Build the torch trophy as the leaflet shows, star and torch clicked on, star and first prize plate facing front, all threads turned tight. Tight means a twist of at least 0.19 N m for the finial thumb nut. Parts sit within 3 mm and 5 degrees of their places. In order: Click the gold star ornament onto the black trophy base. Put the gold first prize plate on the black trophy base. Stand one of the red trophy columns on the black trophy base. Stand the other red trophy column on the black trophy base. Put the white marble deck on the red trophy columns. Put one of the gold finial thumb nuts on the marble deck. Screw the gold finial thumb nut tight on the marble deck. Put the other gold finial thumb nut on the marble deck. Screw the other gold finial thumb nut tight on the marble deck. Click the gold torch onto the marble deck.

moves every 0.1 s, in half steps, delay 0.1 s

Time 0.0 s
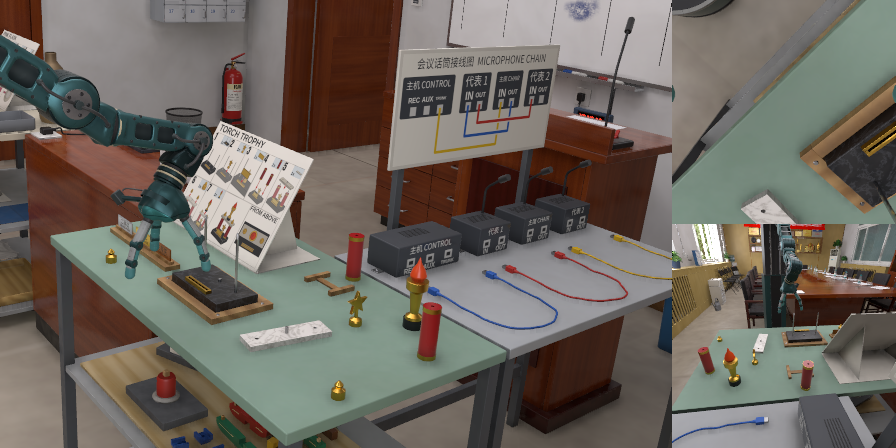C519 R426660628500600500559500581148t500416653i573542653m427542653e389578603

hold
B500500496
B500500486
B500500472
R501500498 B500500459
R502500496 B500500447
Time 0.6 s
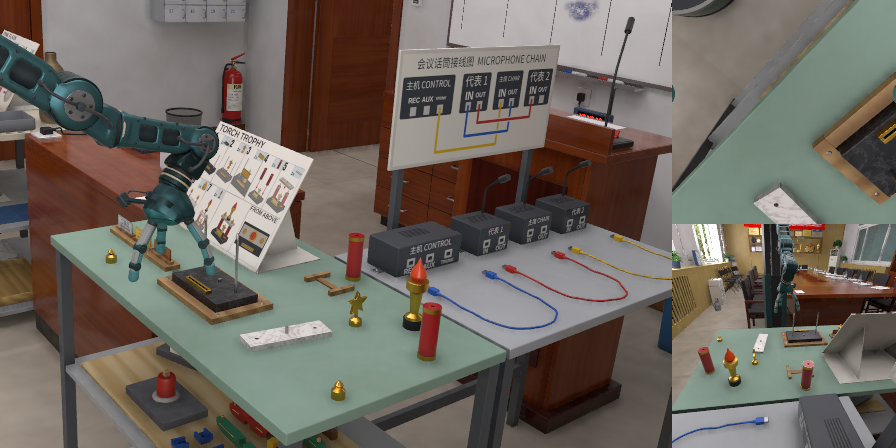C519 R430660622500600500563500578148t500416653i573542653m427542653e391578600

R502500496 B500500437
B500500429
R501500498 B500500425
B500500423
B500500424
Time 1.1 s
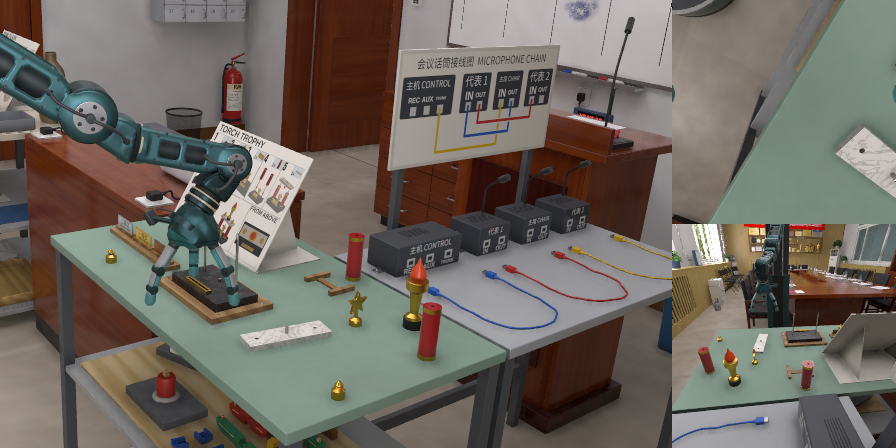C519 R447660593500600500580500560148t500416653i573542653m427542653e402578583

B500500427
B500500433
B500500441
B500500452
B500500464
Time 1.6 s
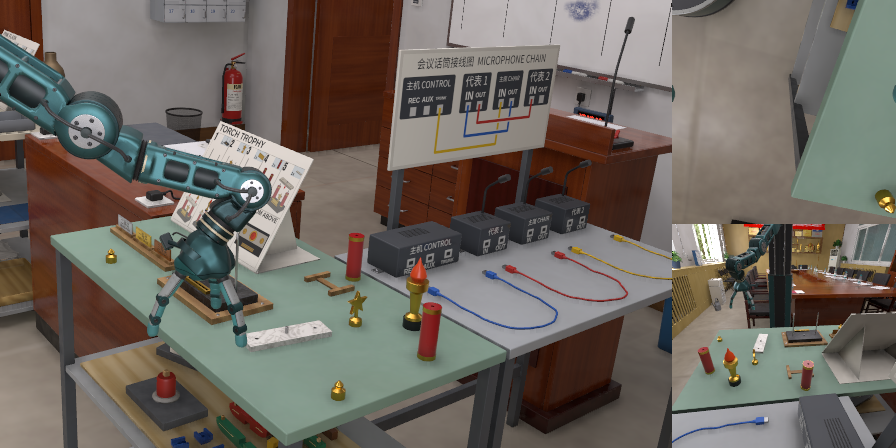C519 R455660561500600500592500538148t500416653i573542653m427542653e410578561

R500500504 B500500478
B501500491
R500500504 B508500499
B520500502
B534500502
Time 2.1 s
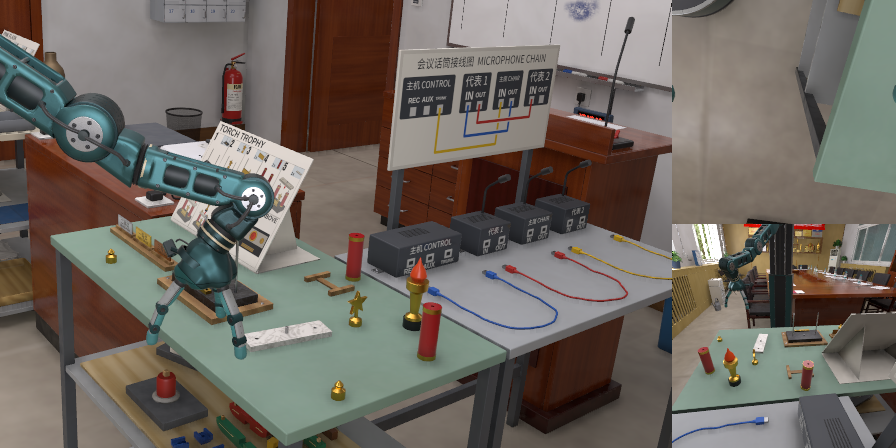C519 R457659555500600500594500533148t500416653i573542653m427542653e413578555

B546500501
B555500500
B561500500
B564500501
B564500501
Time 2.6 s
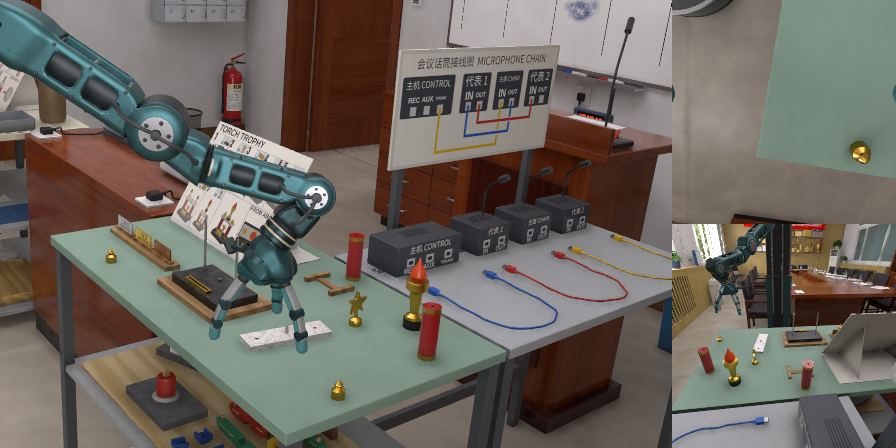C519 R484660564500600500594500533148t500416653i573542653m427542653e436578564

B559500501
R498498499 B552500500
B542500500
B530500500
B517500500
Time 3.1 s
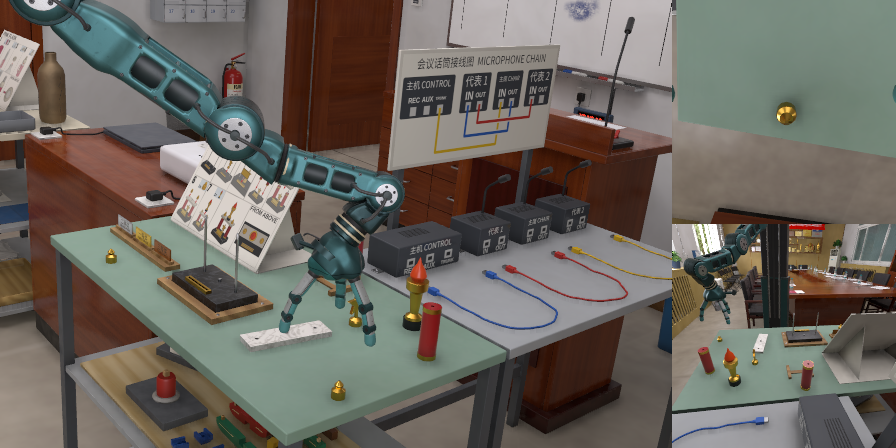C519 R510660574500600500594500534148t500416653i573542653m427542653e463578574

B506500504
B502500517
B504500535
R500500504 B508500552
B510501562
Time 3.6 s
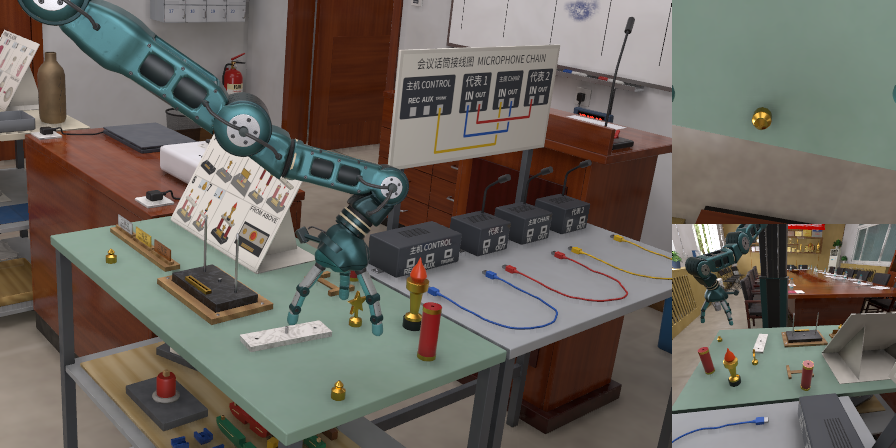C519 R511659583500600500592499540148t500416653i573542653m427542653e467578580

B511501567
B511501564
B509501556
B507500543
B504500526
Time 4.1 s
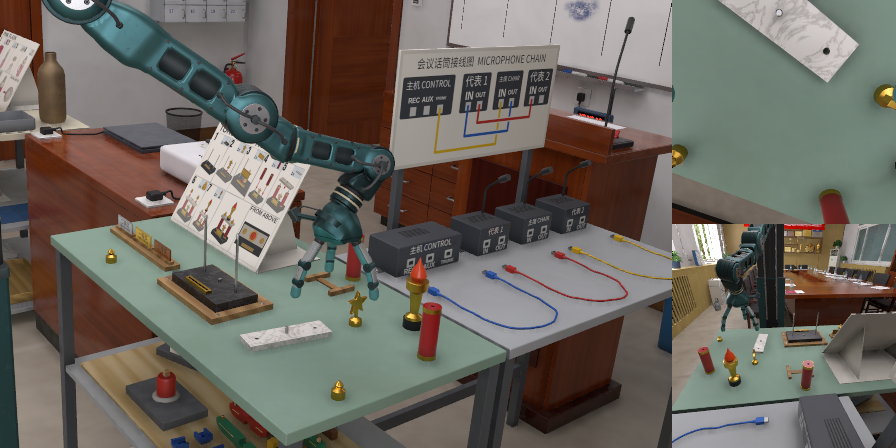C519 R508660616500600500580500559148t500416653i573542653m427542653e466578602

hold
R502502496
R502500496
hold
hold
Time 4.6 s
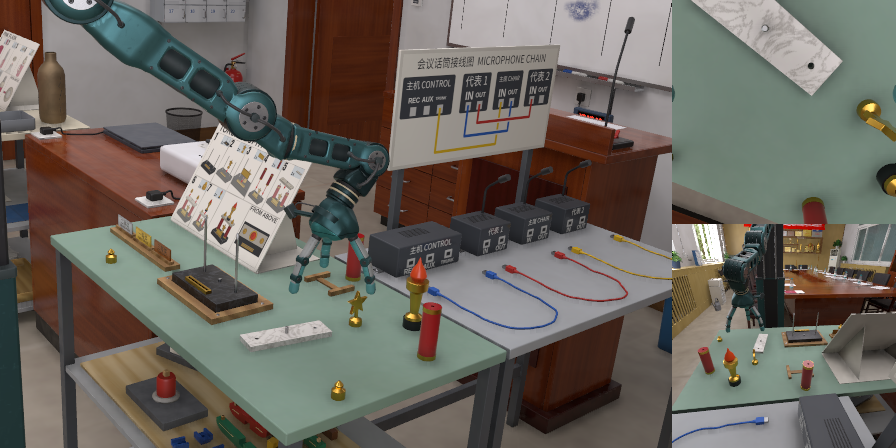C519 R508660620500600500579500562148t500416653i573542653m427542653e465578606

hold
hold
R502500501500498500500
R507496508503492499500
R514490517508482497500
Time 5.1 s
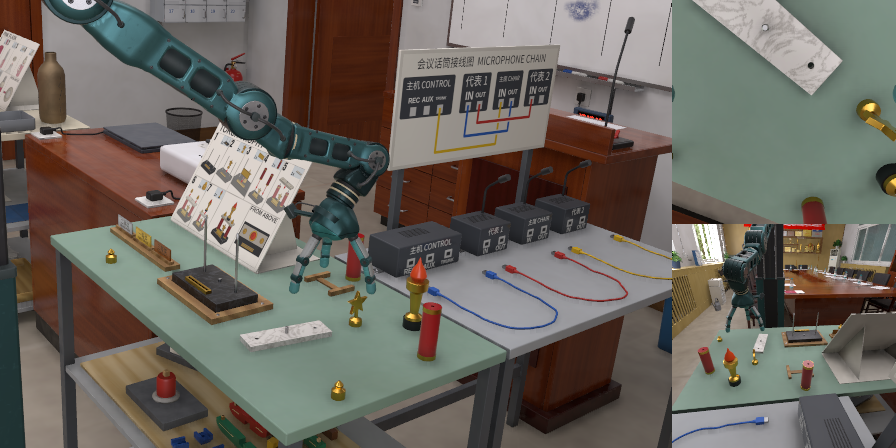C519 R508660620500600500578500563148t500416653i573542653m427542653e465578606

R521482527511472494500
R526476534512460492500
R531470543515450491500
R534462546515442491500
R533456548511434490500
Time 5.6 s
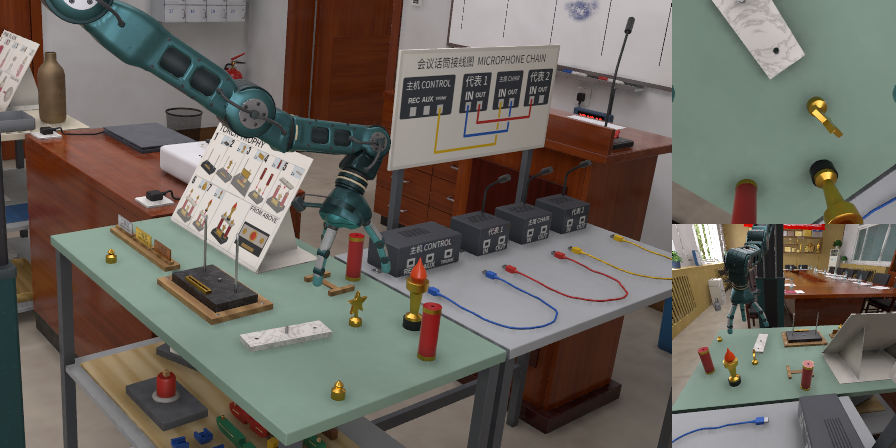C519 R514654629503599512552488585148t500416653i573542653m427542653e464577608

R530450546507430490500
R525446542503428493500
R521442536499426493500
R518444528494428493500
R515446520490432493500
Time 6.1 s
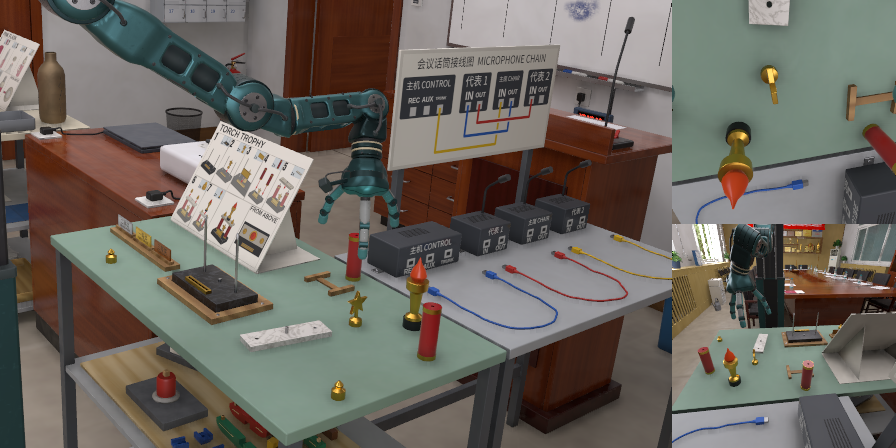C519 R521639640500598517489483598148t500416653i573542653m427542653e463576613

R516446514485438493500
R514450508483446494500
R511456505485456495500
R507464503486466496500
R504474500490476498500
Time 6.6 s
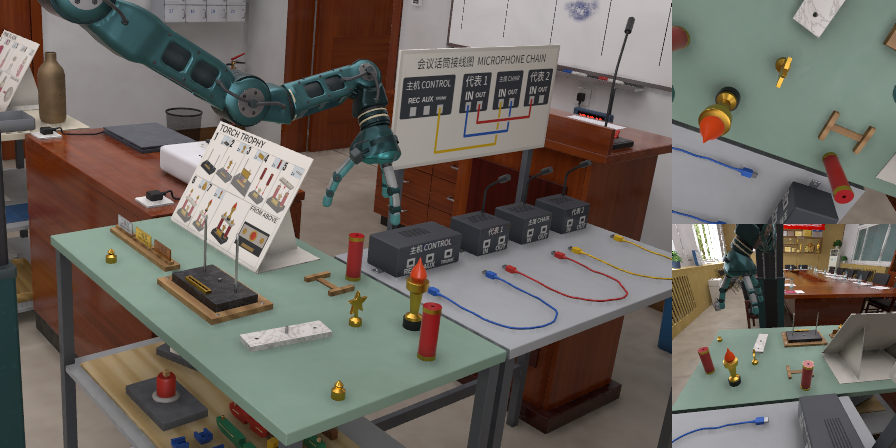C519 R525626642499600504442496582148t500416653i573542653m427542653e461575618

R503484499495488498500
R500496500498496499500
R500500500
hold
hold
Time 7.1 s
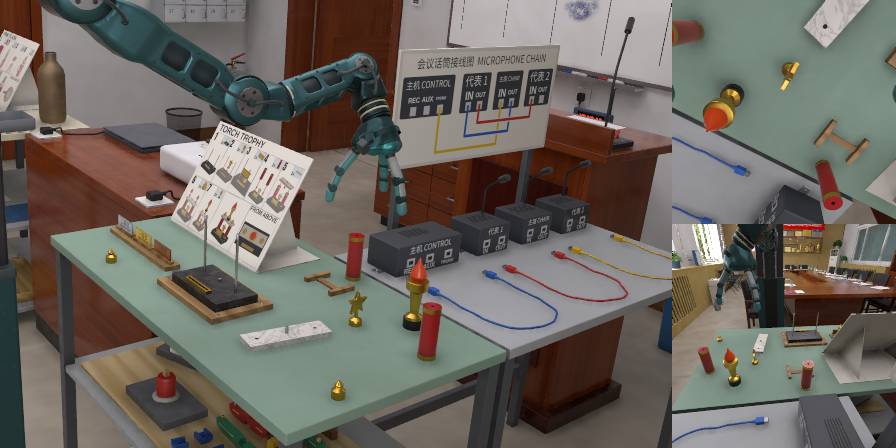C519 R526624642500600500435500576148t500416653i573542653m427542653e460575619

hold
R500506500
R500516500e500518500
R500528500e500532500
R500538500e500542500
R500546500e498544499
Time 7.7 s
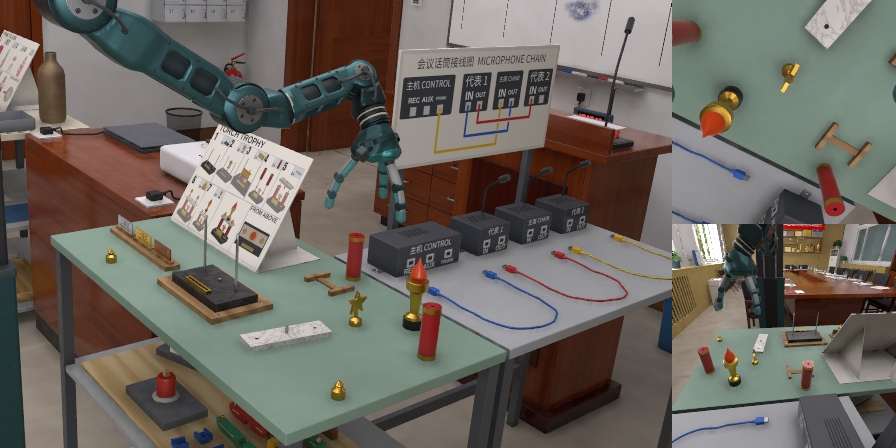C519 R526628642500600500436500577148t500416653i573542653m427542653e460578619

R500556500e498546499
R500554500e498546499
R500546500e500544500
R500542500e500544500
R500542500e500544500
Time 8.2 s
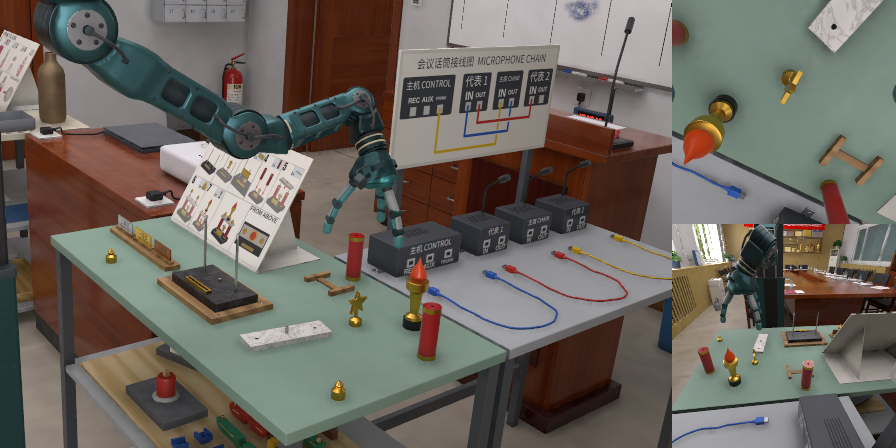C519 R526641642500600500436500577148t500416653i573542653m427542653e460590619

R500544500e500544500
R500544500e500544500
R500544500e500544500
R500542500e500544500
R500540500e500544500
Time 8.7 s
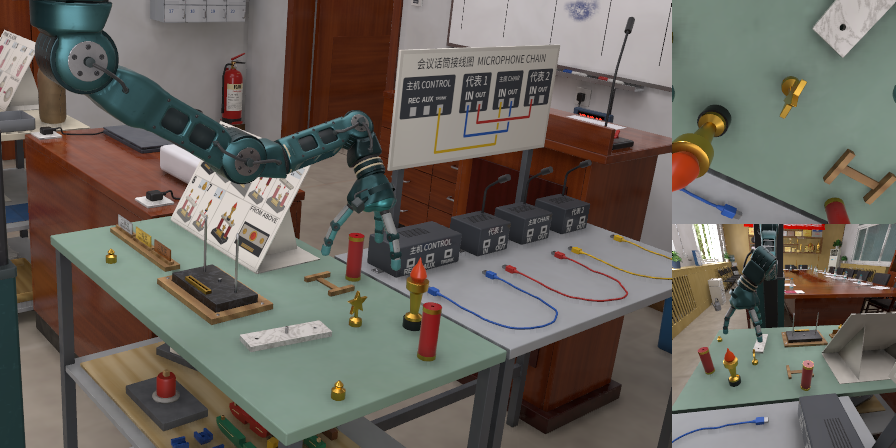C519 R526653642500600500436500577148t500416653i573542653m427542653e460602619

R500542500e500544500
R500544500e500544500
R500544500e500544500
R500544500e500544500
R500542500e500544500
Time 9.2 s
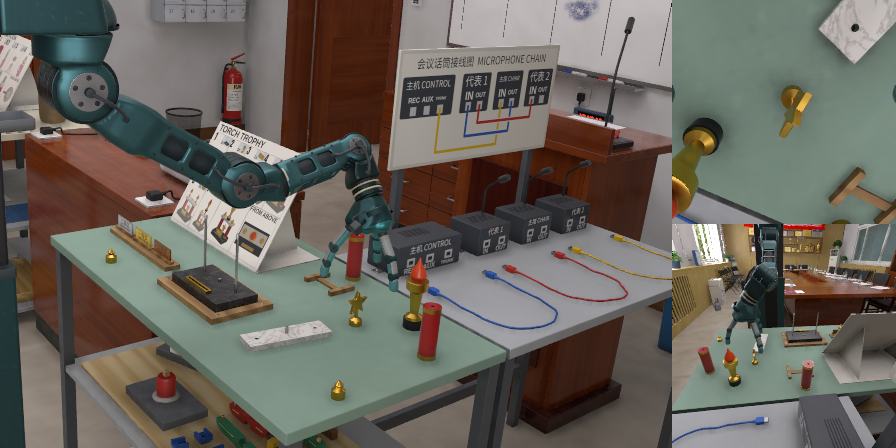C519 R526665642500600500436500577148t500416653i573542653m427542653e460613619

R500536500e500542500
R500524500e500536500
R500512500
hold
hold
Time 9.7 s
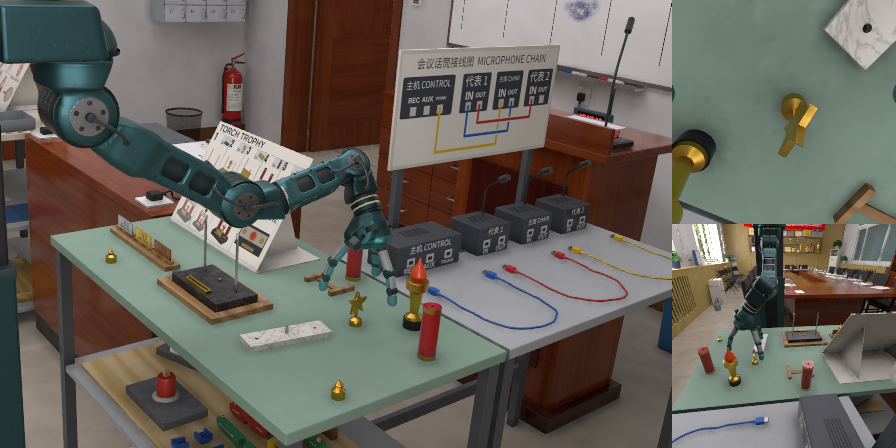C519 R526671642500600500436500577148t500416653i573542653m427542653e460623619

hold
R497504501
R491516505500498500500t500506500i495497500m505497500
R483530508t500512500i490494500m510494500
R486546507500498500500t500511500i490494500m510494500
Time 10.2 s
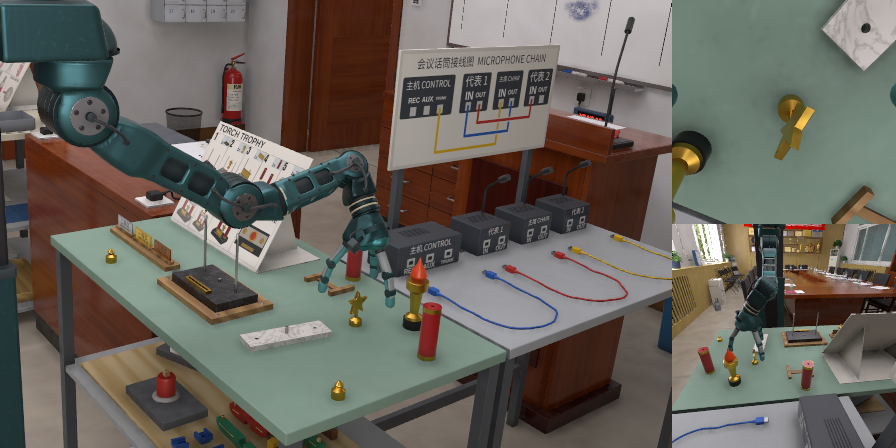C519 R524674643500600500435500576144t500420653i569540653m431540653e460623619

R492556503t500509500i491495500m509495500
R498560499t500506500i491495500m509495500
R500556500t500498500i497498500m503498500
R500546500t500498500i497498500m503498500
R500532500t500501500i497498500m503498500
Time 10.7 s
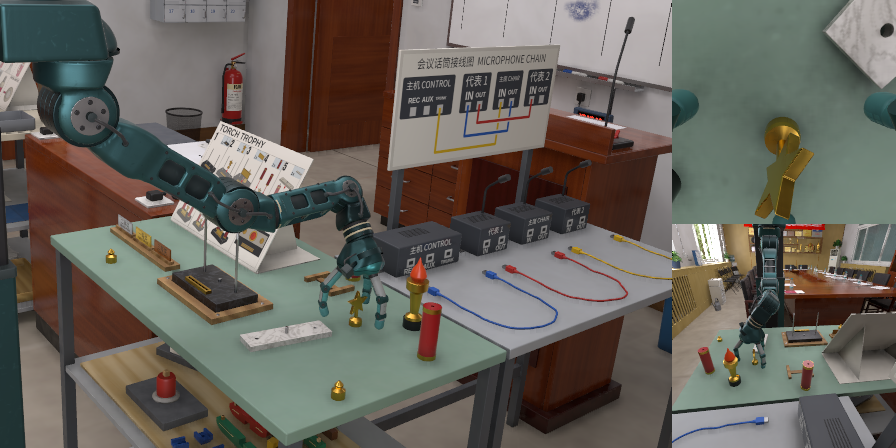C519 R523688643499600500435500576118t500429653i557533653m443533653e458626619

R500518500t500505500
Rt500506500i497498500m503498500
Rt500505500i497498500m503498500
Rt500504500i497498500m503498500
Rt500504500i496498500m504498500
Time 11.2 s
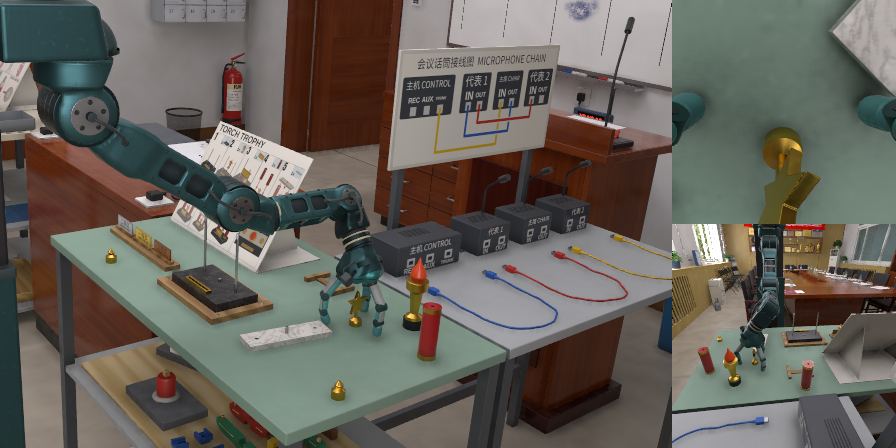C519 R523691643500600500435500576107t500436653i553530653m447530653e458625619

Rt500504500i496498500m504498500
Rt500504500i496498500m504498500
Rt500504500i496498500m504498500
Rt500504500i496498500m504498500
Rt500503500i496498500m504498500
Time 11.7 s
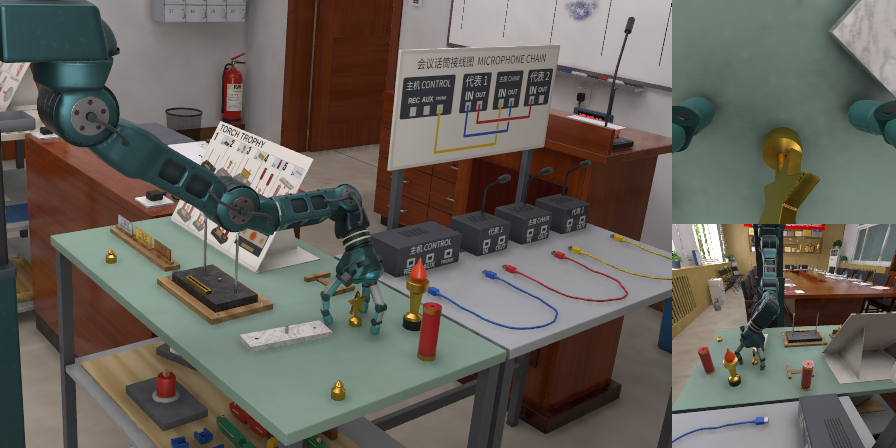C519 R523691643500600500435500576095t500442653i547527653m453527653e458625619

Rt500503500i496498500m504498500
Rt500503500i496498500m504498500
Rt500504500i496498500m504498500
Rt500504500i496497500m504497500
Rt500505500i496497500m504497500
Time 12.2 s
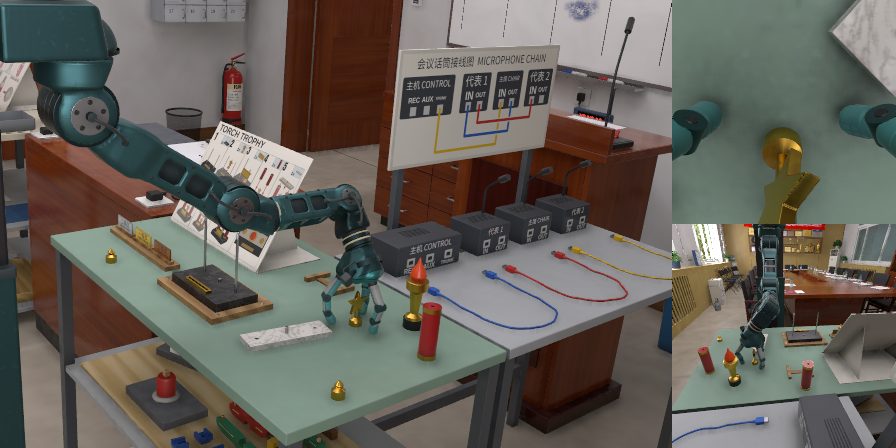C519 R523691643500600500435500576083t500447653i542524653m458524653e458625619

Rt500505500i496497500m504497500
Rt500505500i495497500m505497500
Rt500505500i495497500m505497500
Rt500505500i495497500m505497500
Rt500506500i495497500m505497500
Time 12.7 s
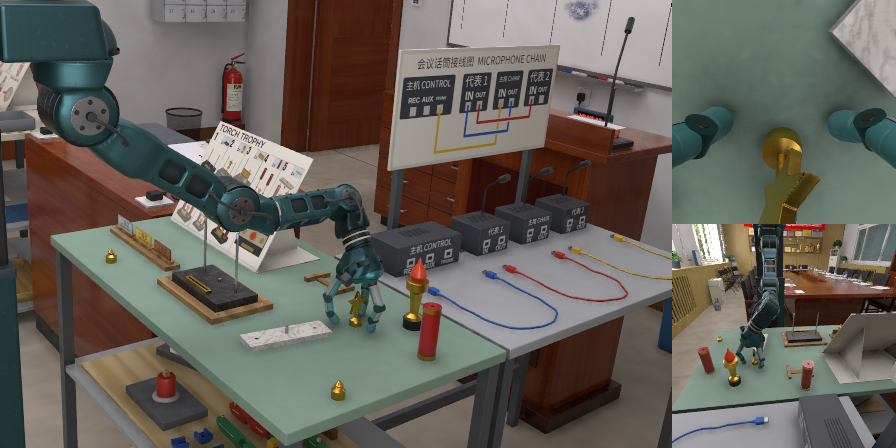C519 R523691643500600500435500576067t500455653i535520653m465520653e458625619

Rt500506500i495497500m505497500
Rt500506500i495497500m505497500
Rt500506500i495497500m505497500
Rt500506500i495497500m505497500
Rt500506500i495497500m505497500
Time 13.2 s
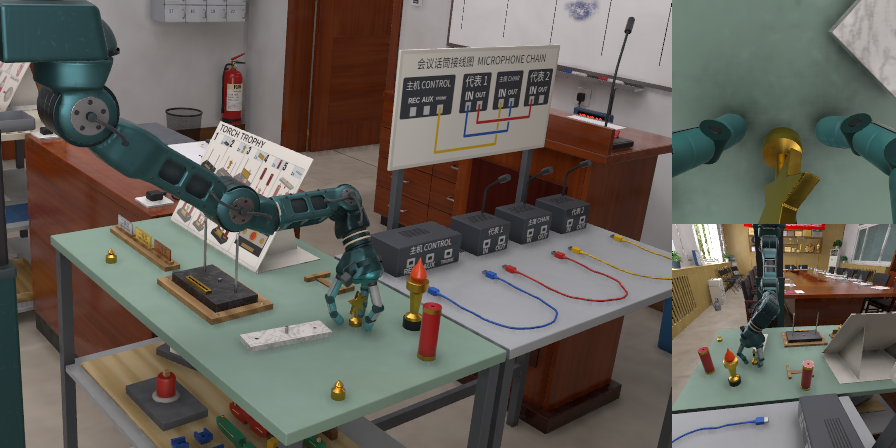C519 R523691643500600500435500576050t500464653i527516653m472516653e458625619

Rt500506500i495497500m505497500
Rt500506500i495497500m505497500
Rt500506500i495497500m505497500
Rt500506500i495497500m505497500
Rt500506500i495497500m505497500
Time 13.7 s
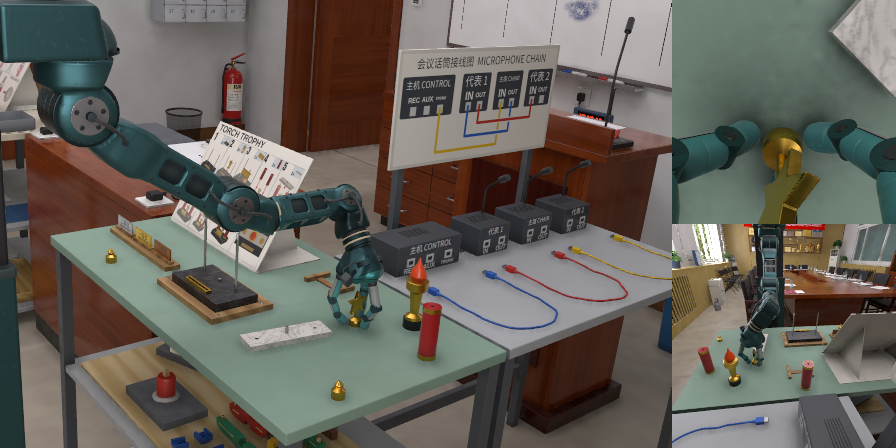C519 R523691643500600500435500576032t500474653i520512653m480512653e458625619

Rt500506500i495497500m505497500
Rt500506499i494497499m506497499
Rt500504498i494497497m506497497
Rt500508495i488493493m512493493
Rt500513494i483490490m517490490
Rt500514494i483490490m517490490
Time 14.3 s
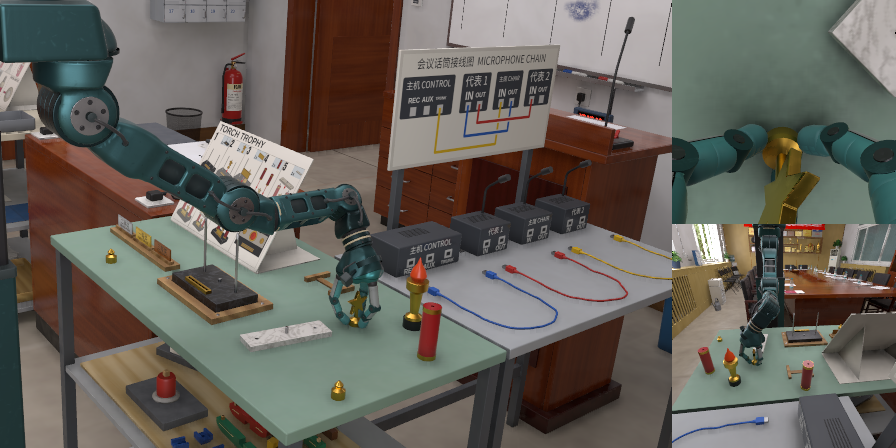C519 R523691643500600500435500576023t500479653i517510653m483510653e458625619

hold
hold
R499480502500496500500
R494456504500492500500
R477436516500482500500
R459430528500472500500
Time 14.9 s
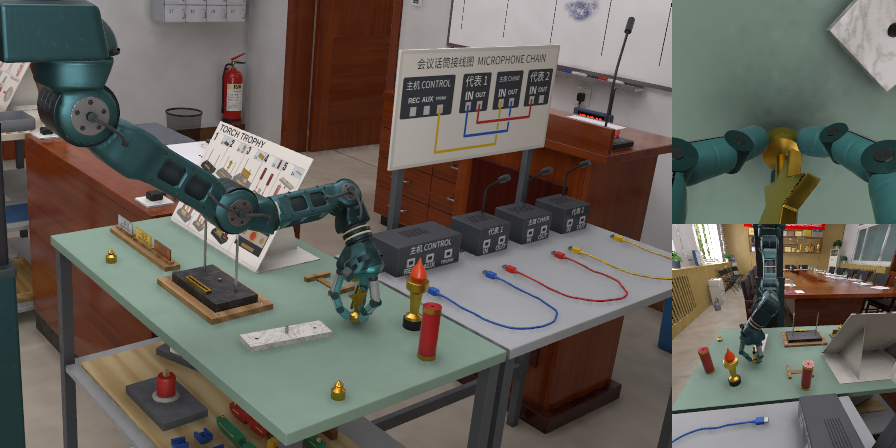C519 R523687644500600500433500574022t500479652i516509652m484509652e457627618

R444434541500466500500
R433444547500462500500
R427450550500460500500
R426454548500460500500
R425454541500462500500
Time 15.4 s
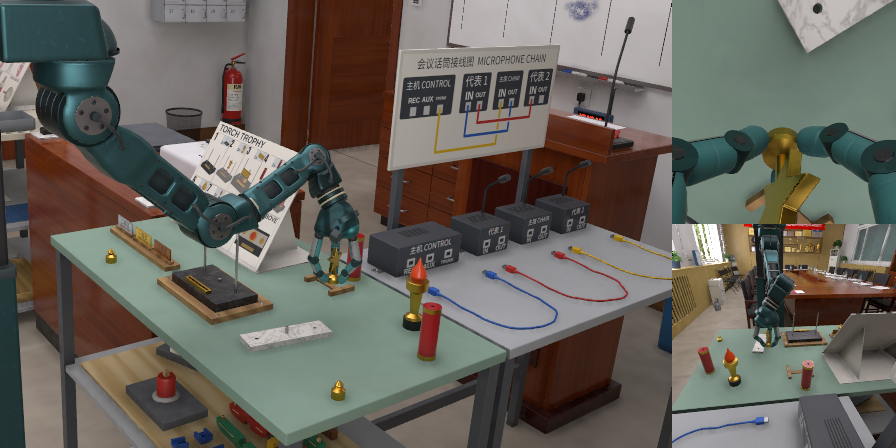C519 R508670654501600501413500550022t500480652i516509652m484509652e447635620

R423454535501462498500
R419456529503462497500
R416458526504460495500
R417460519505462494500
R416462515507462494500
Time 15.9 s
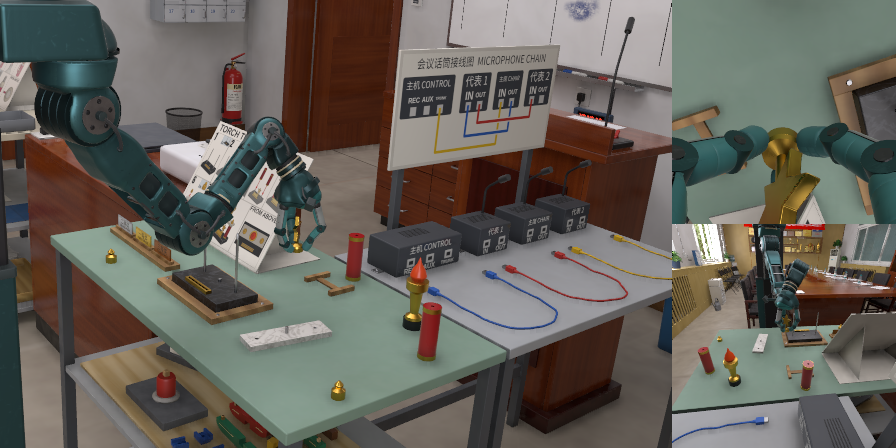C519 R487658663504600503401503516022t500480652i516509652m484509652e435641623

R418464511508464493500
R420464508509464491500
R421468504511464490500
R421472504510464492500
R423484505508464493500
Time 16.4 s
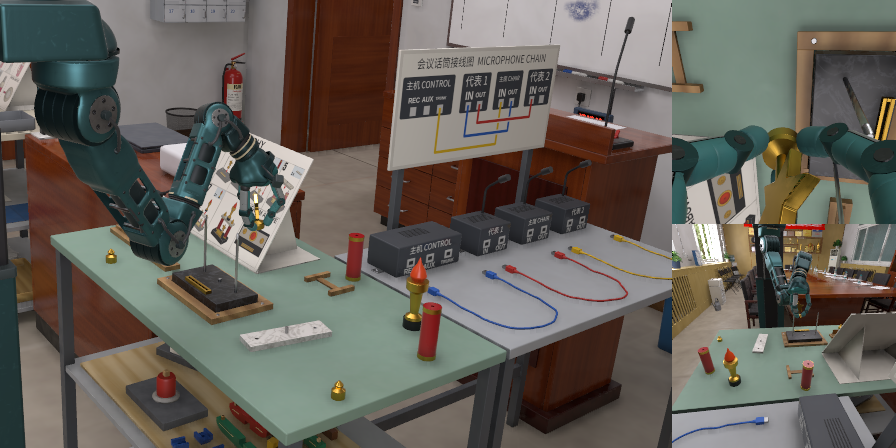C519 R465649666510599513402513483022t500480652i516509652m484509652e424647621

R427504507502464495500
R445542506491466500500
R464576506481470507500
R483596503480474511500
R495598502481478509500
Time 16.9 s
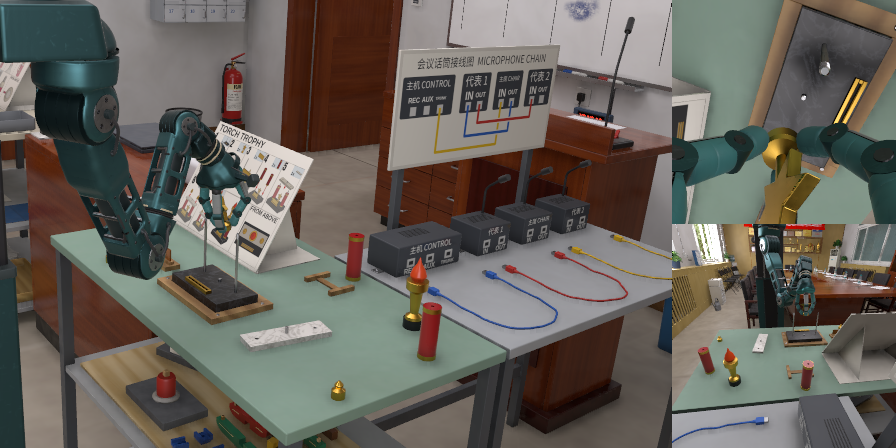C519 R449655668508599513413513453022t500480652i516509652m484509652e415652615

R502588501486482507500
R502574501489484504500
R500556500494488504500
R500538500497494503500
R502520501
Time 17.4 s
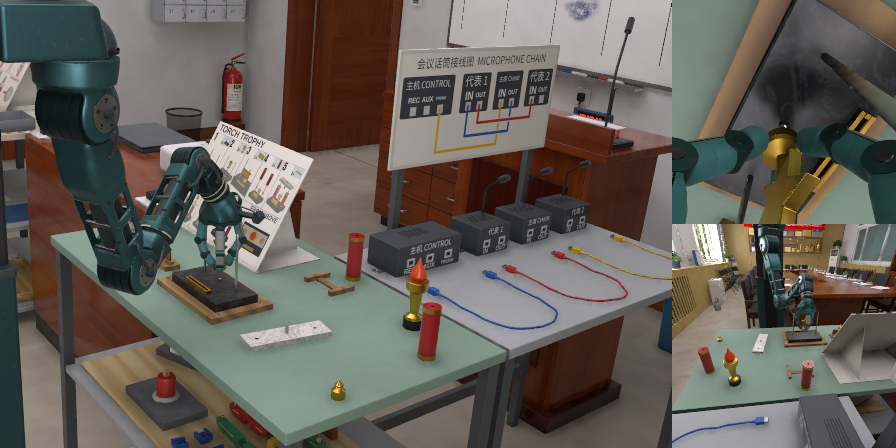C519 R448676668501600501421501438022t500480652i516509652m484509652e413656607

hold
R500500500500500500500
hold
Rt500515493i479489488m521488488
R500504500497500501500t500525487i469482477m531482477
R503508499t500529482i464480470m536480470
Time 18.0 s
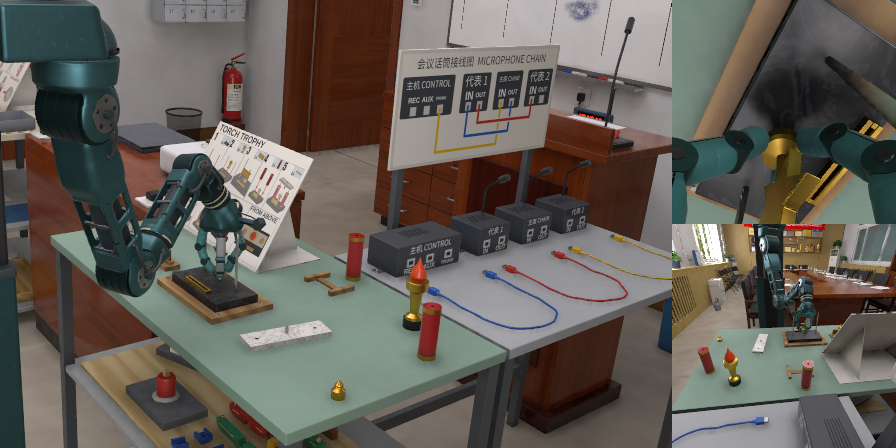C519 R448679668500600500422500438021t500480652i516509652m484509652e413656606

R503508499t500529482i464480470m536480470
R500508500i464480470
R498508499
R498508499t500528483i464480470m536479469
R500508500
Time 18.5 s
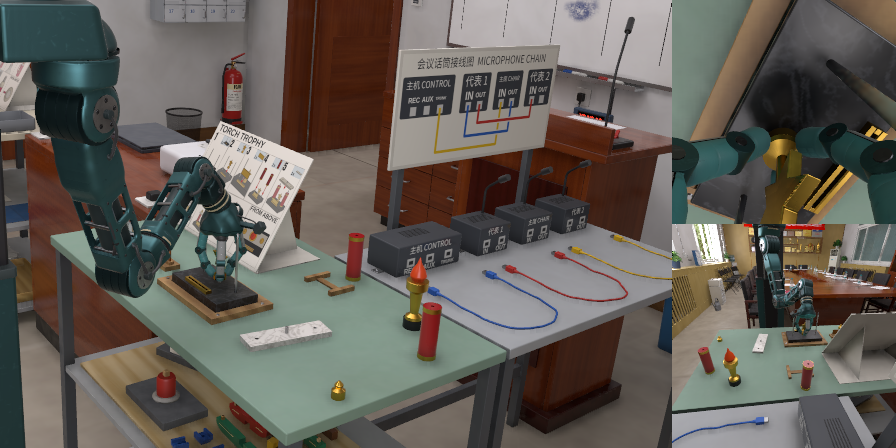C519 R448681668500600499422499438020t500481651i515509652m484509652e412657605

R500508500
R501506498
hold
hold
R501506498
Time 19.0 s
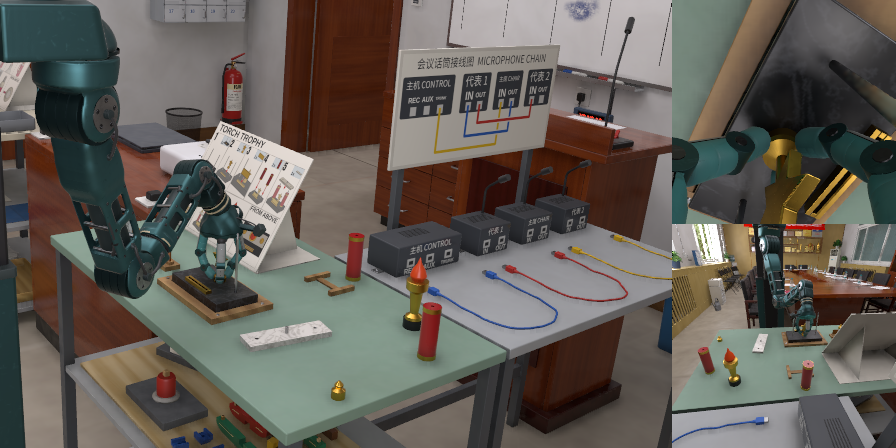C519 R448682668500600499422499438020t500481651i515509652m484509652e412657605

R501512498
R501514498
R501518498
R501524498497500501500
R501528498
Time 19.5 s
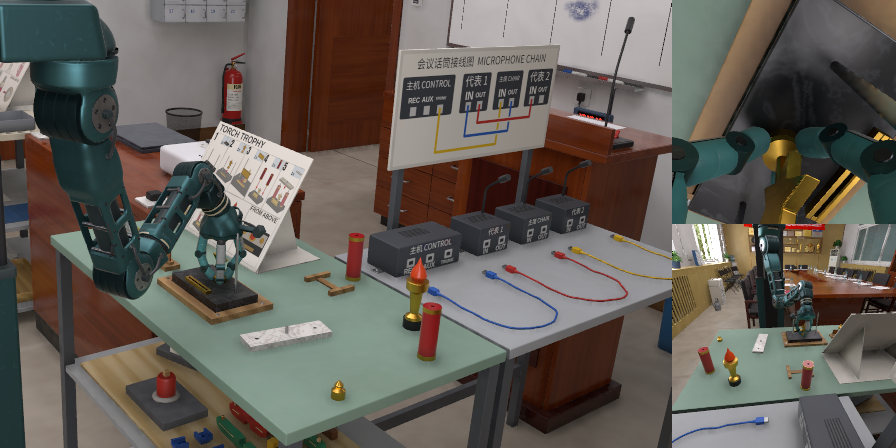C519 R448683668500600500422500438020t500481651i515509652m484509652e412657604

hold
R501526498t500529483m536479471
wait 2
R501518498
R501510498
R501502498
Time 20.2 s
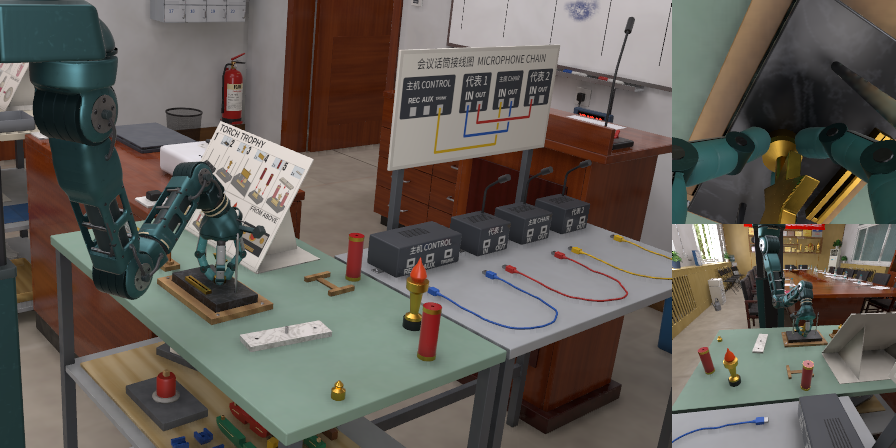C519 R448683668500600500422500438020t500481651i515509651m484509652e412657604

R501496498
R501496498
R501496498
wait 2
R501498498t500515493i480489488m520488488
R501500498t500499500i499500500m501500500
Ri501500500m499500500
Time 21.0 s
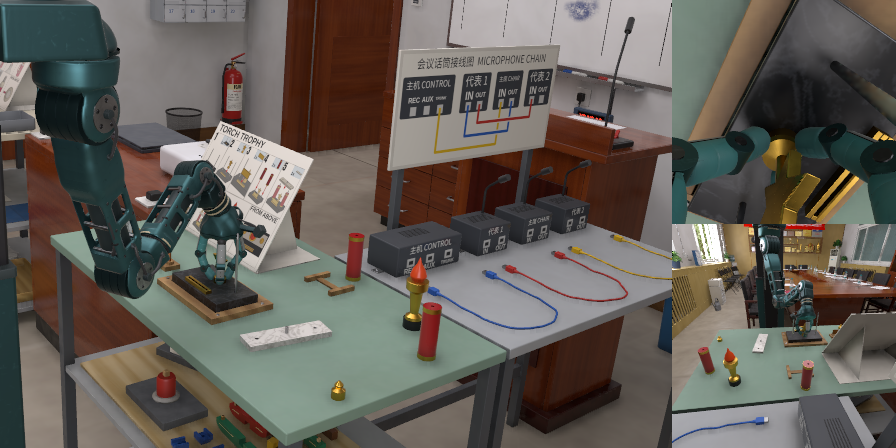C519 R448683668499600498422499438021t500480652i515509652m484509652e412657605

Rt500499500i501501500m499500500
Rt500499499i501501499m499500499
Rt500498499i502501499m499501499
Rt500491500i509505500m492505500
Rt500489501i511506501m488507500
Rt500492501m491505500
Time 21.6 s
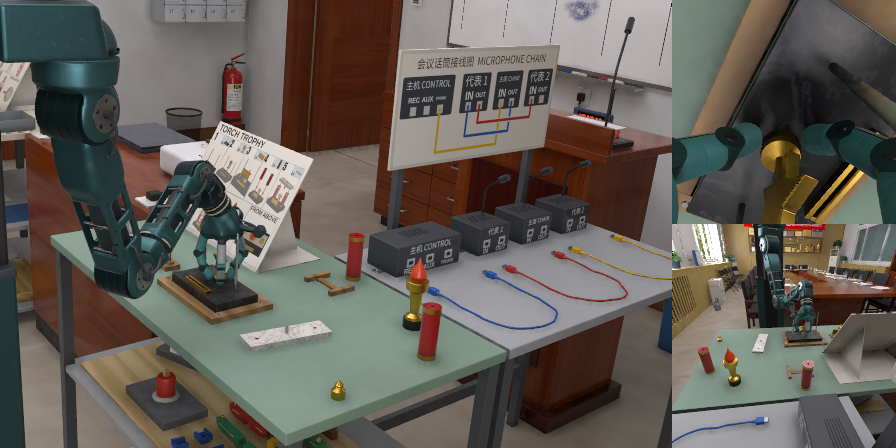C519 R449683668499600498422498438036t500472652i522512652m477513652e412657605

Ri505503500
Rm499500500
hold
R500496500
R500478500503500499500
R500456500505500498500
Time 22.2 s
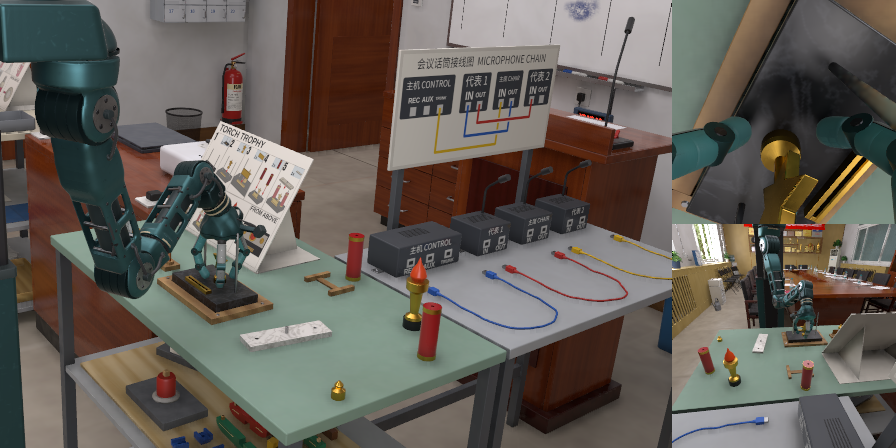C519 R449683668499600498422499438050t500467652i529517652m471517652e412657605

R500428500509500495500
R499406497511502494500t500502500i498499500m502499500
R496396498518510495500t500504500i496498500m504498500
R490398498521518496500t500504500
R470414499526524501500t500504500i496498500m504498500
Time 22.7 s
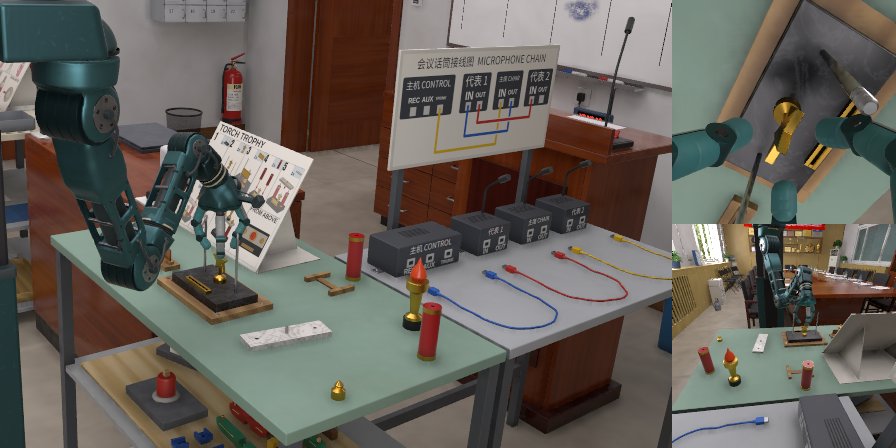C519 R448663668504600509420508441046t500469652i527516652m472516652e414654610

R446438502527526503500t500504500i496498500m504498500
R421474506527526508500t500500501i499500500m501500500
R406504510525526513500t500508497i490494496m510494496
R403522524522526519500t500502500i499499500m501499500
R409528542519526522500t500506498i493496498m507496498
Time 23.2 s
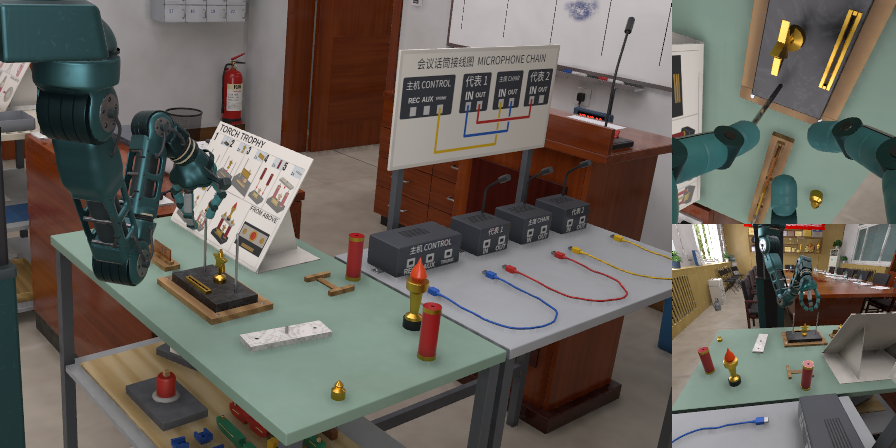C519 R432650670504595532408516464034t500474652i522512651m478513651e407655611

R418530564513526525500t500512495i486492493m514492493
R428528582510526526500t500498501i503502502m497501502
R438524593508526526500
R447520599506526527500
R454518602502526525500
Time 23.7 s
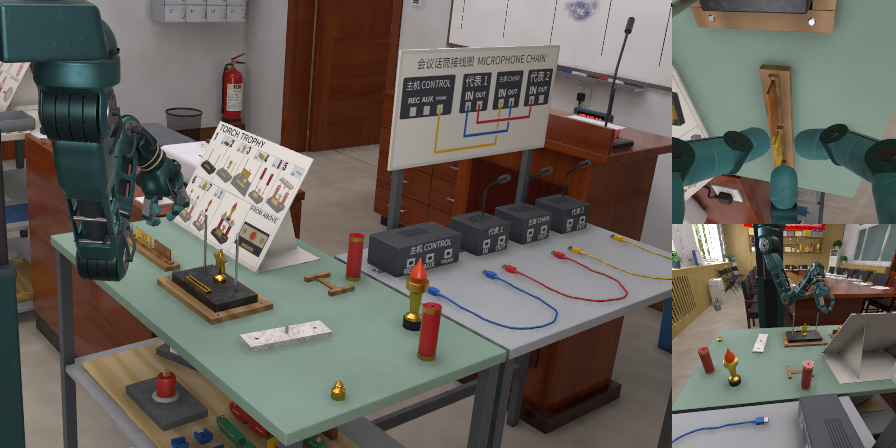C519 R411657687494590543401499488026t500478651i518510651m482510651e399653615

R459516606497526525500
R461514605490526522500
R464514600484526521500
R468512585477522516500
R475510570475518511500
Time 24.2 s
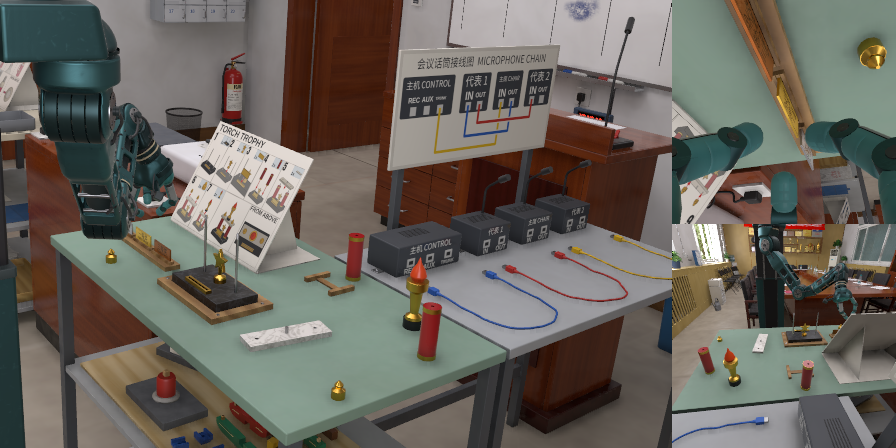C519 R400662714485590540403478513033t500475652i522513653m478513653e396639636

R482514554476516509500
R487520538480514506500
R494522524485510504500
R498520510489508504500
R501514503
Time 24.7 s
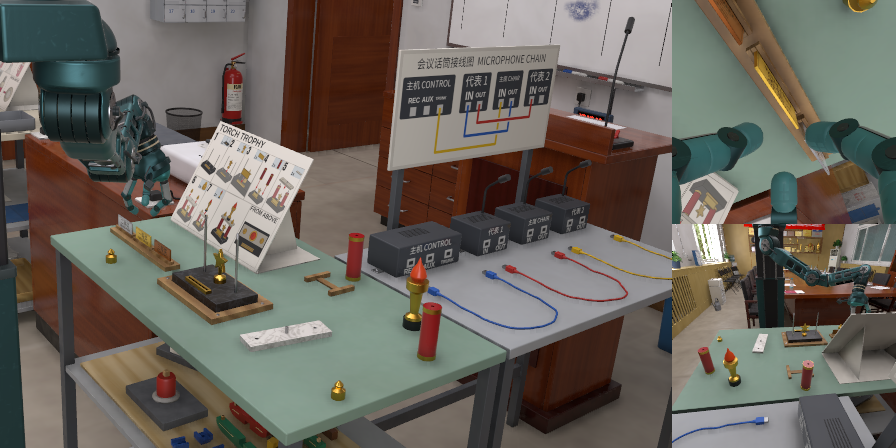C519 R395667727483596524408476531034t500475652i522513653m478513653e394616654

hold
R500500500500500500500
hold
R500498500
R500500500
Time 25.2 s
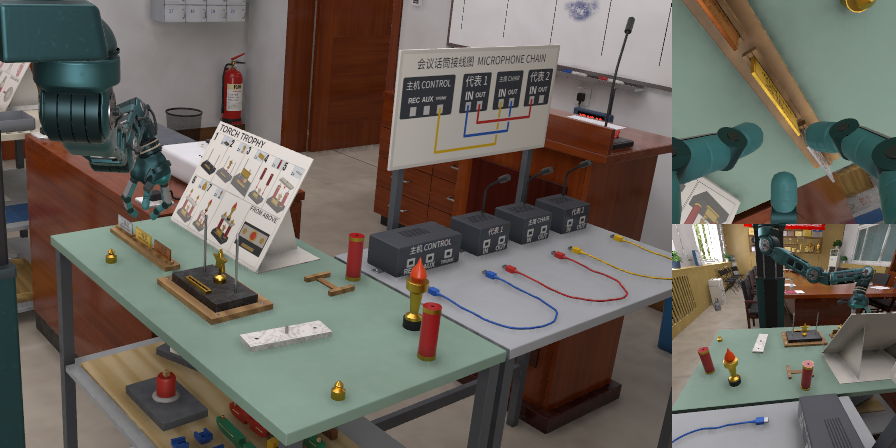C519 R395669727483596521409476534034t500475652i522513653m478513653e394613655

R501510498e500510500
R501524498e500526500
R500536500e500538500
R501536503e499538502
R501524503e499524502
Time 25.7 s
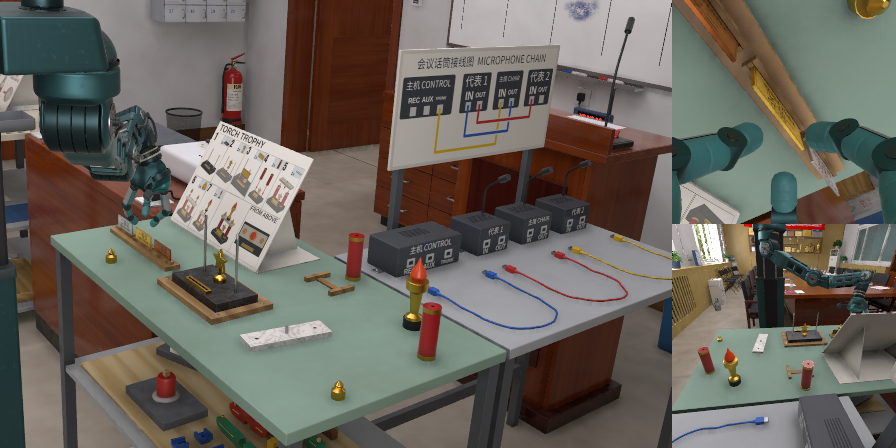C519 R395675727483596521409476534034t500475652i522513653m478513653e394618655

hold
R501498498
hold
hold
hold
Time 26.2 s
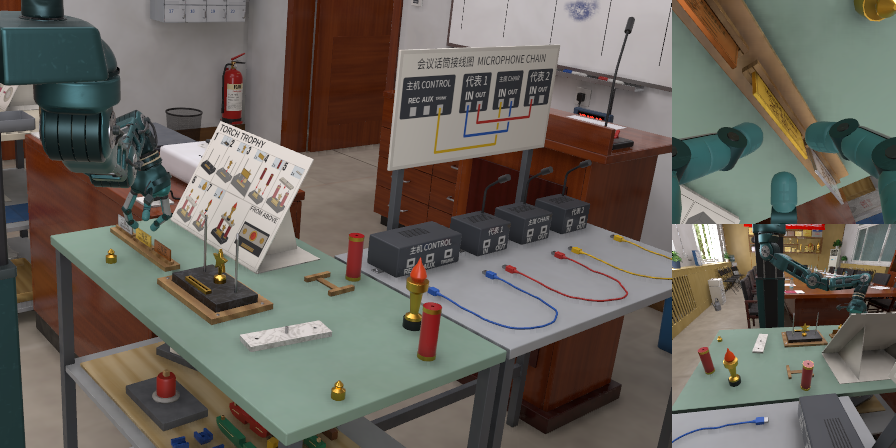C519 R395676727483596522409476534034t500475652i522513653m478513653e394621655

R500518500t500501500i499499499m501499499
R500534500t500503499i495497498m505497498
R500538500t500502500i498499500m502499500
R499530502t500504500i497498500m503498500
R499518502i497498501m503498501
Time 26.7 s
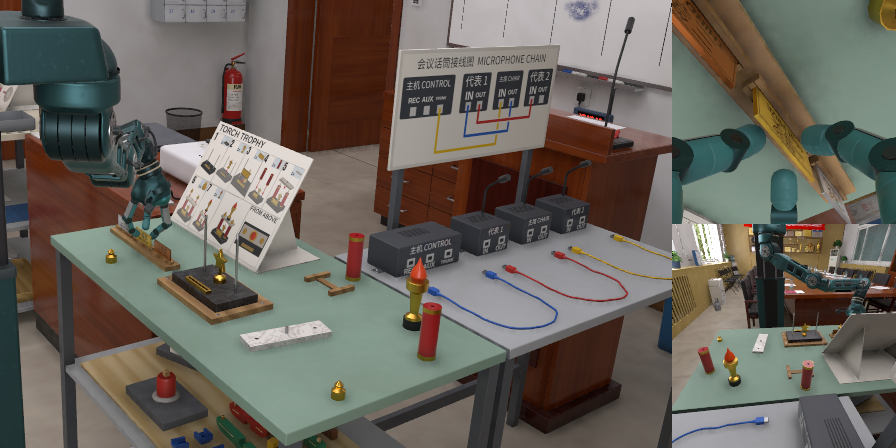C519 R395683727483596521409476534028t500477652i519511652m481511652e394621655

Rt500504500i496498500
Rt500504500i496498500m504498500
Rt500504500i496497500m504497500
Rt500504500i496498500m504497500
Rt500504500i496498500m504497500
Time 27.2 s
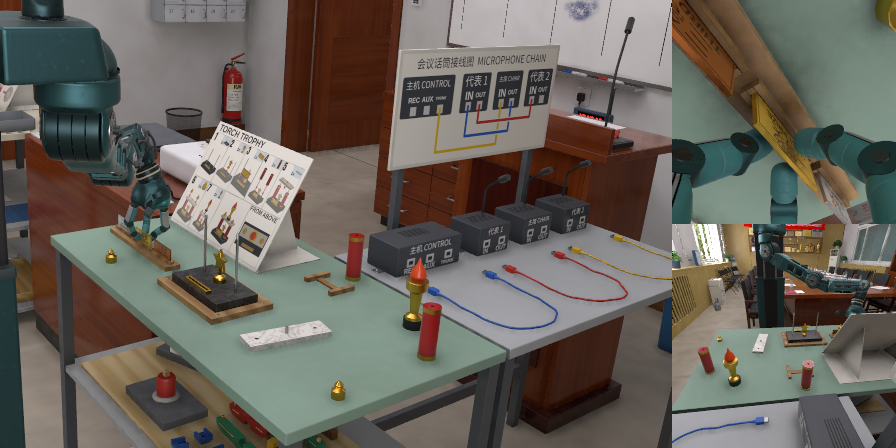C519 R395684727483596522409476534016t500484652i514508653m486508653e394620655

Rt500504500i496497500m505497500
Rt500504500i496497500m505497500
Rt500504500i495497500m505497500
Rt500504500i500500499m506497499
Rt500502499i495497497m505497497
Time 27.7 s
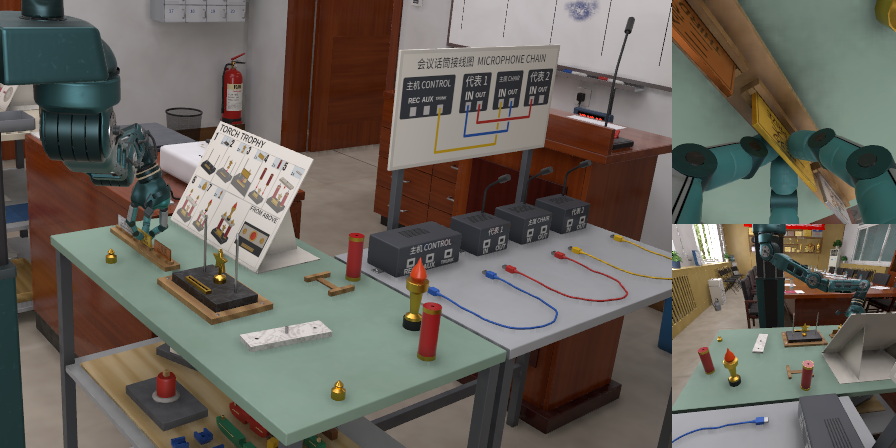C519 R395684727483596522409476534005t500489653i510506654m491505654e394620655

Rt500506496i488493493m510494493
Rt500510494i482490489m515491489
R500492500t500510494i482490489m515491489e500492500
R500478500e500478500
R500462500e500464500
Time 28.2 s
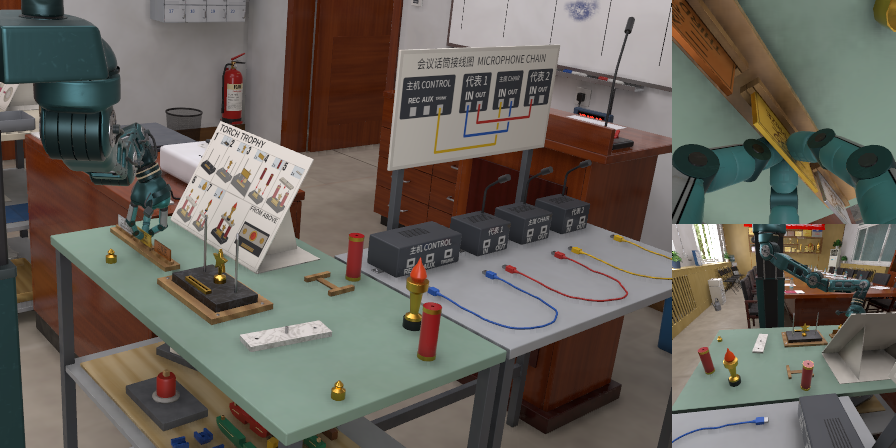C519 R395683727483596521409476534000t500492651i509505653m494503652e394620655

R500452500e500458500
R501446498e501460498
R501450498e501460498
R500456500e500456500
R500460500e500456500
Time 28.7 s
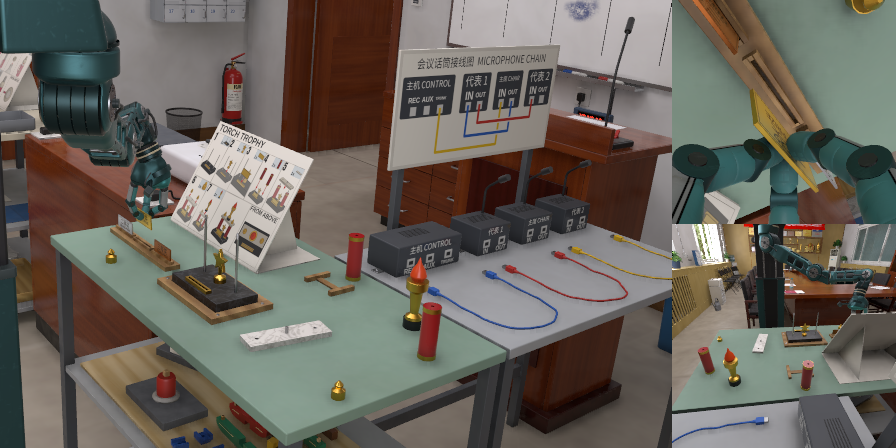C519 R395671727483596522409476534000t500492651i509505653m494503651e394610655

R500456500e500458500
R500456500e500458500
R500458500e500458500
R500460500e500458500
R501462498e500460500
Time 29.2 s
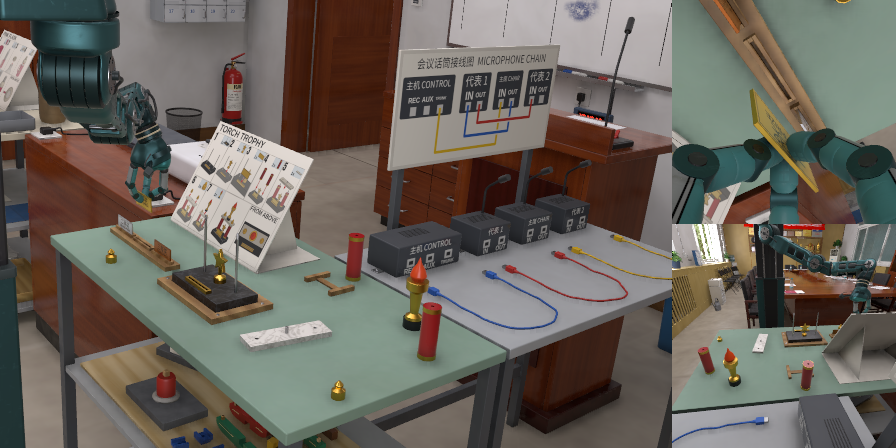C519 R395659728483596522409476534000t500492651i509505653m494503651e394598655

R500470500e500456500
R500484500e500470500
R500494500e500488500
hold
hold
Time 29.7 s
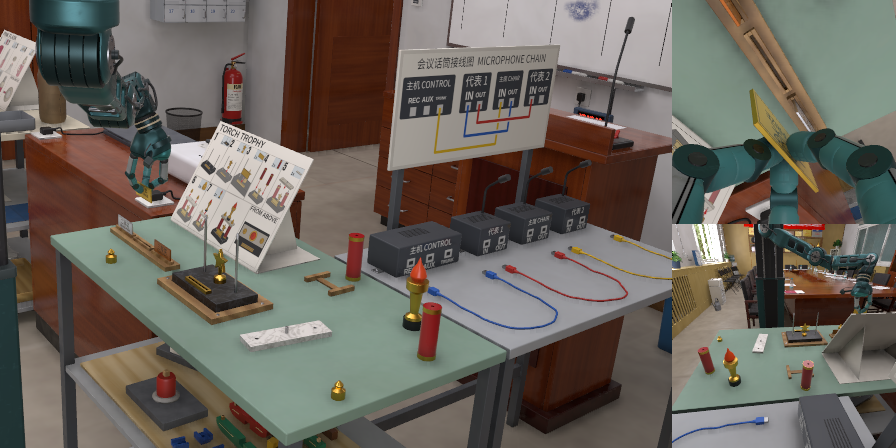C519 R395654727483596521409476534000t500492651i509505653m494503651e394590655

R510502483502498501500
R519506463504496500500
R527514440504496500500
R533514427507494499500
R539518412509492500500
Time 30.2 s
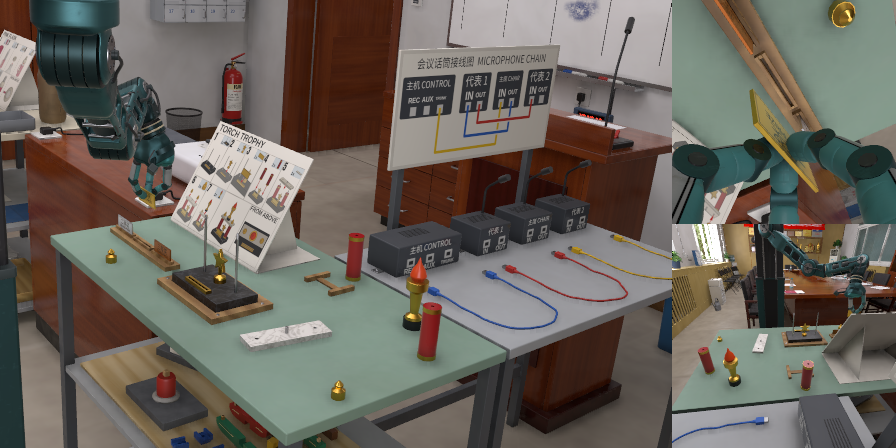C519 R399656719482595524408475531000t500492651i509505653m494503651e396604647

R545520404509492500500
R550522400510494498500
R551524400511496496500
R553524401
R554522404501498498500
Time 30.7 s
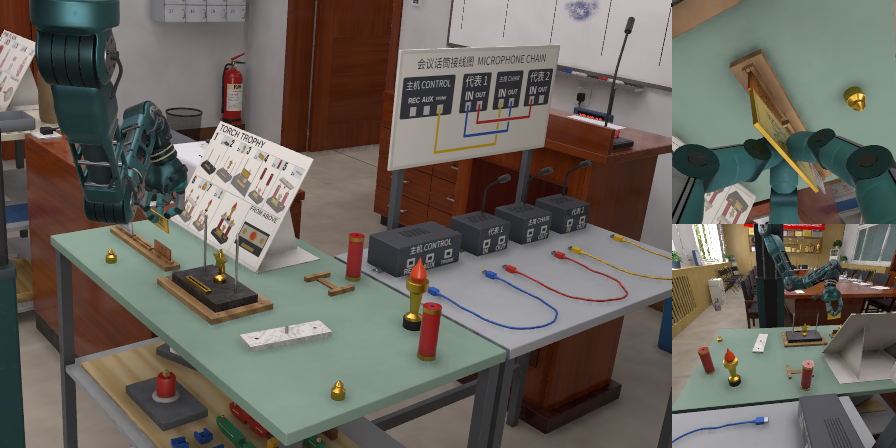C519 R411662694483593532406474523000t500492651i509505653m494503651e402628621

R558524410495500498500
R563526414489502500500
R566528422488506501500
R566528431488508501500
R561524442491508500500
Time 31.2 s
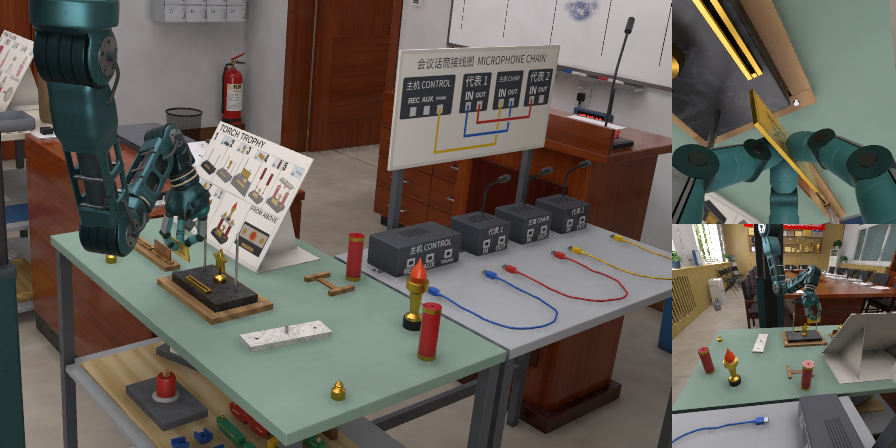C519 R428668670483595527407476527000t500492651i509505653m494503651e406636602

R554520452493508501500
R540520465493508501500
R525522478
R511516490496502500500
R503508497
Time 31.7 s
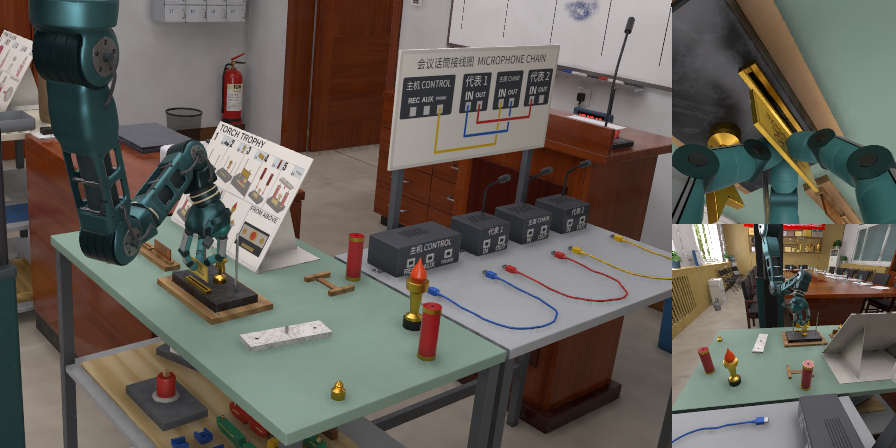C519 R439674660483596522409476533000t500492651i509505653m494503651e408637596

hold
R500500500
hold
R500502500501500507500
R502506501500500515500
R502508501502500516500
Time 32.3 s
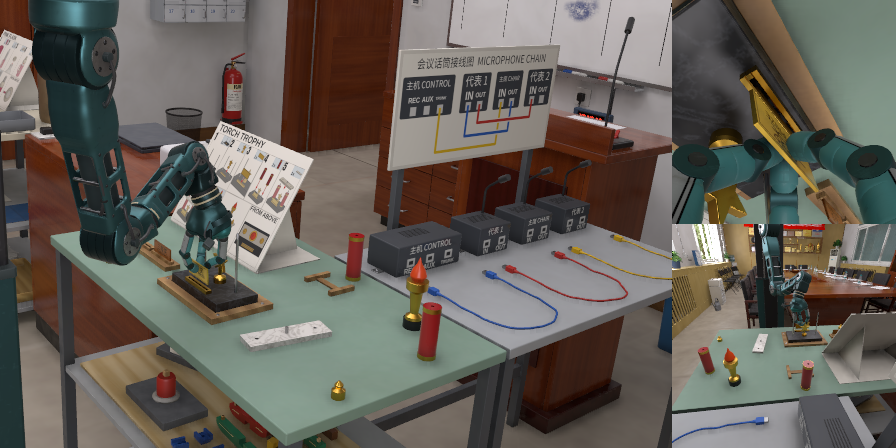C519 R439675660481596522409475534000t500492651i509505653m494503651e409637597

R502508501
R501508498503500503500
R501506498
R502504496
R504502495499500497500
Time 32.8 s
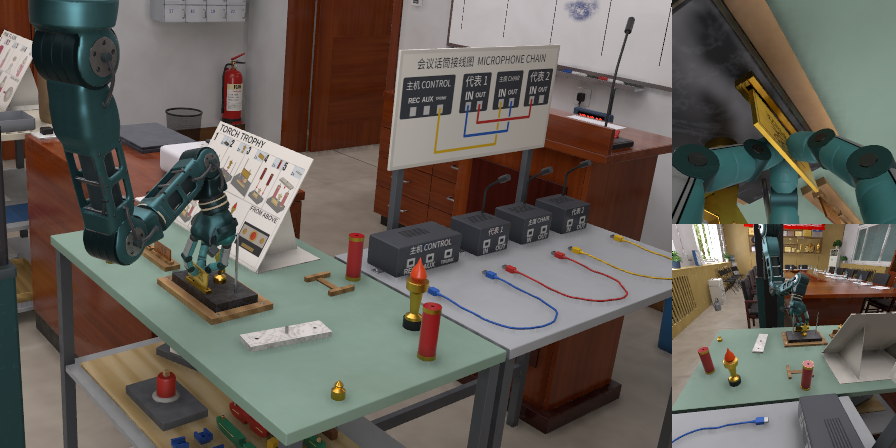C519 R439677660474594523412467533000t500492651i509505653m494503651e410637597

R503504497494500495500
R499506502490500493500
R498506504492500494500
R499506502
R500508500
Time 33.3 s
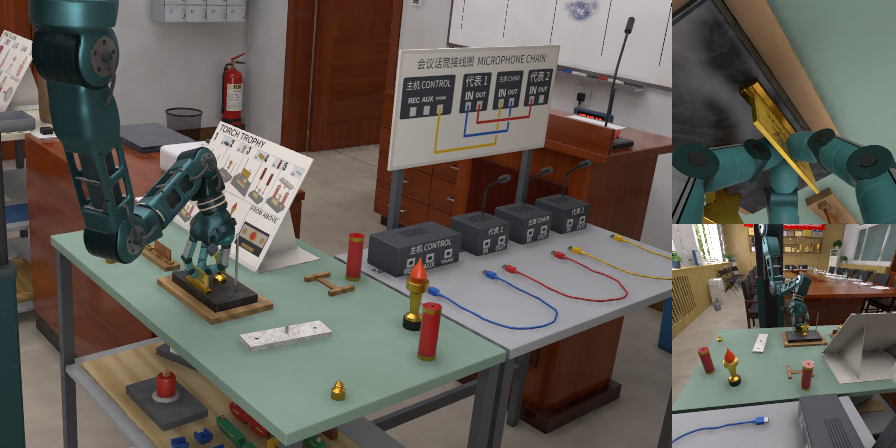C519 R439678660478596518410472535000t500492651i509505653m494503651e410637598

R498508499
hold
R500502500
hold
R500500500
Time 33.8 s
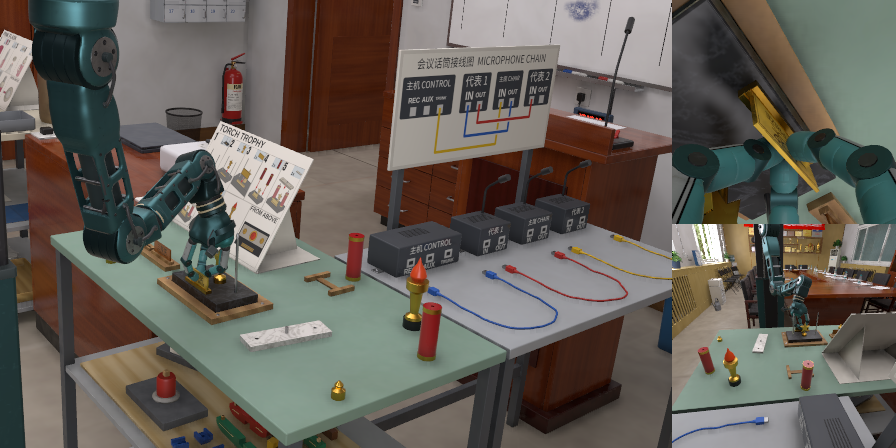C519 R439680660478596518410473535000t500492650i509505653m494503651e410637598

hold
Rt500506496i486492491m511494492
Rt500497499i496498496m500500497
Rt500489501i506503499m491505500
Rt500488502i508505500m488507501
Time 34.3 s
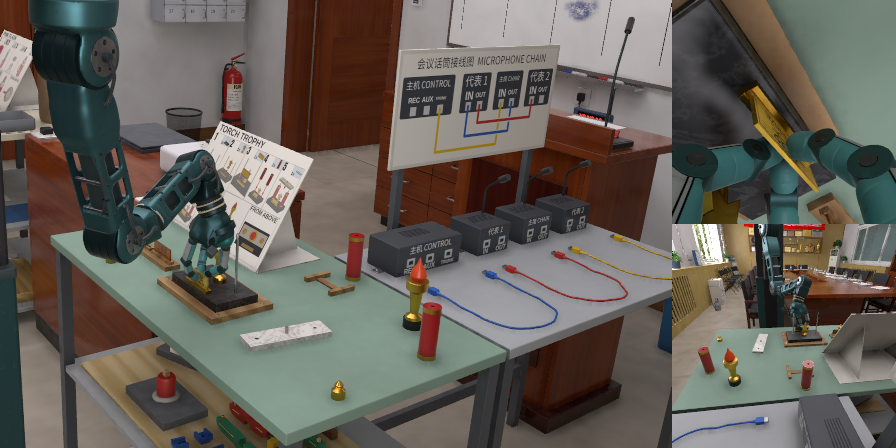C519 R439680660478596518410473535001t500492650i510506652m494504651e410637598

Rt500489503i508505501m488507503
Rt500496501i505503501m494504502
Ri501501501m498501501
Rt500501500
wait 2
Rm501500500
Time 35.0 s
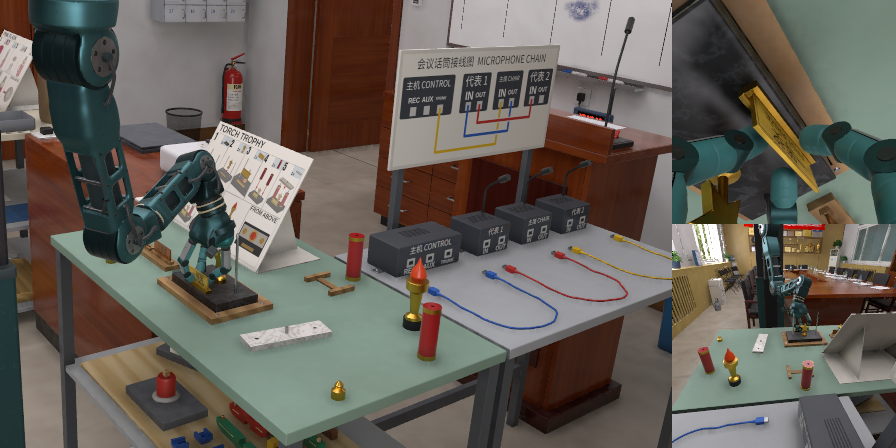C519 R439680660478596518410473535025t500480652i518510653m482510653e410637598

hold
R500498500
R500484500501500498500
R500464500504500495500
R500442500510494492500
R499422497517486488500
R505408502519480482500
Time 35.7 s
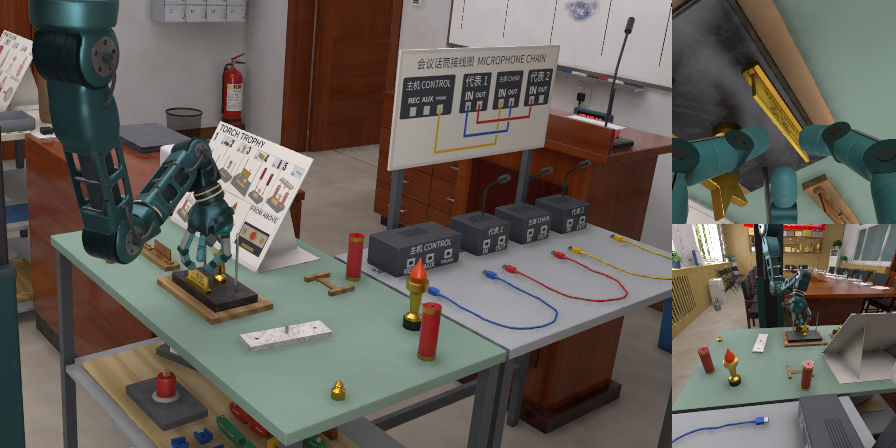C519 R439671660482596523408475531024t500480652i518510653m482510653e409637597

R516404509518478480500t500499500i501500500m499500500
R542418523509474480500t500494500i505503500m495503500
R570438538498474484500t500488500i510506500m490506500
R590464549493474486500t500486500i513507500m487507500
R597484552493476486500
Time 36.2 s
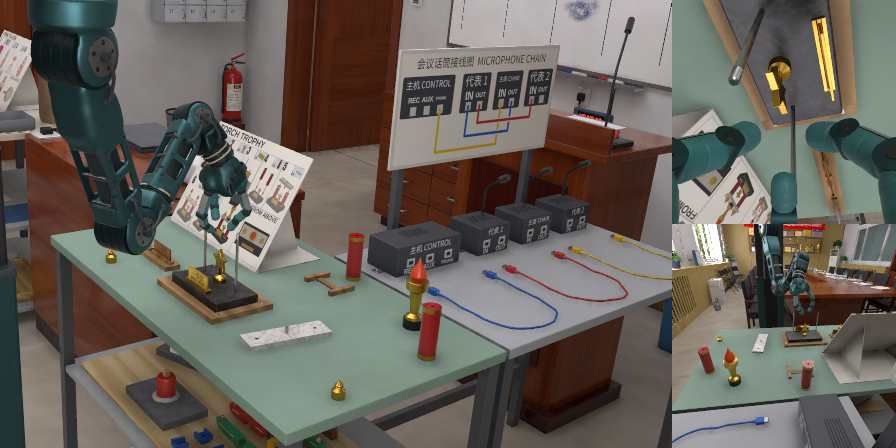C519 R450650666491596527401489508040t500471653i524514653m476514653e413635604

R598494551495476487500
R598496551498474486500
R598496551499474482500
R598496551500474480500
R600496551502476481500
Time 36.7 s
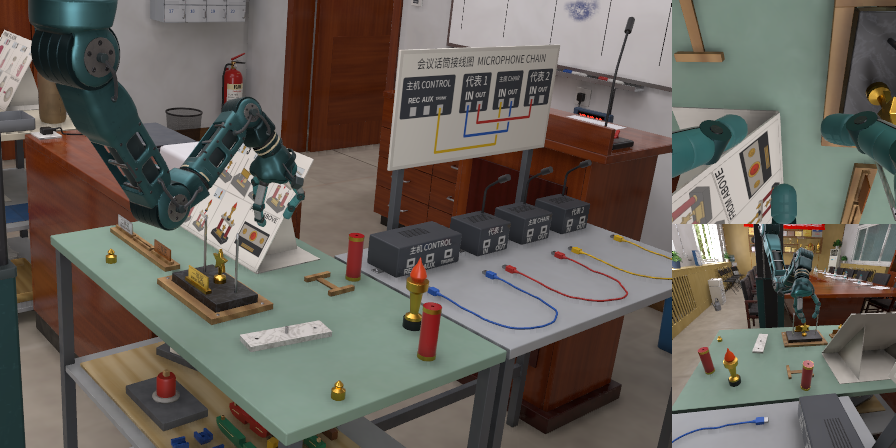C519 R476648679499598522401502485056t500464653i531518653m469518653e426626616

R599498553502476481500
R599498553503476479500
R598498551502476477500
R594496549501476478500
R588498548500478480500
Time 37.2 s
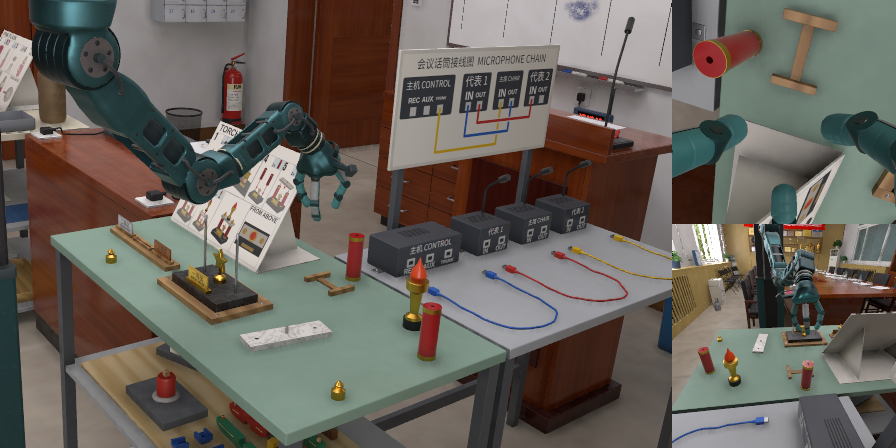C519 R503647693511597522409518463056t500464653i532518653m468518653e439615624

R580498542502482481500
R565500536501484483500
R551500527501488487500
R537500521502492490500
R521500512501496494500
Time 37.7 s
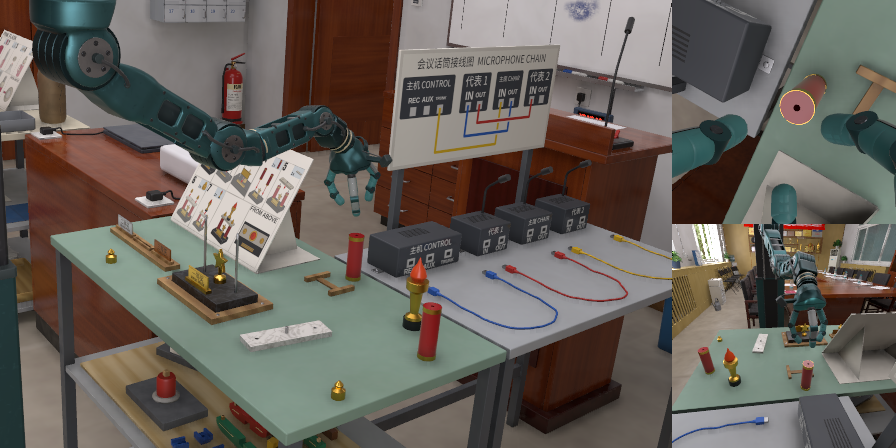C519 R521646702520595524419530450056t500464653i532518653m468518653e450600631

hold
hold
hold
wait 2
R500502500
R500514500e500514500
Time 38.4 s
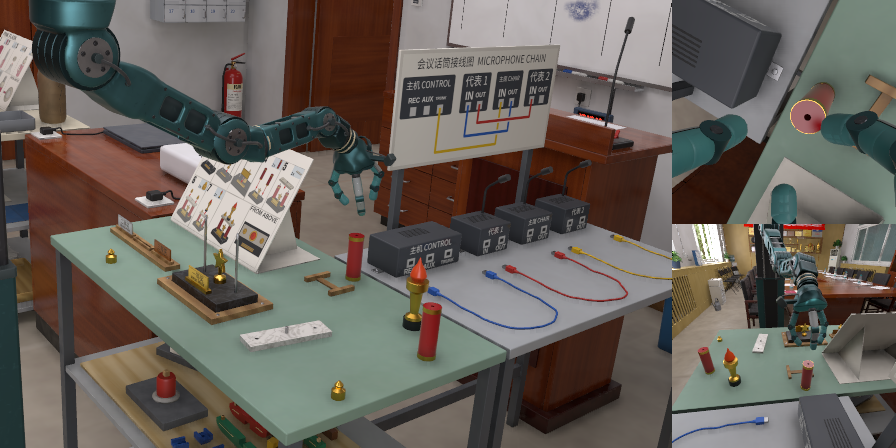C519 R523646703522595524420531449056t500464653i532518653m468518653e451597632

R500530500e500532500
R500546500e500544500
R499550502e500546500
R500550500e500544500
R500544500e500542500
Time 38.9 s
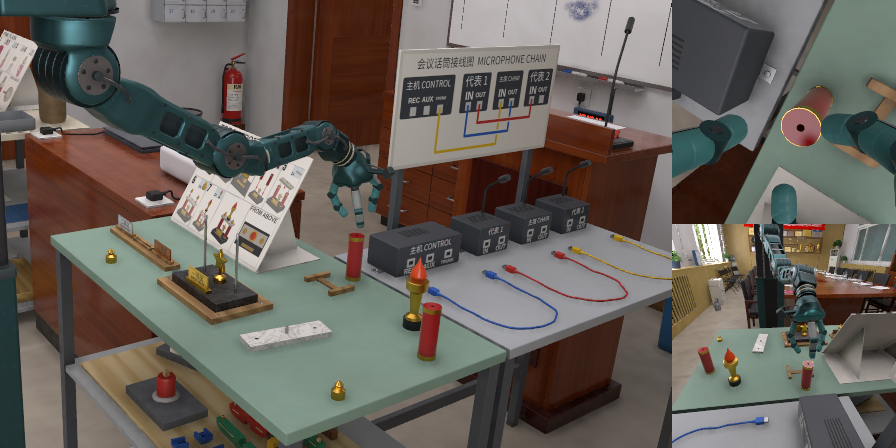C519 R523655703522595524420531449056t500464653i532518653m468518653e451605632

R500530500e500540500
Re500522500
R500500500
hold
hold
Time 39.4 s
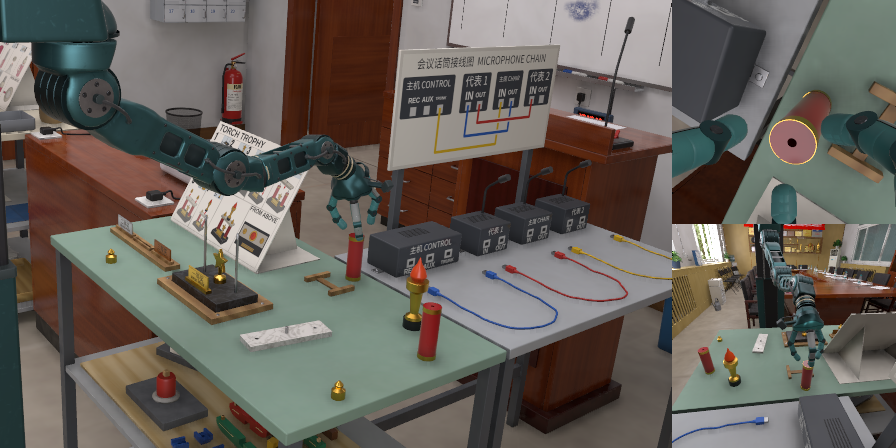C519 R523661704522595524420531449056t500464653i532518653m468518653e451612632

hold
R500514500t500503500i497498500m503498500
R500528500500498500500t500505499i493496498m506496498
R498536499t500502500i497498500m502499500
R498536499t500504499i495497498m505497499
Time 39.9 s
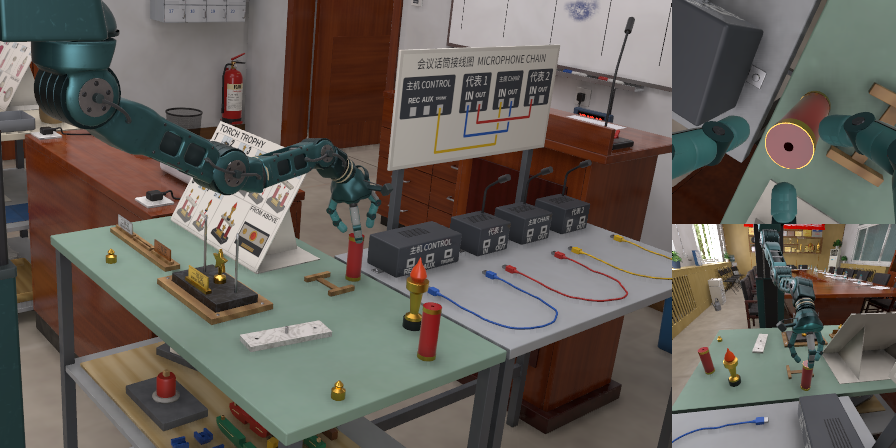C519 R523664703521595524420531448050t500467652i529517653m471517652e451612632

R498534499t500509498i490494497m510494497
R499524502t500504500i497498500m503498500
R499512502t500502501i498499501m502499501
R500504500t500498501i502501501m498501501
Rt500506498i492496497m508496497
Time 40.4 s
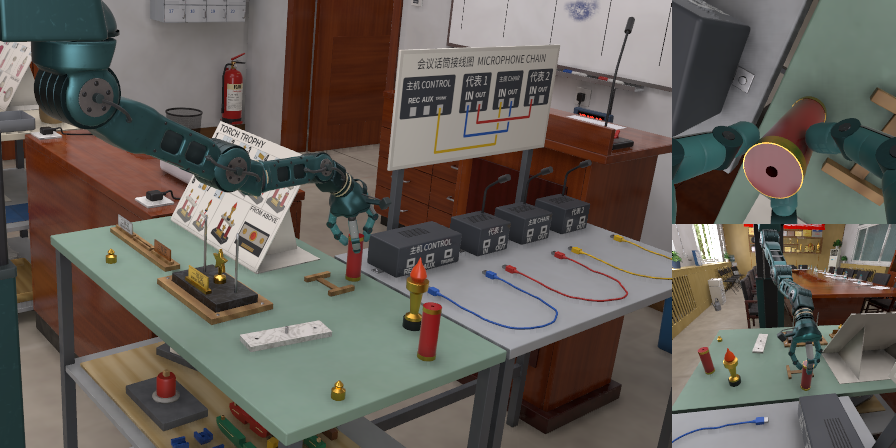C519 R523671703521595524420531448036t500473652i522513652m477513652e452611633

Rt500513495i484491493m516491493
Rt500500501i502501502m498501502
Rt500503499i496498499m504498499
Rt500509497i489493495m512493495
Rt500515494i482490490m519489490
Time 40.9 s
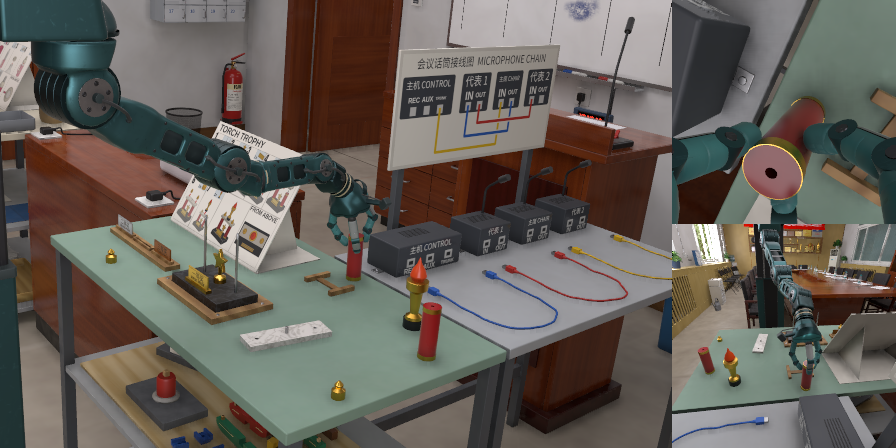C519 R523671703521595524420531448033t500474652i520512652m479512652e452611633

Rt500513494
hold
R500496500i484491492
R500478500t500512495
R496458500
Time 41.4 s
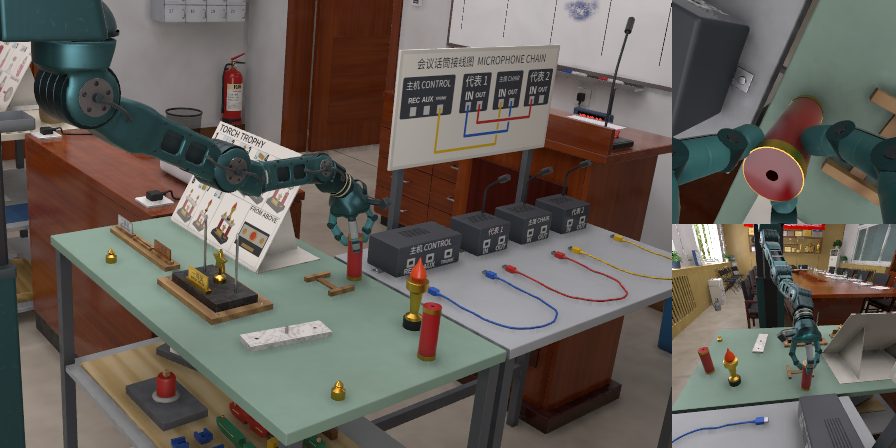C519 R523671703521595524420531448029t500476651i519511651m480512651e452611633

R480434495500502500500
R458420490
R433424483500504500500
R412440476499506502500
R400454474498508504500
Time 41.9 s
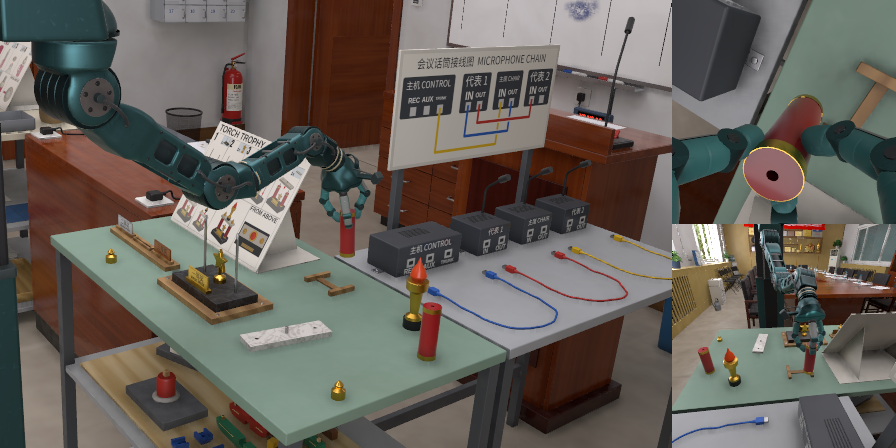C519 R515655702522594525420532450029t500476651i519511651m480512651e446621630

R396460473498508504500
R396462473499508502500
R396462473499508502500
R395462475497508503500
R393464474497508503500i484492491m518490490
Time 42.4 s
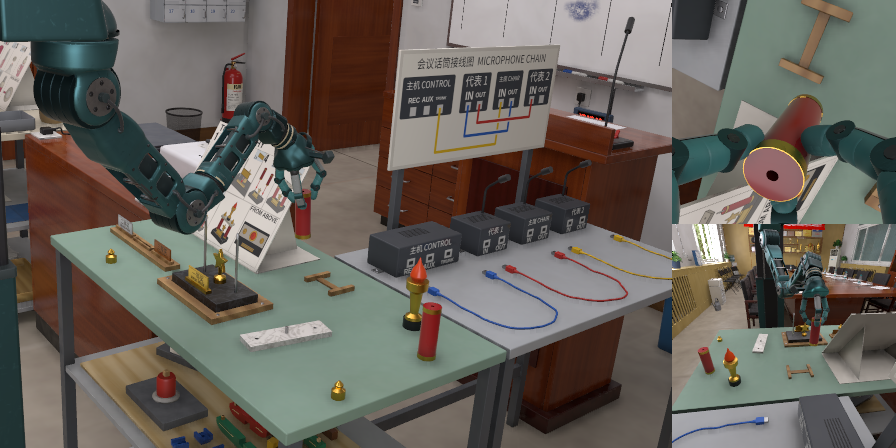C519 R488643694523594524416531456029t500476651i519511651m480512651e431632627

R393464474497508503500i484492491
R396462473498508504500i483492491
R401464475498508504500i484492492
R407466478i484492492
R419470481497504501500i484492492
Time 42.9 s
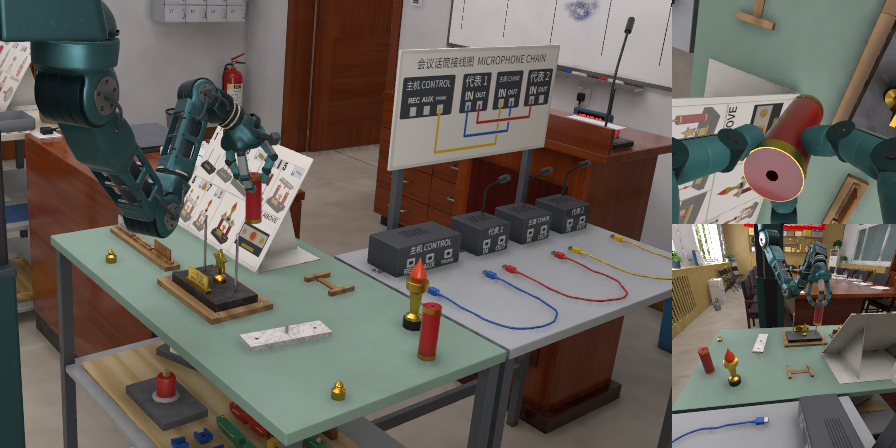C519 R460634687523595521413530461029t500476651i519511651m480512651e418636629

R431476482i484493492m518490490
R448482488i483493492
R464486493i483493492
R482492496i483493492
R495496498i483493492
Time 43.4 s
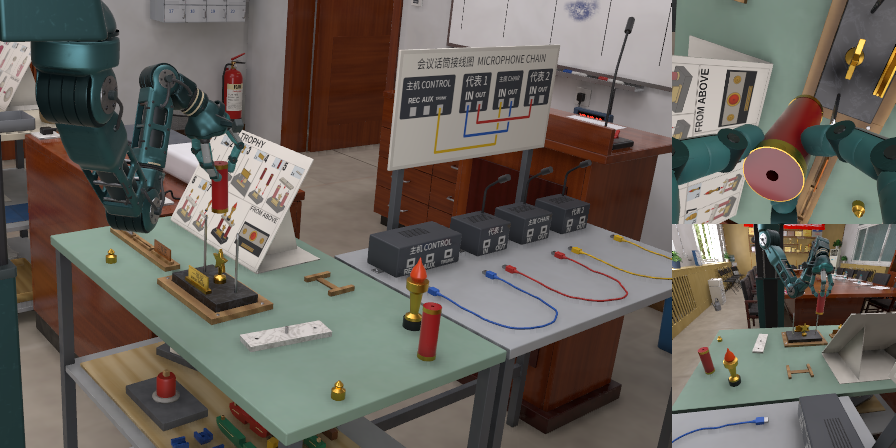C519 R444628683523595520412529463029t500476651i519511651m480512651e410635632

Rt500511496i483493492m518490490
R500500500i483493492
R498502499i483493492
R489502495499502502500i483493492m518490490
R481504489498502504500i483493492
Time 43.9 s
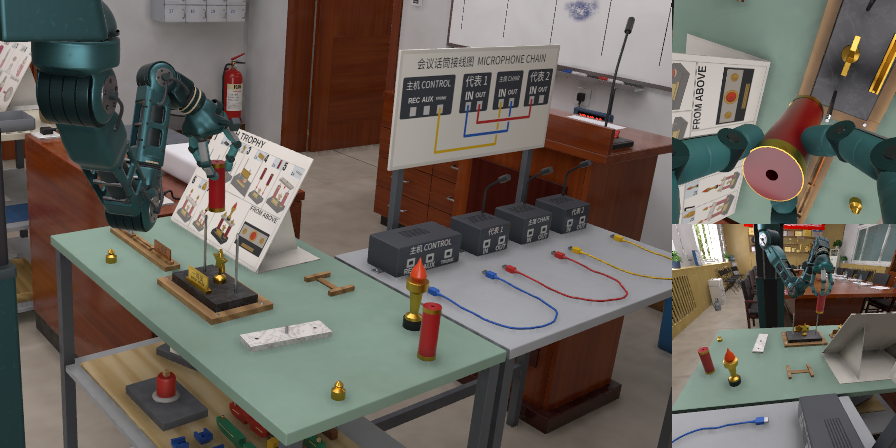C519 R443628683523595520412529462029t500476651i519511651m480512651e409635632

R479504488498500504500i483493492
R481504489498500504500i483493492
R488502492i483493492
Ri483493492
R498504499i483493492
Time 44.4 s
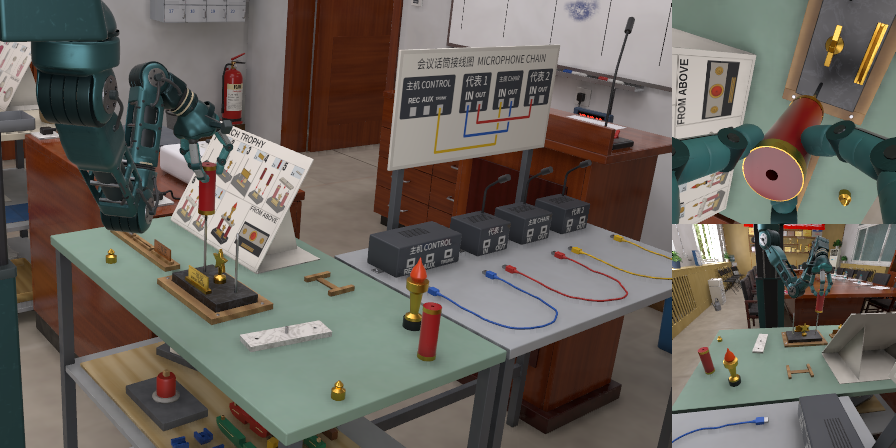C519 R438629681520596519411526463029t500476651i519511651m480512651e407636632

R498506499i483493492
R500508500i483493492
R500508500i483494492
R500510500i483494492
R500510500i483494492
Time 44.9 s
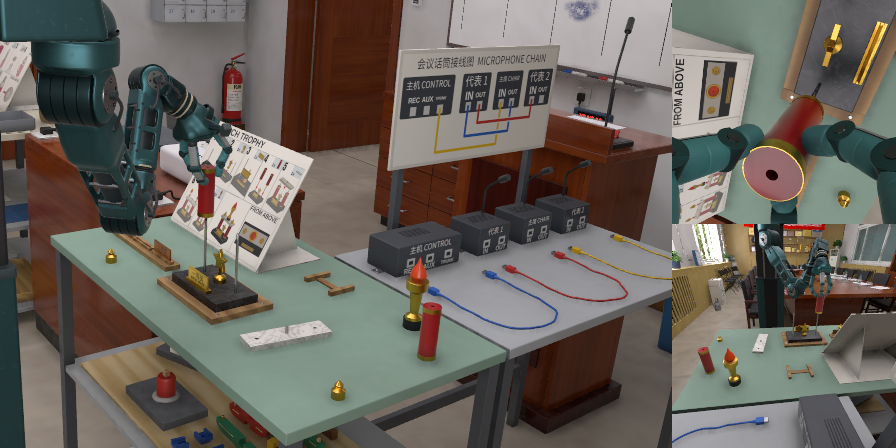C519 R438630680520596519411526463029t500476651i519511651m480512651e407637630

Ri483494492
Ri483494492
Ri483494492
Ri483494492
R500502500i483494492
R500520500502500501500i483494492
R500542500i483494492m519490490
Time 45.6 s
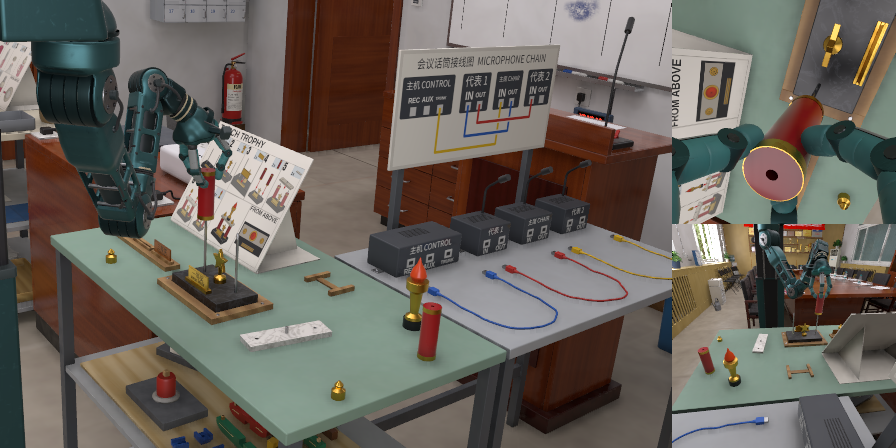C519 R438632681520596519411526463029t500476651i519511651m480512651e407637629

R501558498i483494492
R501578498498500499500t500512494m517490492
R503576503
R501562503
R500548500
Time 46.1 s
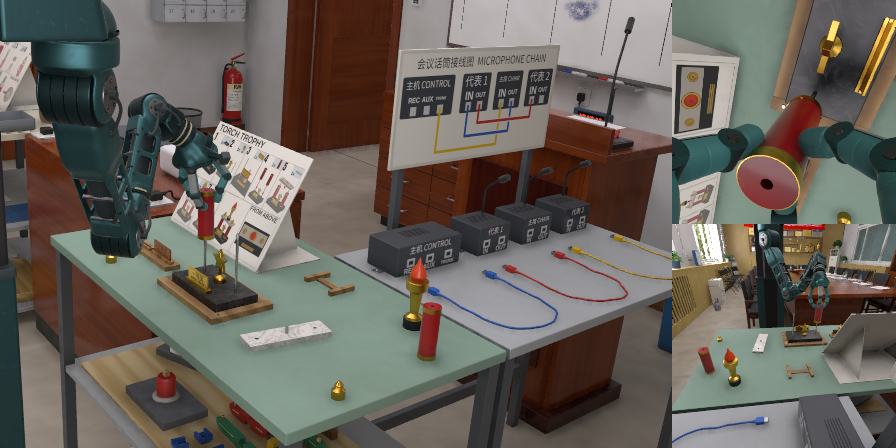C519 R438647681520596519411526463029t500476651i517510650m479512651e405644619

R500536500
R499522502
hold
hold
hold
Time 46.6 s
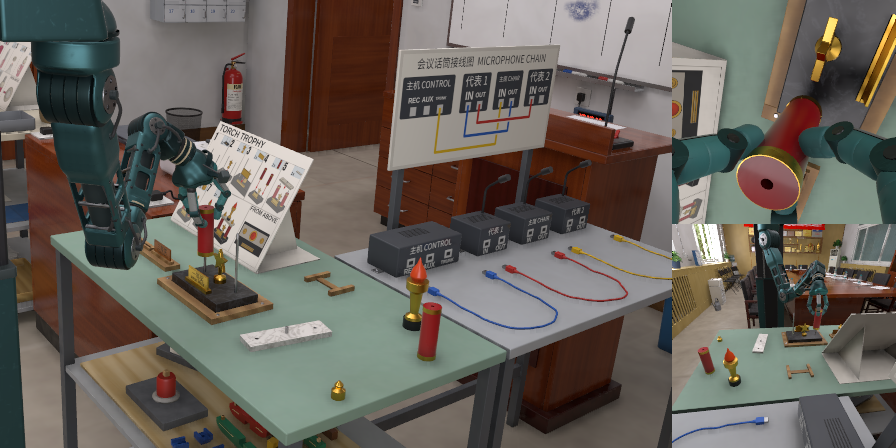C519 R438655680520596519411526463029t500476651i517510650m479512651e405647613

R500502500503498499500
R502506501504498502500
R503510499503500503500
R502510501502500501500
R500510500
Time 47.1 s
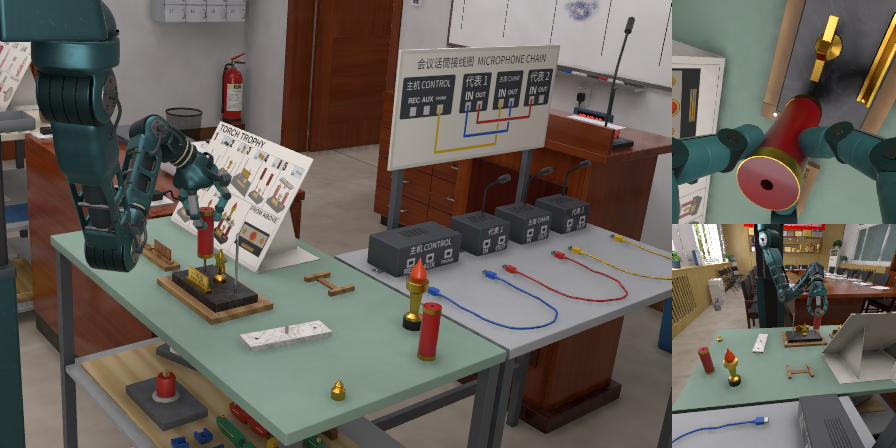C519 R438656680518596521411525463029t500476651i517510650m479512651e405648612

R500510500t500512495i485492492m518490491
R500510500
R502510501
R502510501
R500512500
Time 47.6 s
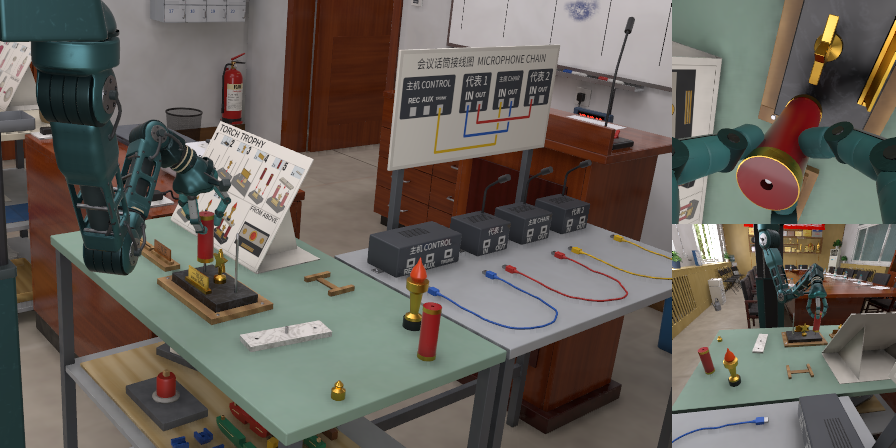C519 R438659680519596521411526463029t500476651i517510649m479512651e405649610

R500512500
R500510500
R502508501
R501510503
R500510500
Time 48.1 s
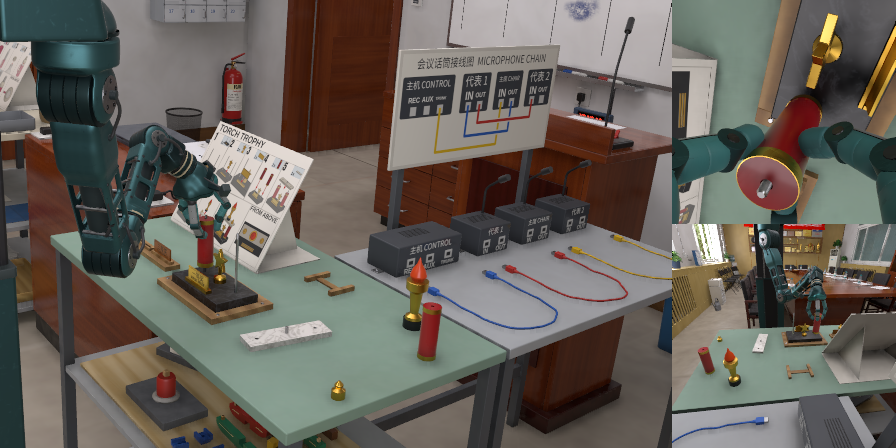C519 R438661680519596521411526463029t500476651i517510649m479512651e405649608

R500510500
R499512502
R501512503
R500510500
R500510500
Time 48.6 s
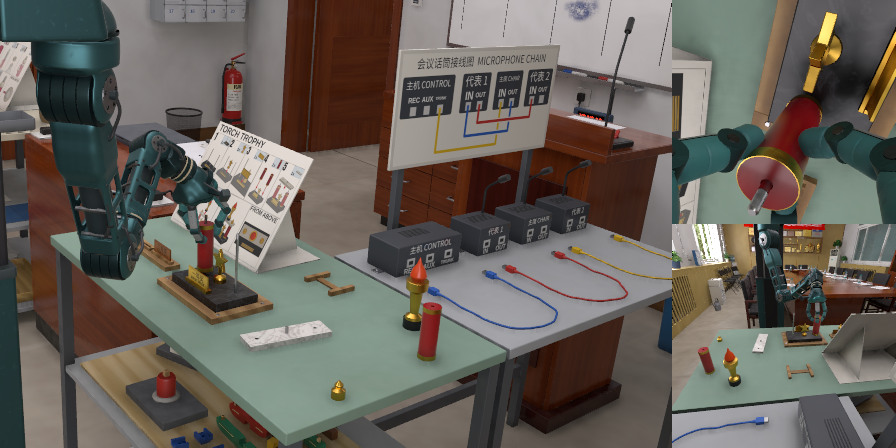C519 R438664680519596521411526463029t500476651i517510649m479512651e405650607

R501508503
R501504503
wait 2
Rt500506498i492496497m510495496
R499500502t500500501i499500500m501500500
Rt500499500i501500500m499500500
Rt500499499i501501500m499501500
Rt500498499i501501500m499501500
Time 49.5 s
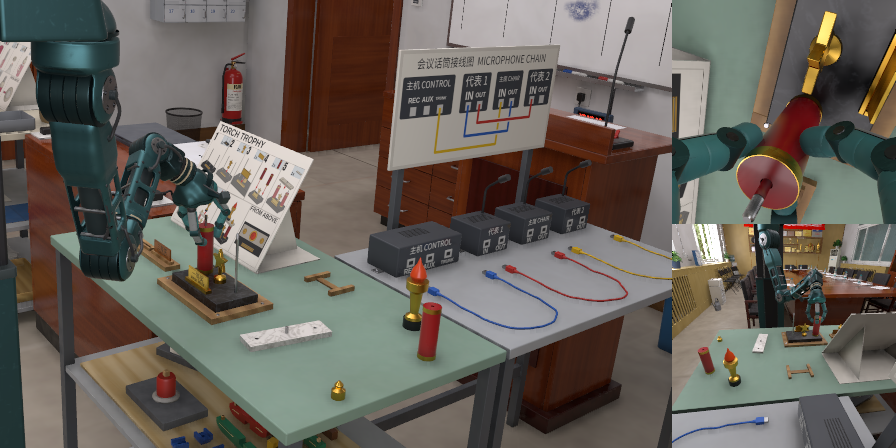C519 R438665680519596522411526463032t500475652i518511650m478513651e404650606

Rt500497500i502501500m498501500
Rt500494500i507504501m495503500
Rt500495501i509505502m495503501
hold
Rt500498501
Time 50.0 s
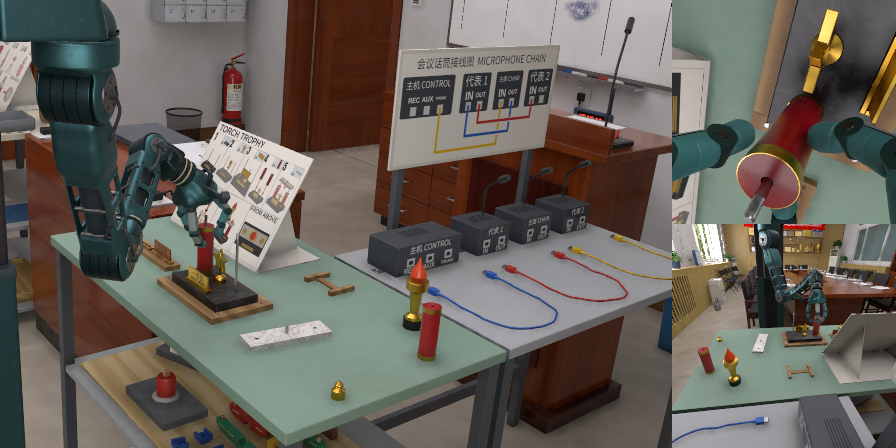C519 R438665680519596522411526463044t500469651i525514651m473515651e404650606

R501496498
R501480498
R502458501t500497500i503502500m497502500
R502430501499504502500
R503412499498506504500
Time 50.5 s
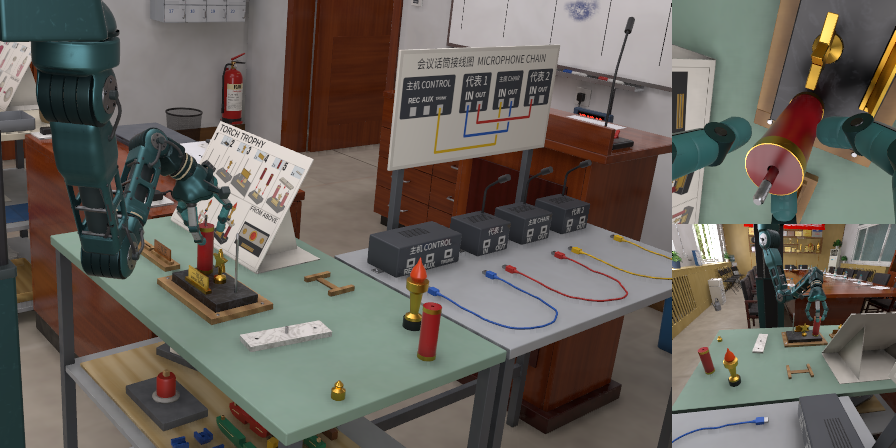C519 R438661680519596522411526463050t500466652i529517652m471517652e405649608

R514402493498508504500t500499500
R532406482498510504500
R561436466498512504500
R584472455498510504500
R595498446498510504500
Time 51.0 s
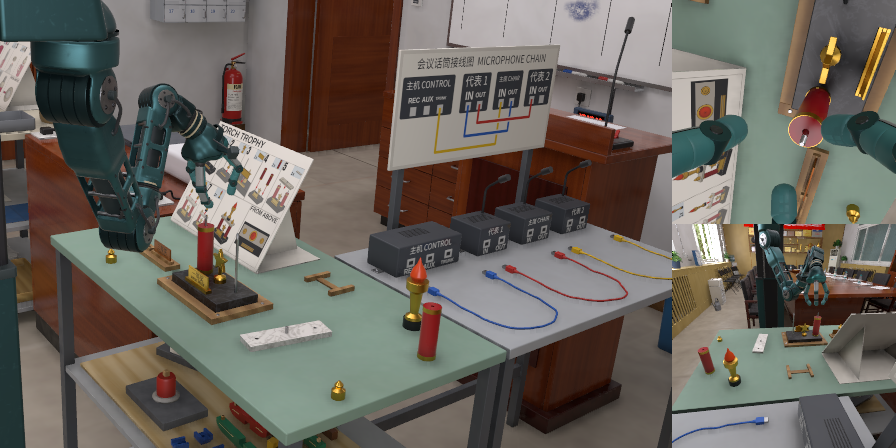C519 R445639677518596520407523470055t500464652i531518652m469518652e411641623

R597510445499512502500
R597518445497512501500
R595518446497510501500
R595516446499510502500
R595518446498512504500
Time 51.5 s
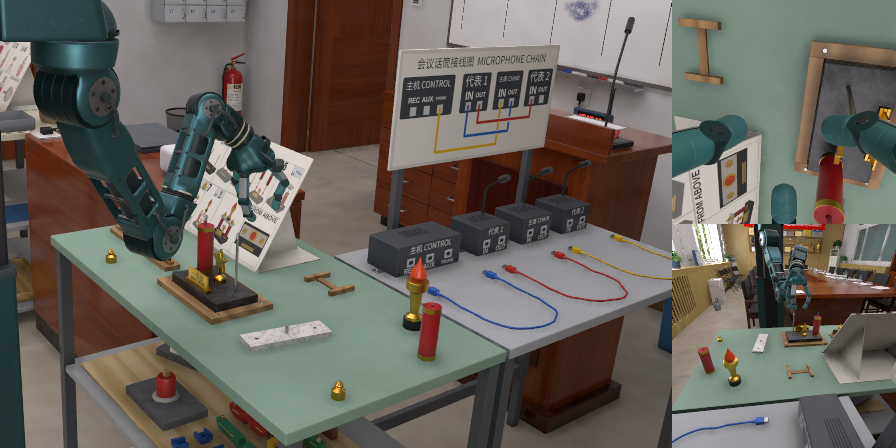C519 R470641662517597516404520479056t500464652i531518652m469518652e424642616

R596518447498512504500
R596516447499510502500
R595516446497510501500
R595516446497512501500
R595516446497512501500
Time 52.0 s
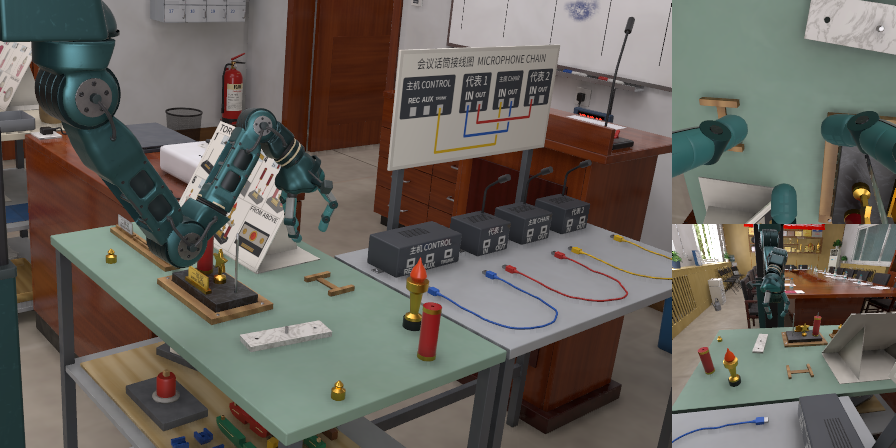C519 R496646648515598513402516488056t500464652i531518652m469518652e436641609

R595516446499510502500
R595516446499510502500
R596516447497512501500
R596516447497512501500
R595516446497510501500
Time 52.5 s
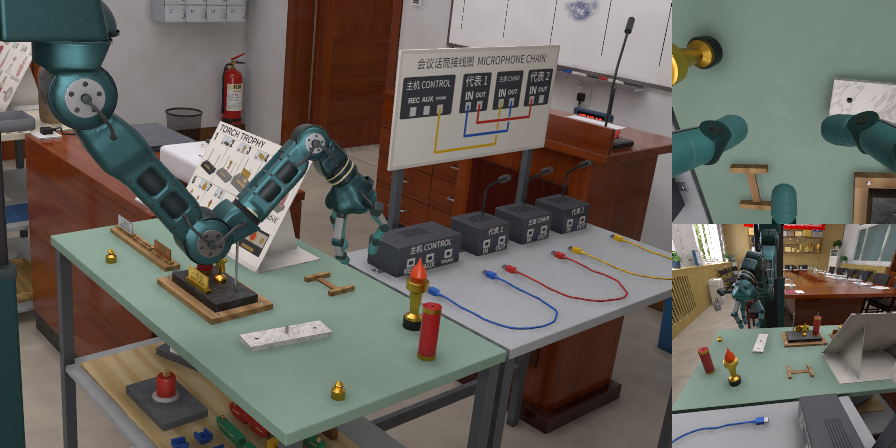C519 R521650633513599510401513498056t500464652i531518652m469518652e449635603

R595516446497510501500
R596516449497512501500
R592516452498510499500
R584514455498510499500
R570516461498508499500
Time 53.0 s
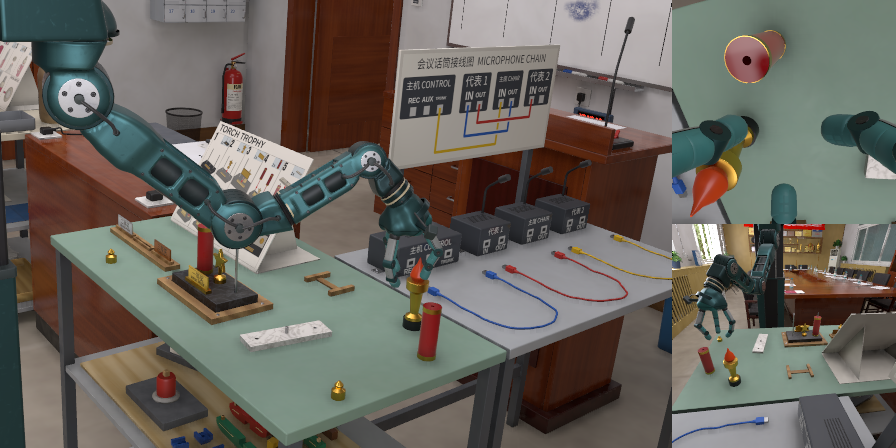C519 R546655619511599507401510507056t500464652i531518652m469518652e464624598

R553520471498506499500
R529528485
R510528498
R501518503
hold
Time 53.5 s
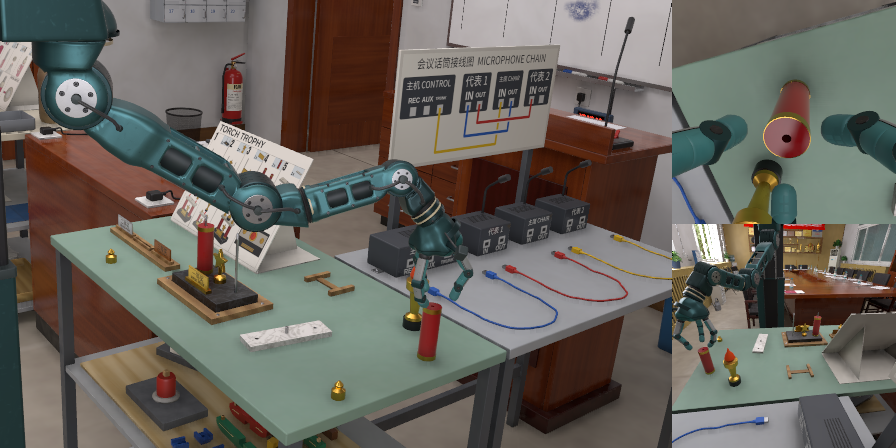C519 R558661612510599505401510511056t500464652i531518652m469518652e471615595

hold
R500500500
R500502500t500502500i499499500m502499500
R500512500
R499524502t500507498i492495498m509495497
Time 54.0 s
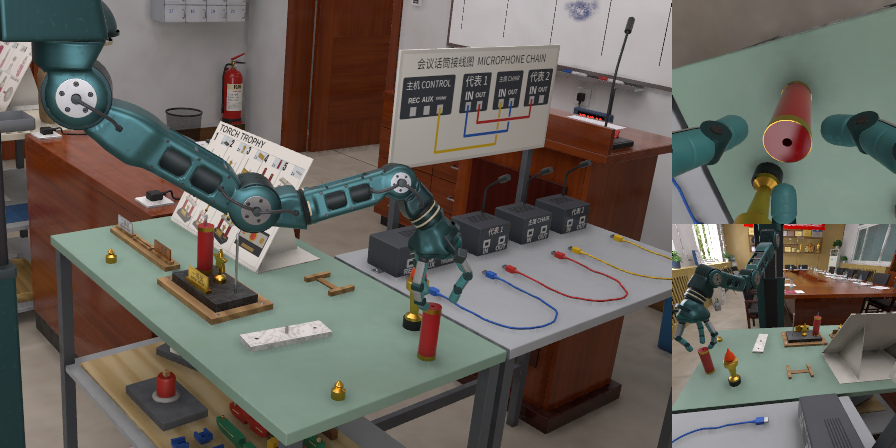C519 R558662612511599505401510511054t500465652i531518652m470517652e470616595

R499534502t500502500i498499500m501499500
R499536502t500504499i495497499m505497499
R499532502t500499501i501501501m499501501
R499524502t500503501i498499501m502499501
Ri498499501m502499501
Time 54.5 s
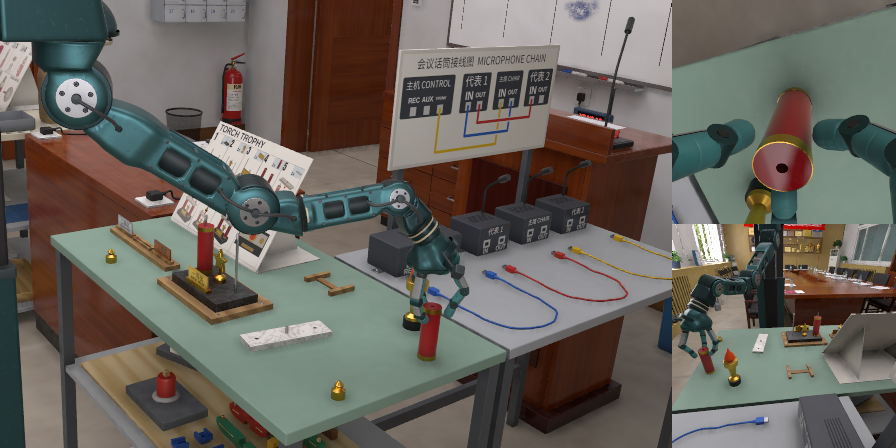C519 R558670612511599505401510511044t500469652i527515651m475515651e470617595

R500504500t500504501i497498501
Rt500505500i496498500m504498500
Rt500506500i496498500m504498500
Rt500506500i496497500m504498500
Rt500505500i496498500m504498500
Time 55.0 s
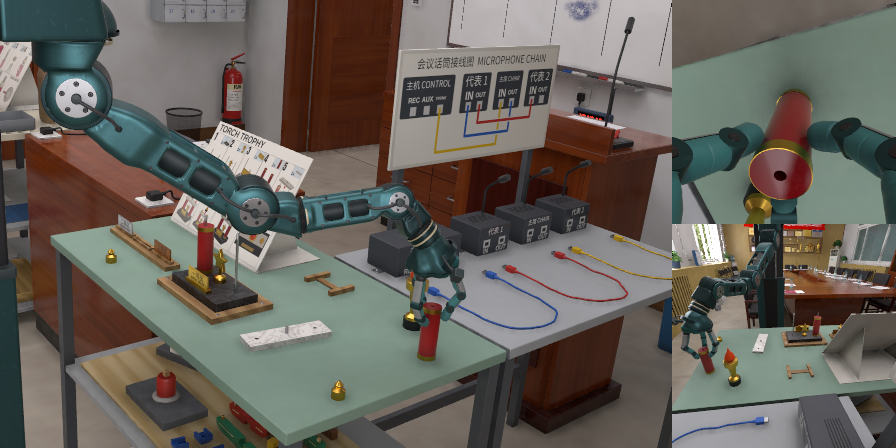C519 R558671612511599505401510511033t500477653i522513653m479512652e470617595

Rt500504498i495497498m505497498
Rt500510495i487492494m513493494
Rt500516492i480488489m520489489
Rt500516492m520489489
R498498499
R498490499e498492499
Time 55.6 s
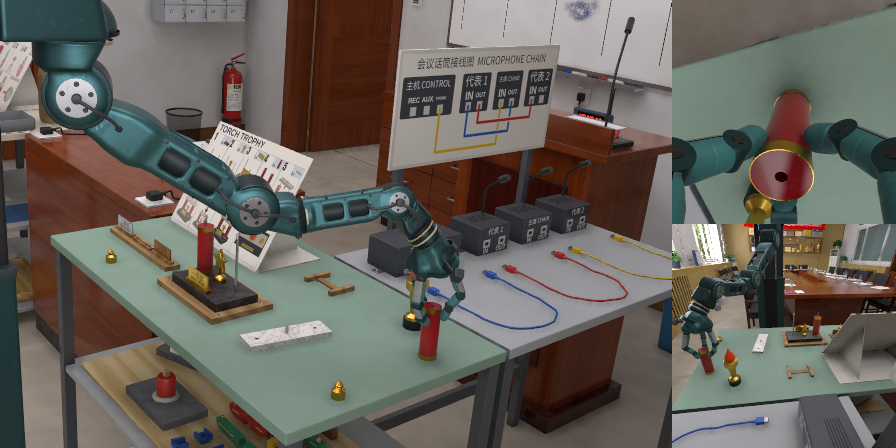C519 R558671613511599505401510511029t500478652i521512652m480511652e470617595

R500476500t500515493e500476500
R502458501e500462500
R500448500e500458500
R498448499e500458500
R498454499e500458500
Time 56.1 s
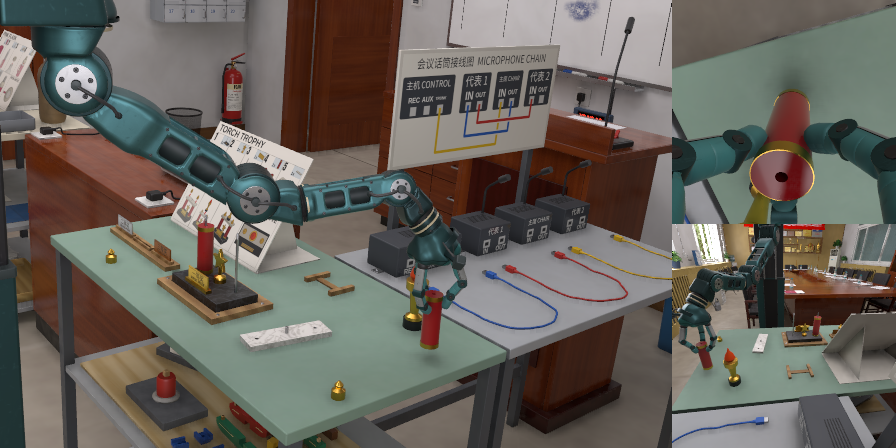C519 R558664612511599505401511511029t500479652i521512652m480511652e470610595

R500458500e500458500
R500460500e500458500
R499460502e500458500
R499462502e500458500
R500472500e500460500
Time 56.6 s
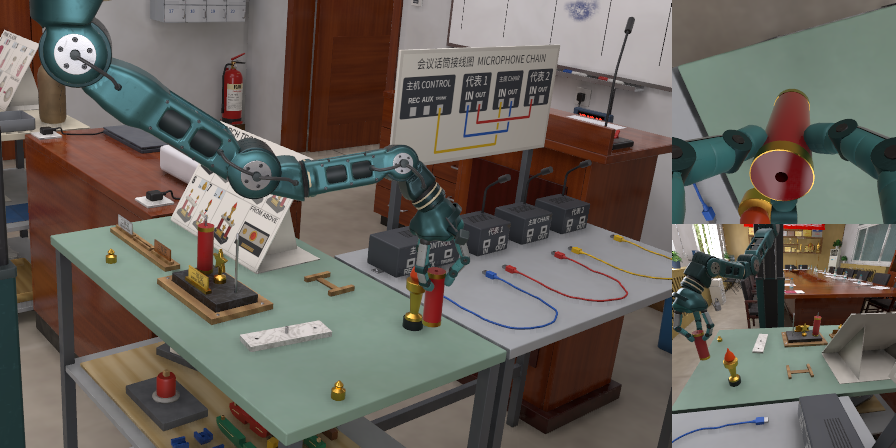C519 R557652612511599505401510511029t500479652i521512652m480511652e470599595

hold
hold
hold
hold
hold
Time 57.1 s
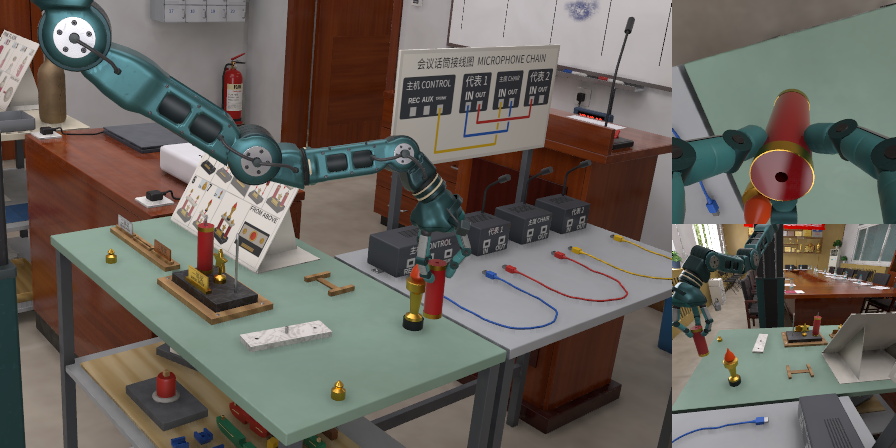C519 R557649612511599505401510511029t500479652i521512652m480511652e470594595

R485492513500498500500
R466486526500496500500
R444482543500490500500
R429480551500488500500
R416478559500486500500
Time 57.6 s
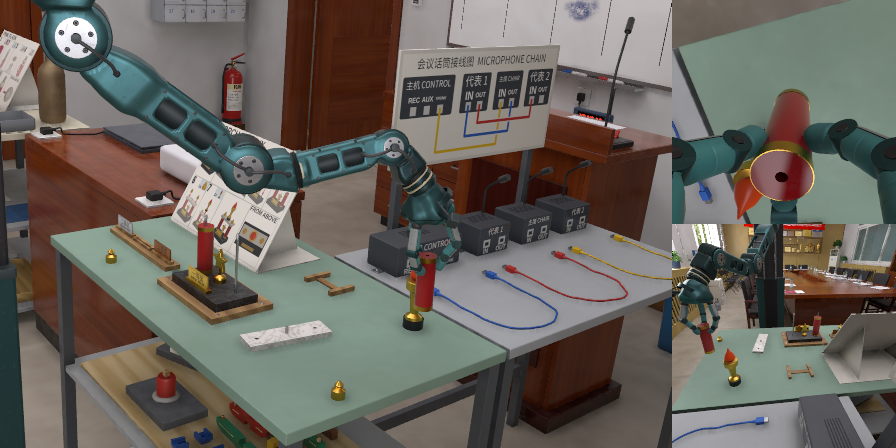C519 R551646617511599505401511508029t500479652i521512652m480511652e464600597

R410476558499484502500
R406476557499484502500
R407478555499484502500
R406478552501484503500
R403478550501484503500i480489489
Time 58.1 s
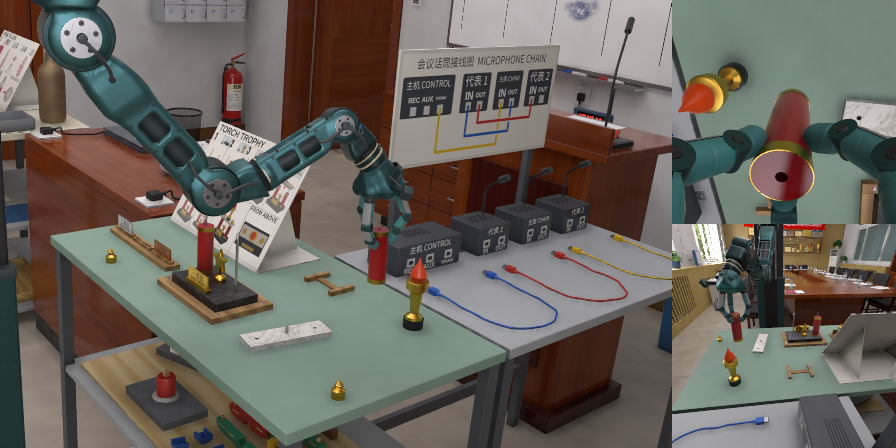C519 R528640632511599507401511494029t500479652i521512652m480511652e450613602

R402478548499484502500
R401478545499484502500
R401478545499484502500
R400478543499484502500
R399480540499484502500
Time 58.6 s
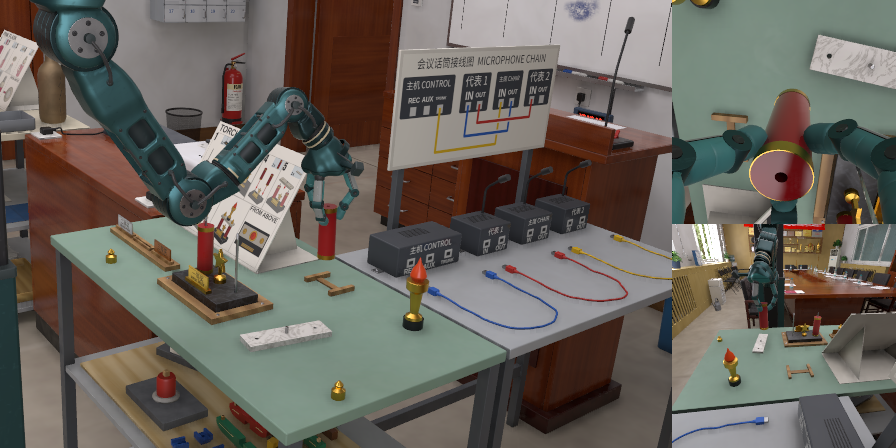C519 R502635645510599508403511480029t500479652i520512652m480511652e437619605

R399480538501484503500
R403480535501484503500
R409482531498486504500
R420486526498488504500
R436488521499490502500
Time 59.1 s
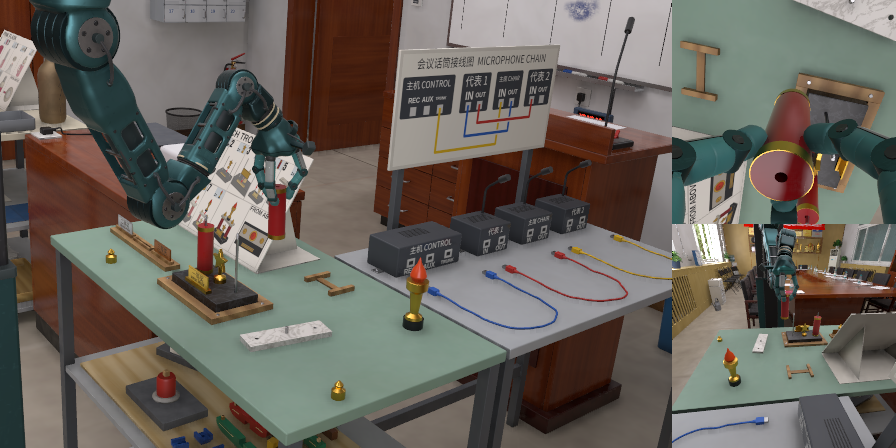C519 R476629655508599509406511466029t500479652i520512652m480511652e426622609

R451492515499492502500
R465494510499494502500
R480496506
hold
hold
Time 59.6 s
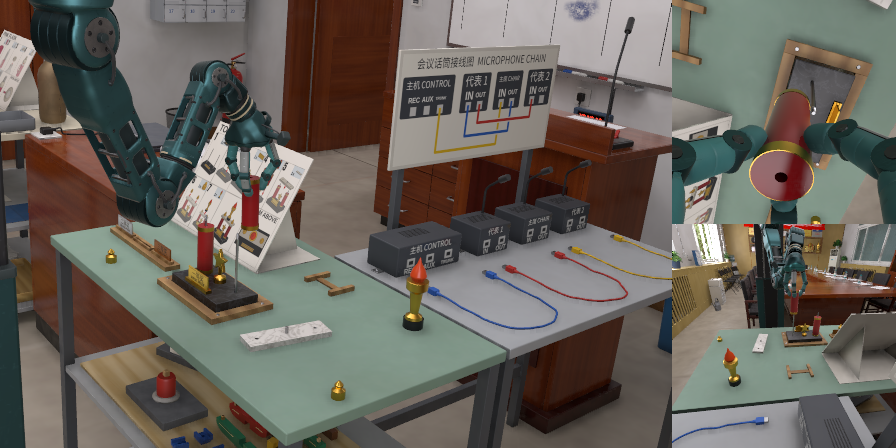C519 R464627658507599509409510460029t500479652i520512652m480511652e422623611

hold
R490502493
R479504488501500503500
R477504487
R481502489499500502500
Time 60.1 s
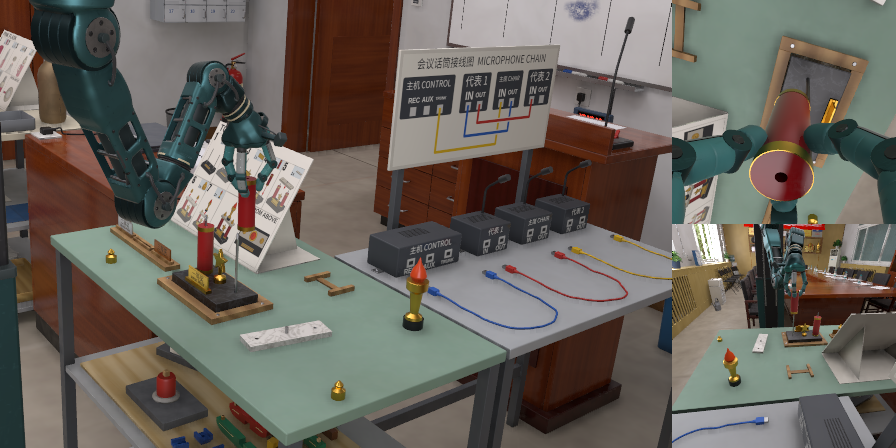C519 R462628657506599509409509460029t500479652i520512652m480511652e420624610

R488502492
R495502498499500502500
R498504499
R498506499i480490489
R500508500i480490489
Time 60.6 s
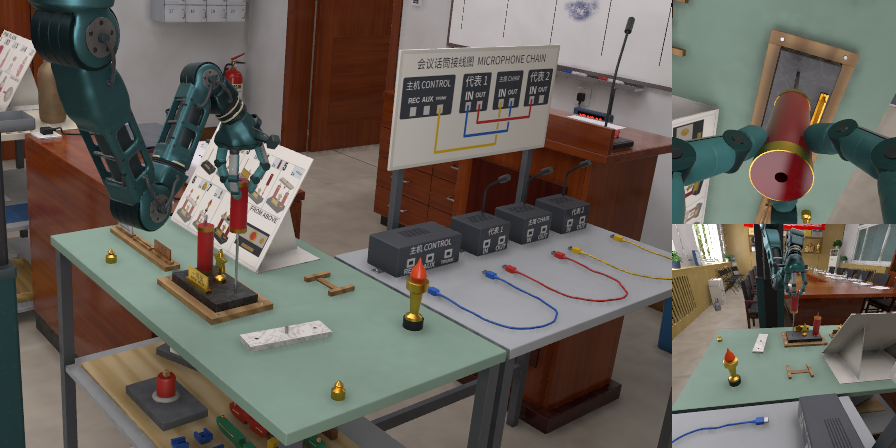C519 R459629656504599509409508460029t500479652i520512652m480511652e419624608

R500510500i480490489
R500510500i480490489
R500508500i480490489
R500504500i480490489
Ri480490489
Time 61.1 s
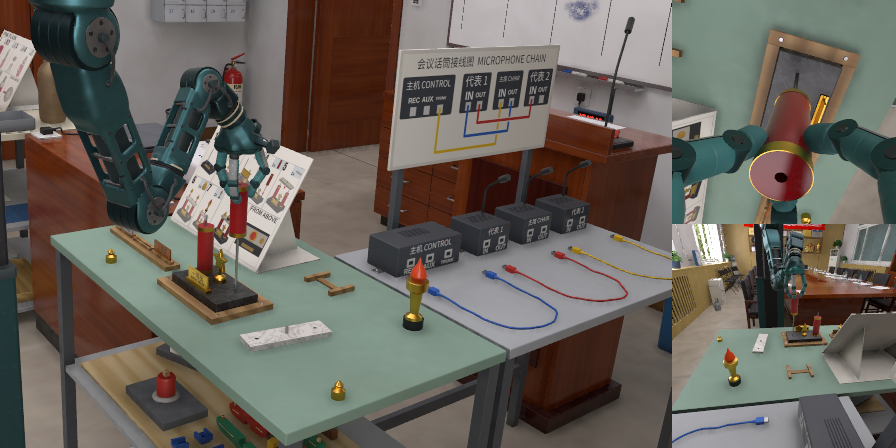C519 R459631656504599509409508460029t500479652i520512652m480511652e418625607

Ri480490489
Ri480490489
R500502500i480490489
R500520500i480490489m520489489
R500542500i480490489m520489489
R500560500i480490489m520489489
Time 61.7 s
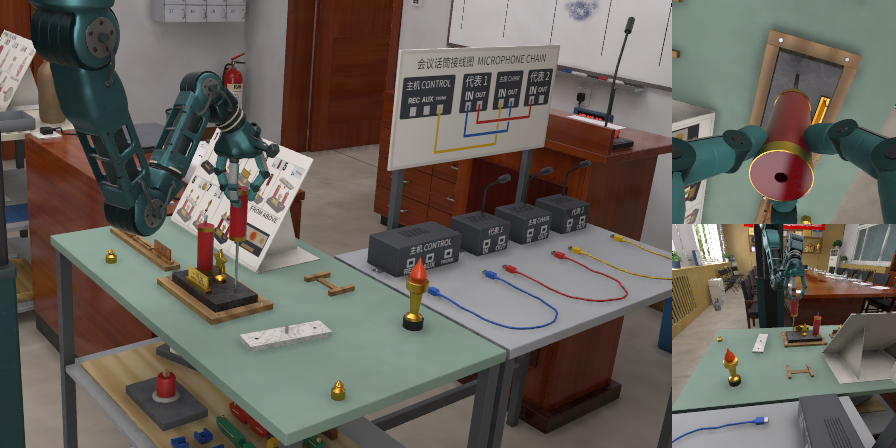C519 R459634656504599509409508460029t500479652i520512652m480511652e417626605

R500566500i480490489m520489489
R498566499i480490489m520489489
R498560499501500498500i480490489m520489489
R500550500i480490489m520489489
R500538500i480490489m520489489
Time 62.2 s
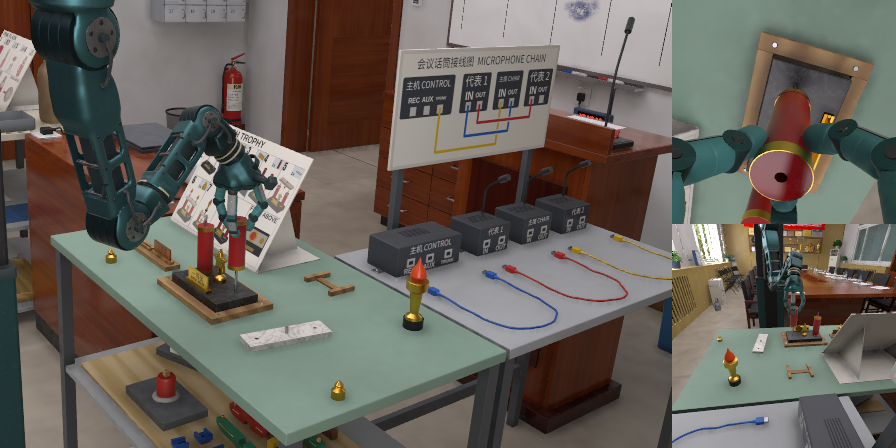C519 R459651656505600509409508460029t500479652i520512652m480511652e412629596

R501520498i480490489m520489489
Ri480490489m520489489
R500500500i480490489m520489489
Ri480490489m520489489
Ri480490489m520489489
Rt500514494i480490489m520489489
R499502502i480490489m520489489
R499506502i480490489m520489489
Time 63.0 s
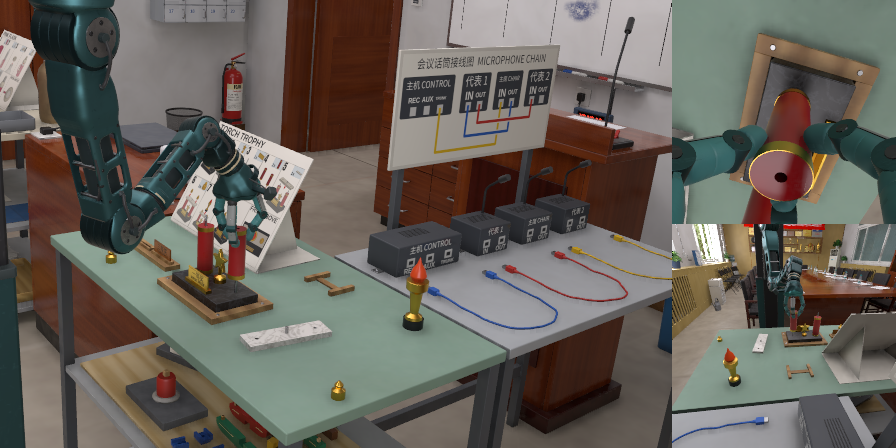C519 R459655656505599509409508460029t500478652i520512652m480511652e410630593

R500508500i480490489m520489489
R500510500i480490489m520489489
R500510500i480491489m520489489
R498510499i480491489m520489489
R498510499i480490489m520489489
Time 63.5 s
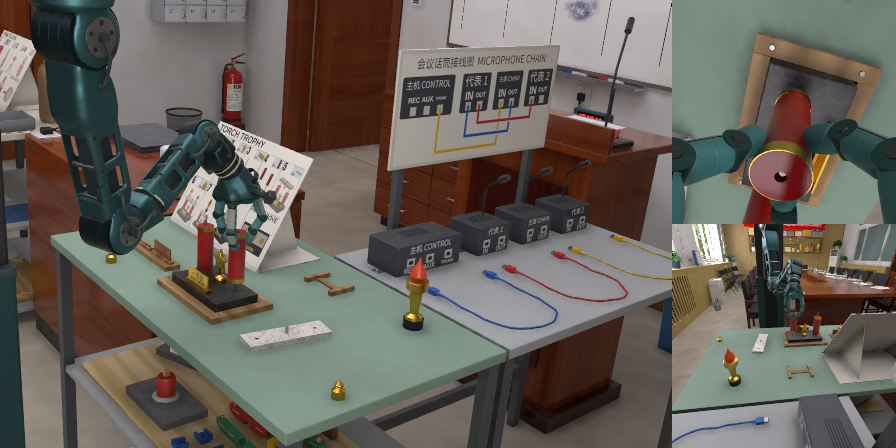C519 R459657656505599509409508460029t500478652i520512652m480511652e409630593

R500510500i480491490
R500510500i480491490
R500510500i480491490
R500510500i480491490
R500510500i480491490
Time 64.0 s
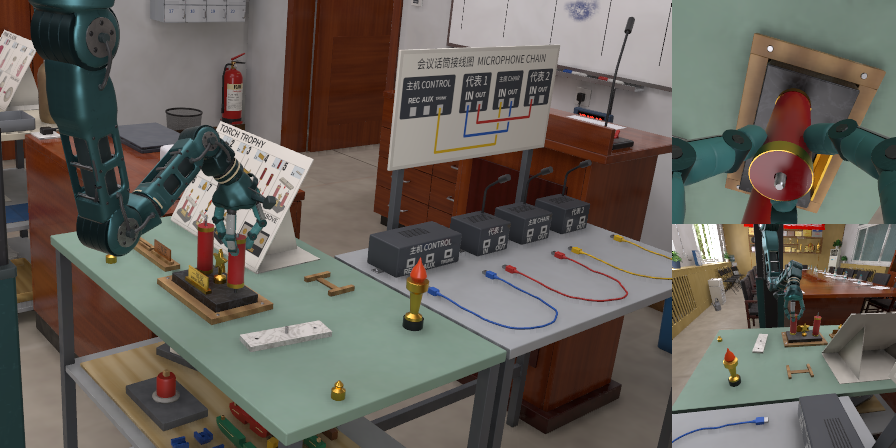C519 R459660656505599509409508460029t500478652i520512652m480511652e409631591

R500510500i480491490
R500510500i480491490
R500510500i480491490
R500510500i480491490
R500508500i480491490
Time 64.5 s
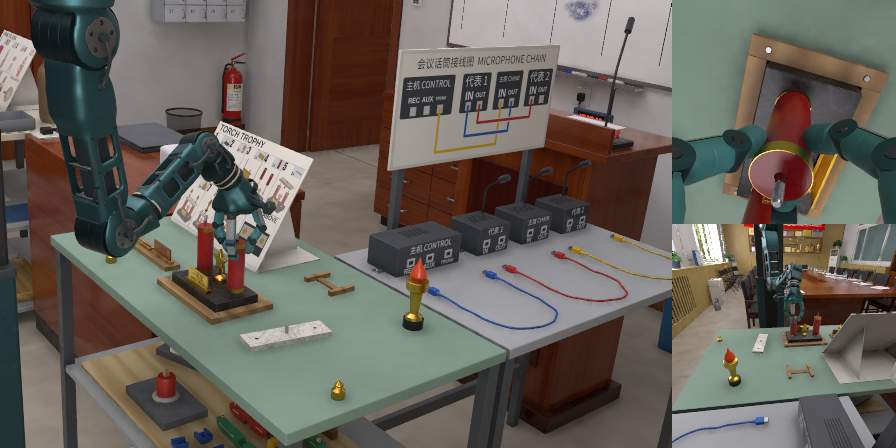C519 R459663656505599509409508460029t500478652i520512652m480511652e408631591

R500506500i480491490
Ri480491490
Ri480491490
Ri480491490
Rt500511496i485493493m515492493
R500500500t500504499i495497498m505497498
R500500500500502500500t500499500i501500500m499500500
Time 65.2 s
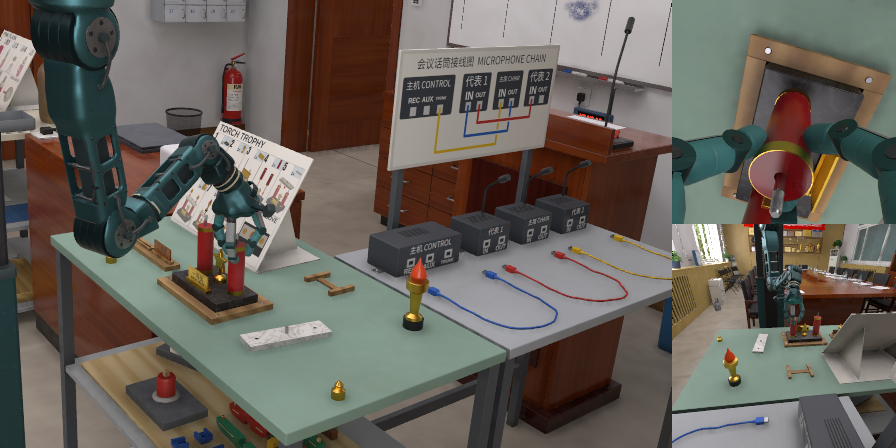C519 R459664656505599509409508460029t500478652i521512652m480511652e408631590

R500500500t500499500
Rt500498500i501501500m499501500
Rt500498500i502501500m498501500
Rt500493500i505503500m495503500
Rt500492500i507504500m493504500
Ri505503500m495503500
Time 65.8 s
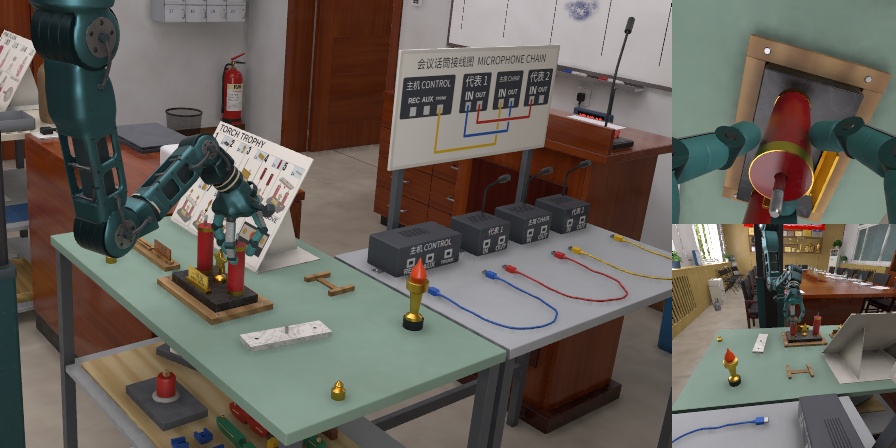C519 R459664656505599509408508461041t500472653i525515652m475514652e408631590

hold
hold
R500478500i499500500
R500456500500502500500t500497500i502501500m497501500
R503440499501512503500t500491500i507504500m493504500
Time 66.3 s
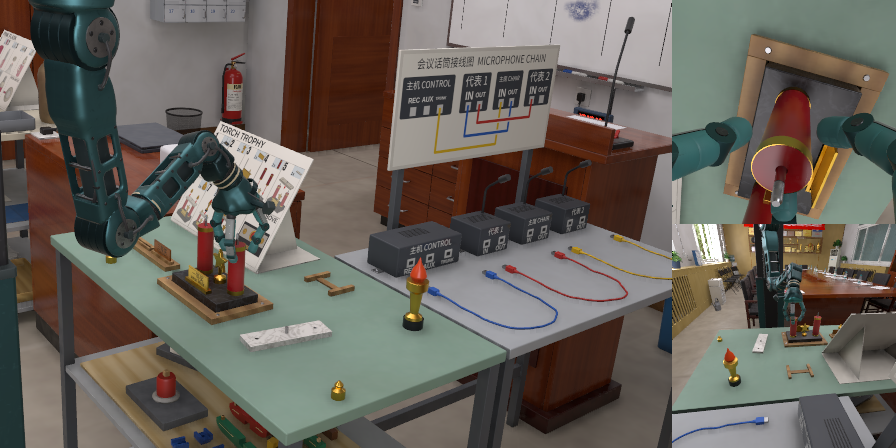C519 R459661656505599509408508461049t500467653i529517652m472516652e408631591

R505434498501522503500t500486500i512507500m488507500
R518440495501532503500t500484500i515508500m485508500
R530454492499536502500t500484500i515509500m485509500
R545478487498538504500
R552500486498540504500
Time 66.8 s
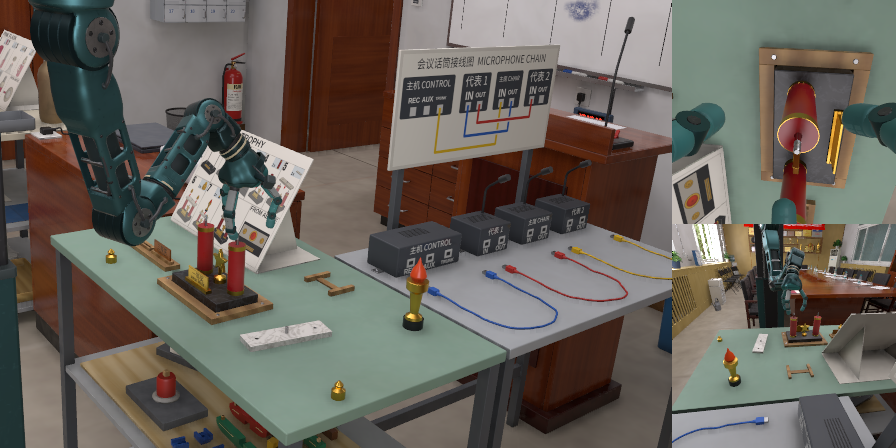C519 R463646654506599509401507485091t500446653i546527652m454527652e414628599

R554516483498540504500
R550524481499538502500
R547530478499538502500
R543532473499538502500
R537532466499538502500
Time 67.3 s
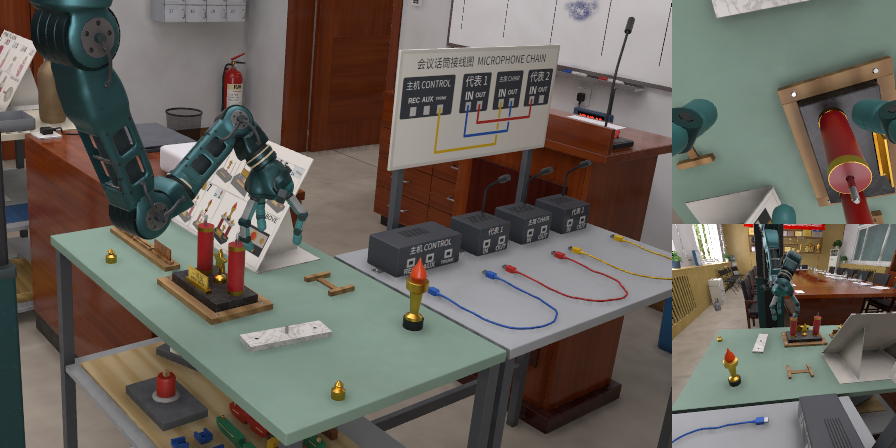C519 R477652649505600506402503521098t500443653i550529652m451528652e420626603

R533532460499538502500
R526532457498538504500
R519532454498538504500
R514530449498540504500
R511532450497540503500
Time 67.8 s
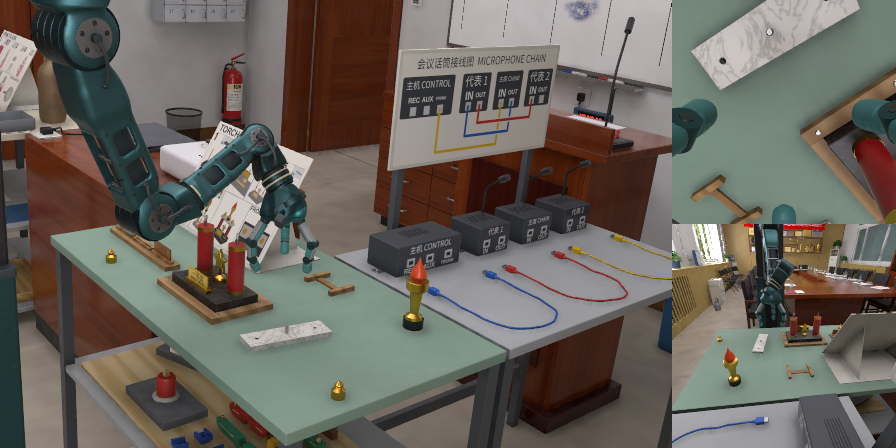C519 R484660638504600504416501554098t500443653i550529652m451529652e423626601

R510536454497538503500
R507540459497536503500
R506544468498536504500
R504548476498534504500
R504548486497530503500
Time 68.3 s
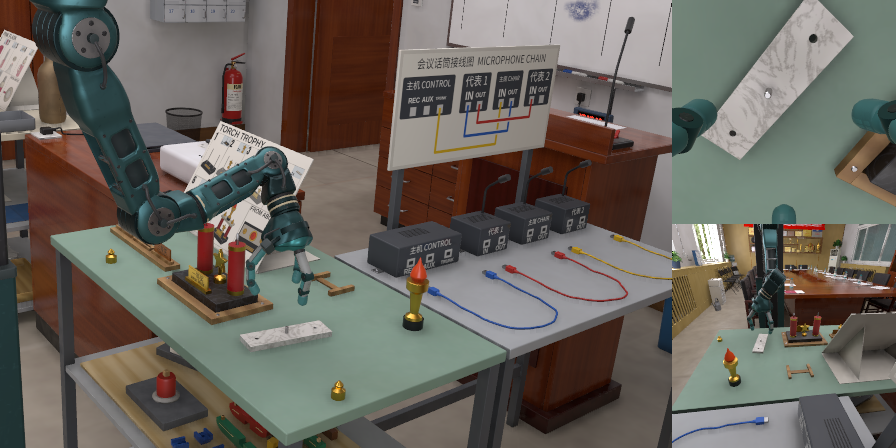C519 R486671627501600501439500579098t500443653i550529652m451529652e425626598

R501546494497522501500
R501540498499512502500
R500534500
R500520500500502500500
hold
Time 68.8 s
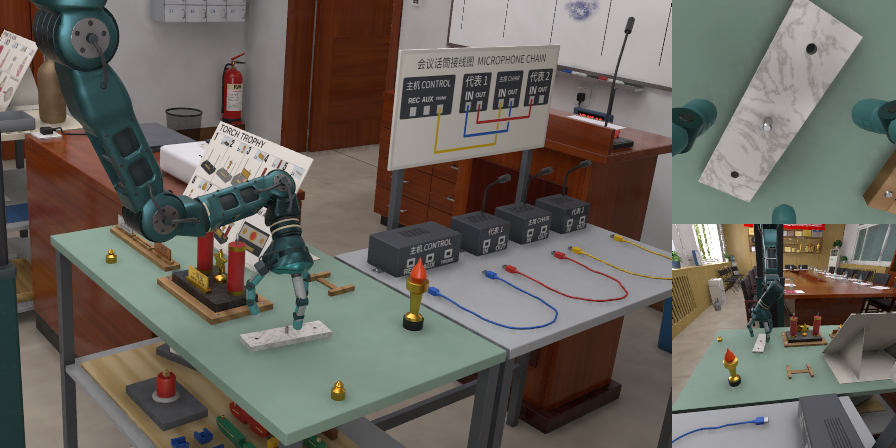C519 R486682625499600500451500587098t500443653i550529652m451529652e427625599

hold
hold
R502520501t500502500i497498500m503498500
R502538501t500508500i489494500m511494500
R500542500501500498500t500505500i496497500m504498500
R500534500t500504500i496497500m504497500
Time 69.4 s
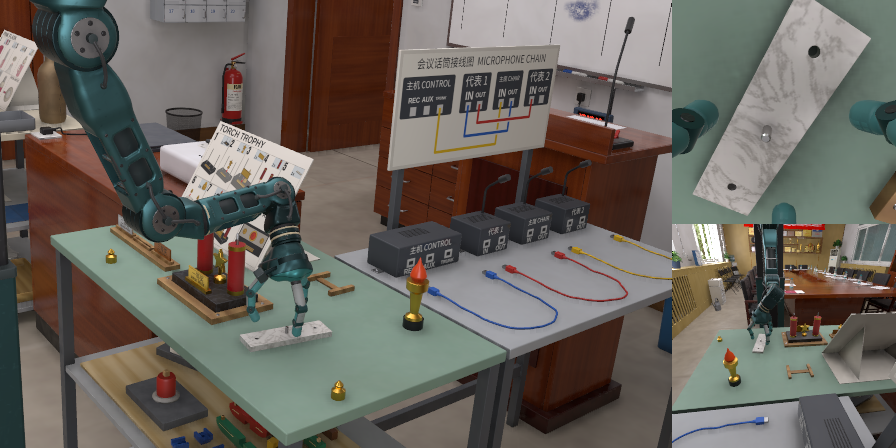C519 R486686625500600500451500587090t500446653i546527652m454526652e427625599

R499522502t500505500i496498500m504498500
hold
R500500500t500505500i496498500m504498500
Rt500500499i496498500m504498500
Ri496498500m504498500
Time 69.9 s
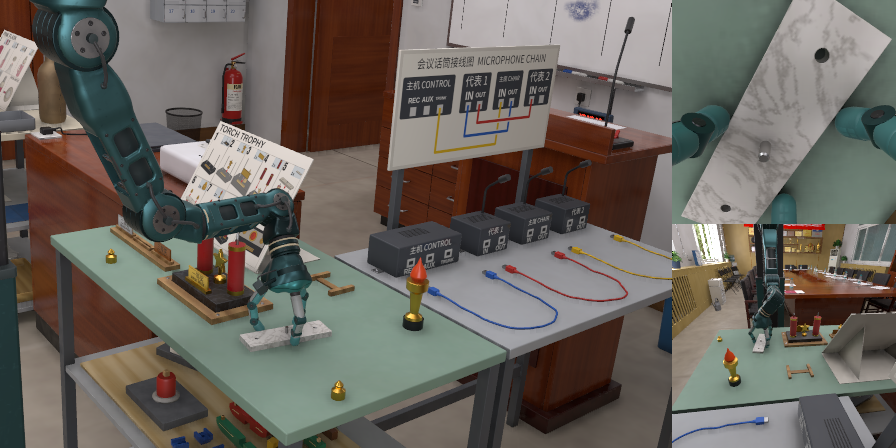C519 R486691626501600500451500587076t500452653i540523652m461523652e427625599

Ri496498500m504498500
Rt500499500i496498500m504497500
Ri496498500m504497500
Ri501500500m504497500
Ri501501500m505497500
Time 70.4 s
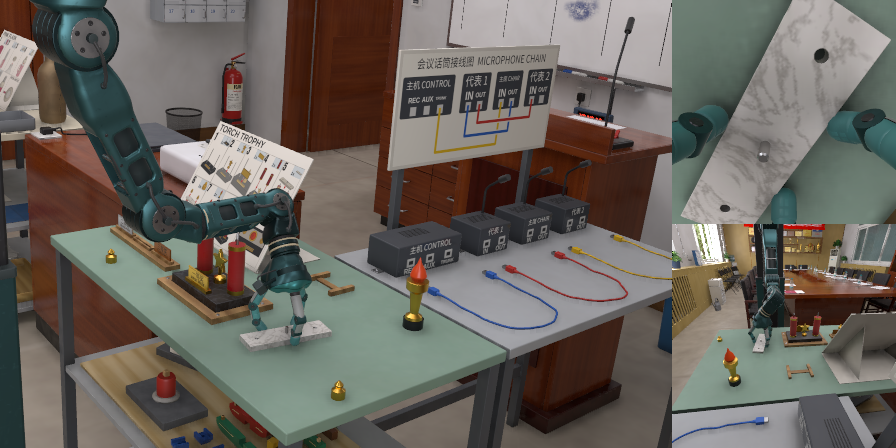C519 R486691626501600500451500587069t500451652i535520653m466520653e427625599

hold
Rm502499500
Rt500509499i489494497m511494496
Rt500519497i478487493m521488492
R500496500t500525494i473484489m527484487
R500482500500494500500t500526494i479488491m523486489
R499464502500488500500t500525494i481489491
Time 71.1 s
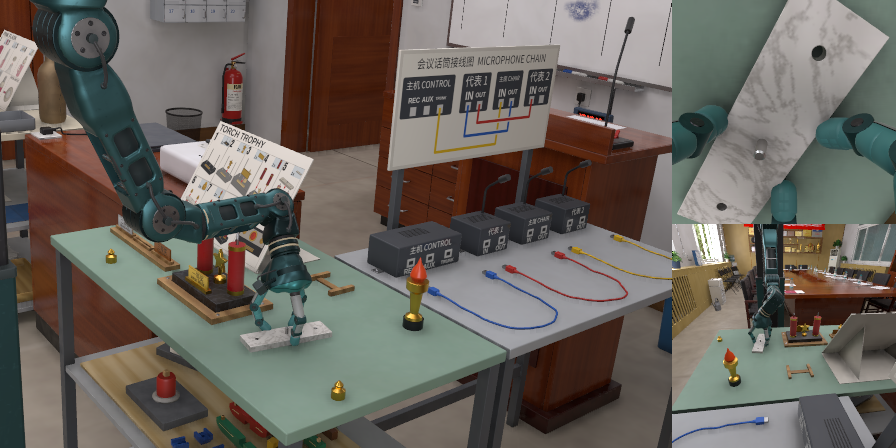C519 R486691626500600500451500587057t500450652i526515650m474515651e427625599

R498448504500478500500i486492494m518489492
R499438508500468500500i488492494
R496434514500464500500m514491493
R495432522500462500500i489493495m513491493
R493438530500462500500i490492495m513491493
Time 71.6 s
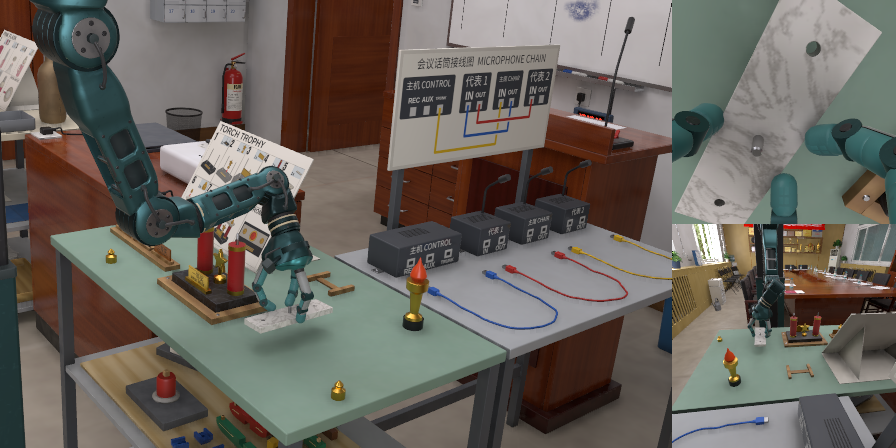C519 R486678627500600501433500574051t500448652i521512649m479512650e424627598

R493442536500462500500i490492495m513490493
R491448544500460500500i490491494m512490492
R488452552500460500500i490491494m512489492
R486458555500462500500i490491494m512489493
R484464559500462500500i491490494m512489493
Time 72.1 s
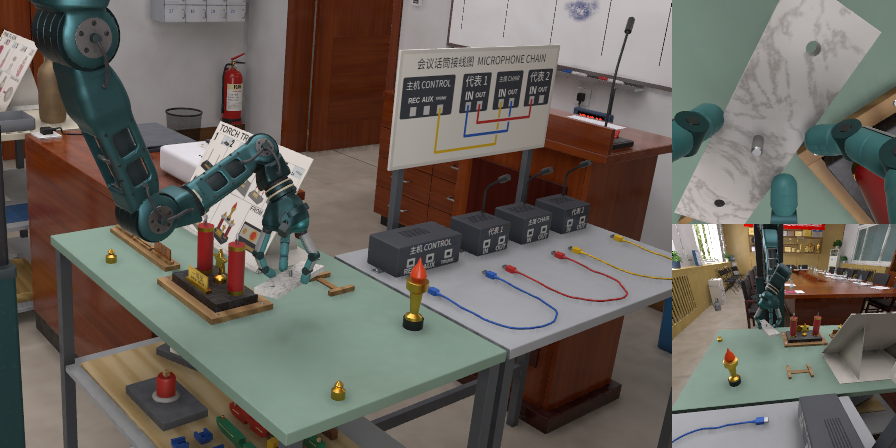C519 R484663638500600500411500546051t500448652i521512649m479512650e424626601

R482468560500462500500i491490494m511488493
R477468556500462500500i491489494m511488493
R474466554502460501500i491489494m511488493
R470464552502460501500i492489494m511487493
R463464549502462501500i492488494m511487493
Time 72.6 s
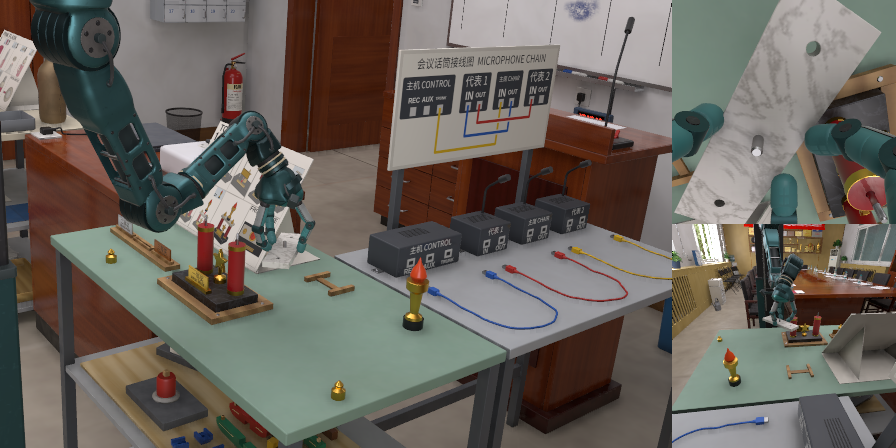C519 R478655653499600500401499511051t500448652i521512649m479512650e424624607

R460464545501462498500i492488494m510487493
R455464541501462498500i492488494m510487493
R451466535502460501500i493488494m510487493
R448466532501460503500i493488494m509487493
R449468530500462500500i493488494m509486493
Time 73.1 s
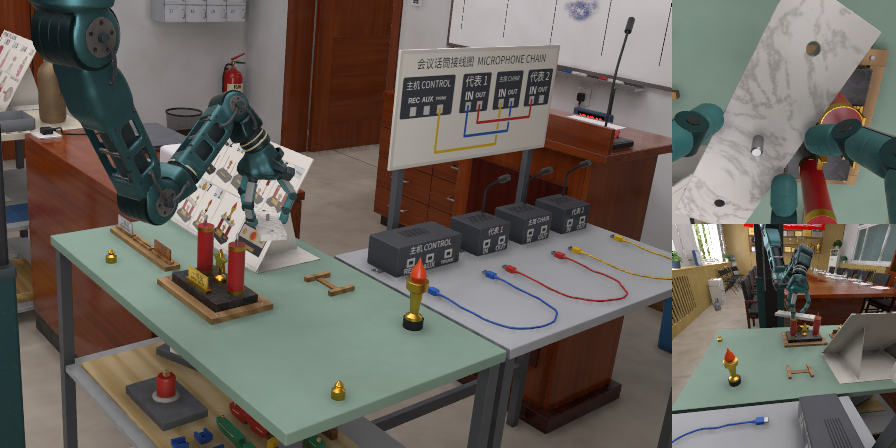C519 R467646665499600500403500475051t500448652i521512649m479512650e421622612

R449476530500464500500i493488494m509486493
R451490526502466501500i494488495m509486494
R464510521502470501500i494487495m508486494
R479526512500476500500i494487495m508486494
R489528504500482500500i495487495m508486494
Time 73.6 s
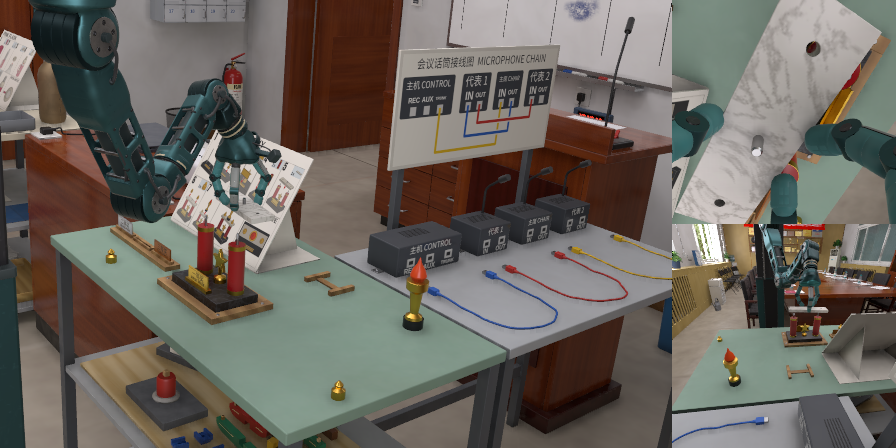C519 R455642672499600500416500446051t500448652i521512649m479512650e417623613

R496520500502486501500i495487495m508486494
R500510500i495487495m507486494
Ri495487495m507486494
R500498500i496487495m507486494
Ri496487495m506485494
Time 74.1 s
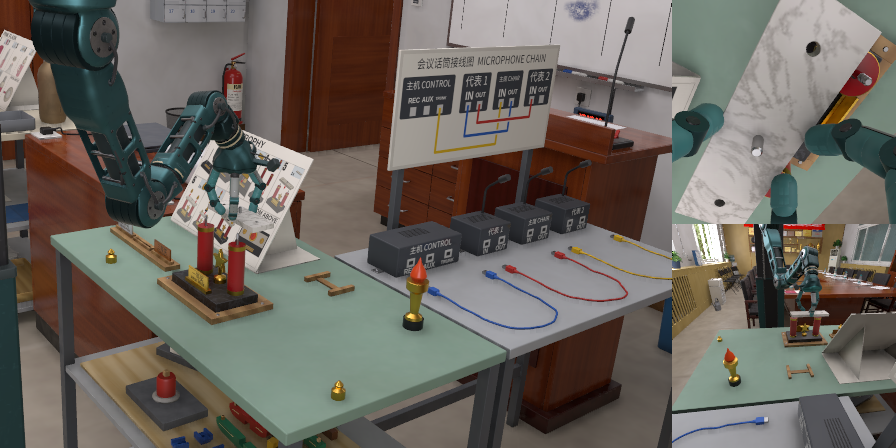C519 R453647673499600500422499437051t500448652i521512649m479512650e416624611

R497498497i496487495m506485494
R486498487500500500500i496486495m506485494
R475498478497500501500i497486496m506485494
R468498473497500503500i497486496m505485494
R468498474498500504500i497486496m505485494
R474498480498500504500i498486496m505485495
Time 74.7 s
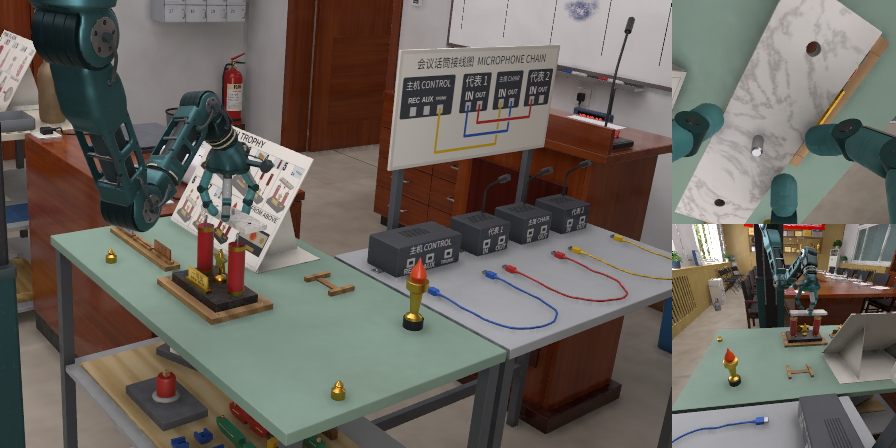C519 R449647669498600499422498437051t500448652i521512649m479512650e414625608

R482498485i498486496m504485495
R491498491i498486496m504485495
R495498496i498486496m504485495
R499502497i498486496m504485495
R498504499i498486496m504485495
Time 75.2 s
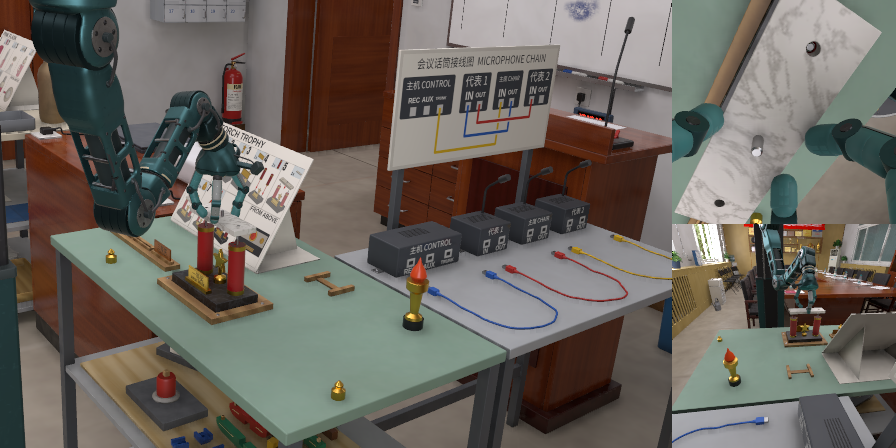C519 R445647665496600498422496437051t500448652i521512649m479512649e412627605

R500506500i498486496m504485495
R500506500i498486496m504485495
R500506500i498486496m504485495
R500506500i498486496m504485495
Ri498486496m504485495
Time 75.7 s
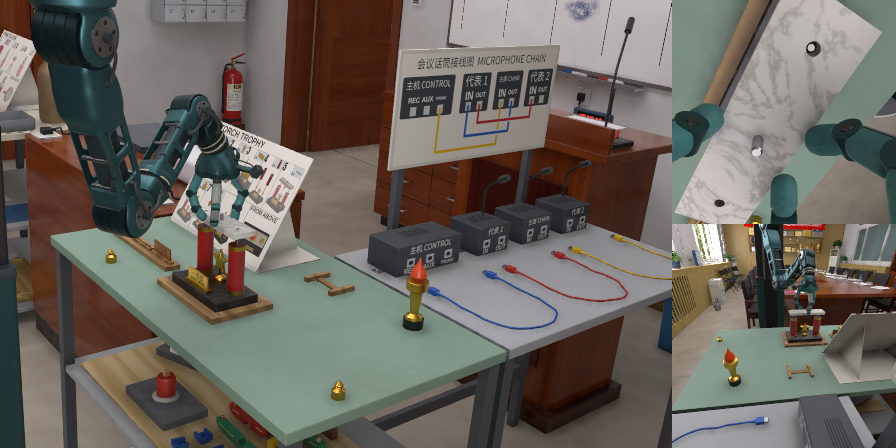C519 R445649665496600498422496437051t500448652i521512649m479512649e412627605

Ri498486496m504485495
Ri498486496m504485495
Ri498486496m504485495
Ri498486496m504485495
R501498498i498486496m504485495
R499500497498502499500i498486496m504485495
R498502499t500528494i498486496m504485495
R500506500i498486496m504485495
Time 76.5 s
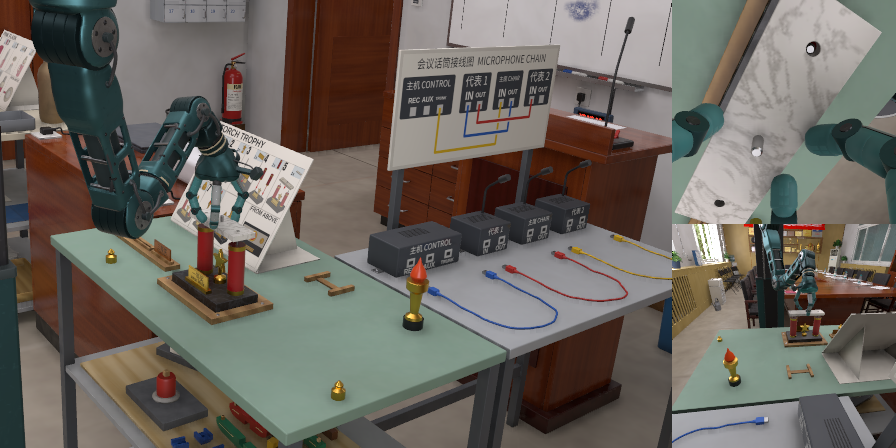C519 R445650665496600497422495438051t500448652i521512649m479512649e412627604

R500508500i498486496m504485495
R501508498i498486496m504485495
R500506500i498486496m504485495
R500506500i498486496m504485495
R498508499i498486496m504485495
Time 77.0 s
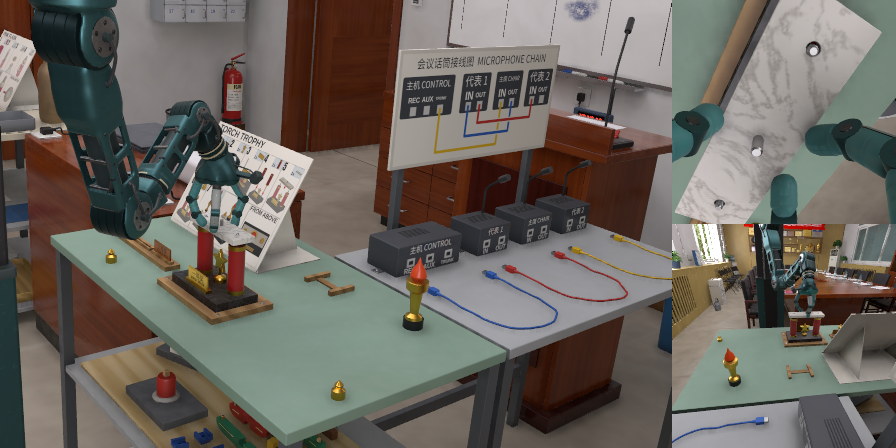C519 R445653665496600497422495438051t500448652i521512649m479512649e411627603

R498508499i498486496m504485495
R501508498i498486496m504485495
R501506498i498486496m504485495
Ri498486496m504485495
R500500500i498486497m504485496
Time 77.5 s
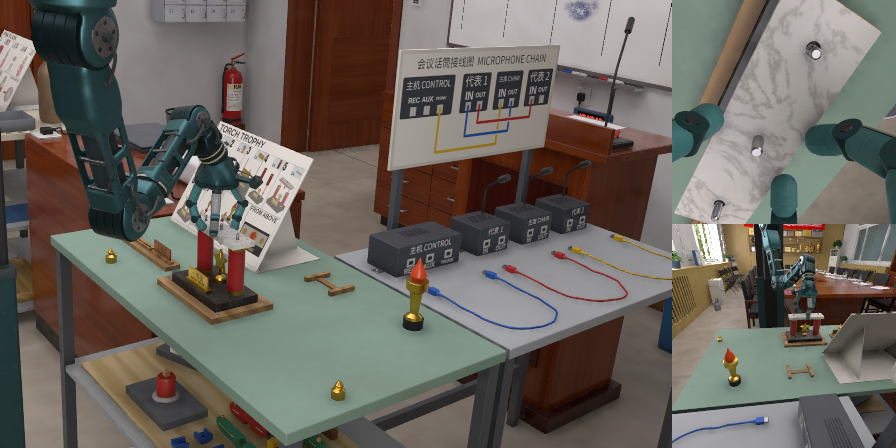C519 R445655665496600497422495438051t500448652i521512649m479512649e411628602

Ri498486497m504485496
Ri498486497m504485496
R500502500t500521496i496494497m505493497
Rt500507499i500496499m501496499
R500500500t500499500i501500500m499500500
Rt500499500i501501500m499501500
Rt500499500i502501500m498501500
R500500500t500498500i503502500m497502500
Rt500495500i509505501m492505501
Rt500492500i518510502m481511502
Rt500495500i519511503m481511503
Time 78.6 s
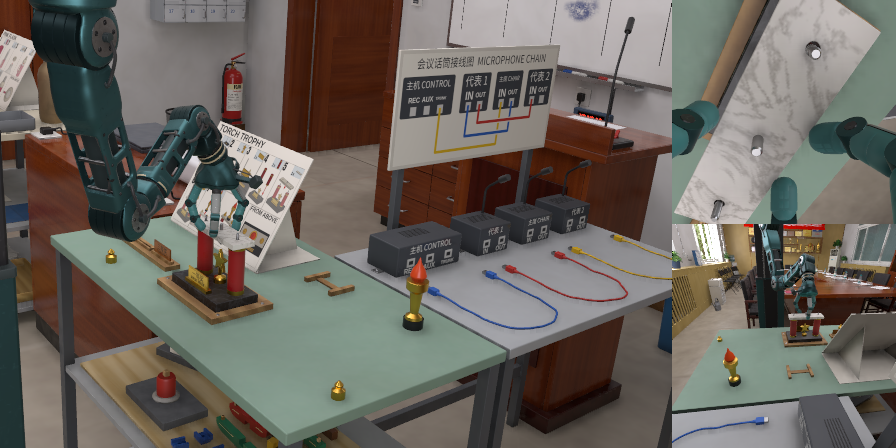C519 R445655665496600497422495438060t500444652i525514649m475514649e411628602

Rt500499500m486508502
Rt500503500i507504501m493504501
R500496500t500504500i503502500
R500480500t500505500i502501500
R499460502i497498500m503498500
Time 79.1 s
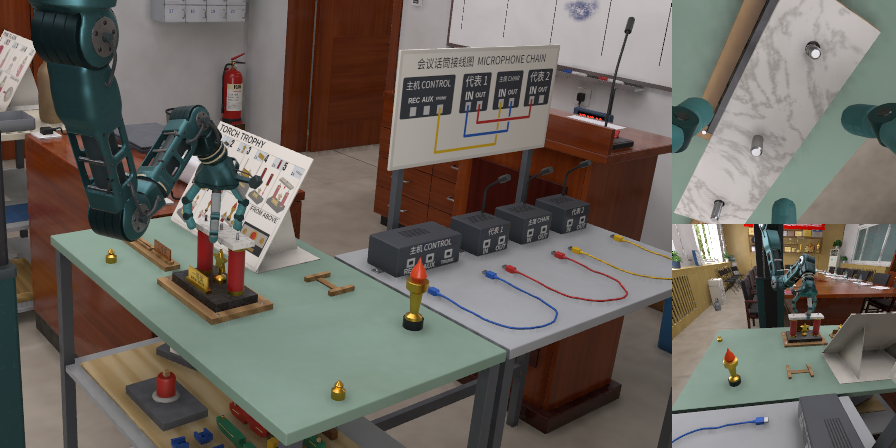C519 R445655665496600497422495438090t500441652i544525652m456525652e411628602

R494436504t500508500i492495500m508496500
R482424510500498500500t500512500i489494500m510494500
R455444526500496500500t500512500i490494500m510494500
R428480542500496500500t500512500i490494500m511494500
R417518548t500512500i491495500m510494500
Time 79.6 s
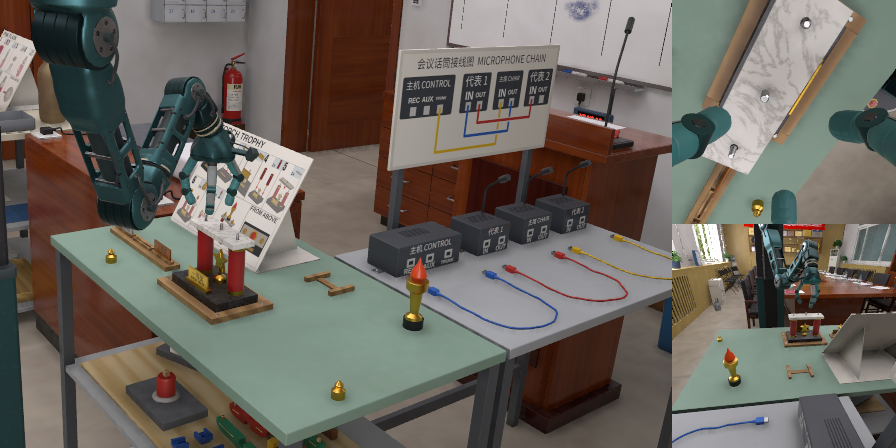C519 R440640668497600498422496437068t500455652i535520652m465520653e412625611

R416542550501498498500t500512500i496498500m505497500
R419552549501496498500t500505500i496498500m503498500
R420554547t500504500
R422554546502496501500t500502499i496498499m505497498
R421554548503496499500t500510497i488493496m514492495
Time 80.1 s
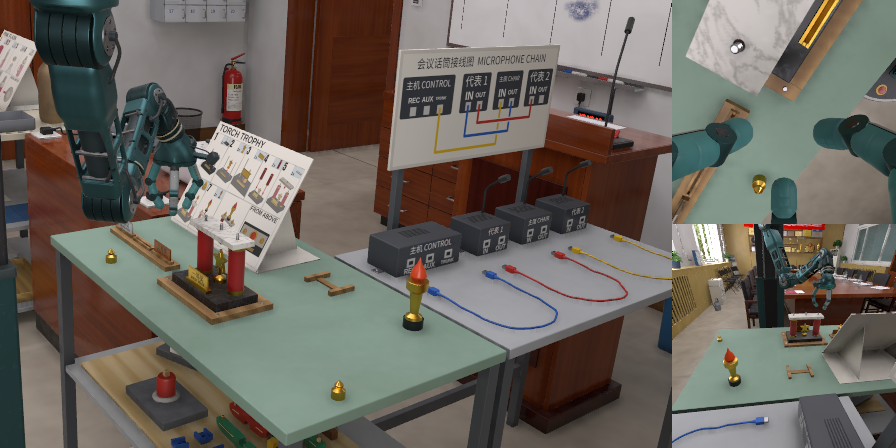C519 R418650681498600498424497435045t500468652i526515652m474515653e403624614

R419552549t500501500i498499500m502499500
R420552547503498499500t500507498i492495497m507496497
R420552547503496499500t500496502i506504502m493504502
R420554547503496499500
R425550545t500496502m493504503
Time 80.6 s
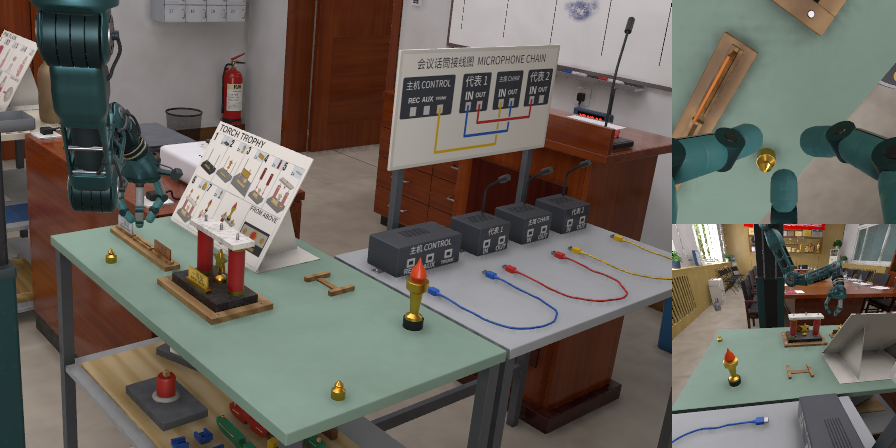C519 R397664694499600498426498433029t500475651i519511650m482511650e394621619

R432546539502498501500
R446542533
R458540525503498499500
R478536514
R491530505
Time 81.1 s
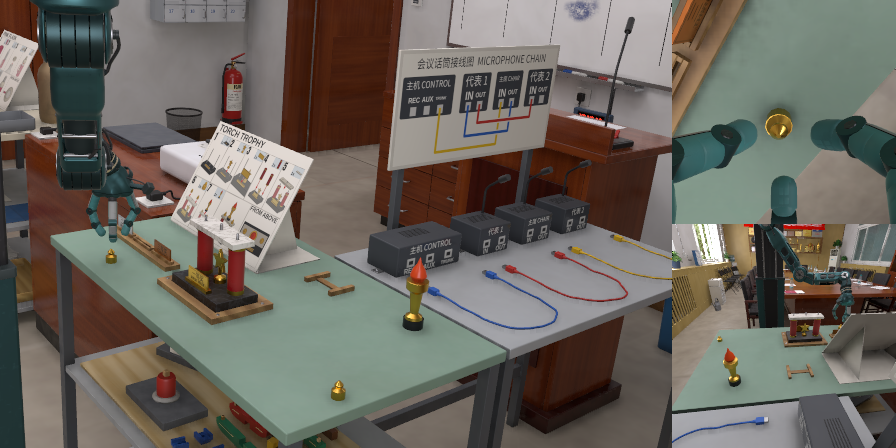C519 R381677703500600499427500431041t500471653i525515652m475514653e386614629

R500518500
hold
hold
hold
R500512500502500501500t500501499m501499499
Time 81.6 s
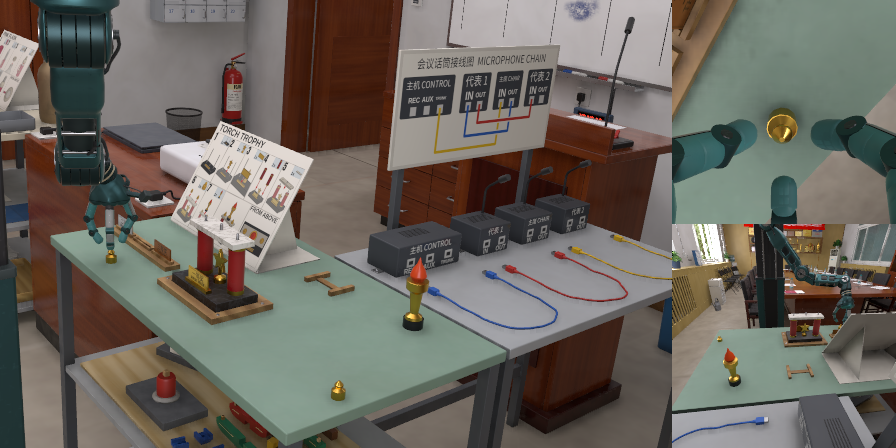C519 R380681704500600500427500431041t500471653i525515652m475514653e385613630

R502526501t500504499i496497499m506497498
R502536501t500502500i499499500m502499500
R501536503t500501500i498499500m502499500
R499532502t500504499i494497498m505497498
R500526500t500504500i497498500m503498500
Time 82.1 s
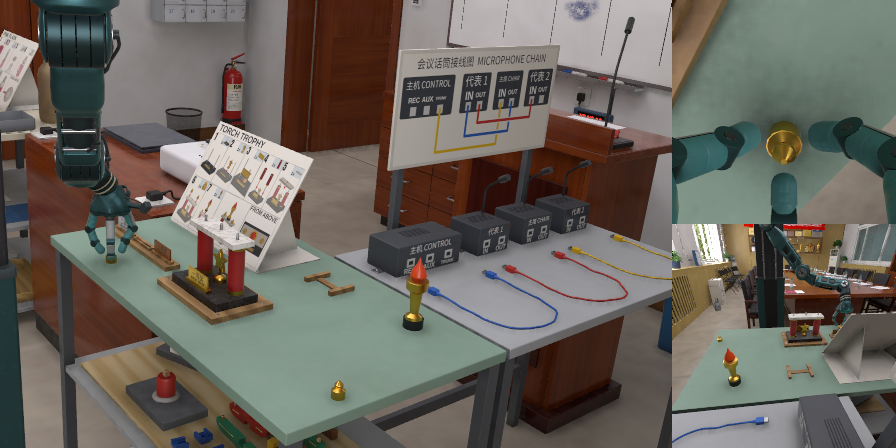C519 R380688704500600500427500431036t500474652i523513652m478513652e385612631

Rt500503501i498499501m502499501
R500504500t500503501i499499502m501499502
Rt500504501i497498501m503498501
Rt500505500i496498500m504498500
Rt500505500i495497500m505497500
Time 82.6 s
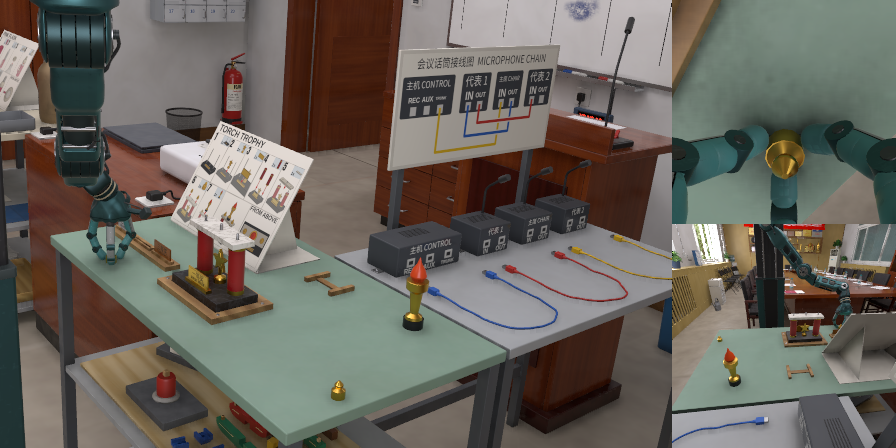C519 R380691705500600501427500431025t500480653i518511653m482510653e385610633

Rt500501500i498499500m503498500
R501500498t500504498i494497497m506497497
Rt500509496i489494494m511494494
Rt500512494i486492492m514492491
hold
R500490500e502490501
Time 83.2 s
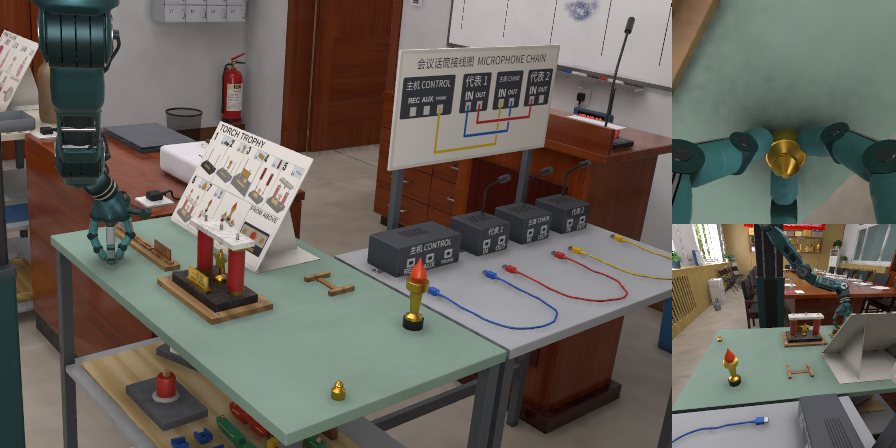C519 R380691704500600500427500431020t500483652i517510652m485509652e385610633

R500476500m513493493e502474501
R500460500e503464499
R500448500e502464495
R500448500e502464495
R500456500e501462498
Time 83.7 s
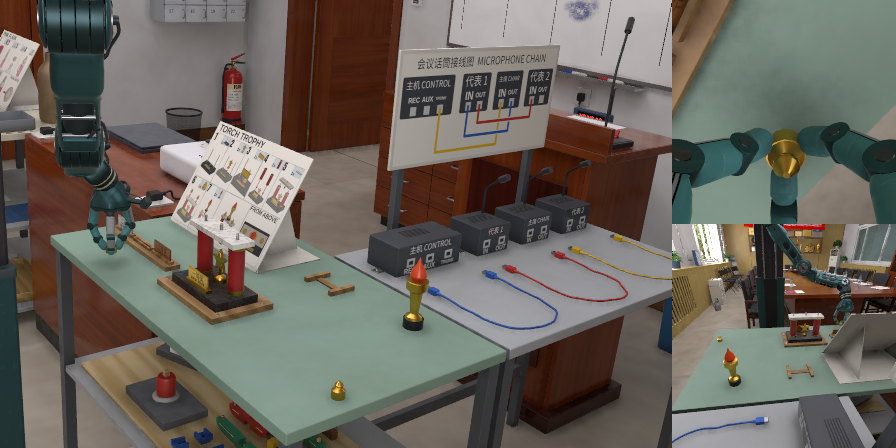C519 R380683705500600501427500431019t500483652i517510652m485509652e385604632

R500464500499500502500e502460501
R500464500e502460501
R500460500e500460500
R501460498e500458500
R501472498e498454505
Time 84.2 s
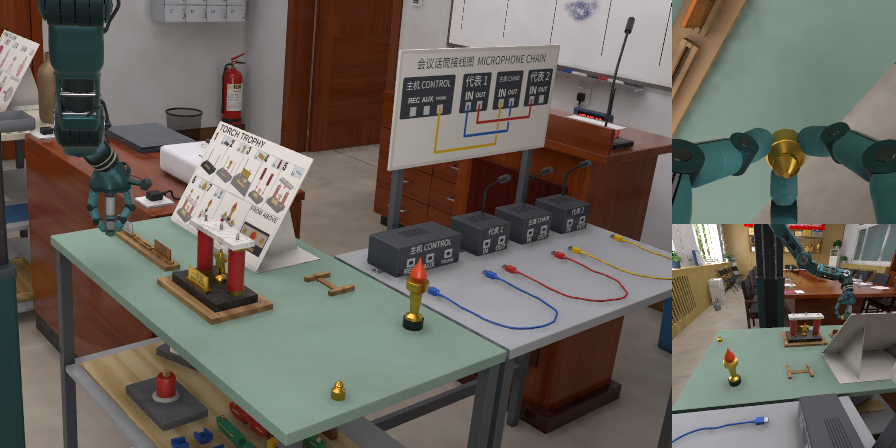C519 R380672705499600500427500431019t500483652i517510652m485509652e385594632

R500488500e498470505
hold
hold
Ri486491492m513493494
hold
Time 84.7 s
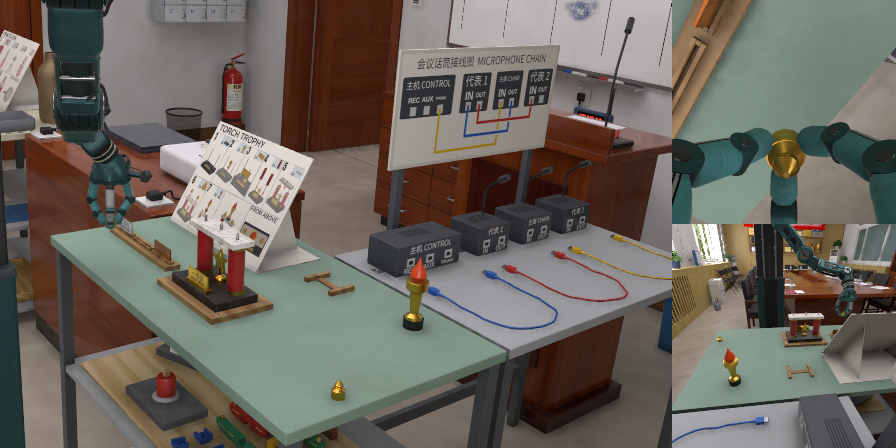C519 R380669705499600500428500431019t500483652i517510652m485509652e385588633

R503498497
R519490491500506500500
R540480485500516500500
R562470475500526500500
R580464468498534499500
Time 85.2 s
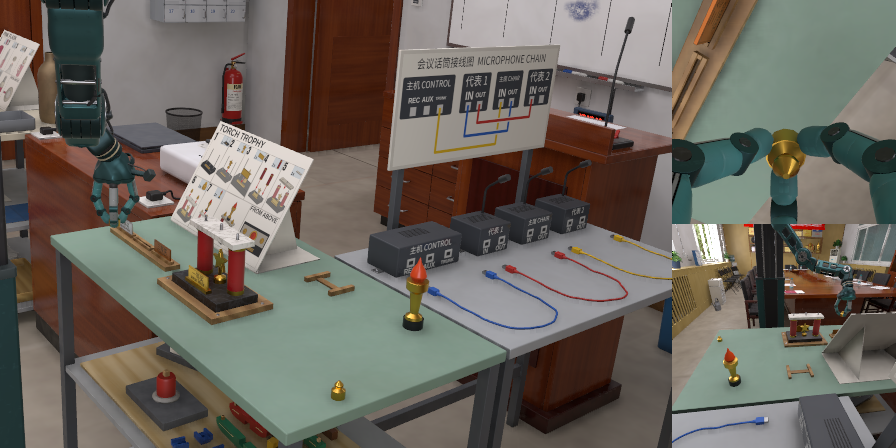C519 R384667703499600500424500435019t500483652i516510652m485509652e387591630

R589462463498536499500
R593458465498538499500
R593458463498540499500
R593458465499540497500
R593460463499540497500
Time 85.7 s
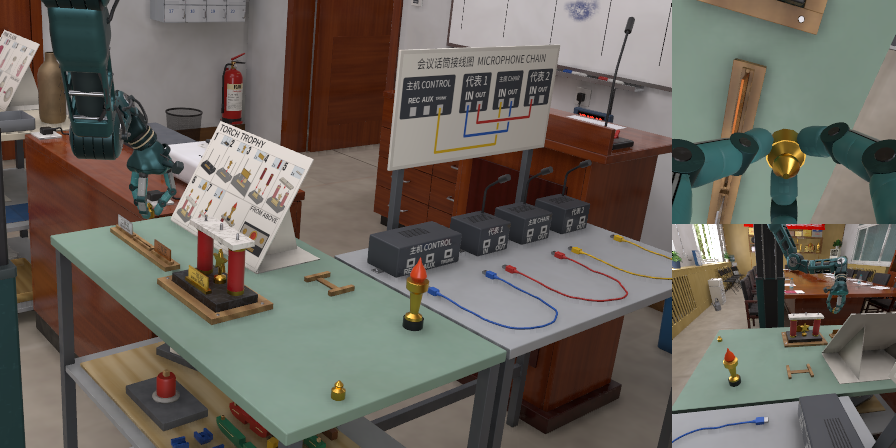C519 R407656694499600500407499463019t500483652i516510652m485509652e397598622

R593458465498540499500
R591460464498538499500
R583464467498534499500
R570474472498530499500
R556486479499524497500
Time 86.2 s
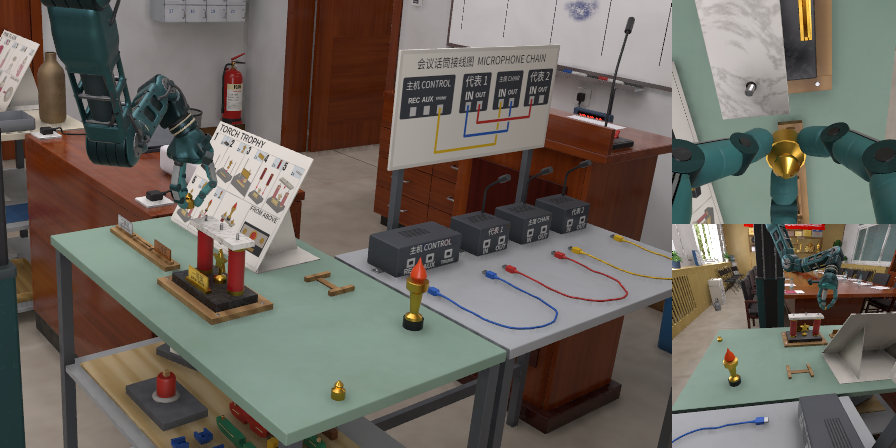C519 R430646684500600500400500498019t500483652i516510652m485509652e405599619

R534508489499516497500
R516520494498508499500
R503516497
Rm513494493
hold
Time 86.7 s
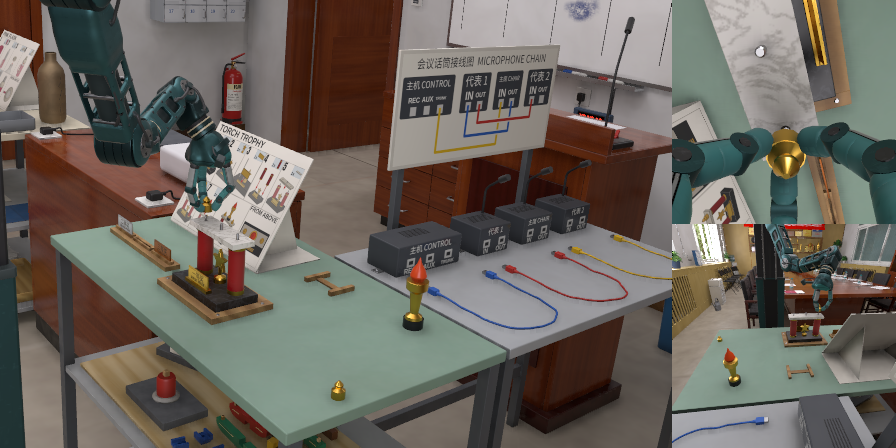C519 R439647681500600499401500511019t500483652i516510652m485509652e409599619

Rm513494493
R500500500m513494493
R499504502m513494493
R499508502500502500500m513494493
R500508500m513494493
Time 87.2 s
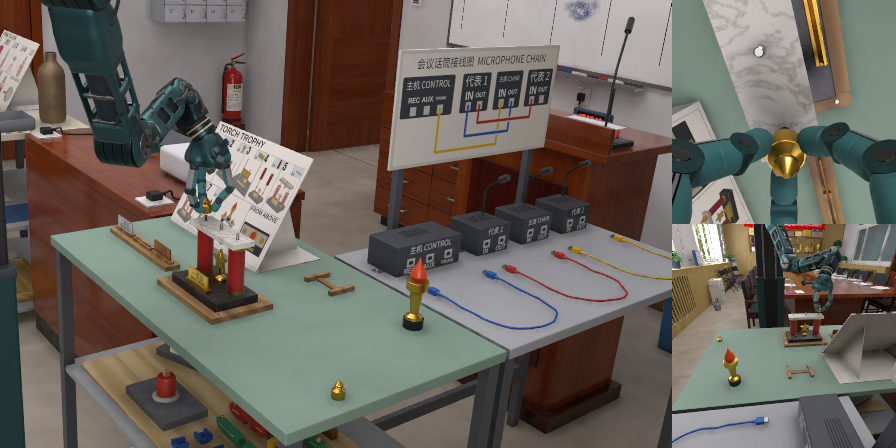C519 R438648681500600499401501511019t500483652i516510652m485509652e409599619

R500508500t500510495m513494493
R500508500m513494493
R500508500m513494494
R501508498t500510496m513494494
R501510498m513494494
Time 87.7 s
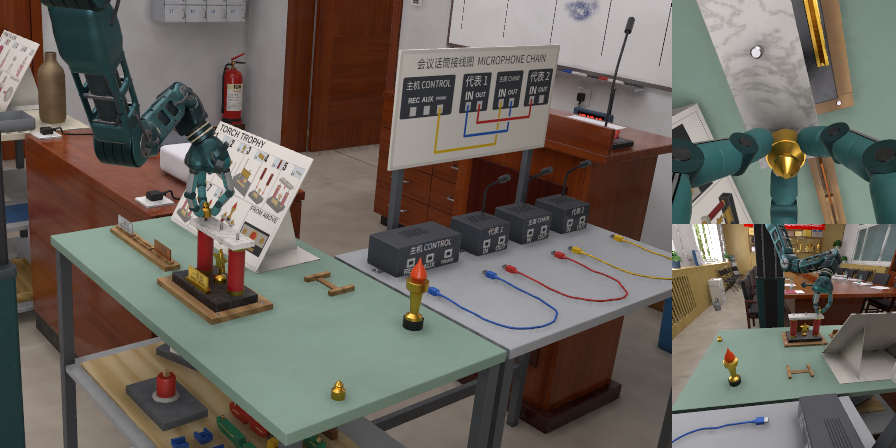C519 R439650681500600499401501512019t500483652i516509652m485509652e409599619

R500510500m513494493
R500508500m513494493
R500504500m513494493
Rm513494493
Rm513494494
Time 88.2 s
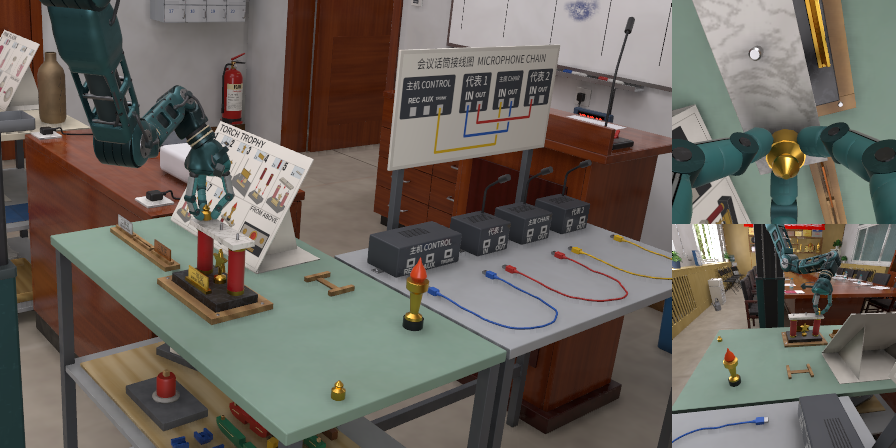C519 R439652681501600499401501512019t500483652i516509652m485509652e409599619

Rm513494494
Rt500509496i487492493m512495495
Rt500508496i489493494m510496495
R500500500500506500500t500506497i490494495m509497496
R500500500500534500500i491494496m508497497
R500500500500560500500i491494495m508497496
R500500500500572500500t500507497i490493495m510496496
R500500500500568500500t500505498i492495496m507497497
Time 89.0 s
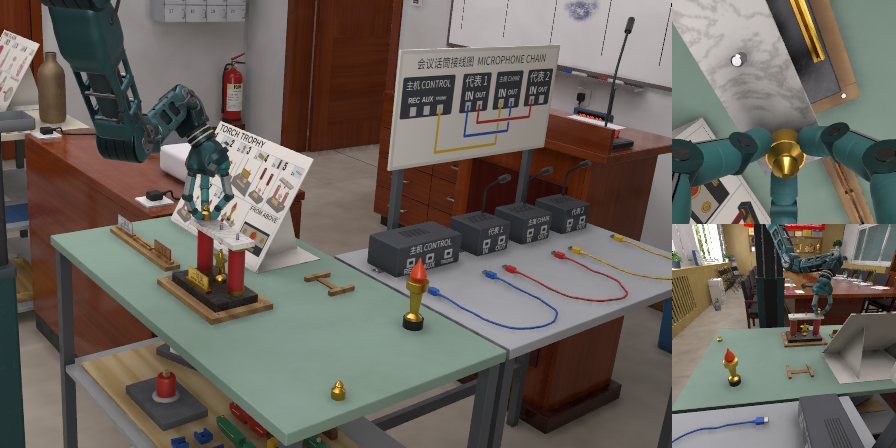C519 R439652681500600499406501534020t500482652i517510652m484509652e409597623

R500500500500542500500t500502499i498499499m502499499
Rt500499500i501500500m499500500
R498504499502502501500t500499500i501501500m499501500
R499506497501492503500t500498500i501501500m498501500
R499506497501460503500t500498500i502501500m498501500
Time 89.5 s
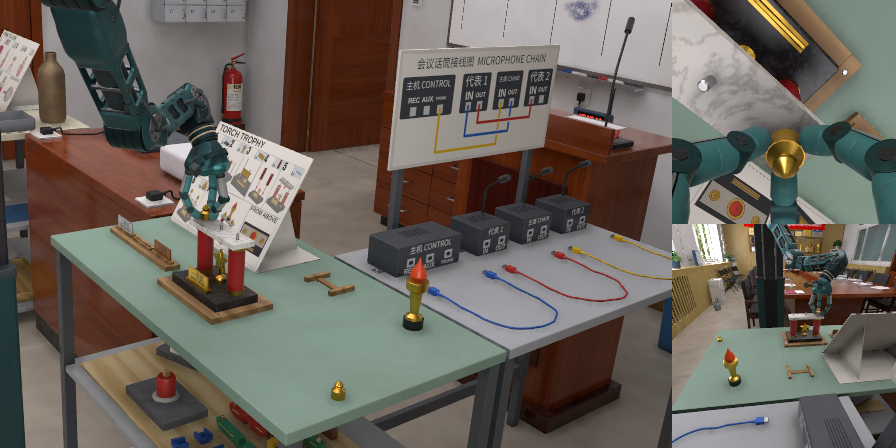C519 R439652681500600500421500562023t500481652i518510652m483510652e411593628

R498502499502428501500t500496500i503502500m497502500
R498500499501412498500
R501498498501408498500
R501500498501410498500t500499500
R501500498502410501500m499501500
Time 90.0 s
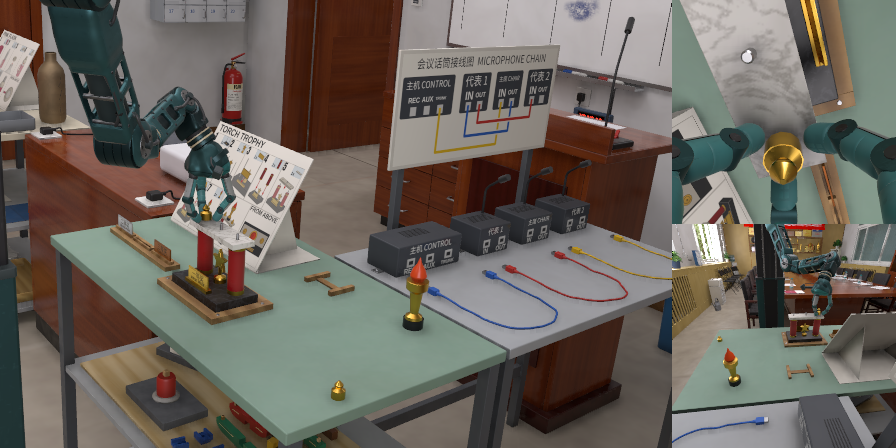C519 R438652681499600500400499506031t500476653i521512652m480512653e408600617

R500500500502410501500
R500500500501410498500t500504500i497498500m503498500
R500500500501410498500t500505500i496498500m504497500
R503500499502418501500t500505500i496498500m505497500
R503500499502450501500t500501499i498499499m502499499
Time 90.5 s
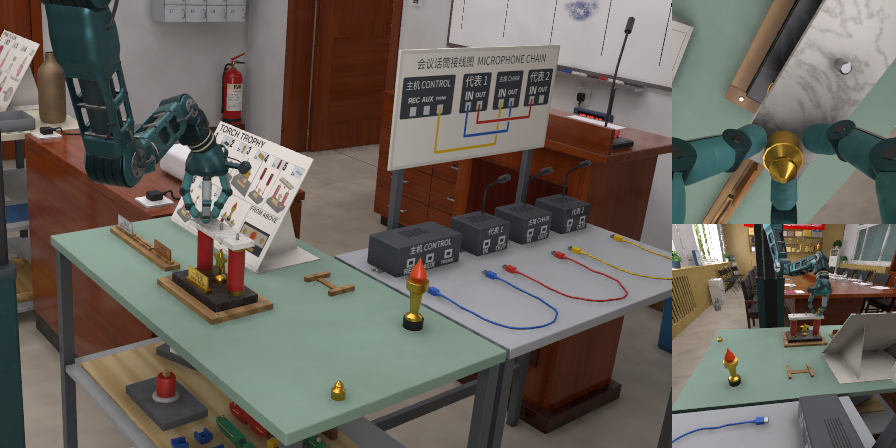C519 R438652681500600500428500430027t500479653i519511653m481511653e408605606

Rt500504498i495497497m505497497
Rt500507496i491495495m510494494
R500500500500500500500t500506497i493496496m508495495
Rm507496496
R501498498500510500500
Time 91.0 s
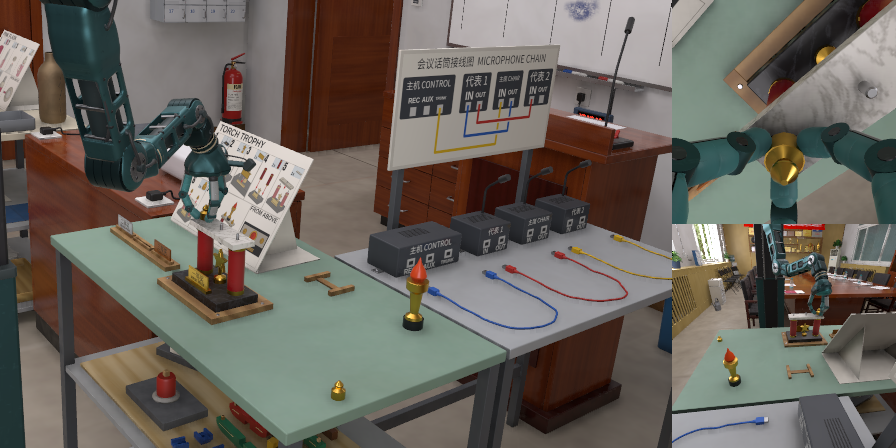C519 R438653681500600500446500416021t500482651i516509651m484509651e409605604

R499498497500550500500m507496497
R499500497500590500500
R500500500498610499500i493496497m508496497
R500498500497614501500t500507497i492495496m509495495
R498498499500614500500t500508497i491495496m511494495
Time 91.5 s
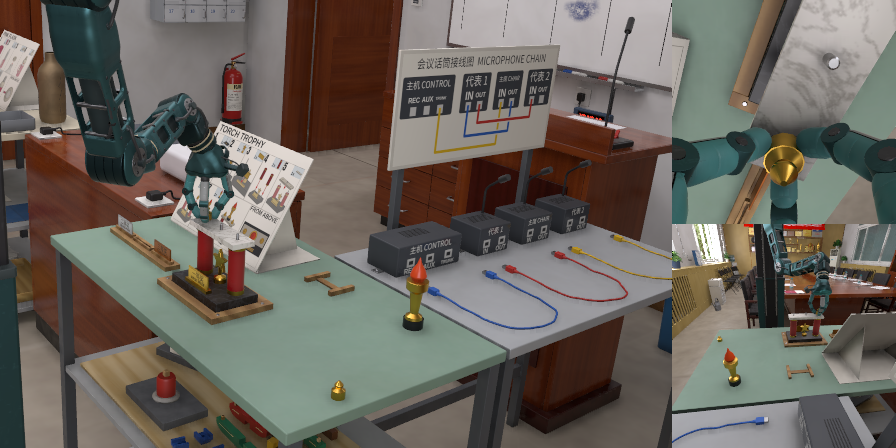C519 R438653681499600500410500456021t500481651i516509651m484509651e408604609

R498498499500614500500i490494495m511494494
R500498500497612501500
R500498500497602501500t500506498i493496497m508495497
R501496498498562499500t500501499i498499499m502499499
R499496497498512499500t500499500i501500500m499500500
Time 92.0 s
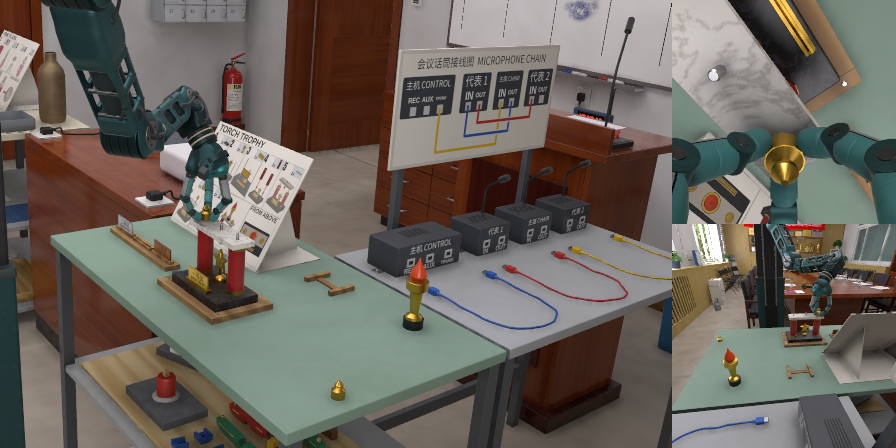C519 R438653681499600501415499553020t500482651i516509651m484509651e410595625

R498496499500452500500t500498500m499501500
R498498499500408500500t500498500i501501500m499501500
R499500497500390500500
R501500498500388500500
R502500501502388501500
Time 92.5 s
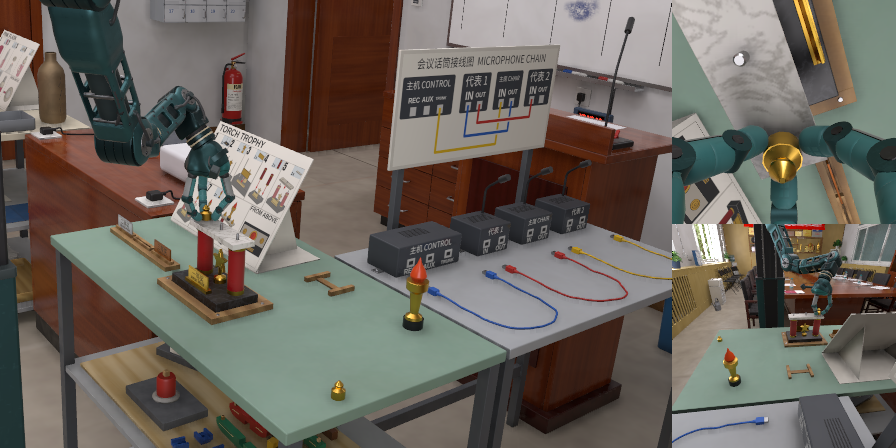C519 R438652681499600500401499511025t500479652i518510651m482510652e408599618

R502500501503386499500t500498501i499500501m502499501
R501500498503386499500i498499501m503498501
R501500498503398499500t500499500i501500500m501500500
R500500500502438501500t500506498i495497497m505497497
R500500500500488500500t500510496i490494495m511494494
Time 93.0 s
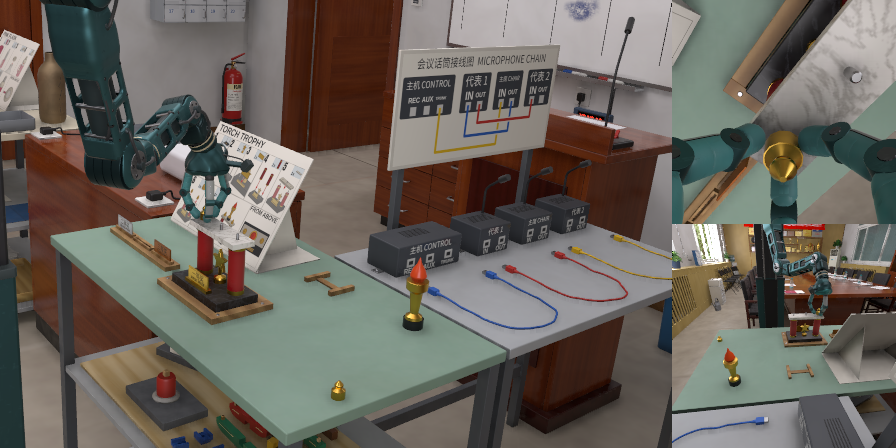C519 R438652681500600500438500422025t500477652i517510652m483510653e409605605

R501500498500548500500t500511496i487493494m513492493
R500500500500592500500t500506498i493496497m509495496
R500500500500610500500i493496497
R500500500500614500500t500507498i491495496m510494495
R503500499500614500500t500508497i490494495m512493494
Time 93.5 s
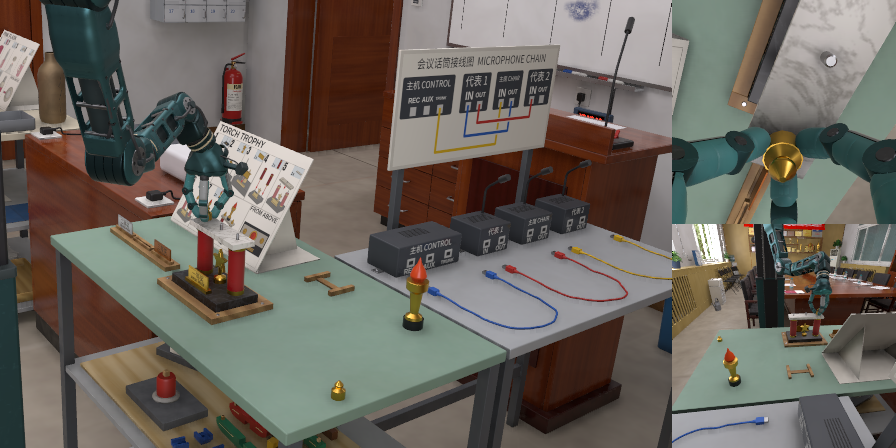C519 R438652681500600500410500457020t500481651i515509651m484509652e408603609

R502500501500612500500t500509496
R500500500497612501500i489494494m513493493
R501500498497602501500t500506497i492496496m509495495
R501500498498562499500t500502499i498499499m502499499
R501498498500512500500t500499500i501500500m499500500
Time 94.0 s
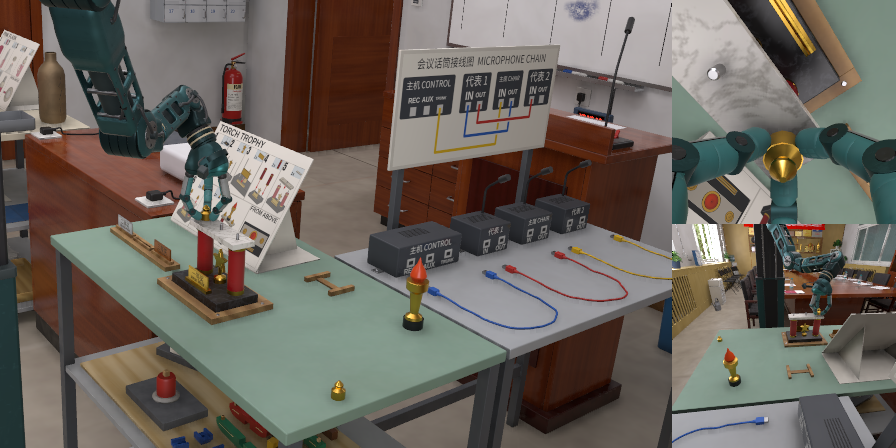C519 R438652681500600500415500553020t500481651i515509651m484509652e410595625

R501498498500454500500t500498500m499501500
R501500498500410500500t500498500i501501500m498501500
R499500497500388500500t500497500i501501500m498501500
R500500500502386501500t500499500
R500500500502388501500t500499500i502501500m498501500
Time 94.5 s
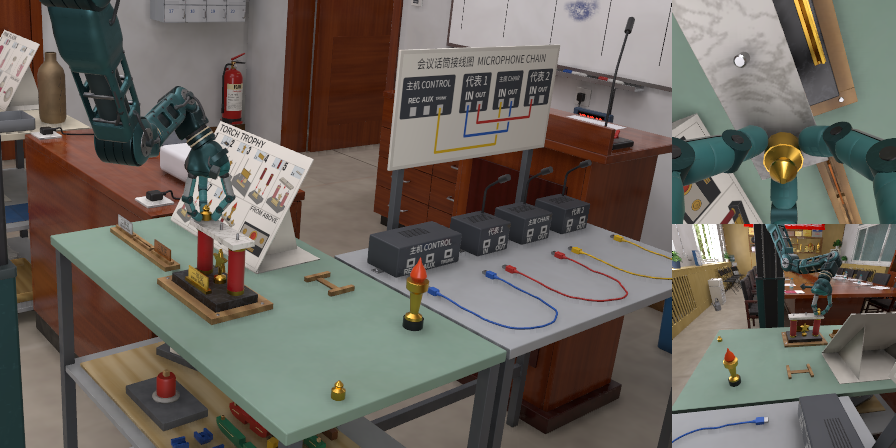C519 R438652681500600500401500511026t500478651i518510651m482511652e408599618

R500500500500388500500t500501501i499499501m502499500
R501500498501386498500t500503501i498499501m504498500
R502500501503398499500i497498501
R502500501502438501500t500501500i499500500m501500500
R500500500502488501500t500504498i495497497m505497497
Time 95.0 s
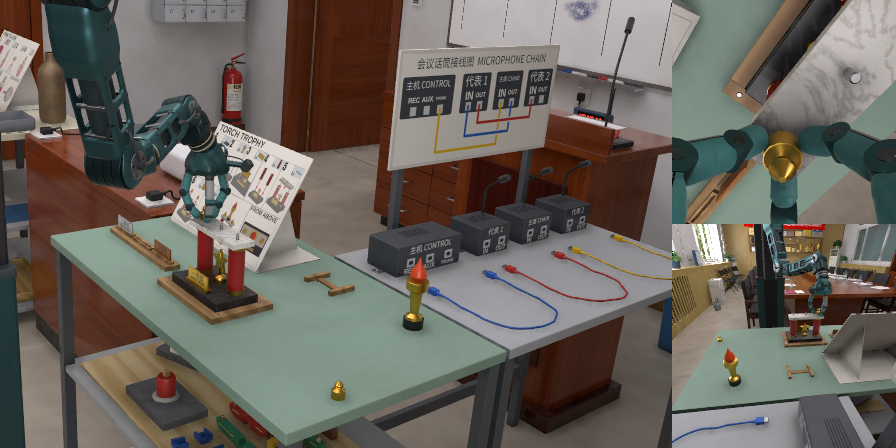C519 R438652681500600499438500422024t500479653i517510653m483510652e409605605

R501500498502548501500t500507496i490494494m510494494
R500500500500592500500t500506497i492495495m509495495
R500500500500610500500
R500498500500612500500t500507497i492495496m509494496
R500498500500614500500t500508497i490494495m511494495
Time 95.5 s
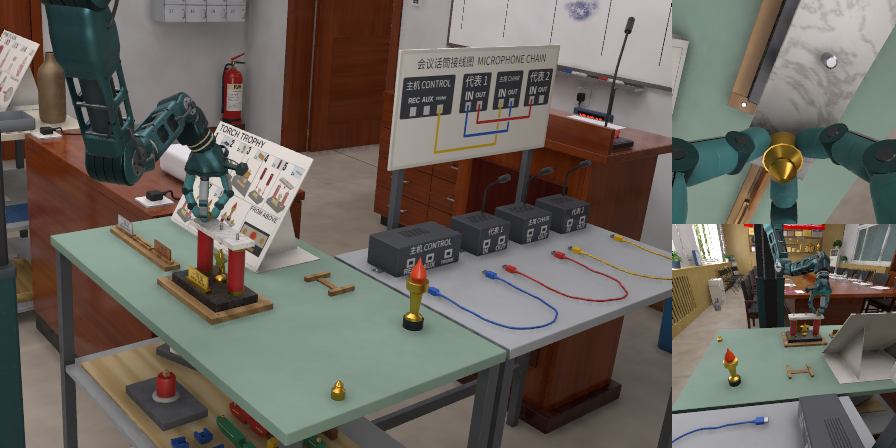C519 R438653681500600500410500456021t500481651i515509651m484509651e408604609

R500498500498614499500t500508496m511493494
R500498500498612499500
R500498500500602500500t500506498i493496497m508495496
R501498498500562500500t500502499i498499499m502499499
R501498498499512502500t500499500i501500500m499500500
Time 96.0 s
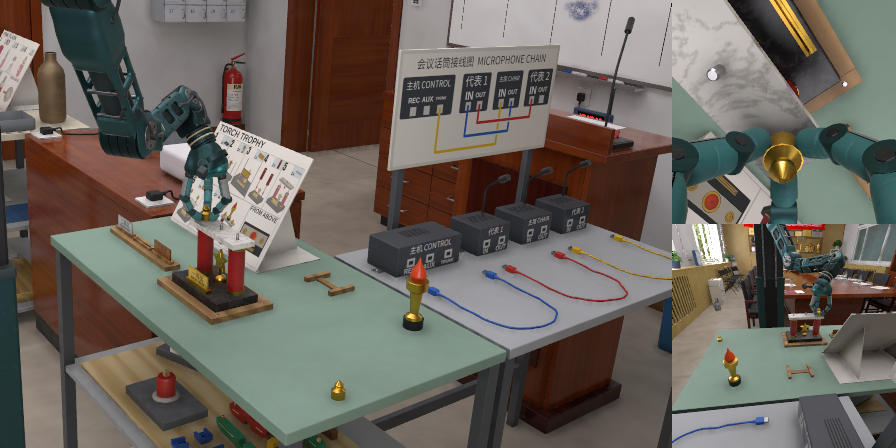C519 R438653681500600501415500553020t500481651i515509651m484509651e410595625

R501498498499452502500t500499500m499501500
R501498498500410500500t500498500i501501500m498501500
R501500498500390500500t500498500
R500500500500386500500i501501499
R500500500501386498500t500499500i502501500m499501500
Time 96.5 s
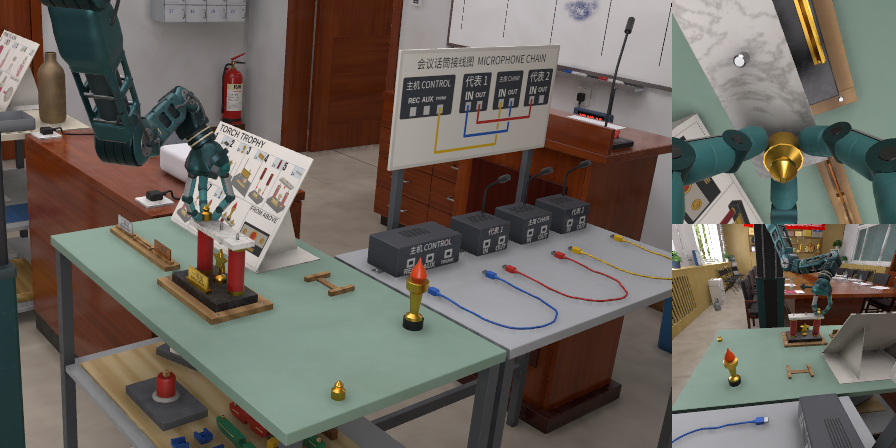C519 R438652681499600500401499511025t500479652i517510652m481511652e409599618

R500500500503388499500t500501501i499499501m501499501
R501500498502388501500t500503501m503498501
R501500498502398501500i497498501
R502500501503438499500t500501499i499499499m502499499
R500500500503478499500t500504497i495497496m506497496
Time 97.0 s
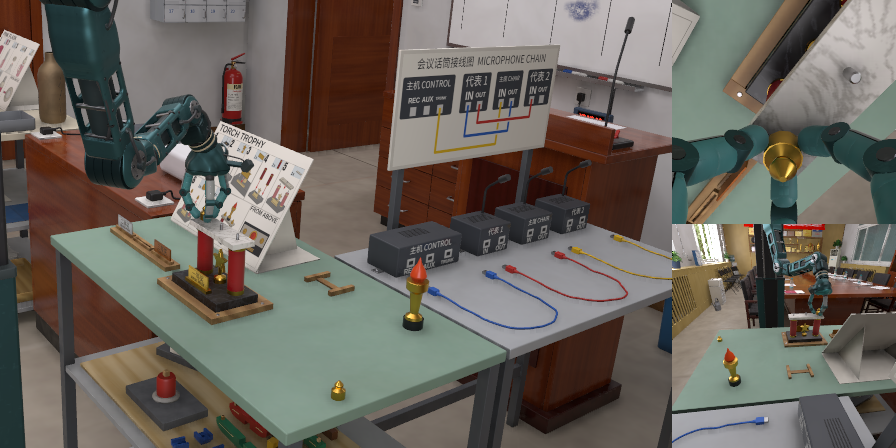C519 R438652681500600500437499422024t500479653i517510653m482510653e409605605

R500500500t500507496i490494494m511494494
Rt500505498i492496496m508495496
R500498500499510502500
R500498500499550502500
R500500500499590502500
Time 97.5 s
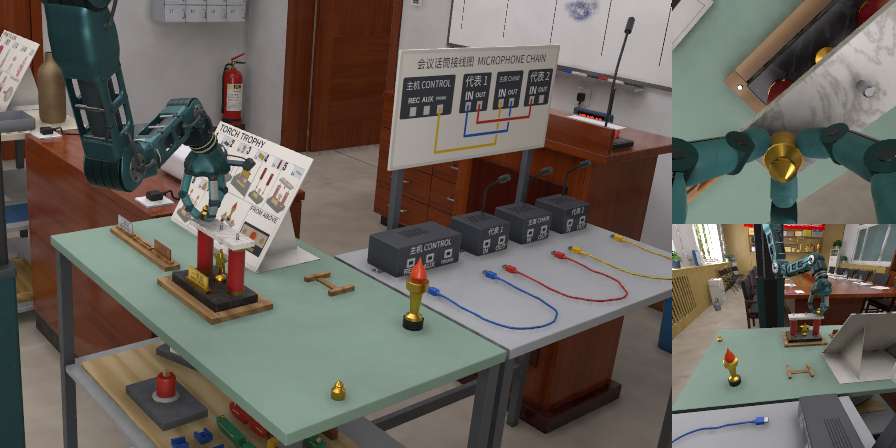C519 R438652681500600500443500418021t500481651i516509651m483510652e409605604

R500500500500610500500t500505498m508495496
R500500500498614499500t500506497i492495496m509495495
R500498500498614499500t500507497i490494495m511494494
R500498500498612499500t500508497
R500498500500612500500
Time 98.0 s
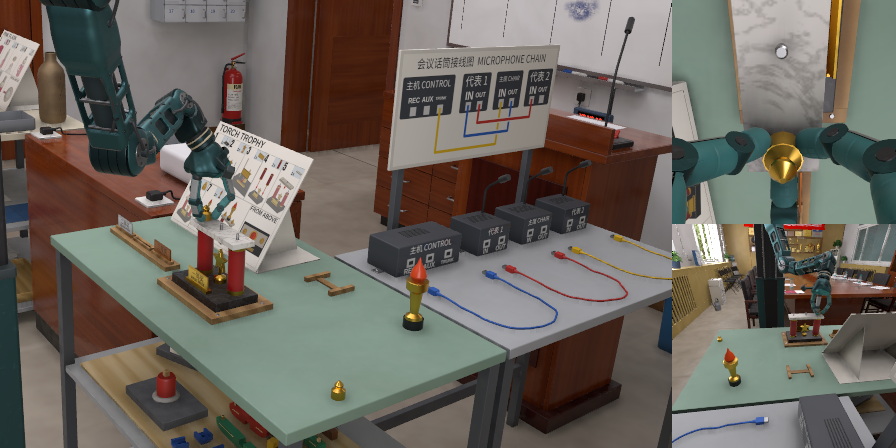C519 R438652681499600500400499497020t500481651i515509651m484509651e408601615

R500498500500602500500t500505498i493496497m508495496
R501498498498562499500t500501499i498499499m502499499
R501498498497512501500t500499500i501500500m499500500
R500498500499454502500t500498500m499501500
R500498500501410503500t500498500i501501500m499501500
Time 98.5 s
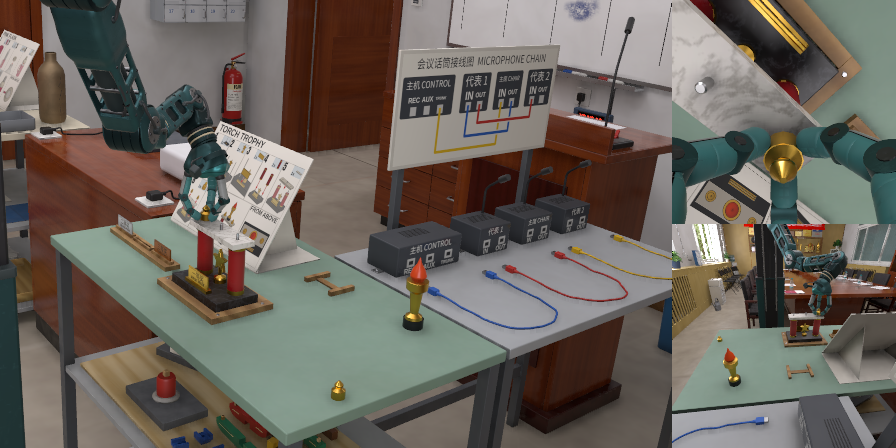C519 R438652681500600500419500559023t500480651i516509651m483510652e411594627

R501500498502388501500
R501500498503386499500
R501500498501386498500
R500500500501386498500t500501501i499499501m502499501
R500500500502388501500t500502501i498499501m503498501
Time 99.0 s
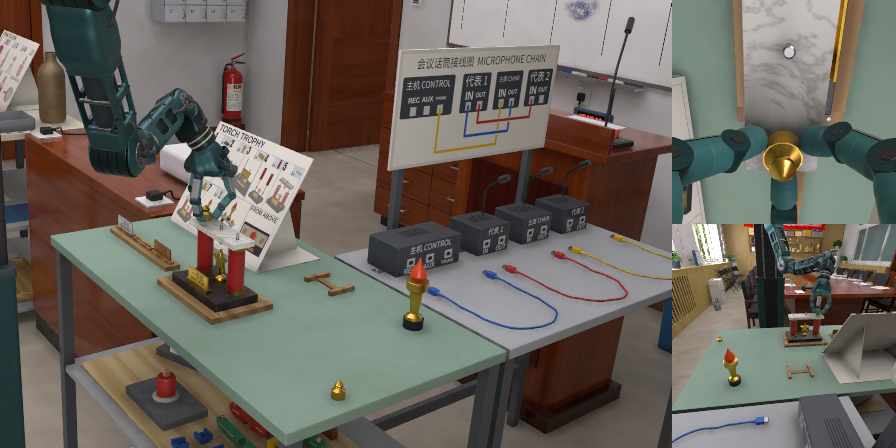C519 R438652681499600499405499470025t500478651i517510651m481511652e408602612

R500500500502398501500t500503501
R502500501503438499500t500501500i498499499m502499499
R503500499503488499500t500504498i493496496m507496496
R501500498500548500500t500508496i488493493m513493493
R500500500499590502500t500509495i487493493m514492492
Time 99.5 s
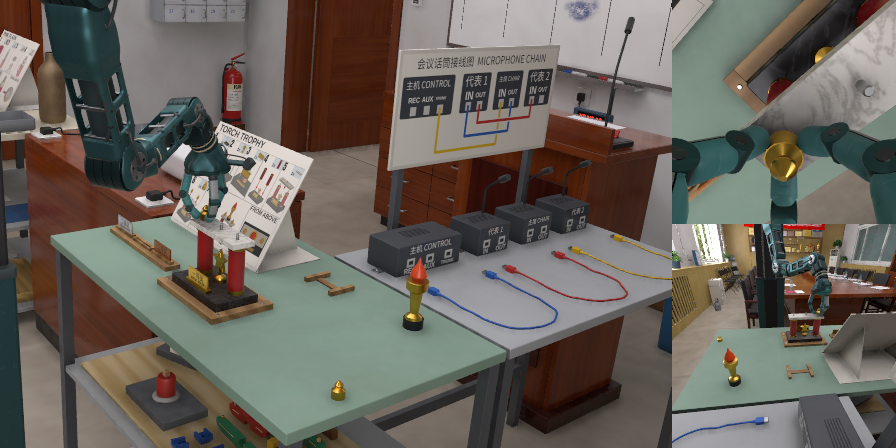C519 R438652681500600500444500417022t500480652i516509652m483510653e409605604

R500500500500610500500i489494494
R500498500498614499500t500508496m512493493
R500498500498614499500
R502498501498612499500
R500498500498612499500
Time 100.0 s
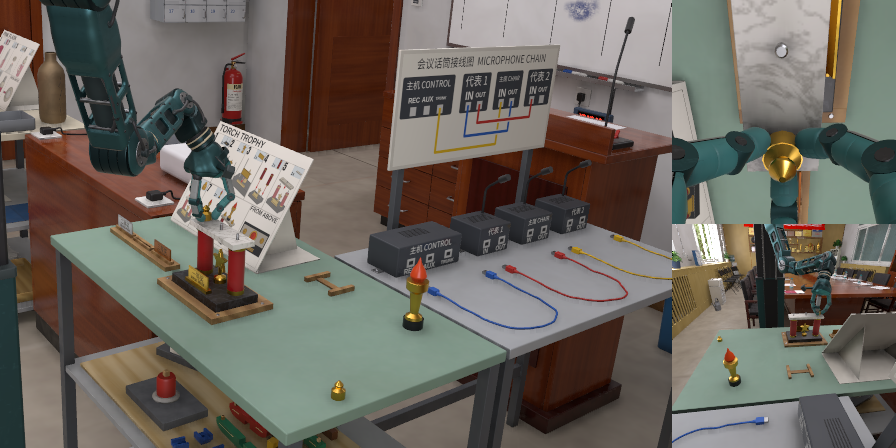C519 R438652681499600500400499496020t500481651i515509651m484509652e408601616

R501498498498602499500t500505498i492495497m509495496
R503498499500564500500t500502499i498499499m503498499
R501498498500512500500t500499500i501500500m499500500
R501498498500452500500t500498500m499501500
R501498498500408500500t500498500i501501500m499501500
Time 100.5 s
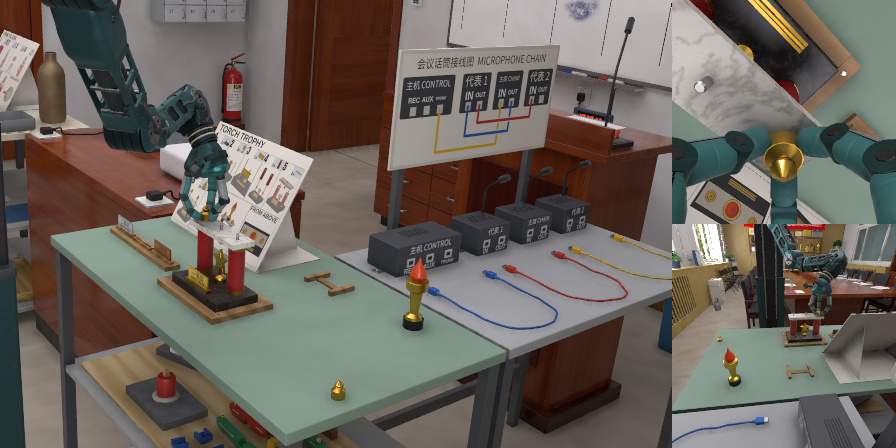C519 R438652681500600500419500559022t500480651i516509652m483510652e411594626

R501500498500390500500t500498500m498501500
R500500500500388500500t500499500i501500499
R500500500502388501500
R500500500502386501500t500501501i498499501m503498500
R501500498502386501500t500502501
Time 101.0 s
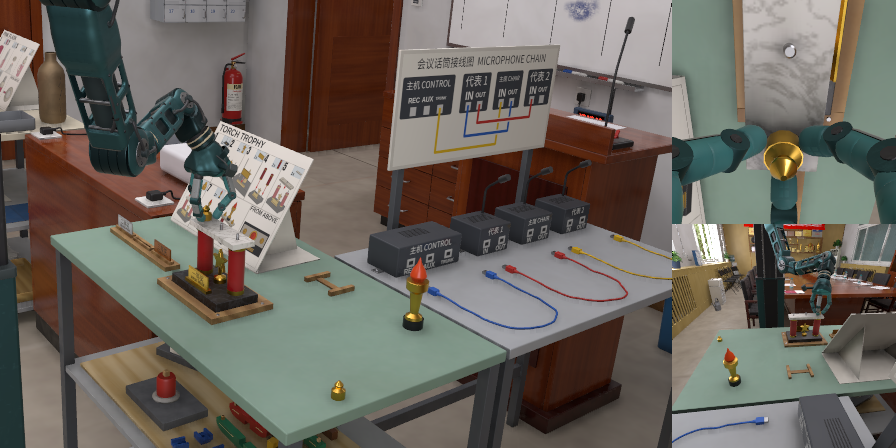C519 R438652681499600499405499470026t500478651i518510651m481511652e408602612

R501500498503398499500t500503501
R500500500503438499500t500501500i499499499
R500500500502488501500t500504498i494497497m507496497
R500502500501548503500t500507496i489494494m512493494
R500502500499590502500t500506497i491495495m510494495
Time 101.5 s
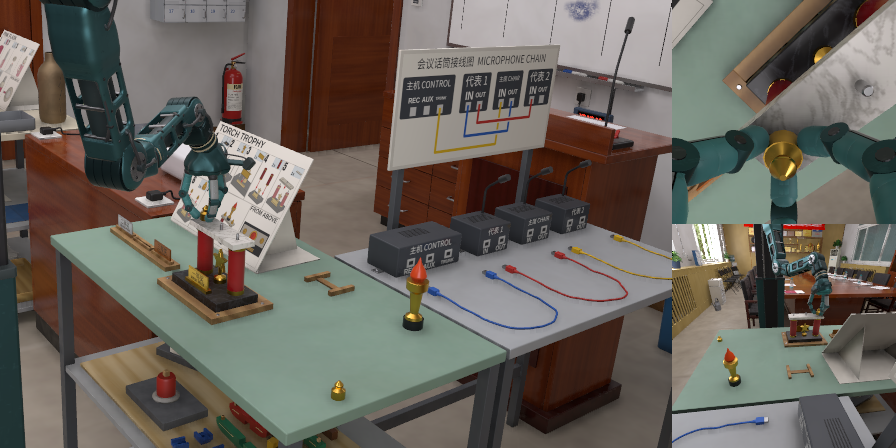C519 R438652681500600500444500417022t500480652i516509652m483510653e409605604

R500500500498610499500i493496496m509495495
R500500500498614499500i492495496m510494495
R502500501498614499500t500507497i490494495m511493494
R502498501498612499500t500508496i489494494m512493493
R500498500498612499500
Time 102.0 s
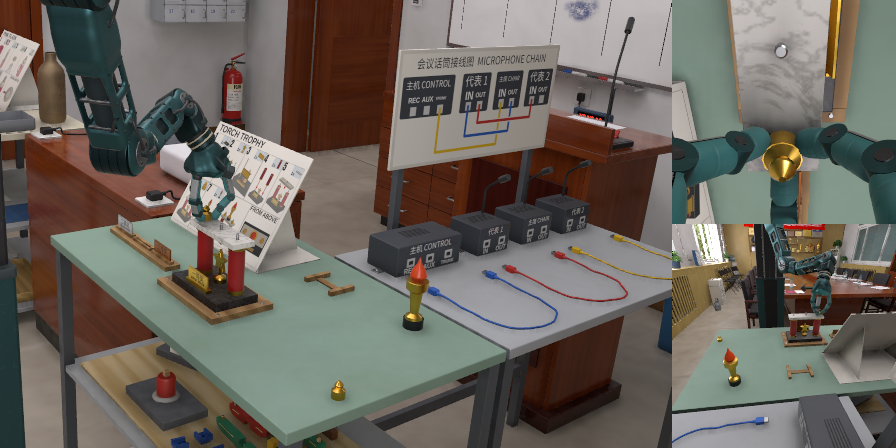C519 R438652681499600500400499496020t500481651i515509651m484509652e408601616

R500498500498602499500t500506498i492495496m509495496
R503498499498562499500t500502499i498499499m502498499
R503498499500512500500t500499500i501500500m499500500
R501498498502454501500t500498500i501501500m499501500
R501498498502410501500t500498500i501501500m498501500
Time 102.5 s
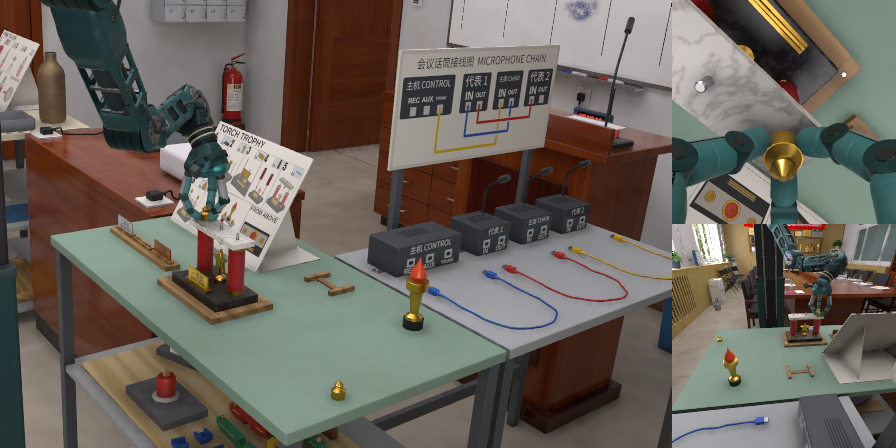C519 R438652681500600500419500559022t500480651i516509652m483510652e411594627

R501500498500390500500t500497500i501501500m498501500
R500500500500386500500t500498500
R500502500500386500500t500499500i502501500m498501500
R500500500503388499500t500501501i498499500m502499500
R501500498502388501500t500503501m504498500
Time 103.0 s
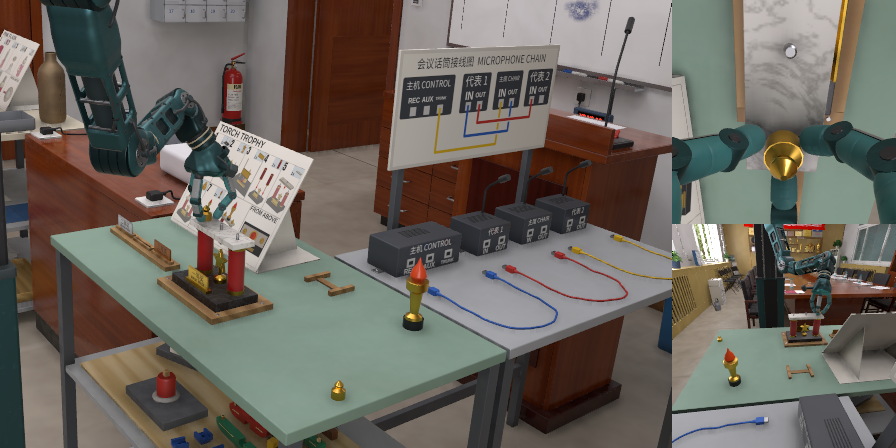C519 R438652681499600499405499470028t500477651i518511652m481511652e408602612

R501500498502398501500t500503501
R500500500503436499500t500502500i501500500m501500500
R500500500t500503498i495497498m505497497
Rt500506497i491495496m510494495
Ri491495496
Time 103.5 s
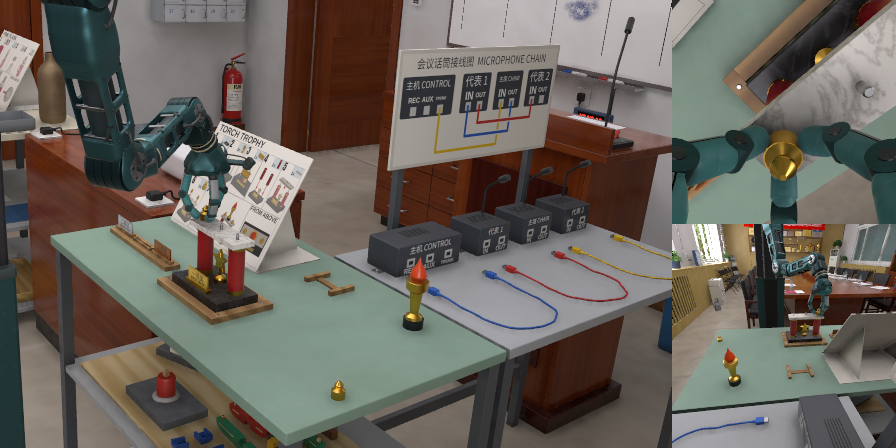C519 R438652681500600500446500416023t500480652i517510652m483510652e409605604

R500500500502510501500
R500500500499550502500m508495496
R500500500499590502500
R500500500500610500500t500506497
R500500500498614499500t500507497i491495495m510494495
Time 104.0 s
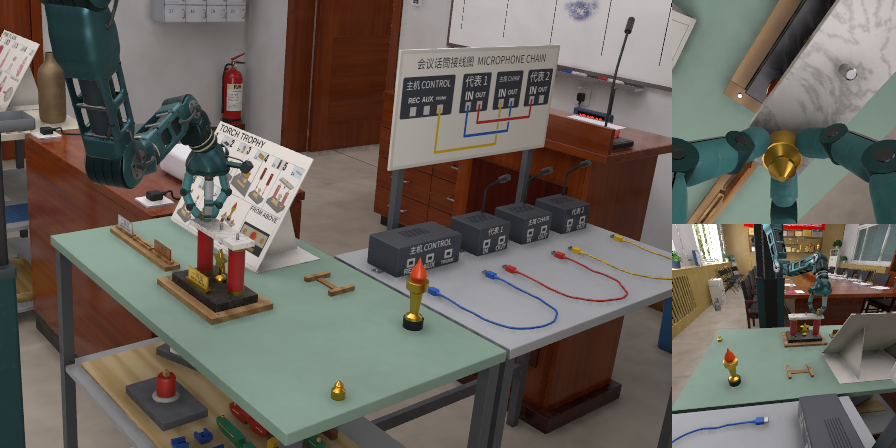C519 R438652681499600500421499439020t500481652i515509651m484509652e408604607

R500500500498614499500t500508497i490494495m511493494
R500498500498614499500i489494494m512493493
R502498501498612499500
R502498501498602499500t500506498i492496497m508495496
R503498499500562500500t500502499i498499499m502499499
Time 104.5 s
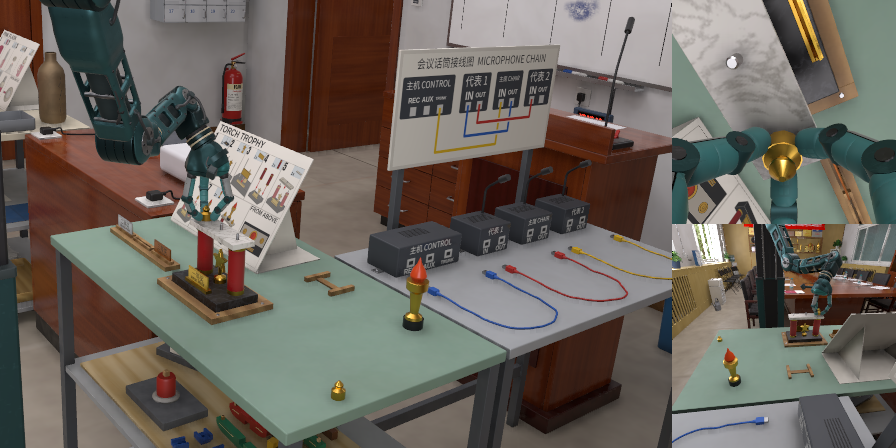C519 R438652681499600500407499536020t500481652i515509651m484509652e409597622

R503498499501512503500t500499500i501500500m499500500
R501498498501454503500t500498500m499501500
R500500500500410500500t500498500i501501500m499501500
R501500498501390498500t500497500i501501499m498501500
R500500500503386499500t500498500
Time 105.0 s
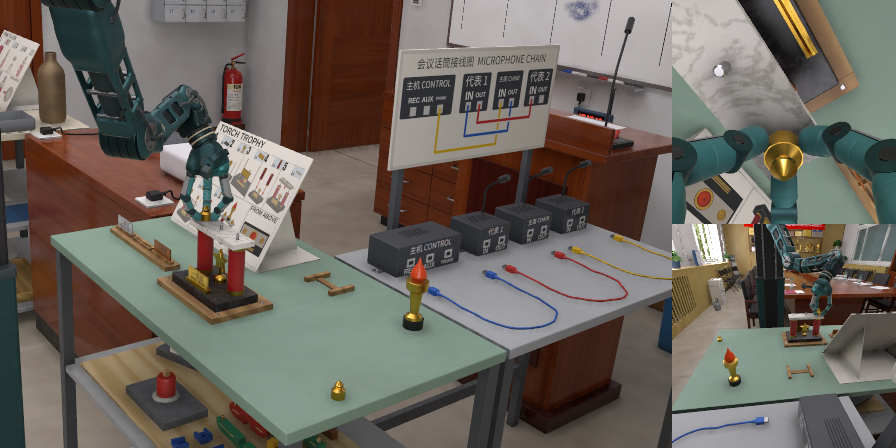C519 R438652681499600500405499531024t500479652i517510652m482510652e409597622

R500500500502386501500t500499500i502501500m498501500
R500500500502386501500t500502500i499499501m502499500
R501500498503388499500t500504500m503498500
R501500498503398499500i497498501
R500500500503438499500t500499500i499500500m501500500
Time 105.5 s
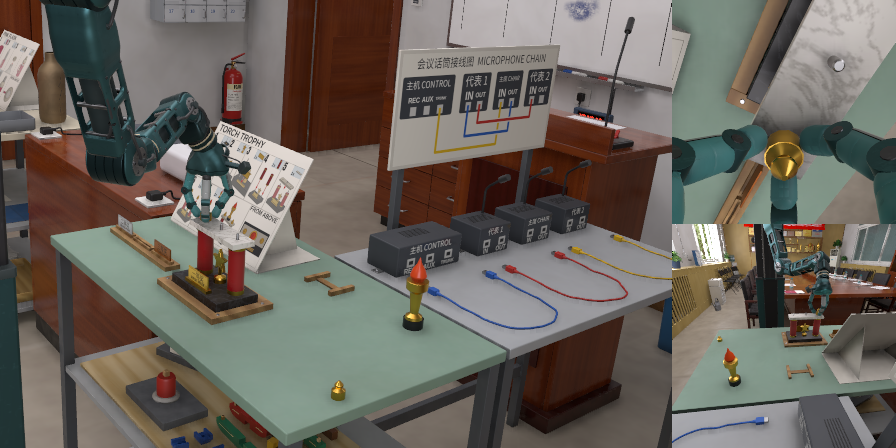C519 R438652681499600499425499434025t500479652i518510652m482510652e409604607

R500500500502488501500t500503498i495497497m506497497
R500502500501546503500t500507497i490494495m510494495
R500502500499590502500t500504499i494497497m507496497
R499500502500610500500t500504498i494497497m507496496
R499500502498614499500t500505498i493496497m509495496
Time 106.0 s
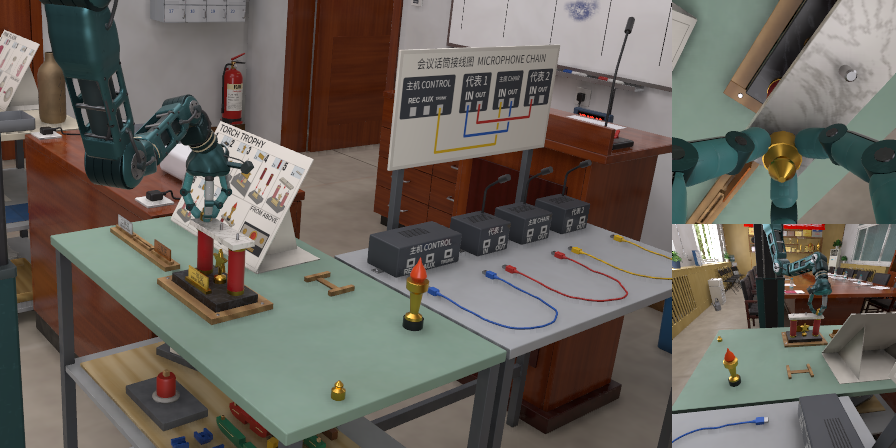C519 R438652681499600500421499438021t500481651i515509651m483510652e408604607

R501500503498614499500t500507497i492495496m510494495
R502500501497614501500i490494495m511494495
R502500501499614502500t500508496m511493494
R502498501498604499500t500505498i493496496m508495496
R502498501498562499500t500501499i498499499m502499499
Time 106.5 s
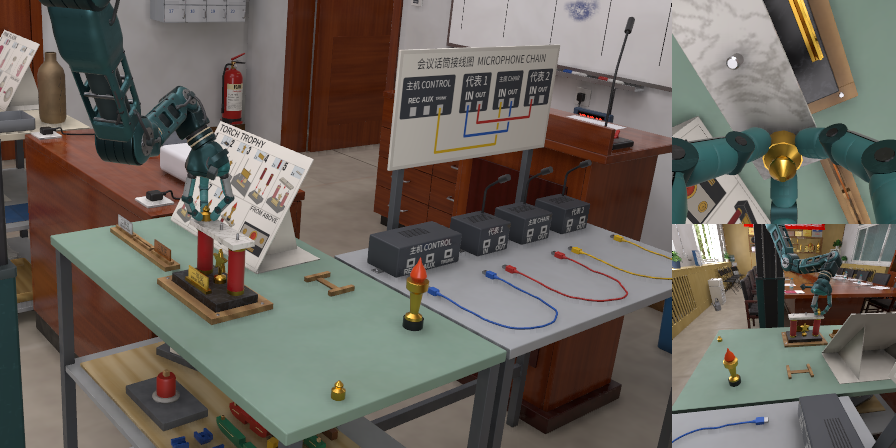C519 R438652681499600501407499536020t500481651i515509651m484509651e410597622

R502498501497512501500t500499500i501500500m499500500
R501500498499454502500t500499500i501501500m499501500
R501500498501410503500t500498500i501501500m498501500
R499500497502390501500t500498500
R500500500500386500500
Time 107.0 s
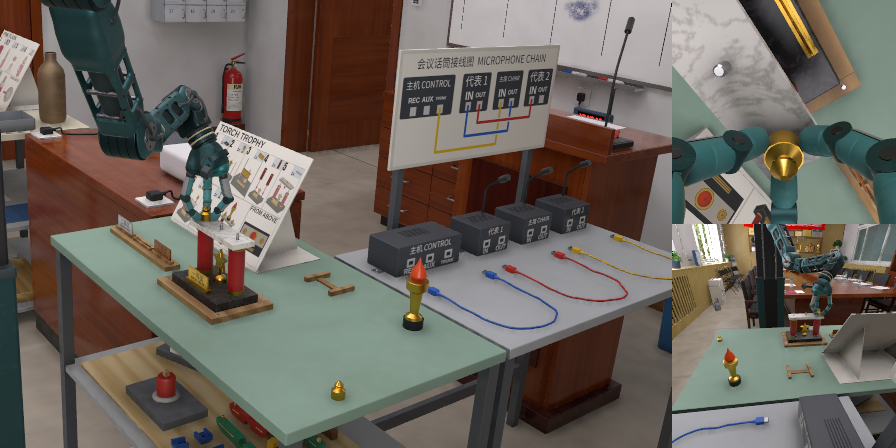C519 R438652681499600500405499531024t500479651i518510652m482510652e409597622

R500502500501386498500i502501500m499501500
R500500500503386499500t500500502i499499501m501499501
R501500498502388501500t500502502i501501501m503498501
R501500498502398501500t500503501
R500500500502438501500t500502499i497498499m502499499
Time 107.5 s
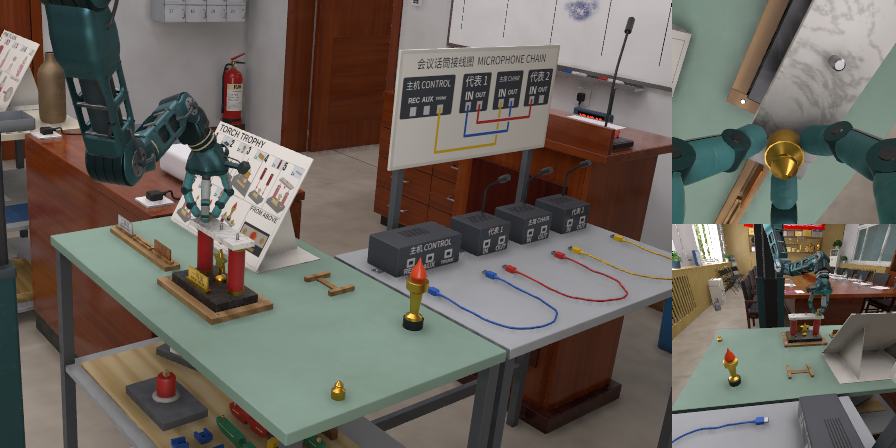C519 R438652681499600499425499434026t500478653i518510653m482510653e409604607

R500500500502488501500t500504498i492495497m506496497
R501502498500546500500t500508496i488493494m511494494
R498500499500590500500t500506497i491495495m510494495
R500500500500610500500t500506497i492495496
R500500500500614500500t500507497i491495496m511494495
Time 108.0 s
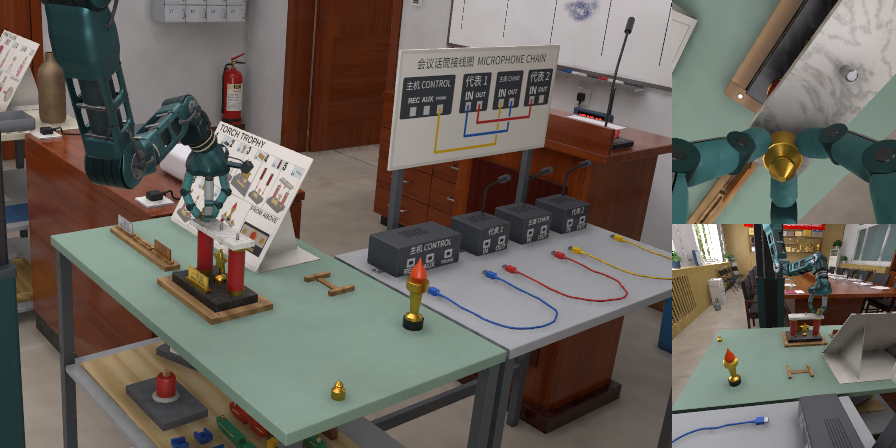C519 R438652681499600500421499438020t500481652i515509651m484509652e408604607

R500498500497614501500t500508497i489494495m512493494
R500498500497614501500t500509496i489493494m513492493
R502500501498614499500m512492493
R502498501498602499500t500506497i492495496m509495495
R502498501498562499500t500502499i498499499m502498499
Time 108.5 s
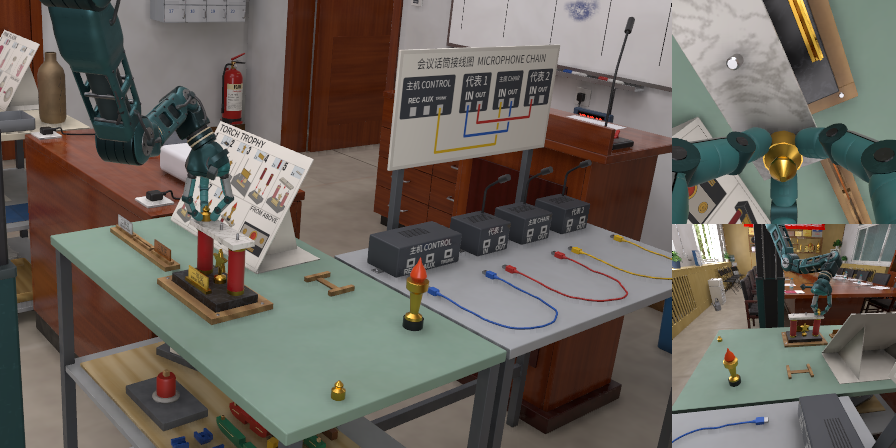C519 R438652681499600501407499537020t500482651i515509651m484509652e409597622

R502498501499512502500t500499500i501500500m499500500
R500498500501454503500t500498500m499501500
R501500498502410501500t500498500i501501500m498501500
R501500498501388498500t500498500i501501499m497501500
R500500500501386498500t500498500
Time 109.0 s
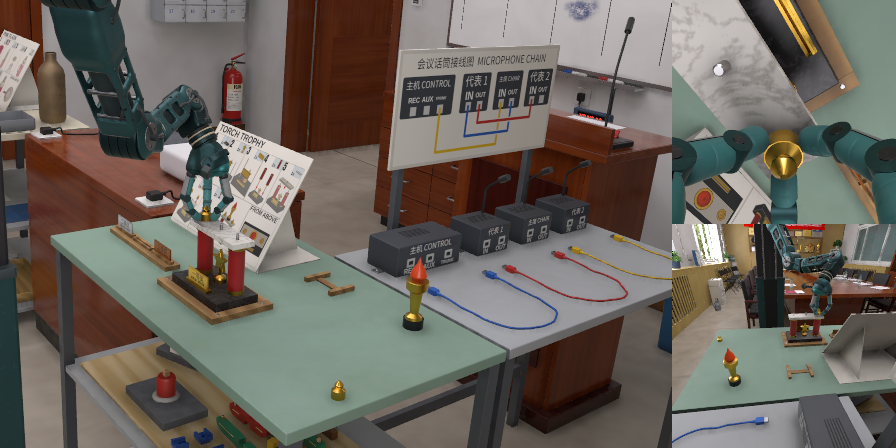C519 R438652681499600500405499531024t500479652i518510652m482510652e409597622

R498500499502386501500i502501500m498501500
R501502498502388501500t500502501i499499501m502499500
R501500498503388499500t500503501i498499501m503498500
R500500500503398499500t500504501i497498501
R500500500503438499500t500501499i499499499
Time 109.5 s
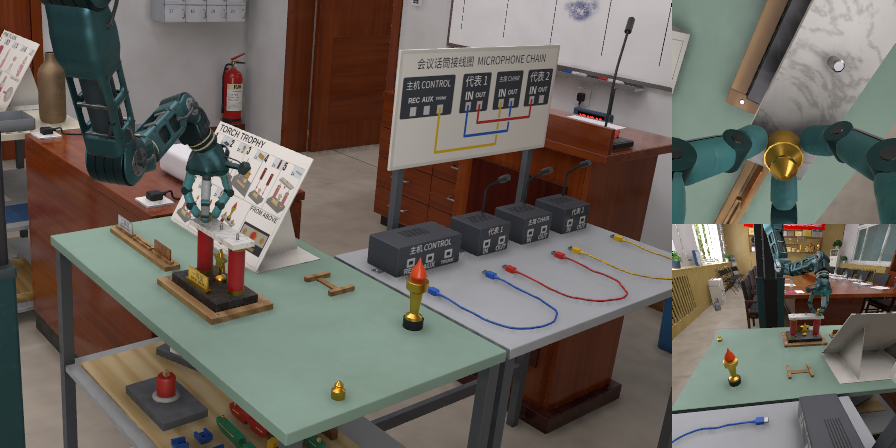C519 R438652681499600499425499434025t500479653i518510652m482511652e408604607

R502500501502478501500t500505497i493496497m507496497
Rt500509496i488493494m512493494
Rt500510496i487492493m513493493
R500500500500510500500
R500500500500550500500
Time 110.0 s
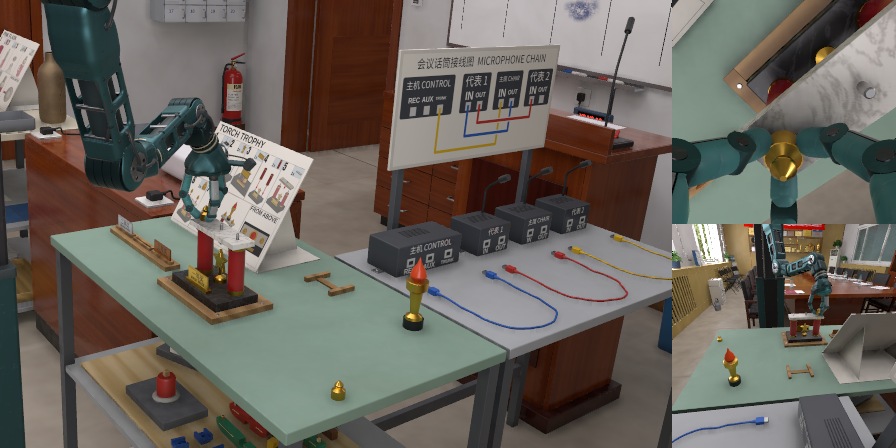C519 R438652681499600500446500416020t500482652i516509652m484509652e409605604

R500500500499590502500
R500500500498610499500
R500500500498614499500
R500498500498614499500
R500498500498612499500
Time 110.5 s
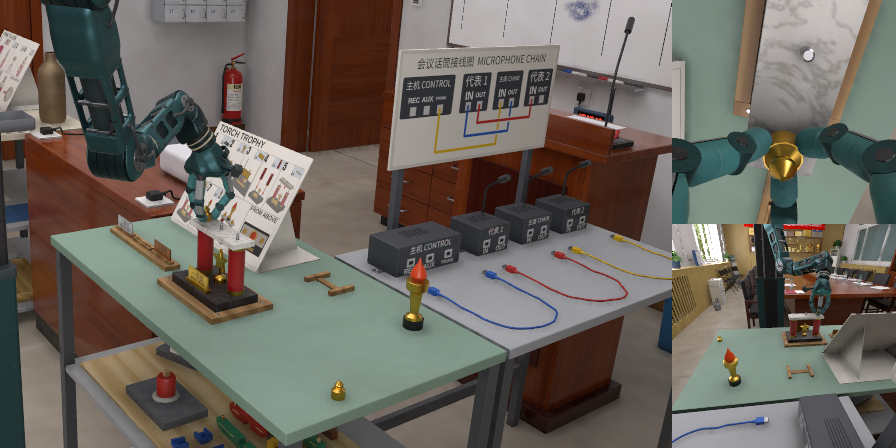C519 R438652681499600500403499475020t500482652i515509651m484509651e408602612

R500500500497612501500
R502498501500602500500t500506497i492495496m508495496
R502498501500564500500t500502499i498499499m502499499
R502498501500512500500t500499500i501500500m499500500
R500498500500452500500t500499500m499501500
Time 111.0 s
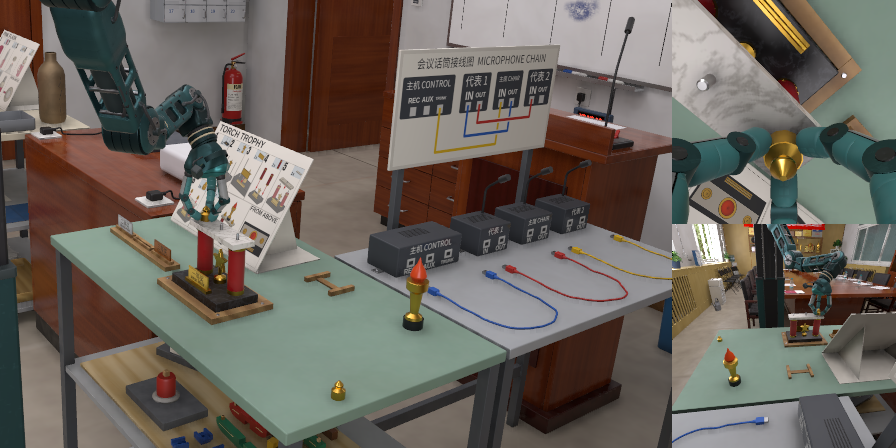C519 R438652681500600501420499560021t500481652i516509652m484509652e411594626

R500500500500408500500t500498500i501501500m498501500
R501500498500390500500t500498500i501501500m498501500
R500500500500388500500t500498500m498501500
R500500500502388501500i502501500
R501500498502386501500t500502501i498499501m502499501
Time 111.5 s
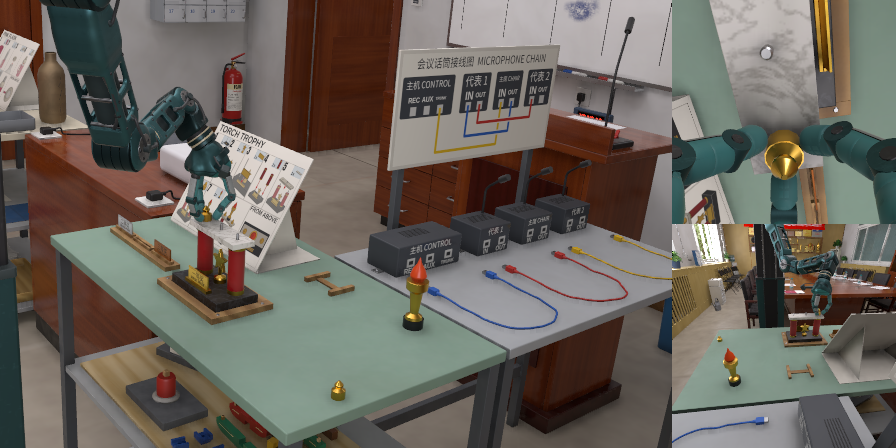C519 R438652681499600500401499490027t500478652i518511652m481511652e408601615

R501500498503386499500t500504501i497498501
R501500498503398499500t500504500i497498500m503498500
R500500500503438499500t500503499i496497498m504498499
R500500500502488501500t500507497i491495496m509495496
R500500500499548502500t500510495i487492493m513492493
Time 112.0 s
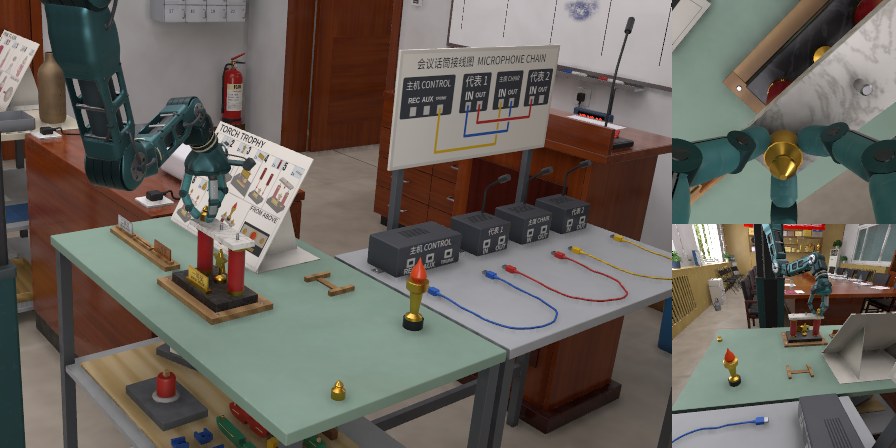C519 R438652681500600500445500416023t500481653i517510653m483510653e409605604

R500500500499592502500
R499500502500610500500i489494494m511493494
R499500502501612498500i488493494m512493494
R500500500498614499500t500510496
R502498501497614501500
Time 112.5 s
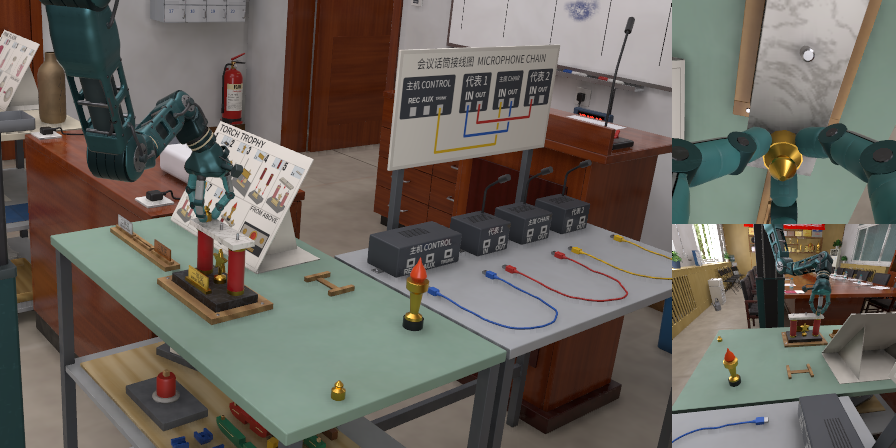C519 R438652681499600501403499475020t500482652i515509652m484509652e408602612

R501500503497614501500
R502498501498602499500t500507497i491495496m509495496
R502498501498562499500t500502499i497498499m502499499
R502498501498512499500t500499500i501500500m499500500
R502500501499454502500t500499500m499501500
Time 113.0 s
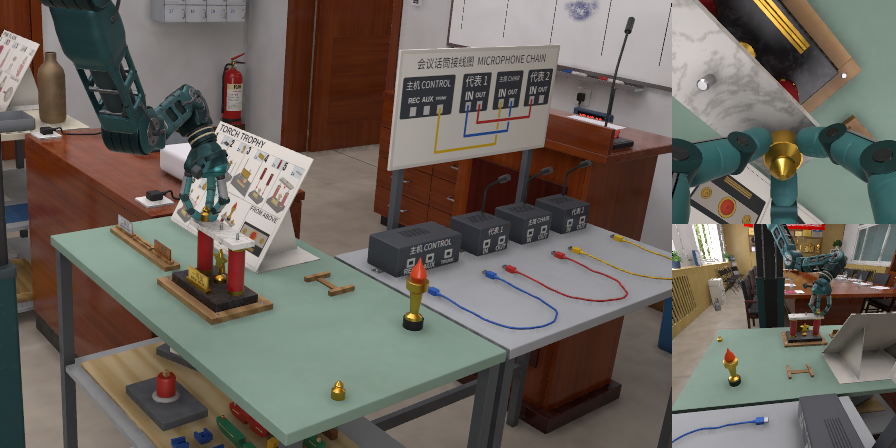C519 R438652681500600501419500559021t500481652i516509653m484509652e411594626

R500500500499410502500t500498500i501501500m498501500
R499500497500390500500t500498500i501501499m497501500
R501500498503386499500t500497500i502501499m497502500
R501500498502386501500i503502500
R501500498502388501500t500504500i497498500m503498500
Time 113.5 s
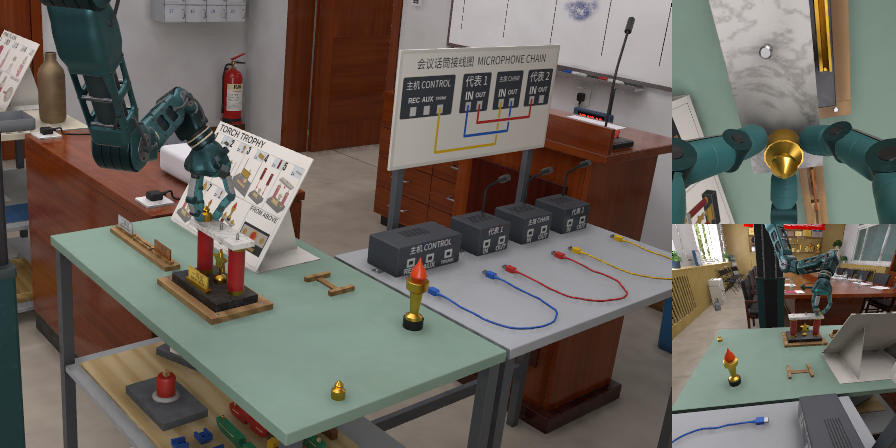C519 R438652681499600500401499490027t500478652i518511652m481511652e408601615

R500502500503388499500t500503499i497498499m503498499
R500502500503398499500t500506498i492496497m507496497
R500500500503438499500t500503500i498499500m502499500
R500498500502488501500t500503499i496498499m504498499
R500500500499546502500t500507497i491495496m509495496
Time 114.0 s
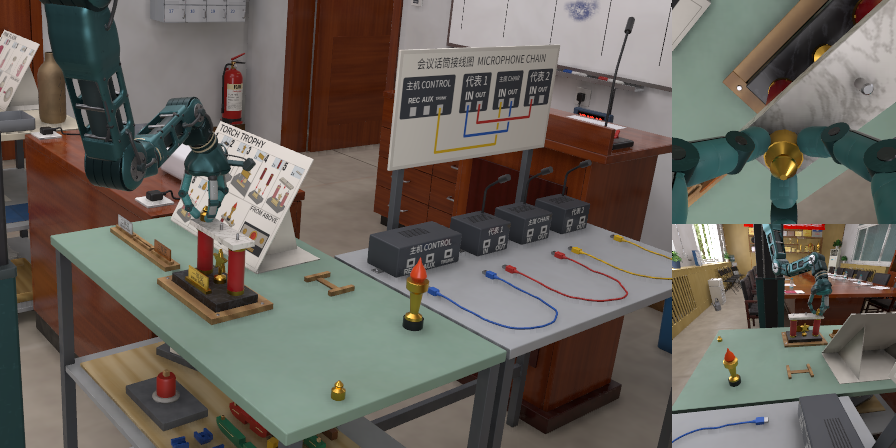C519 R438652681500600500445500417022t500481652i517510652m483510652e409605604

R500502500499590502500t500510495i487492493m513492493
R500500500500610500500
R500500500498614499500
R500500500498614499500
R500498500498614499500
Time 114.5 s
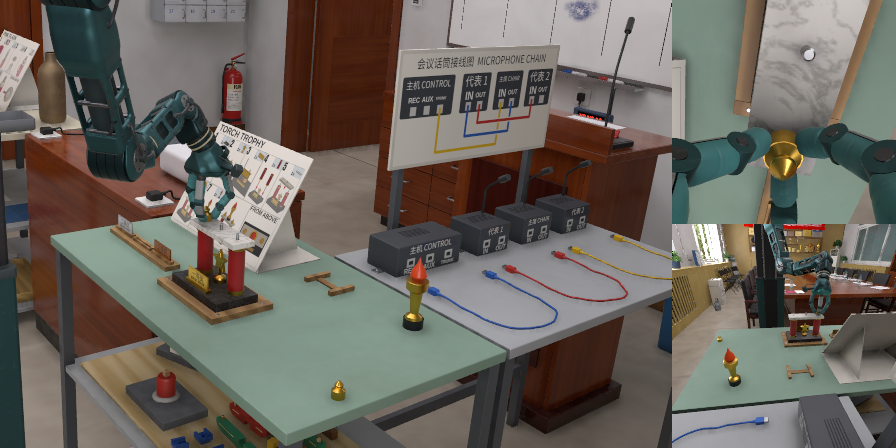C519 R438652681499600501403499475020t500482652i515509652m484509651e408602612

R500498500500614500500
R502498501498602499500t500506497i492495496m508495496
R503498499497562501500t500502499i498499499m502499499
R501498498499512502500t500499500i501500500m499500500
R500498500502452501500t500499500m499501500
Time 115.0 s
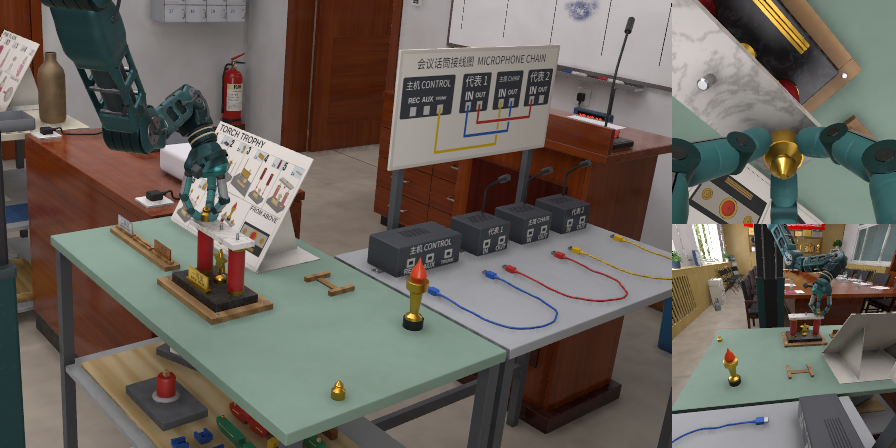C519 R438652681500600500420500560021t500481652i516509652m484509652e411594627

R500500500500408500500t500498500i501501500m499501500
R501500498500390500500t500498500i501501500m498501500
R500500500503386499500t500498500i502501499m498501500
R500500500503386499500
R501500498501388498500t500502501i498499501m502499501
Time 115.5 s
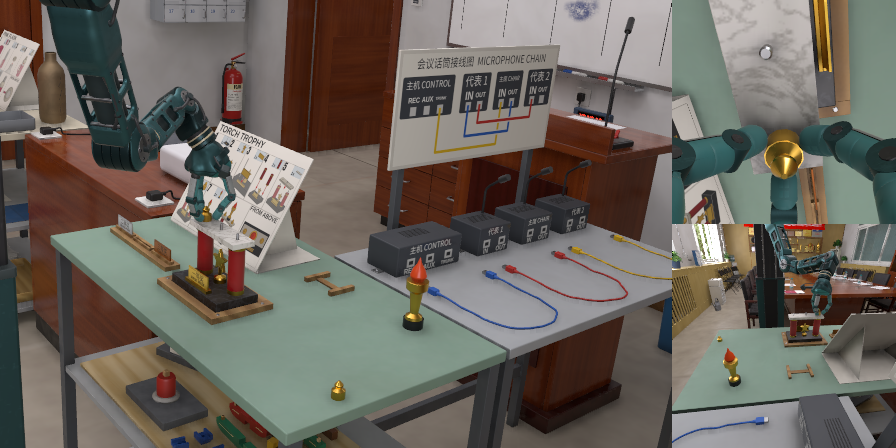C519 R438652681499600500401499490026t500478652i518511652m481511652e408601615

R501500498502388501500t500504501
R500500500502398501500t500504500m503498500
R502500501503438499500i498499498m503498498
R500500500503476499500t500505497i493496496m508495496
R500500500t500509495i488493493m513493493
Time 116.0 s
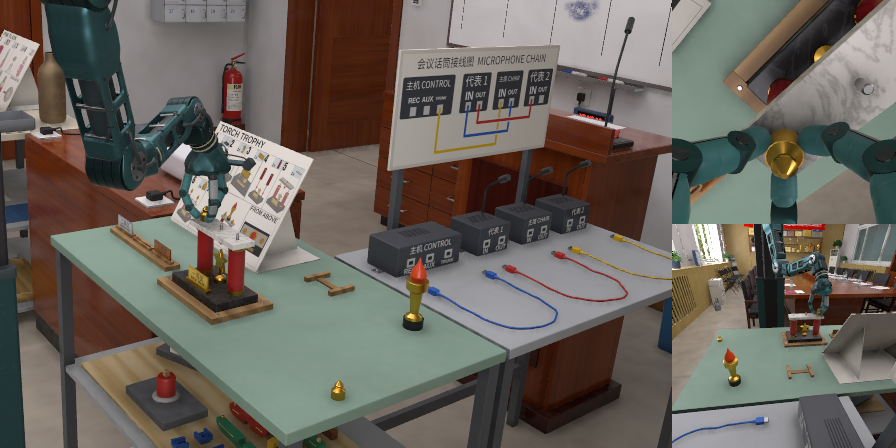C519 R438652681500600500445500417023t500481653i517510653m483510652e409605604

Ri488493493
R500500500499512502500
R500498500499552502500
R500498500499590502500i489494495
R500498500498610499500
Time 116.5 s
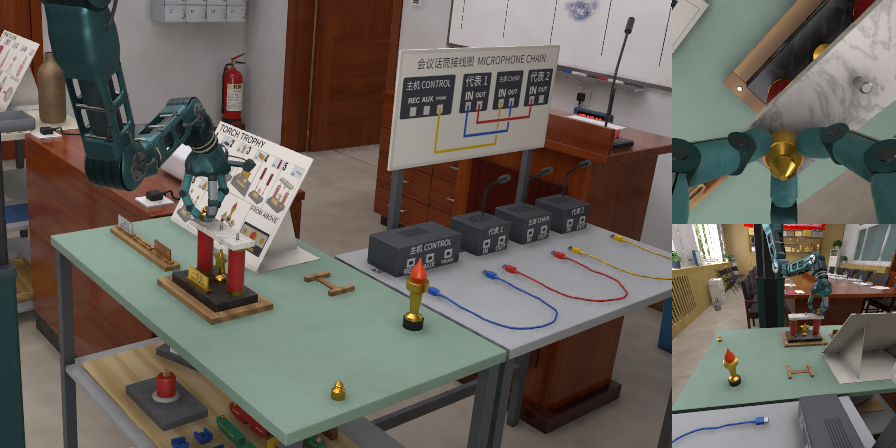C519 R438652681499600500434499425020t500482651i516509651m484509652e409605605

R500498500498614499500
R500498500498614499500
R500498500498612499500
R500498500500612500500
R500498500500602500500t500506498i492496496m509495496
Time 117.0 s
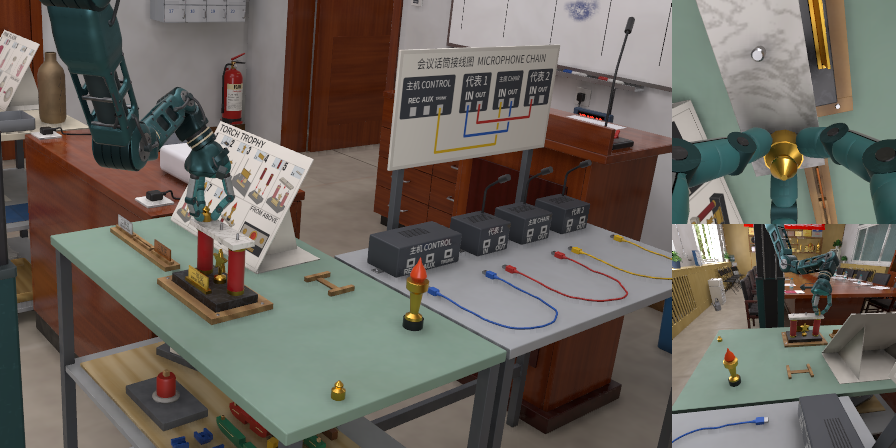C519 R438652681499600500401499516020t500482651i516509651m484509652e409599619

R500498500498562499500t500502499i498499499m503499499
R500498500497512501500t500499500i501500500m499500500
R500498500499452502500t500499500m499501500
R501498498502408501500t500498500i501501500m498501500
R501500498501390498500t500498500i502501500m498501500
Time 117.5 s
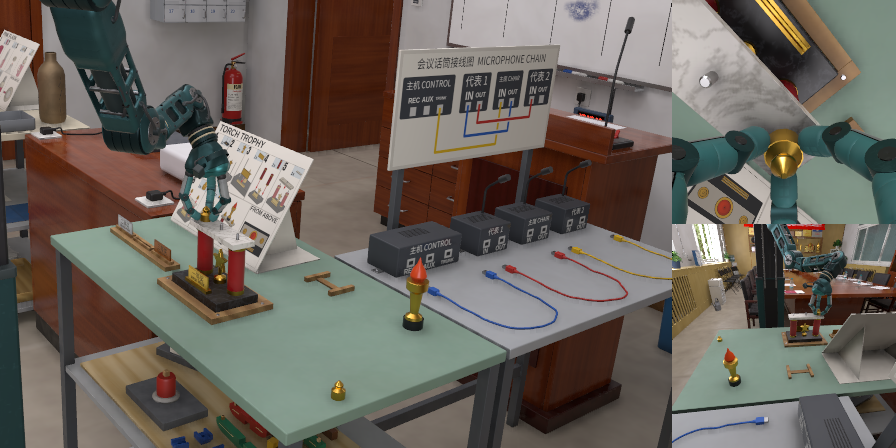C519 R438652681499600500412499548023t500480652i518510652m483510652e410595625

R501500498501388498500m498501500
R498500499502388501500
R500502500502386501500t500502501i498499501m502499501
R501502498502386501500t500504501i497498501m503498501
R501500498503398499500t500504500i496498500
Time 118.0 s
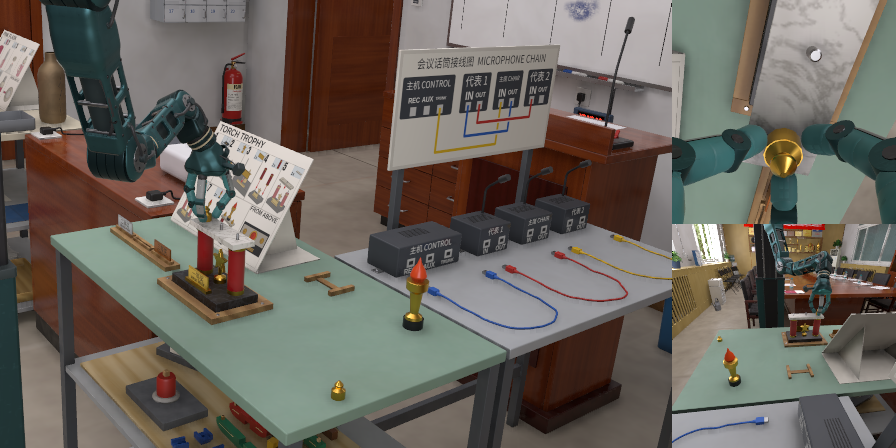C519 R438652681499600499413499450027t500478652i519511652m481511652e408604609

R500498500503438499500t500503498i496498498m504498498
R500500500502488501500t500506496i492495495m509495494
R500500500499548502500
R500500500499590502500t500507497i491495495m510495495
R500498500500610500500t500508497i491495495m510494495
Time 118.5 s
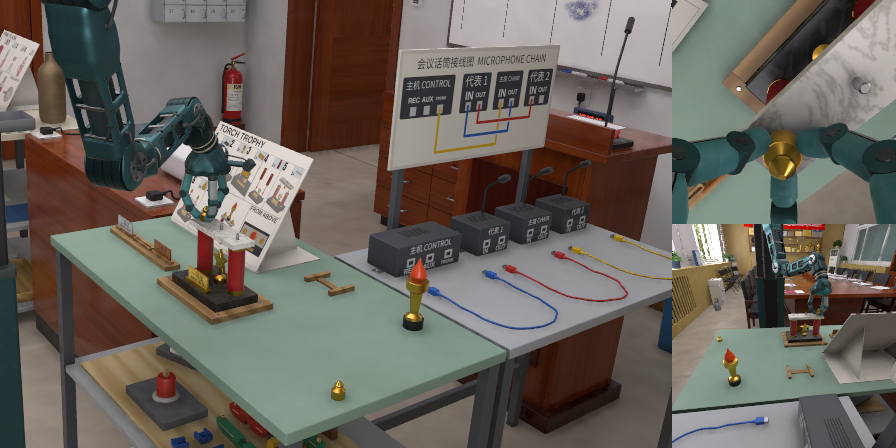C519 R438652681499600500435499424021t500481652i515509651m484509651e409605605

R500498500498614499500t500509496i489494494m511493494
R500498500498614499500
R500498500498614499500i490494495
R502498501498614499500
R502498501498602499500t500506497i493496496m508495496
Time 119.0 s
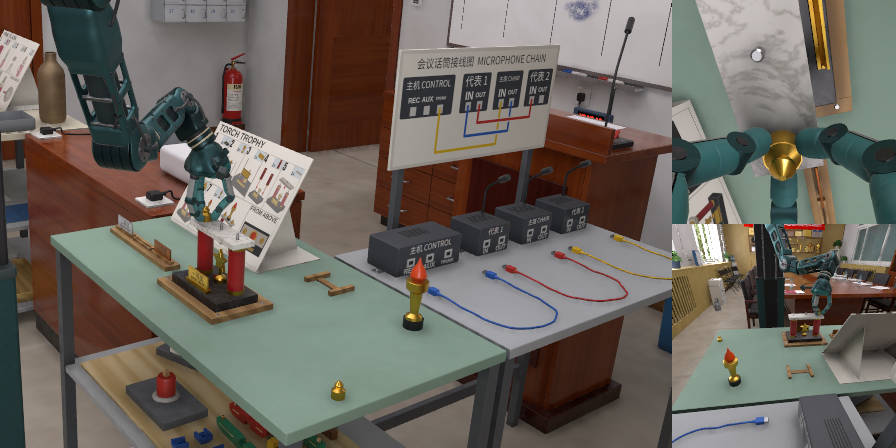C519 R438652681499600500401499516020t500482651i515509651m484509651e409599619

R502496501498562499500t500502499i498499499m502499499
R503498499500512500500t500499500i501500500m499500500
R501498498502454501500t500499500m499501500
R500498500502410501500t500498500i501500500m498501500
R501500498500390500500t500498500i501500499m498501500
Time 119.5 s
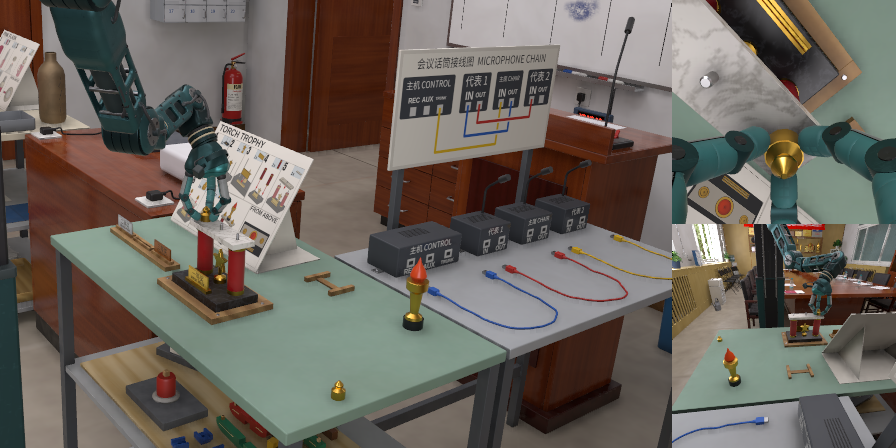C519 R438652681500600501412499548024t500480652i518510652m483510652e410595624

R500500500500386500500t500498500
R498502499500386500500i501501500
R500502500502386501500t500502501i499500501m501499501
R501500498502388501500t500503501i498499501m503499501
R501498498503398499500t500504501
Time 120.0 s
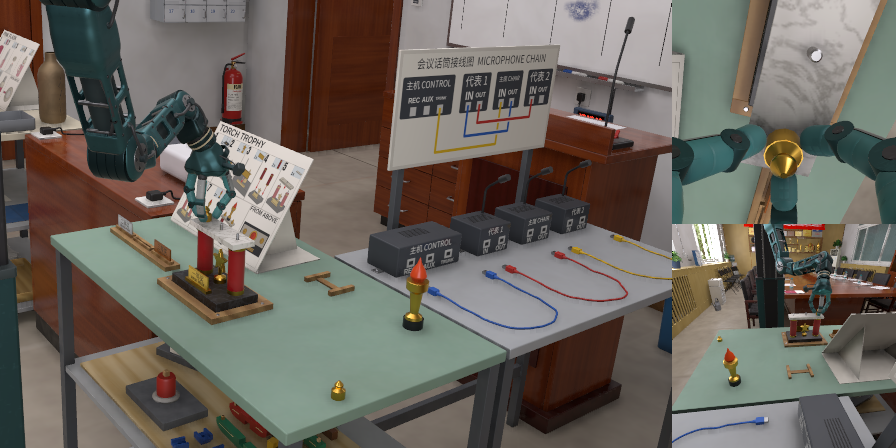C519 R438652681499600499413499450027t500478652i518511652m481511652e408603609

R500500500504438500500t500503499i498499499m503498499
R500502500502488501500t500506497i493496497m508495496
R500502500499546502500t500510495i488493494m513493493
R498500499499590502500i487493494m513492493
R500500500500610500500
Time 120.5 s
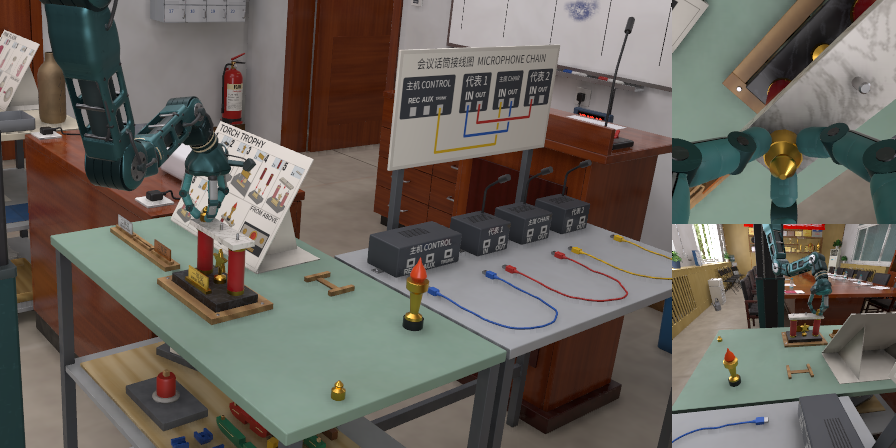C519 R438652681499600500435499424020t500482652i516509652m484509652e409605605

R500500500498614499500
R500498500498614499500
R500498500498614499500i489494494
R502500501498614499500
R502498501498602499500t500507497i492495496m509495496
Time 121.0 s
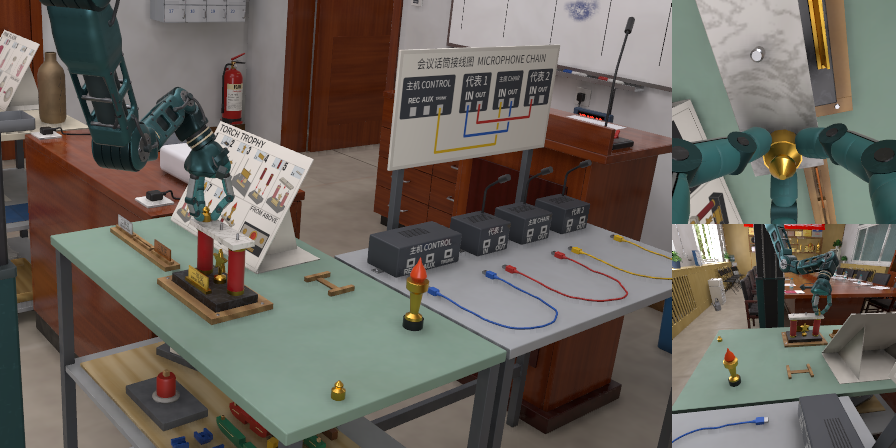C519 R438652681499600501401499516020t500482652i515509651m484509652e409599619

R502498501498562499500t500502499i498499499m502499499
R502498501499512502500t500499500i501500500m499500500
R501498498501454503500t500498500m499501500
R501500498502410501500t500498500i501501500m498501500
R501500498501390498500t500498500i501501500m498501500
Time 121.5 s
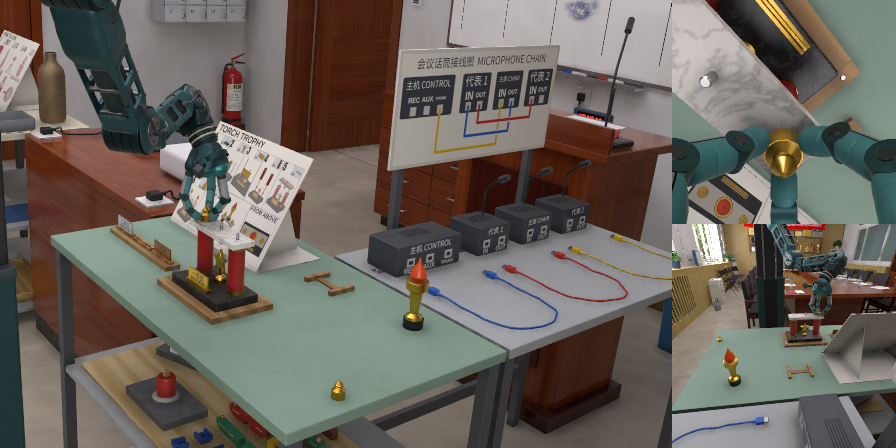C519 R438652681499600500412499548024t500480652i517510652m483510652e410595625

R500500500501386498500t500497500i502501500m497501500
R498500499500386500500t500498500
R500502500502386501500t500503500i498499500m503498500
R500500500502388501500t500502499i498499499m503498499
R500500500503398499500t500505498i493496497m507496497
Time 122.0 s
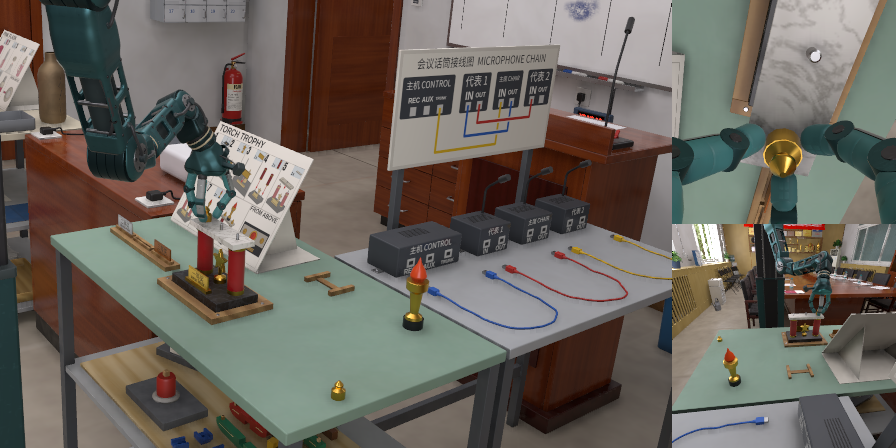C519 R438652681499600499413499450028t500478652i519511652m481511652e408604609

R502500501504438500500t500503500i498499500m499500500
R502500501502478501500t500502500i497498499m504498499
Rt500506498i492495497m509495497
Rt500509495i488493493m514492493
R500500500502510501500t500508496
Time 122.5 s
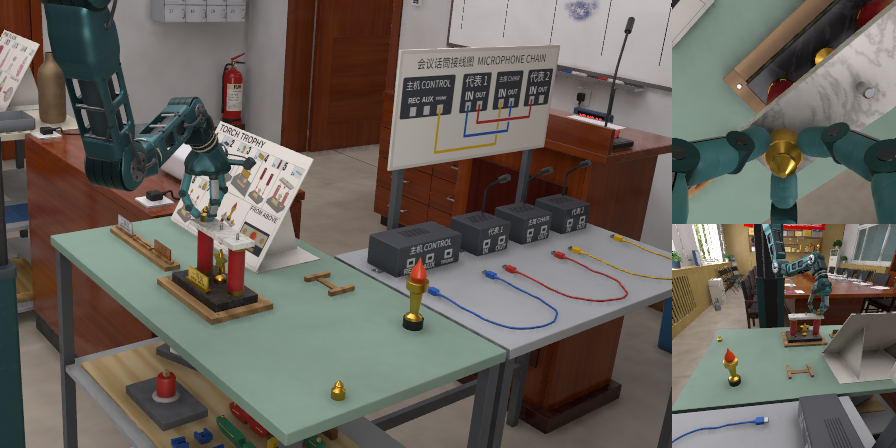C519 R438652681500600500446500416021t500481652i516509652m483510652e409605604

R500500500500550500500
R500500500499590502500
R500500500498610499500t500507497i491495496m510494495
R500500500498614499500t500508497i489494495m511494494
R500500500498614499500
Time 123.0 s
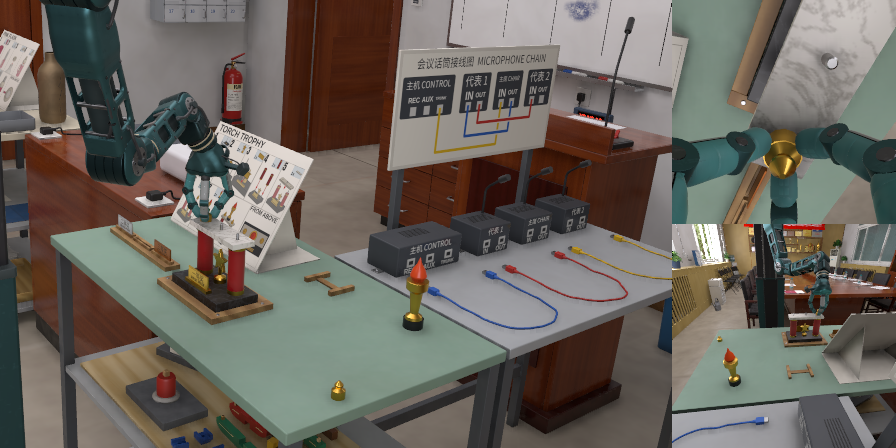C519 R438652681499600500410499456020t500481651i515509651m484509651e408603609

R500500500500612500500
R502500501498612499500
R502500501498602499500t500506497i492496496m508495496
R503500499498564499500t500502499i498499499m502499499
R501500498499512502500t500499500i501500500m499500500
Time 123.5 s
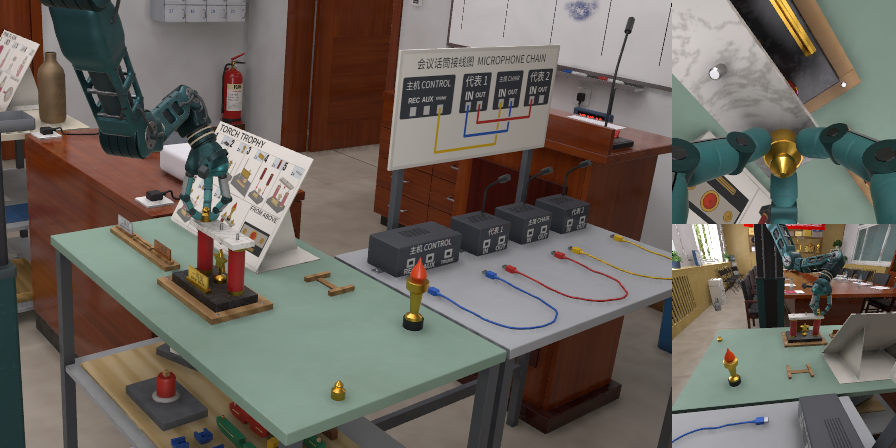C519 R438652681500600500415500552020t500482651i515509651m484509651e410595625

R501500498501452503500t500498500
R501500498502410501500t500498500i501501500m499501500
R501500498500390500500t500498500i501501500m498501500
R500500500501386498500
R500500500503386499500
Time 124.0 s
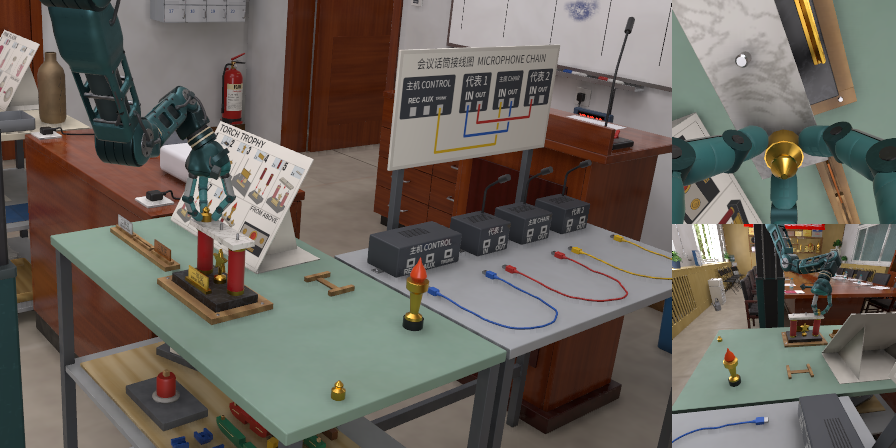C519 R438652681499600500401499510025t500479651i518510652m482511652e409599618

R500500500502386501500t500501501i499499501m501499501
R500500500502388501500t500503501i497498501m503499501
R500500500503398499500
R500500500504438500500t500501499i498499499m502499499
Rt500505497i493496496m507496496
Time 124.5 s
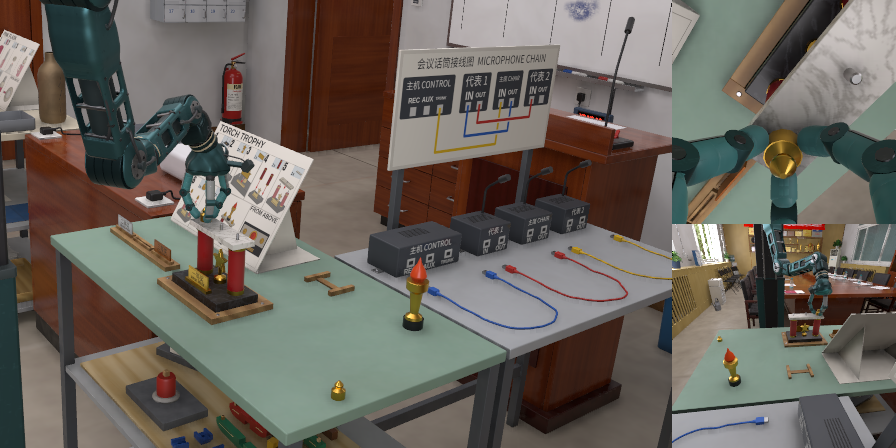C519 R438652681500600499438499421023t500480653i516509653m482510653e409605605

R502500501502496501500t500509495i488493493m512493493
Rt500509496i488493493m512493493
R499498502500500500500
Rt500512495i484491491m516491491
Rt500521489i473485481m526485482
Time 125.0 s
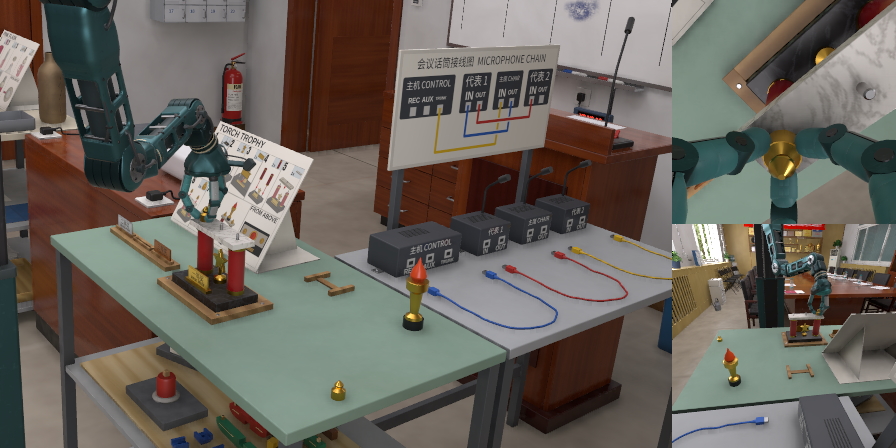C519 R438653681500600500447500415020t500481651i515509651m484509651e409605604

Rt500527484i467481473m533481474
hold
R501496503500504500500t500527483
R501496503500518500500
R501496503500532500500
R502496501500538500500
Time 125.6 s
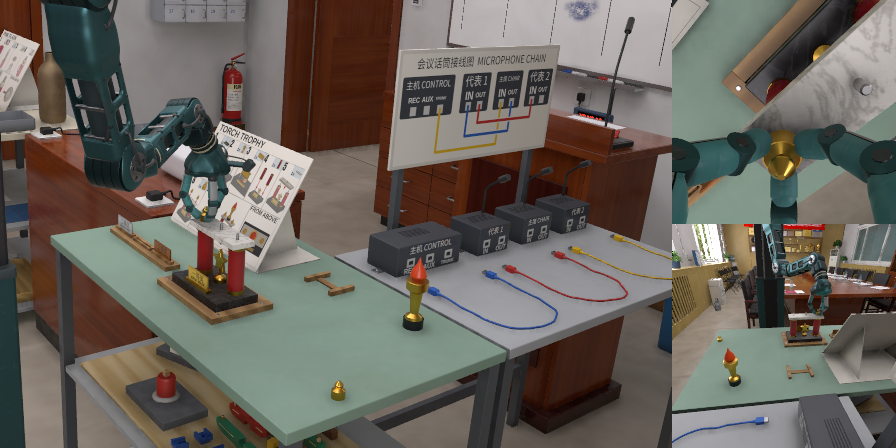C519 R438653681500600500440500420018t500482651i514508651m485509651e409605604

R502496501500538500500
R501496503500538500500
R502496501500540500500
R502496501500540500500
R502496501500536500500
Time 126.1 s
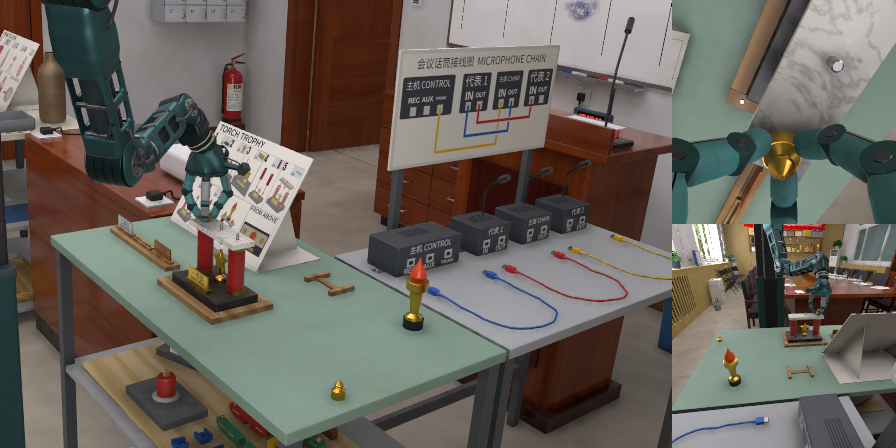C519 R438653681499600500416499445018t500482651i514508651m485509651e408604607

R502496501500528500500
R502496501500520500500
R502496501500514500500
R502496501500514500500
R502496501500514500500
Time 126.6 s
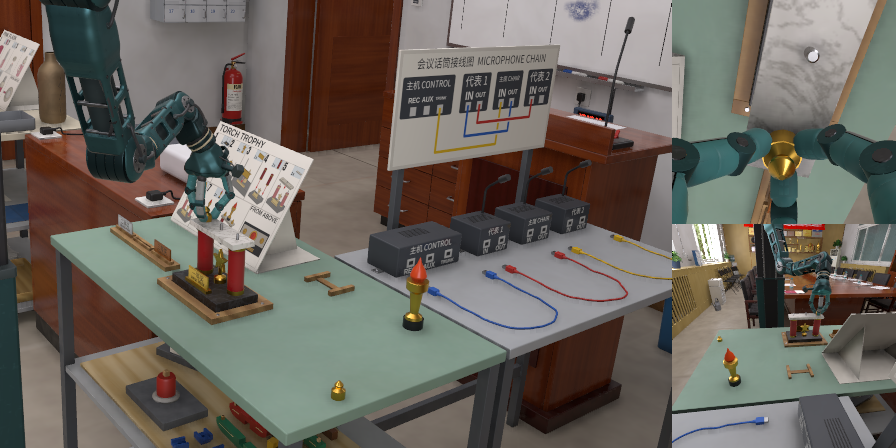C519 R438653681499600500407499463018t500482651i514508651m485509651e408603610

R502496501500516500500
R502496501500526500500
R502496501500532500500
R500496500500528500500
R501496498500520500500
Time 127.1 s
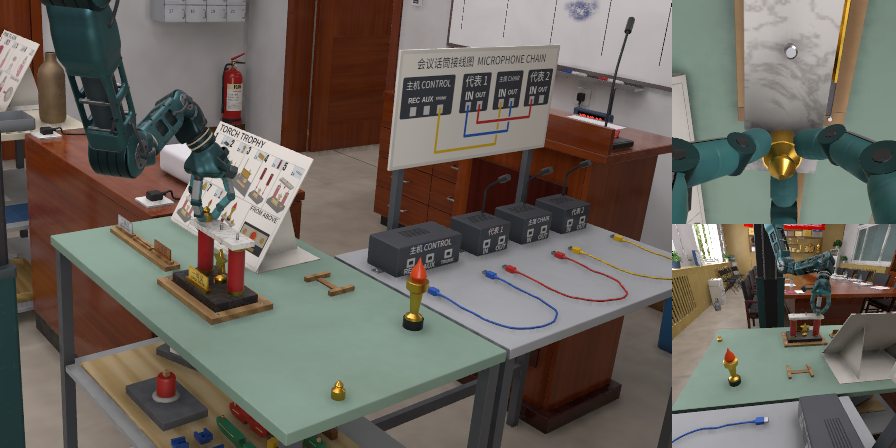C519 R438653681499600501402499482018t500482651i514508651m485509651e408602613

R501496498500514500500
R501496498498514499500
R501496498498514499500
R503496499500516500500
R503496499500516500500
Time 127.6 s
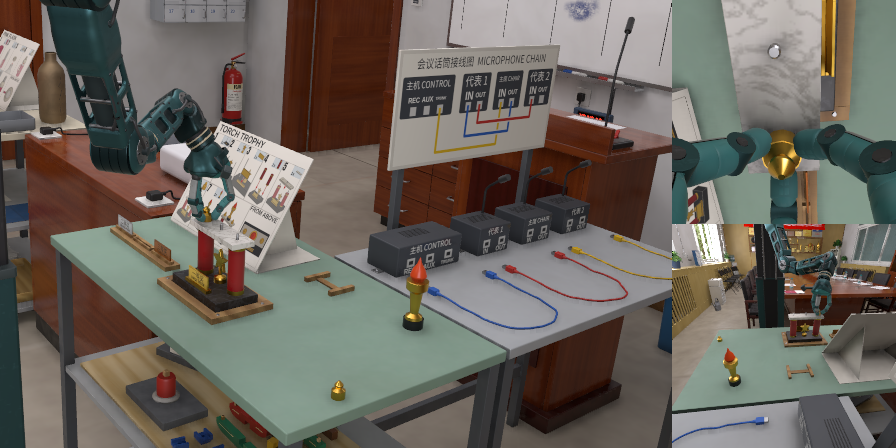C519 R438653681500600500400500493018t500482651i514508651m485509651e408601615

R501496498500516500500
R501496498500514500500
R501496498500514500500i469480473
R501496498500516500500i469480473
R501496498500518500500i469480473
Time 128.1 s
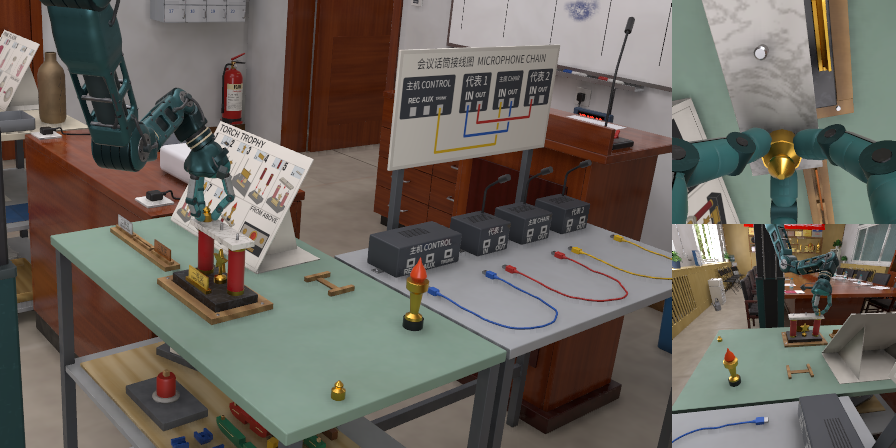C519 R438653681500600500400500505018t500482651i514508651m485509651e408600617

R501496498499526502500i469480473
R501500498500496500500i469480473
Ri469480474m531481475
Ri469480474m531481475
Rt500528483i469480474m531481475
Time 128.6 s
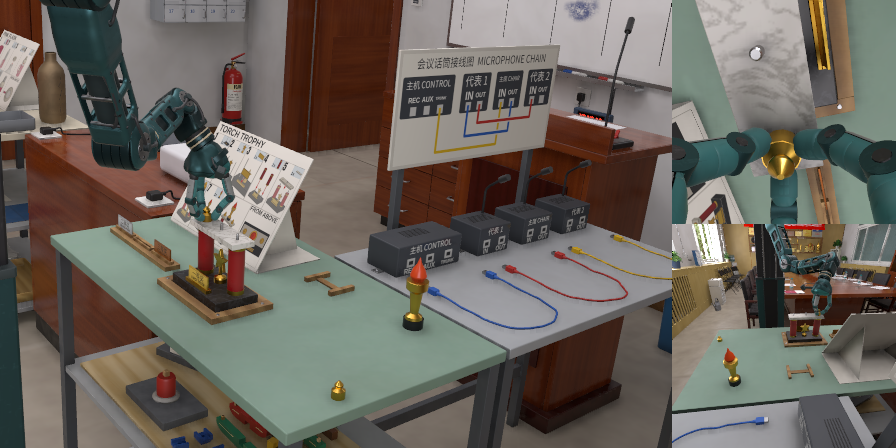C519 R438653681500600500400500507018t500481651i514508651m485508651e408600617

Ri469480474m531481475
Rt500520489i477485483m523485484
Rt500506497i493495496m507495496
Rt500499500i501500500m499500500
Rt500499500
Rt500499500i501501500m499501500
Rt500498500i501501500m499501500
Rt500495500i506503500m495503500
Rt500494500i507504500m494503500
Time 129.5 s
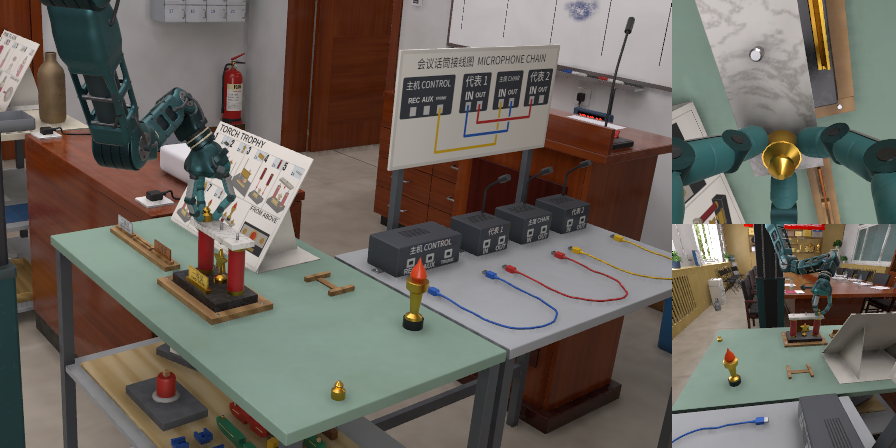C519 R438653681500600500400500508024t500479651i516509651m482510651e408600618

Rt500496501i506503501m495503501
hold
hold
R500478500t500499500i501501500
R501454498t500498500i502501500m498501500
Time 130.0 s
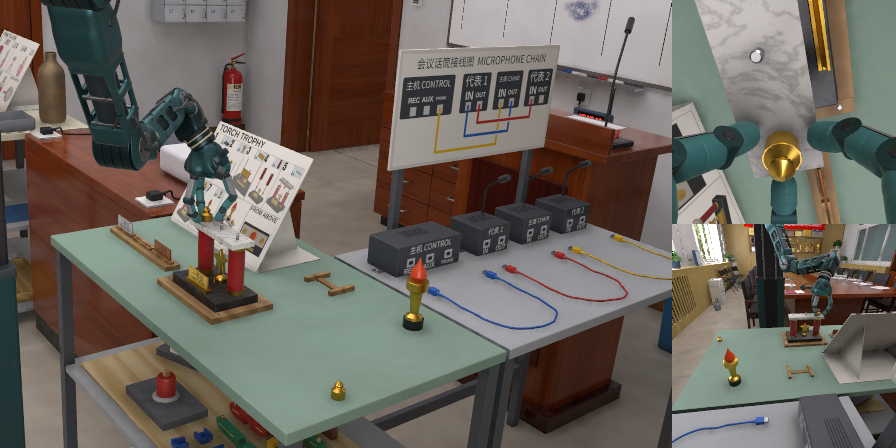C519 R438653681500600500400500508037t500473652i523513652m477513652e408600617

R505428494500502500500i502501500
R514416480500504500500
R532436453500504500500
R551470426499504502500
R560504411499504502500
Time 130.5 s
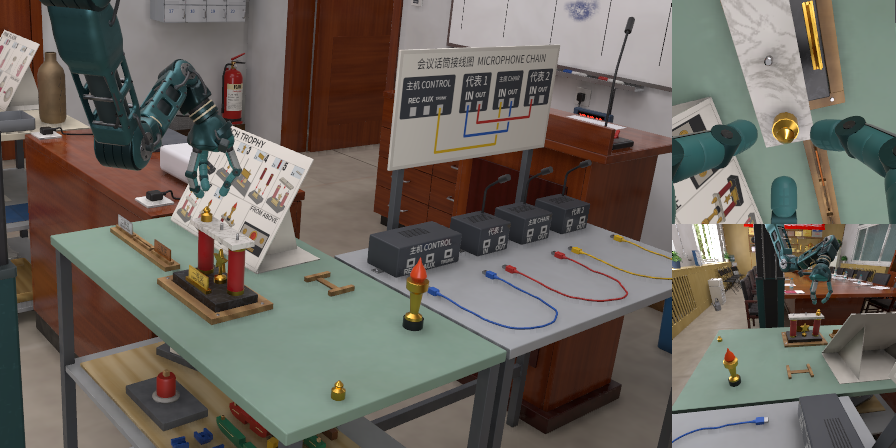C519 R442636676500600501400500510041t500471652i525514652m475514652e410600617

R562526407498506499500
R562536407498506499500
R560538411
R560538411500504500500
R560538411501506498500
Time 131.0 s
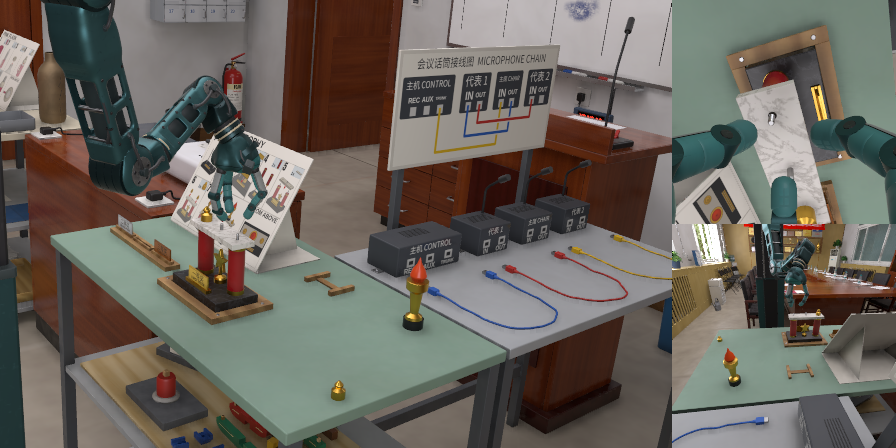C519 R458642652499600500401499514041t500471652i525514652m475514652e412606599

R561536409499506497500
R561536409498504499500
R560538411498504499500
R560538411501504498500
R560536411501506498500
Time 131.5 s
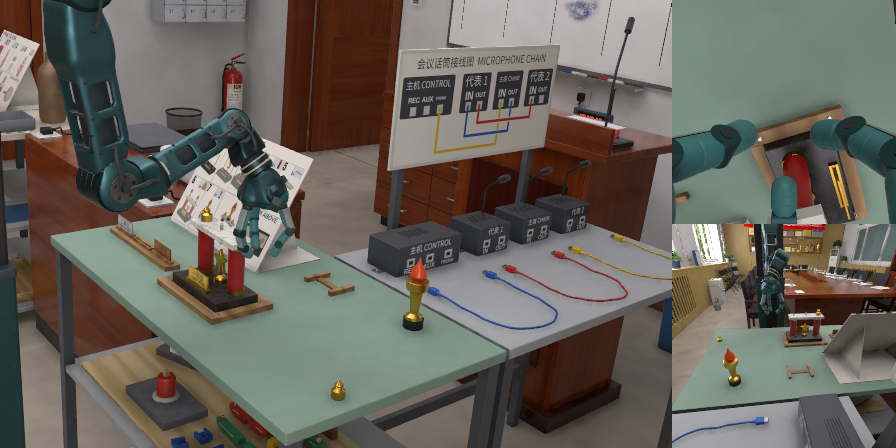C519 R474652628499600500402499518041t500471652i525514652m475514652e410609587

R562536412
R562538412498504499500
R561536409498506499500
R561536409
R562536412499504497500
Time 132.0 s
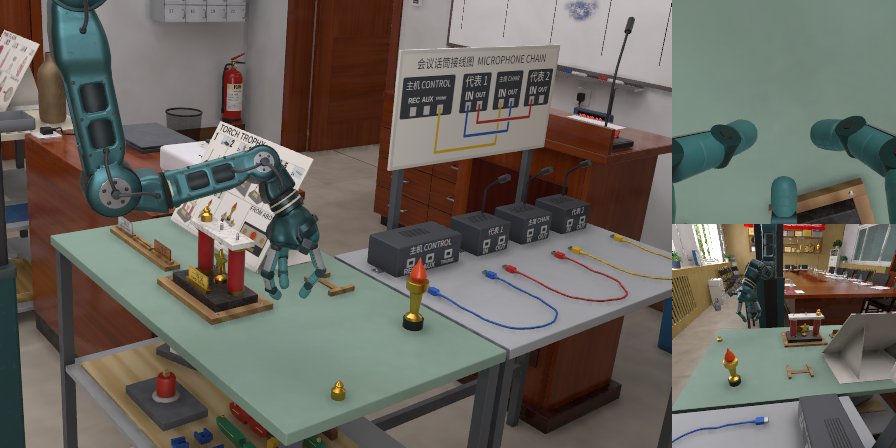C519 R490662604499600501403499523041t500471652i525514652m475514652e412609583

R562536412499504497500
R562536412499506497500
R560534415
R555532422498504499500
R546532433498504499500
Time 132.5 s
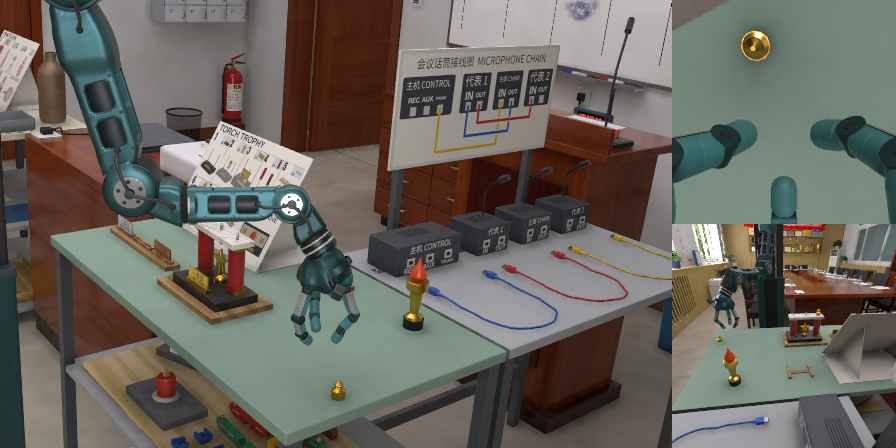C519 R506671581499600501404499526041t500471652i525514652m475514652e423607580

R536532450
R519532471
R507530490
R500520500
hold
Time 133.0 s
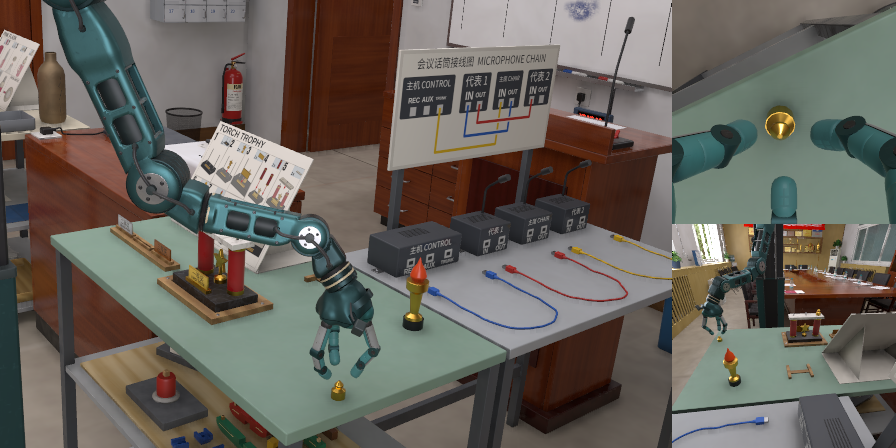C519 R513680569499600500404499528041t500471652i525514652m475514652e433603577

hold
hold
R504512502t500502500i498499500m502499500
R505526502t500502499i497498499m503498499
R504534502t500506498i492496497m508496497
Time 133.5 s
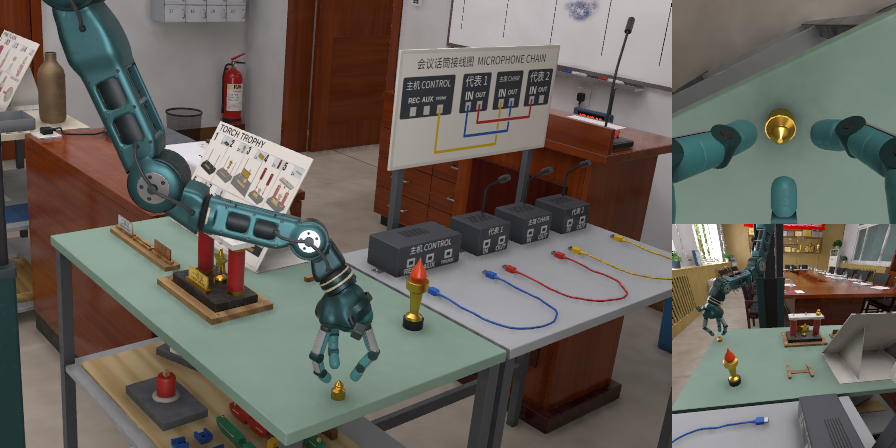C519 R513682570500600500404500528041t500471652i525514652m475514652e434603577

R502536501t500504500i497498500m503498500
R500532500i498499501m502499501
R500524500t500502502i499499502m501499502
R500514500t500503501i497498501m503498501
R500504500501502498500t500505500i496498500m504498500
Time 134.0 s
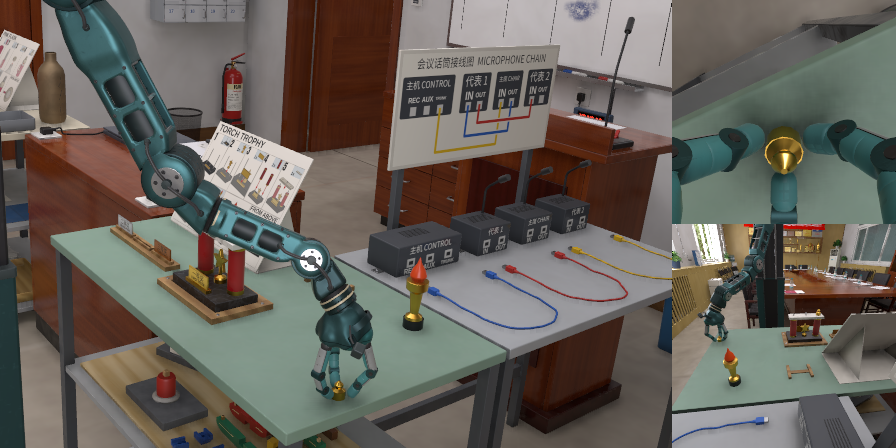C519 R514690570499600500404500528030t500477652i520511652m480512652e440600577

Rt500506500i495497500m505497500
R498500499500500500500t500505500i495497500m505497500
R500500500t500502499i497498499m503498499
Rt500506496i492495495m508495495
Rt500510494i487493492m513492492
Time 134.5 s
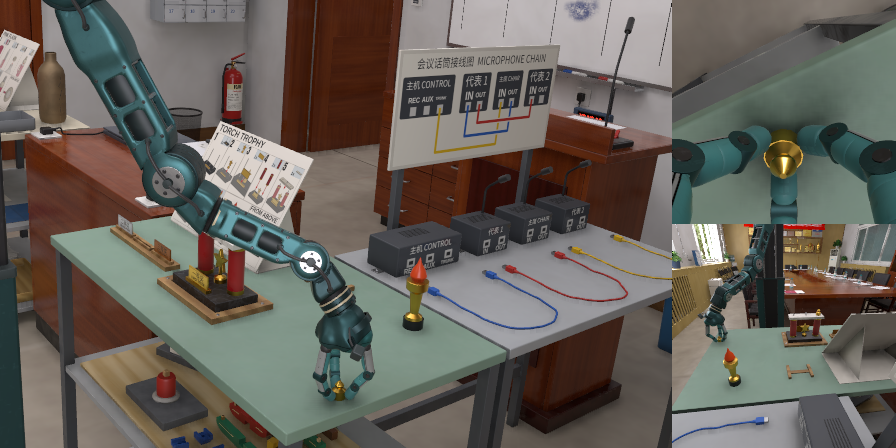C519 R514691570500600500404500529022t500481653i516509653m483510653e440600577

Rt500511495i486492492m514492492
R500496500i487493493
R498480505m512493493
R495464515
R486454542
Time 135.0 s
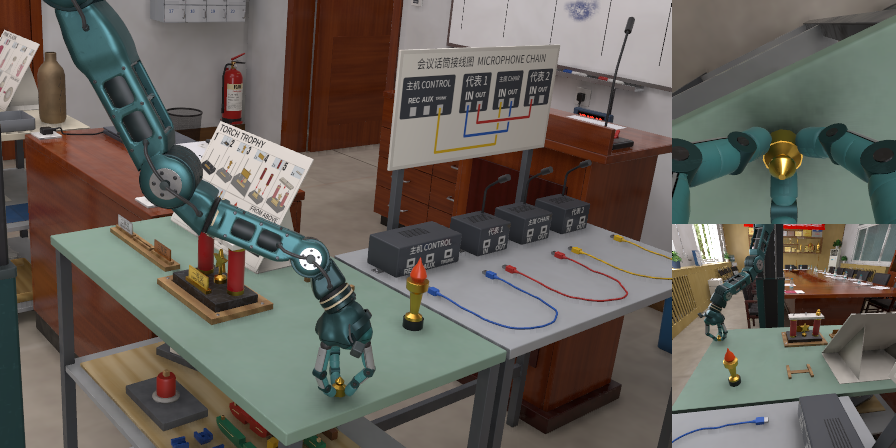C519 R514688571500600500404500529020t500482652i515509652m485509652e438601577

R476454568
R469456587
R468456595
R465456598
R464456595
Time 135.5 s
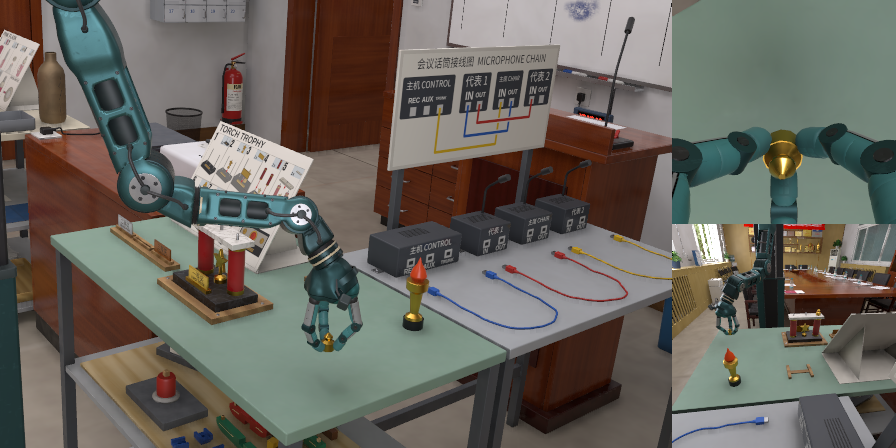C519 R507676591501600500404501529020t500482652i515509652m485509652e427605582

R461456592
R456458592499498502500
R453458591500494500500
R447456588502492501500
R442456584501492503500
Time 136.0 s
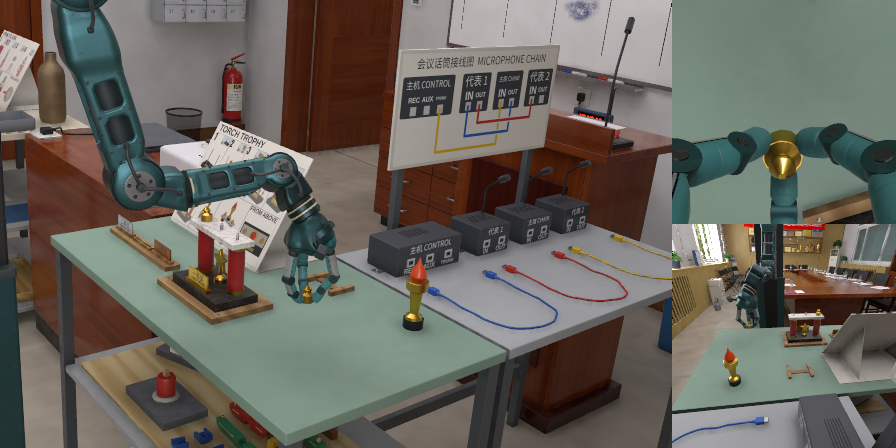C519 R495664615501600500403501526020t500482652i515509652m485509652e420607588

R439456582499492502500
R434458578500492500500
R431460576500492500500
R427460575499492502500
R428458573499492502500
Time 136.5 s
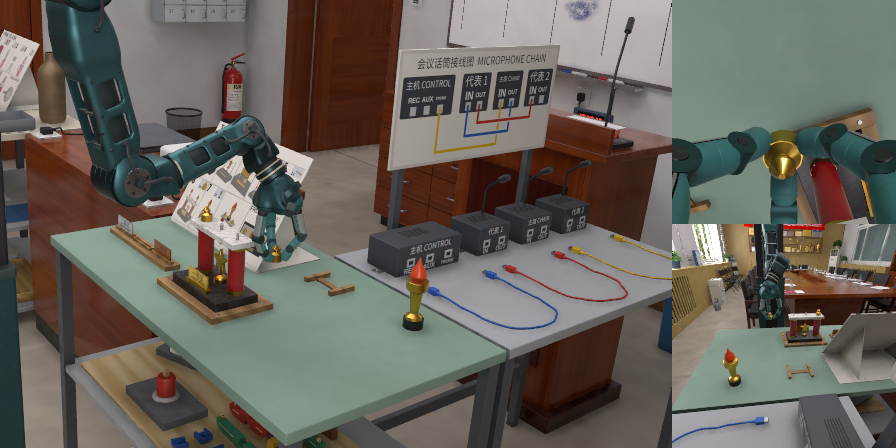C519 R478653636502600499402502519020t500482652i515509652m485509652e415607592

R431460570501492503500
R436464563501492503500t500511495i488492493m511492494
R445476554499494502500
R455486546500496500500i488492493m511492494
R472506529499496502500i488492493m511492494
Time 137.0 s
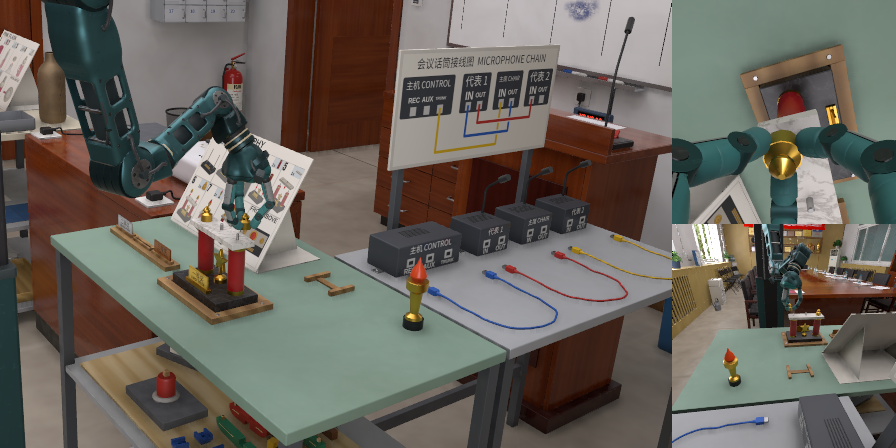C519 R461644653502600499401502513019t500482652i515509652m485509652e413606599

R488520512i488492493m511492494
R497516503i488492493m511492494
R500506500502498501500i488492493m511492494
Ri489492493m511492494
Ri489492493m511492494
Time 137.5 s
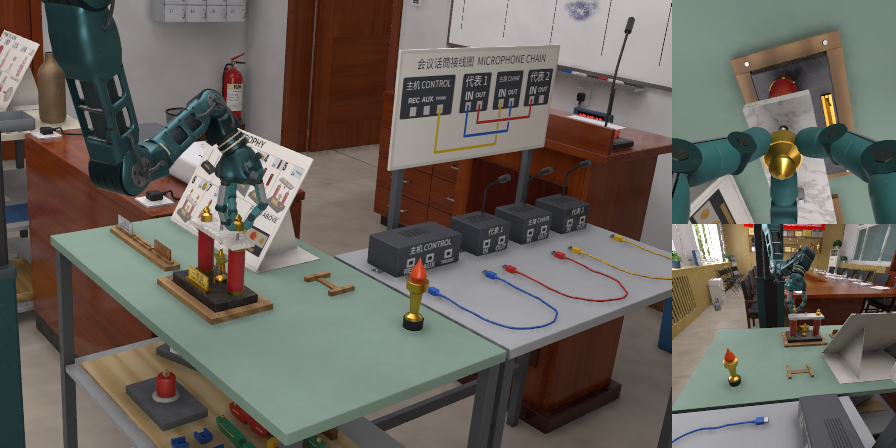C519 R458647655501600499401501511019t500482652i515509652m485509652e412606601

Ri489492494m511492494
R500504500501500498500i489491494m511492494
R500508500502502496500i489491494m511492494
R501508498i489491494m511492494
R501508498i489491494m511491494
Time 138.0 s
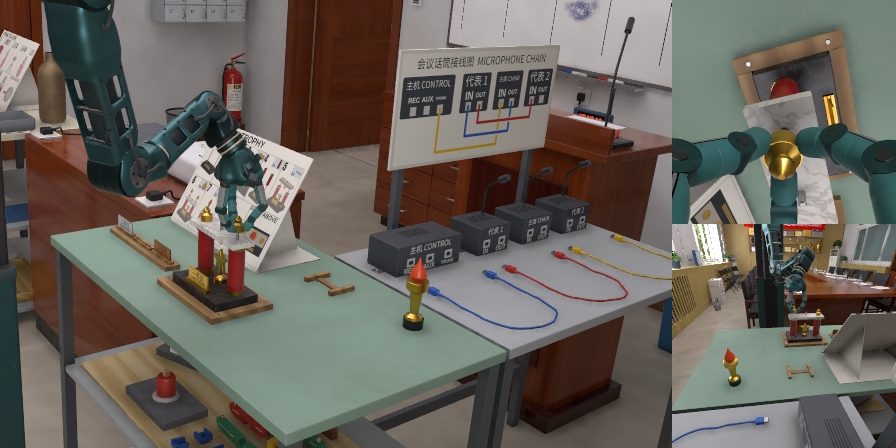C519 R458648656502600500401502512020t500482652i515509652m485509652e412606600

R500510500i489491494m511491494
R500510500i489491494m511491494
R500508500i489491494m511491494
R500508500i489491494m511491494
R500510500i489491494m511491494
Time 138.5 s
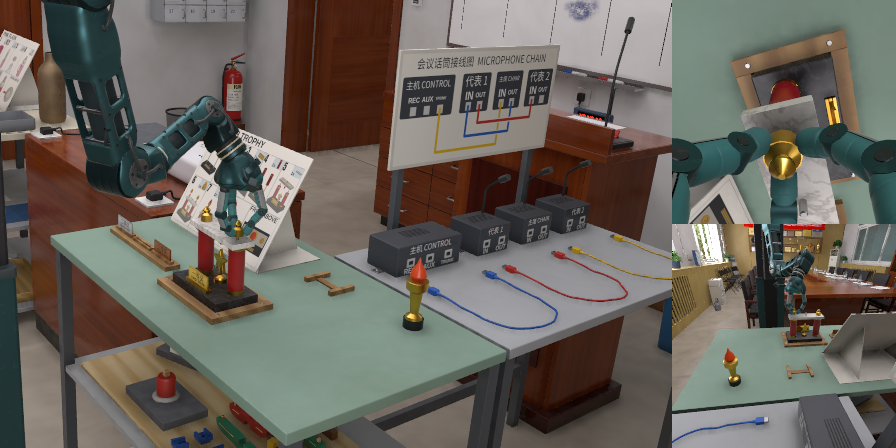C519 R459651655502600500401502512020t500482652i515509652m484509652e411606599

R500508500i489491494m511491494
R501506498i489491494m511491494
Ri489491494m511491494
R501502498i489491494m511491494
Ri489491494m511491494
Ri489491494m511491494
Ri489491494m511491494
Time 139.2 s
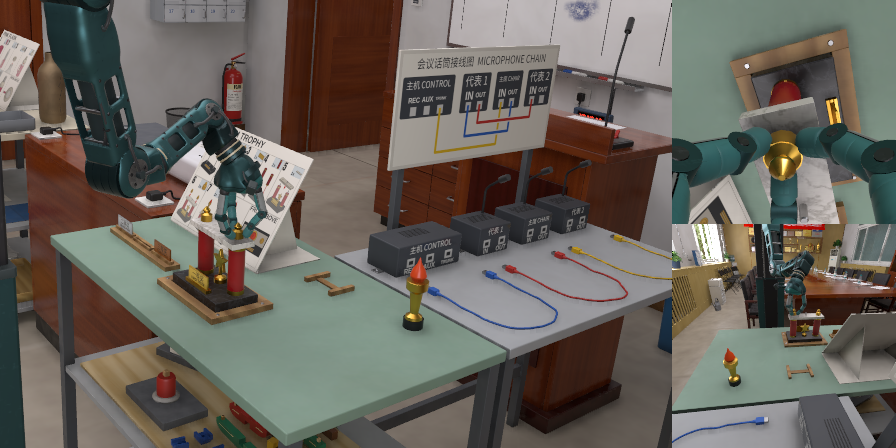C519 R458652656502600500401502512020t500482652i515509652m484509652e411606599

R501500498500506500500i489491494m511491494
R501500498500534500500i489491494m511491494
R500500500502566501500i489491494m511491494
R500500500502584501500i489491494m511491494
R501500498500582500500t500508496i492493495m508493495
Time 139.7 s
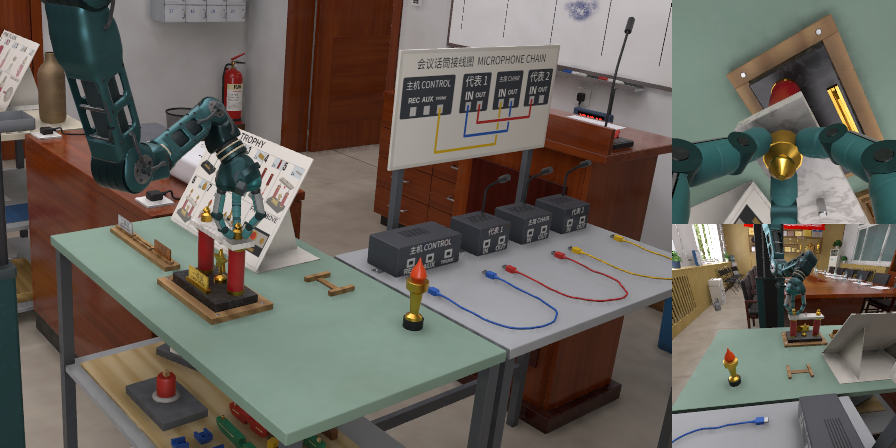C519 R458652656502600501409502542020t500482652i515509652m484509652e413605603

R501500498500552500500t500503499i497498499m503498499
Rt500499500i501500500m499500500
R503502499500502504500t500499500
R503506499499494506500t500498500i501501500m499501500
R503506499498458504500t500498500i502501500m498501500
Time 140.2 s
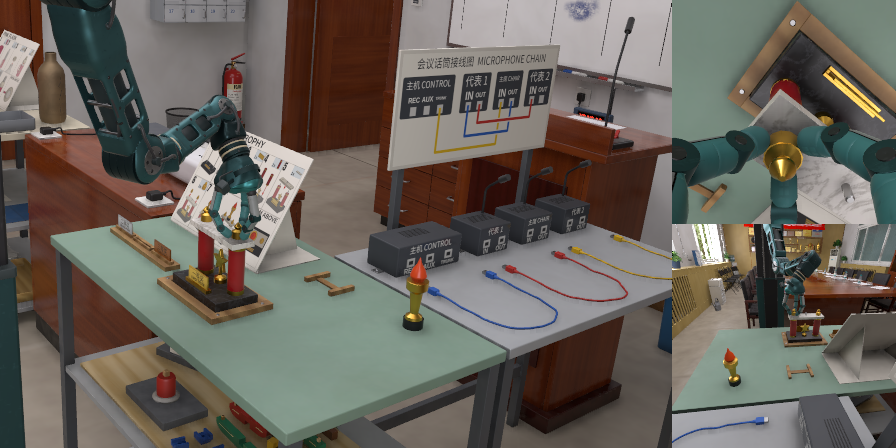C519 R459652655501600500427500568023t500480652i517510652m482510652e416603609

R500504500499420502500t500497500i503502500m497502500
R500500500502400501500
R498498499503398499500t500498500
R498498499503398499500i501501500
R500500500501398498500t500502500i498499500m503499500
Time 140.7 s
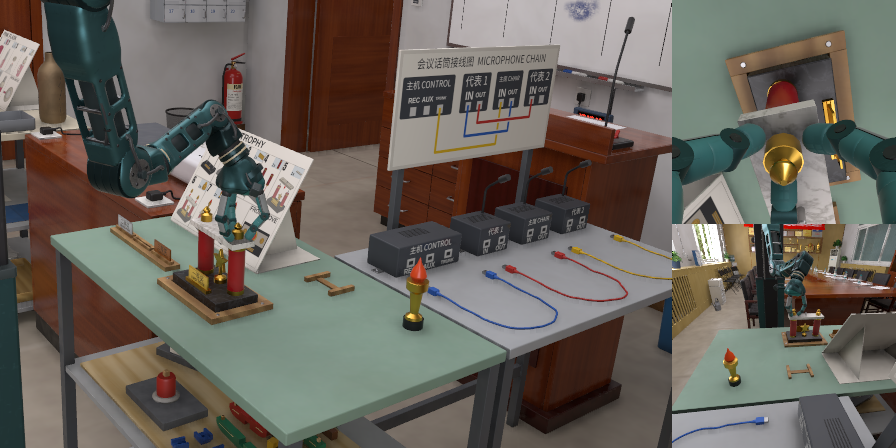C519 R458652655499600500400499499030t500477652i520512652m479512653e412606599

R503500499501398498500t500505500i496498500m504497500
R502500501502404501500
R502500501502438501500t500500499i499499499m501499499
Rt500503498i495497497m506497497
Rt500507497i490494495m511494495
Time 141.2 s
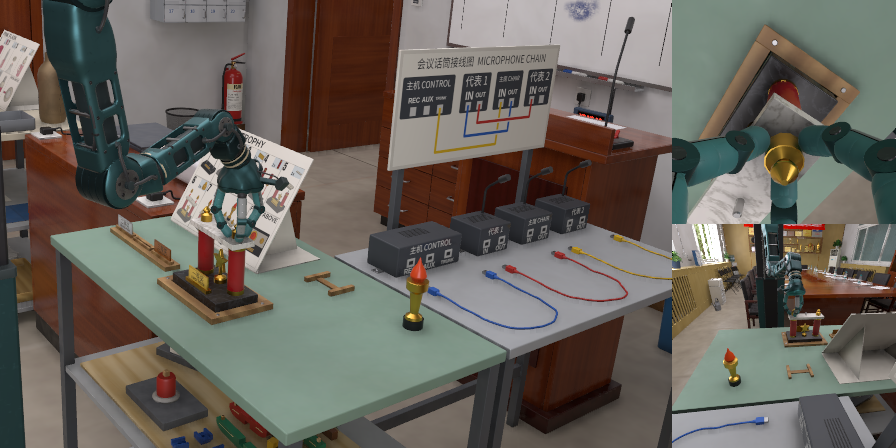C519 R459653656500600500427499432024t500480652i517510652m482510652e409608591

Rt500504499i495497498m507496497
R500498500500508500500t500505498i493496497m508496496
R500498500500542500500
R500500500500578500500
R500500500500596500500
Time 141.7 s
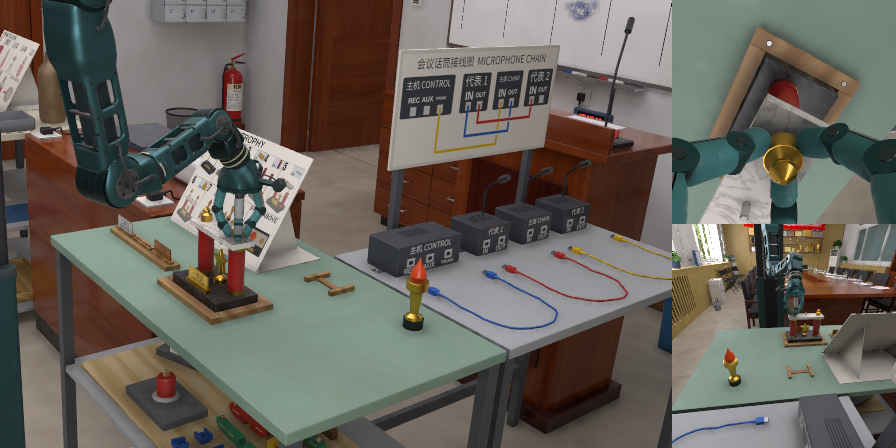C519 R459653655499600500415499448021t500481651i516509651m484510652e409608591

R500500500498600499500t500506497i492495496m509495495
R500498500498602499500t500507497i491495495m511494494
R500498500500602500500t500508497i490494495m512493494
R500498500500602500500
R501498498498594499500t500506497i493496496m509495495
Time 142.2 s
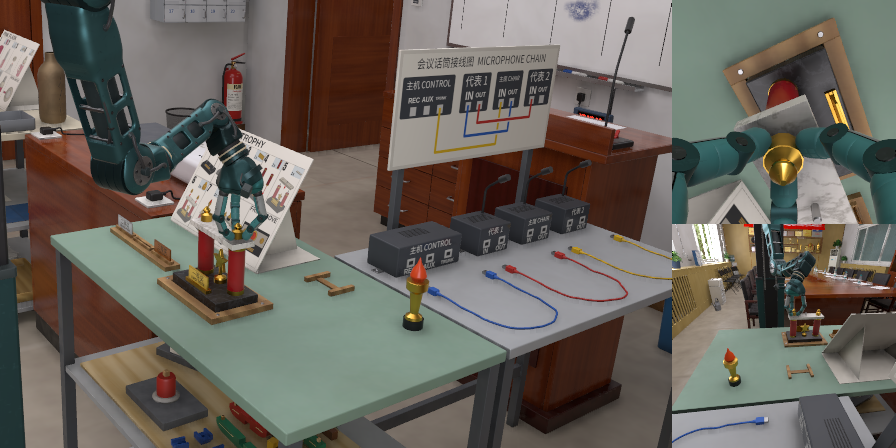C519 R459653656500600501407499536020t500482651i515509651m484509652e413606602

R501498498498560499500t500502499i497499499m503498499
R501496498500516500500t500499500i501500500m499500500
R501496498502462501500t500498500
R501498498500420500500t500498500i501501500m499501500
R498500499500402500500t500498500m498501500
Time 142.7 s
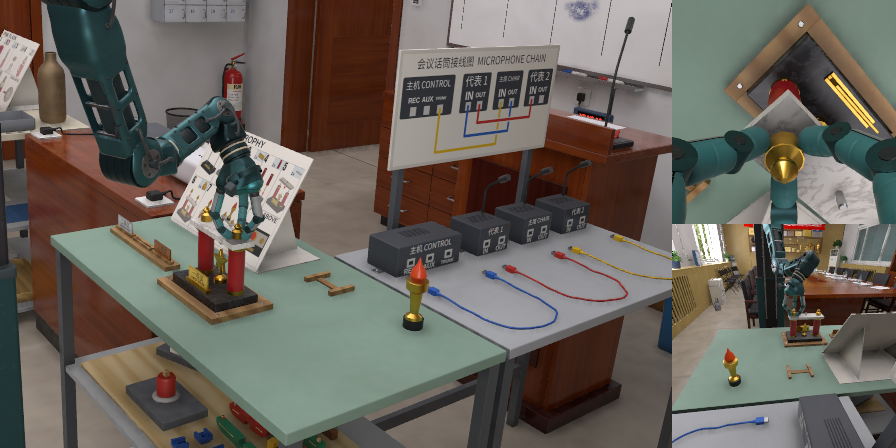C519 R459652656500600501414500551024t500480651i518510652m482510652e415604607

R498500499500398500500
R500500500500398500500i501500500
R500500500501400498500t500501501i499500501m502499501
R501500498503400499500t500503501i498499501m503498501
R501500498502406501500m504498500
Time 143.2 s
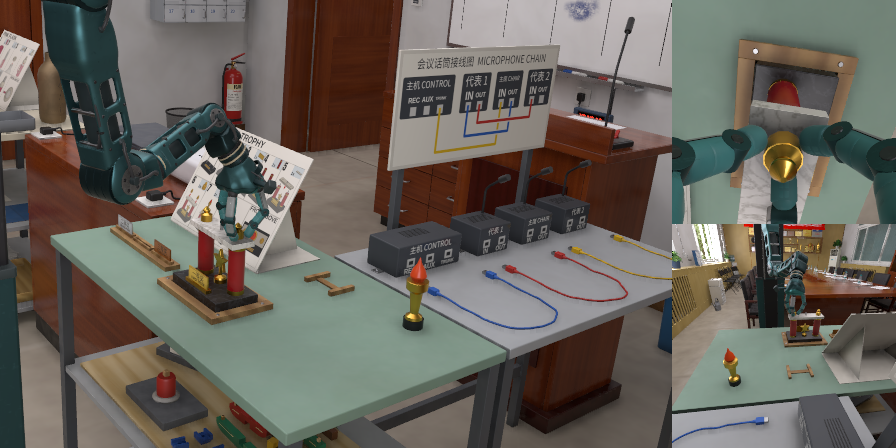C519 R458652655500600500408500462026t500479652i518510652m481511653e410608594

R500500500502440501500t500502499i497498498m503498498
R500500500501484498500t500506497i493496496m508495496
R501500498500538500500t500509495i488493493m513493493
R500500500500578500500t500507496i491495495m510494494
R500500500500598500500t500505498i493496497m508496496
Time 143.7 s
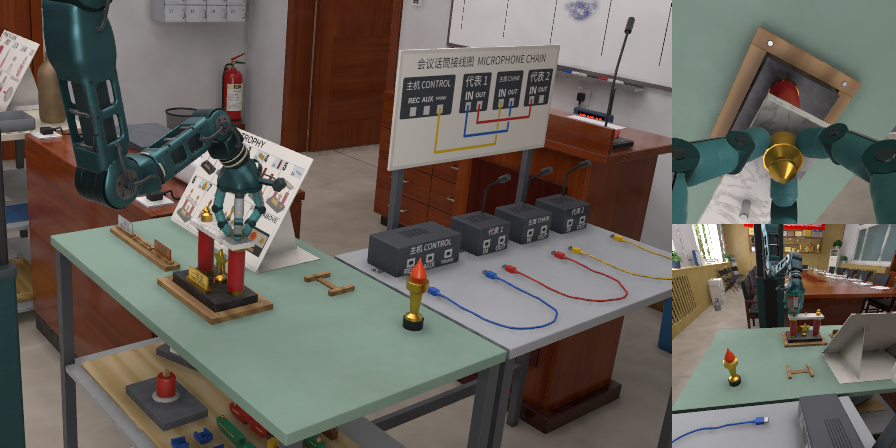C519 R459652655499600500415500447020t500481652i515509651m484509652e409608591

R501498498500602500500t500506497i492495496m509495495
R501498498500602500500t500507497i491495495m510494495
R500498500498602499500t500508497i489494495m512493494
R500498500497602501500
R501498498499594502500t500506497i492495496m509495495
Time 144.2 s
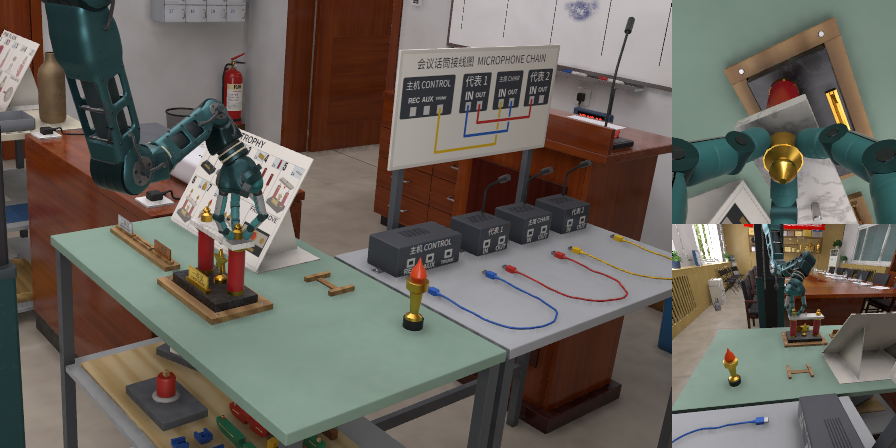C519 R459652656500600501407500536020t500481651i515509651m484509652e412606601

R501498498500560500500t500502499i497498499m503498499
R501498498500516500500t500499500i500500499m499500500
R500498500500462500500t500498500i501501500m499501500
R501500498500420500500t500498500m498501500
R499500497500400500500t500498500i501501500
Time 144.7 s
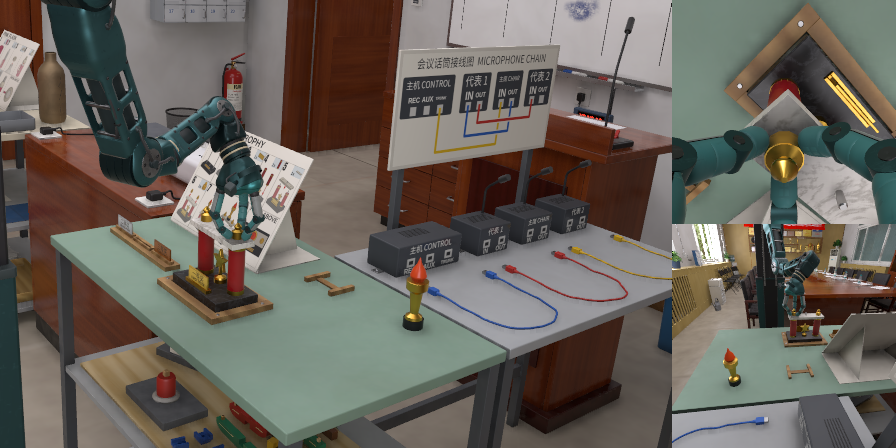C519 R459652656500600501414500551024t500479651i517510652m482510652e415603607

R501500498500398500500t500499500
R500500500500398500500i502501500m498501500
R500500500501398498500t500501501i499499501m502499500
R500500500503400499500t500503501i497498501m504498500
R500500500502406501500
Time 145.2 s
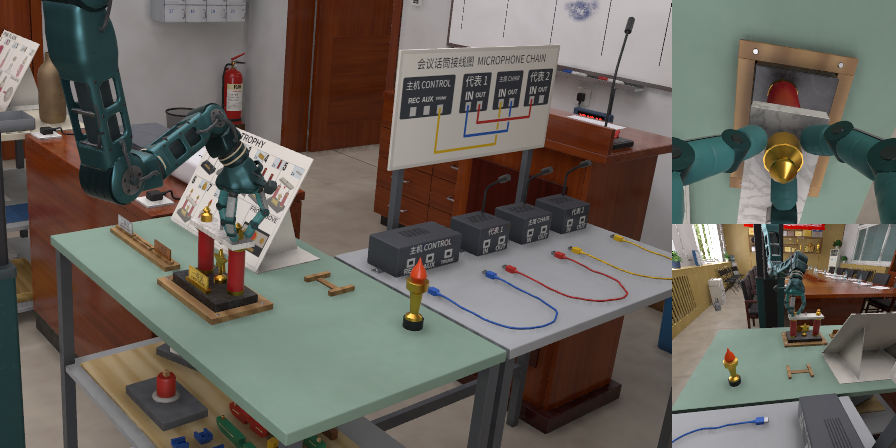C519 R459652655500600500408500461026t500479652i518510652m482511652e410608594

R500500500503440499500t500502499i497498498m502499499
R501500498501484498500t500506497i493496495m507496496
R499500497500538500500t500509496i489494494m511493494
R498500499499580502500t500507497i492496496m509495495
R500498500500598500500i493496497m508495496
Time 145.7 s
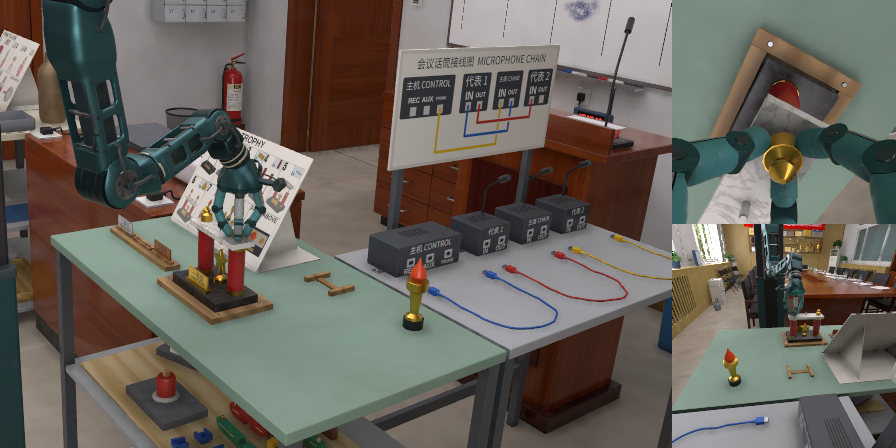C519 R459652655500600500415500447020t500481652i515509651m484509652e409608591

R500498500500602500500t500508496i492495496m509494495
R500498500500602500500i490494495m511493494
R500498500498602499500t500509496i489494495m512492494
R500498500497602501500
R500498500500594500500t500507497i492495496m509494495
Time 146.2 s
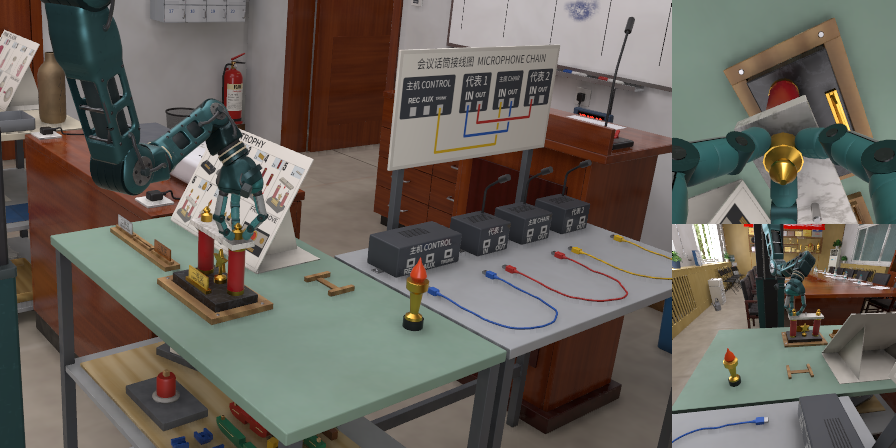C519 R459653655500600501407500536020t500481651i515509651m484509652e412606601

R500498500500560500500t500502499i497498499m503498499
R500498500500516500500t500499500i501500500m499500500
R500498500499462502500t500499500i501501500m499501500
R500500500500420500500t500498500i501501500m498501500
R500500500500402500500t500498500i502501500m498501500
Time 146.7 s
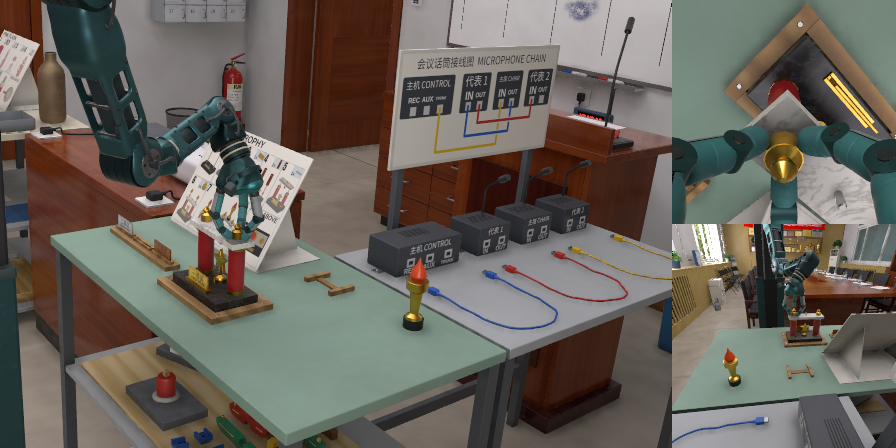C519 R459652656500600500414499551024t500479652i517510652m482510652e415603607

R501500498500398500500
R501500498501398498500
R501500498501398498500t500501500i498499500m502499500
R500500500503400499500t500504500i497498500m504498500
R500500500502406501500
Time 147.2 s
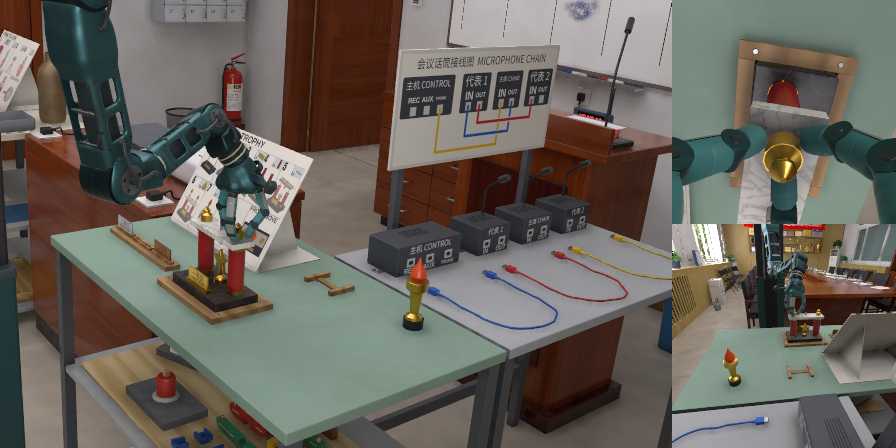C519 R459652655500600500408500461026t500478652i518510652m482511652e410608594

R500500500501440498500t500499501i499500500m501500500
R502500501501478498500t500502498i494497497m504498497
R500500500t500507497i490494495m509495495
Rt500504498i493496497m506496497
R500498500502508501500t500505498i492495496m508495496
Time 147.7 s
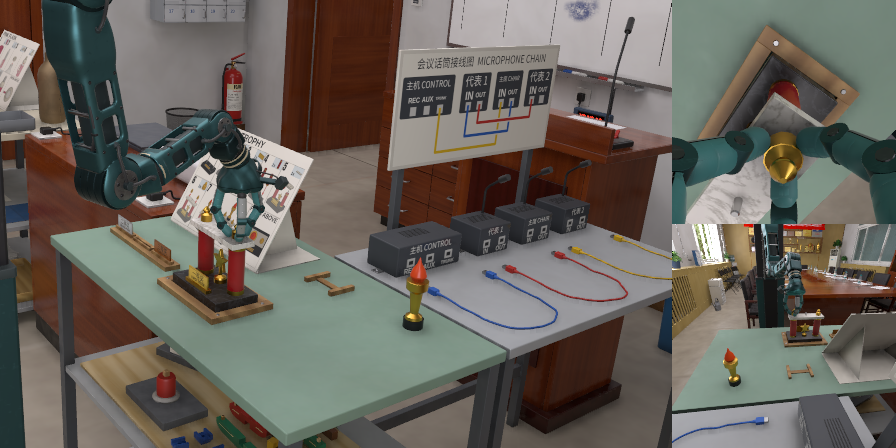C519 R459652655500600500427500431021t500481651i516509652m484509651e409608590

R498500499500542500500
R498500499499578502500
R500500500499596502500i491495496
R500498500500602500500t500506497i490494495m510494495
R500498500498602499500t500507497i489494494m511494494
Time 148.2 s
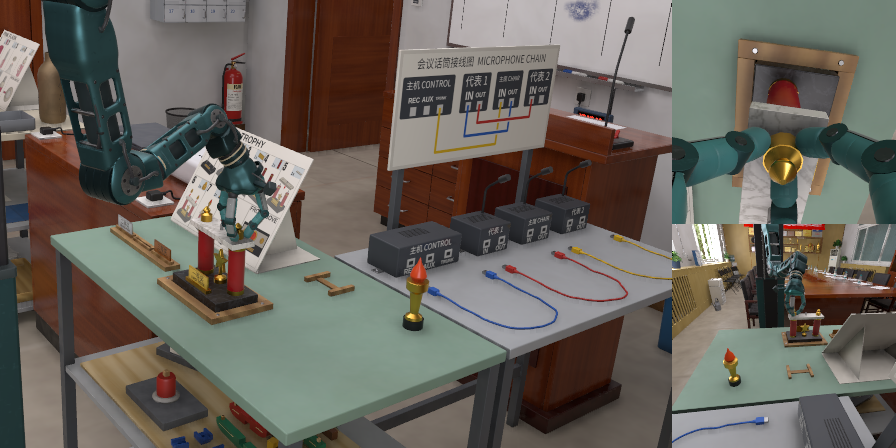C519 R459652655499600501402499481020t500481651i515509652m484509651e410608594

R500498500498602499500t500508497i488493494m512493494
R500498500500602500500
R500498500500594500500t500505498i491495496m509495496
R502498501497560501500t500502499i497498499m503498499
R502498501499516502500t500499500i501500500m499500500
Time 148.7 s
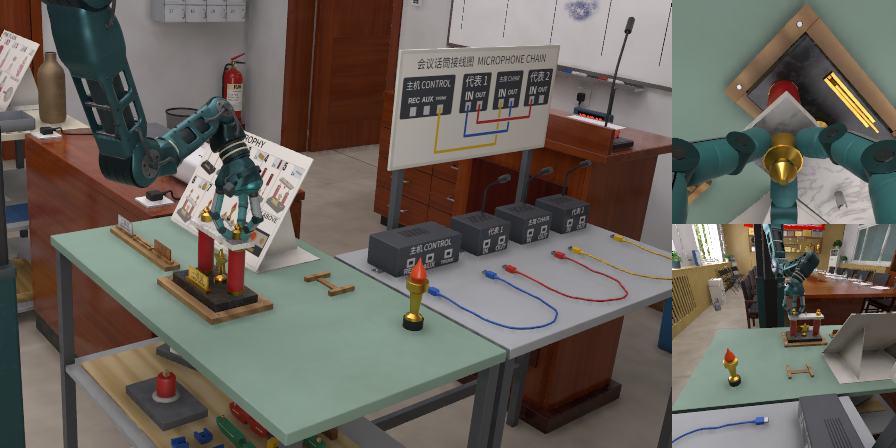C519 R459652655500600501423500563020t500481651i515509652m484509652e415604606

R500498500500462500500t500498500i501501500
R500500500500420500500t500498500i501501500m498501500
R500500500500400500500t500498500
R499500497500398500500
R499500497503400499500t500500499i501500499
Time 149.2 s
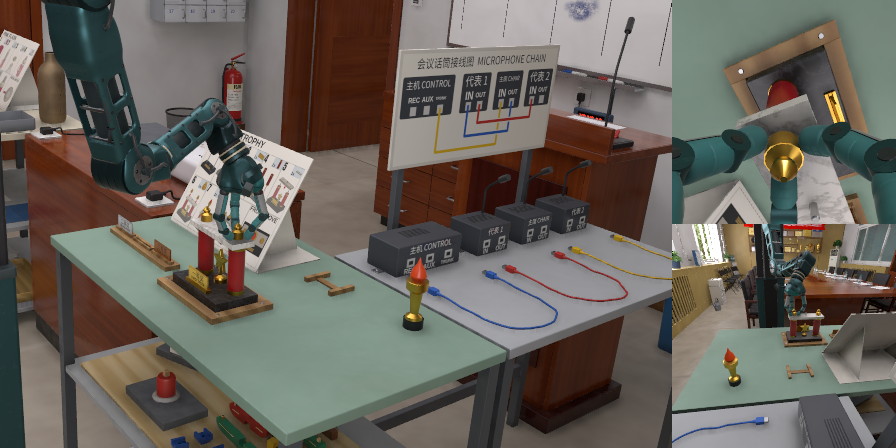C519 R459652655499600500401499516026t500478652i518510652m482511652e413605602

R500500500503400499500t500501501i498499500m501499501
R500500500502398501500t500502501m503498500
R501500498500406500500t500502501m503498500
R503500499503440499500t500501500m501499500
R502500501503484499500t500504498i494496497m505497497
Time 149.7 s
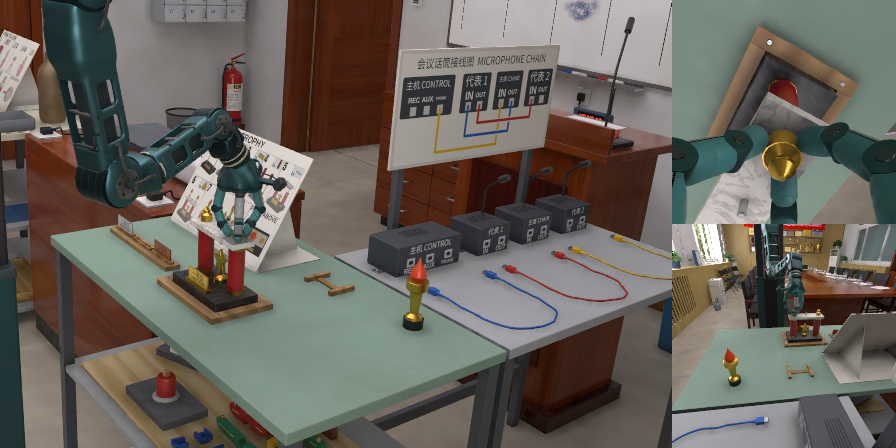C519 R459652655499600500424499434023t500479652i517510653m483510652e409608591

R500500500500538500500t500508496i489493494m511494494
R500500500500580500500i488493493
R500500500500598500500i489494495
R500498500498600499500t500508497i489493494m512493494
R500498500498602499500i488493494
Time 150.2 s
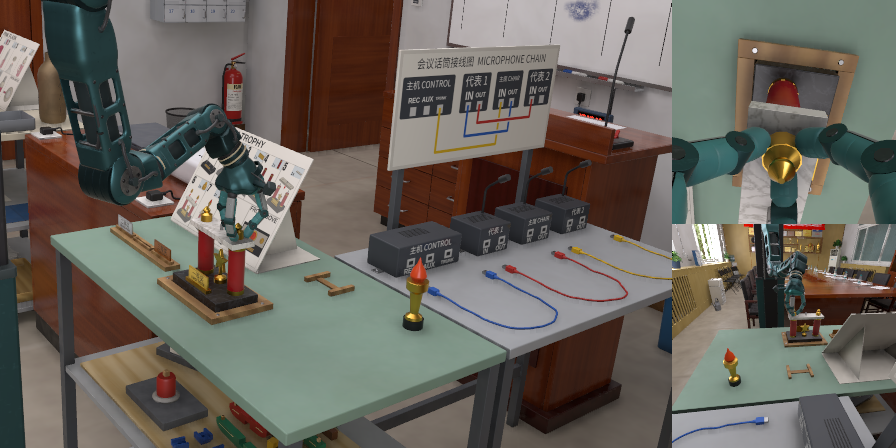C519 R458652655499600501402500481020t500481651i515509652m484509652e410608594

R502498501500602500500
R502498501499602502500t500508496
R502498501497594501500t500506497i491495495m509495495
R503498499498560499500t500502499i497498499m503498499
R503498499500516500500t500499500i501500500m499500500
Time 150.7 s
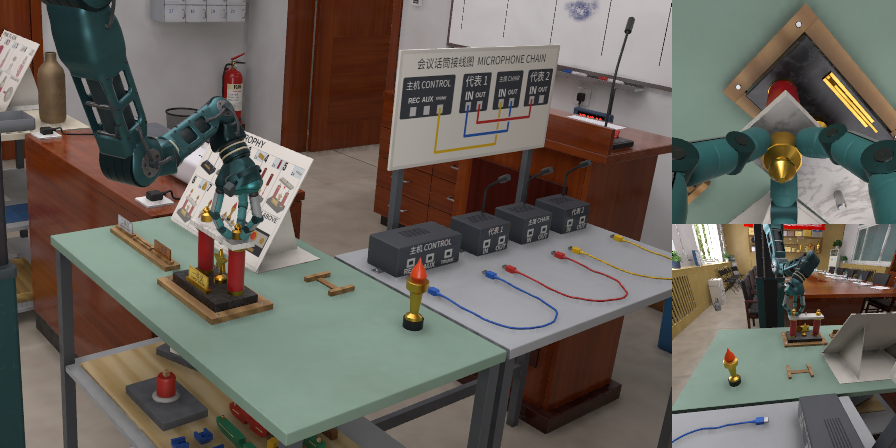C519 R458652656500600500422500563020t500481651i515509652m484509652e415603607

R501498498500462500500t500498500m499501500
R501500498500420500500t500498500i501501500m498501500
R501500498500402500500t500498500i501501499m498501500
R500500500502398501500t500498500
R498500499502398501500t500499500m499501500
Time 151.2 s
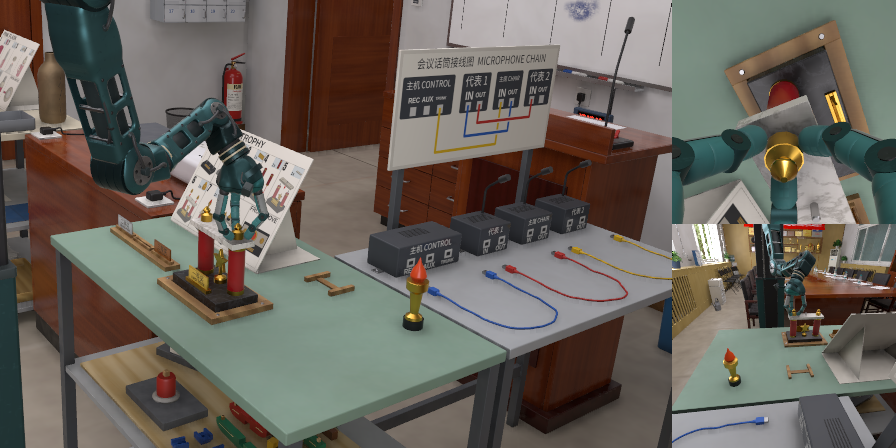C519 R459652655500600500401500516026t500478652i518510652m481511652e413606602

R498500499500398500500t500501501i499499501m502499500
R500500500501398498500t500503501i497498501m503498500
R500500500503406499500t500503501
R500500500503440499500t500502499i498499499
R503500499502484501500t500505497i494496496m506496497
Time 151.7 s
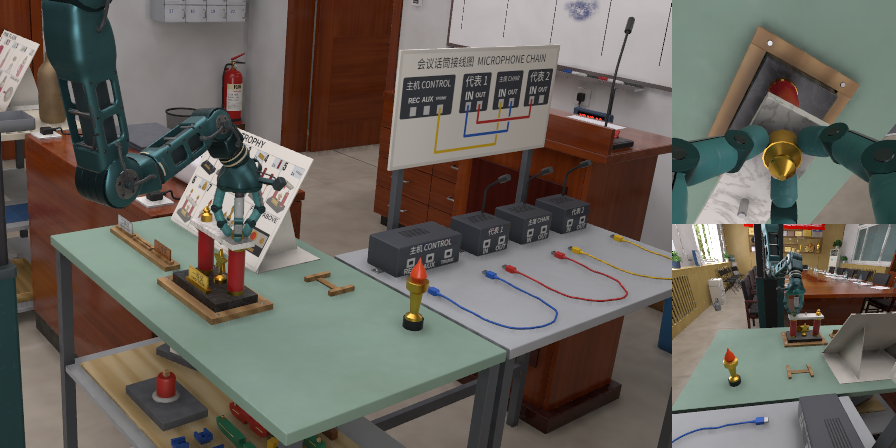C519 R458652655500600500424500435023t500479653i516509653m483510652e409608591

R500502500500538500500t500509496i489493494m511493494
R500500500500578500500t500510496i487493493m513493493
R500500500500598500500t500506498i493496497m508495496
R502500501500602500500t500507497i492495496m509495496
R502498501500602500500t500508497i490494495m510494495
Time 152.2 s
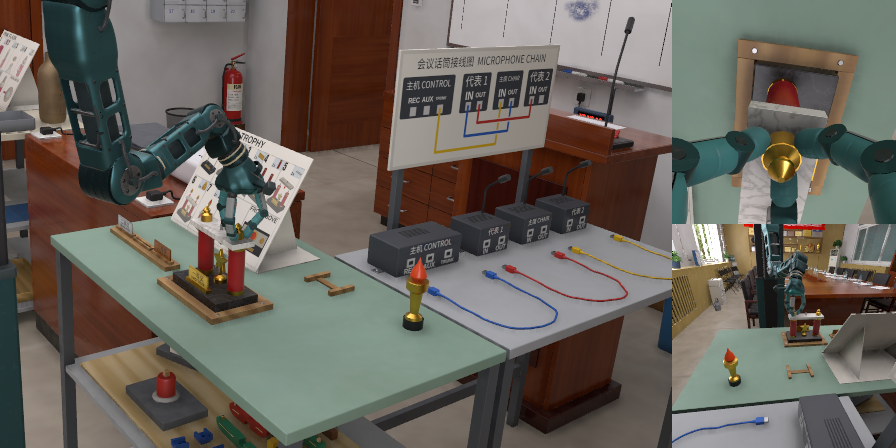C519 R458652655500600500402500481020t500481652i515509651m484509652e410608594

R502498501500602500500t500509496i489494494m512493494
R502500501497602501500
R502498501497594501500t500507497i492495496m509495495
R503498499500560500500t500502499i497498499m503498499
R503498499500516500500t500499500i501500500m499500500
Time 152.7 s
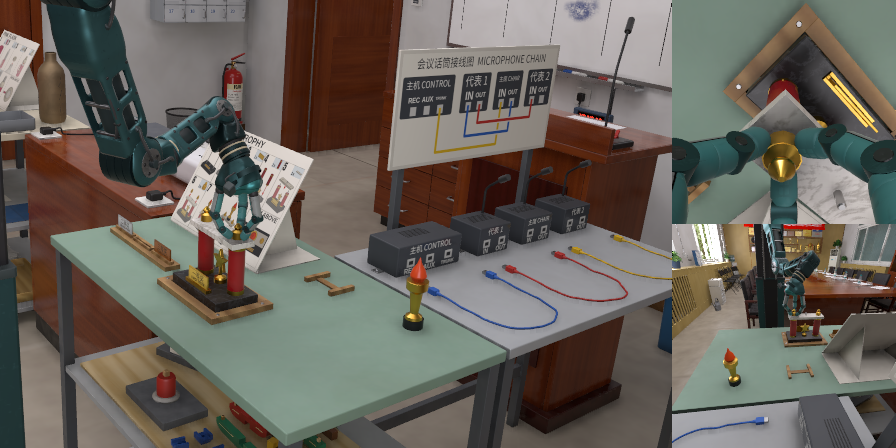C519 R458652656500600500423500563020t500481652i515509652m484509652e415603607

R501498498499462502500t500498500m499501500
R501500498499420502500t500498500i501501500m498501500
R501500498500402500500t500498500i501501499m498501500
R501500498502398501500t500498500m498501500
R500500500502398501500t500499500
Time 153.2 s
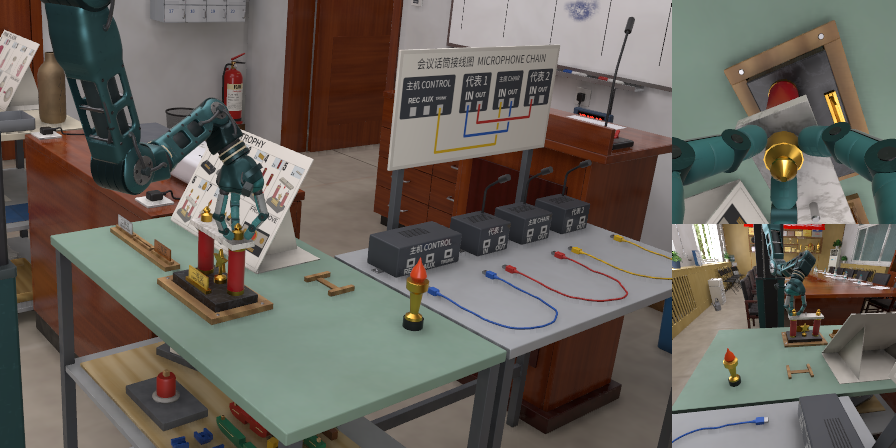C519 R459652655500600500401500516026t500478652i517510652m481511652e413605602

R500502500503398499500t500502501i499500501m502499501
R498502499503400499500t500504500i498499501m503498500
R498500499503406499500t500504500m504498500
R500498500503440499500t500502499i498499499m503498498
R502500501501478498500t500506497i493496496m508496496
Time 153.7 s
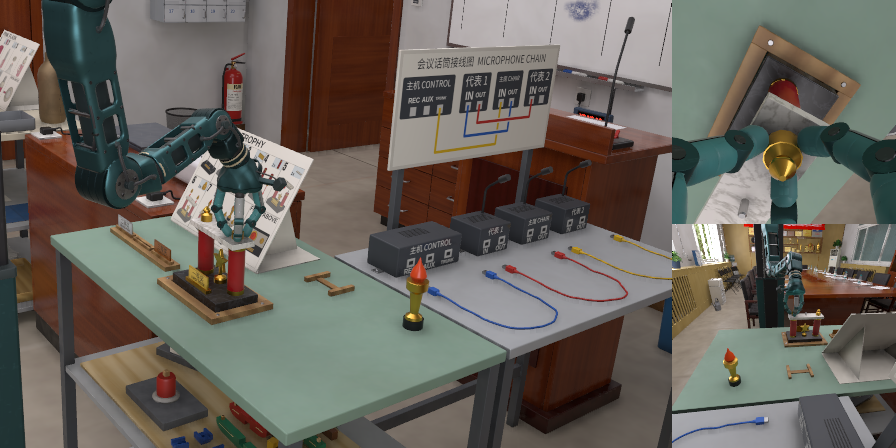C519 R459652655500600500424500434023t500480652i517510652m483510653e409608591

R500500500500496500500t500509495i488493493m513493493
Rt500509496m513492493
Rt500505498i493496496m508495496
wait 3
R501498498
hold
hold
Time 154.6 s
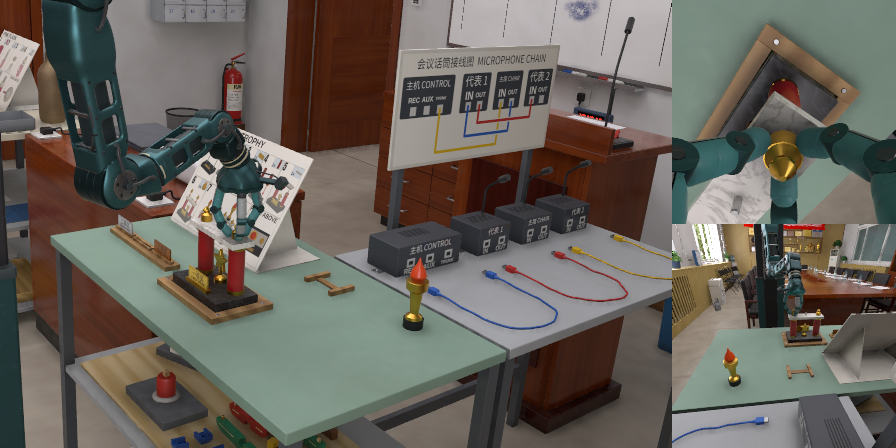C519 R459652655500600501427500431021t500481652i516509651m484509652e409609590

R501498498500540500500
R501498498499582502500
R500498500499600502500
R500498500498602499500t500507497i491495496m511494495
R501498498498602499500t500508497i490494495m512493494
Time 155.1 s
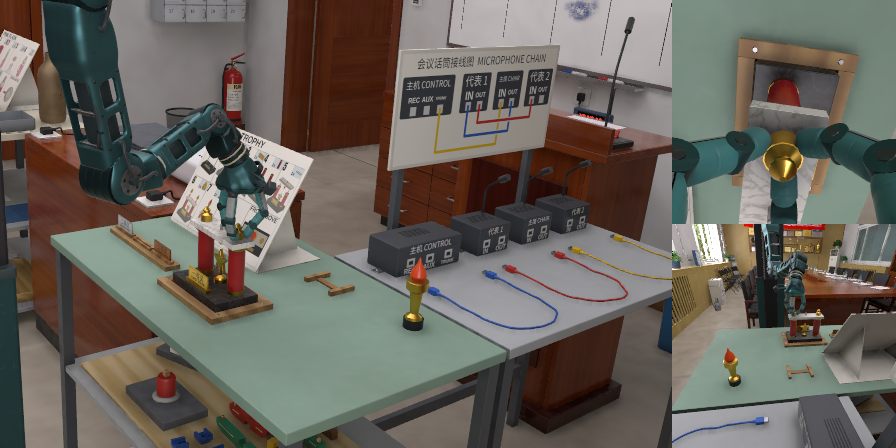C519 R459652656499600501402499481021t500481652i515509651m484509652e410608594

R501498498498602499500i489494495
R501498498500602500500t500508496m513493493
R501496498500594500500t500506497i492496496m510495495
R501496498497560501500t500502499i497498499m503498499
R501496498497516501500t500499500i501500500m499500500
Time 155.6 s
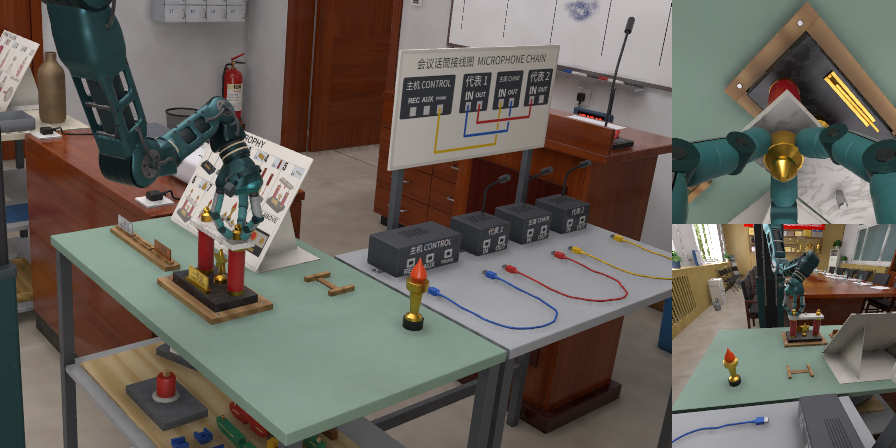C519 R459652656500600501423500563020t500481651i516509651m484509652e415604606

R501496498499462502500t500498500m499501500
R499498497500420500500t500498500i501501499m498501500
R499500497500400500500t500497500i501501499
R500500500502398501500t500498500
R500500500502398501500m499501500
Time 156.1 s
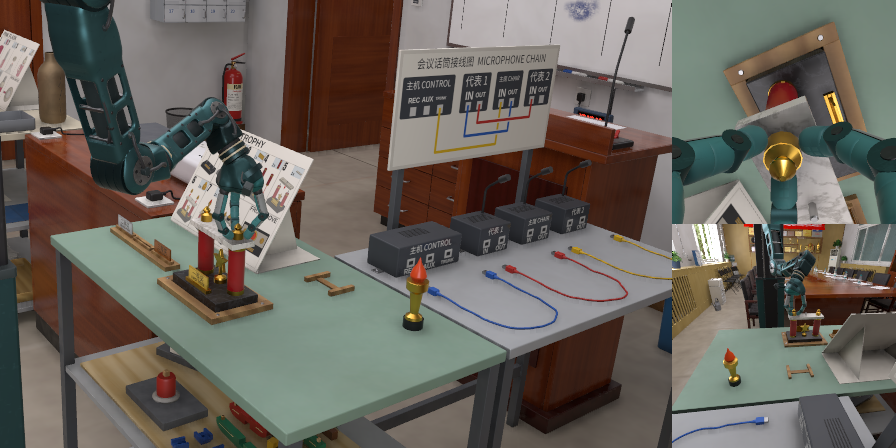C519 R459652655499600499401499516026t500478651i518510651m481511652e413605602

R500500500503398499500t500501501i500500501m502499500
R500500500503400499500t500503501i498499501m504498500
R500500500503406499500t500503501i498499501
R500500500501440498500t500501500i499500500m501499500
R501500498500484500500t500505498i495497498m506497497
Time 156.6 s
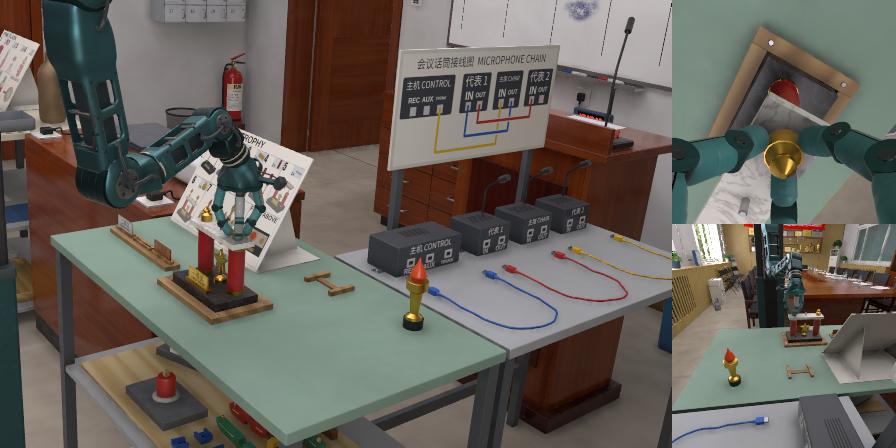C519 R459652655500600500425500434024t500479653i517510652m483510653e409608591

R499502497499538502500t500508496i490494495m511494494
R501502498499580502500t500507497i492495496m510494495
R501500498500598500500i494496497
R499500497499602497500t500507497i492496496m510494495
R500500500498602499500t500508496i491495495m512493494
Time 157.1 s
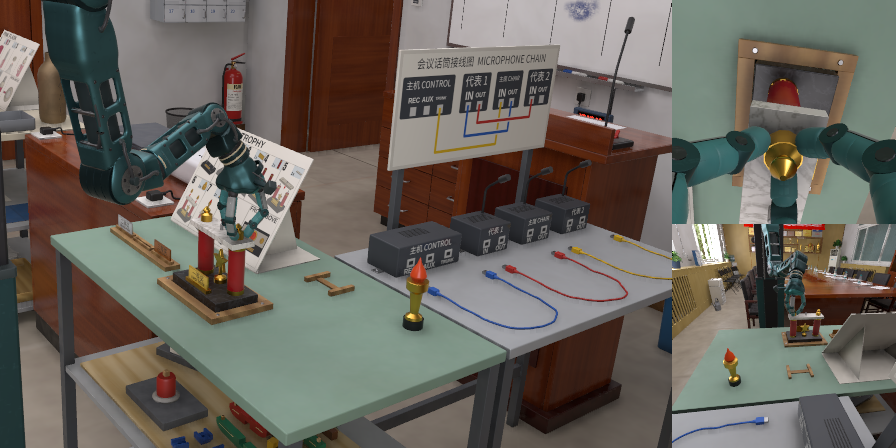C519 R459652655499600500402499481021t500481652i515509651m484509652e410608594

R500500500500600500500t500509496i490494495m513492493
R500498500500602500500
R501498498498594499500t500507497i492496496m510494495
R501498498497560501500t500502499i497499499m503498499
R501498498499516502500t500499500i501500500m499500500
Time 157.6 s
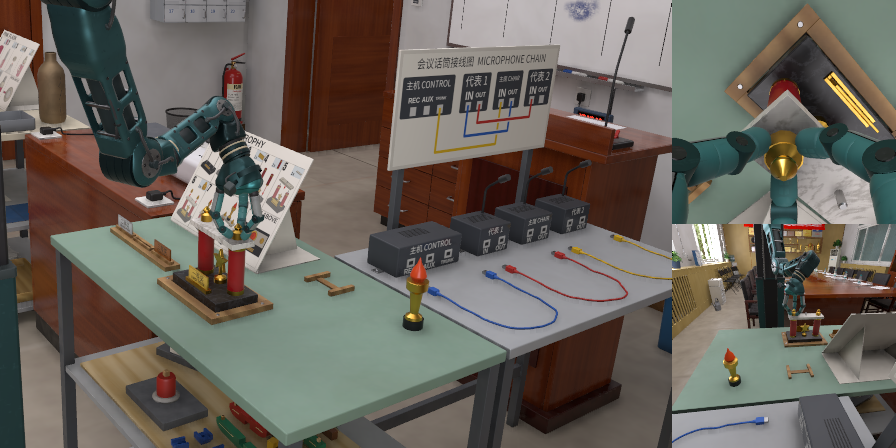C519 R459652655500600500422500563020t500481652i515509651m484509652e415603607

R501498498499462502500t500498500m499501500
R499500497500420500500t500498500i501501500m498501500
R498500499502402501500t500497500i502501500m498501500
R500500500502398501500t500498500
R502500501503396499500
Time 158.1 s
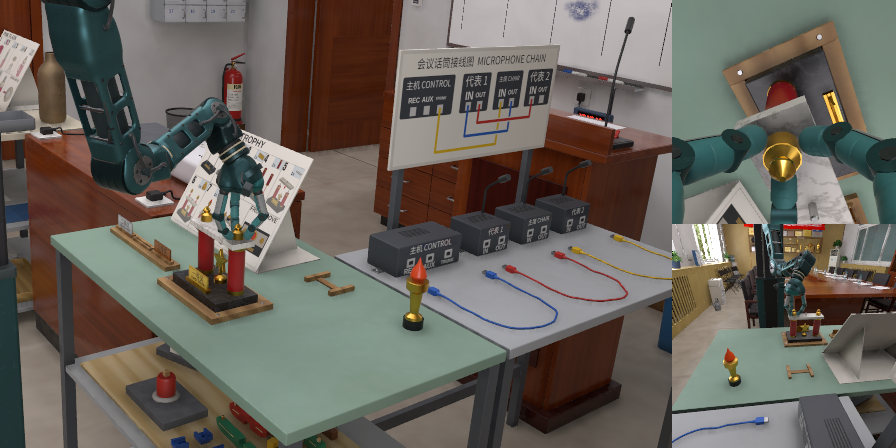C519 R459652655499600500401499517027t500478652i518510652m481511652e413605602

R500500500503398499500t500502501i499499501m502499500
R500500500503400499500t500503501i497498501m504498500
R500498500503406499500t500504500
R502498501503440499500i497498499m503498499
R500500500501484498500t500506497i492496496m508496496
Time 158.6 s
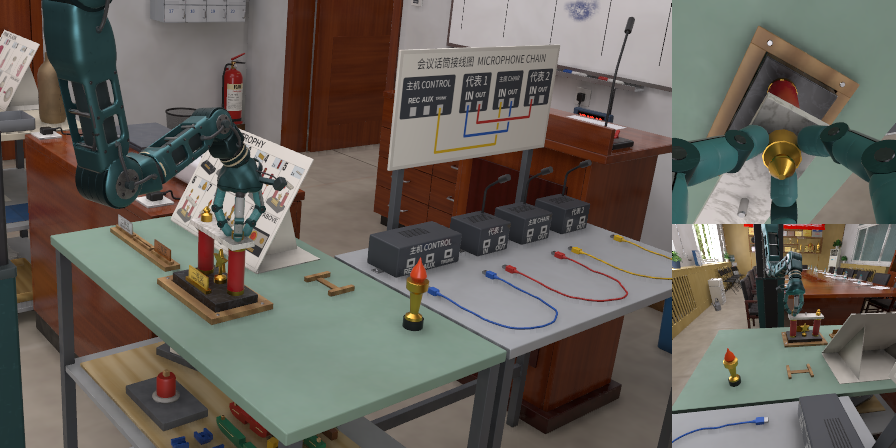C519 R459652655500600500425500434023t500479653i517510653m483510653e409608591

R498500499500538500500t500509496i489493494m512493494
R498500499499578502500t500507497i492495496m510494495
R500500500500598500500t500507497i492495496
R500500500498602499500t500508496i491495495m511493494
R500498500498602499500t500509496i489494494m513493493
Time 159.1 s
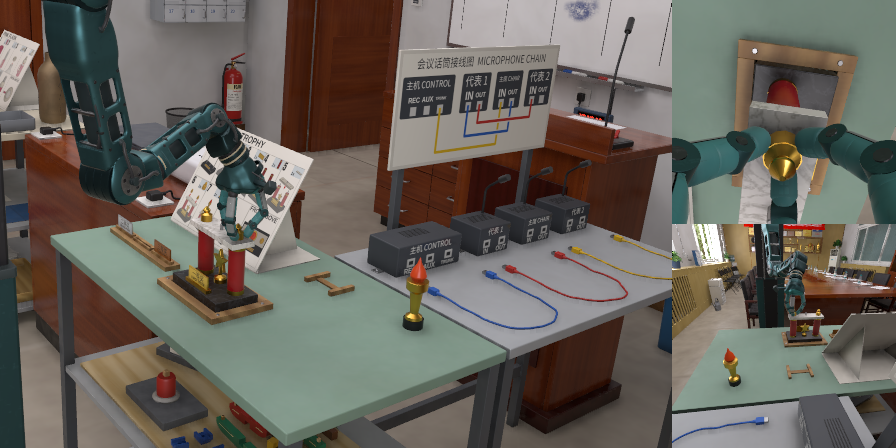C519 R459652655499600500402499481020t500481652i515509652m484509652e410608594

R500498500498602499500m513492493
R500498500500602500500t500509496
R502498501500594500500t500507497i492495496m510494495
R502498501498560499500t500502499i497498499m503498499
R502498501498516499500t500499500i501500500m499500500
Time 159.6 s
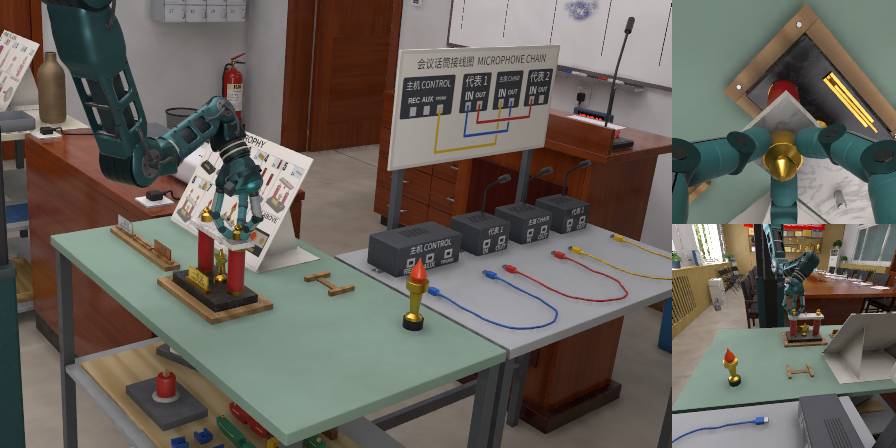C519 R458652655500600500422500563020t500481652i515509652m484509652e415604607

R500498500500462500500t500498500m499501500
R501500498501420503500t500498500i501501500m498501500
R501500498499402502500t500498500i502501500m498501500
R501500498500398500500t500498500m498501500
R500500500503398499500t500499500
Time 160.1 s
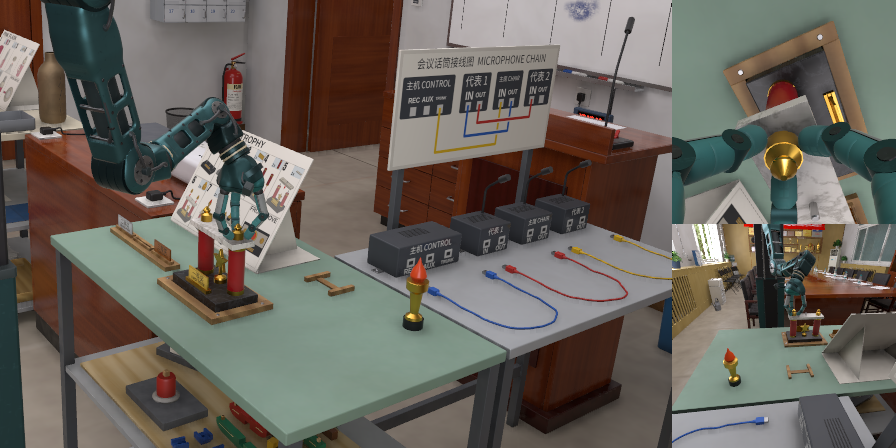C519 R459652655499600499401499516026t500478652i518510652m481511653e413605602

R500500500503398499500t500502500i498499500m503498500
R500500500503398499500t500504500m504498500
R500500500503406499500m504498500
R500500500503442499500t500501500i498499499m503498499
R500500500500478500500t500504498i492495496m507496496
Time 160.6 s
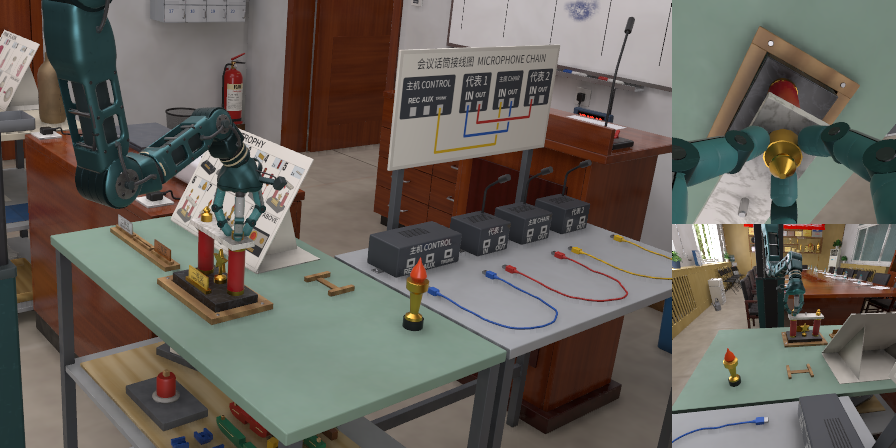C519 R459652655500600500425500434023t500480652i517510653m483510653e409608591

R500500500500496500500t500508496i487493493m512493493
Rt500509495i487493493m512493493
Rt500508496
R500498500500508500500
R500498500499542502500
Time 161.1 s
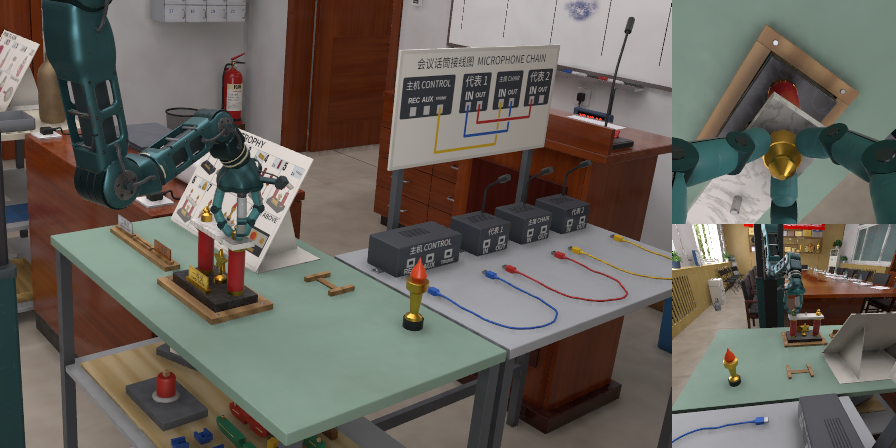C519 R459652655500600500427500432020t500481651i515509651m484509652e409608590

R500498500499578502500
R500498500500596500500t500506497i491494495m509495495
R500498500499600497500t500507497i489493495m511494495
R500498500498602499500t500508497i489493494m511493494
R500498500500602500500i489493494
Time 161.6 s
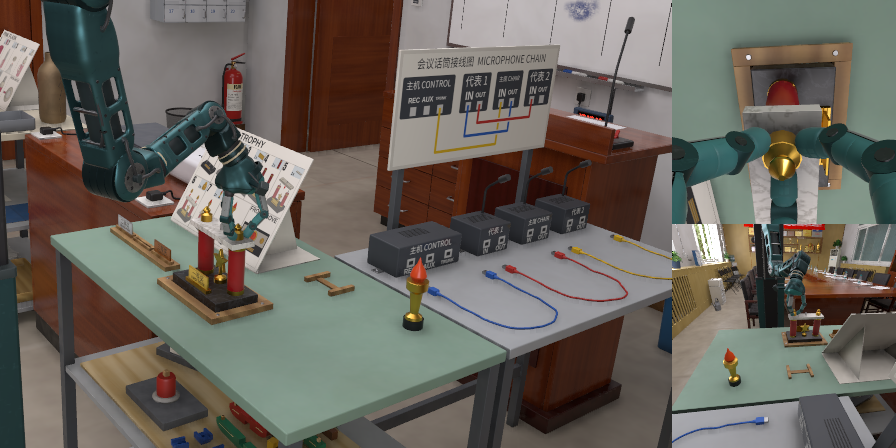C519 R458652655500600500400500499020t500481651i515509652m484509652e411607596

R502498501500602500500i489493494
R502498501498594499500t500506498i492495496m509495496
R503498499498560499500t500502499i497498499m503498499
R503500499500516500500t500499500i501500500m499500500
R503500499501462503500t500498500m499501500
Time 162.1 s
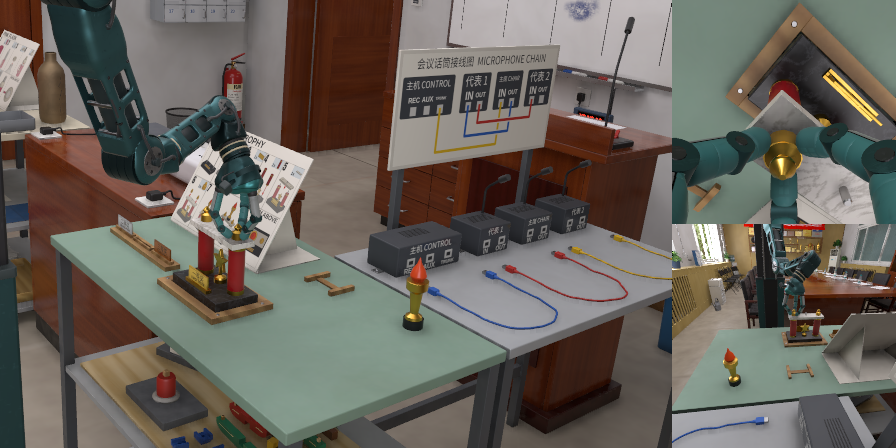C519 R458652655500600500425500566021t500481652i516509652m484509652e416603608

R500500500501420503500t500498500i501501500m498501500
R500500500500402500500t500498500m498501500
R500500500501398498500t500498500i501501500
R500502500503398499500t500499500
R498502499502398501500t500501501i498499500m502499500
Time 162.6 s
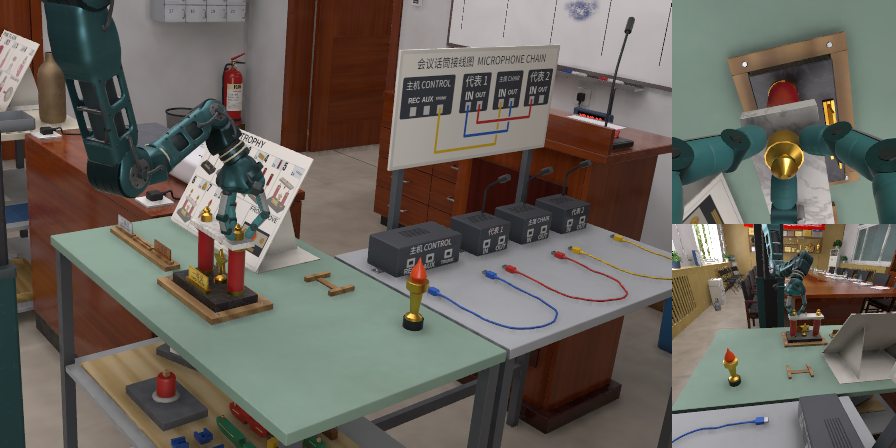C519 R459652655499600500400499497027t500478652i518510652m481511652e412606599

R499500497502398501500t500503501m504498500
R501500498503406499500t500504500
R503500499503440499500t500502499i497498499m503498499
R502500501501484498500t500505497i492495496m508495496
R500500500500538500500t500508496i488493494m512493494
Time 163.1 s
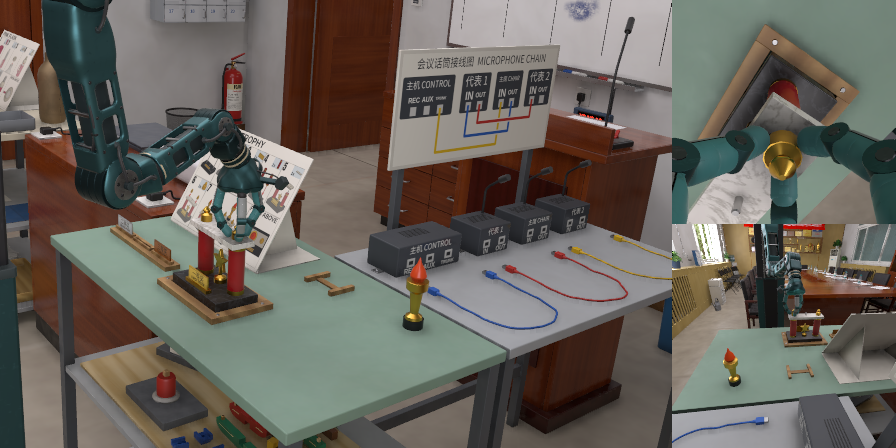C519 R459652655500600500427500431022t500480652i516509652m483510653e409608590

R500500500500580500500
R500498500500598500500m511494494
R502498501500602500500t500508496i489493493m512493493
R502498501500602500500
R502498501498602499500
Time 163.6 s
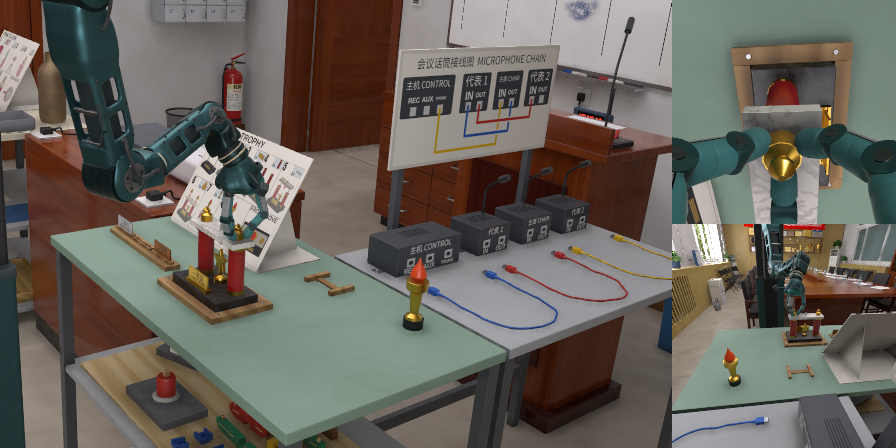C519 R458652655499600501400499499020t500481651i515509651m484509652e411607596

R502498501497602501500t500508497i488493494
R502498501497594501500t500506498i491495496m509495495
R503498499498560499500t500502499i497498499m503498499
R503498499500516500500t500499500i500500499m499500500
R503498499499462502500i501500500m499501500
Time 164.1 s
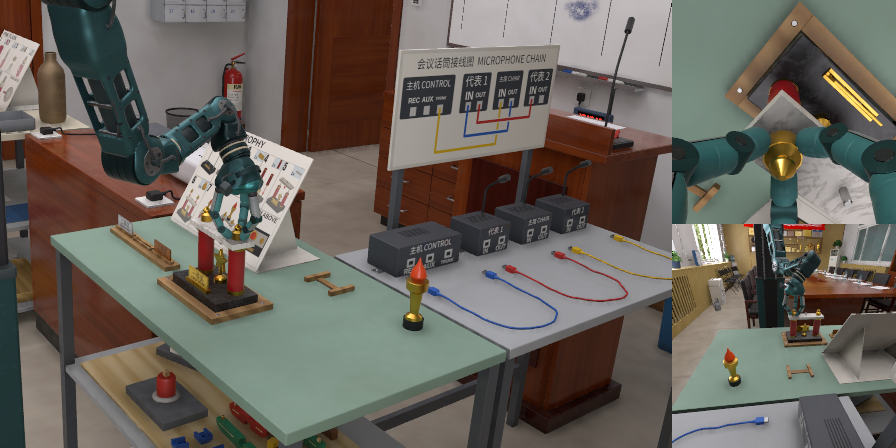C519 R458652656500600500425500566021t500481652i516509652m484509652e416603608

R501498498499420502500t500498500i501501500m498501500
R501500498500402500500t500498500m498501500
R501500498502400501500i500500499
R498500499502400501500
R498500499503398499500t500501501i498499501
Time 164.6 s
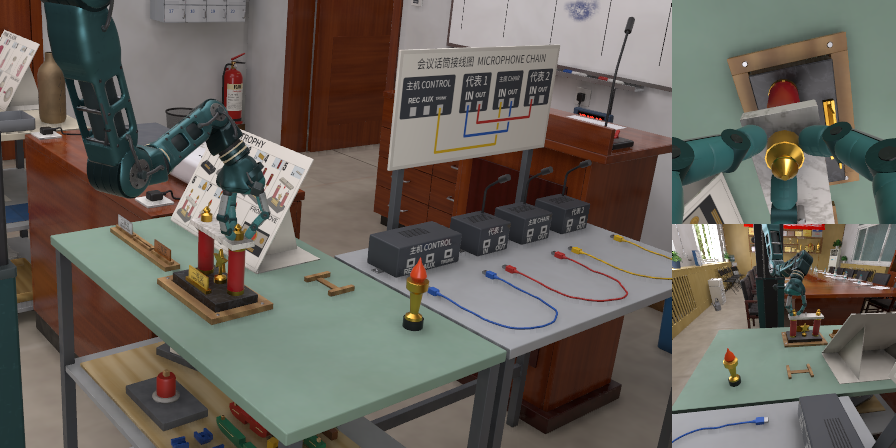C519 R459652655499600500400499497026t500478652i518510652m481511652e412606599

R500502500503398499500t500503501i498499501
R501500498501406498500t500504500
R501500498501440498500t500502499i497498498m503498499
R500500500500484500500t500505497i492495495m509495496
R500500500499538502500t500508496i489494494m512493494
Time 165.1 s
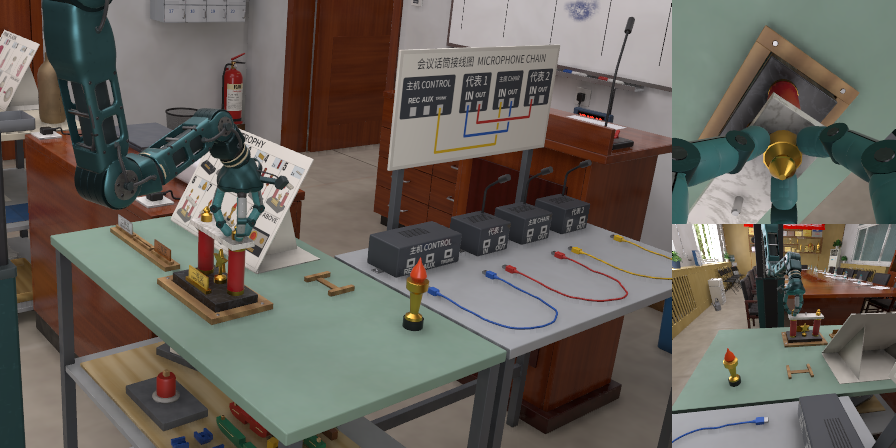C519 R459652655500600500427500431023t500480652i516509652m482510652e409608590

R500500500500580500500m510494495
R500500500500598500500t500505498i493496497m507496497
R500498500500602500500t500506497i492495496m509495496
R502498501498602499500t500508496i491494495m510494495
R501498503498602499500t500509496i490494494m512493494
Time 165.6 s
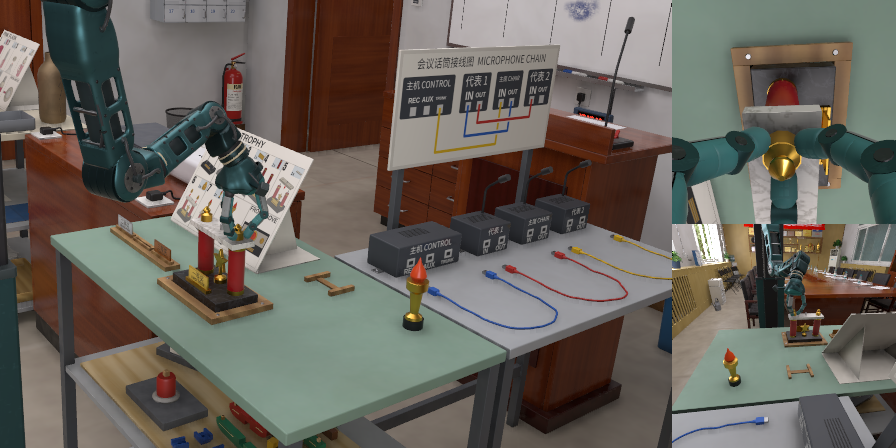C519 R458652655499600501400499499021t500481651i515508651m483510651e411607596

R502498501498602499500
R502498501500594500500t500506497i492495496m509495496
R502498501500560500500t500502499i497498499m503498499
R503498499499516502500t500499500i501500500m499500500
R503498499499462502500t500499500m499501500
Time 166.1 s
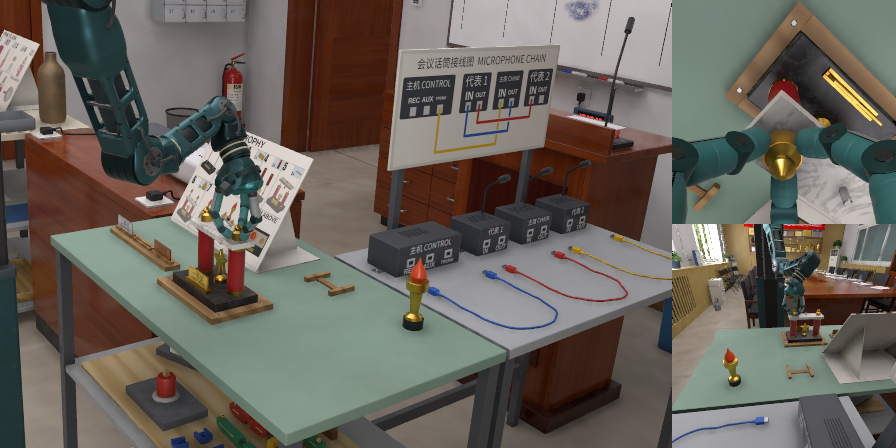C519 R458652656500600500425500566021t500481651i515509652m483510652e416603608

R500500500500420500500t500498500i501501500m498501500
R498500499500402500500t500498500
R501500498500398500500i500500499
R501500498502398501500
R500500500503398499500t500500501i499499501m501499501
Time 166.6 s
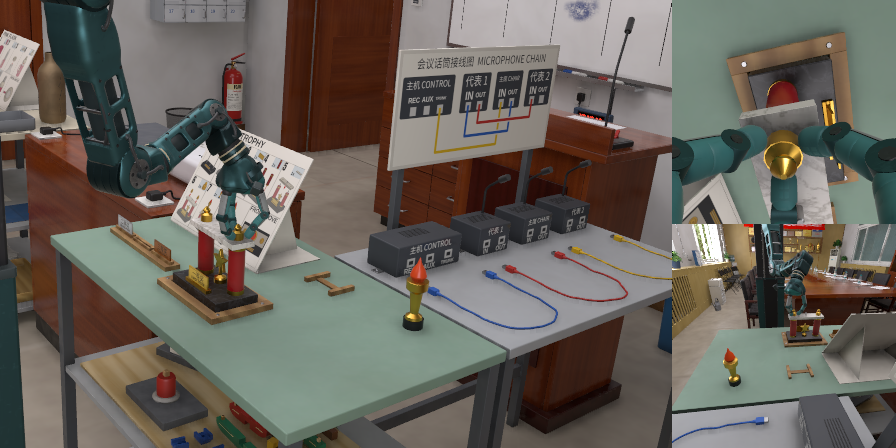C519 R459652655499600499400499497026t500478651i517510651m481511652e412606599

R500500500503400499500t500502501i498499501m503498501
R500500500503406499500t500503501i501500501
R503500499503440499500t500500499i499499499m501499499
Rt500503498i494496497m505497497
R500500500t500507496i489494494m511494494
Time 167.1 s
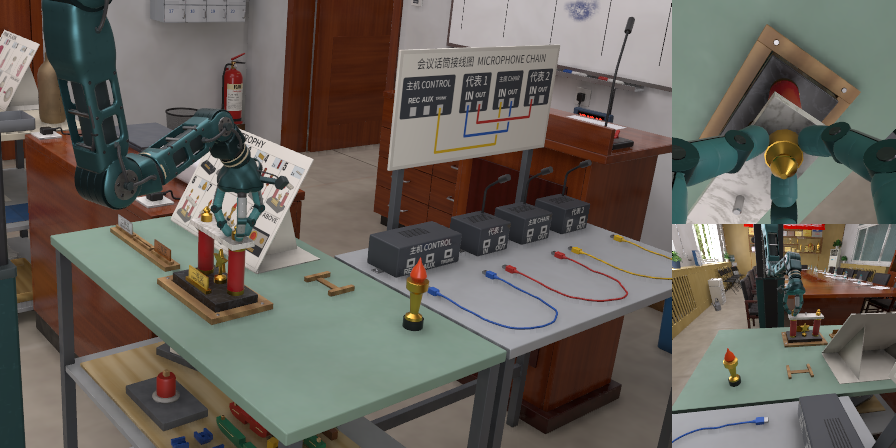C519 R459652656500600501427500431024t500479652i517510652m482510653e409608590

R500500500500500500500t500504499i493496497m507496497
Rt500502499
Rt500503499i493496497m507496497
R500500500500508500500t500505498i491495496m509495496
R500500500499542502500
R500500500497578501500
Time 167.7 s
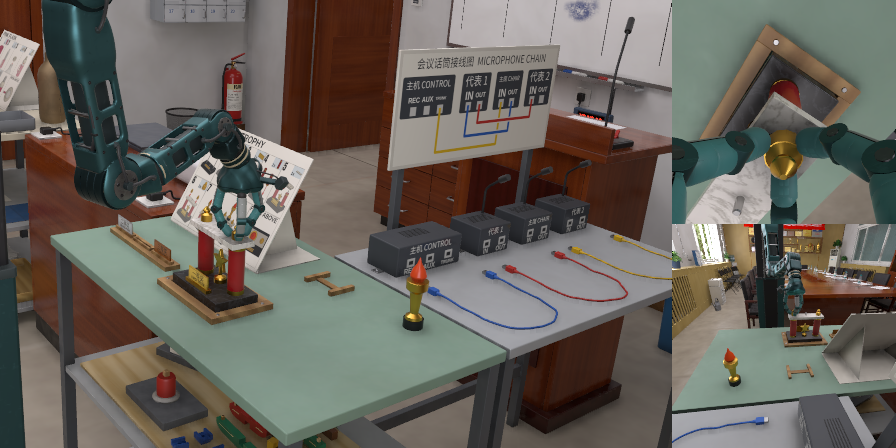C519 R459652655500600501424500435021t500481651i515509652m483510652e409608590

R500500500498596499500
R498500499498600499500t500506498i491495495m510494495
R500500500500602500500t500507497i489494494m511494494
R500500500500602500500t500508497i488493494m513493494
R500498500500602500500
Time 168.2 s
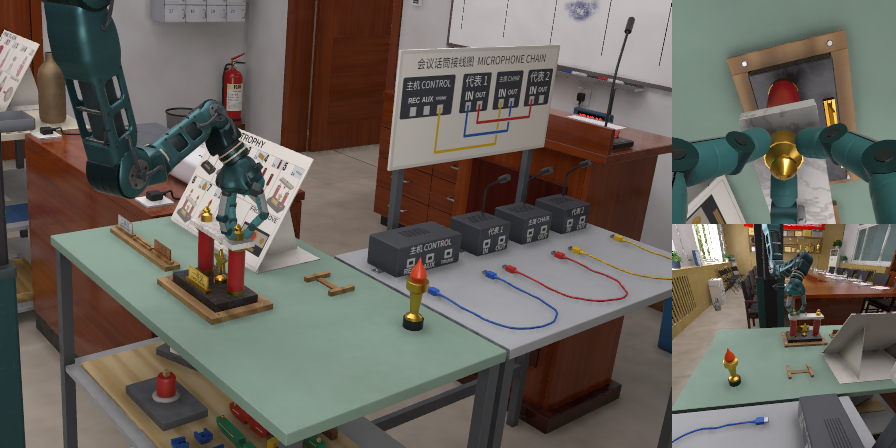C519 R459652655500600501402499517020t500481651i515509651m484509652e412606599

R500498500497594501500t500506498i491495496m509495496
R500498500497560501500t500502499i497498498m503498498
R500498500498516499500t500499500i501500500m499500500
R500500500500462500500t500498500m499501500
R498500499502420501500t500498500i501501500m498501500
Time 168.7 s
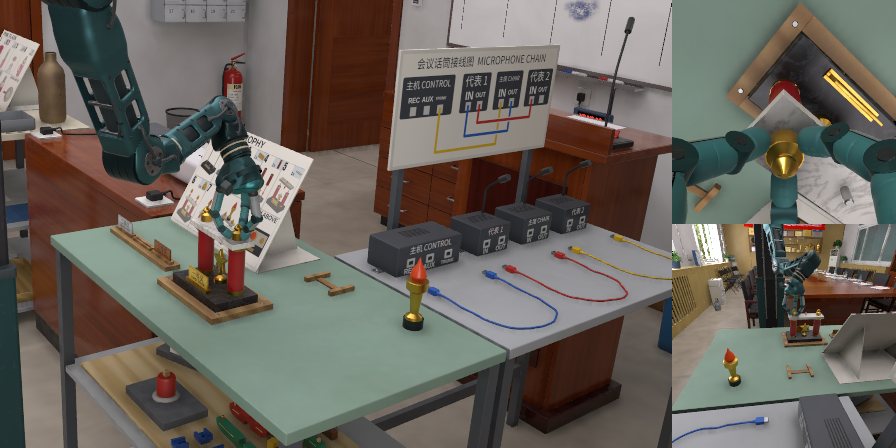C519 R459652656500600500422500562023t500480651i517510652m483510652e416603608

R499500497500402500500t500498500
R501500498500398500500
R500500500500398500500t500499500i502501500m498501500
R500500500502398501500t500501501i499499500m502499500
R501500498502400501500t500503501i498499500m504498500
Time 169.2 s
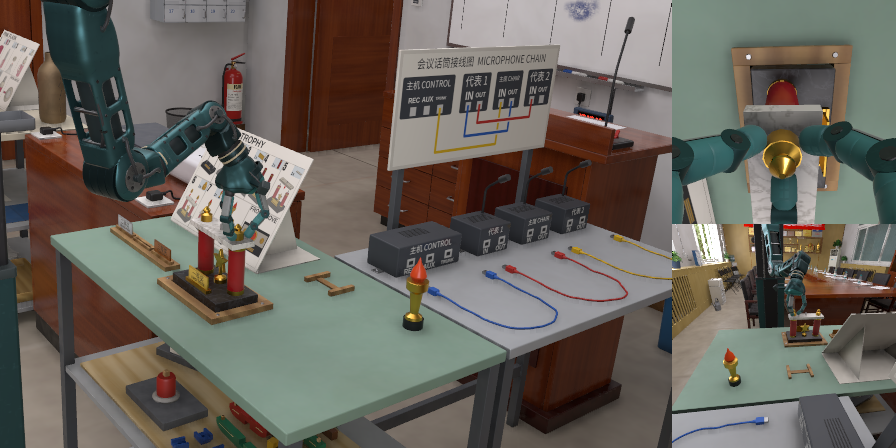C519 R458652655499600499402499478027t500478652i518510652m481511652e411607597

R501500498503406499500
R502500501503440499500t500502499i498499499m502499499
R500500500501484498500t500506497i493496496m507496496
R500500500500538500500t500509496i489494495m511494494
R498500499499580502500t500506497i492495496m508495495
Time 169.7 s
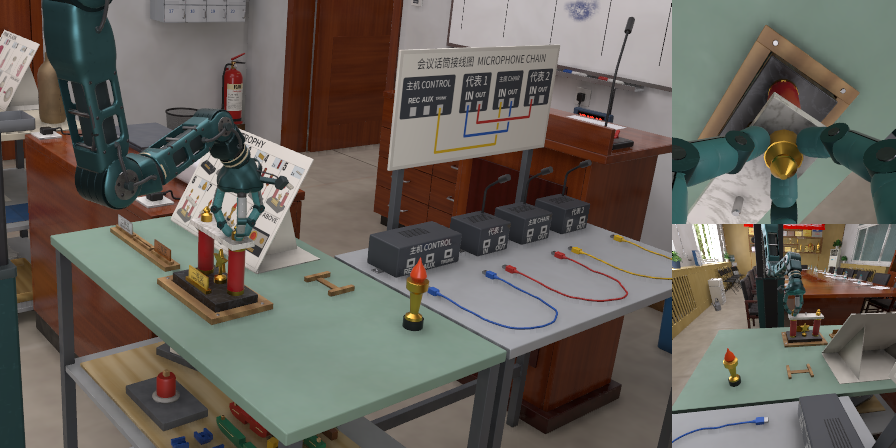C519 R459652655500600500425500434021t500480652i516509651m484509652e409608590

R498498499500598500500i493496497m508495496
R500498500500602500500t500507497i492495496m509495496
R500498500498602499500t500508497i491495496m510494495
R500498500498602499500t500509496i489494495m512493494
R500498500498602499500
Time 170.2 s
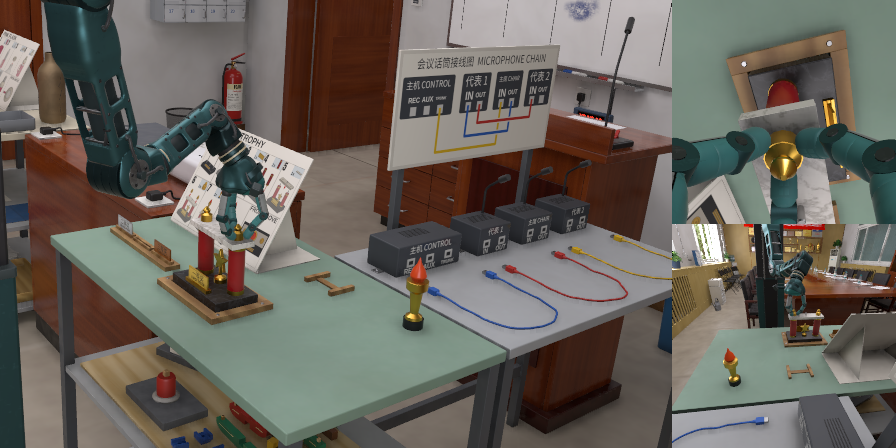C519 R459652655499600500402499517020t500481652i515509651m484509652e412606599

R500498500498594499500t500506497i492495496m509495495
R500498500500560500500t500502499i497498499m503498499
R500498500500516500500t500499500i501500500m499500500
R500498500500462500500t500499500i501501500m499501500
R500500500500420500500t500498500i502501500m498501500
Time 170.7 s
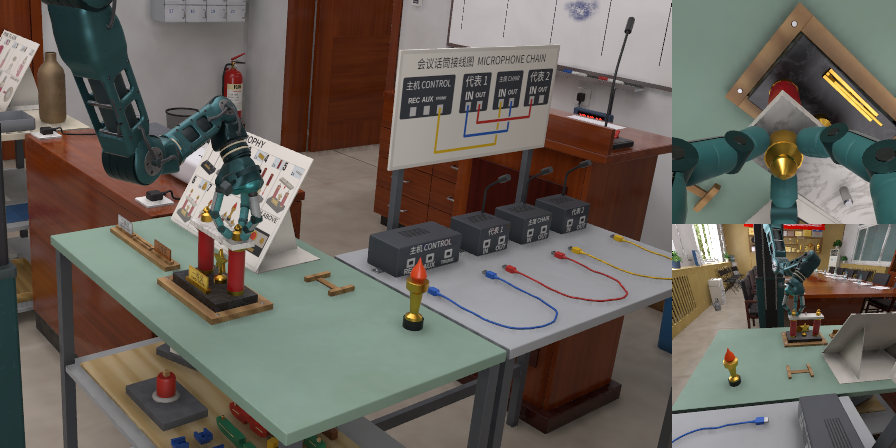C519 R459652655500600500422500562023t500480652i516509652m483510652e416603608

R501500498500402500500t500498500m498501500
R501500498500398500500
R500500500500398500500
R500500500502398501500t500501501i499499501m501499501
R501500498502400501500t500504501i498499501m503498501
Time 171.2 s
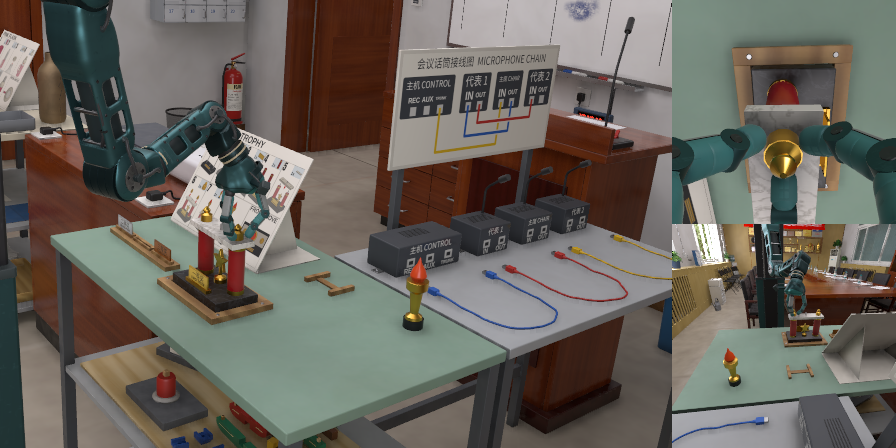C519 R459652656499600499402499478027t500478652i518510652m481511652e411607597

R501500498503408499500m504498500
R500500500503440499500t500503499i496498498m504498498
R500500500501484498500t500506497i491495495m508495496
R500500500500538500500t500508496i489494494m510494495
R498500499499578502500m510494495
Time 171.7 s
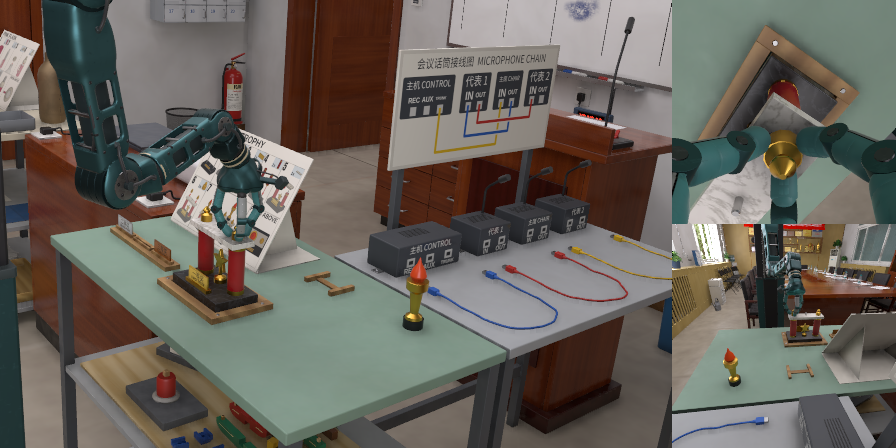C519 R459652655500600500424500435021t500481652i516509652m484509652e409608590

R500500500500598500500t500508496i489494495m511494494
R500498500498602499500t500509496i488493494m512493494
R500498500498602499500
R500498500498602499500t500509496i488493494
R500498500500602500500
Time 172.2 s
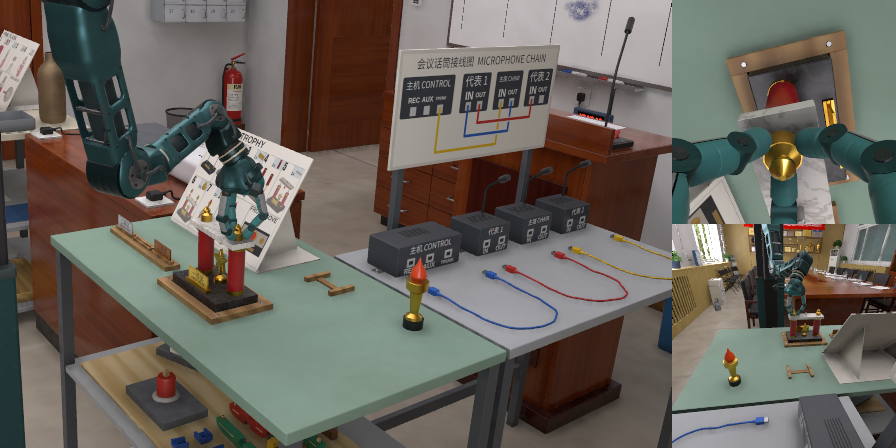C519 R459652655499600500401499517020t500482652i515509652m484509652e412606599

R502498501500594500500t500507497i491495495m510494495
R502498501498560499500t500502499i497498499m503498499
R502498501498516499500t500499500i501500500m499500500
R500498500500462500500t500498500m499501500
R500500500501420503500t500498500i501501500m498501500
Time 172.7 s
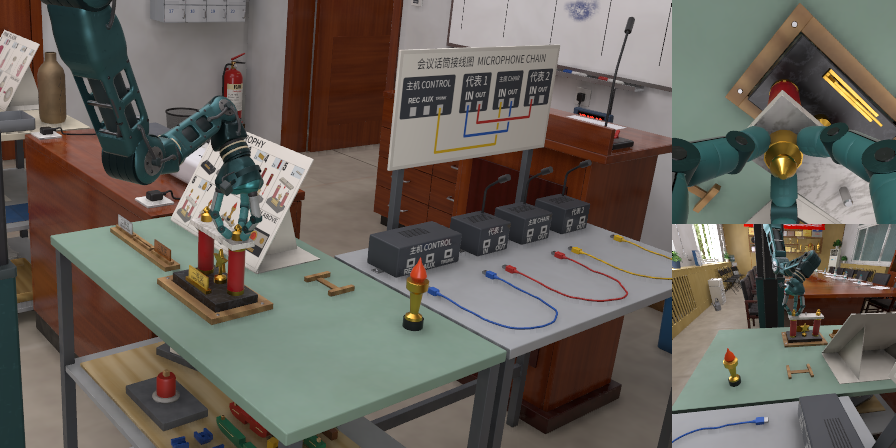C519 R459652655500600500422500563023t500480652i517510652m483510652e416603608

R500500500500402500500t500498500i502501500m498501500
R501500498500398500500t500497500m497501500
R501500498500398500500t500498500
R500500500502398501500t500503500i497499500m503498500
R500500500503400499500
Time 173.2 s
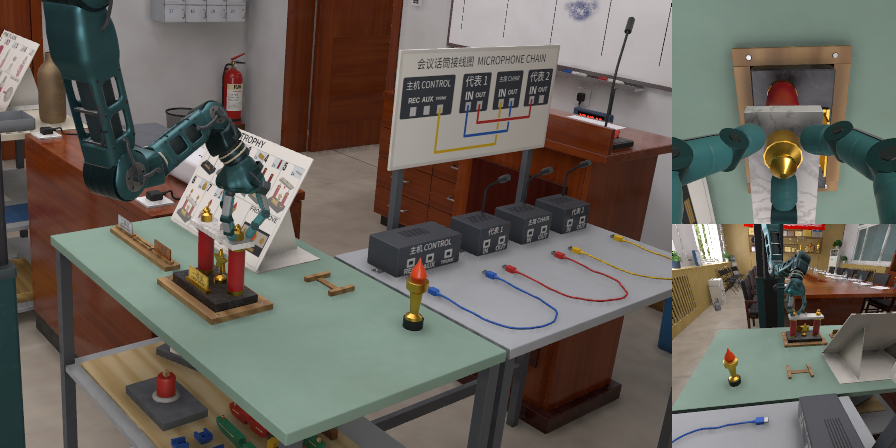C519 R459652655499600499402499478029t500477652i519511652m480512652e411607597

R501500498503406499500t500504500m504498500
R501500498503440499500t500502499i496498498m503498498
Rt500506497i491495495m508495495
Rt500508496i488493494m511494494
R500500500500500500500
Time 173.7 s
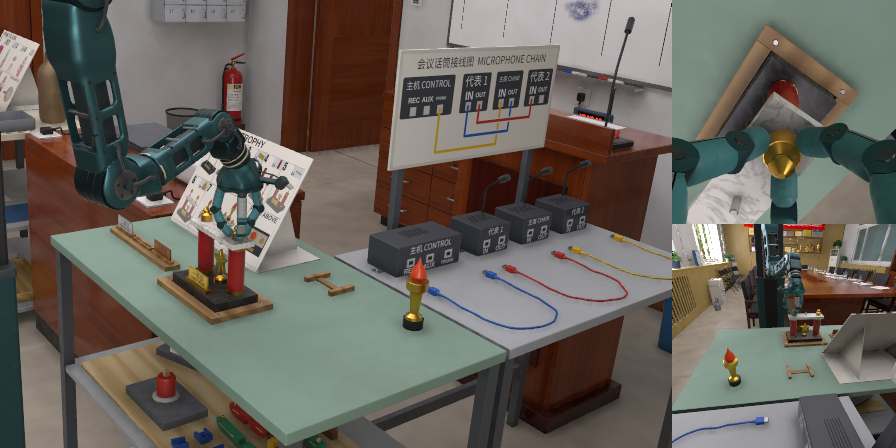C519 R459652655500600500428500431021t500481652i516509652m484509652e409608590

hold
Ri490494495
R499498502500508500500t500508497
R500498500500542500500m510494495
R500500500499578502500i489493495
R499500502500596500500
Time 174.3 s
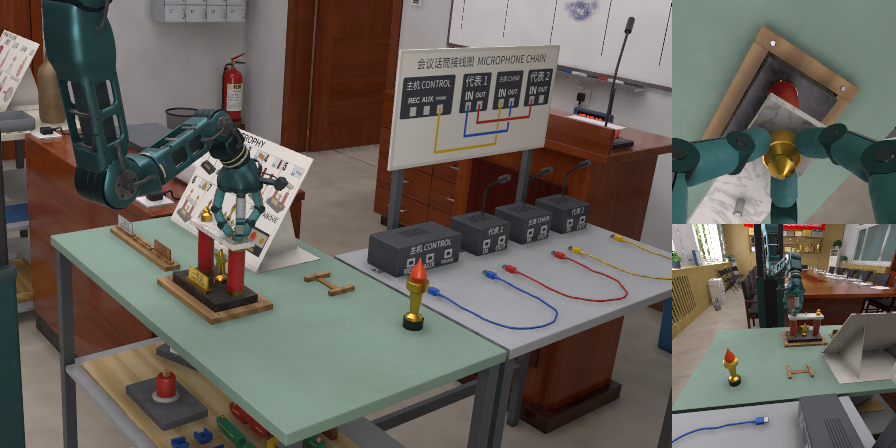C519 R459652655500600500420500440020t500481652i515509652m484509651e409608591

R499498502498600499500t500509496i488493494m511493494
R500498500498602499500
R502500501500602500500
R502498501500602500500m511493494
R502498501498596499500t500507497i491495495m509495496
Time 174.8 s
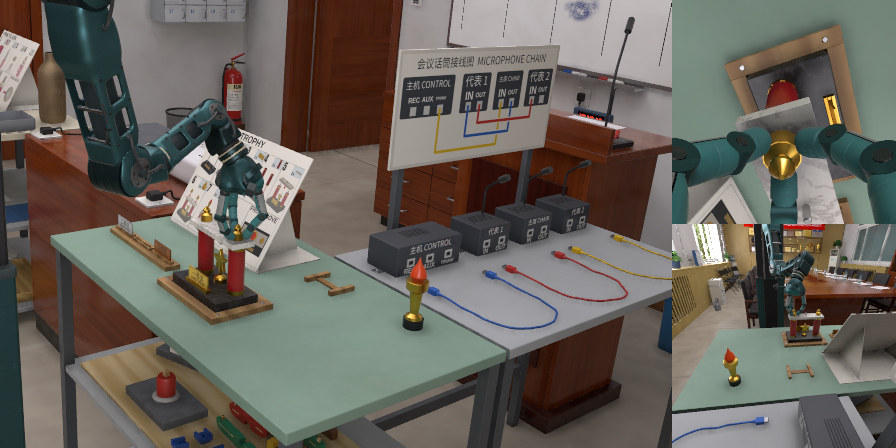C519 R458652655500600500403500526020t500481652i515509652m484509651e412606601

R502498501497560501500t500502499i497498499m503498499
R502498501499516502500t500499500i501500500m499500500
R502498501501462503500t500499500m499501500
R500500500502420501500t500498500i501501500m498501500
R501500498500402500500t500498500i501501499m498501500
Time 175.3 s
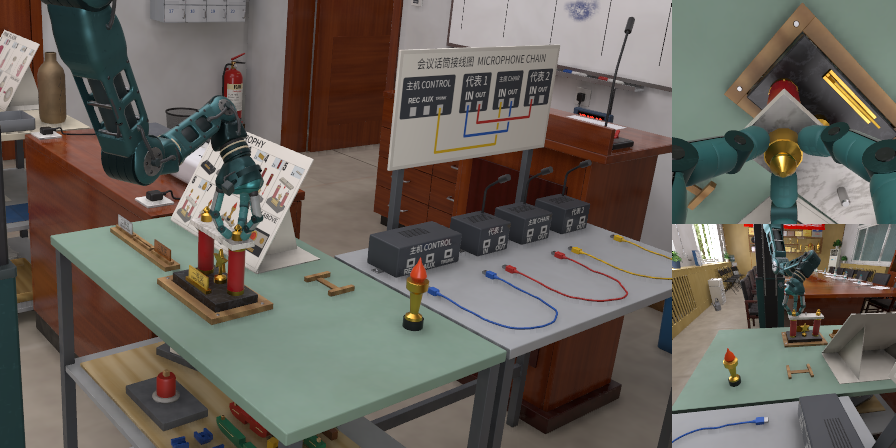C519 R459652656499600500418500557023t500480652i517510653m483510652e415603607

R501500498500398500500t500498500m498501500
R500500500500400500500
R498502499503400499500t500502501i498499501m501499501
R498500499503400499500t500504501i497498501m503498501
R501500498502406501500t500504500
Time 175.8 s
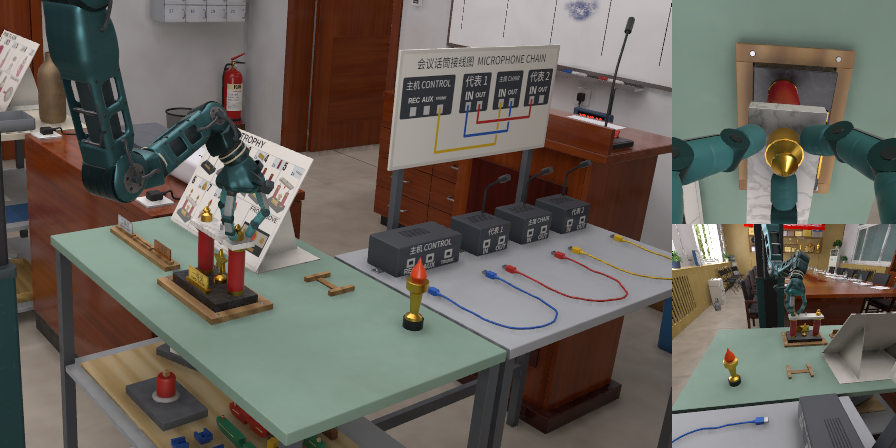C519 R459652656499600499405499469027t500478652i518511652m481511652e410608594

R503500499502440501500t500503498i496498498m504498498
R501500498501484498500t500506497i491495495m508495495
R500500500500538500500t500508496i489493493m511493493
R500500500500578500500t500509496i488493493m512493493
R500498500500598500500
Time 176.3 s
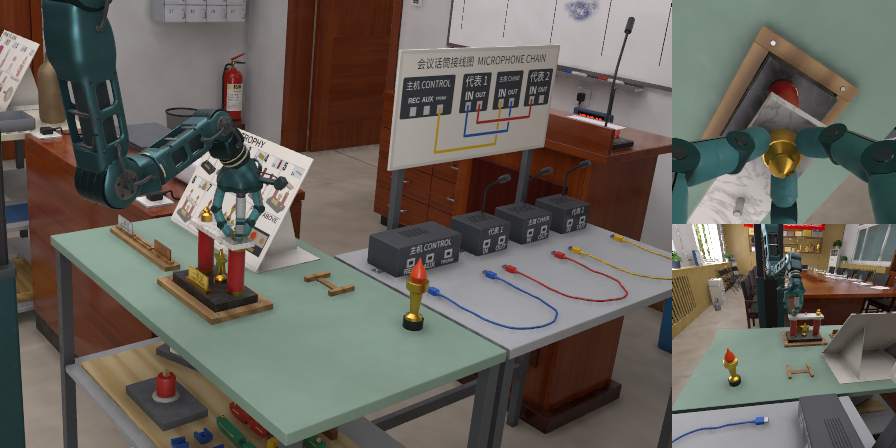C519 R459652655500600500420500440020t500481652i515509652m484509652e409608591

R500498500500602500500
R502498501498602499500
R502498501498602499500
R502498501498602499500
R502498501500596500500t500507497i492495496m509495496
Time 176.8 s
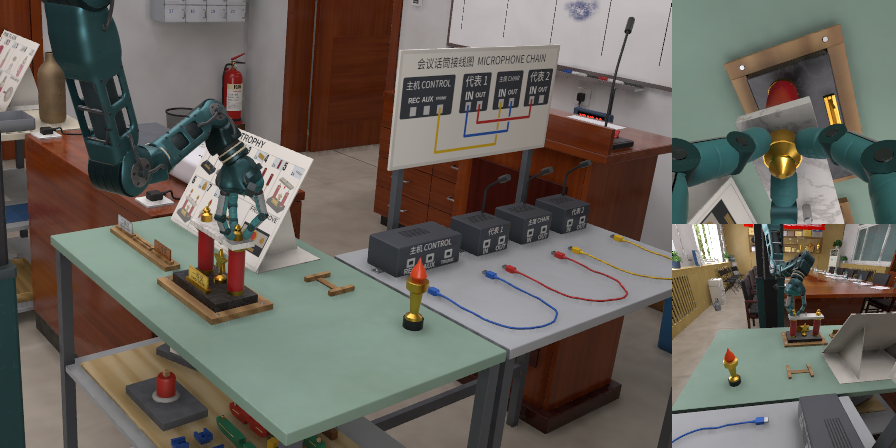C519 R458652655500600500403500526020t500481652i515509652m484509651e413606602

R502498501500560500500t500502499i497498499m503498499
R503498499499516502500t500499500i501500500m499500500
R501498498499462502500m499501500
R500498500499420502500t500498500i501501500m499501500
R500500500500400500500t500497500i501501499m498501500
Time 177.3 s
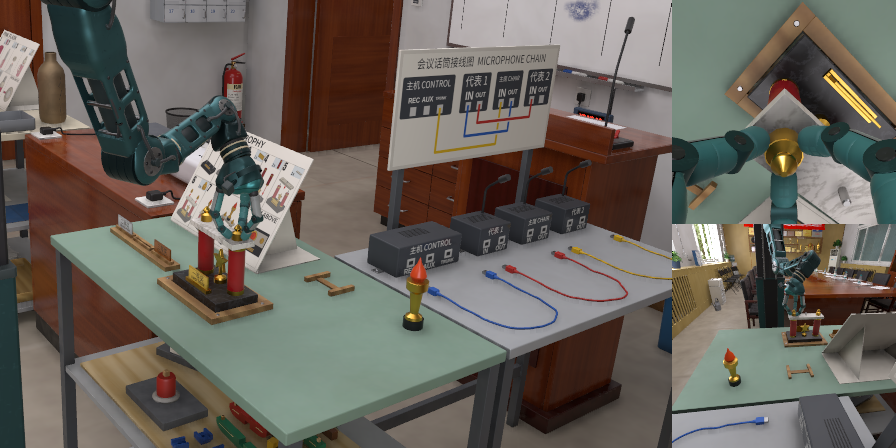C519 R459652656500600500418500557023t500480652i517510652m483510652e415603607

R501500498502398501500
R501500498502398501500
R500500500503398499500t500502501i499499501m502499501
R498502499503400499500t500504501i498499501m503498501
R498500499500408500500t500504500i497498500m503498500
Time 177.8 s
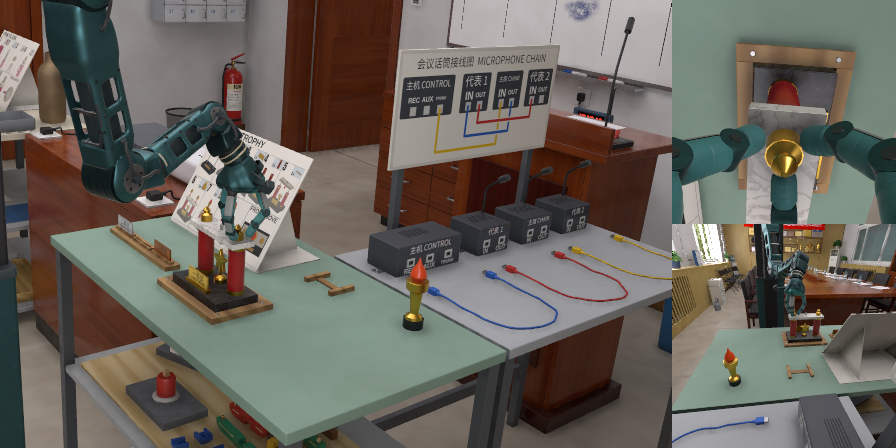C519 R459652656499600500405499469027t500478652i518511652m481511652e410608594

R500500500501440498500i496498498m504498498
R503500499503484499500t500507497i492495496m509495496
R501500498500538500500t500510495i487493493m513492492
R500500500499580502500
R500500500500598500500t500507496i490495495m511494494
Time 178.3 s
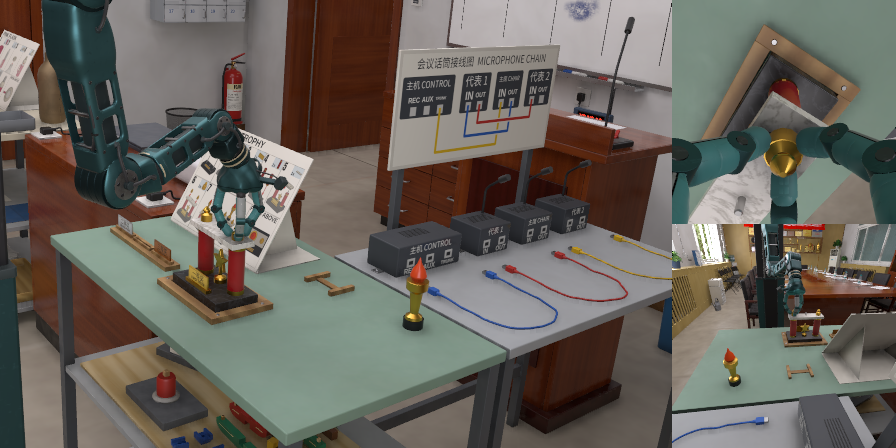C519 R459652656500600500420500440020t500481652i516509652m484509652e409608591

R501498498500602500500t500508496i489494494m511493494
R501498498498602499500t500509496i488493494m512493494
R500498500498602499500
R500498500498602499500t500507497i491495496m510494495
R501498498500594500500t500504498i495497497m506496497
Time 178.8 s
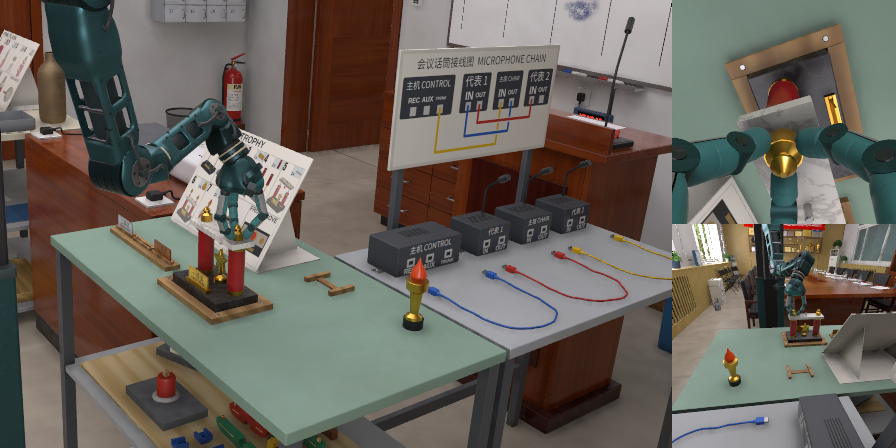C519 R459652656500600500404500526020t500481652i515509651m484509652e413606602

R501498498500560500500t500501499i498499499m502499499
R500498500499516502500t500499500i500500499m499500500
R499498502499462502500i501500500m499500500
R499500502500420500500t500498500i501501500m499501500
R498500499500402500500t500497500i501501500m498501500
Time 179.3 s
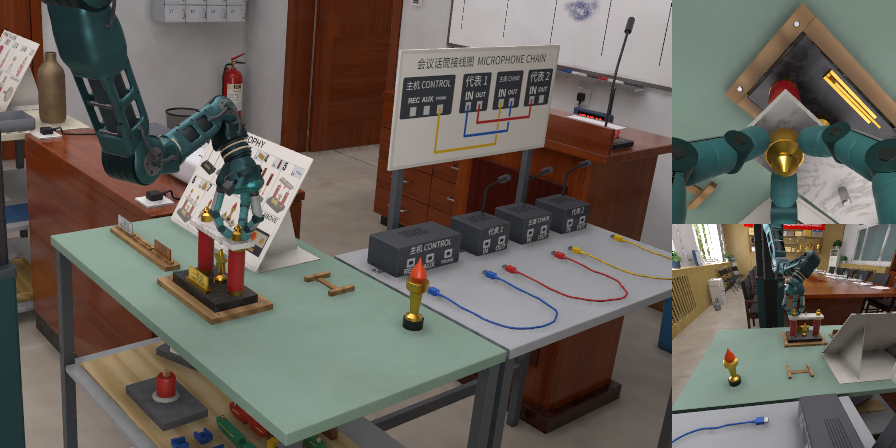C519 R459652656499600500418499557023t500480652i517510652m483510652e415603607

R499500497500398500500i502501500
R501500498503398499500t500499500i501501500
R501500498503400499500t500501501i499499501m502499501
R501500498502400501500t500503501i497498501m503498501
R500500500502406501500t500504500m503498500
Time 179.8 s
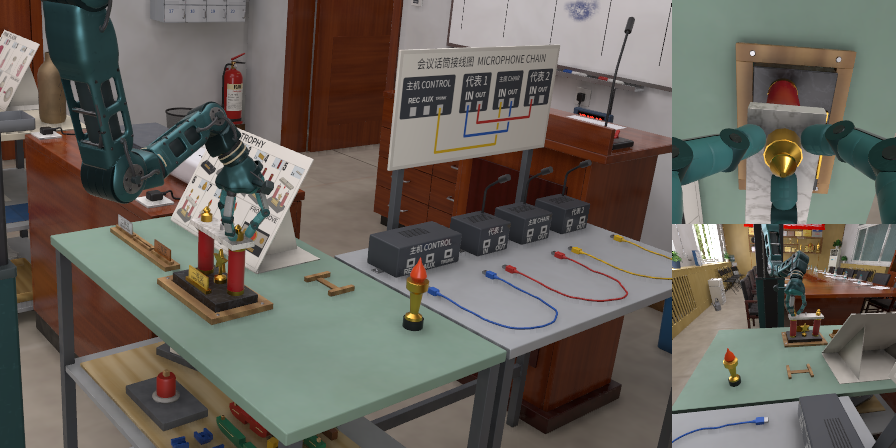C519 R459652655499600500405499469027t500477652i519511652m481511652e410608594

R502500501503440499500t500502500i497499499m503498499
R502500501501478498500t500505498i493496496m507496496
R500500500t500508496i488493493m512493493
R500500500500500500500t500507497i491495495m510494495
Rt500506497
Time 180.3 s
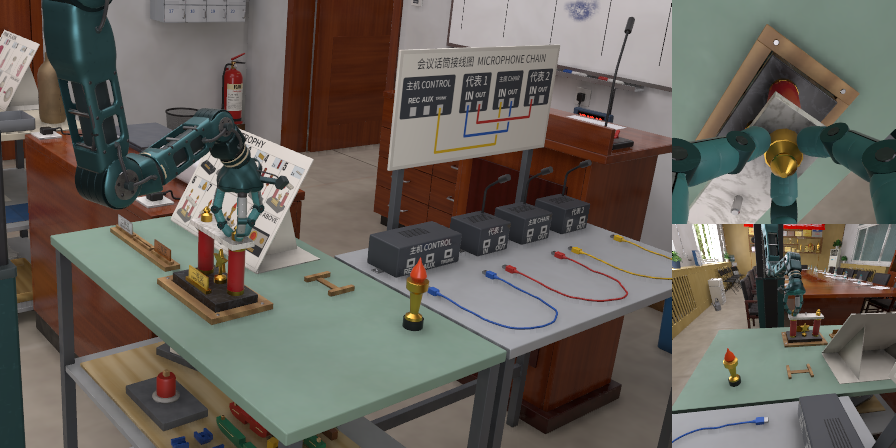C519 R459652656500600500428500431021t500481652i516509652m484509652e409608590

R500498500t500508497i489494495m512493494
Rt500514493i480489489m521488488
Rt500520490i474485483m527485482
Rt500520489m527485481
R500498500500504500500
R500498500500516500500
R500498500500528500500i475486483
R500498500500536500500t500520489i473485481m529484480
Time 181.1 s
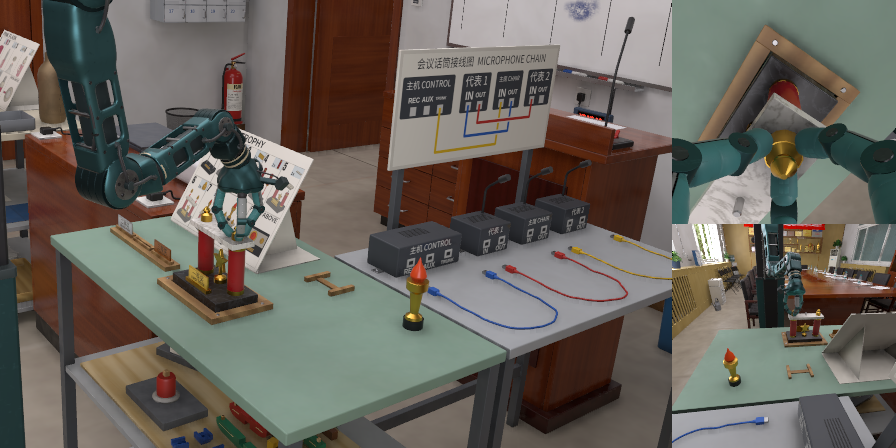C519 R459652655500600500425500434018t500483651i515509652m485509652e409608591

R500498500500538500500t500523487i470483478m532482476
R500498500500538500500t500525484i467482474m535480472
R499498502500536500500t500527483i466481472m536479470
R499498502500528500500i466481472
R499496502498518499500t500526484i466481472
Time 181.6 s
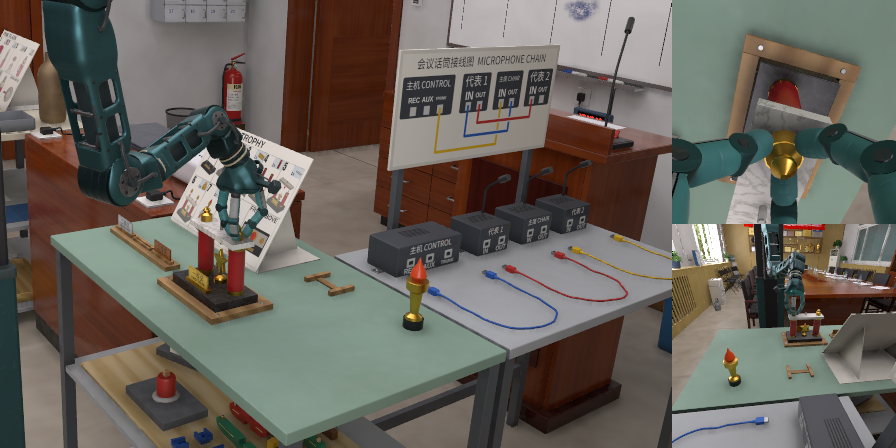C519 R459652655499600500408499462018t500483651i515509651m485509652e410608593

R499496502499514497500
R499498502501514498500
R500498500500514500500
R500496500500516500500
R500498500500524500500i465482472
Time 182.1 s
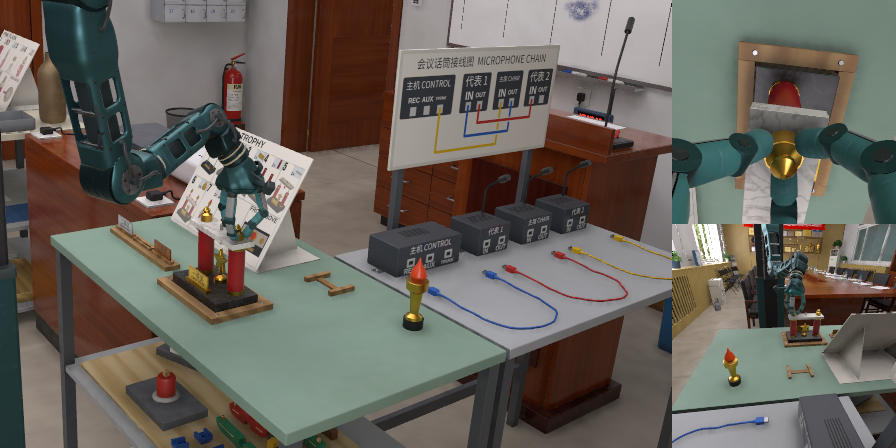C519 R459652655500600500403500475018t500483651i515509651m485509652e410608595

R499498502500532500500i465482472
R499496502500538500500i465482472
R500496500500538500500i465482472m536480470
R500498500500530500500i465482472m536480470
R502498501500520500500i465482472m536480470
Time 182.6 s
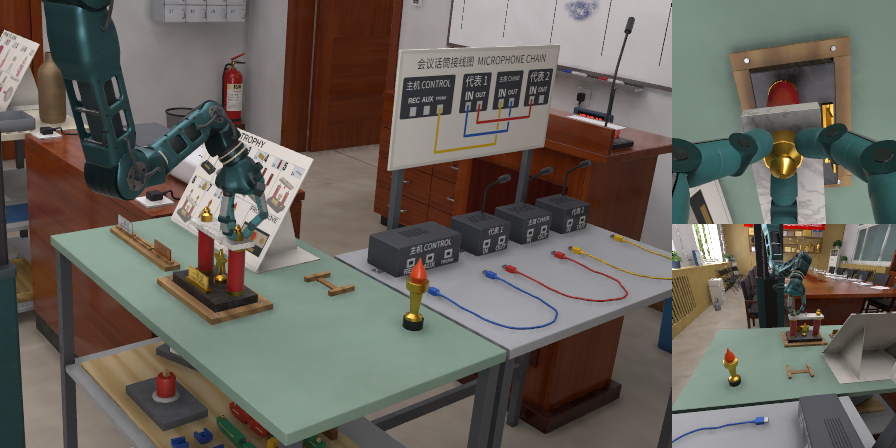C519 R459652655500600500400500502018t500483651i515509651m485509652e411607598

R502496501500514500500i465482472
R502498501500514500500i465482472
R502498501498514499500i465482472
R502496501498514499500i465482472
R502498501500516500500i465482472
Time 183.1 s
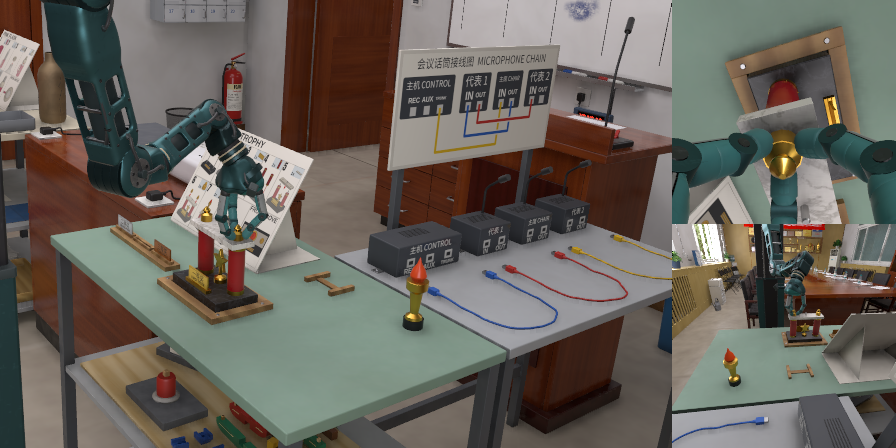C519 R459652655500600500401500515018t500483651i515508651m485509652e412606600

R502498501500516500500t500527483i466483473m536480470
R503498499500514500500i466483473m534481471
R505498498500514500500i467483473
R505498498500516500500i467483474
R503498497500518500500i467483474
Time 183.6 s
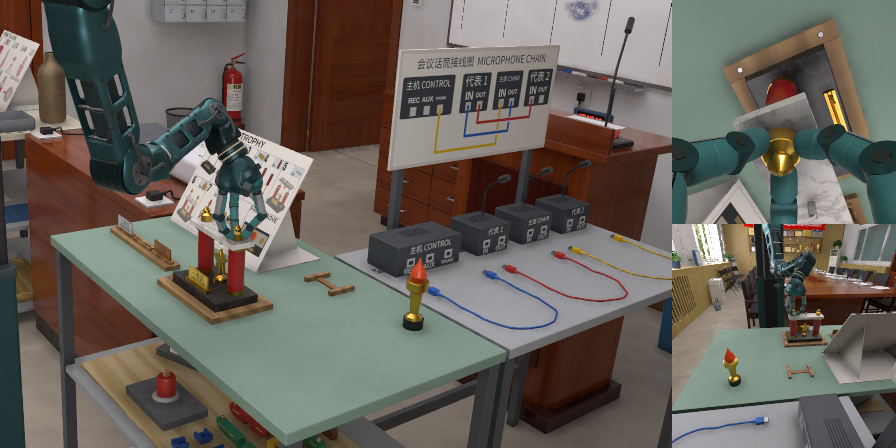C519 R458652656500600500403500526017t500481651i514508651m487508651e413605602

R503498497500526500500i467483474
R503498497500532500500i467483474m533481472
R503498497500528500500t500529482i467483474
R504498495500522500500i467483474
R501500498500496500500
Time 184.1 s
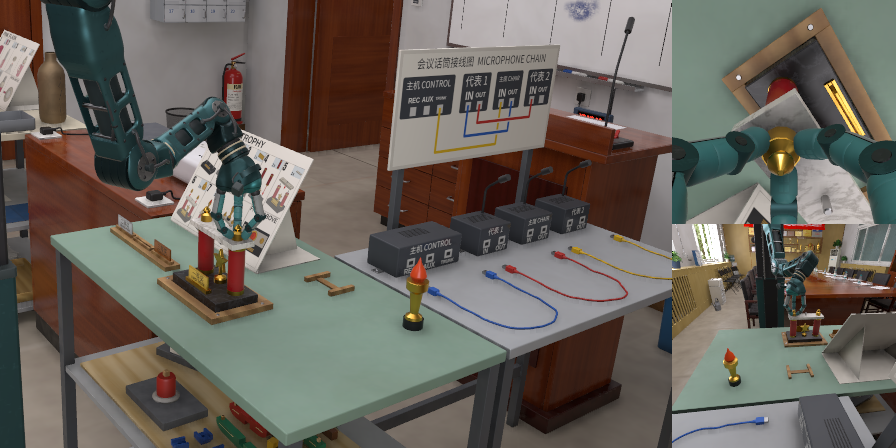C519 R458652656500600500410500544017t500481651i514508651m487508651e414604605

hold
hold
hold
hold
Rt500520490i477487485m523486484
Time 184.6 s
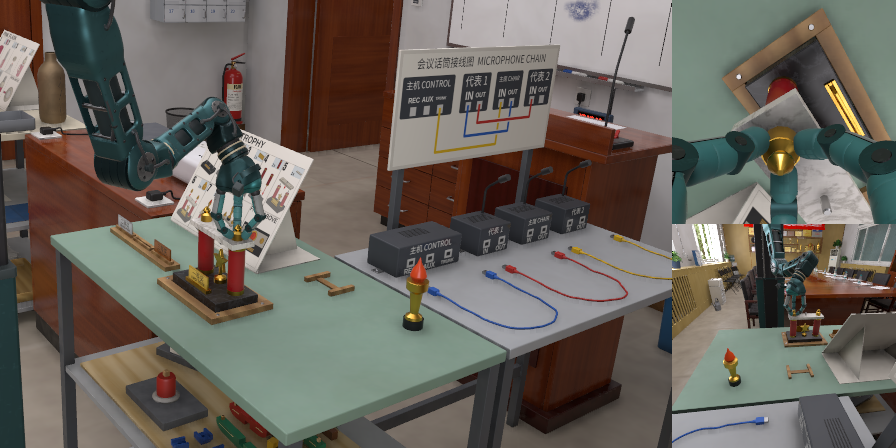C519 R458652656500600500409500542017t500480651i514508651m487507651e414605604

Rt500505498i494497497m506496497
Rt500499500i501500500m499500500
Rt500499500
Rt500499500i501501500m499501500
Rt500498499i501501499m499501499
Rt500494500i506504500m493504500
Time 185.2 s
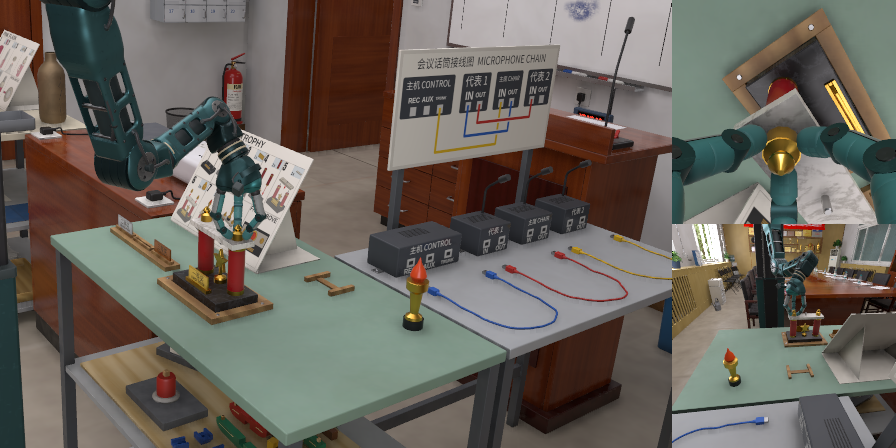C519 R458652656500600500409500542023t500478652i516509652m484509652e414605604

Rt500494500i508505500m491505500
Rt500497501i506504501
Rm497502501
hold
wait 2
R499500502
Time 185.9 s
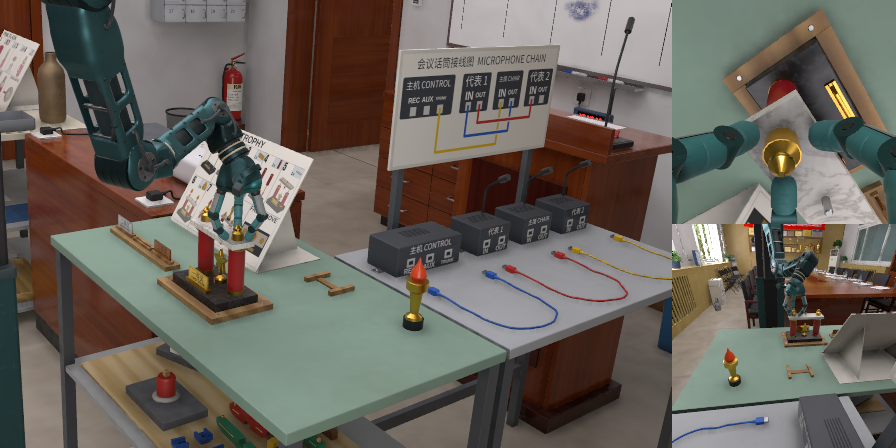C519 R458652656500600500410500543038t500473652i524514652m476514653e414605604

hold
hold
hold
R500480500
R503458497t500497500i502501500m498501500
R524442491501494498500t500491500i507504500m493504500
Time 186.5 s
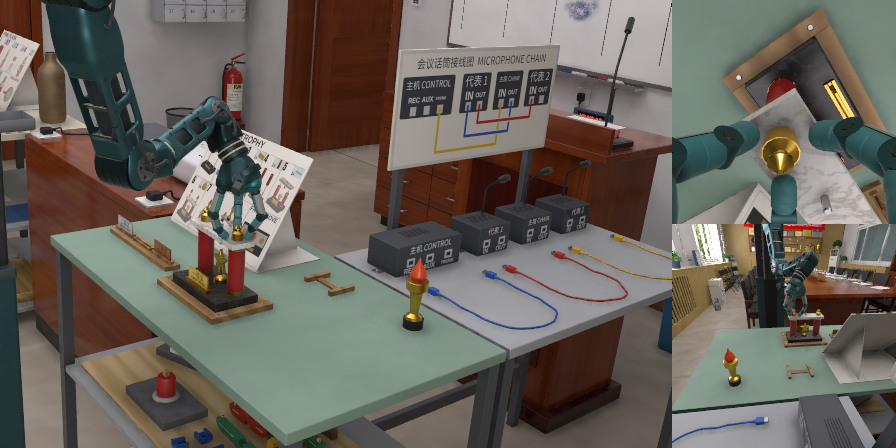C519 R458651656500600500410500543038t500473652i524514652m476514653e414604605

R549438483501488498500t500486500i512507500m488507500
R577446475502482496500t500486500i512507500m488507500
R595456470502480495500
R602462469502480495500
R603462472501478494500t500499500i502501500
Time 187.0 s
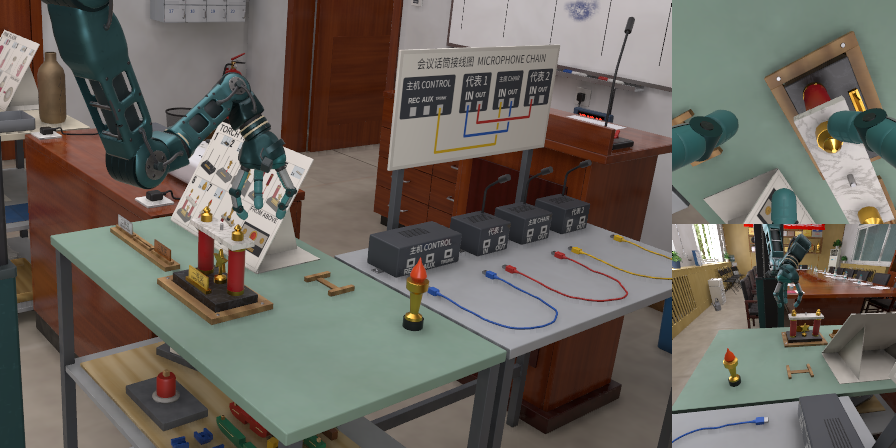C519 R473637651503600502405502532069t500456653i536521652m463521653e420603605

R604464479501478492500
R606466484501478492500
R608466489501478492500
R607468491501480492500
R608470494501480492500
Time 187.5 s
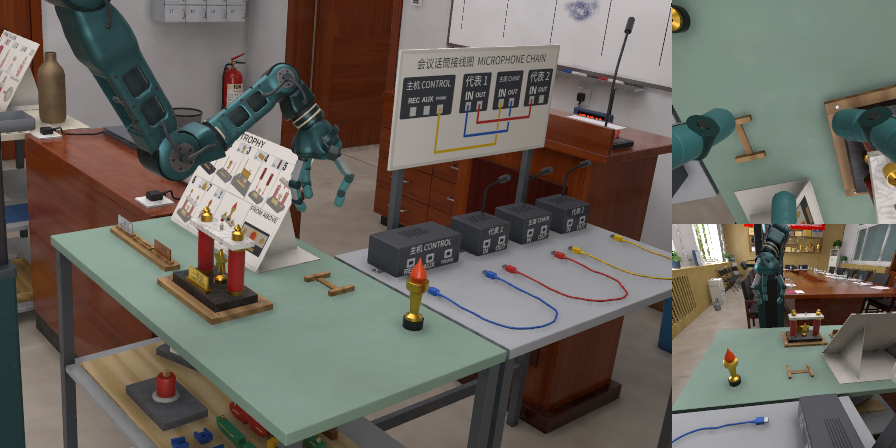C519 R501627646507600504401507512072t500455653i538522652m462522653e434598606

R607470496501478492500
R608470498501478492500
R607470500501480492500
R605472501501480492500
R596476502501480492500
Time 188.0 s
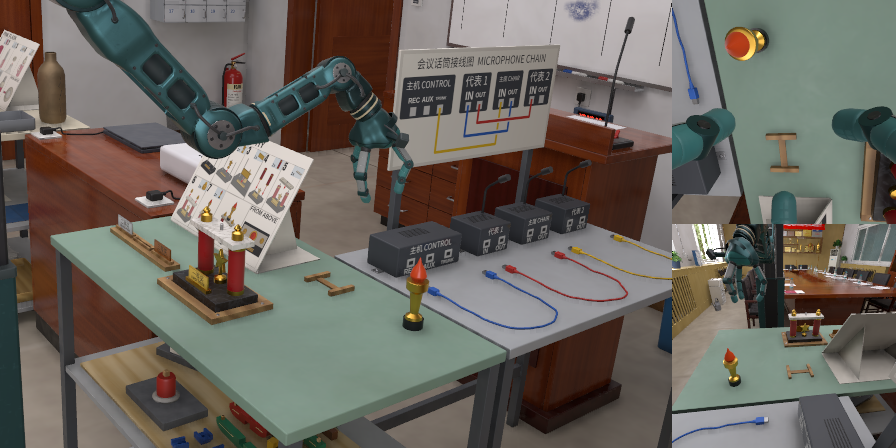C519 R530619645512599506401513493072t500455653i538522652m462522653e452586608

R582478502501484494500
R569482503502488495500
R551486503502490495500
R536492503500492496500
R518496504
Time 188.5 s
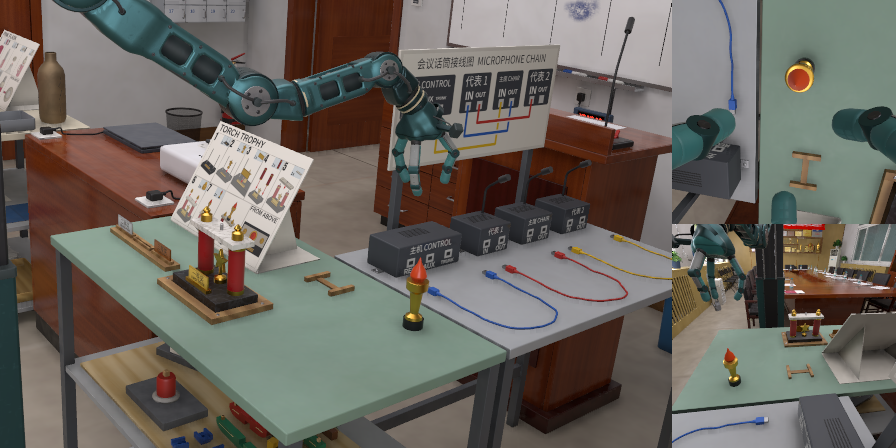C519 R551614644516598509404517479072t500455653i538522652m462522653e466571608

hold
hold
hold
R500506500e500508500
R500518500e500520500
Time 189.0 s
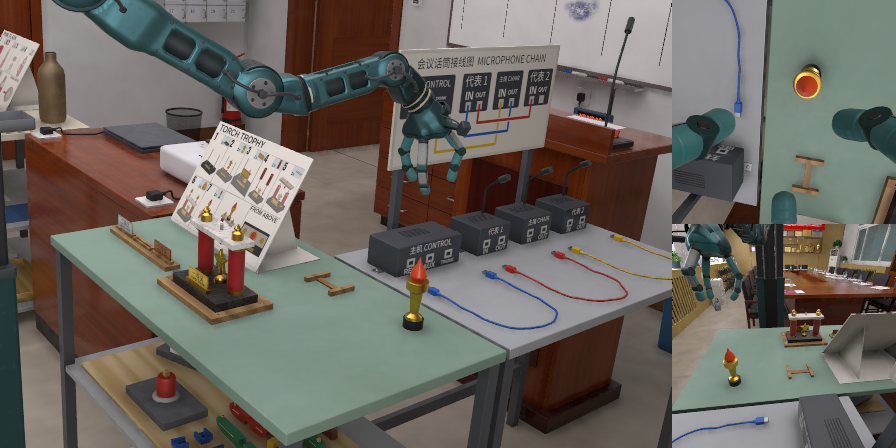C519 R554613645517598509404518478072t500455653i538522652m462522653e467568609

R500532500e500532500
R499544502e500540500
R499554502e498544499
R500550500e498544499
R500542500e501542498
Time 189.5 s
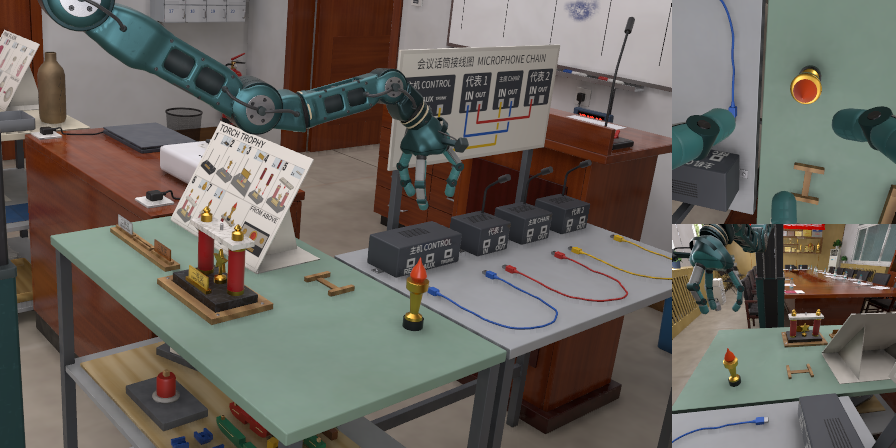C519 R553623645517598509404518478072t500455653i538522652m462522653e467577609

R500540500e501542498
R500540500e500542500
R500542500e501542498
R500542500e501542498
R500544500e500542500
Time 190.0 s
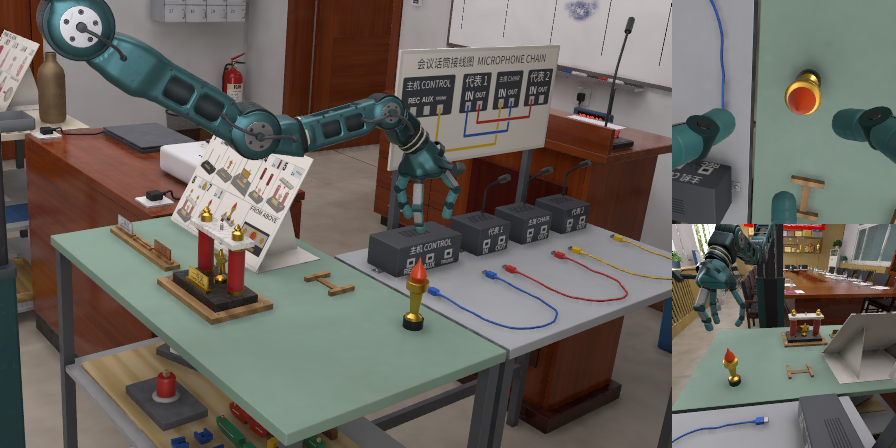C519 R554634645517598509404518478072t500455653i538522652m462522653e467588609

R500542500e500542500
R500540500e500542500
R500540500e500542500
R500540500e500542500
R500534500e500542500
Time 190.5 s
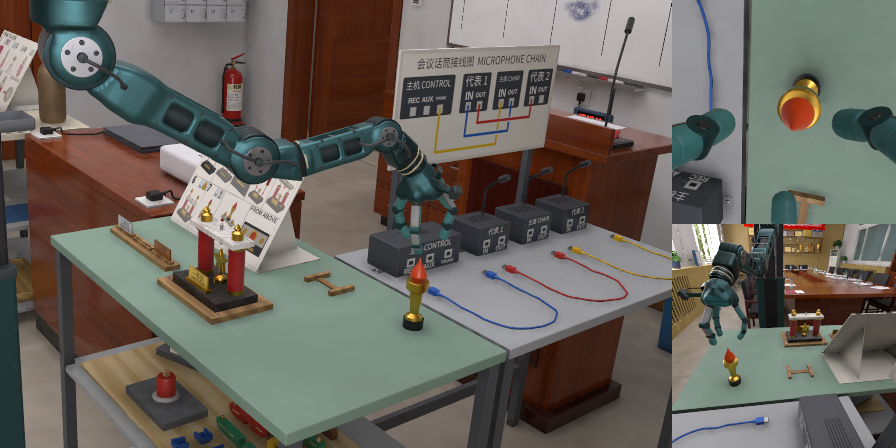C519 R554646645517598509404518478072t500455653i538522652m462522653e467599609

R500522500e500534500
hold
hold
hold
hold
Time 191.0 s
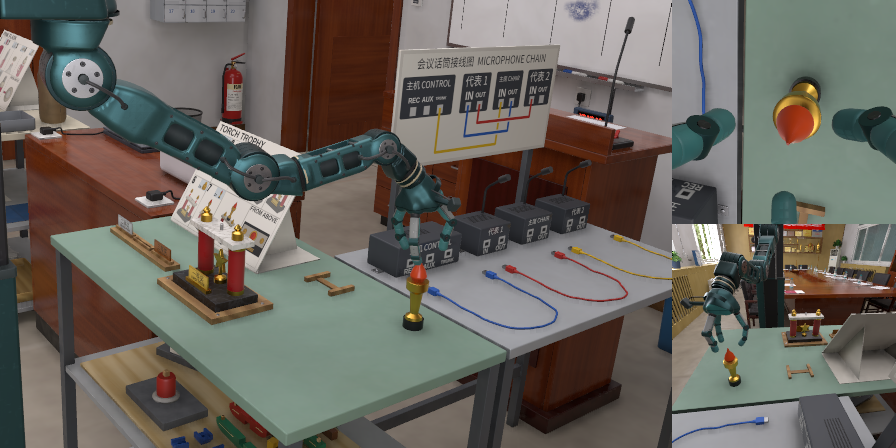C519 R554650645517598509404519478072t500455653i538522652m462522653e467606609

hold
R500518500t500503500i497498500m503498500
R500536500502498501500t500504499i495497499m506497498
R497550501t500515496i482490495m519489494
R500556500t500501500i499499500m502499500
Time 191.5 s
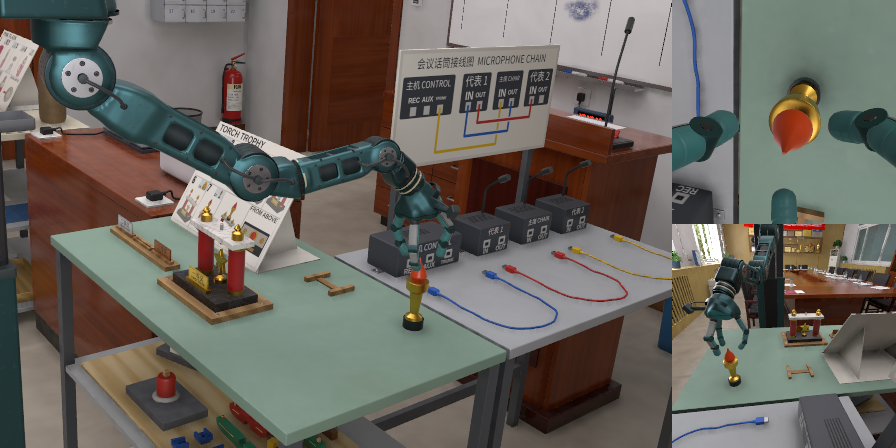C519 R554655645516598510404518477063t500459652i534520652m466519652e467606608

R499558502t500498502m496502502
R500552500t500499502i502501503m497501503
R500542500t500504501m503498501
R500530500t500505500
R500516500t500506500i495497500m505497500
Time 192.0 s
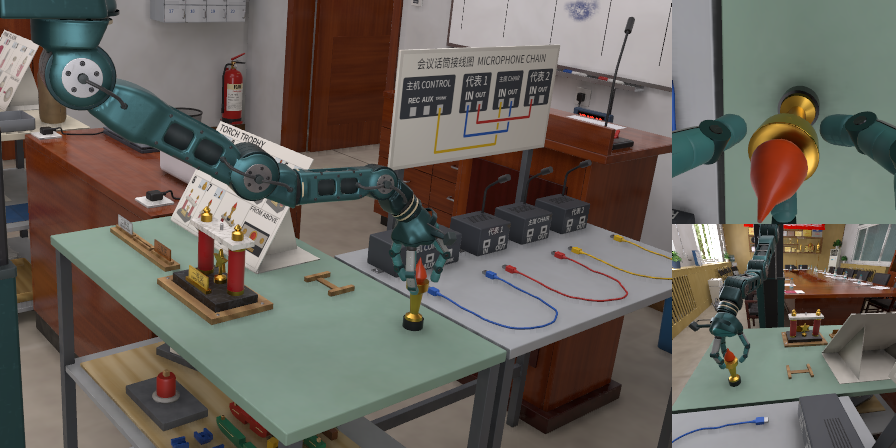C519 R553669645516598510404518477053t500464653i530517653m471517653e467606608

Rt500506500i495497500m505497500
Rt500506500i495497500m505497500
Rt500501500i495497500m501500500
Rt500508497i491495496m509495496
Rt500520491i477486487m524486487
Rt500530485i466481478m535480477
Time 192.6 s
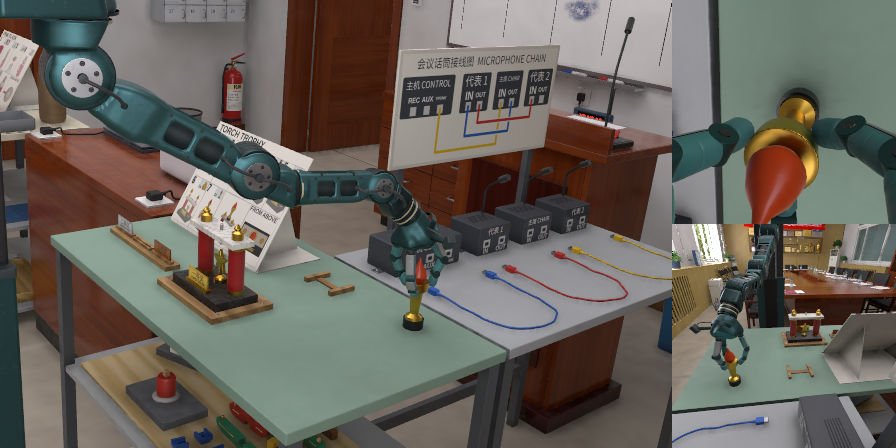C519 R553670645516598510404518477043t500469653i525515653m474515653e468605608

Rt500532483i463479474m538478473
hold
Rt500531484
hold
hold
R500494500
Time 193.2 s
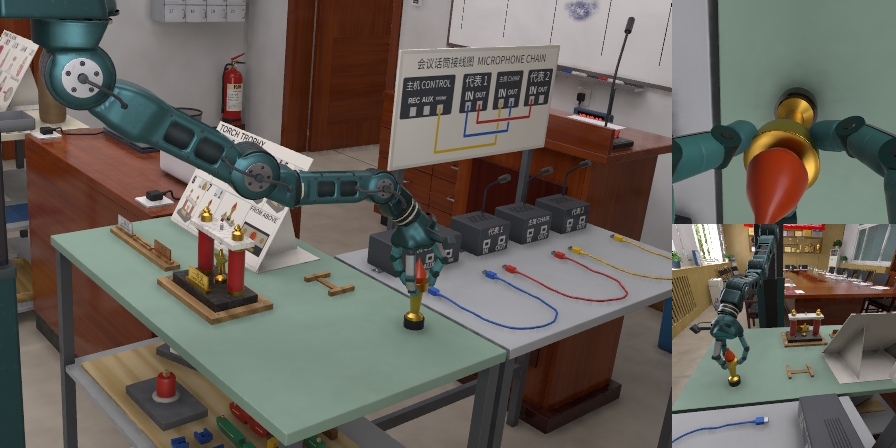C519 R553670645516598510404518477040t500471652i524514652m476514652e468605608

R500482500e500486500
R498468499e500466500
R498454499e500454500
R498444499e498456499
R500444500e498458499
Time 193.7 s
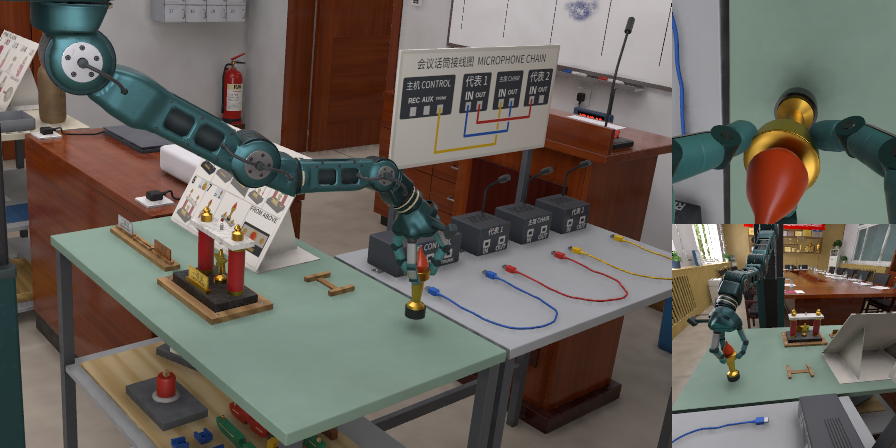C519 R553662645516598510404518477040t500471652i524514652m476514652e468600608

R500452500e500458500
R500458500e500458500
R500458500e500458500
R500462500e500456500
R497472501e501456503
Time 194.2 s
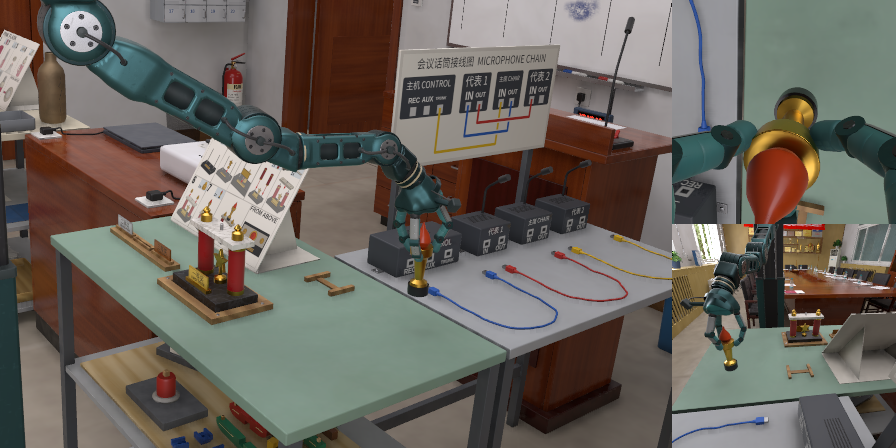C519 R553650645516598510404518477040t500471652i524514652m476514652e467589608

hold
hold
hold
hold
hold
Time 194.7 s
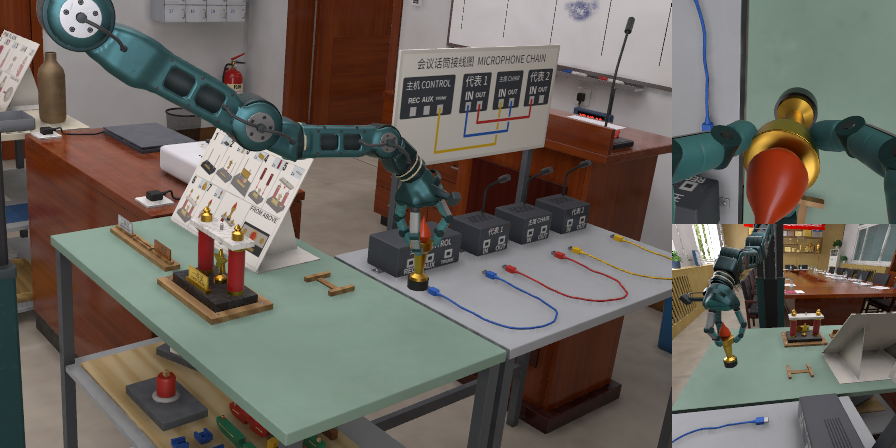C519 R553648645516598510404518477040t500471652i524514652m476514652e467583609

R482492505
R458486510
R428482518499498502500
R410476525499496502500
R397472528499494502500
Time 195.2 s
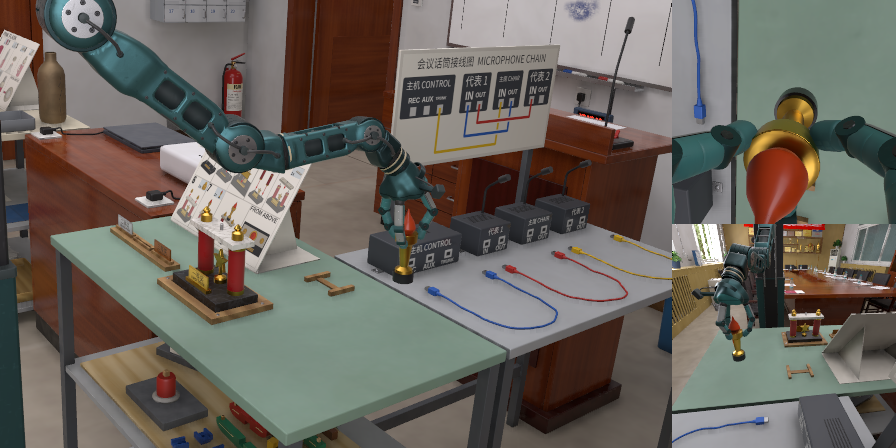C519 R543644648516598510405518476040t500471652i524514652m476514652e460593608

R392472530499494502500
R392474530499494502500
R392474530499494502500
R392472530
R391472532499496502500
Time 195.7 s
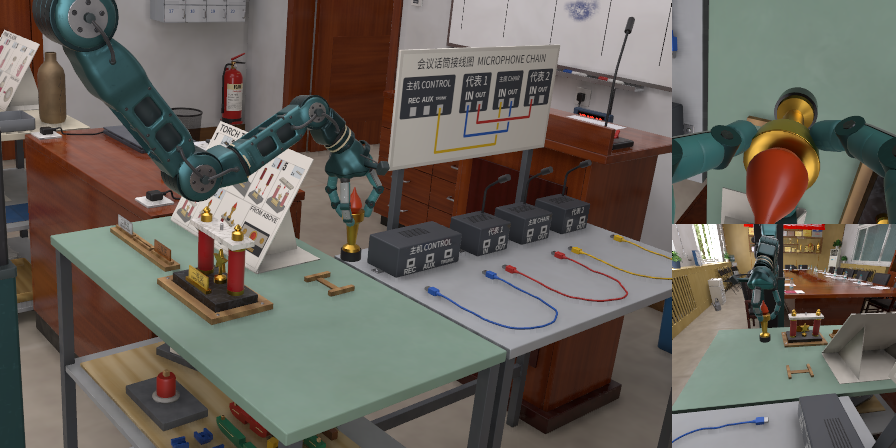C519 R515637656516598511406518471040t500471652i524514652m476514652e442608608

R391474532498494504500
R391474532498494504500
R392472530498494504500
R392472530499494502500
R391472532499494502500
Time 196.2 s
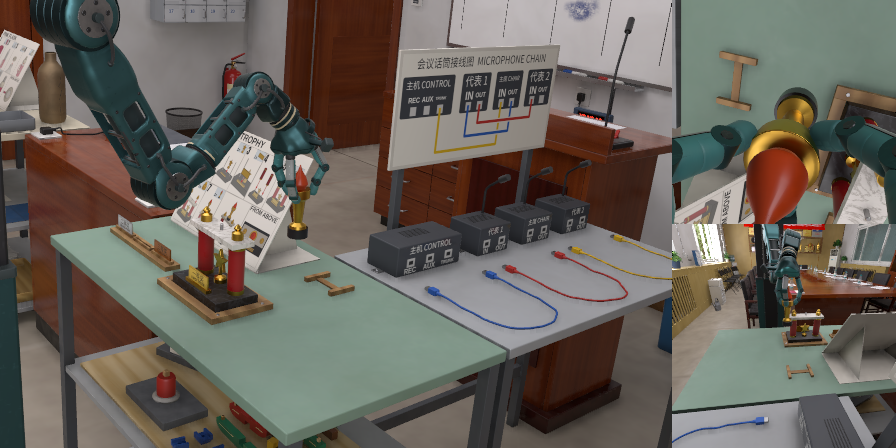C519 R486630664514598511407517467040t500471652i524514652m476514652e428614610

R391474532
R396474530498496504500
R402476528498494504500
R416484526
R432494520499496502500
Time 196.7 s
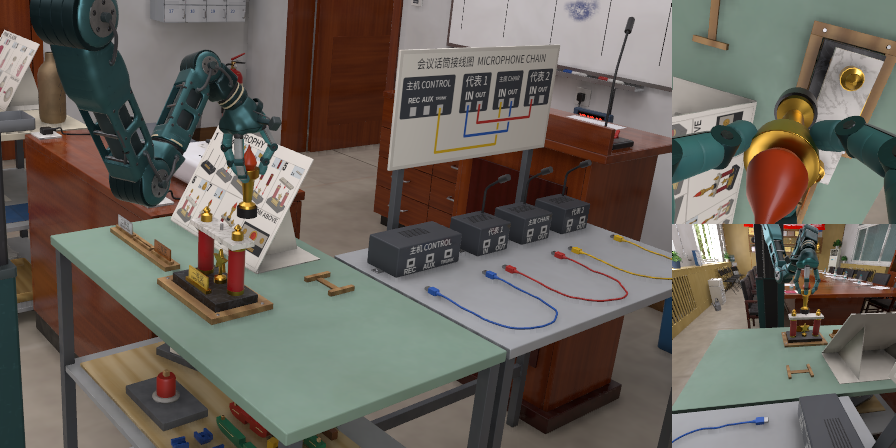C519 R459623671513599511409516462040t500471652i524514652m476514652e417615614

R457510513
R477522507
R493518501
hold
hold
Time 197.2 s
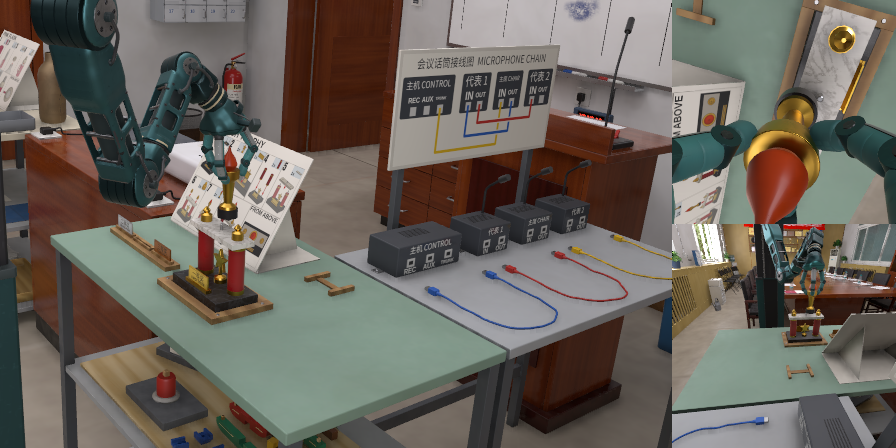C519 R451626674512599511409515461040t500471652i524514652m476514652e412616614

hold
R494500489500498500500
R491502476
R490504474i463480474m537478474
R493502477i463480474m537478474
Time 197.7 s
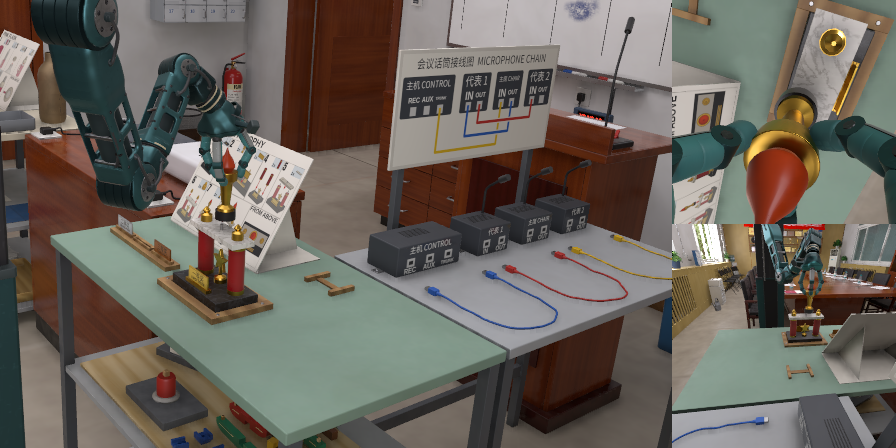C519 R450627671512599511409515460040t500471652i524514652m476514652e412617612

R494502484i463480474m537478474
R497502492i463480475m537478474
R499504497i463480475m537478474
R500506500i463480475m537478474
R500508500i463480475m537478474
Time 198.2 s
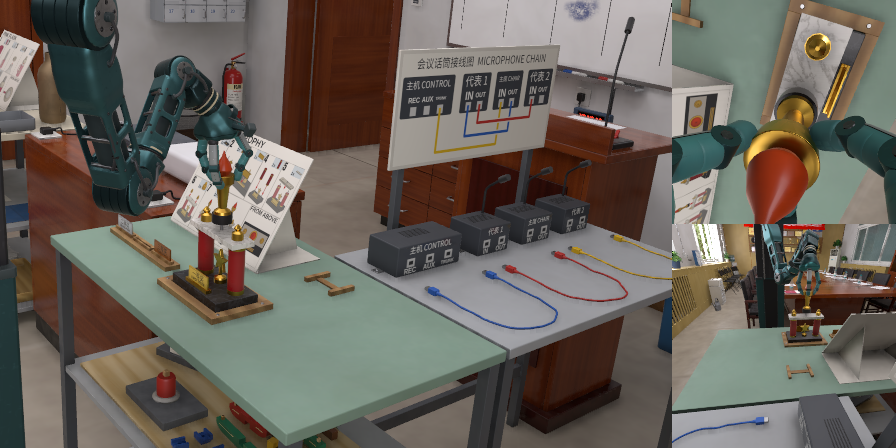C519 R449627668512599511409515460040t500471652i524514652m476514652e411618609

R500510500i463480475m537478474
R500510500i463480475m537478474
R500508500i463480475m537478474
Ri463480475m537478474
Ri463480474m537478474
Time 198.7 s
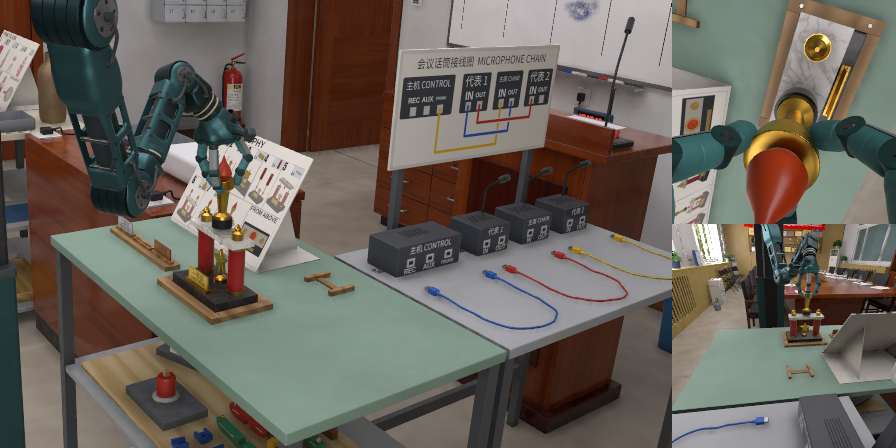C519 R449630668512599511409515460040t500471652i524514652m476514652e410619607

Ri463480474m537478474
Ri463480475m537478474
Ri463480475m537478474
Ri463480475m537478474
Ri463480474m537478474
Ri463480474m537478474
Ri463480475m537478474
Ri463480475m537478474
Ri463480475m537478474
Ri463480474m537478474
Ri463480474m537478474
Ri463480475m537478474
Ri463481475m537478474
Ri463481475m537478474
Ri462481474m537478474
Ri462481474m537477474
Ri462481474m537477474
Ri462481475m537477474
Ri462481475m537477474
Ri462481474m537477474
Ri462481474m537477474
Ri462481474m537477474
Ri462481474m537477474
R500502500i462481474m537477474
R500508500i462481474m537477474
R500512500i462481475m537477474
R500512500i462481474m537477474
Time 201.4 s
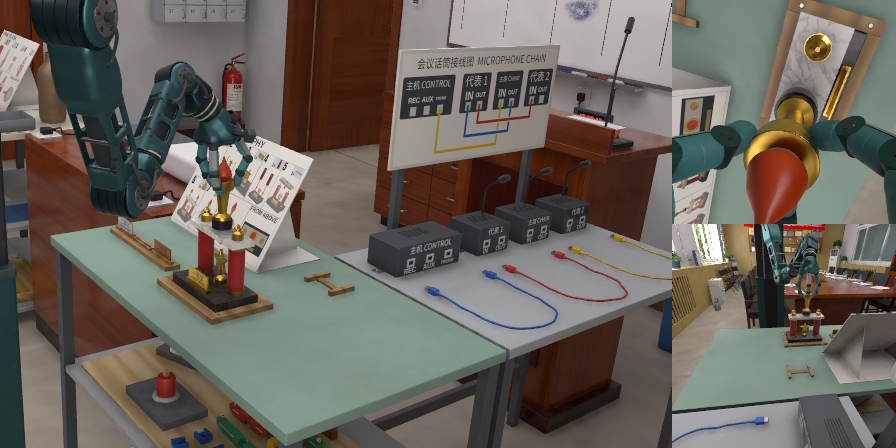C519 R449631668512599511409515461040t500471652i524514652m476514652e410619607

R498510499i462481474m537477474
R498514499i462481475m537477474
R500518500i462481475m537477474
R500522500i463481475m537477474
R500524500i463481475m537477474
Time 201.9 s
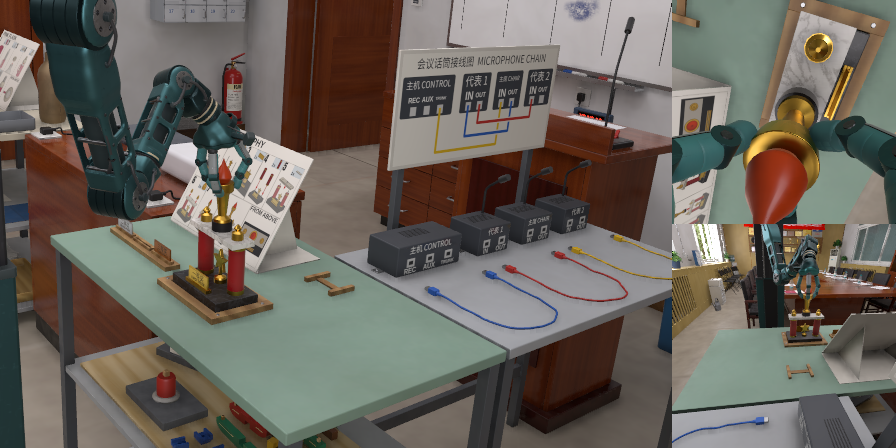C519 R449632668513598512410516461040t500471652i524514651m476514652e410619606

hold
hold
R500514500
R500508500
R500500500
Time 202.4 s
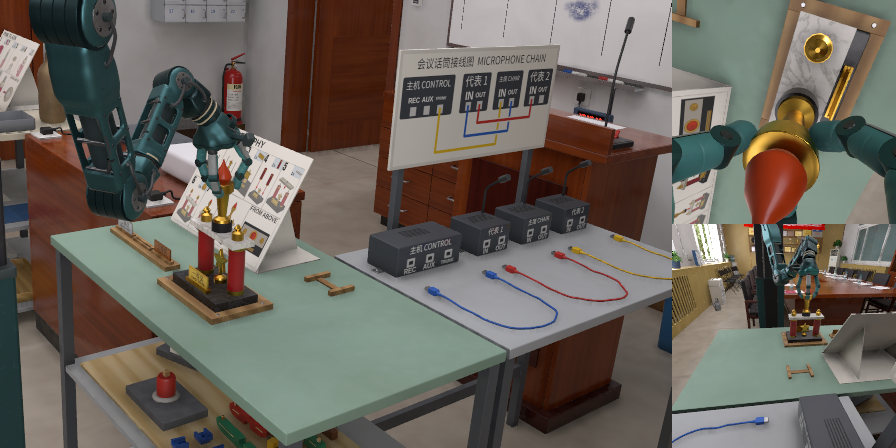C519 R448632668513598512410517461040t500471652i524514651m476514651e410619606

R500494500
hold
R500494500
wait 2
R500498500t500517494i480488490m521488490
R500500500t500499500i499500500m501500500
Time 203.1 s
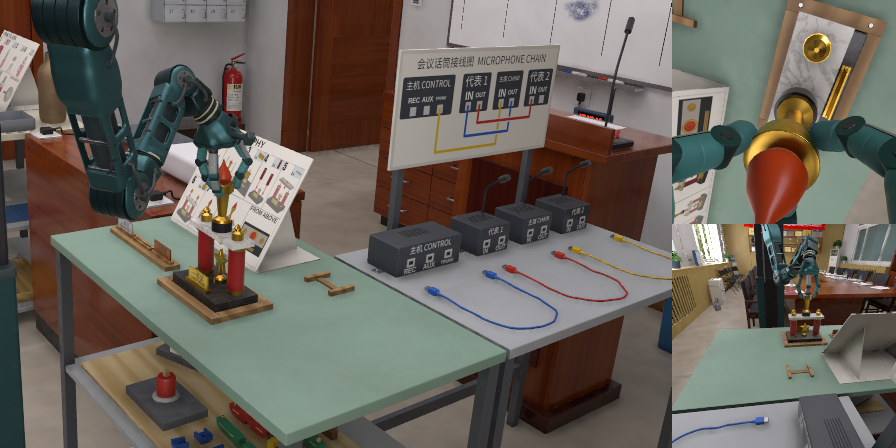C519 R449632668512599511409515460040t500471652i524514652m476514652e410619606

Ri501500500m499500500
Rt500499500i501500500m499501500
Rt500499500i501500500m499501500
Rt500498500i501501500m499501500
Rt500491500i508505500m492505500
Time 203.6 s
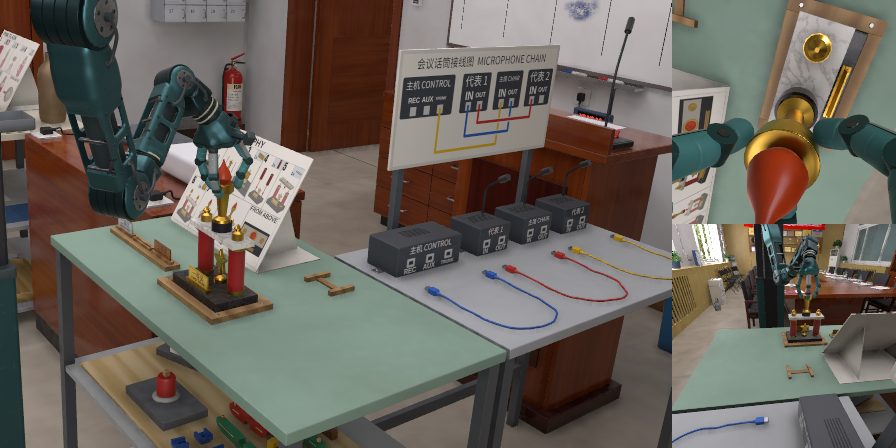C519 R449632668512599511409515461046t500468652i527515652m473515652e410619606

Rt500490500i512507500m490506500
Ri508505500
Rm496502500
hold
hold
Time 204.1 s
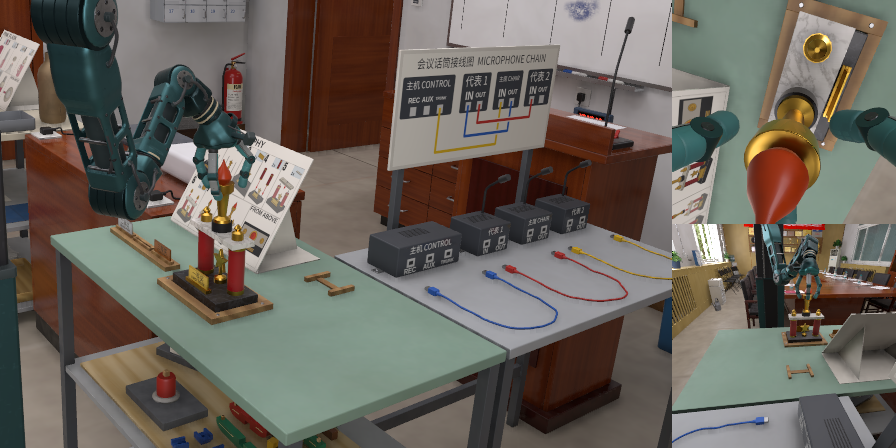C519 R449632668512599511409515460068t500458652i537521652m464521653e410619606

R500480500t500494500i505503500m495503500
R500456500t500489500i509505500m490506500
R497430503500496500500
R490416507500494500500
R468418518500486500500
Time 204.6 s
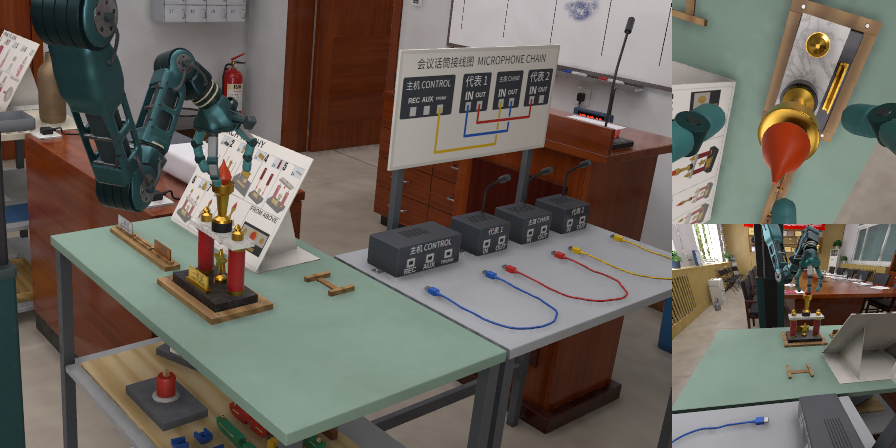C519 R448621668512599511410516459087t500448652i544526652m455526653e411617611

R442432531500478500500i501501500
R423460540500476500500
R418484542500478500500
R426498537497480501500
R440500532499484502500
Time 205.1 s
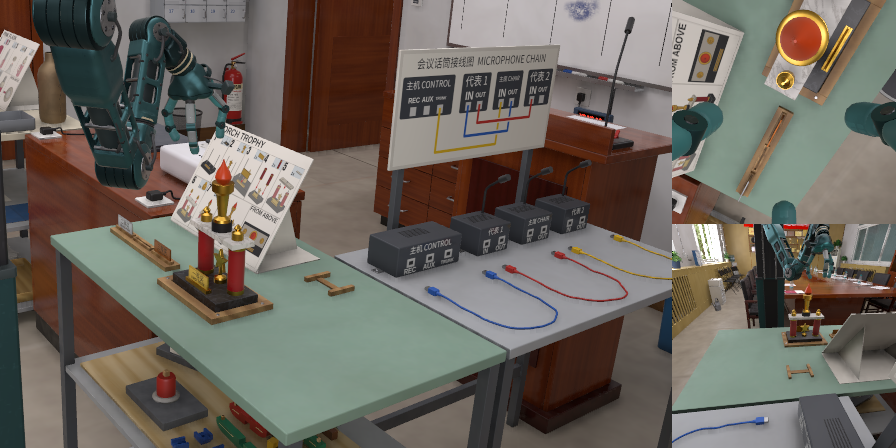C519 R431609677510599513419516443089t500447652i546526652m454527653e407611624

R456500524502488501500
R468500516502492501500
R482500510
R494500504500498500500
hold
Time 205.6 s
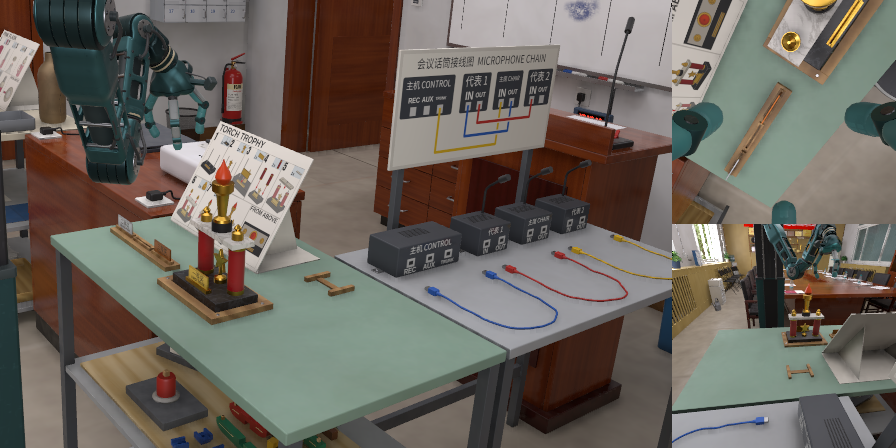C519 R422609682509599514424516437089t500447652i546526652m454527653e402610626

hold
hold
hold
R503500499
hold
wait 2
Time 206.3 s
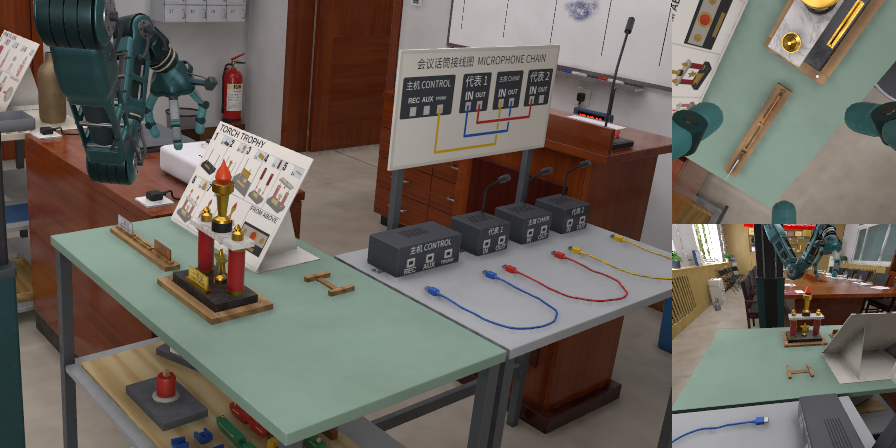C519 R422609682509599514424516437089t500447652i546526652m454527653e402610626

hold
hold
hold
hold
hold
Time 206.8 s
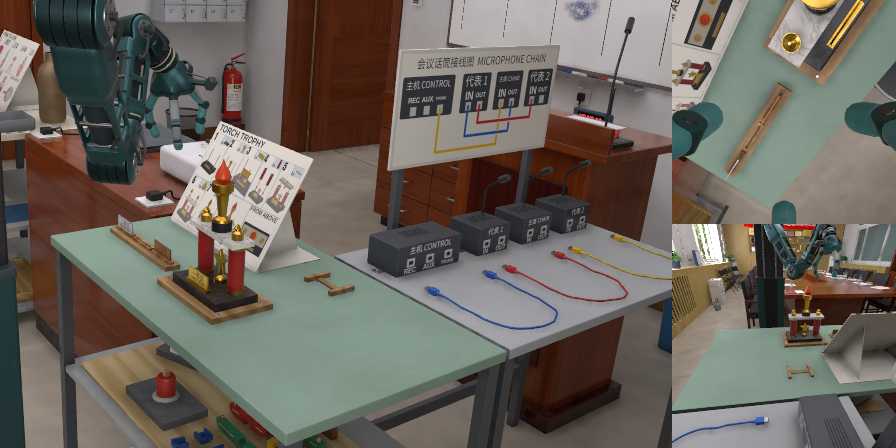C519 R422609682509599514424516437089t500447652i546526652m454527653e402610626

hold
hold
hold
hold
hold
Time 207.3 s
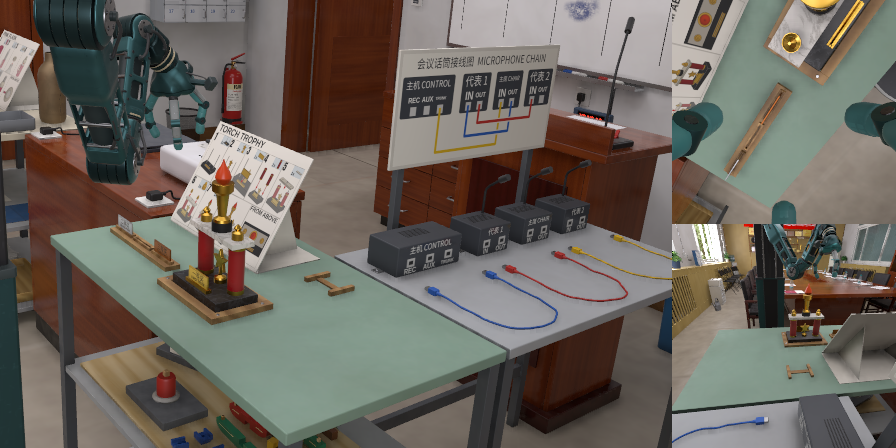C519 R422609682509599514424516437089t500447652i546526652m454527653e402610626

done
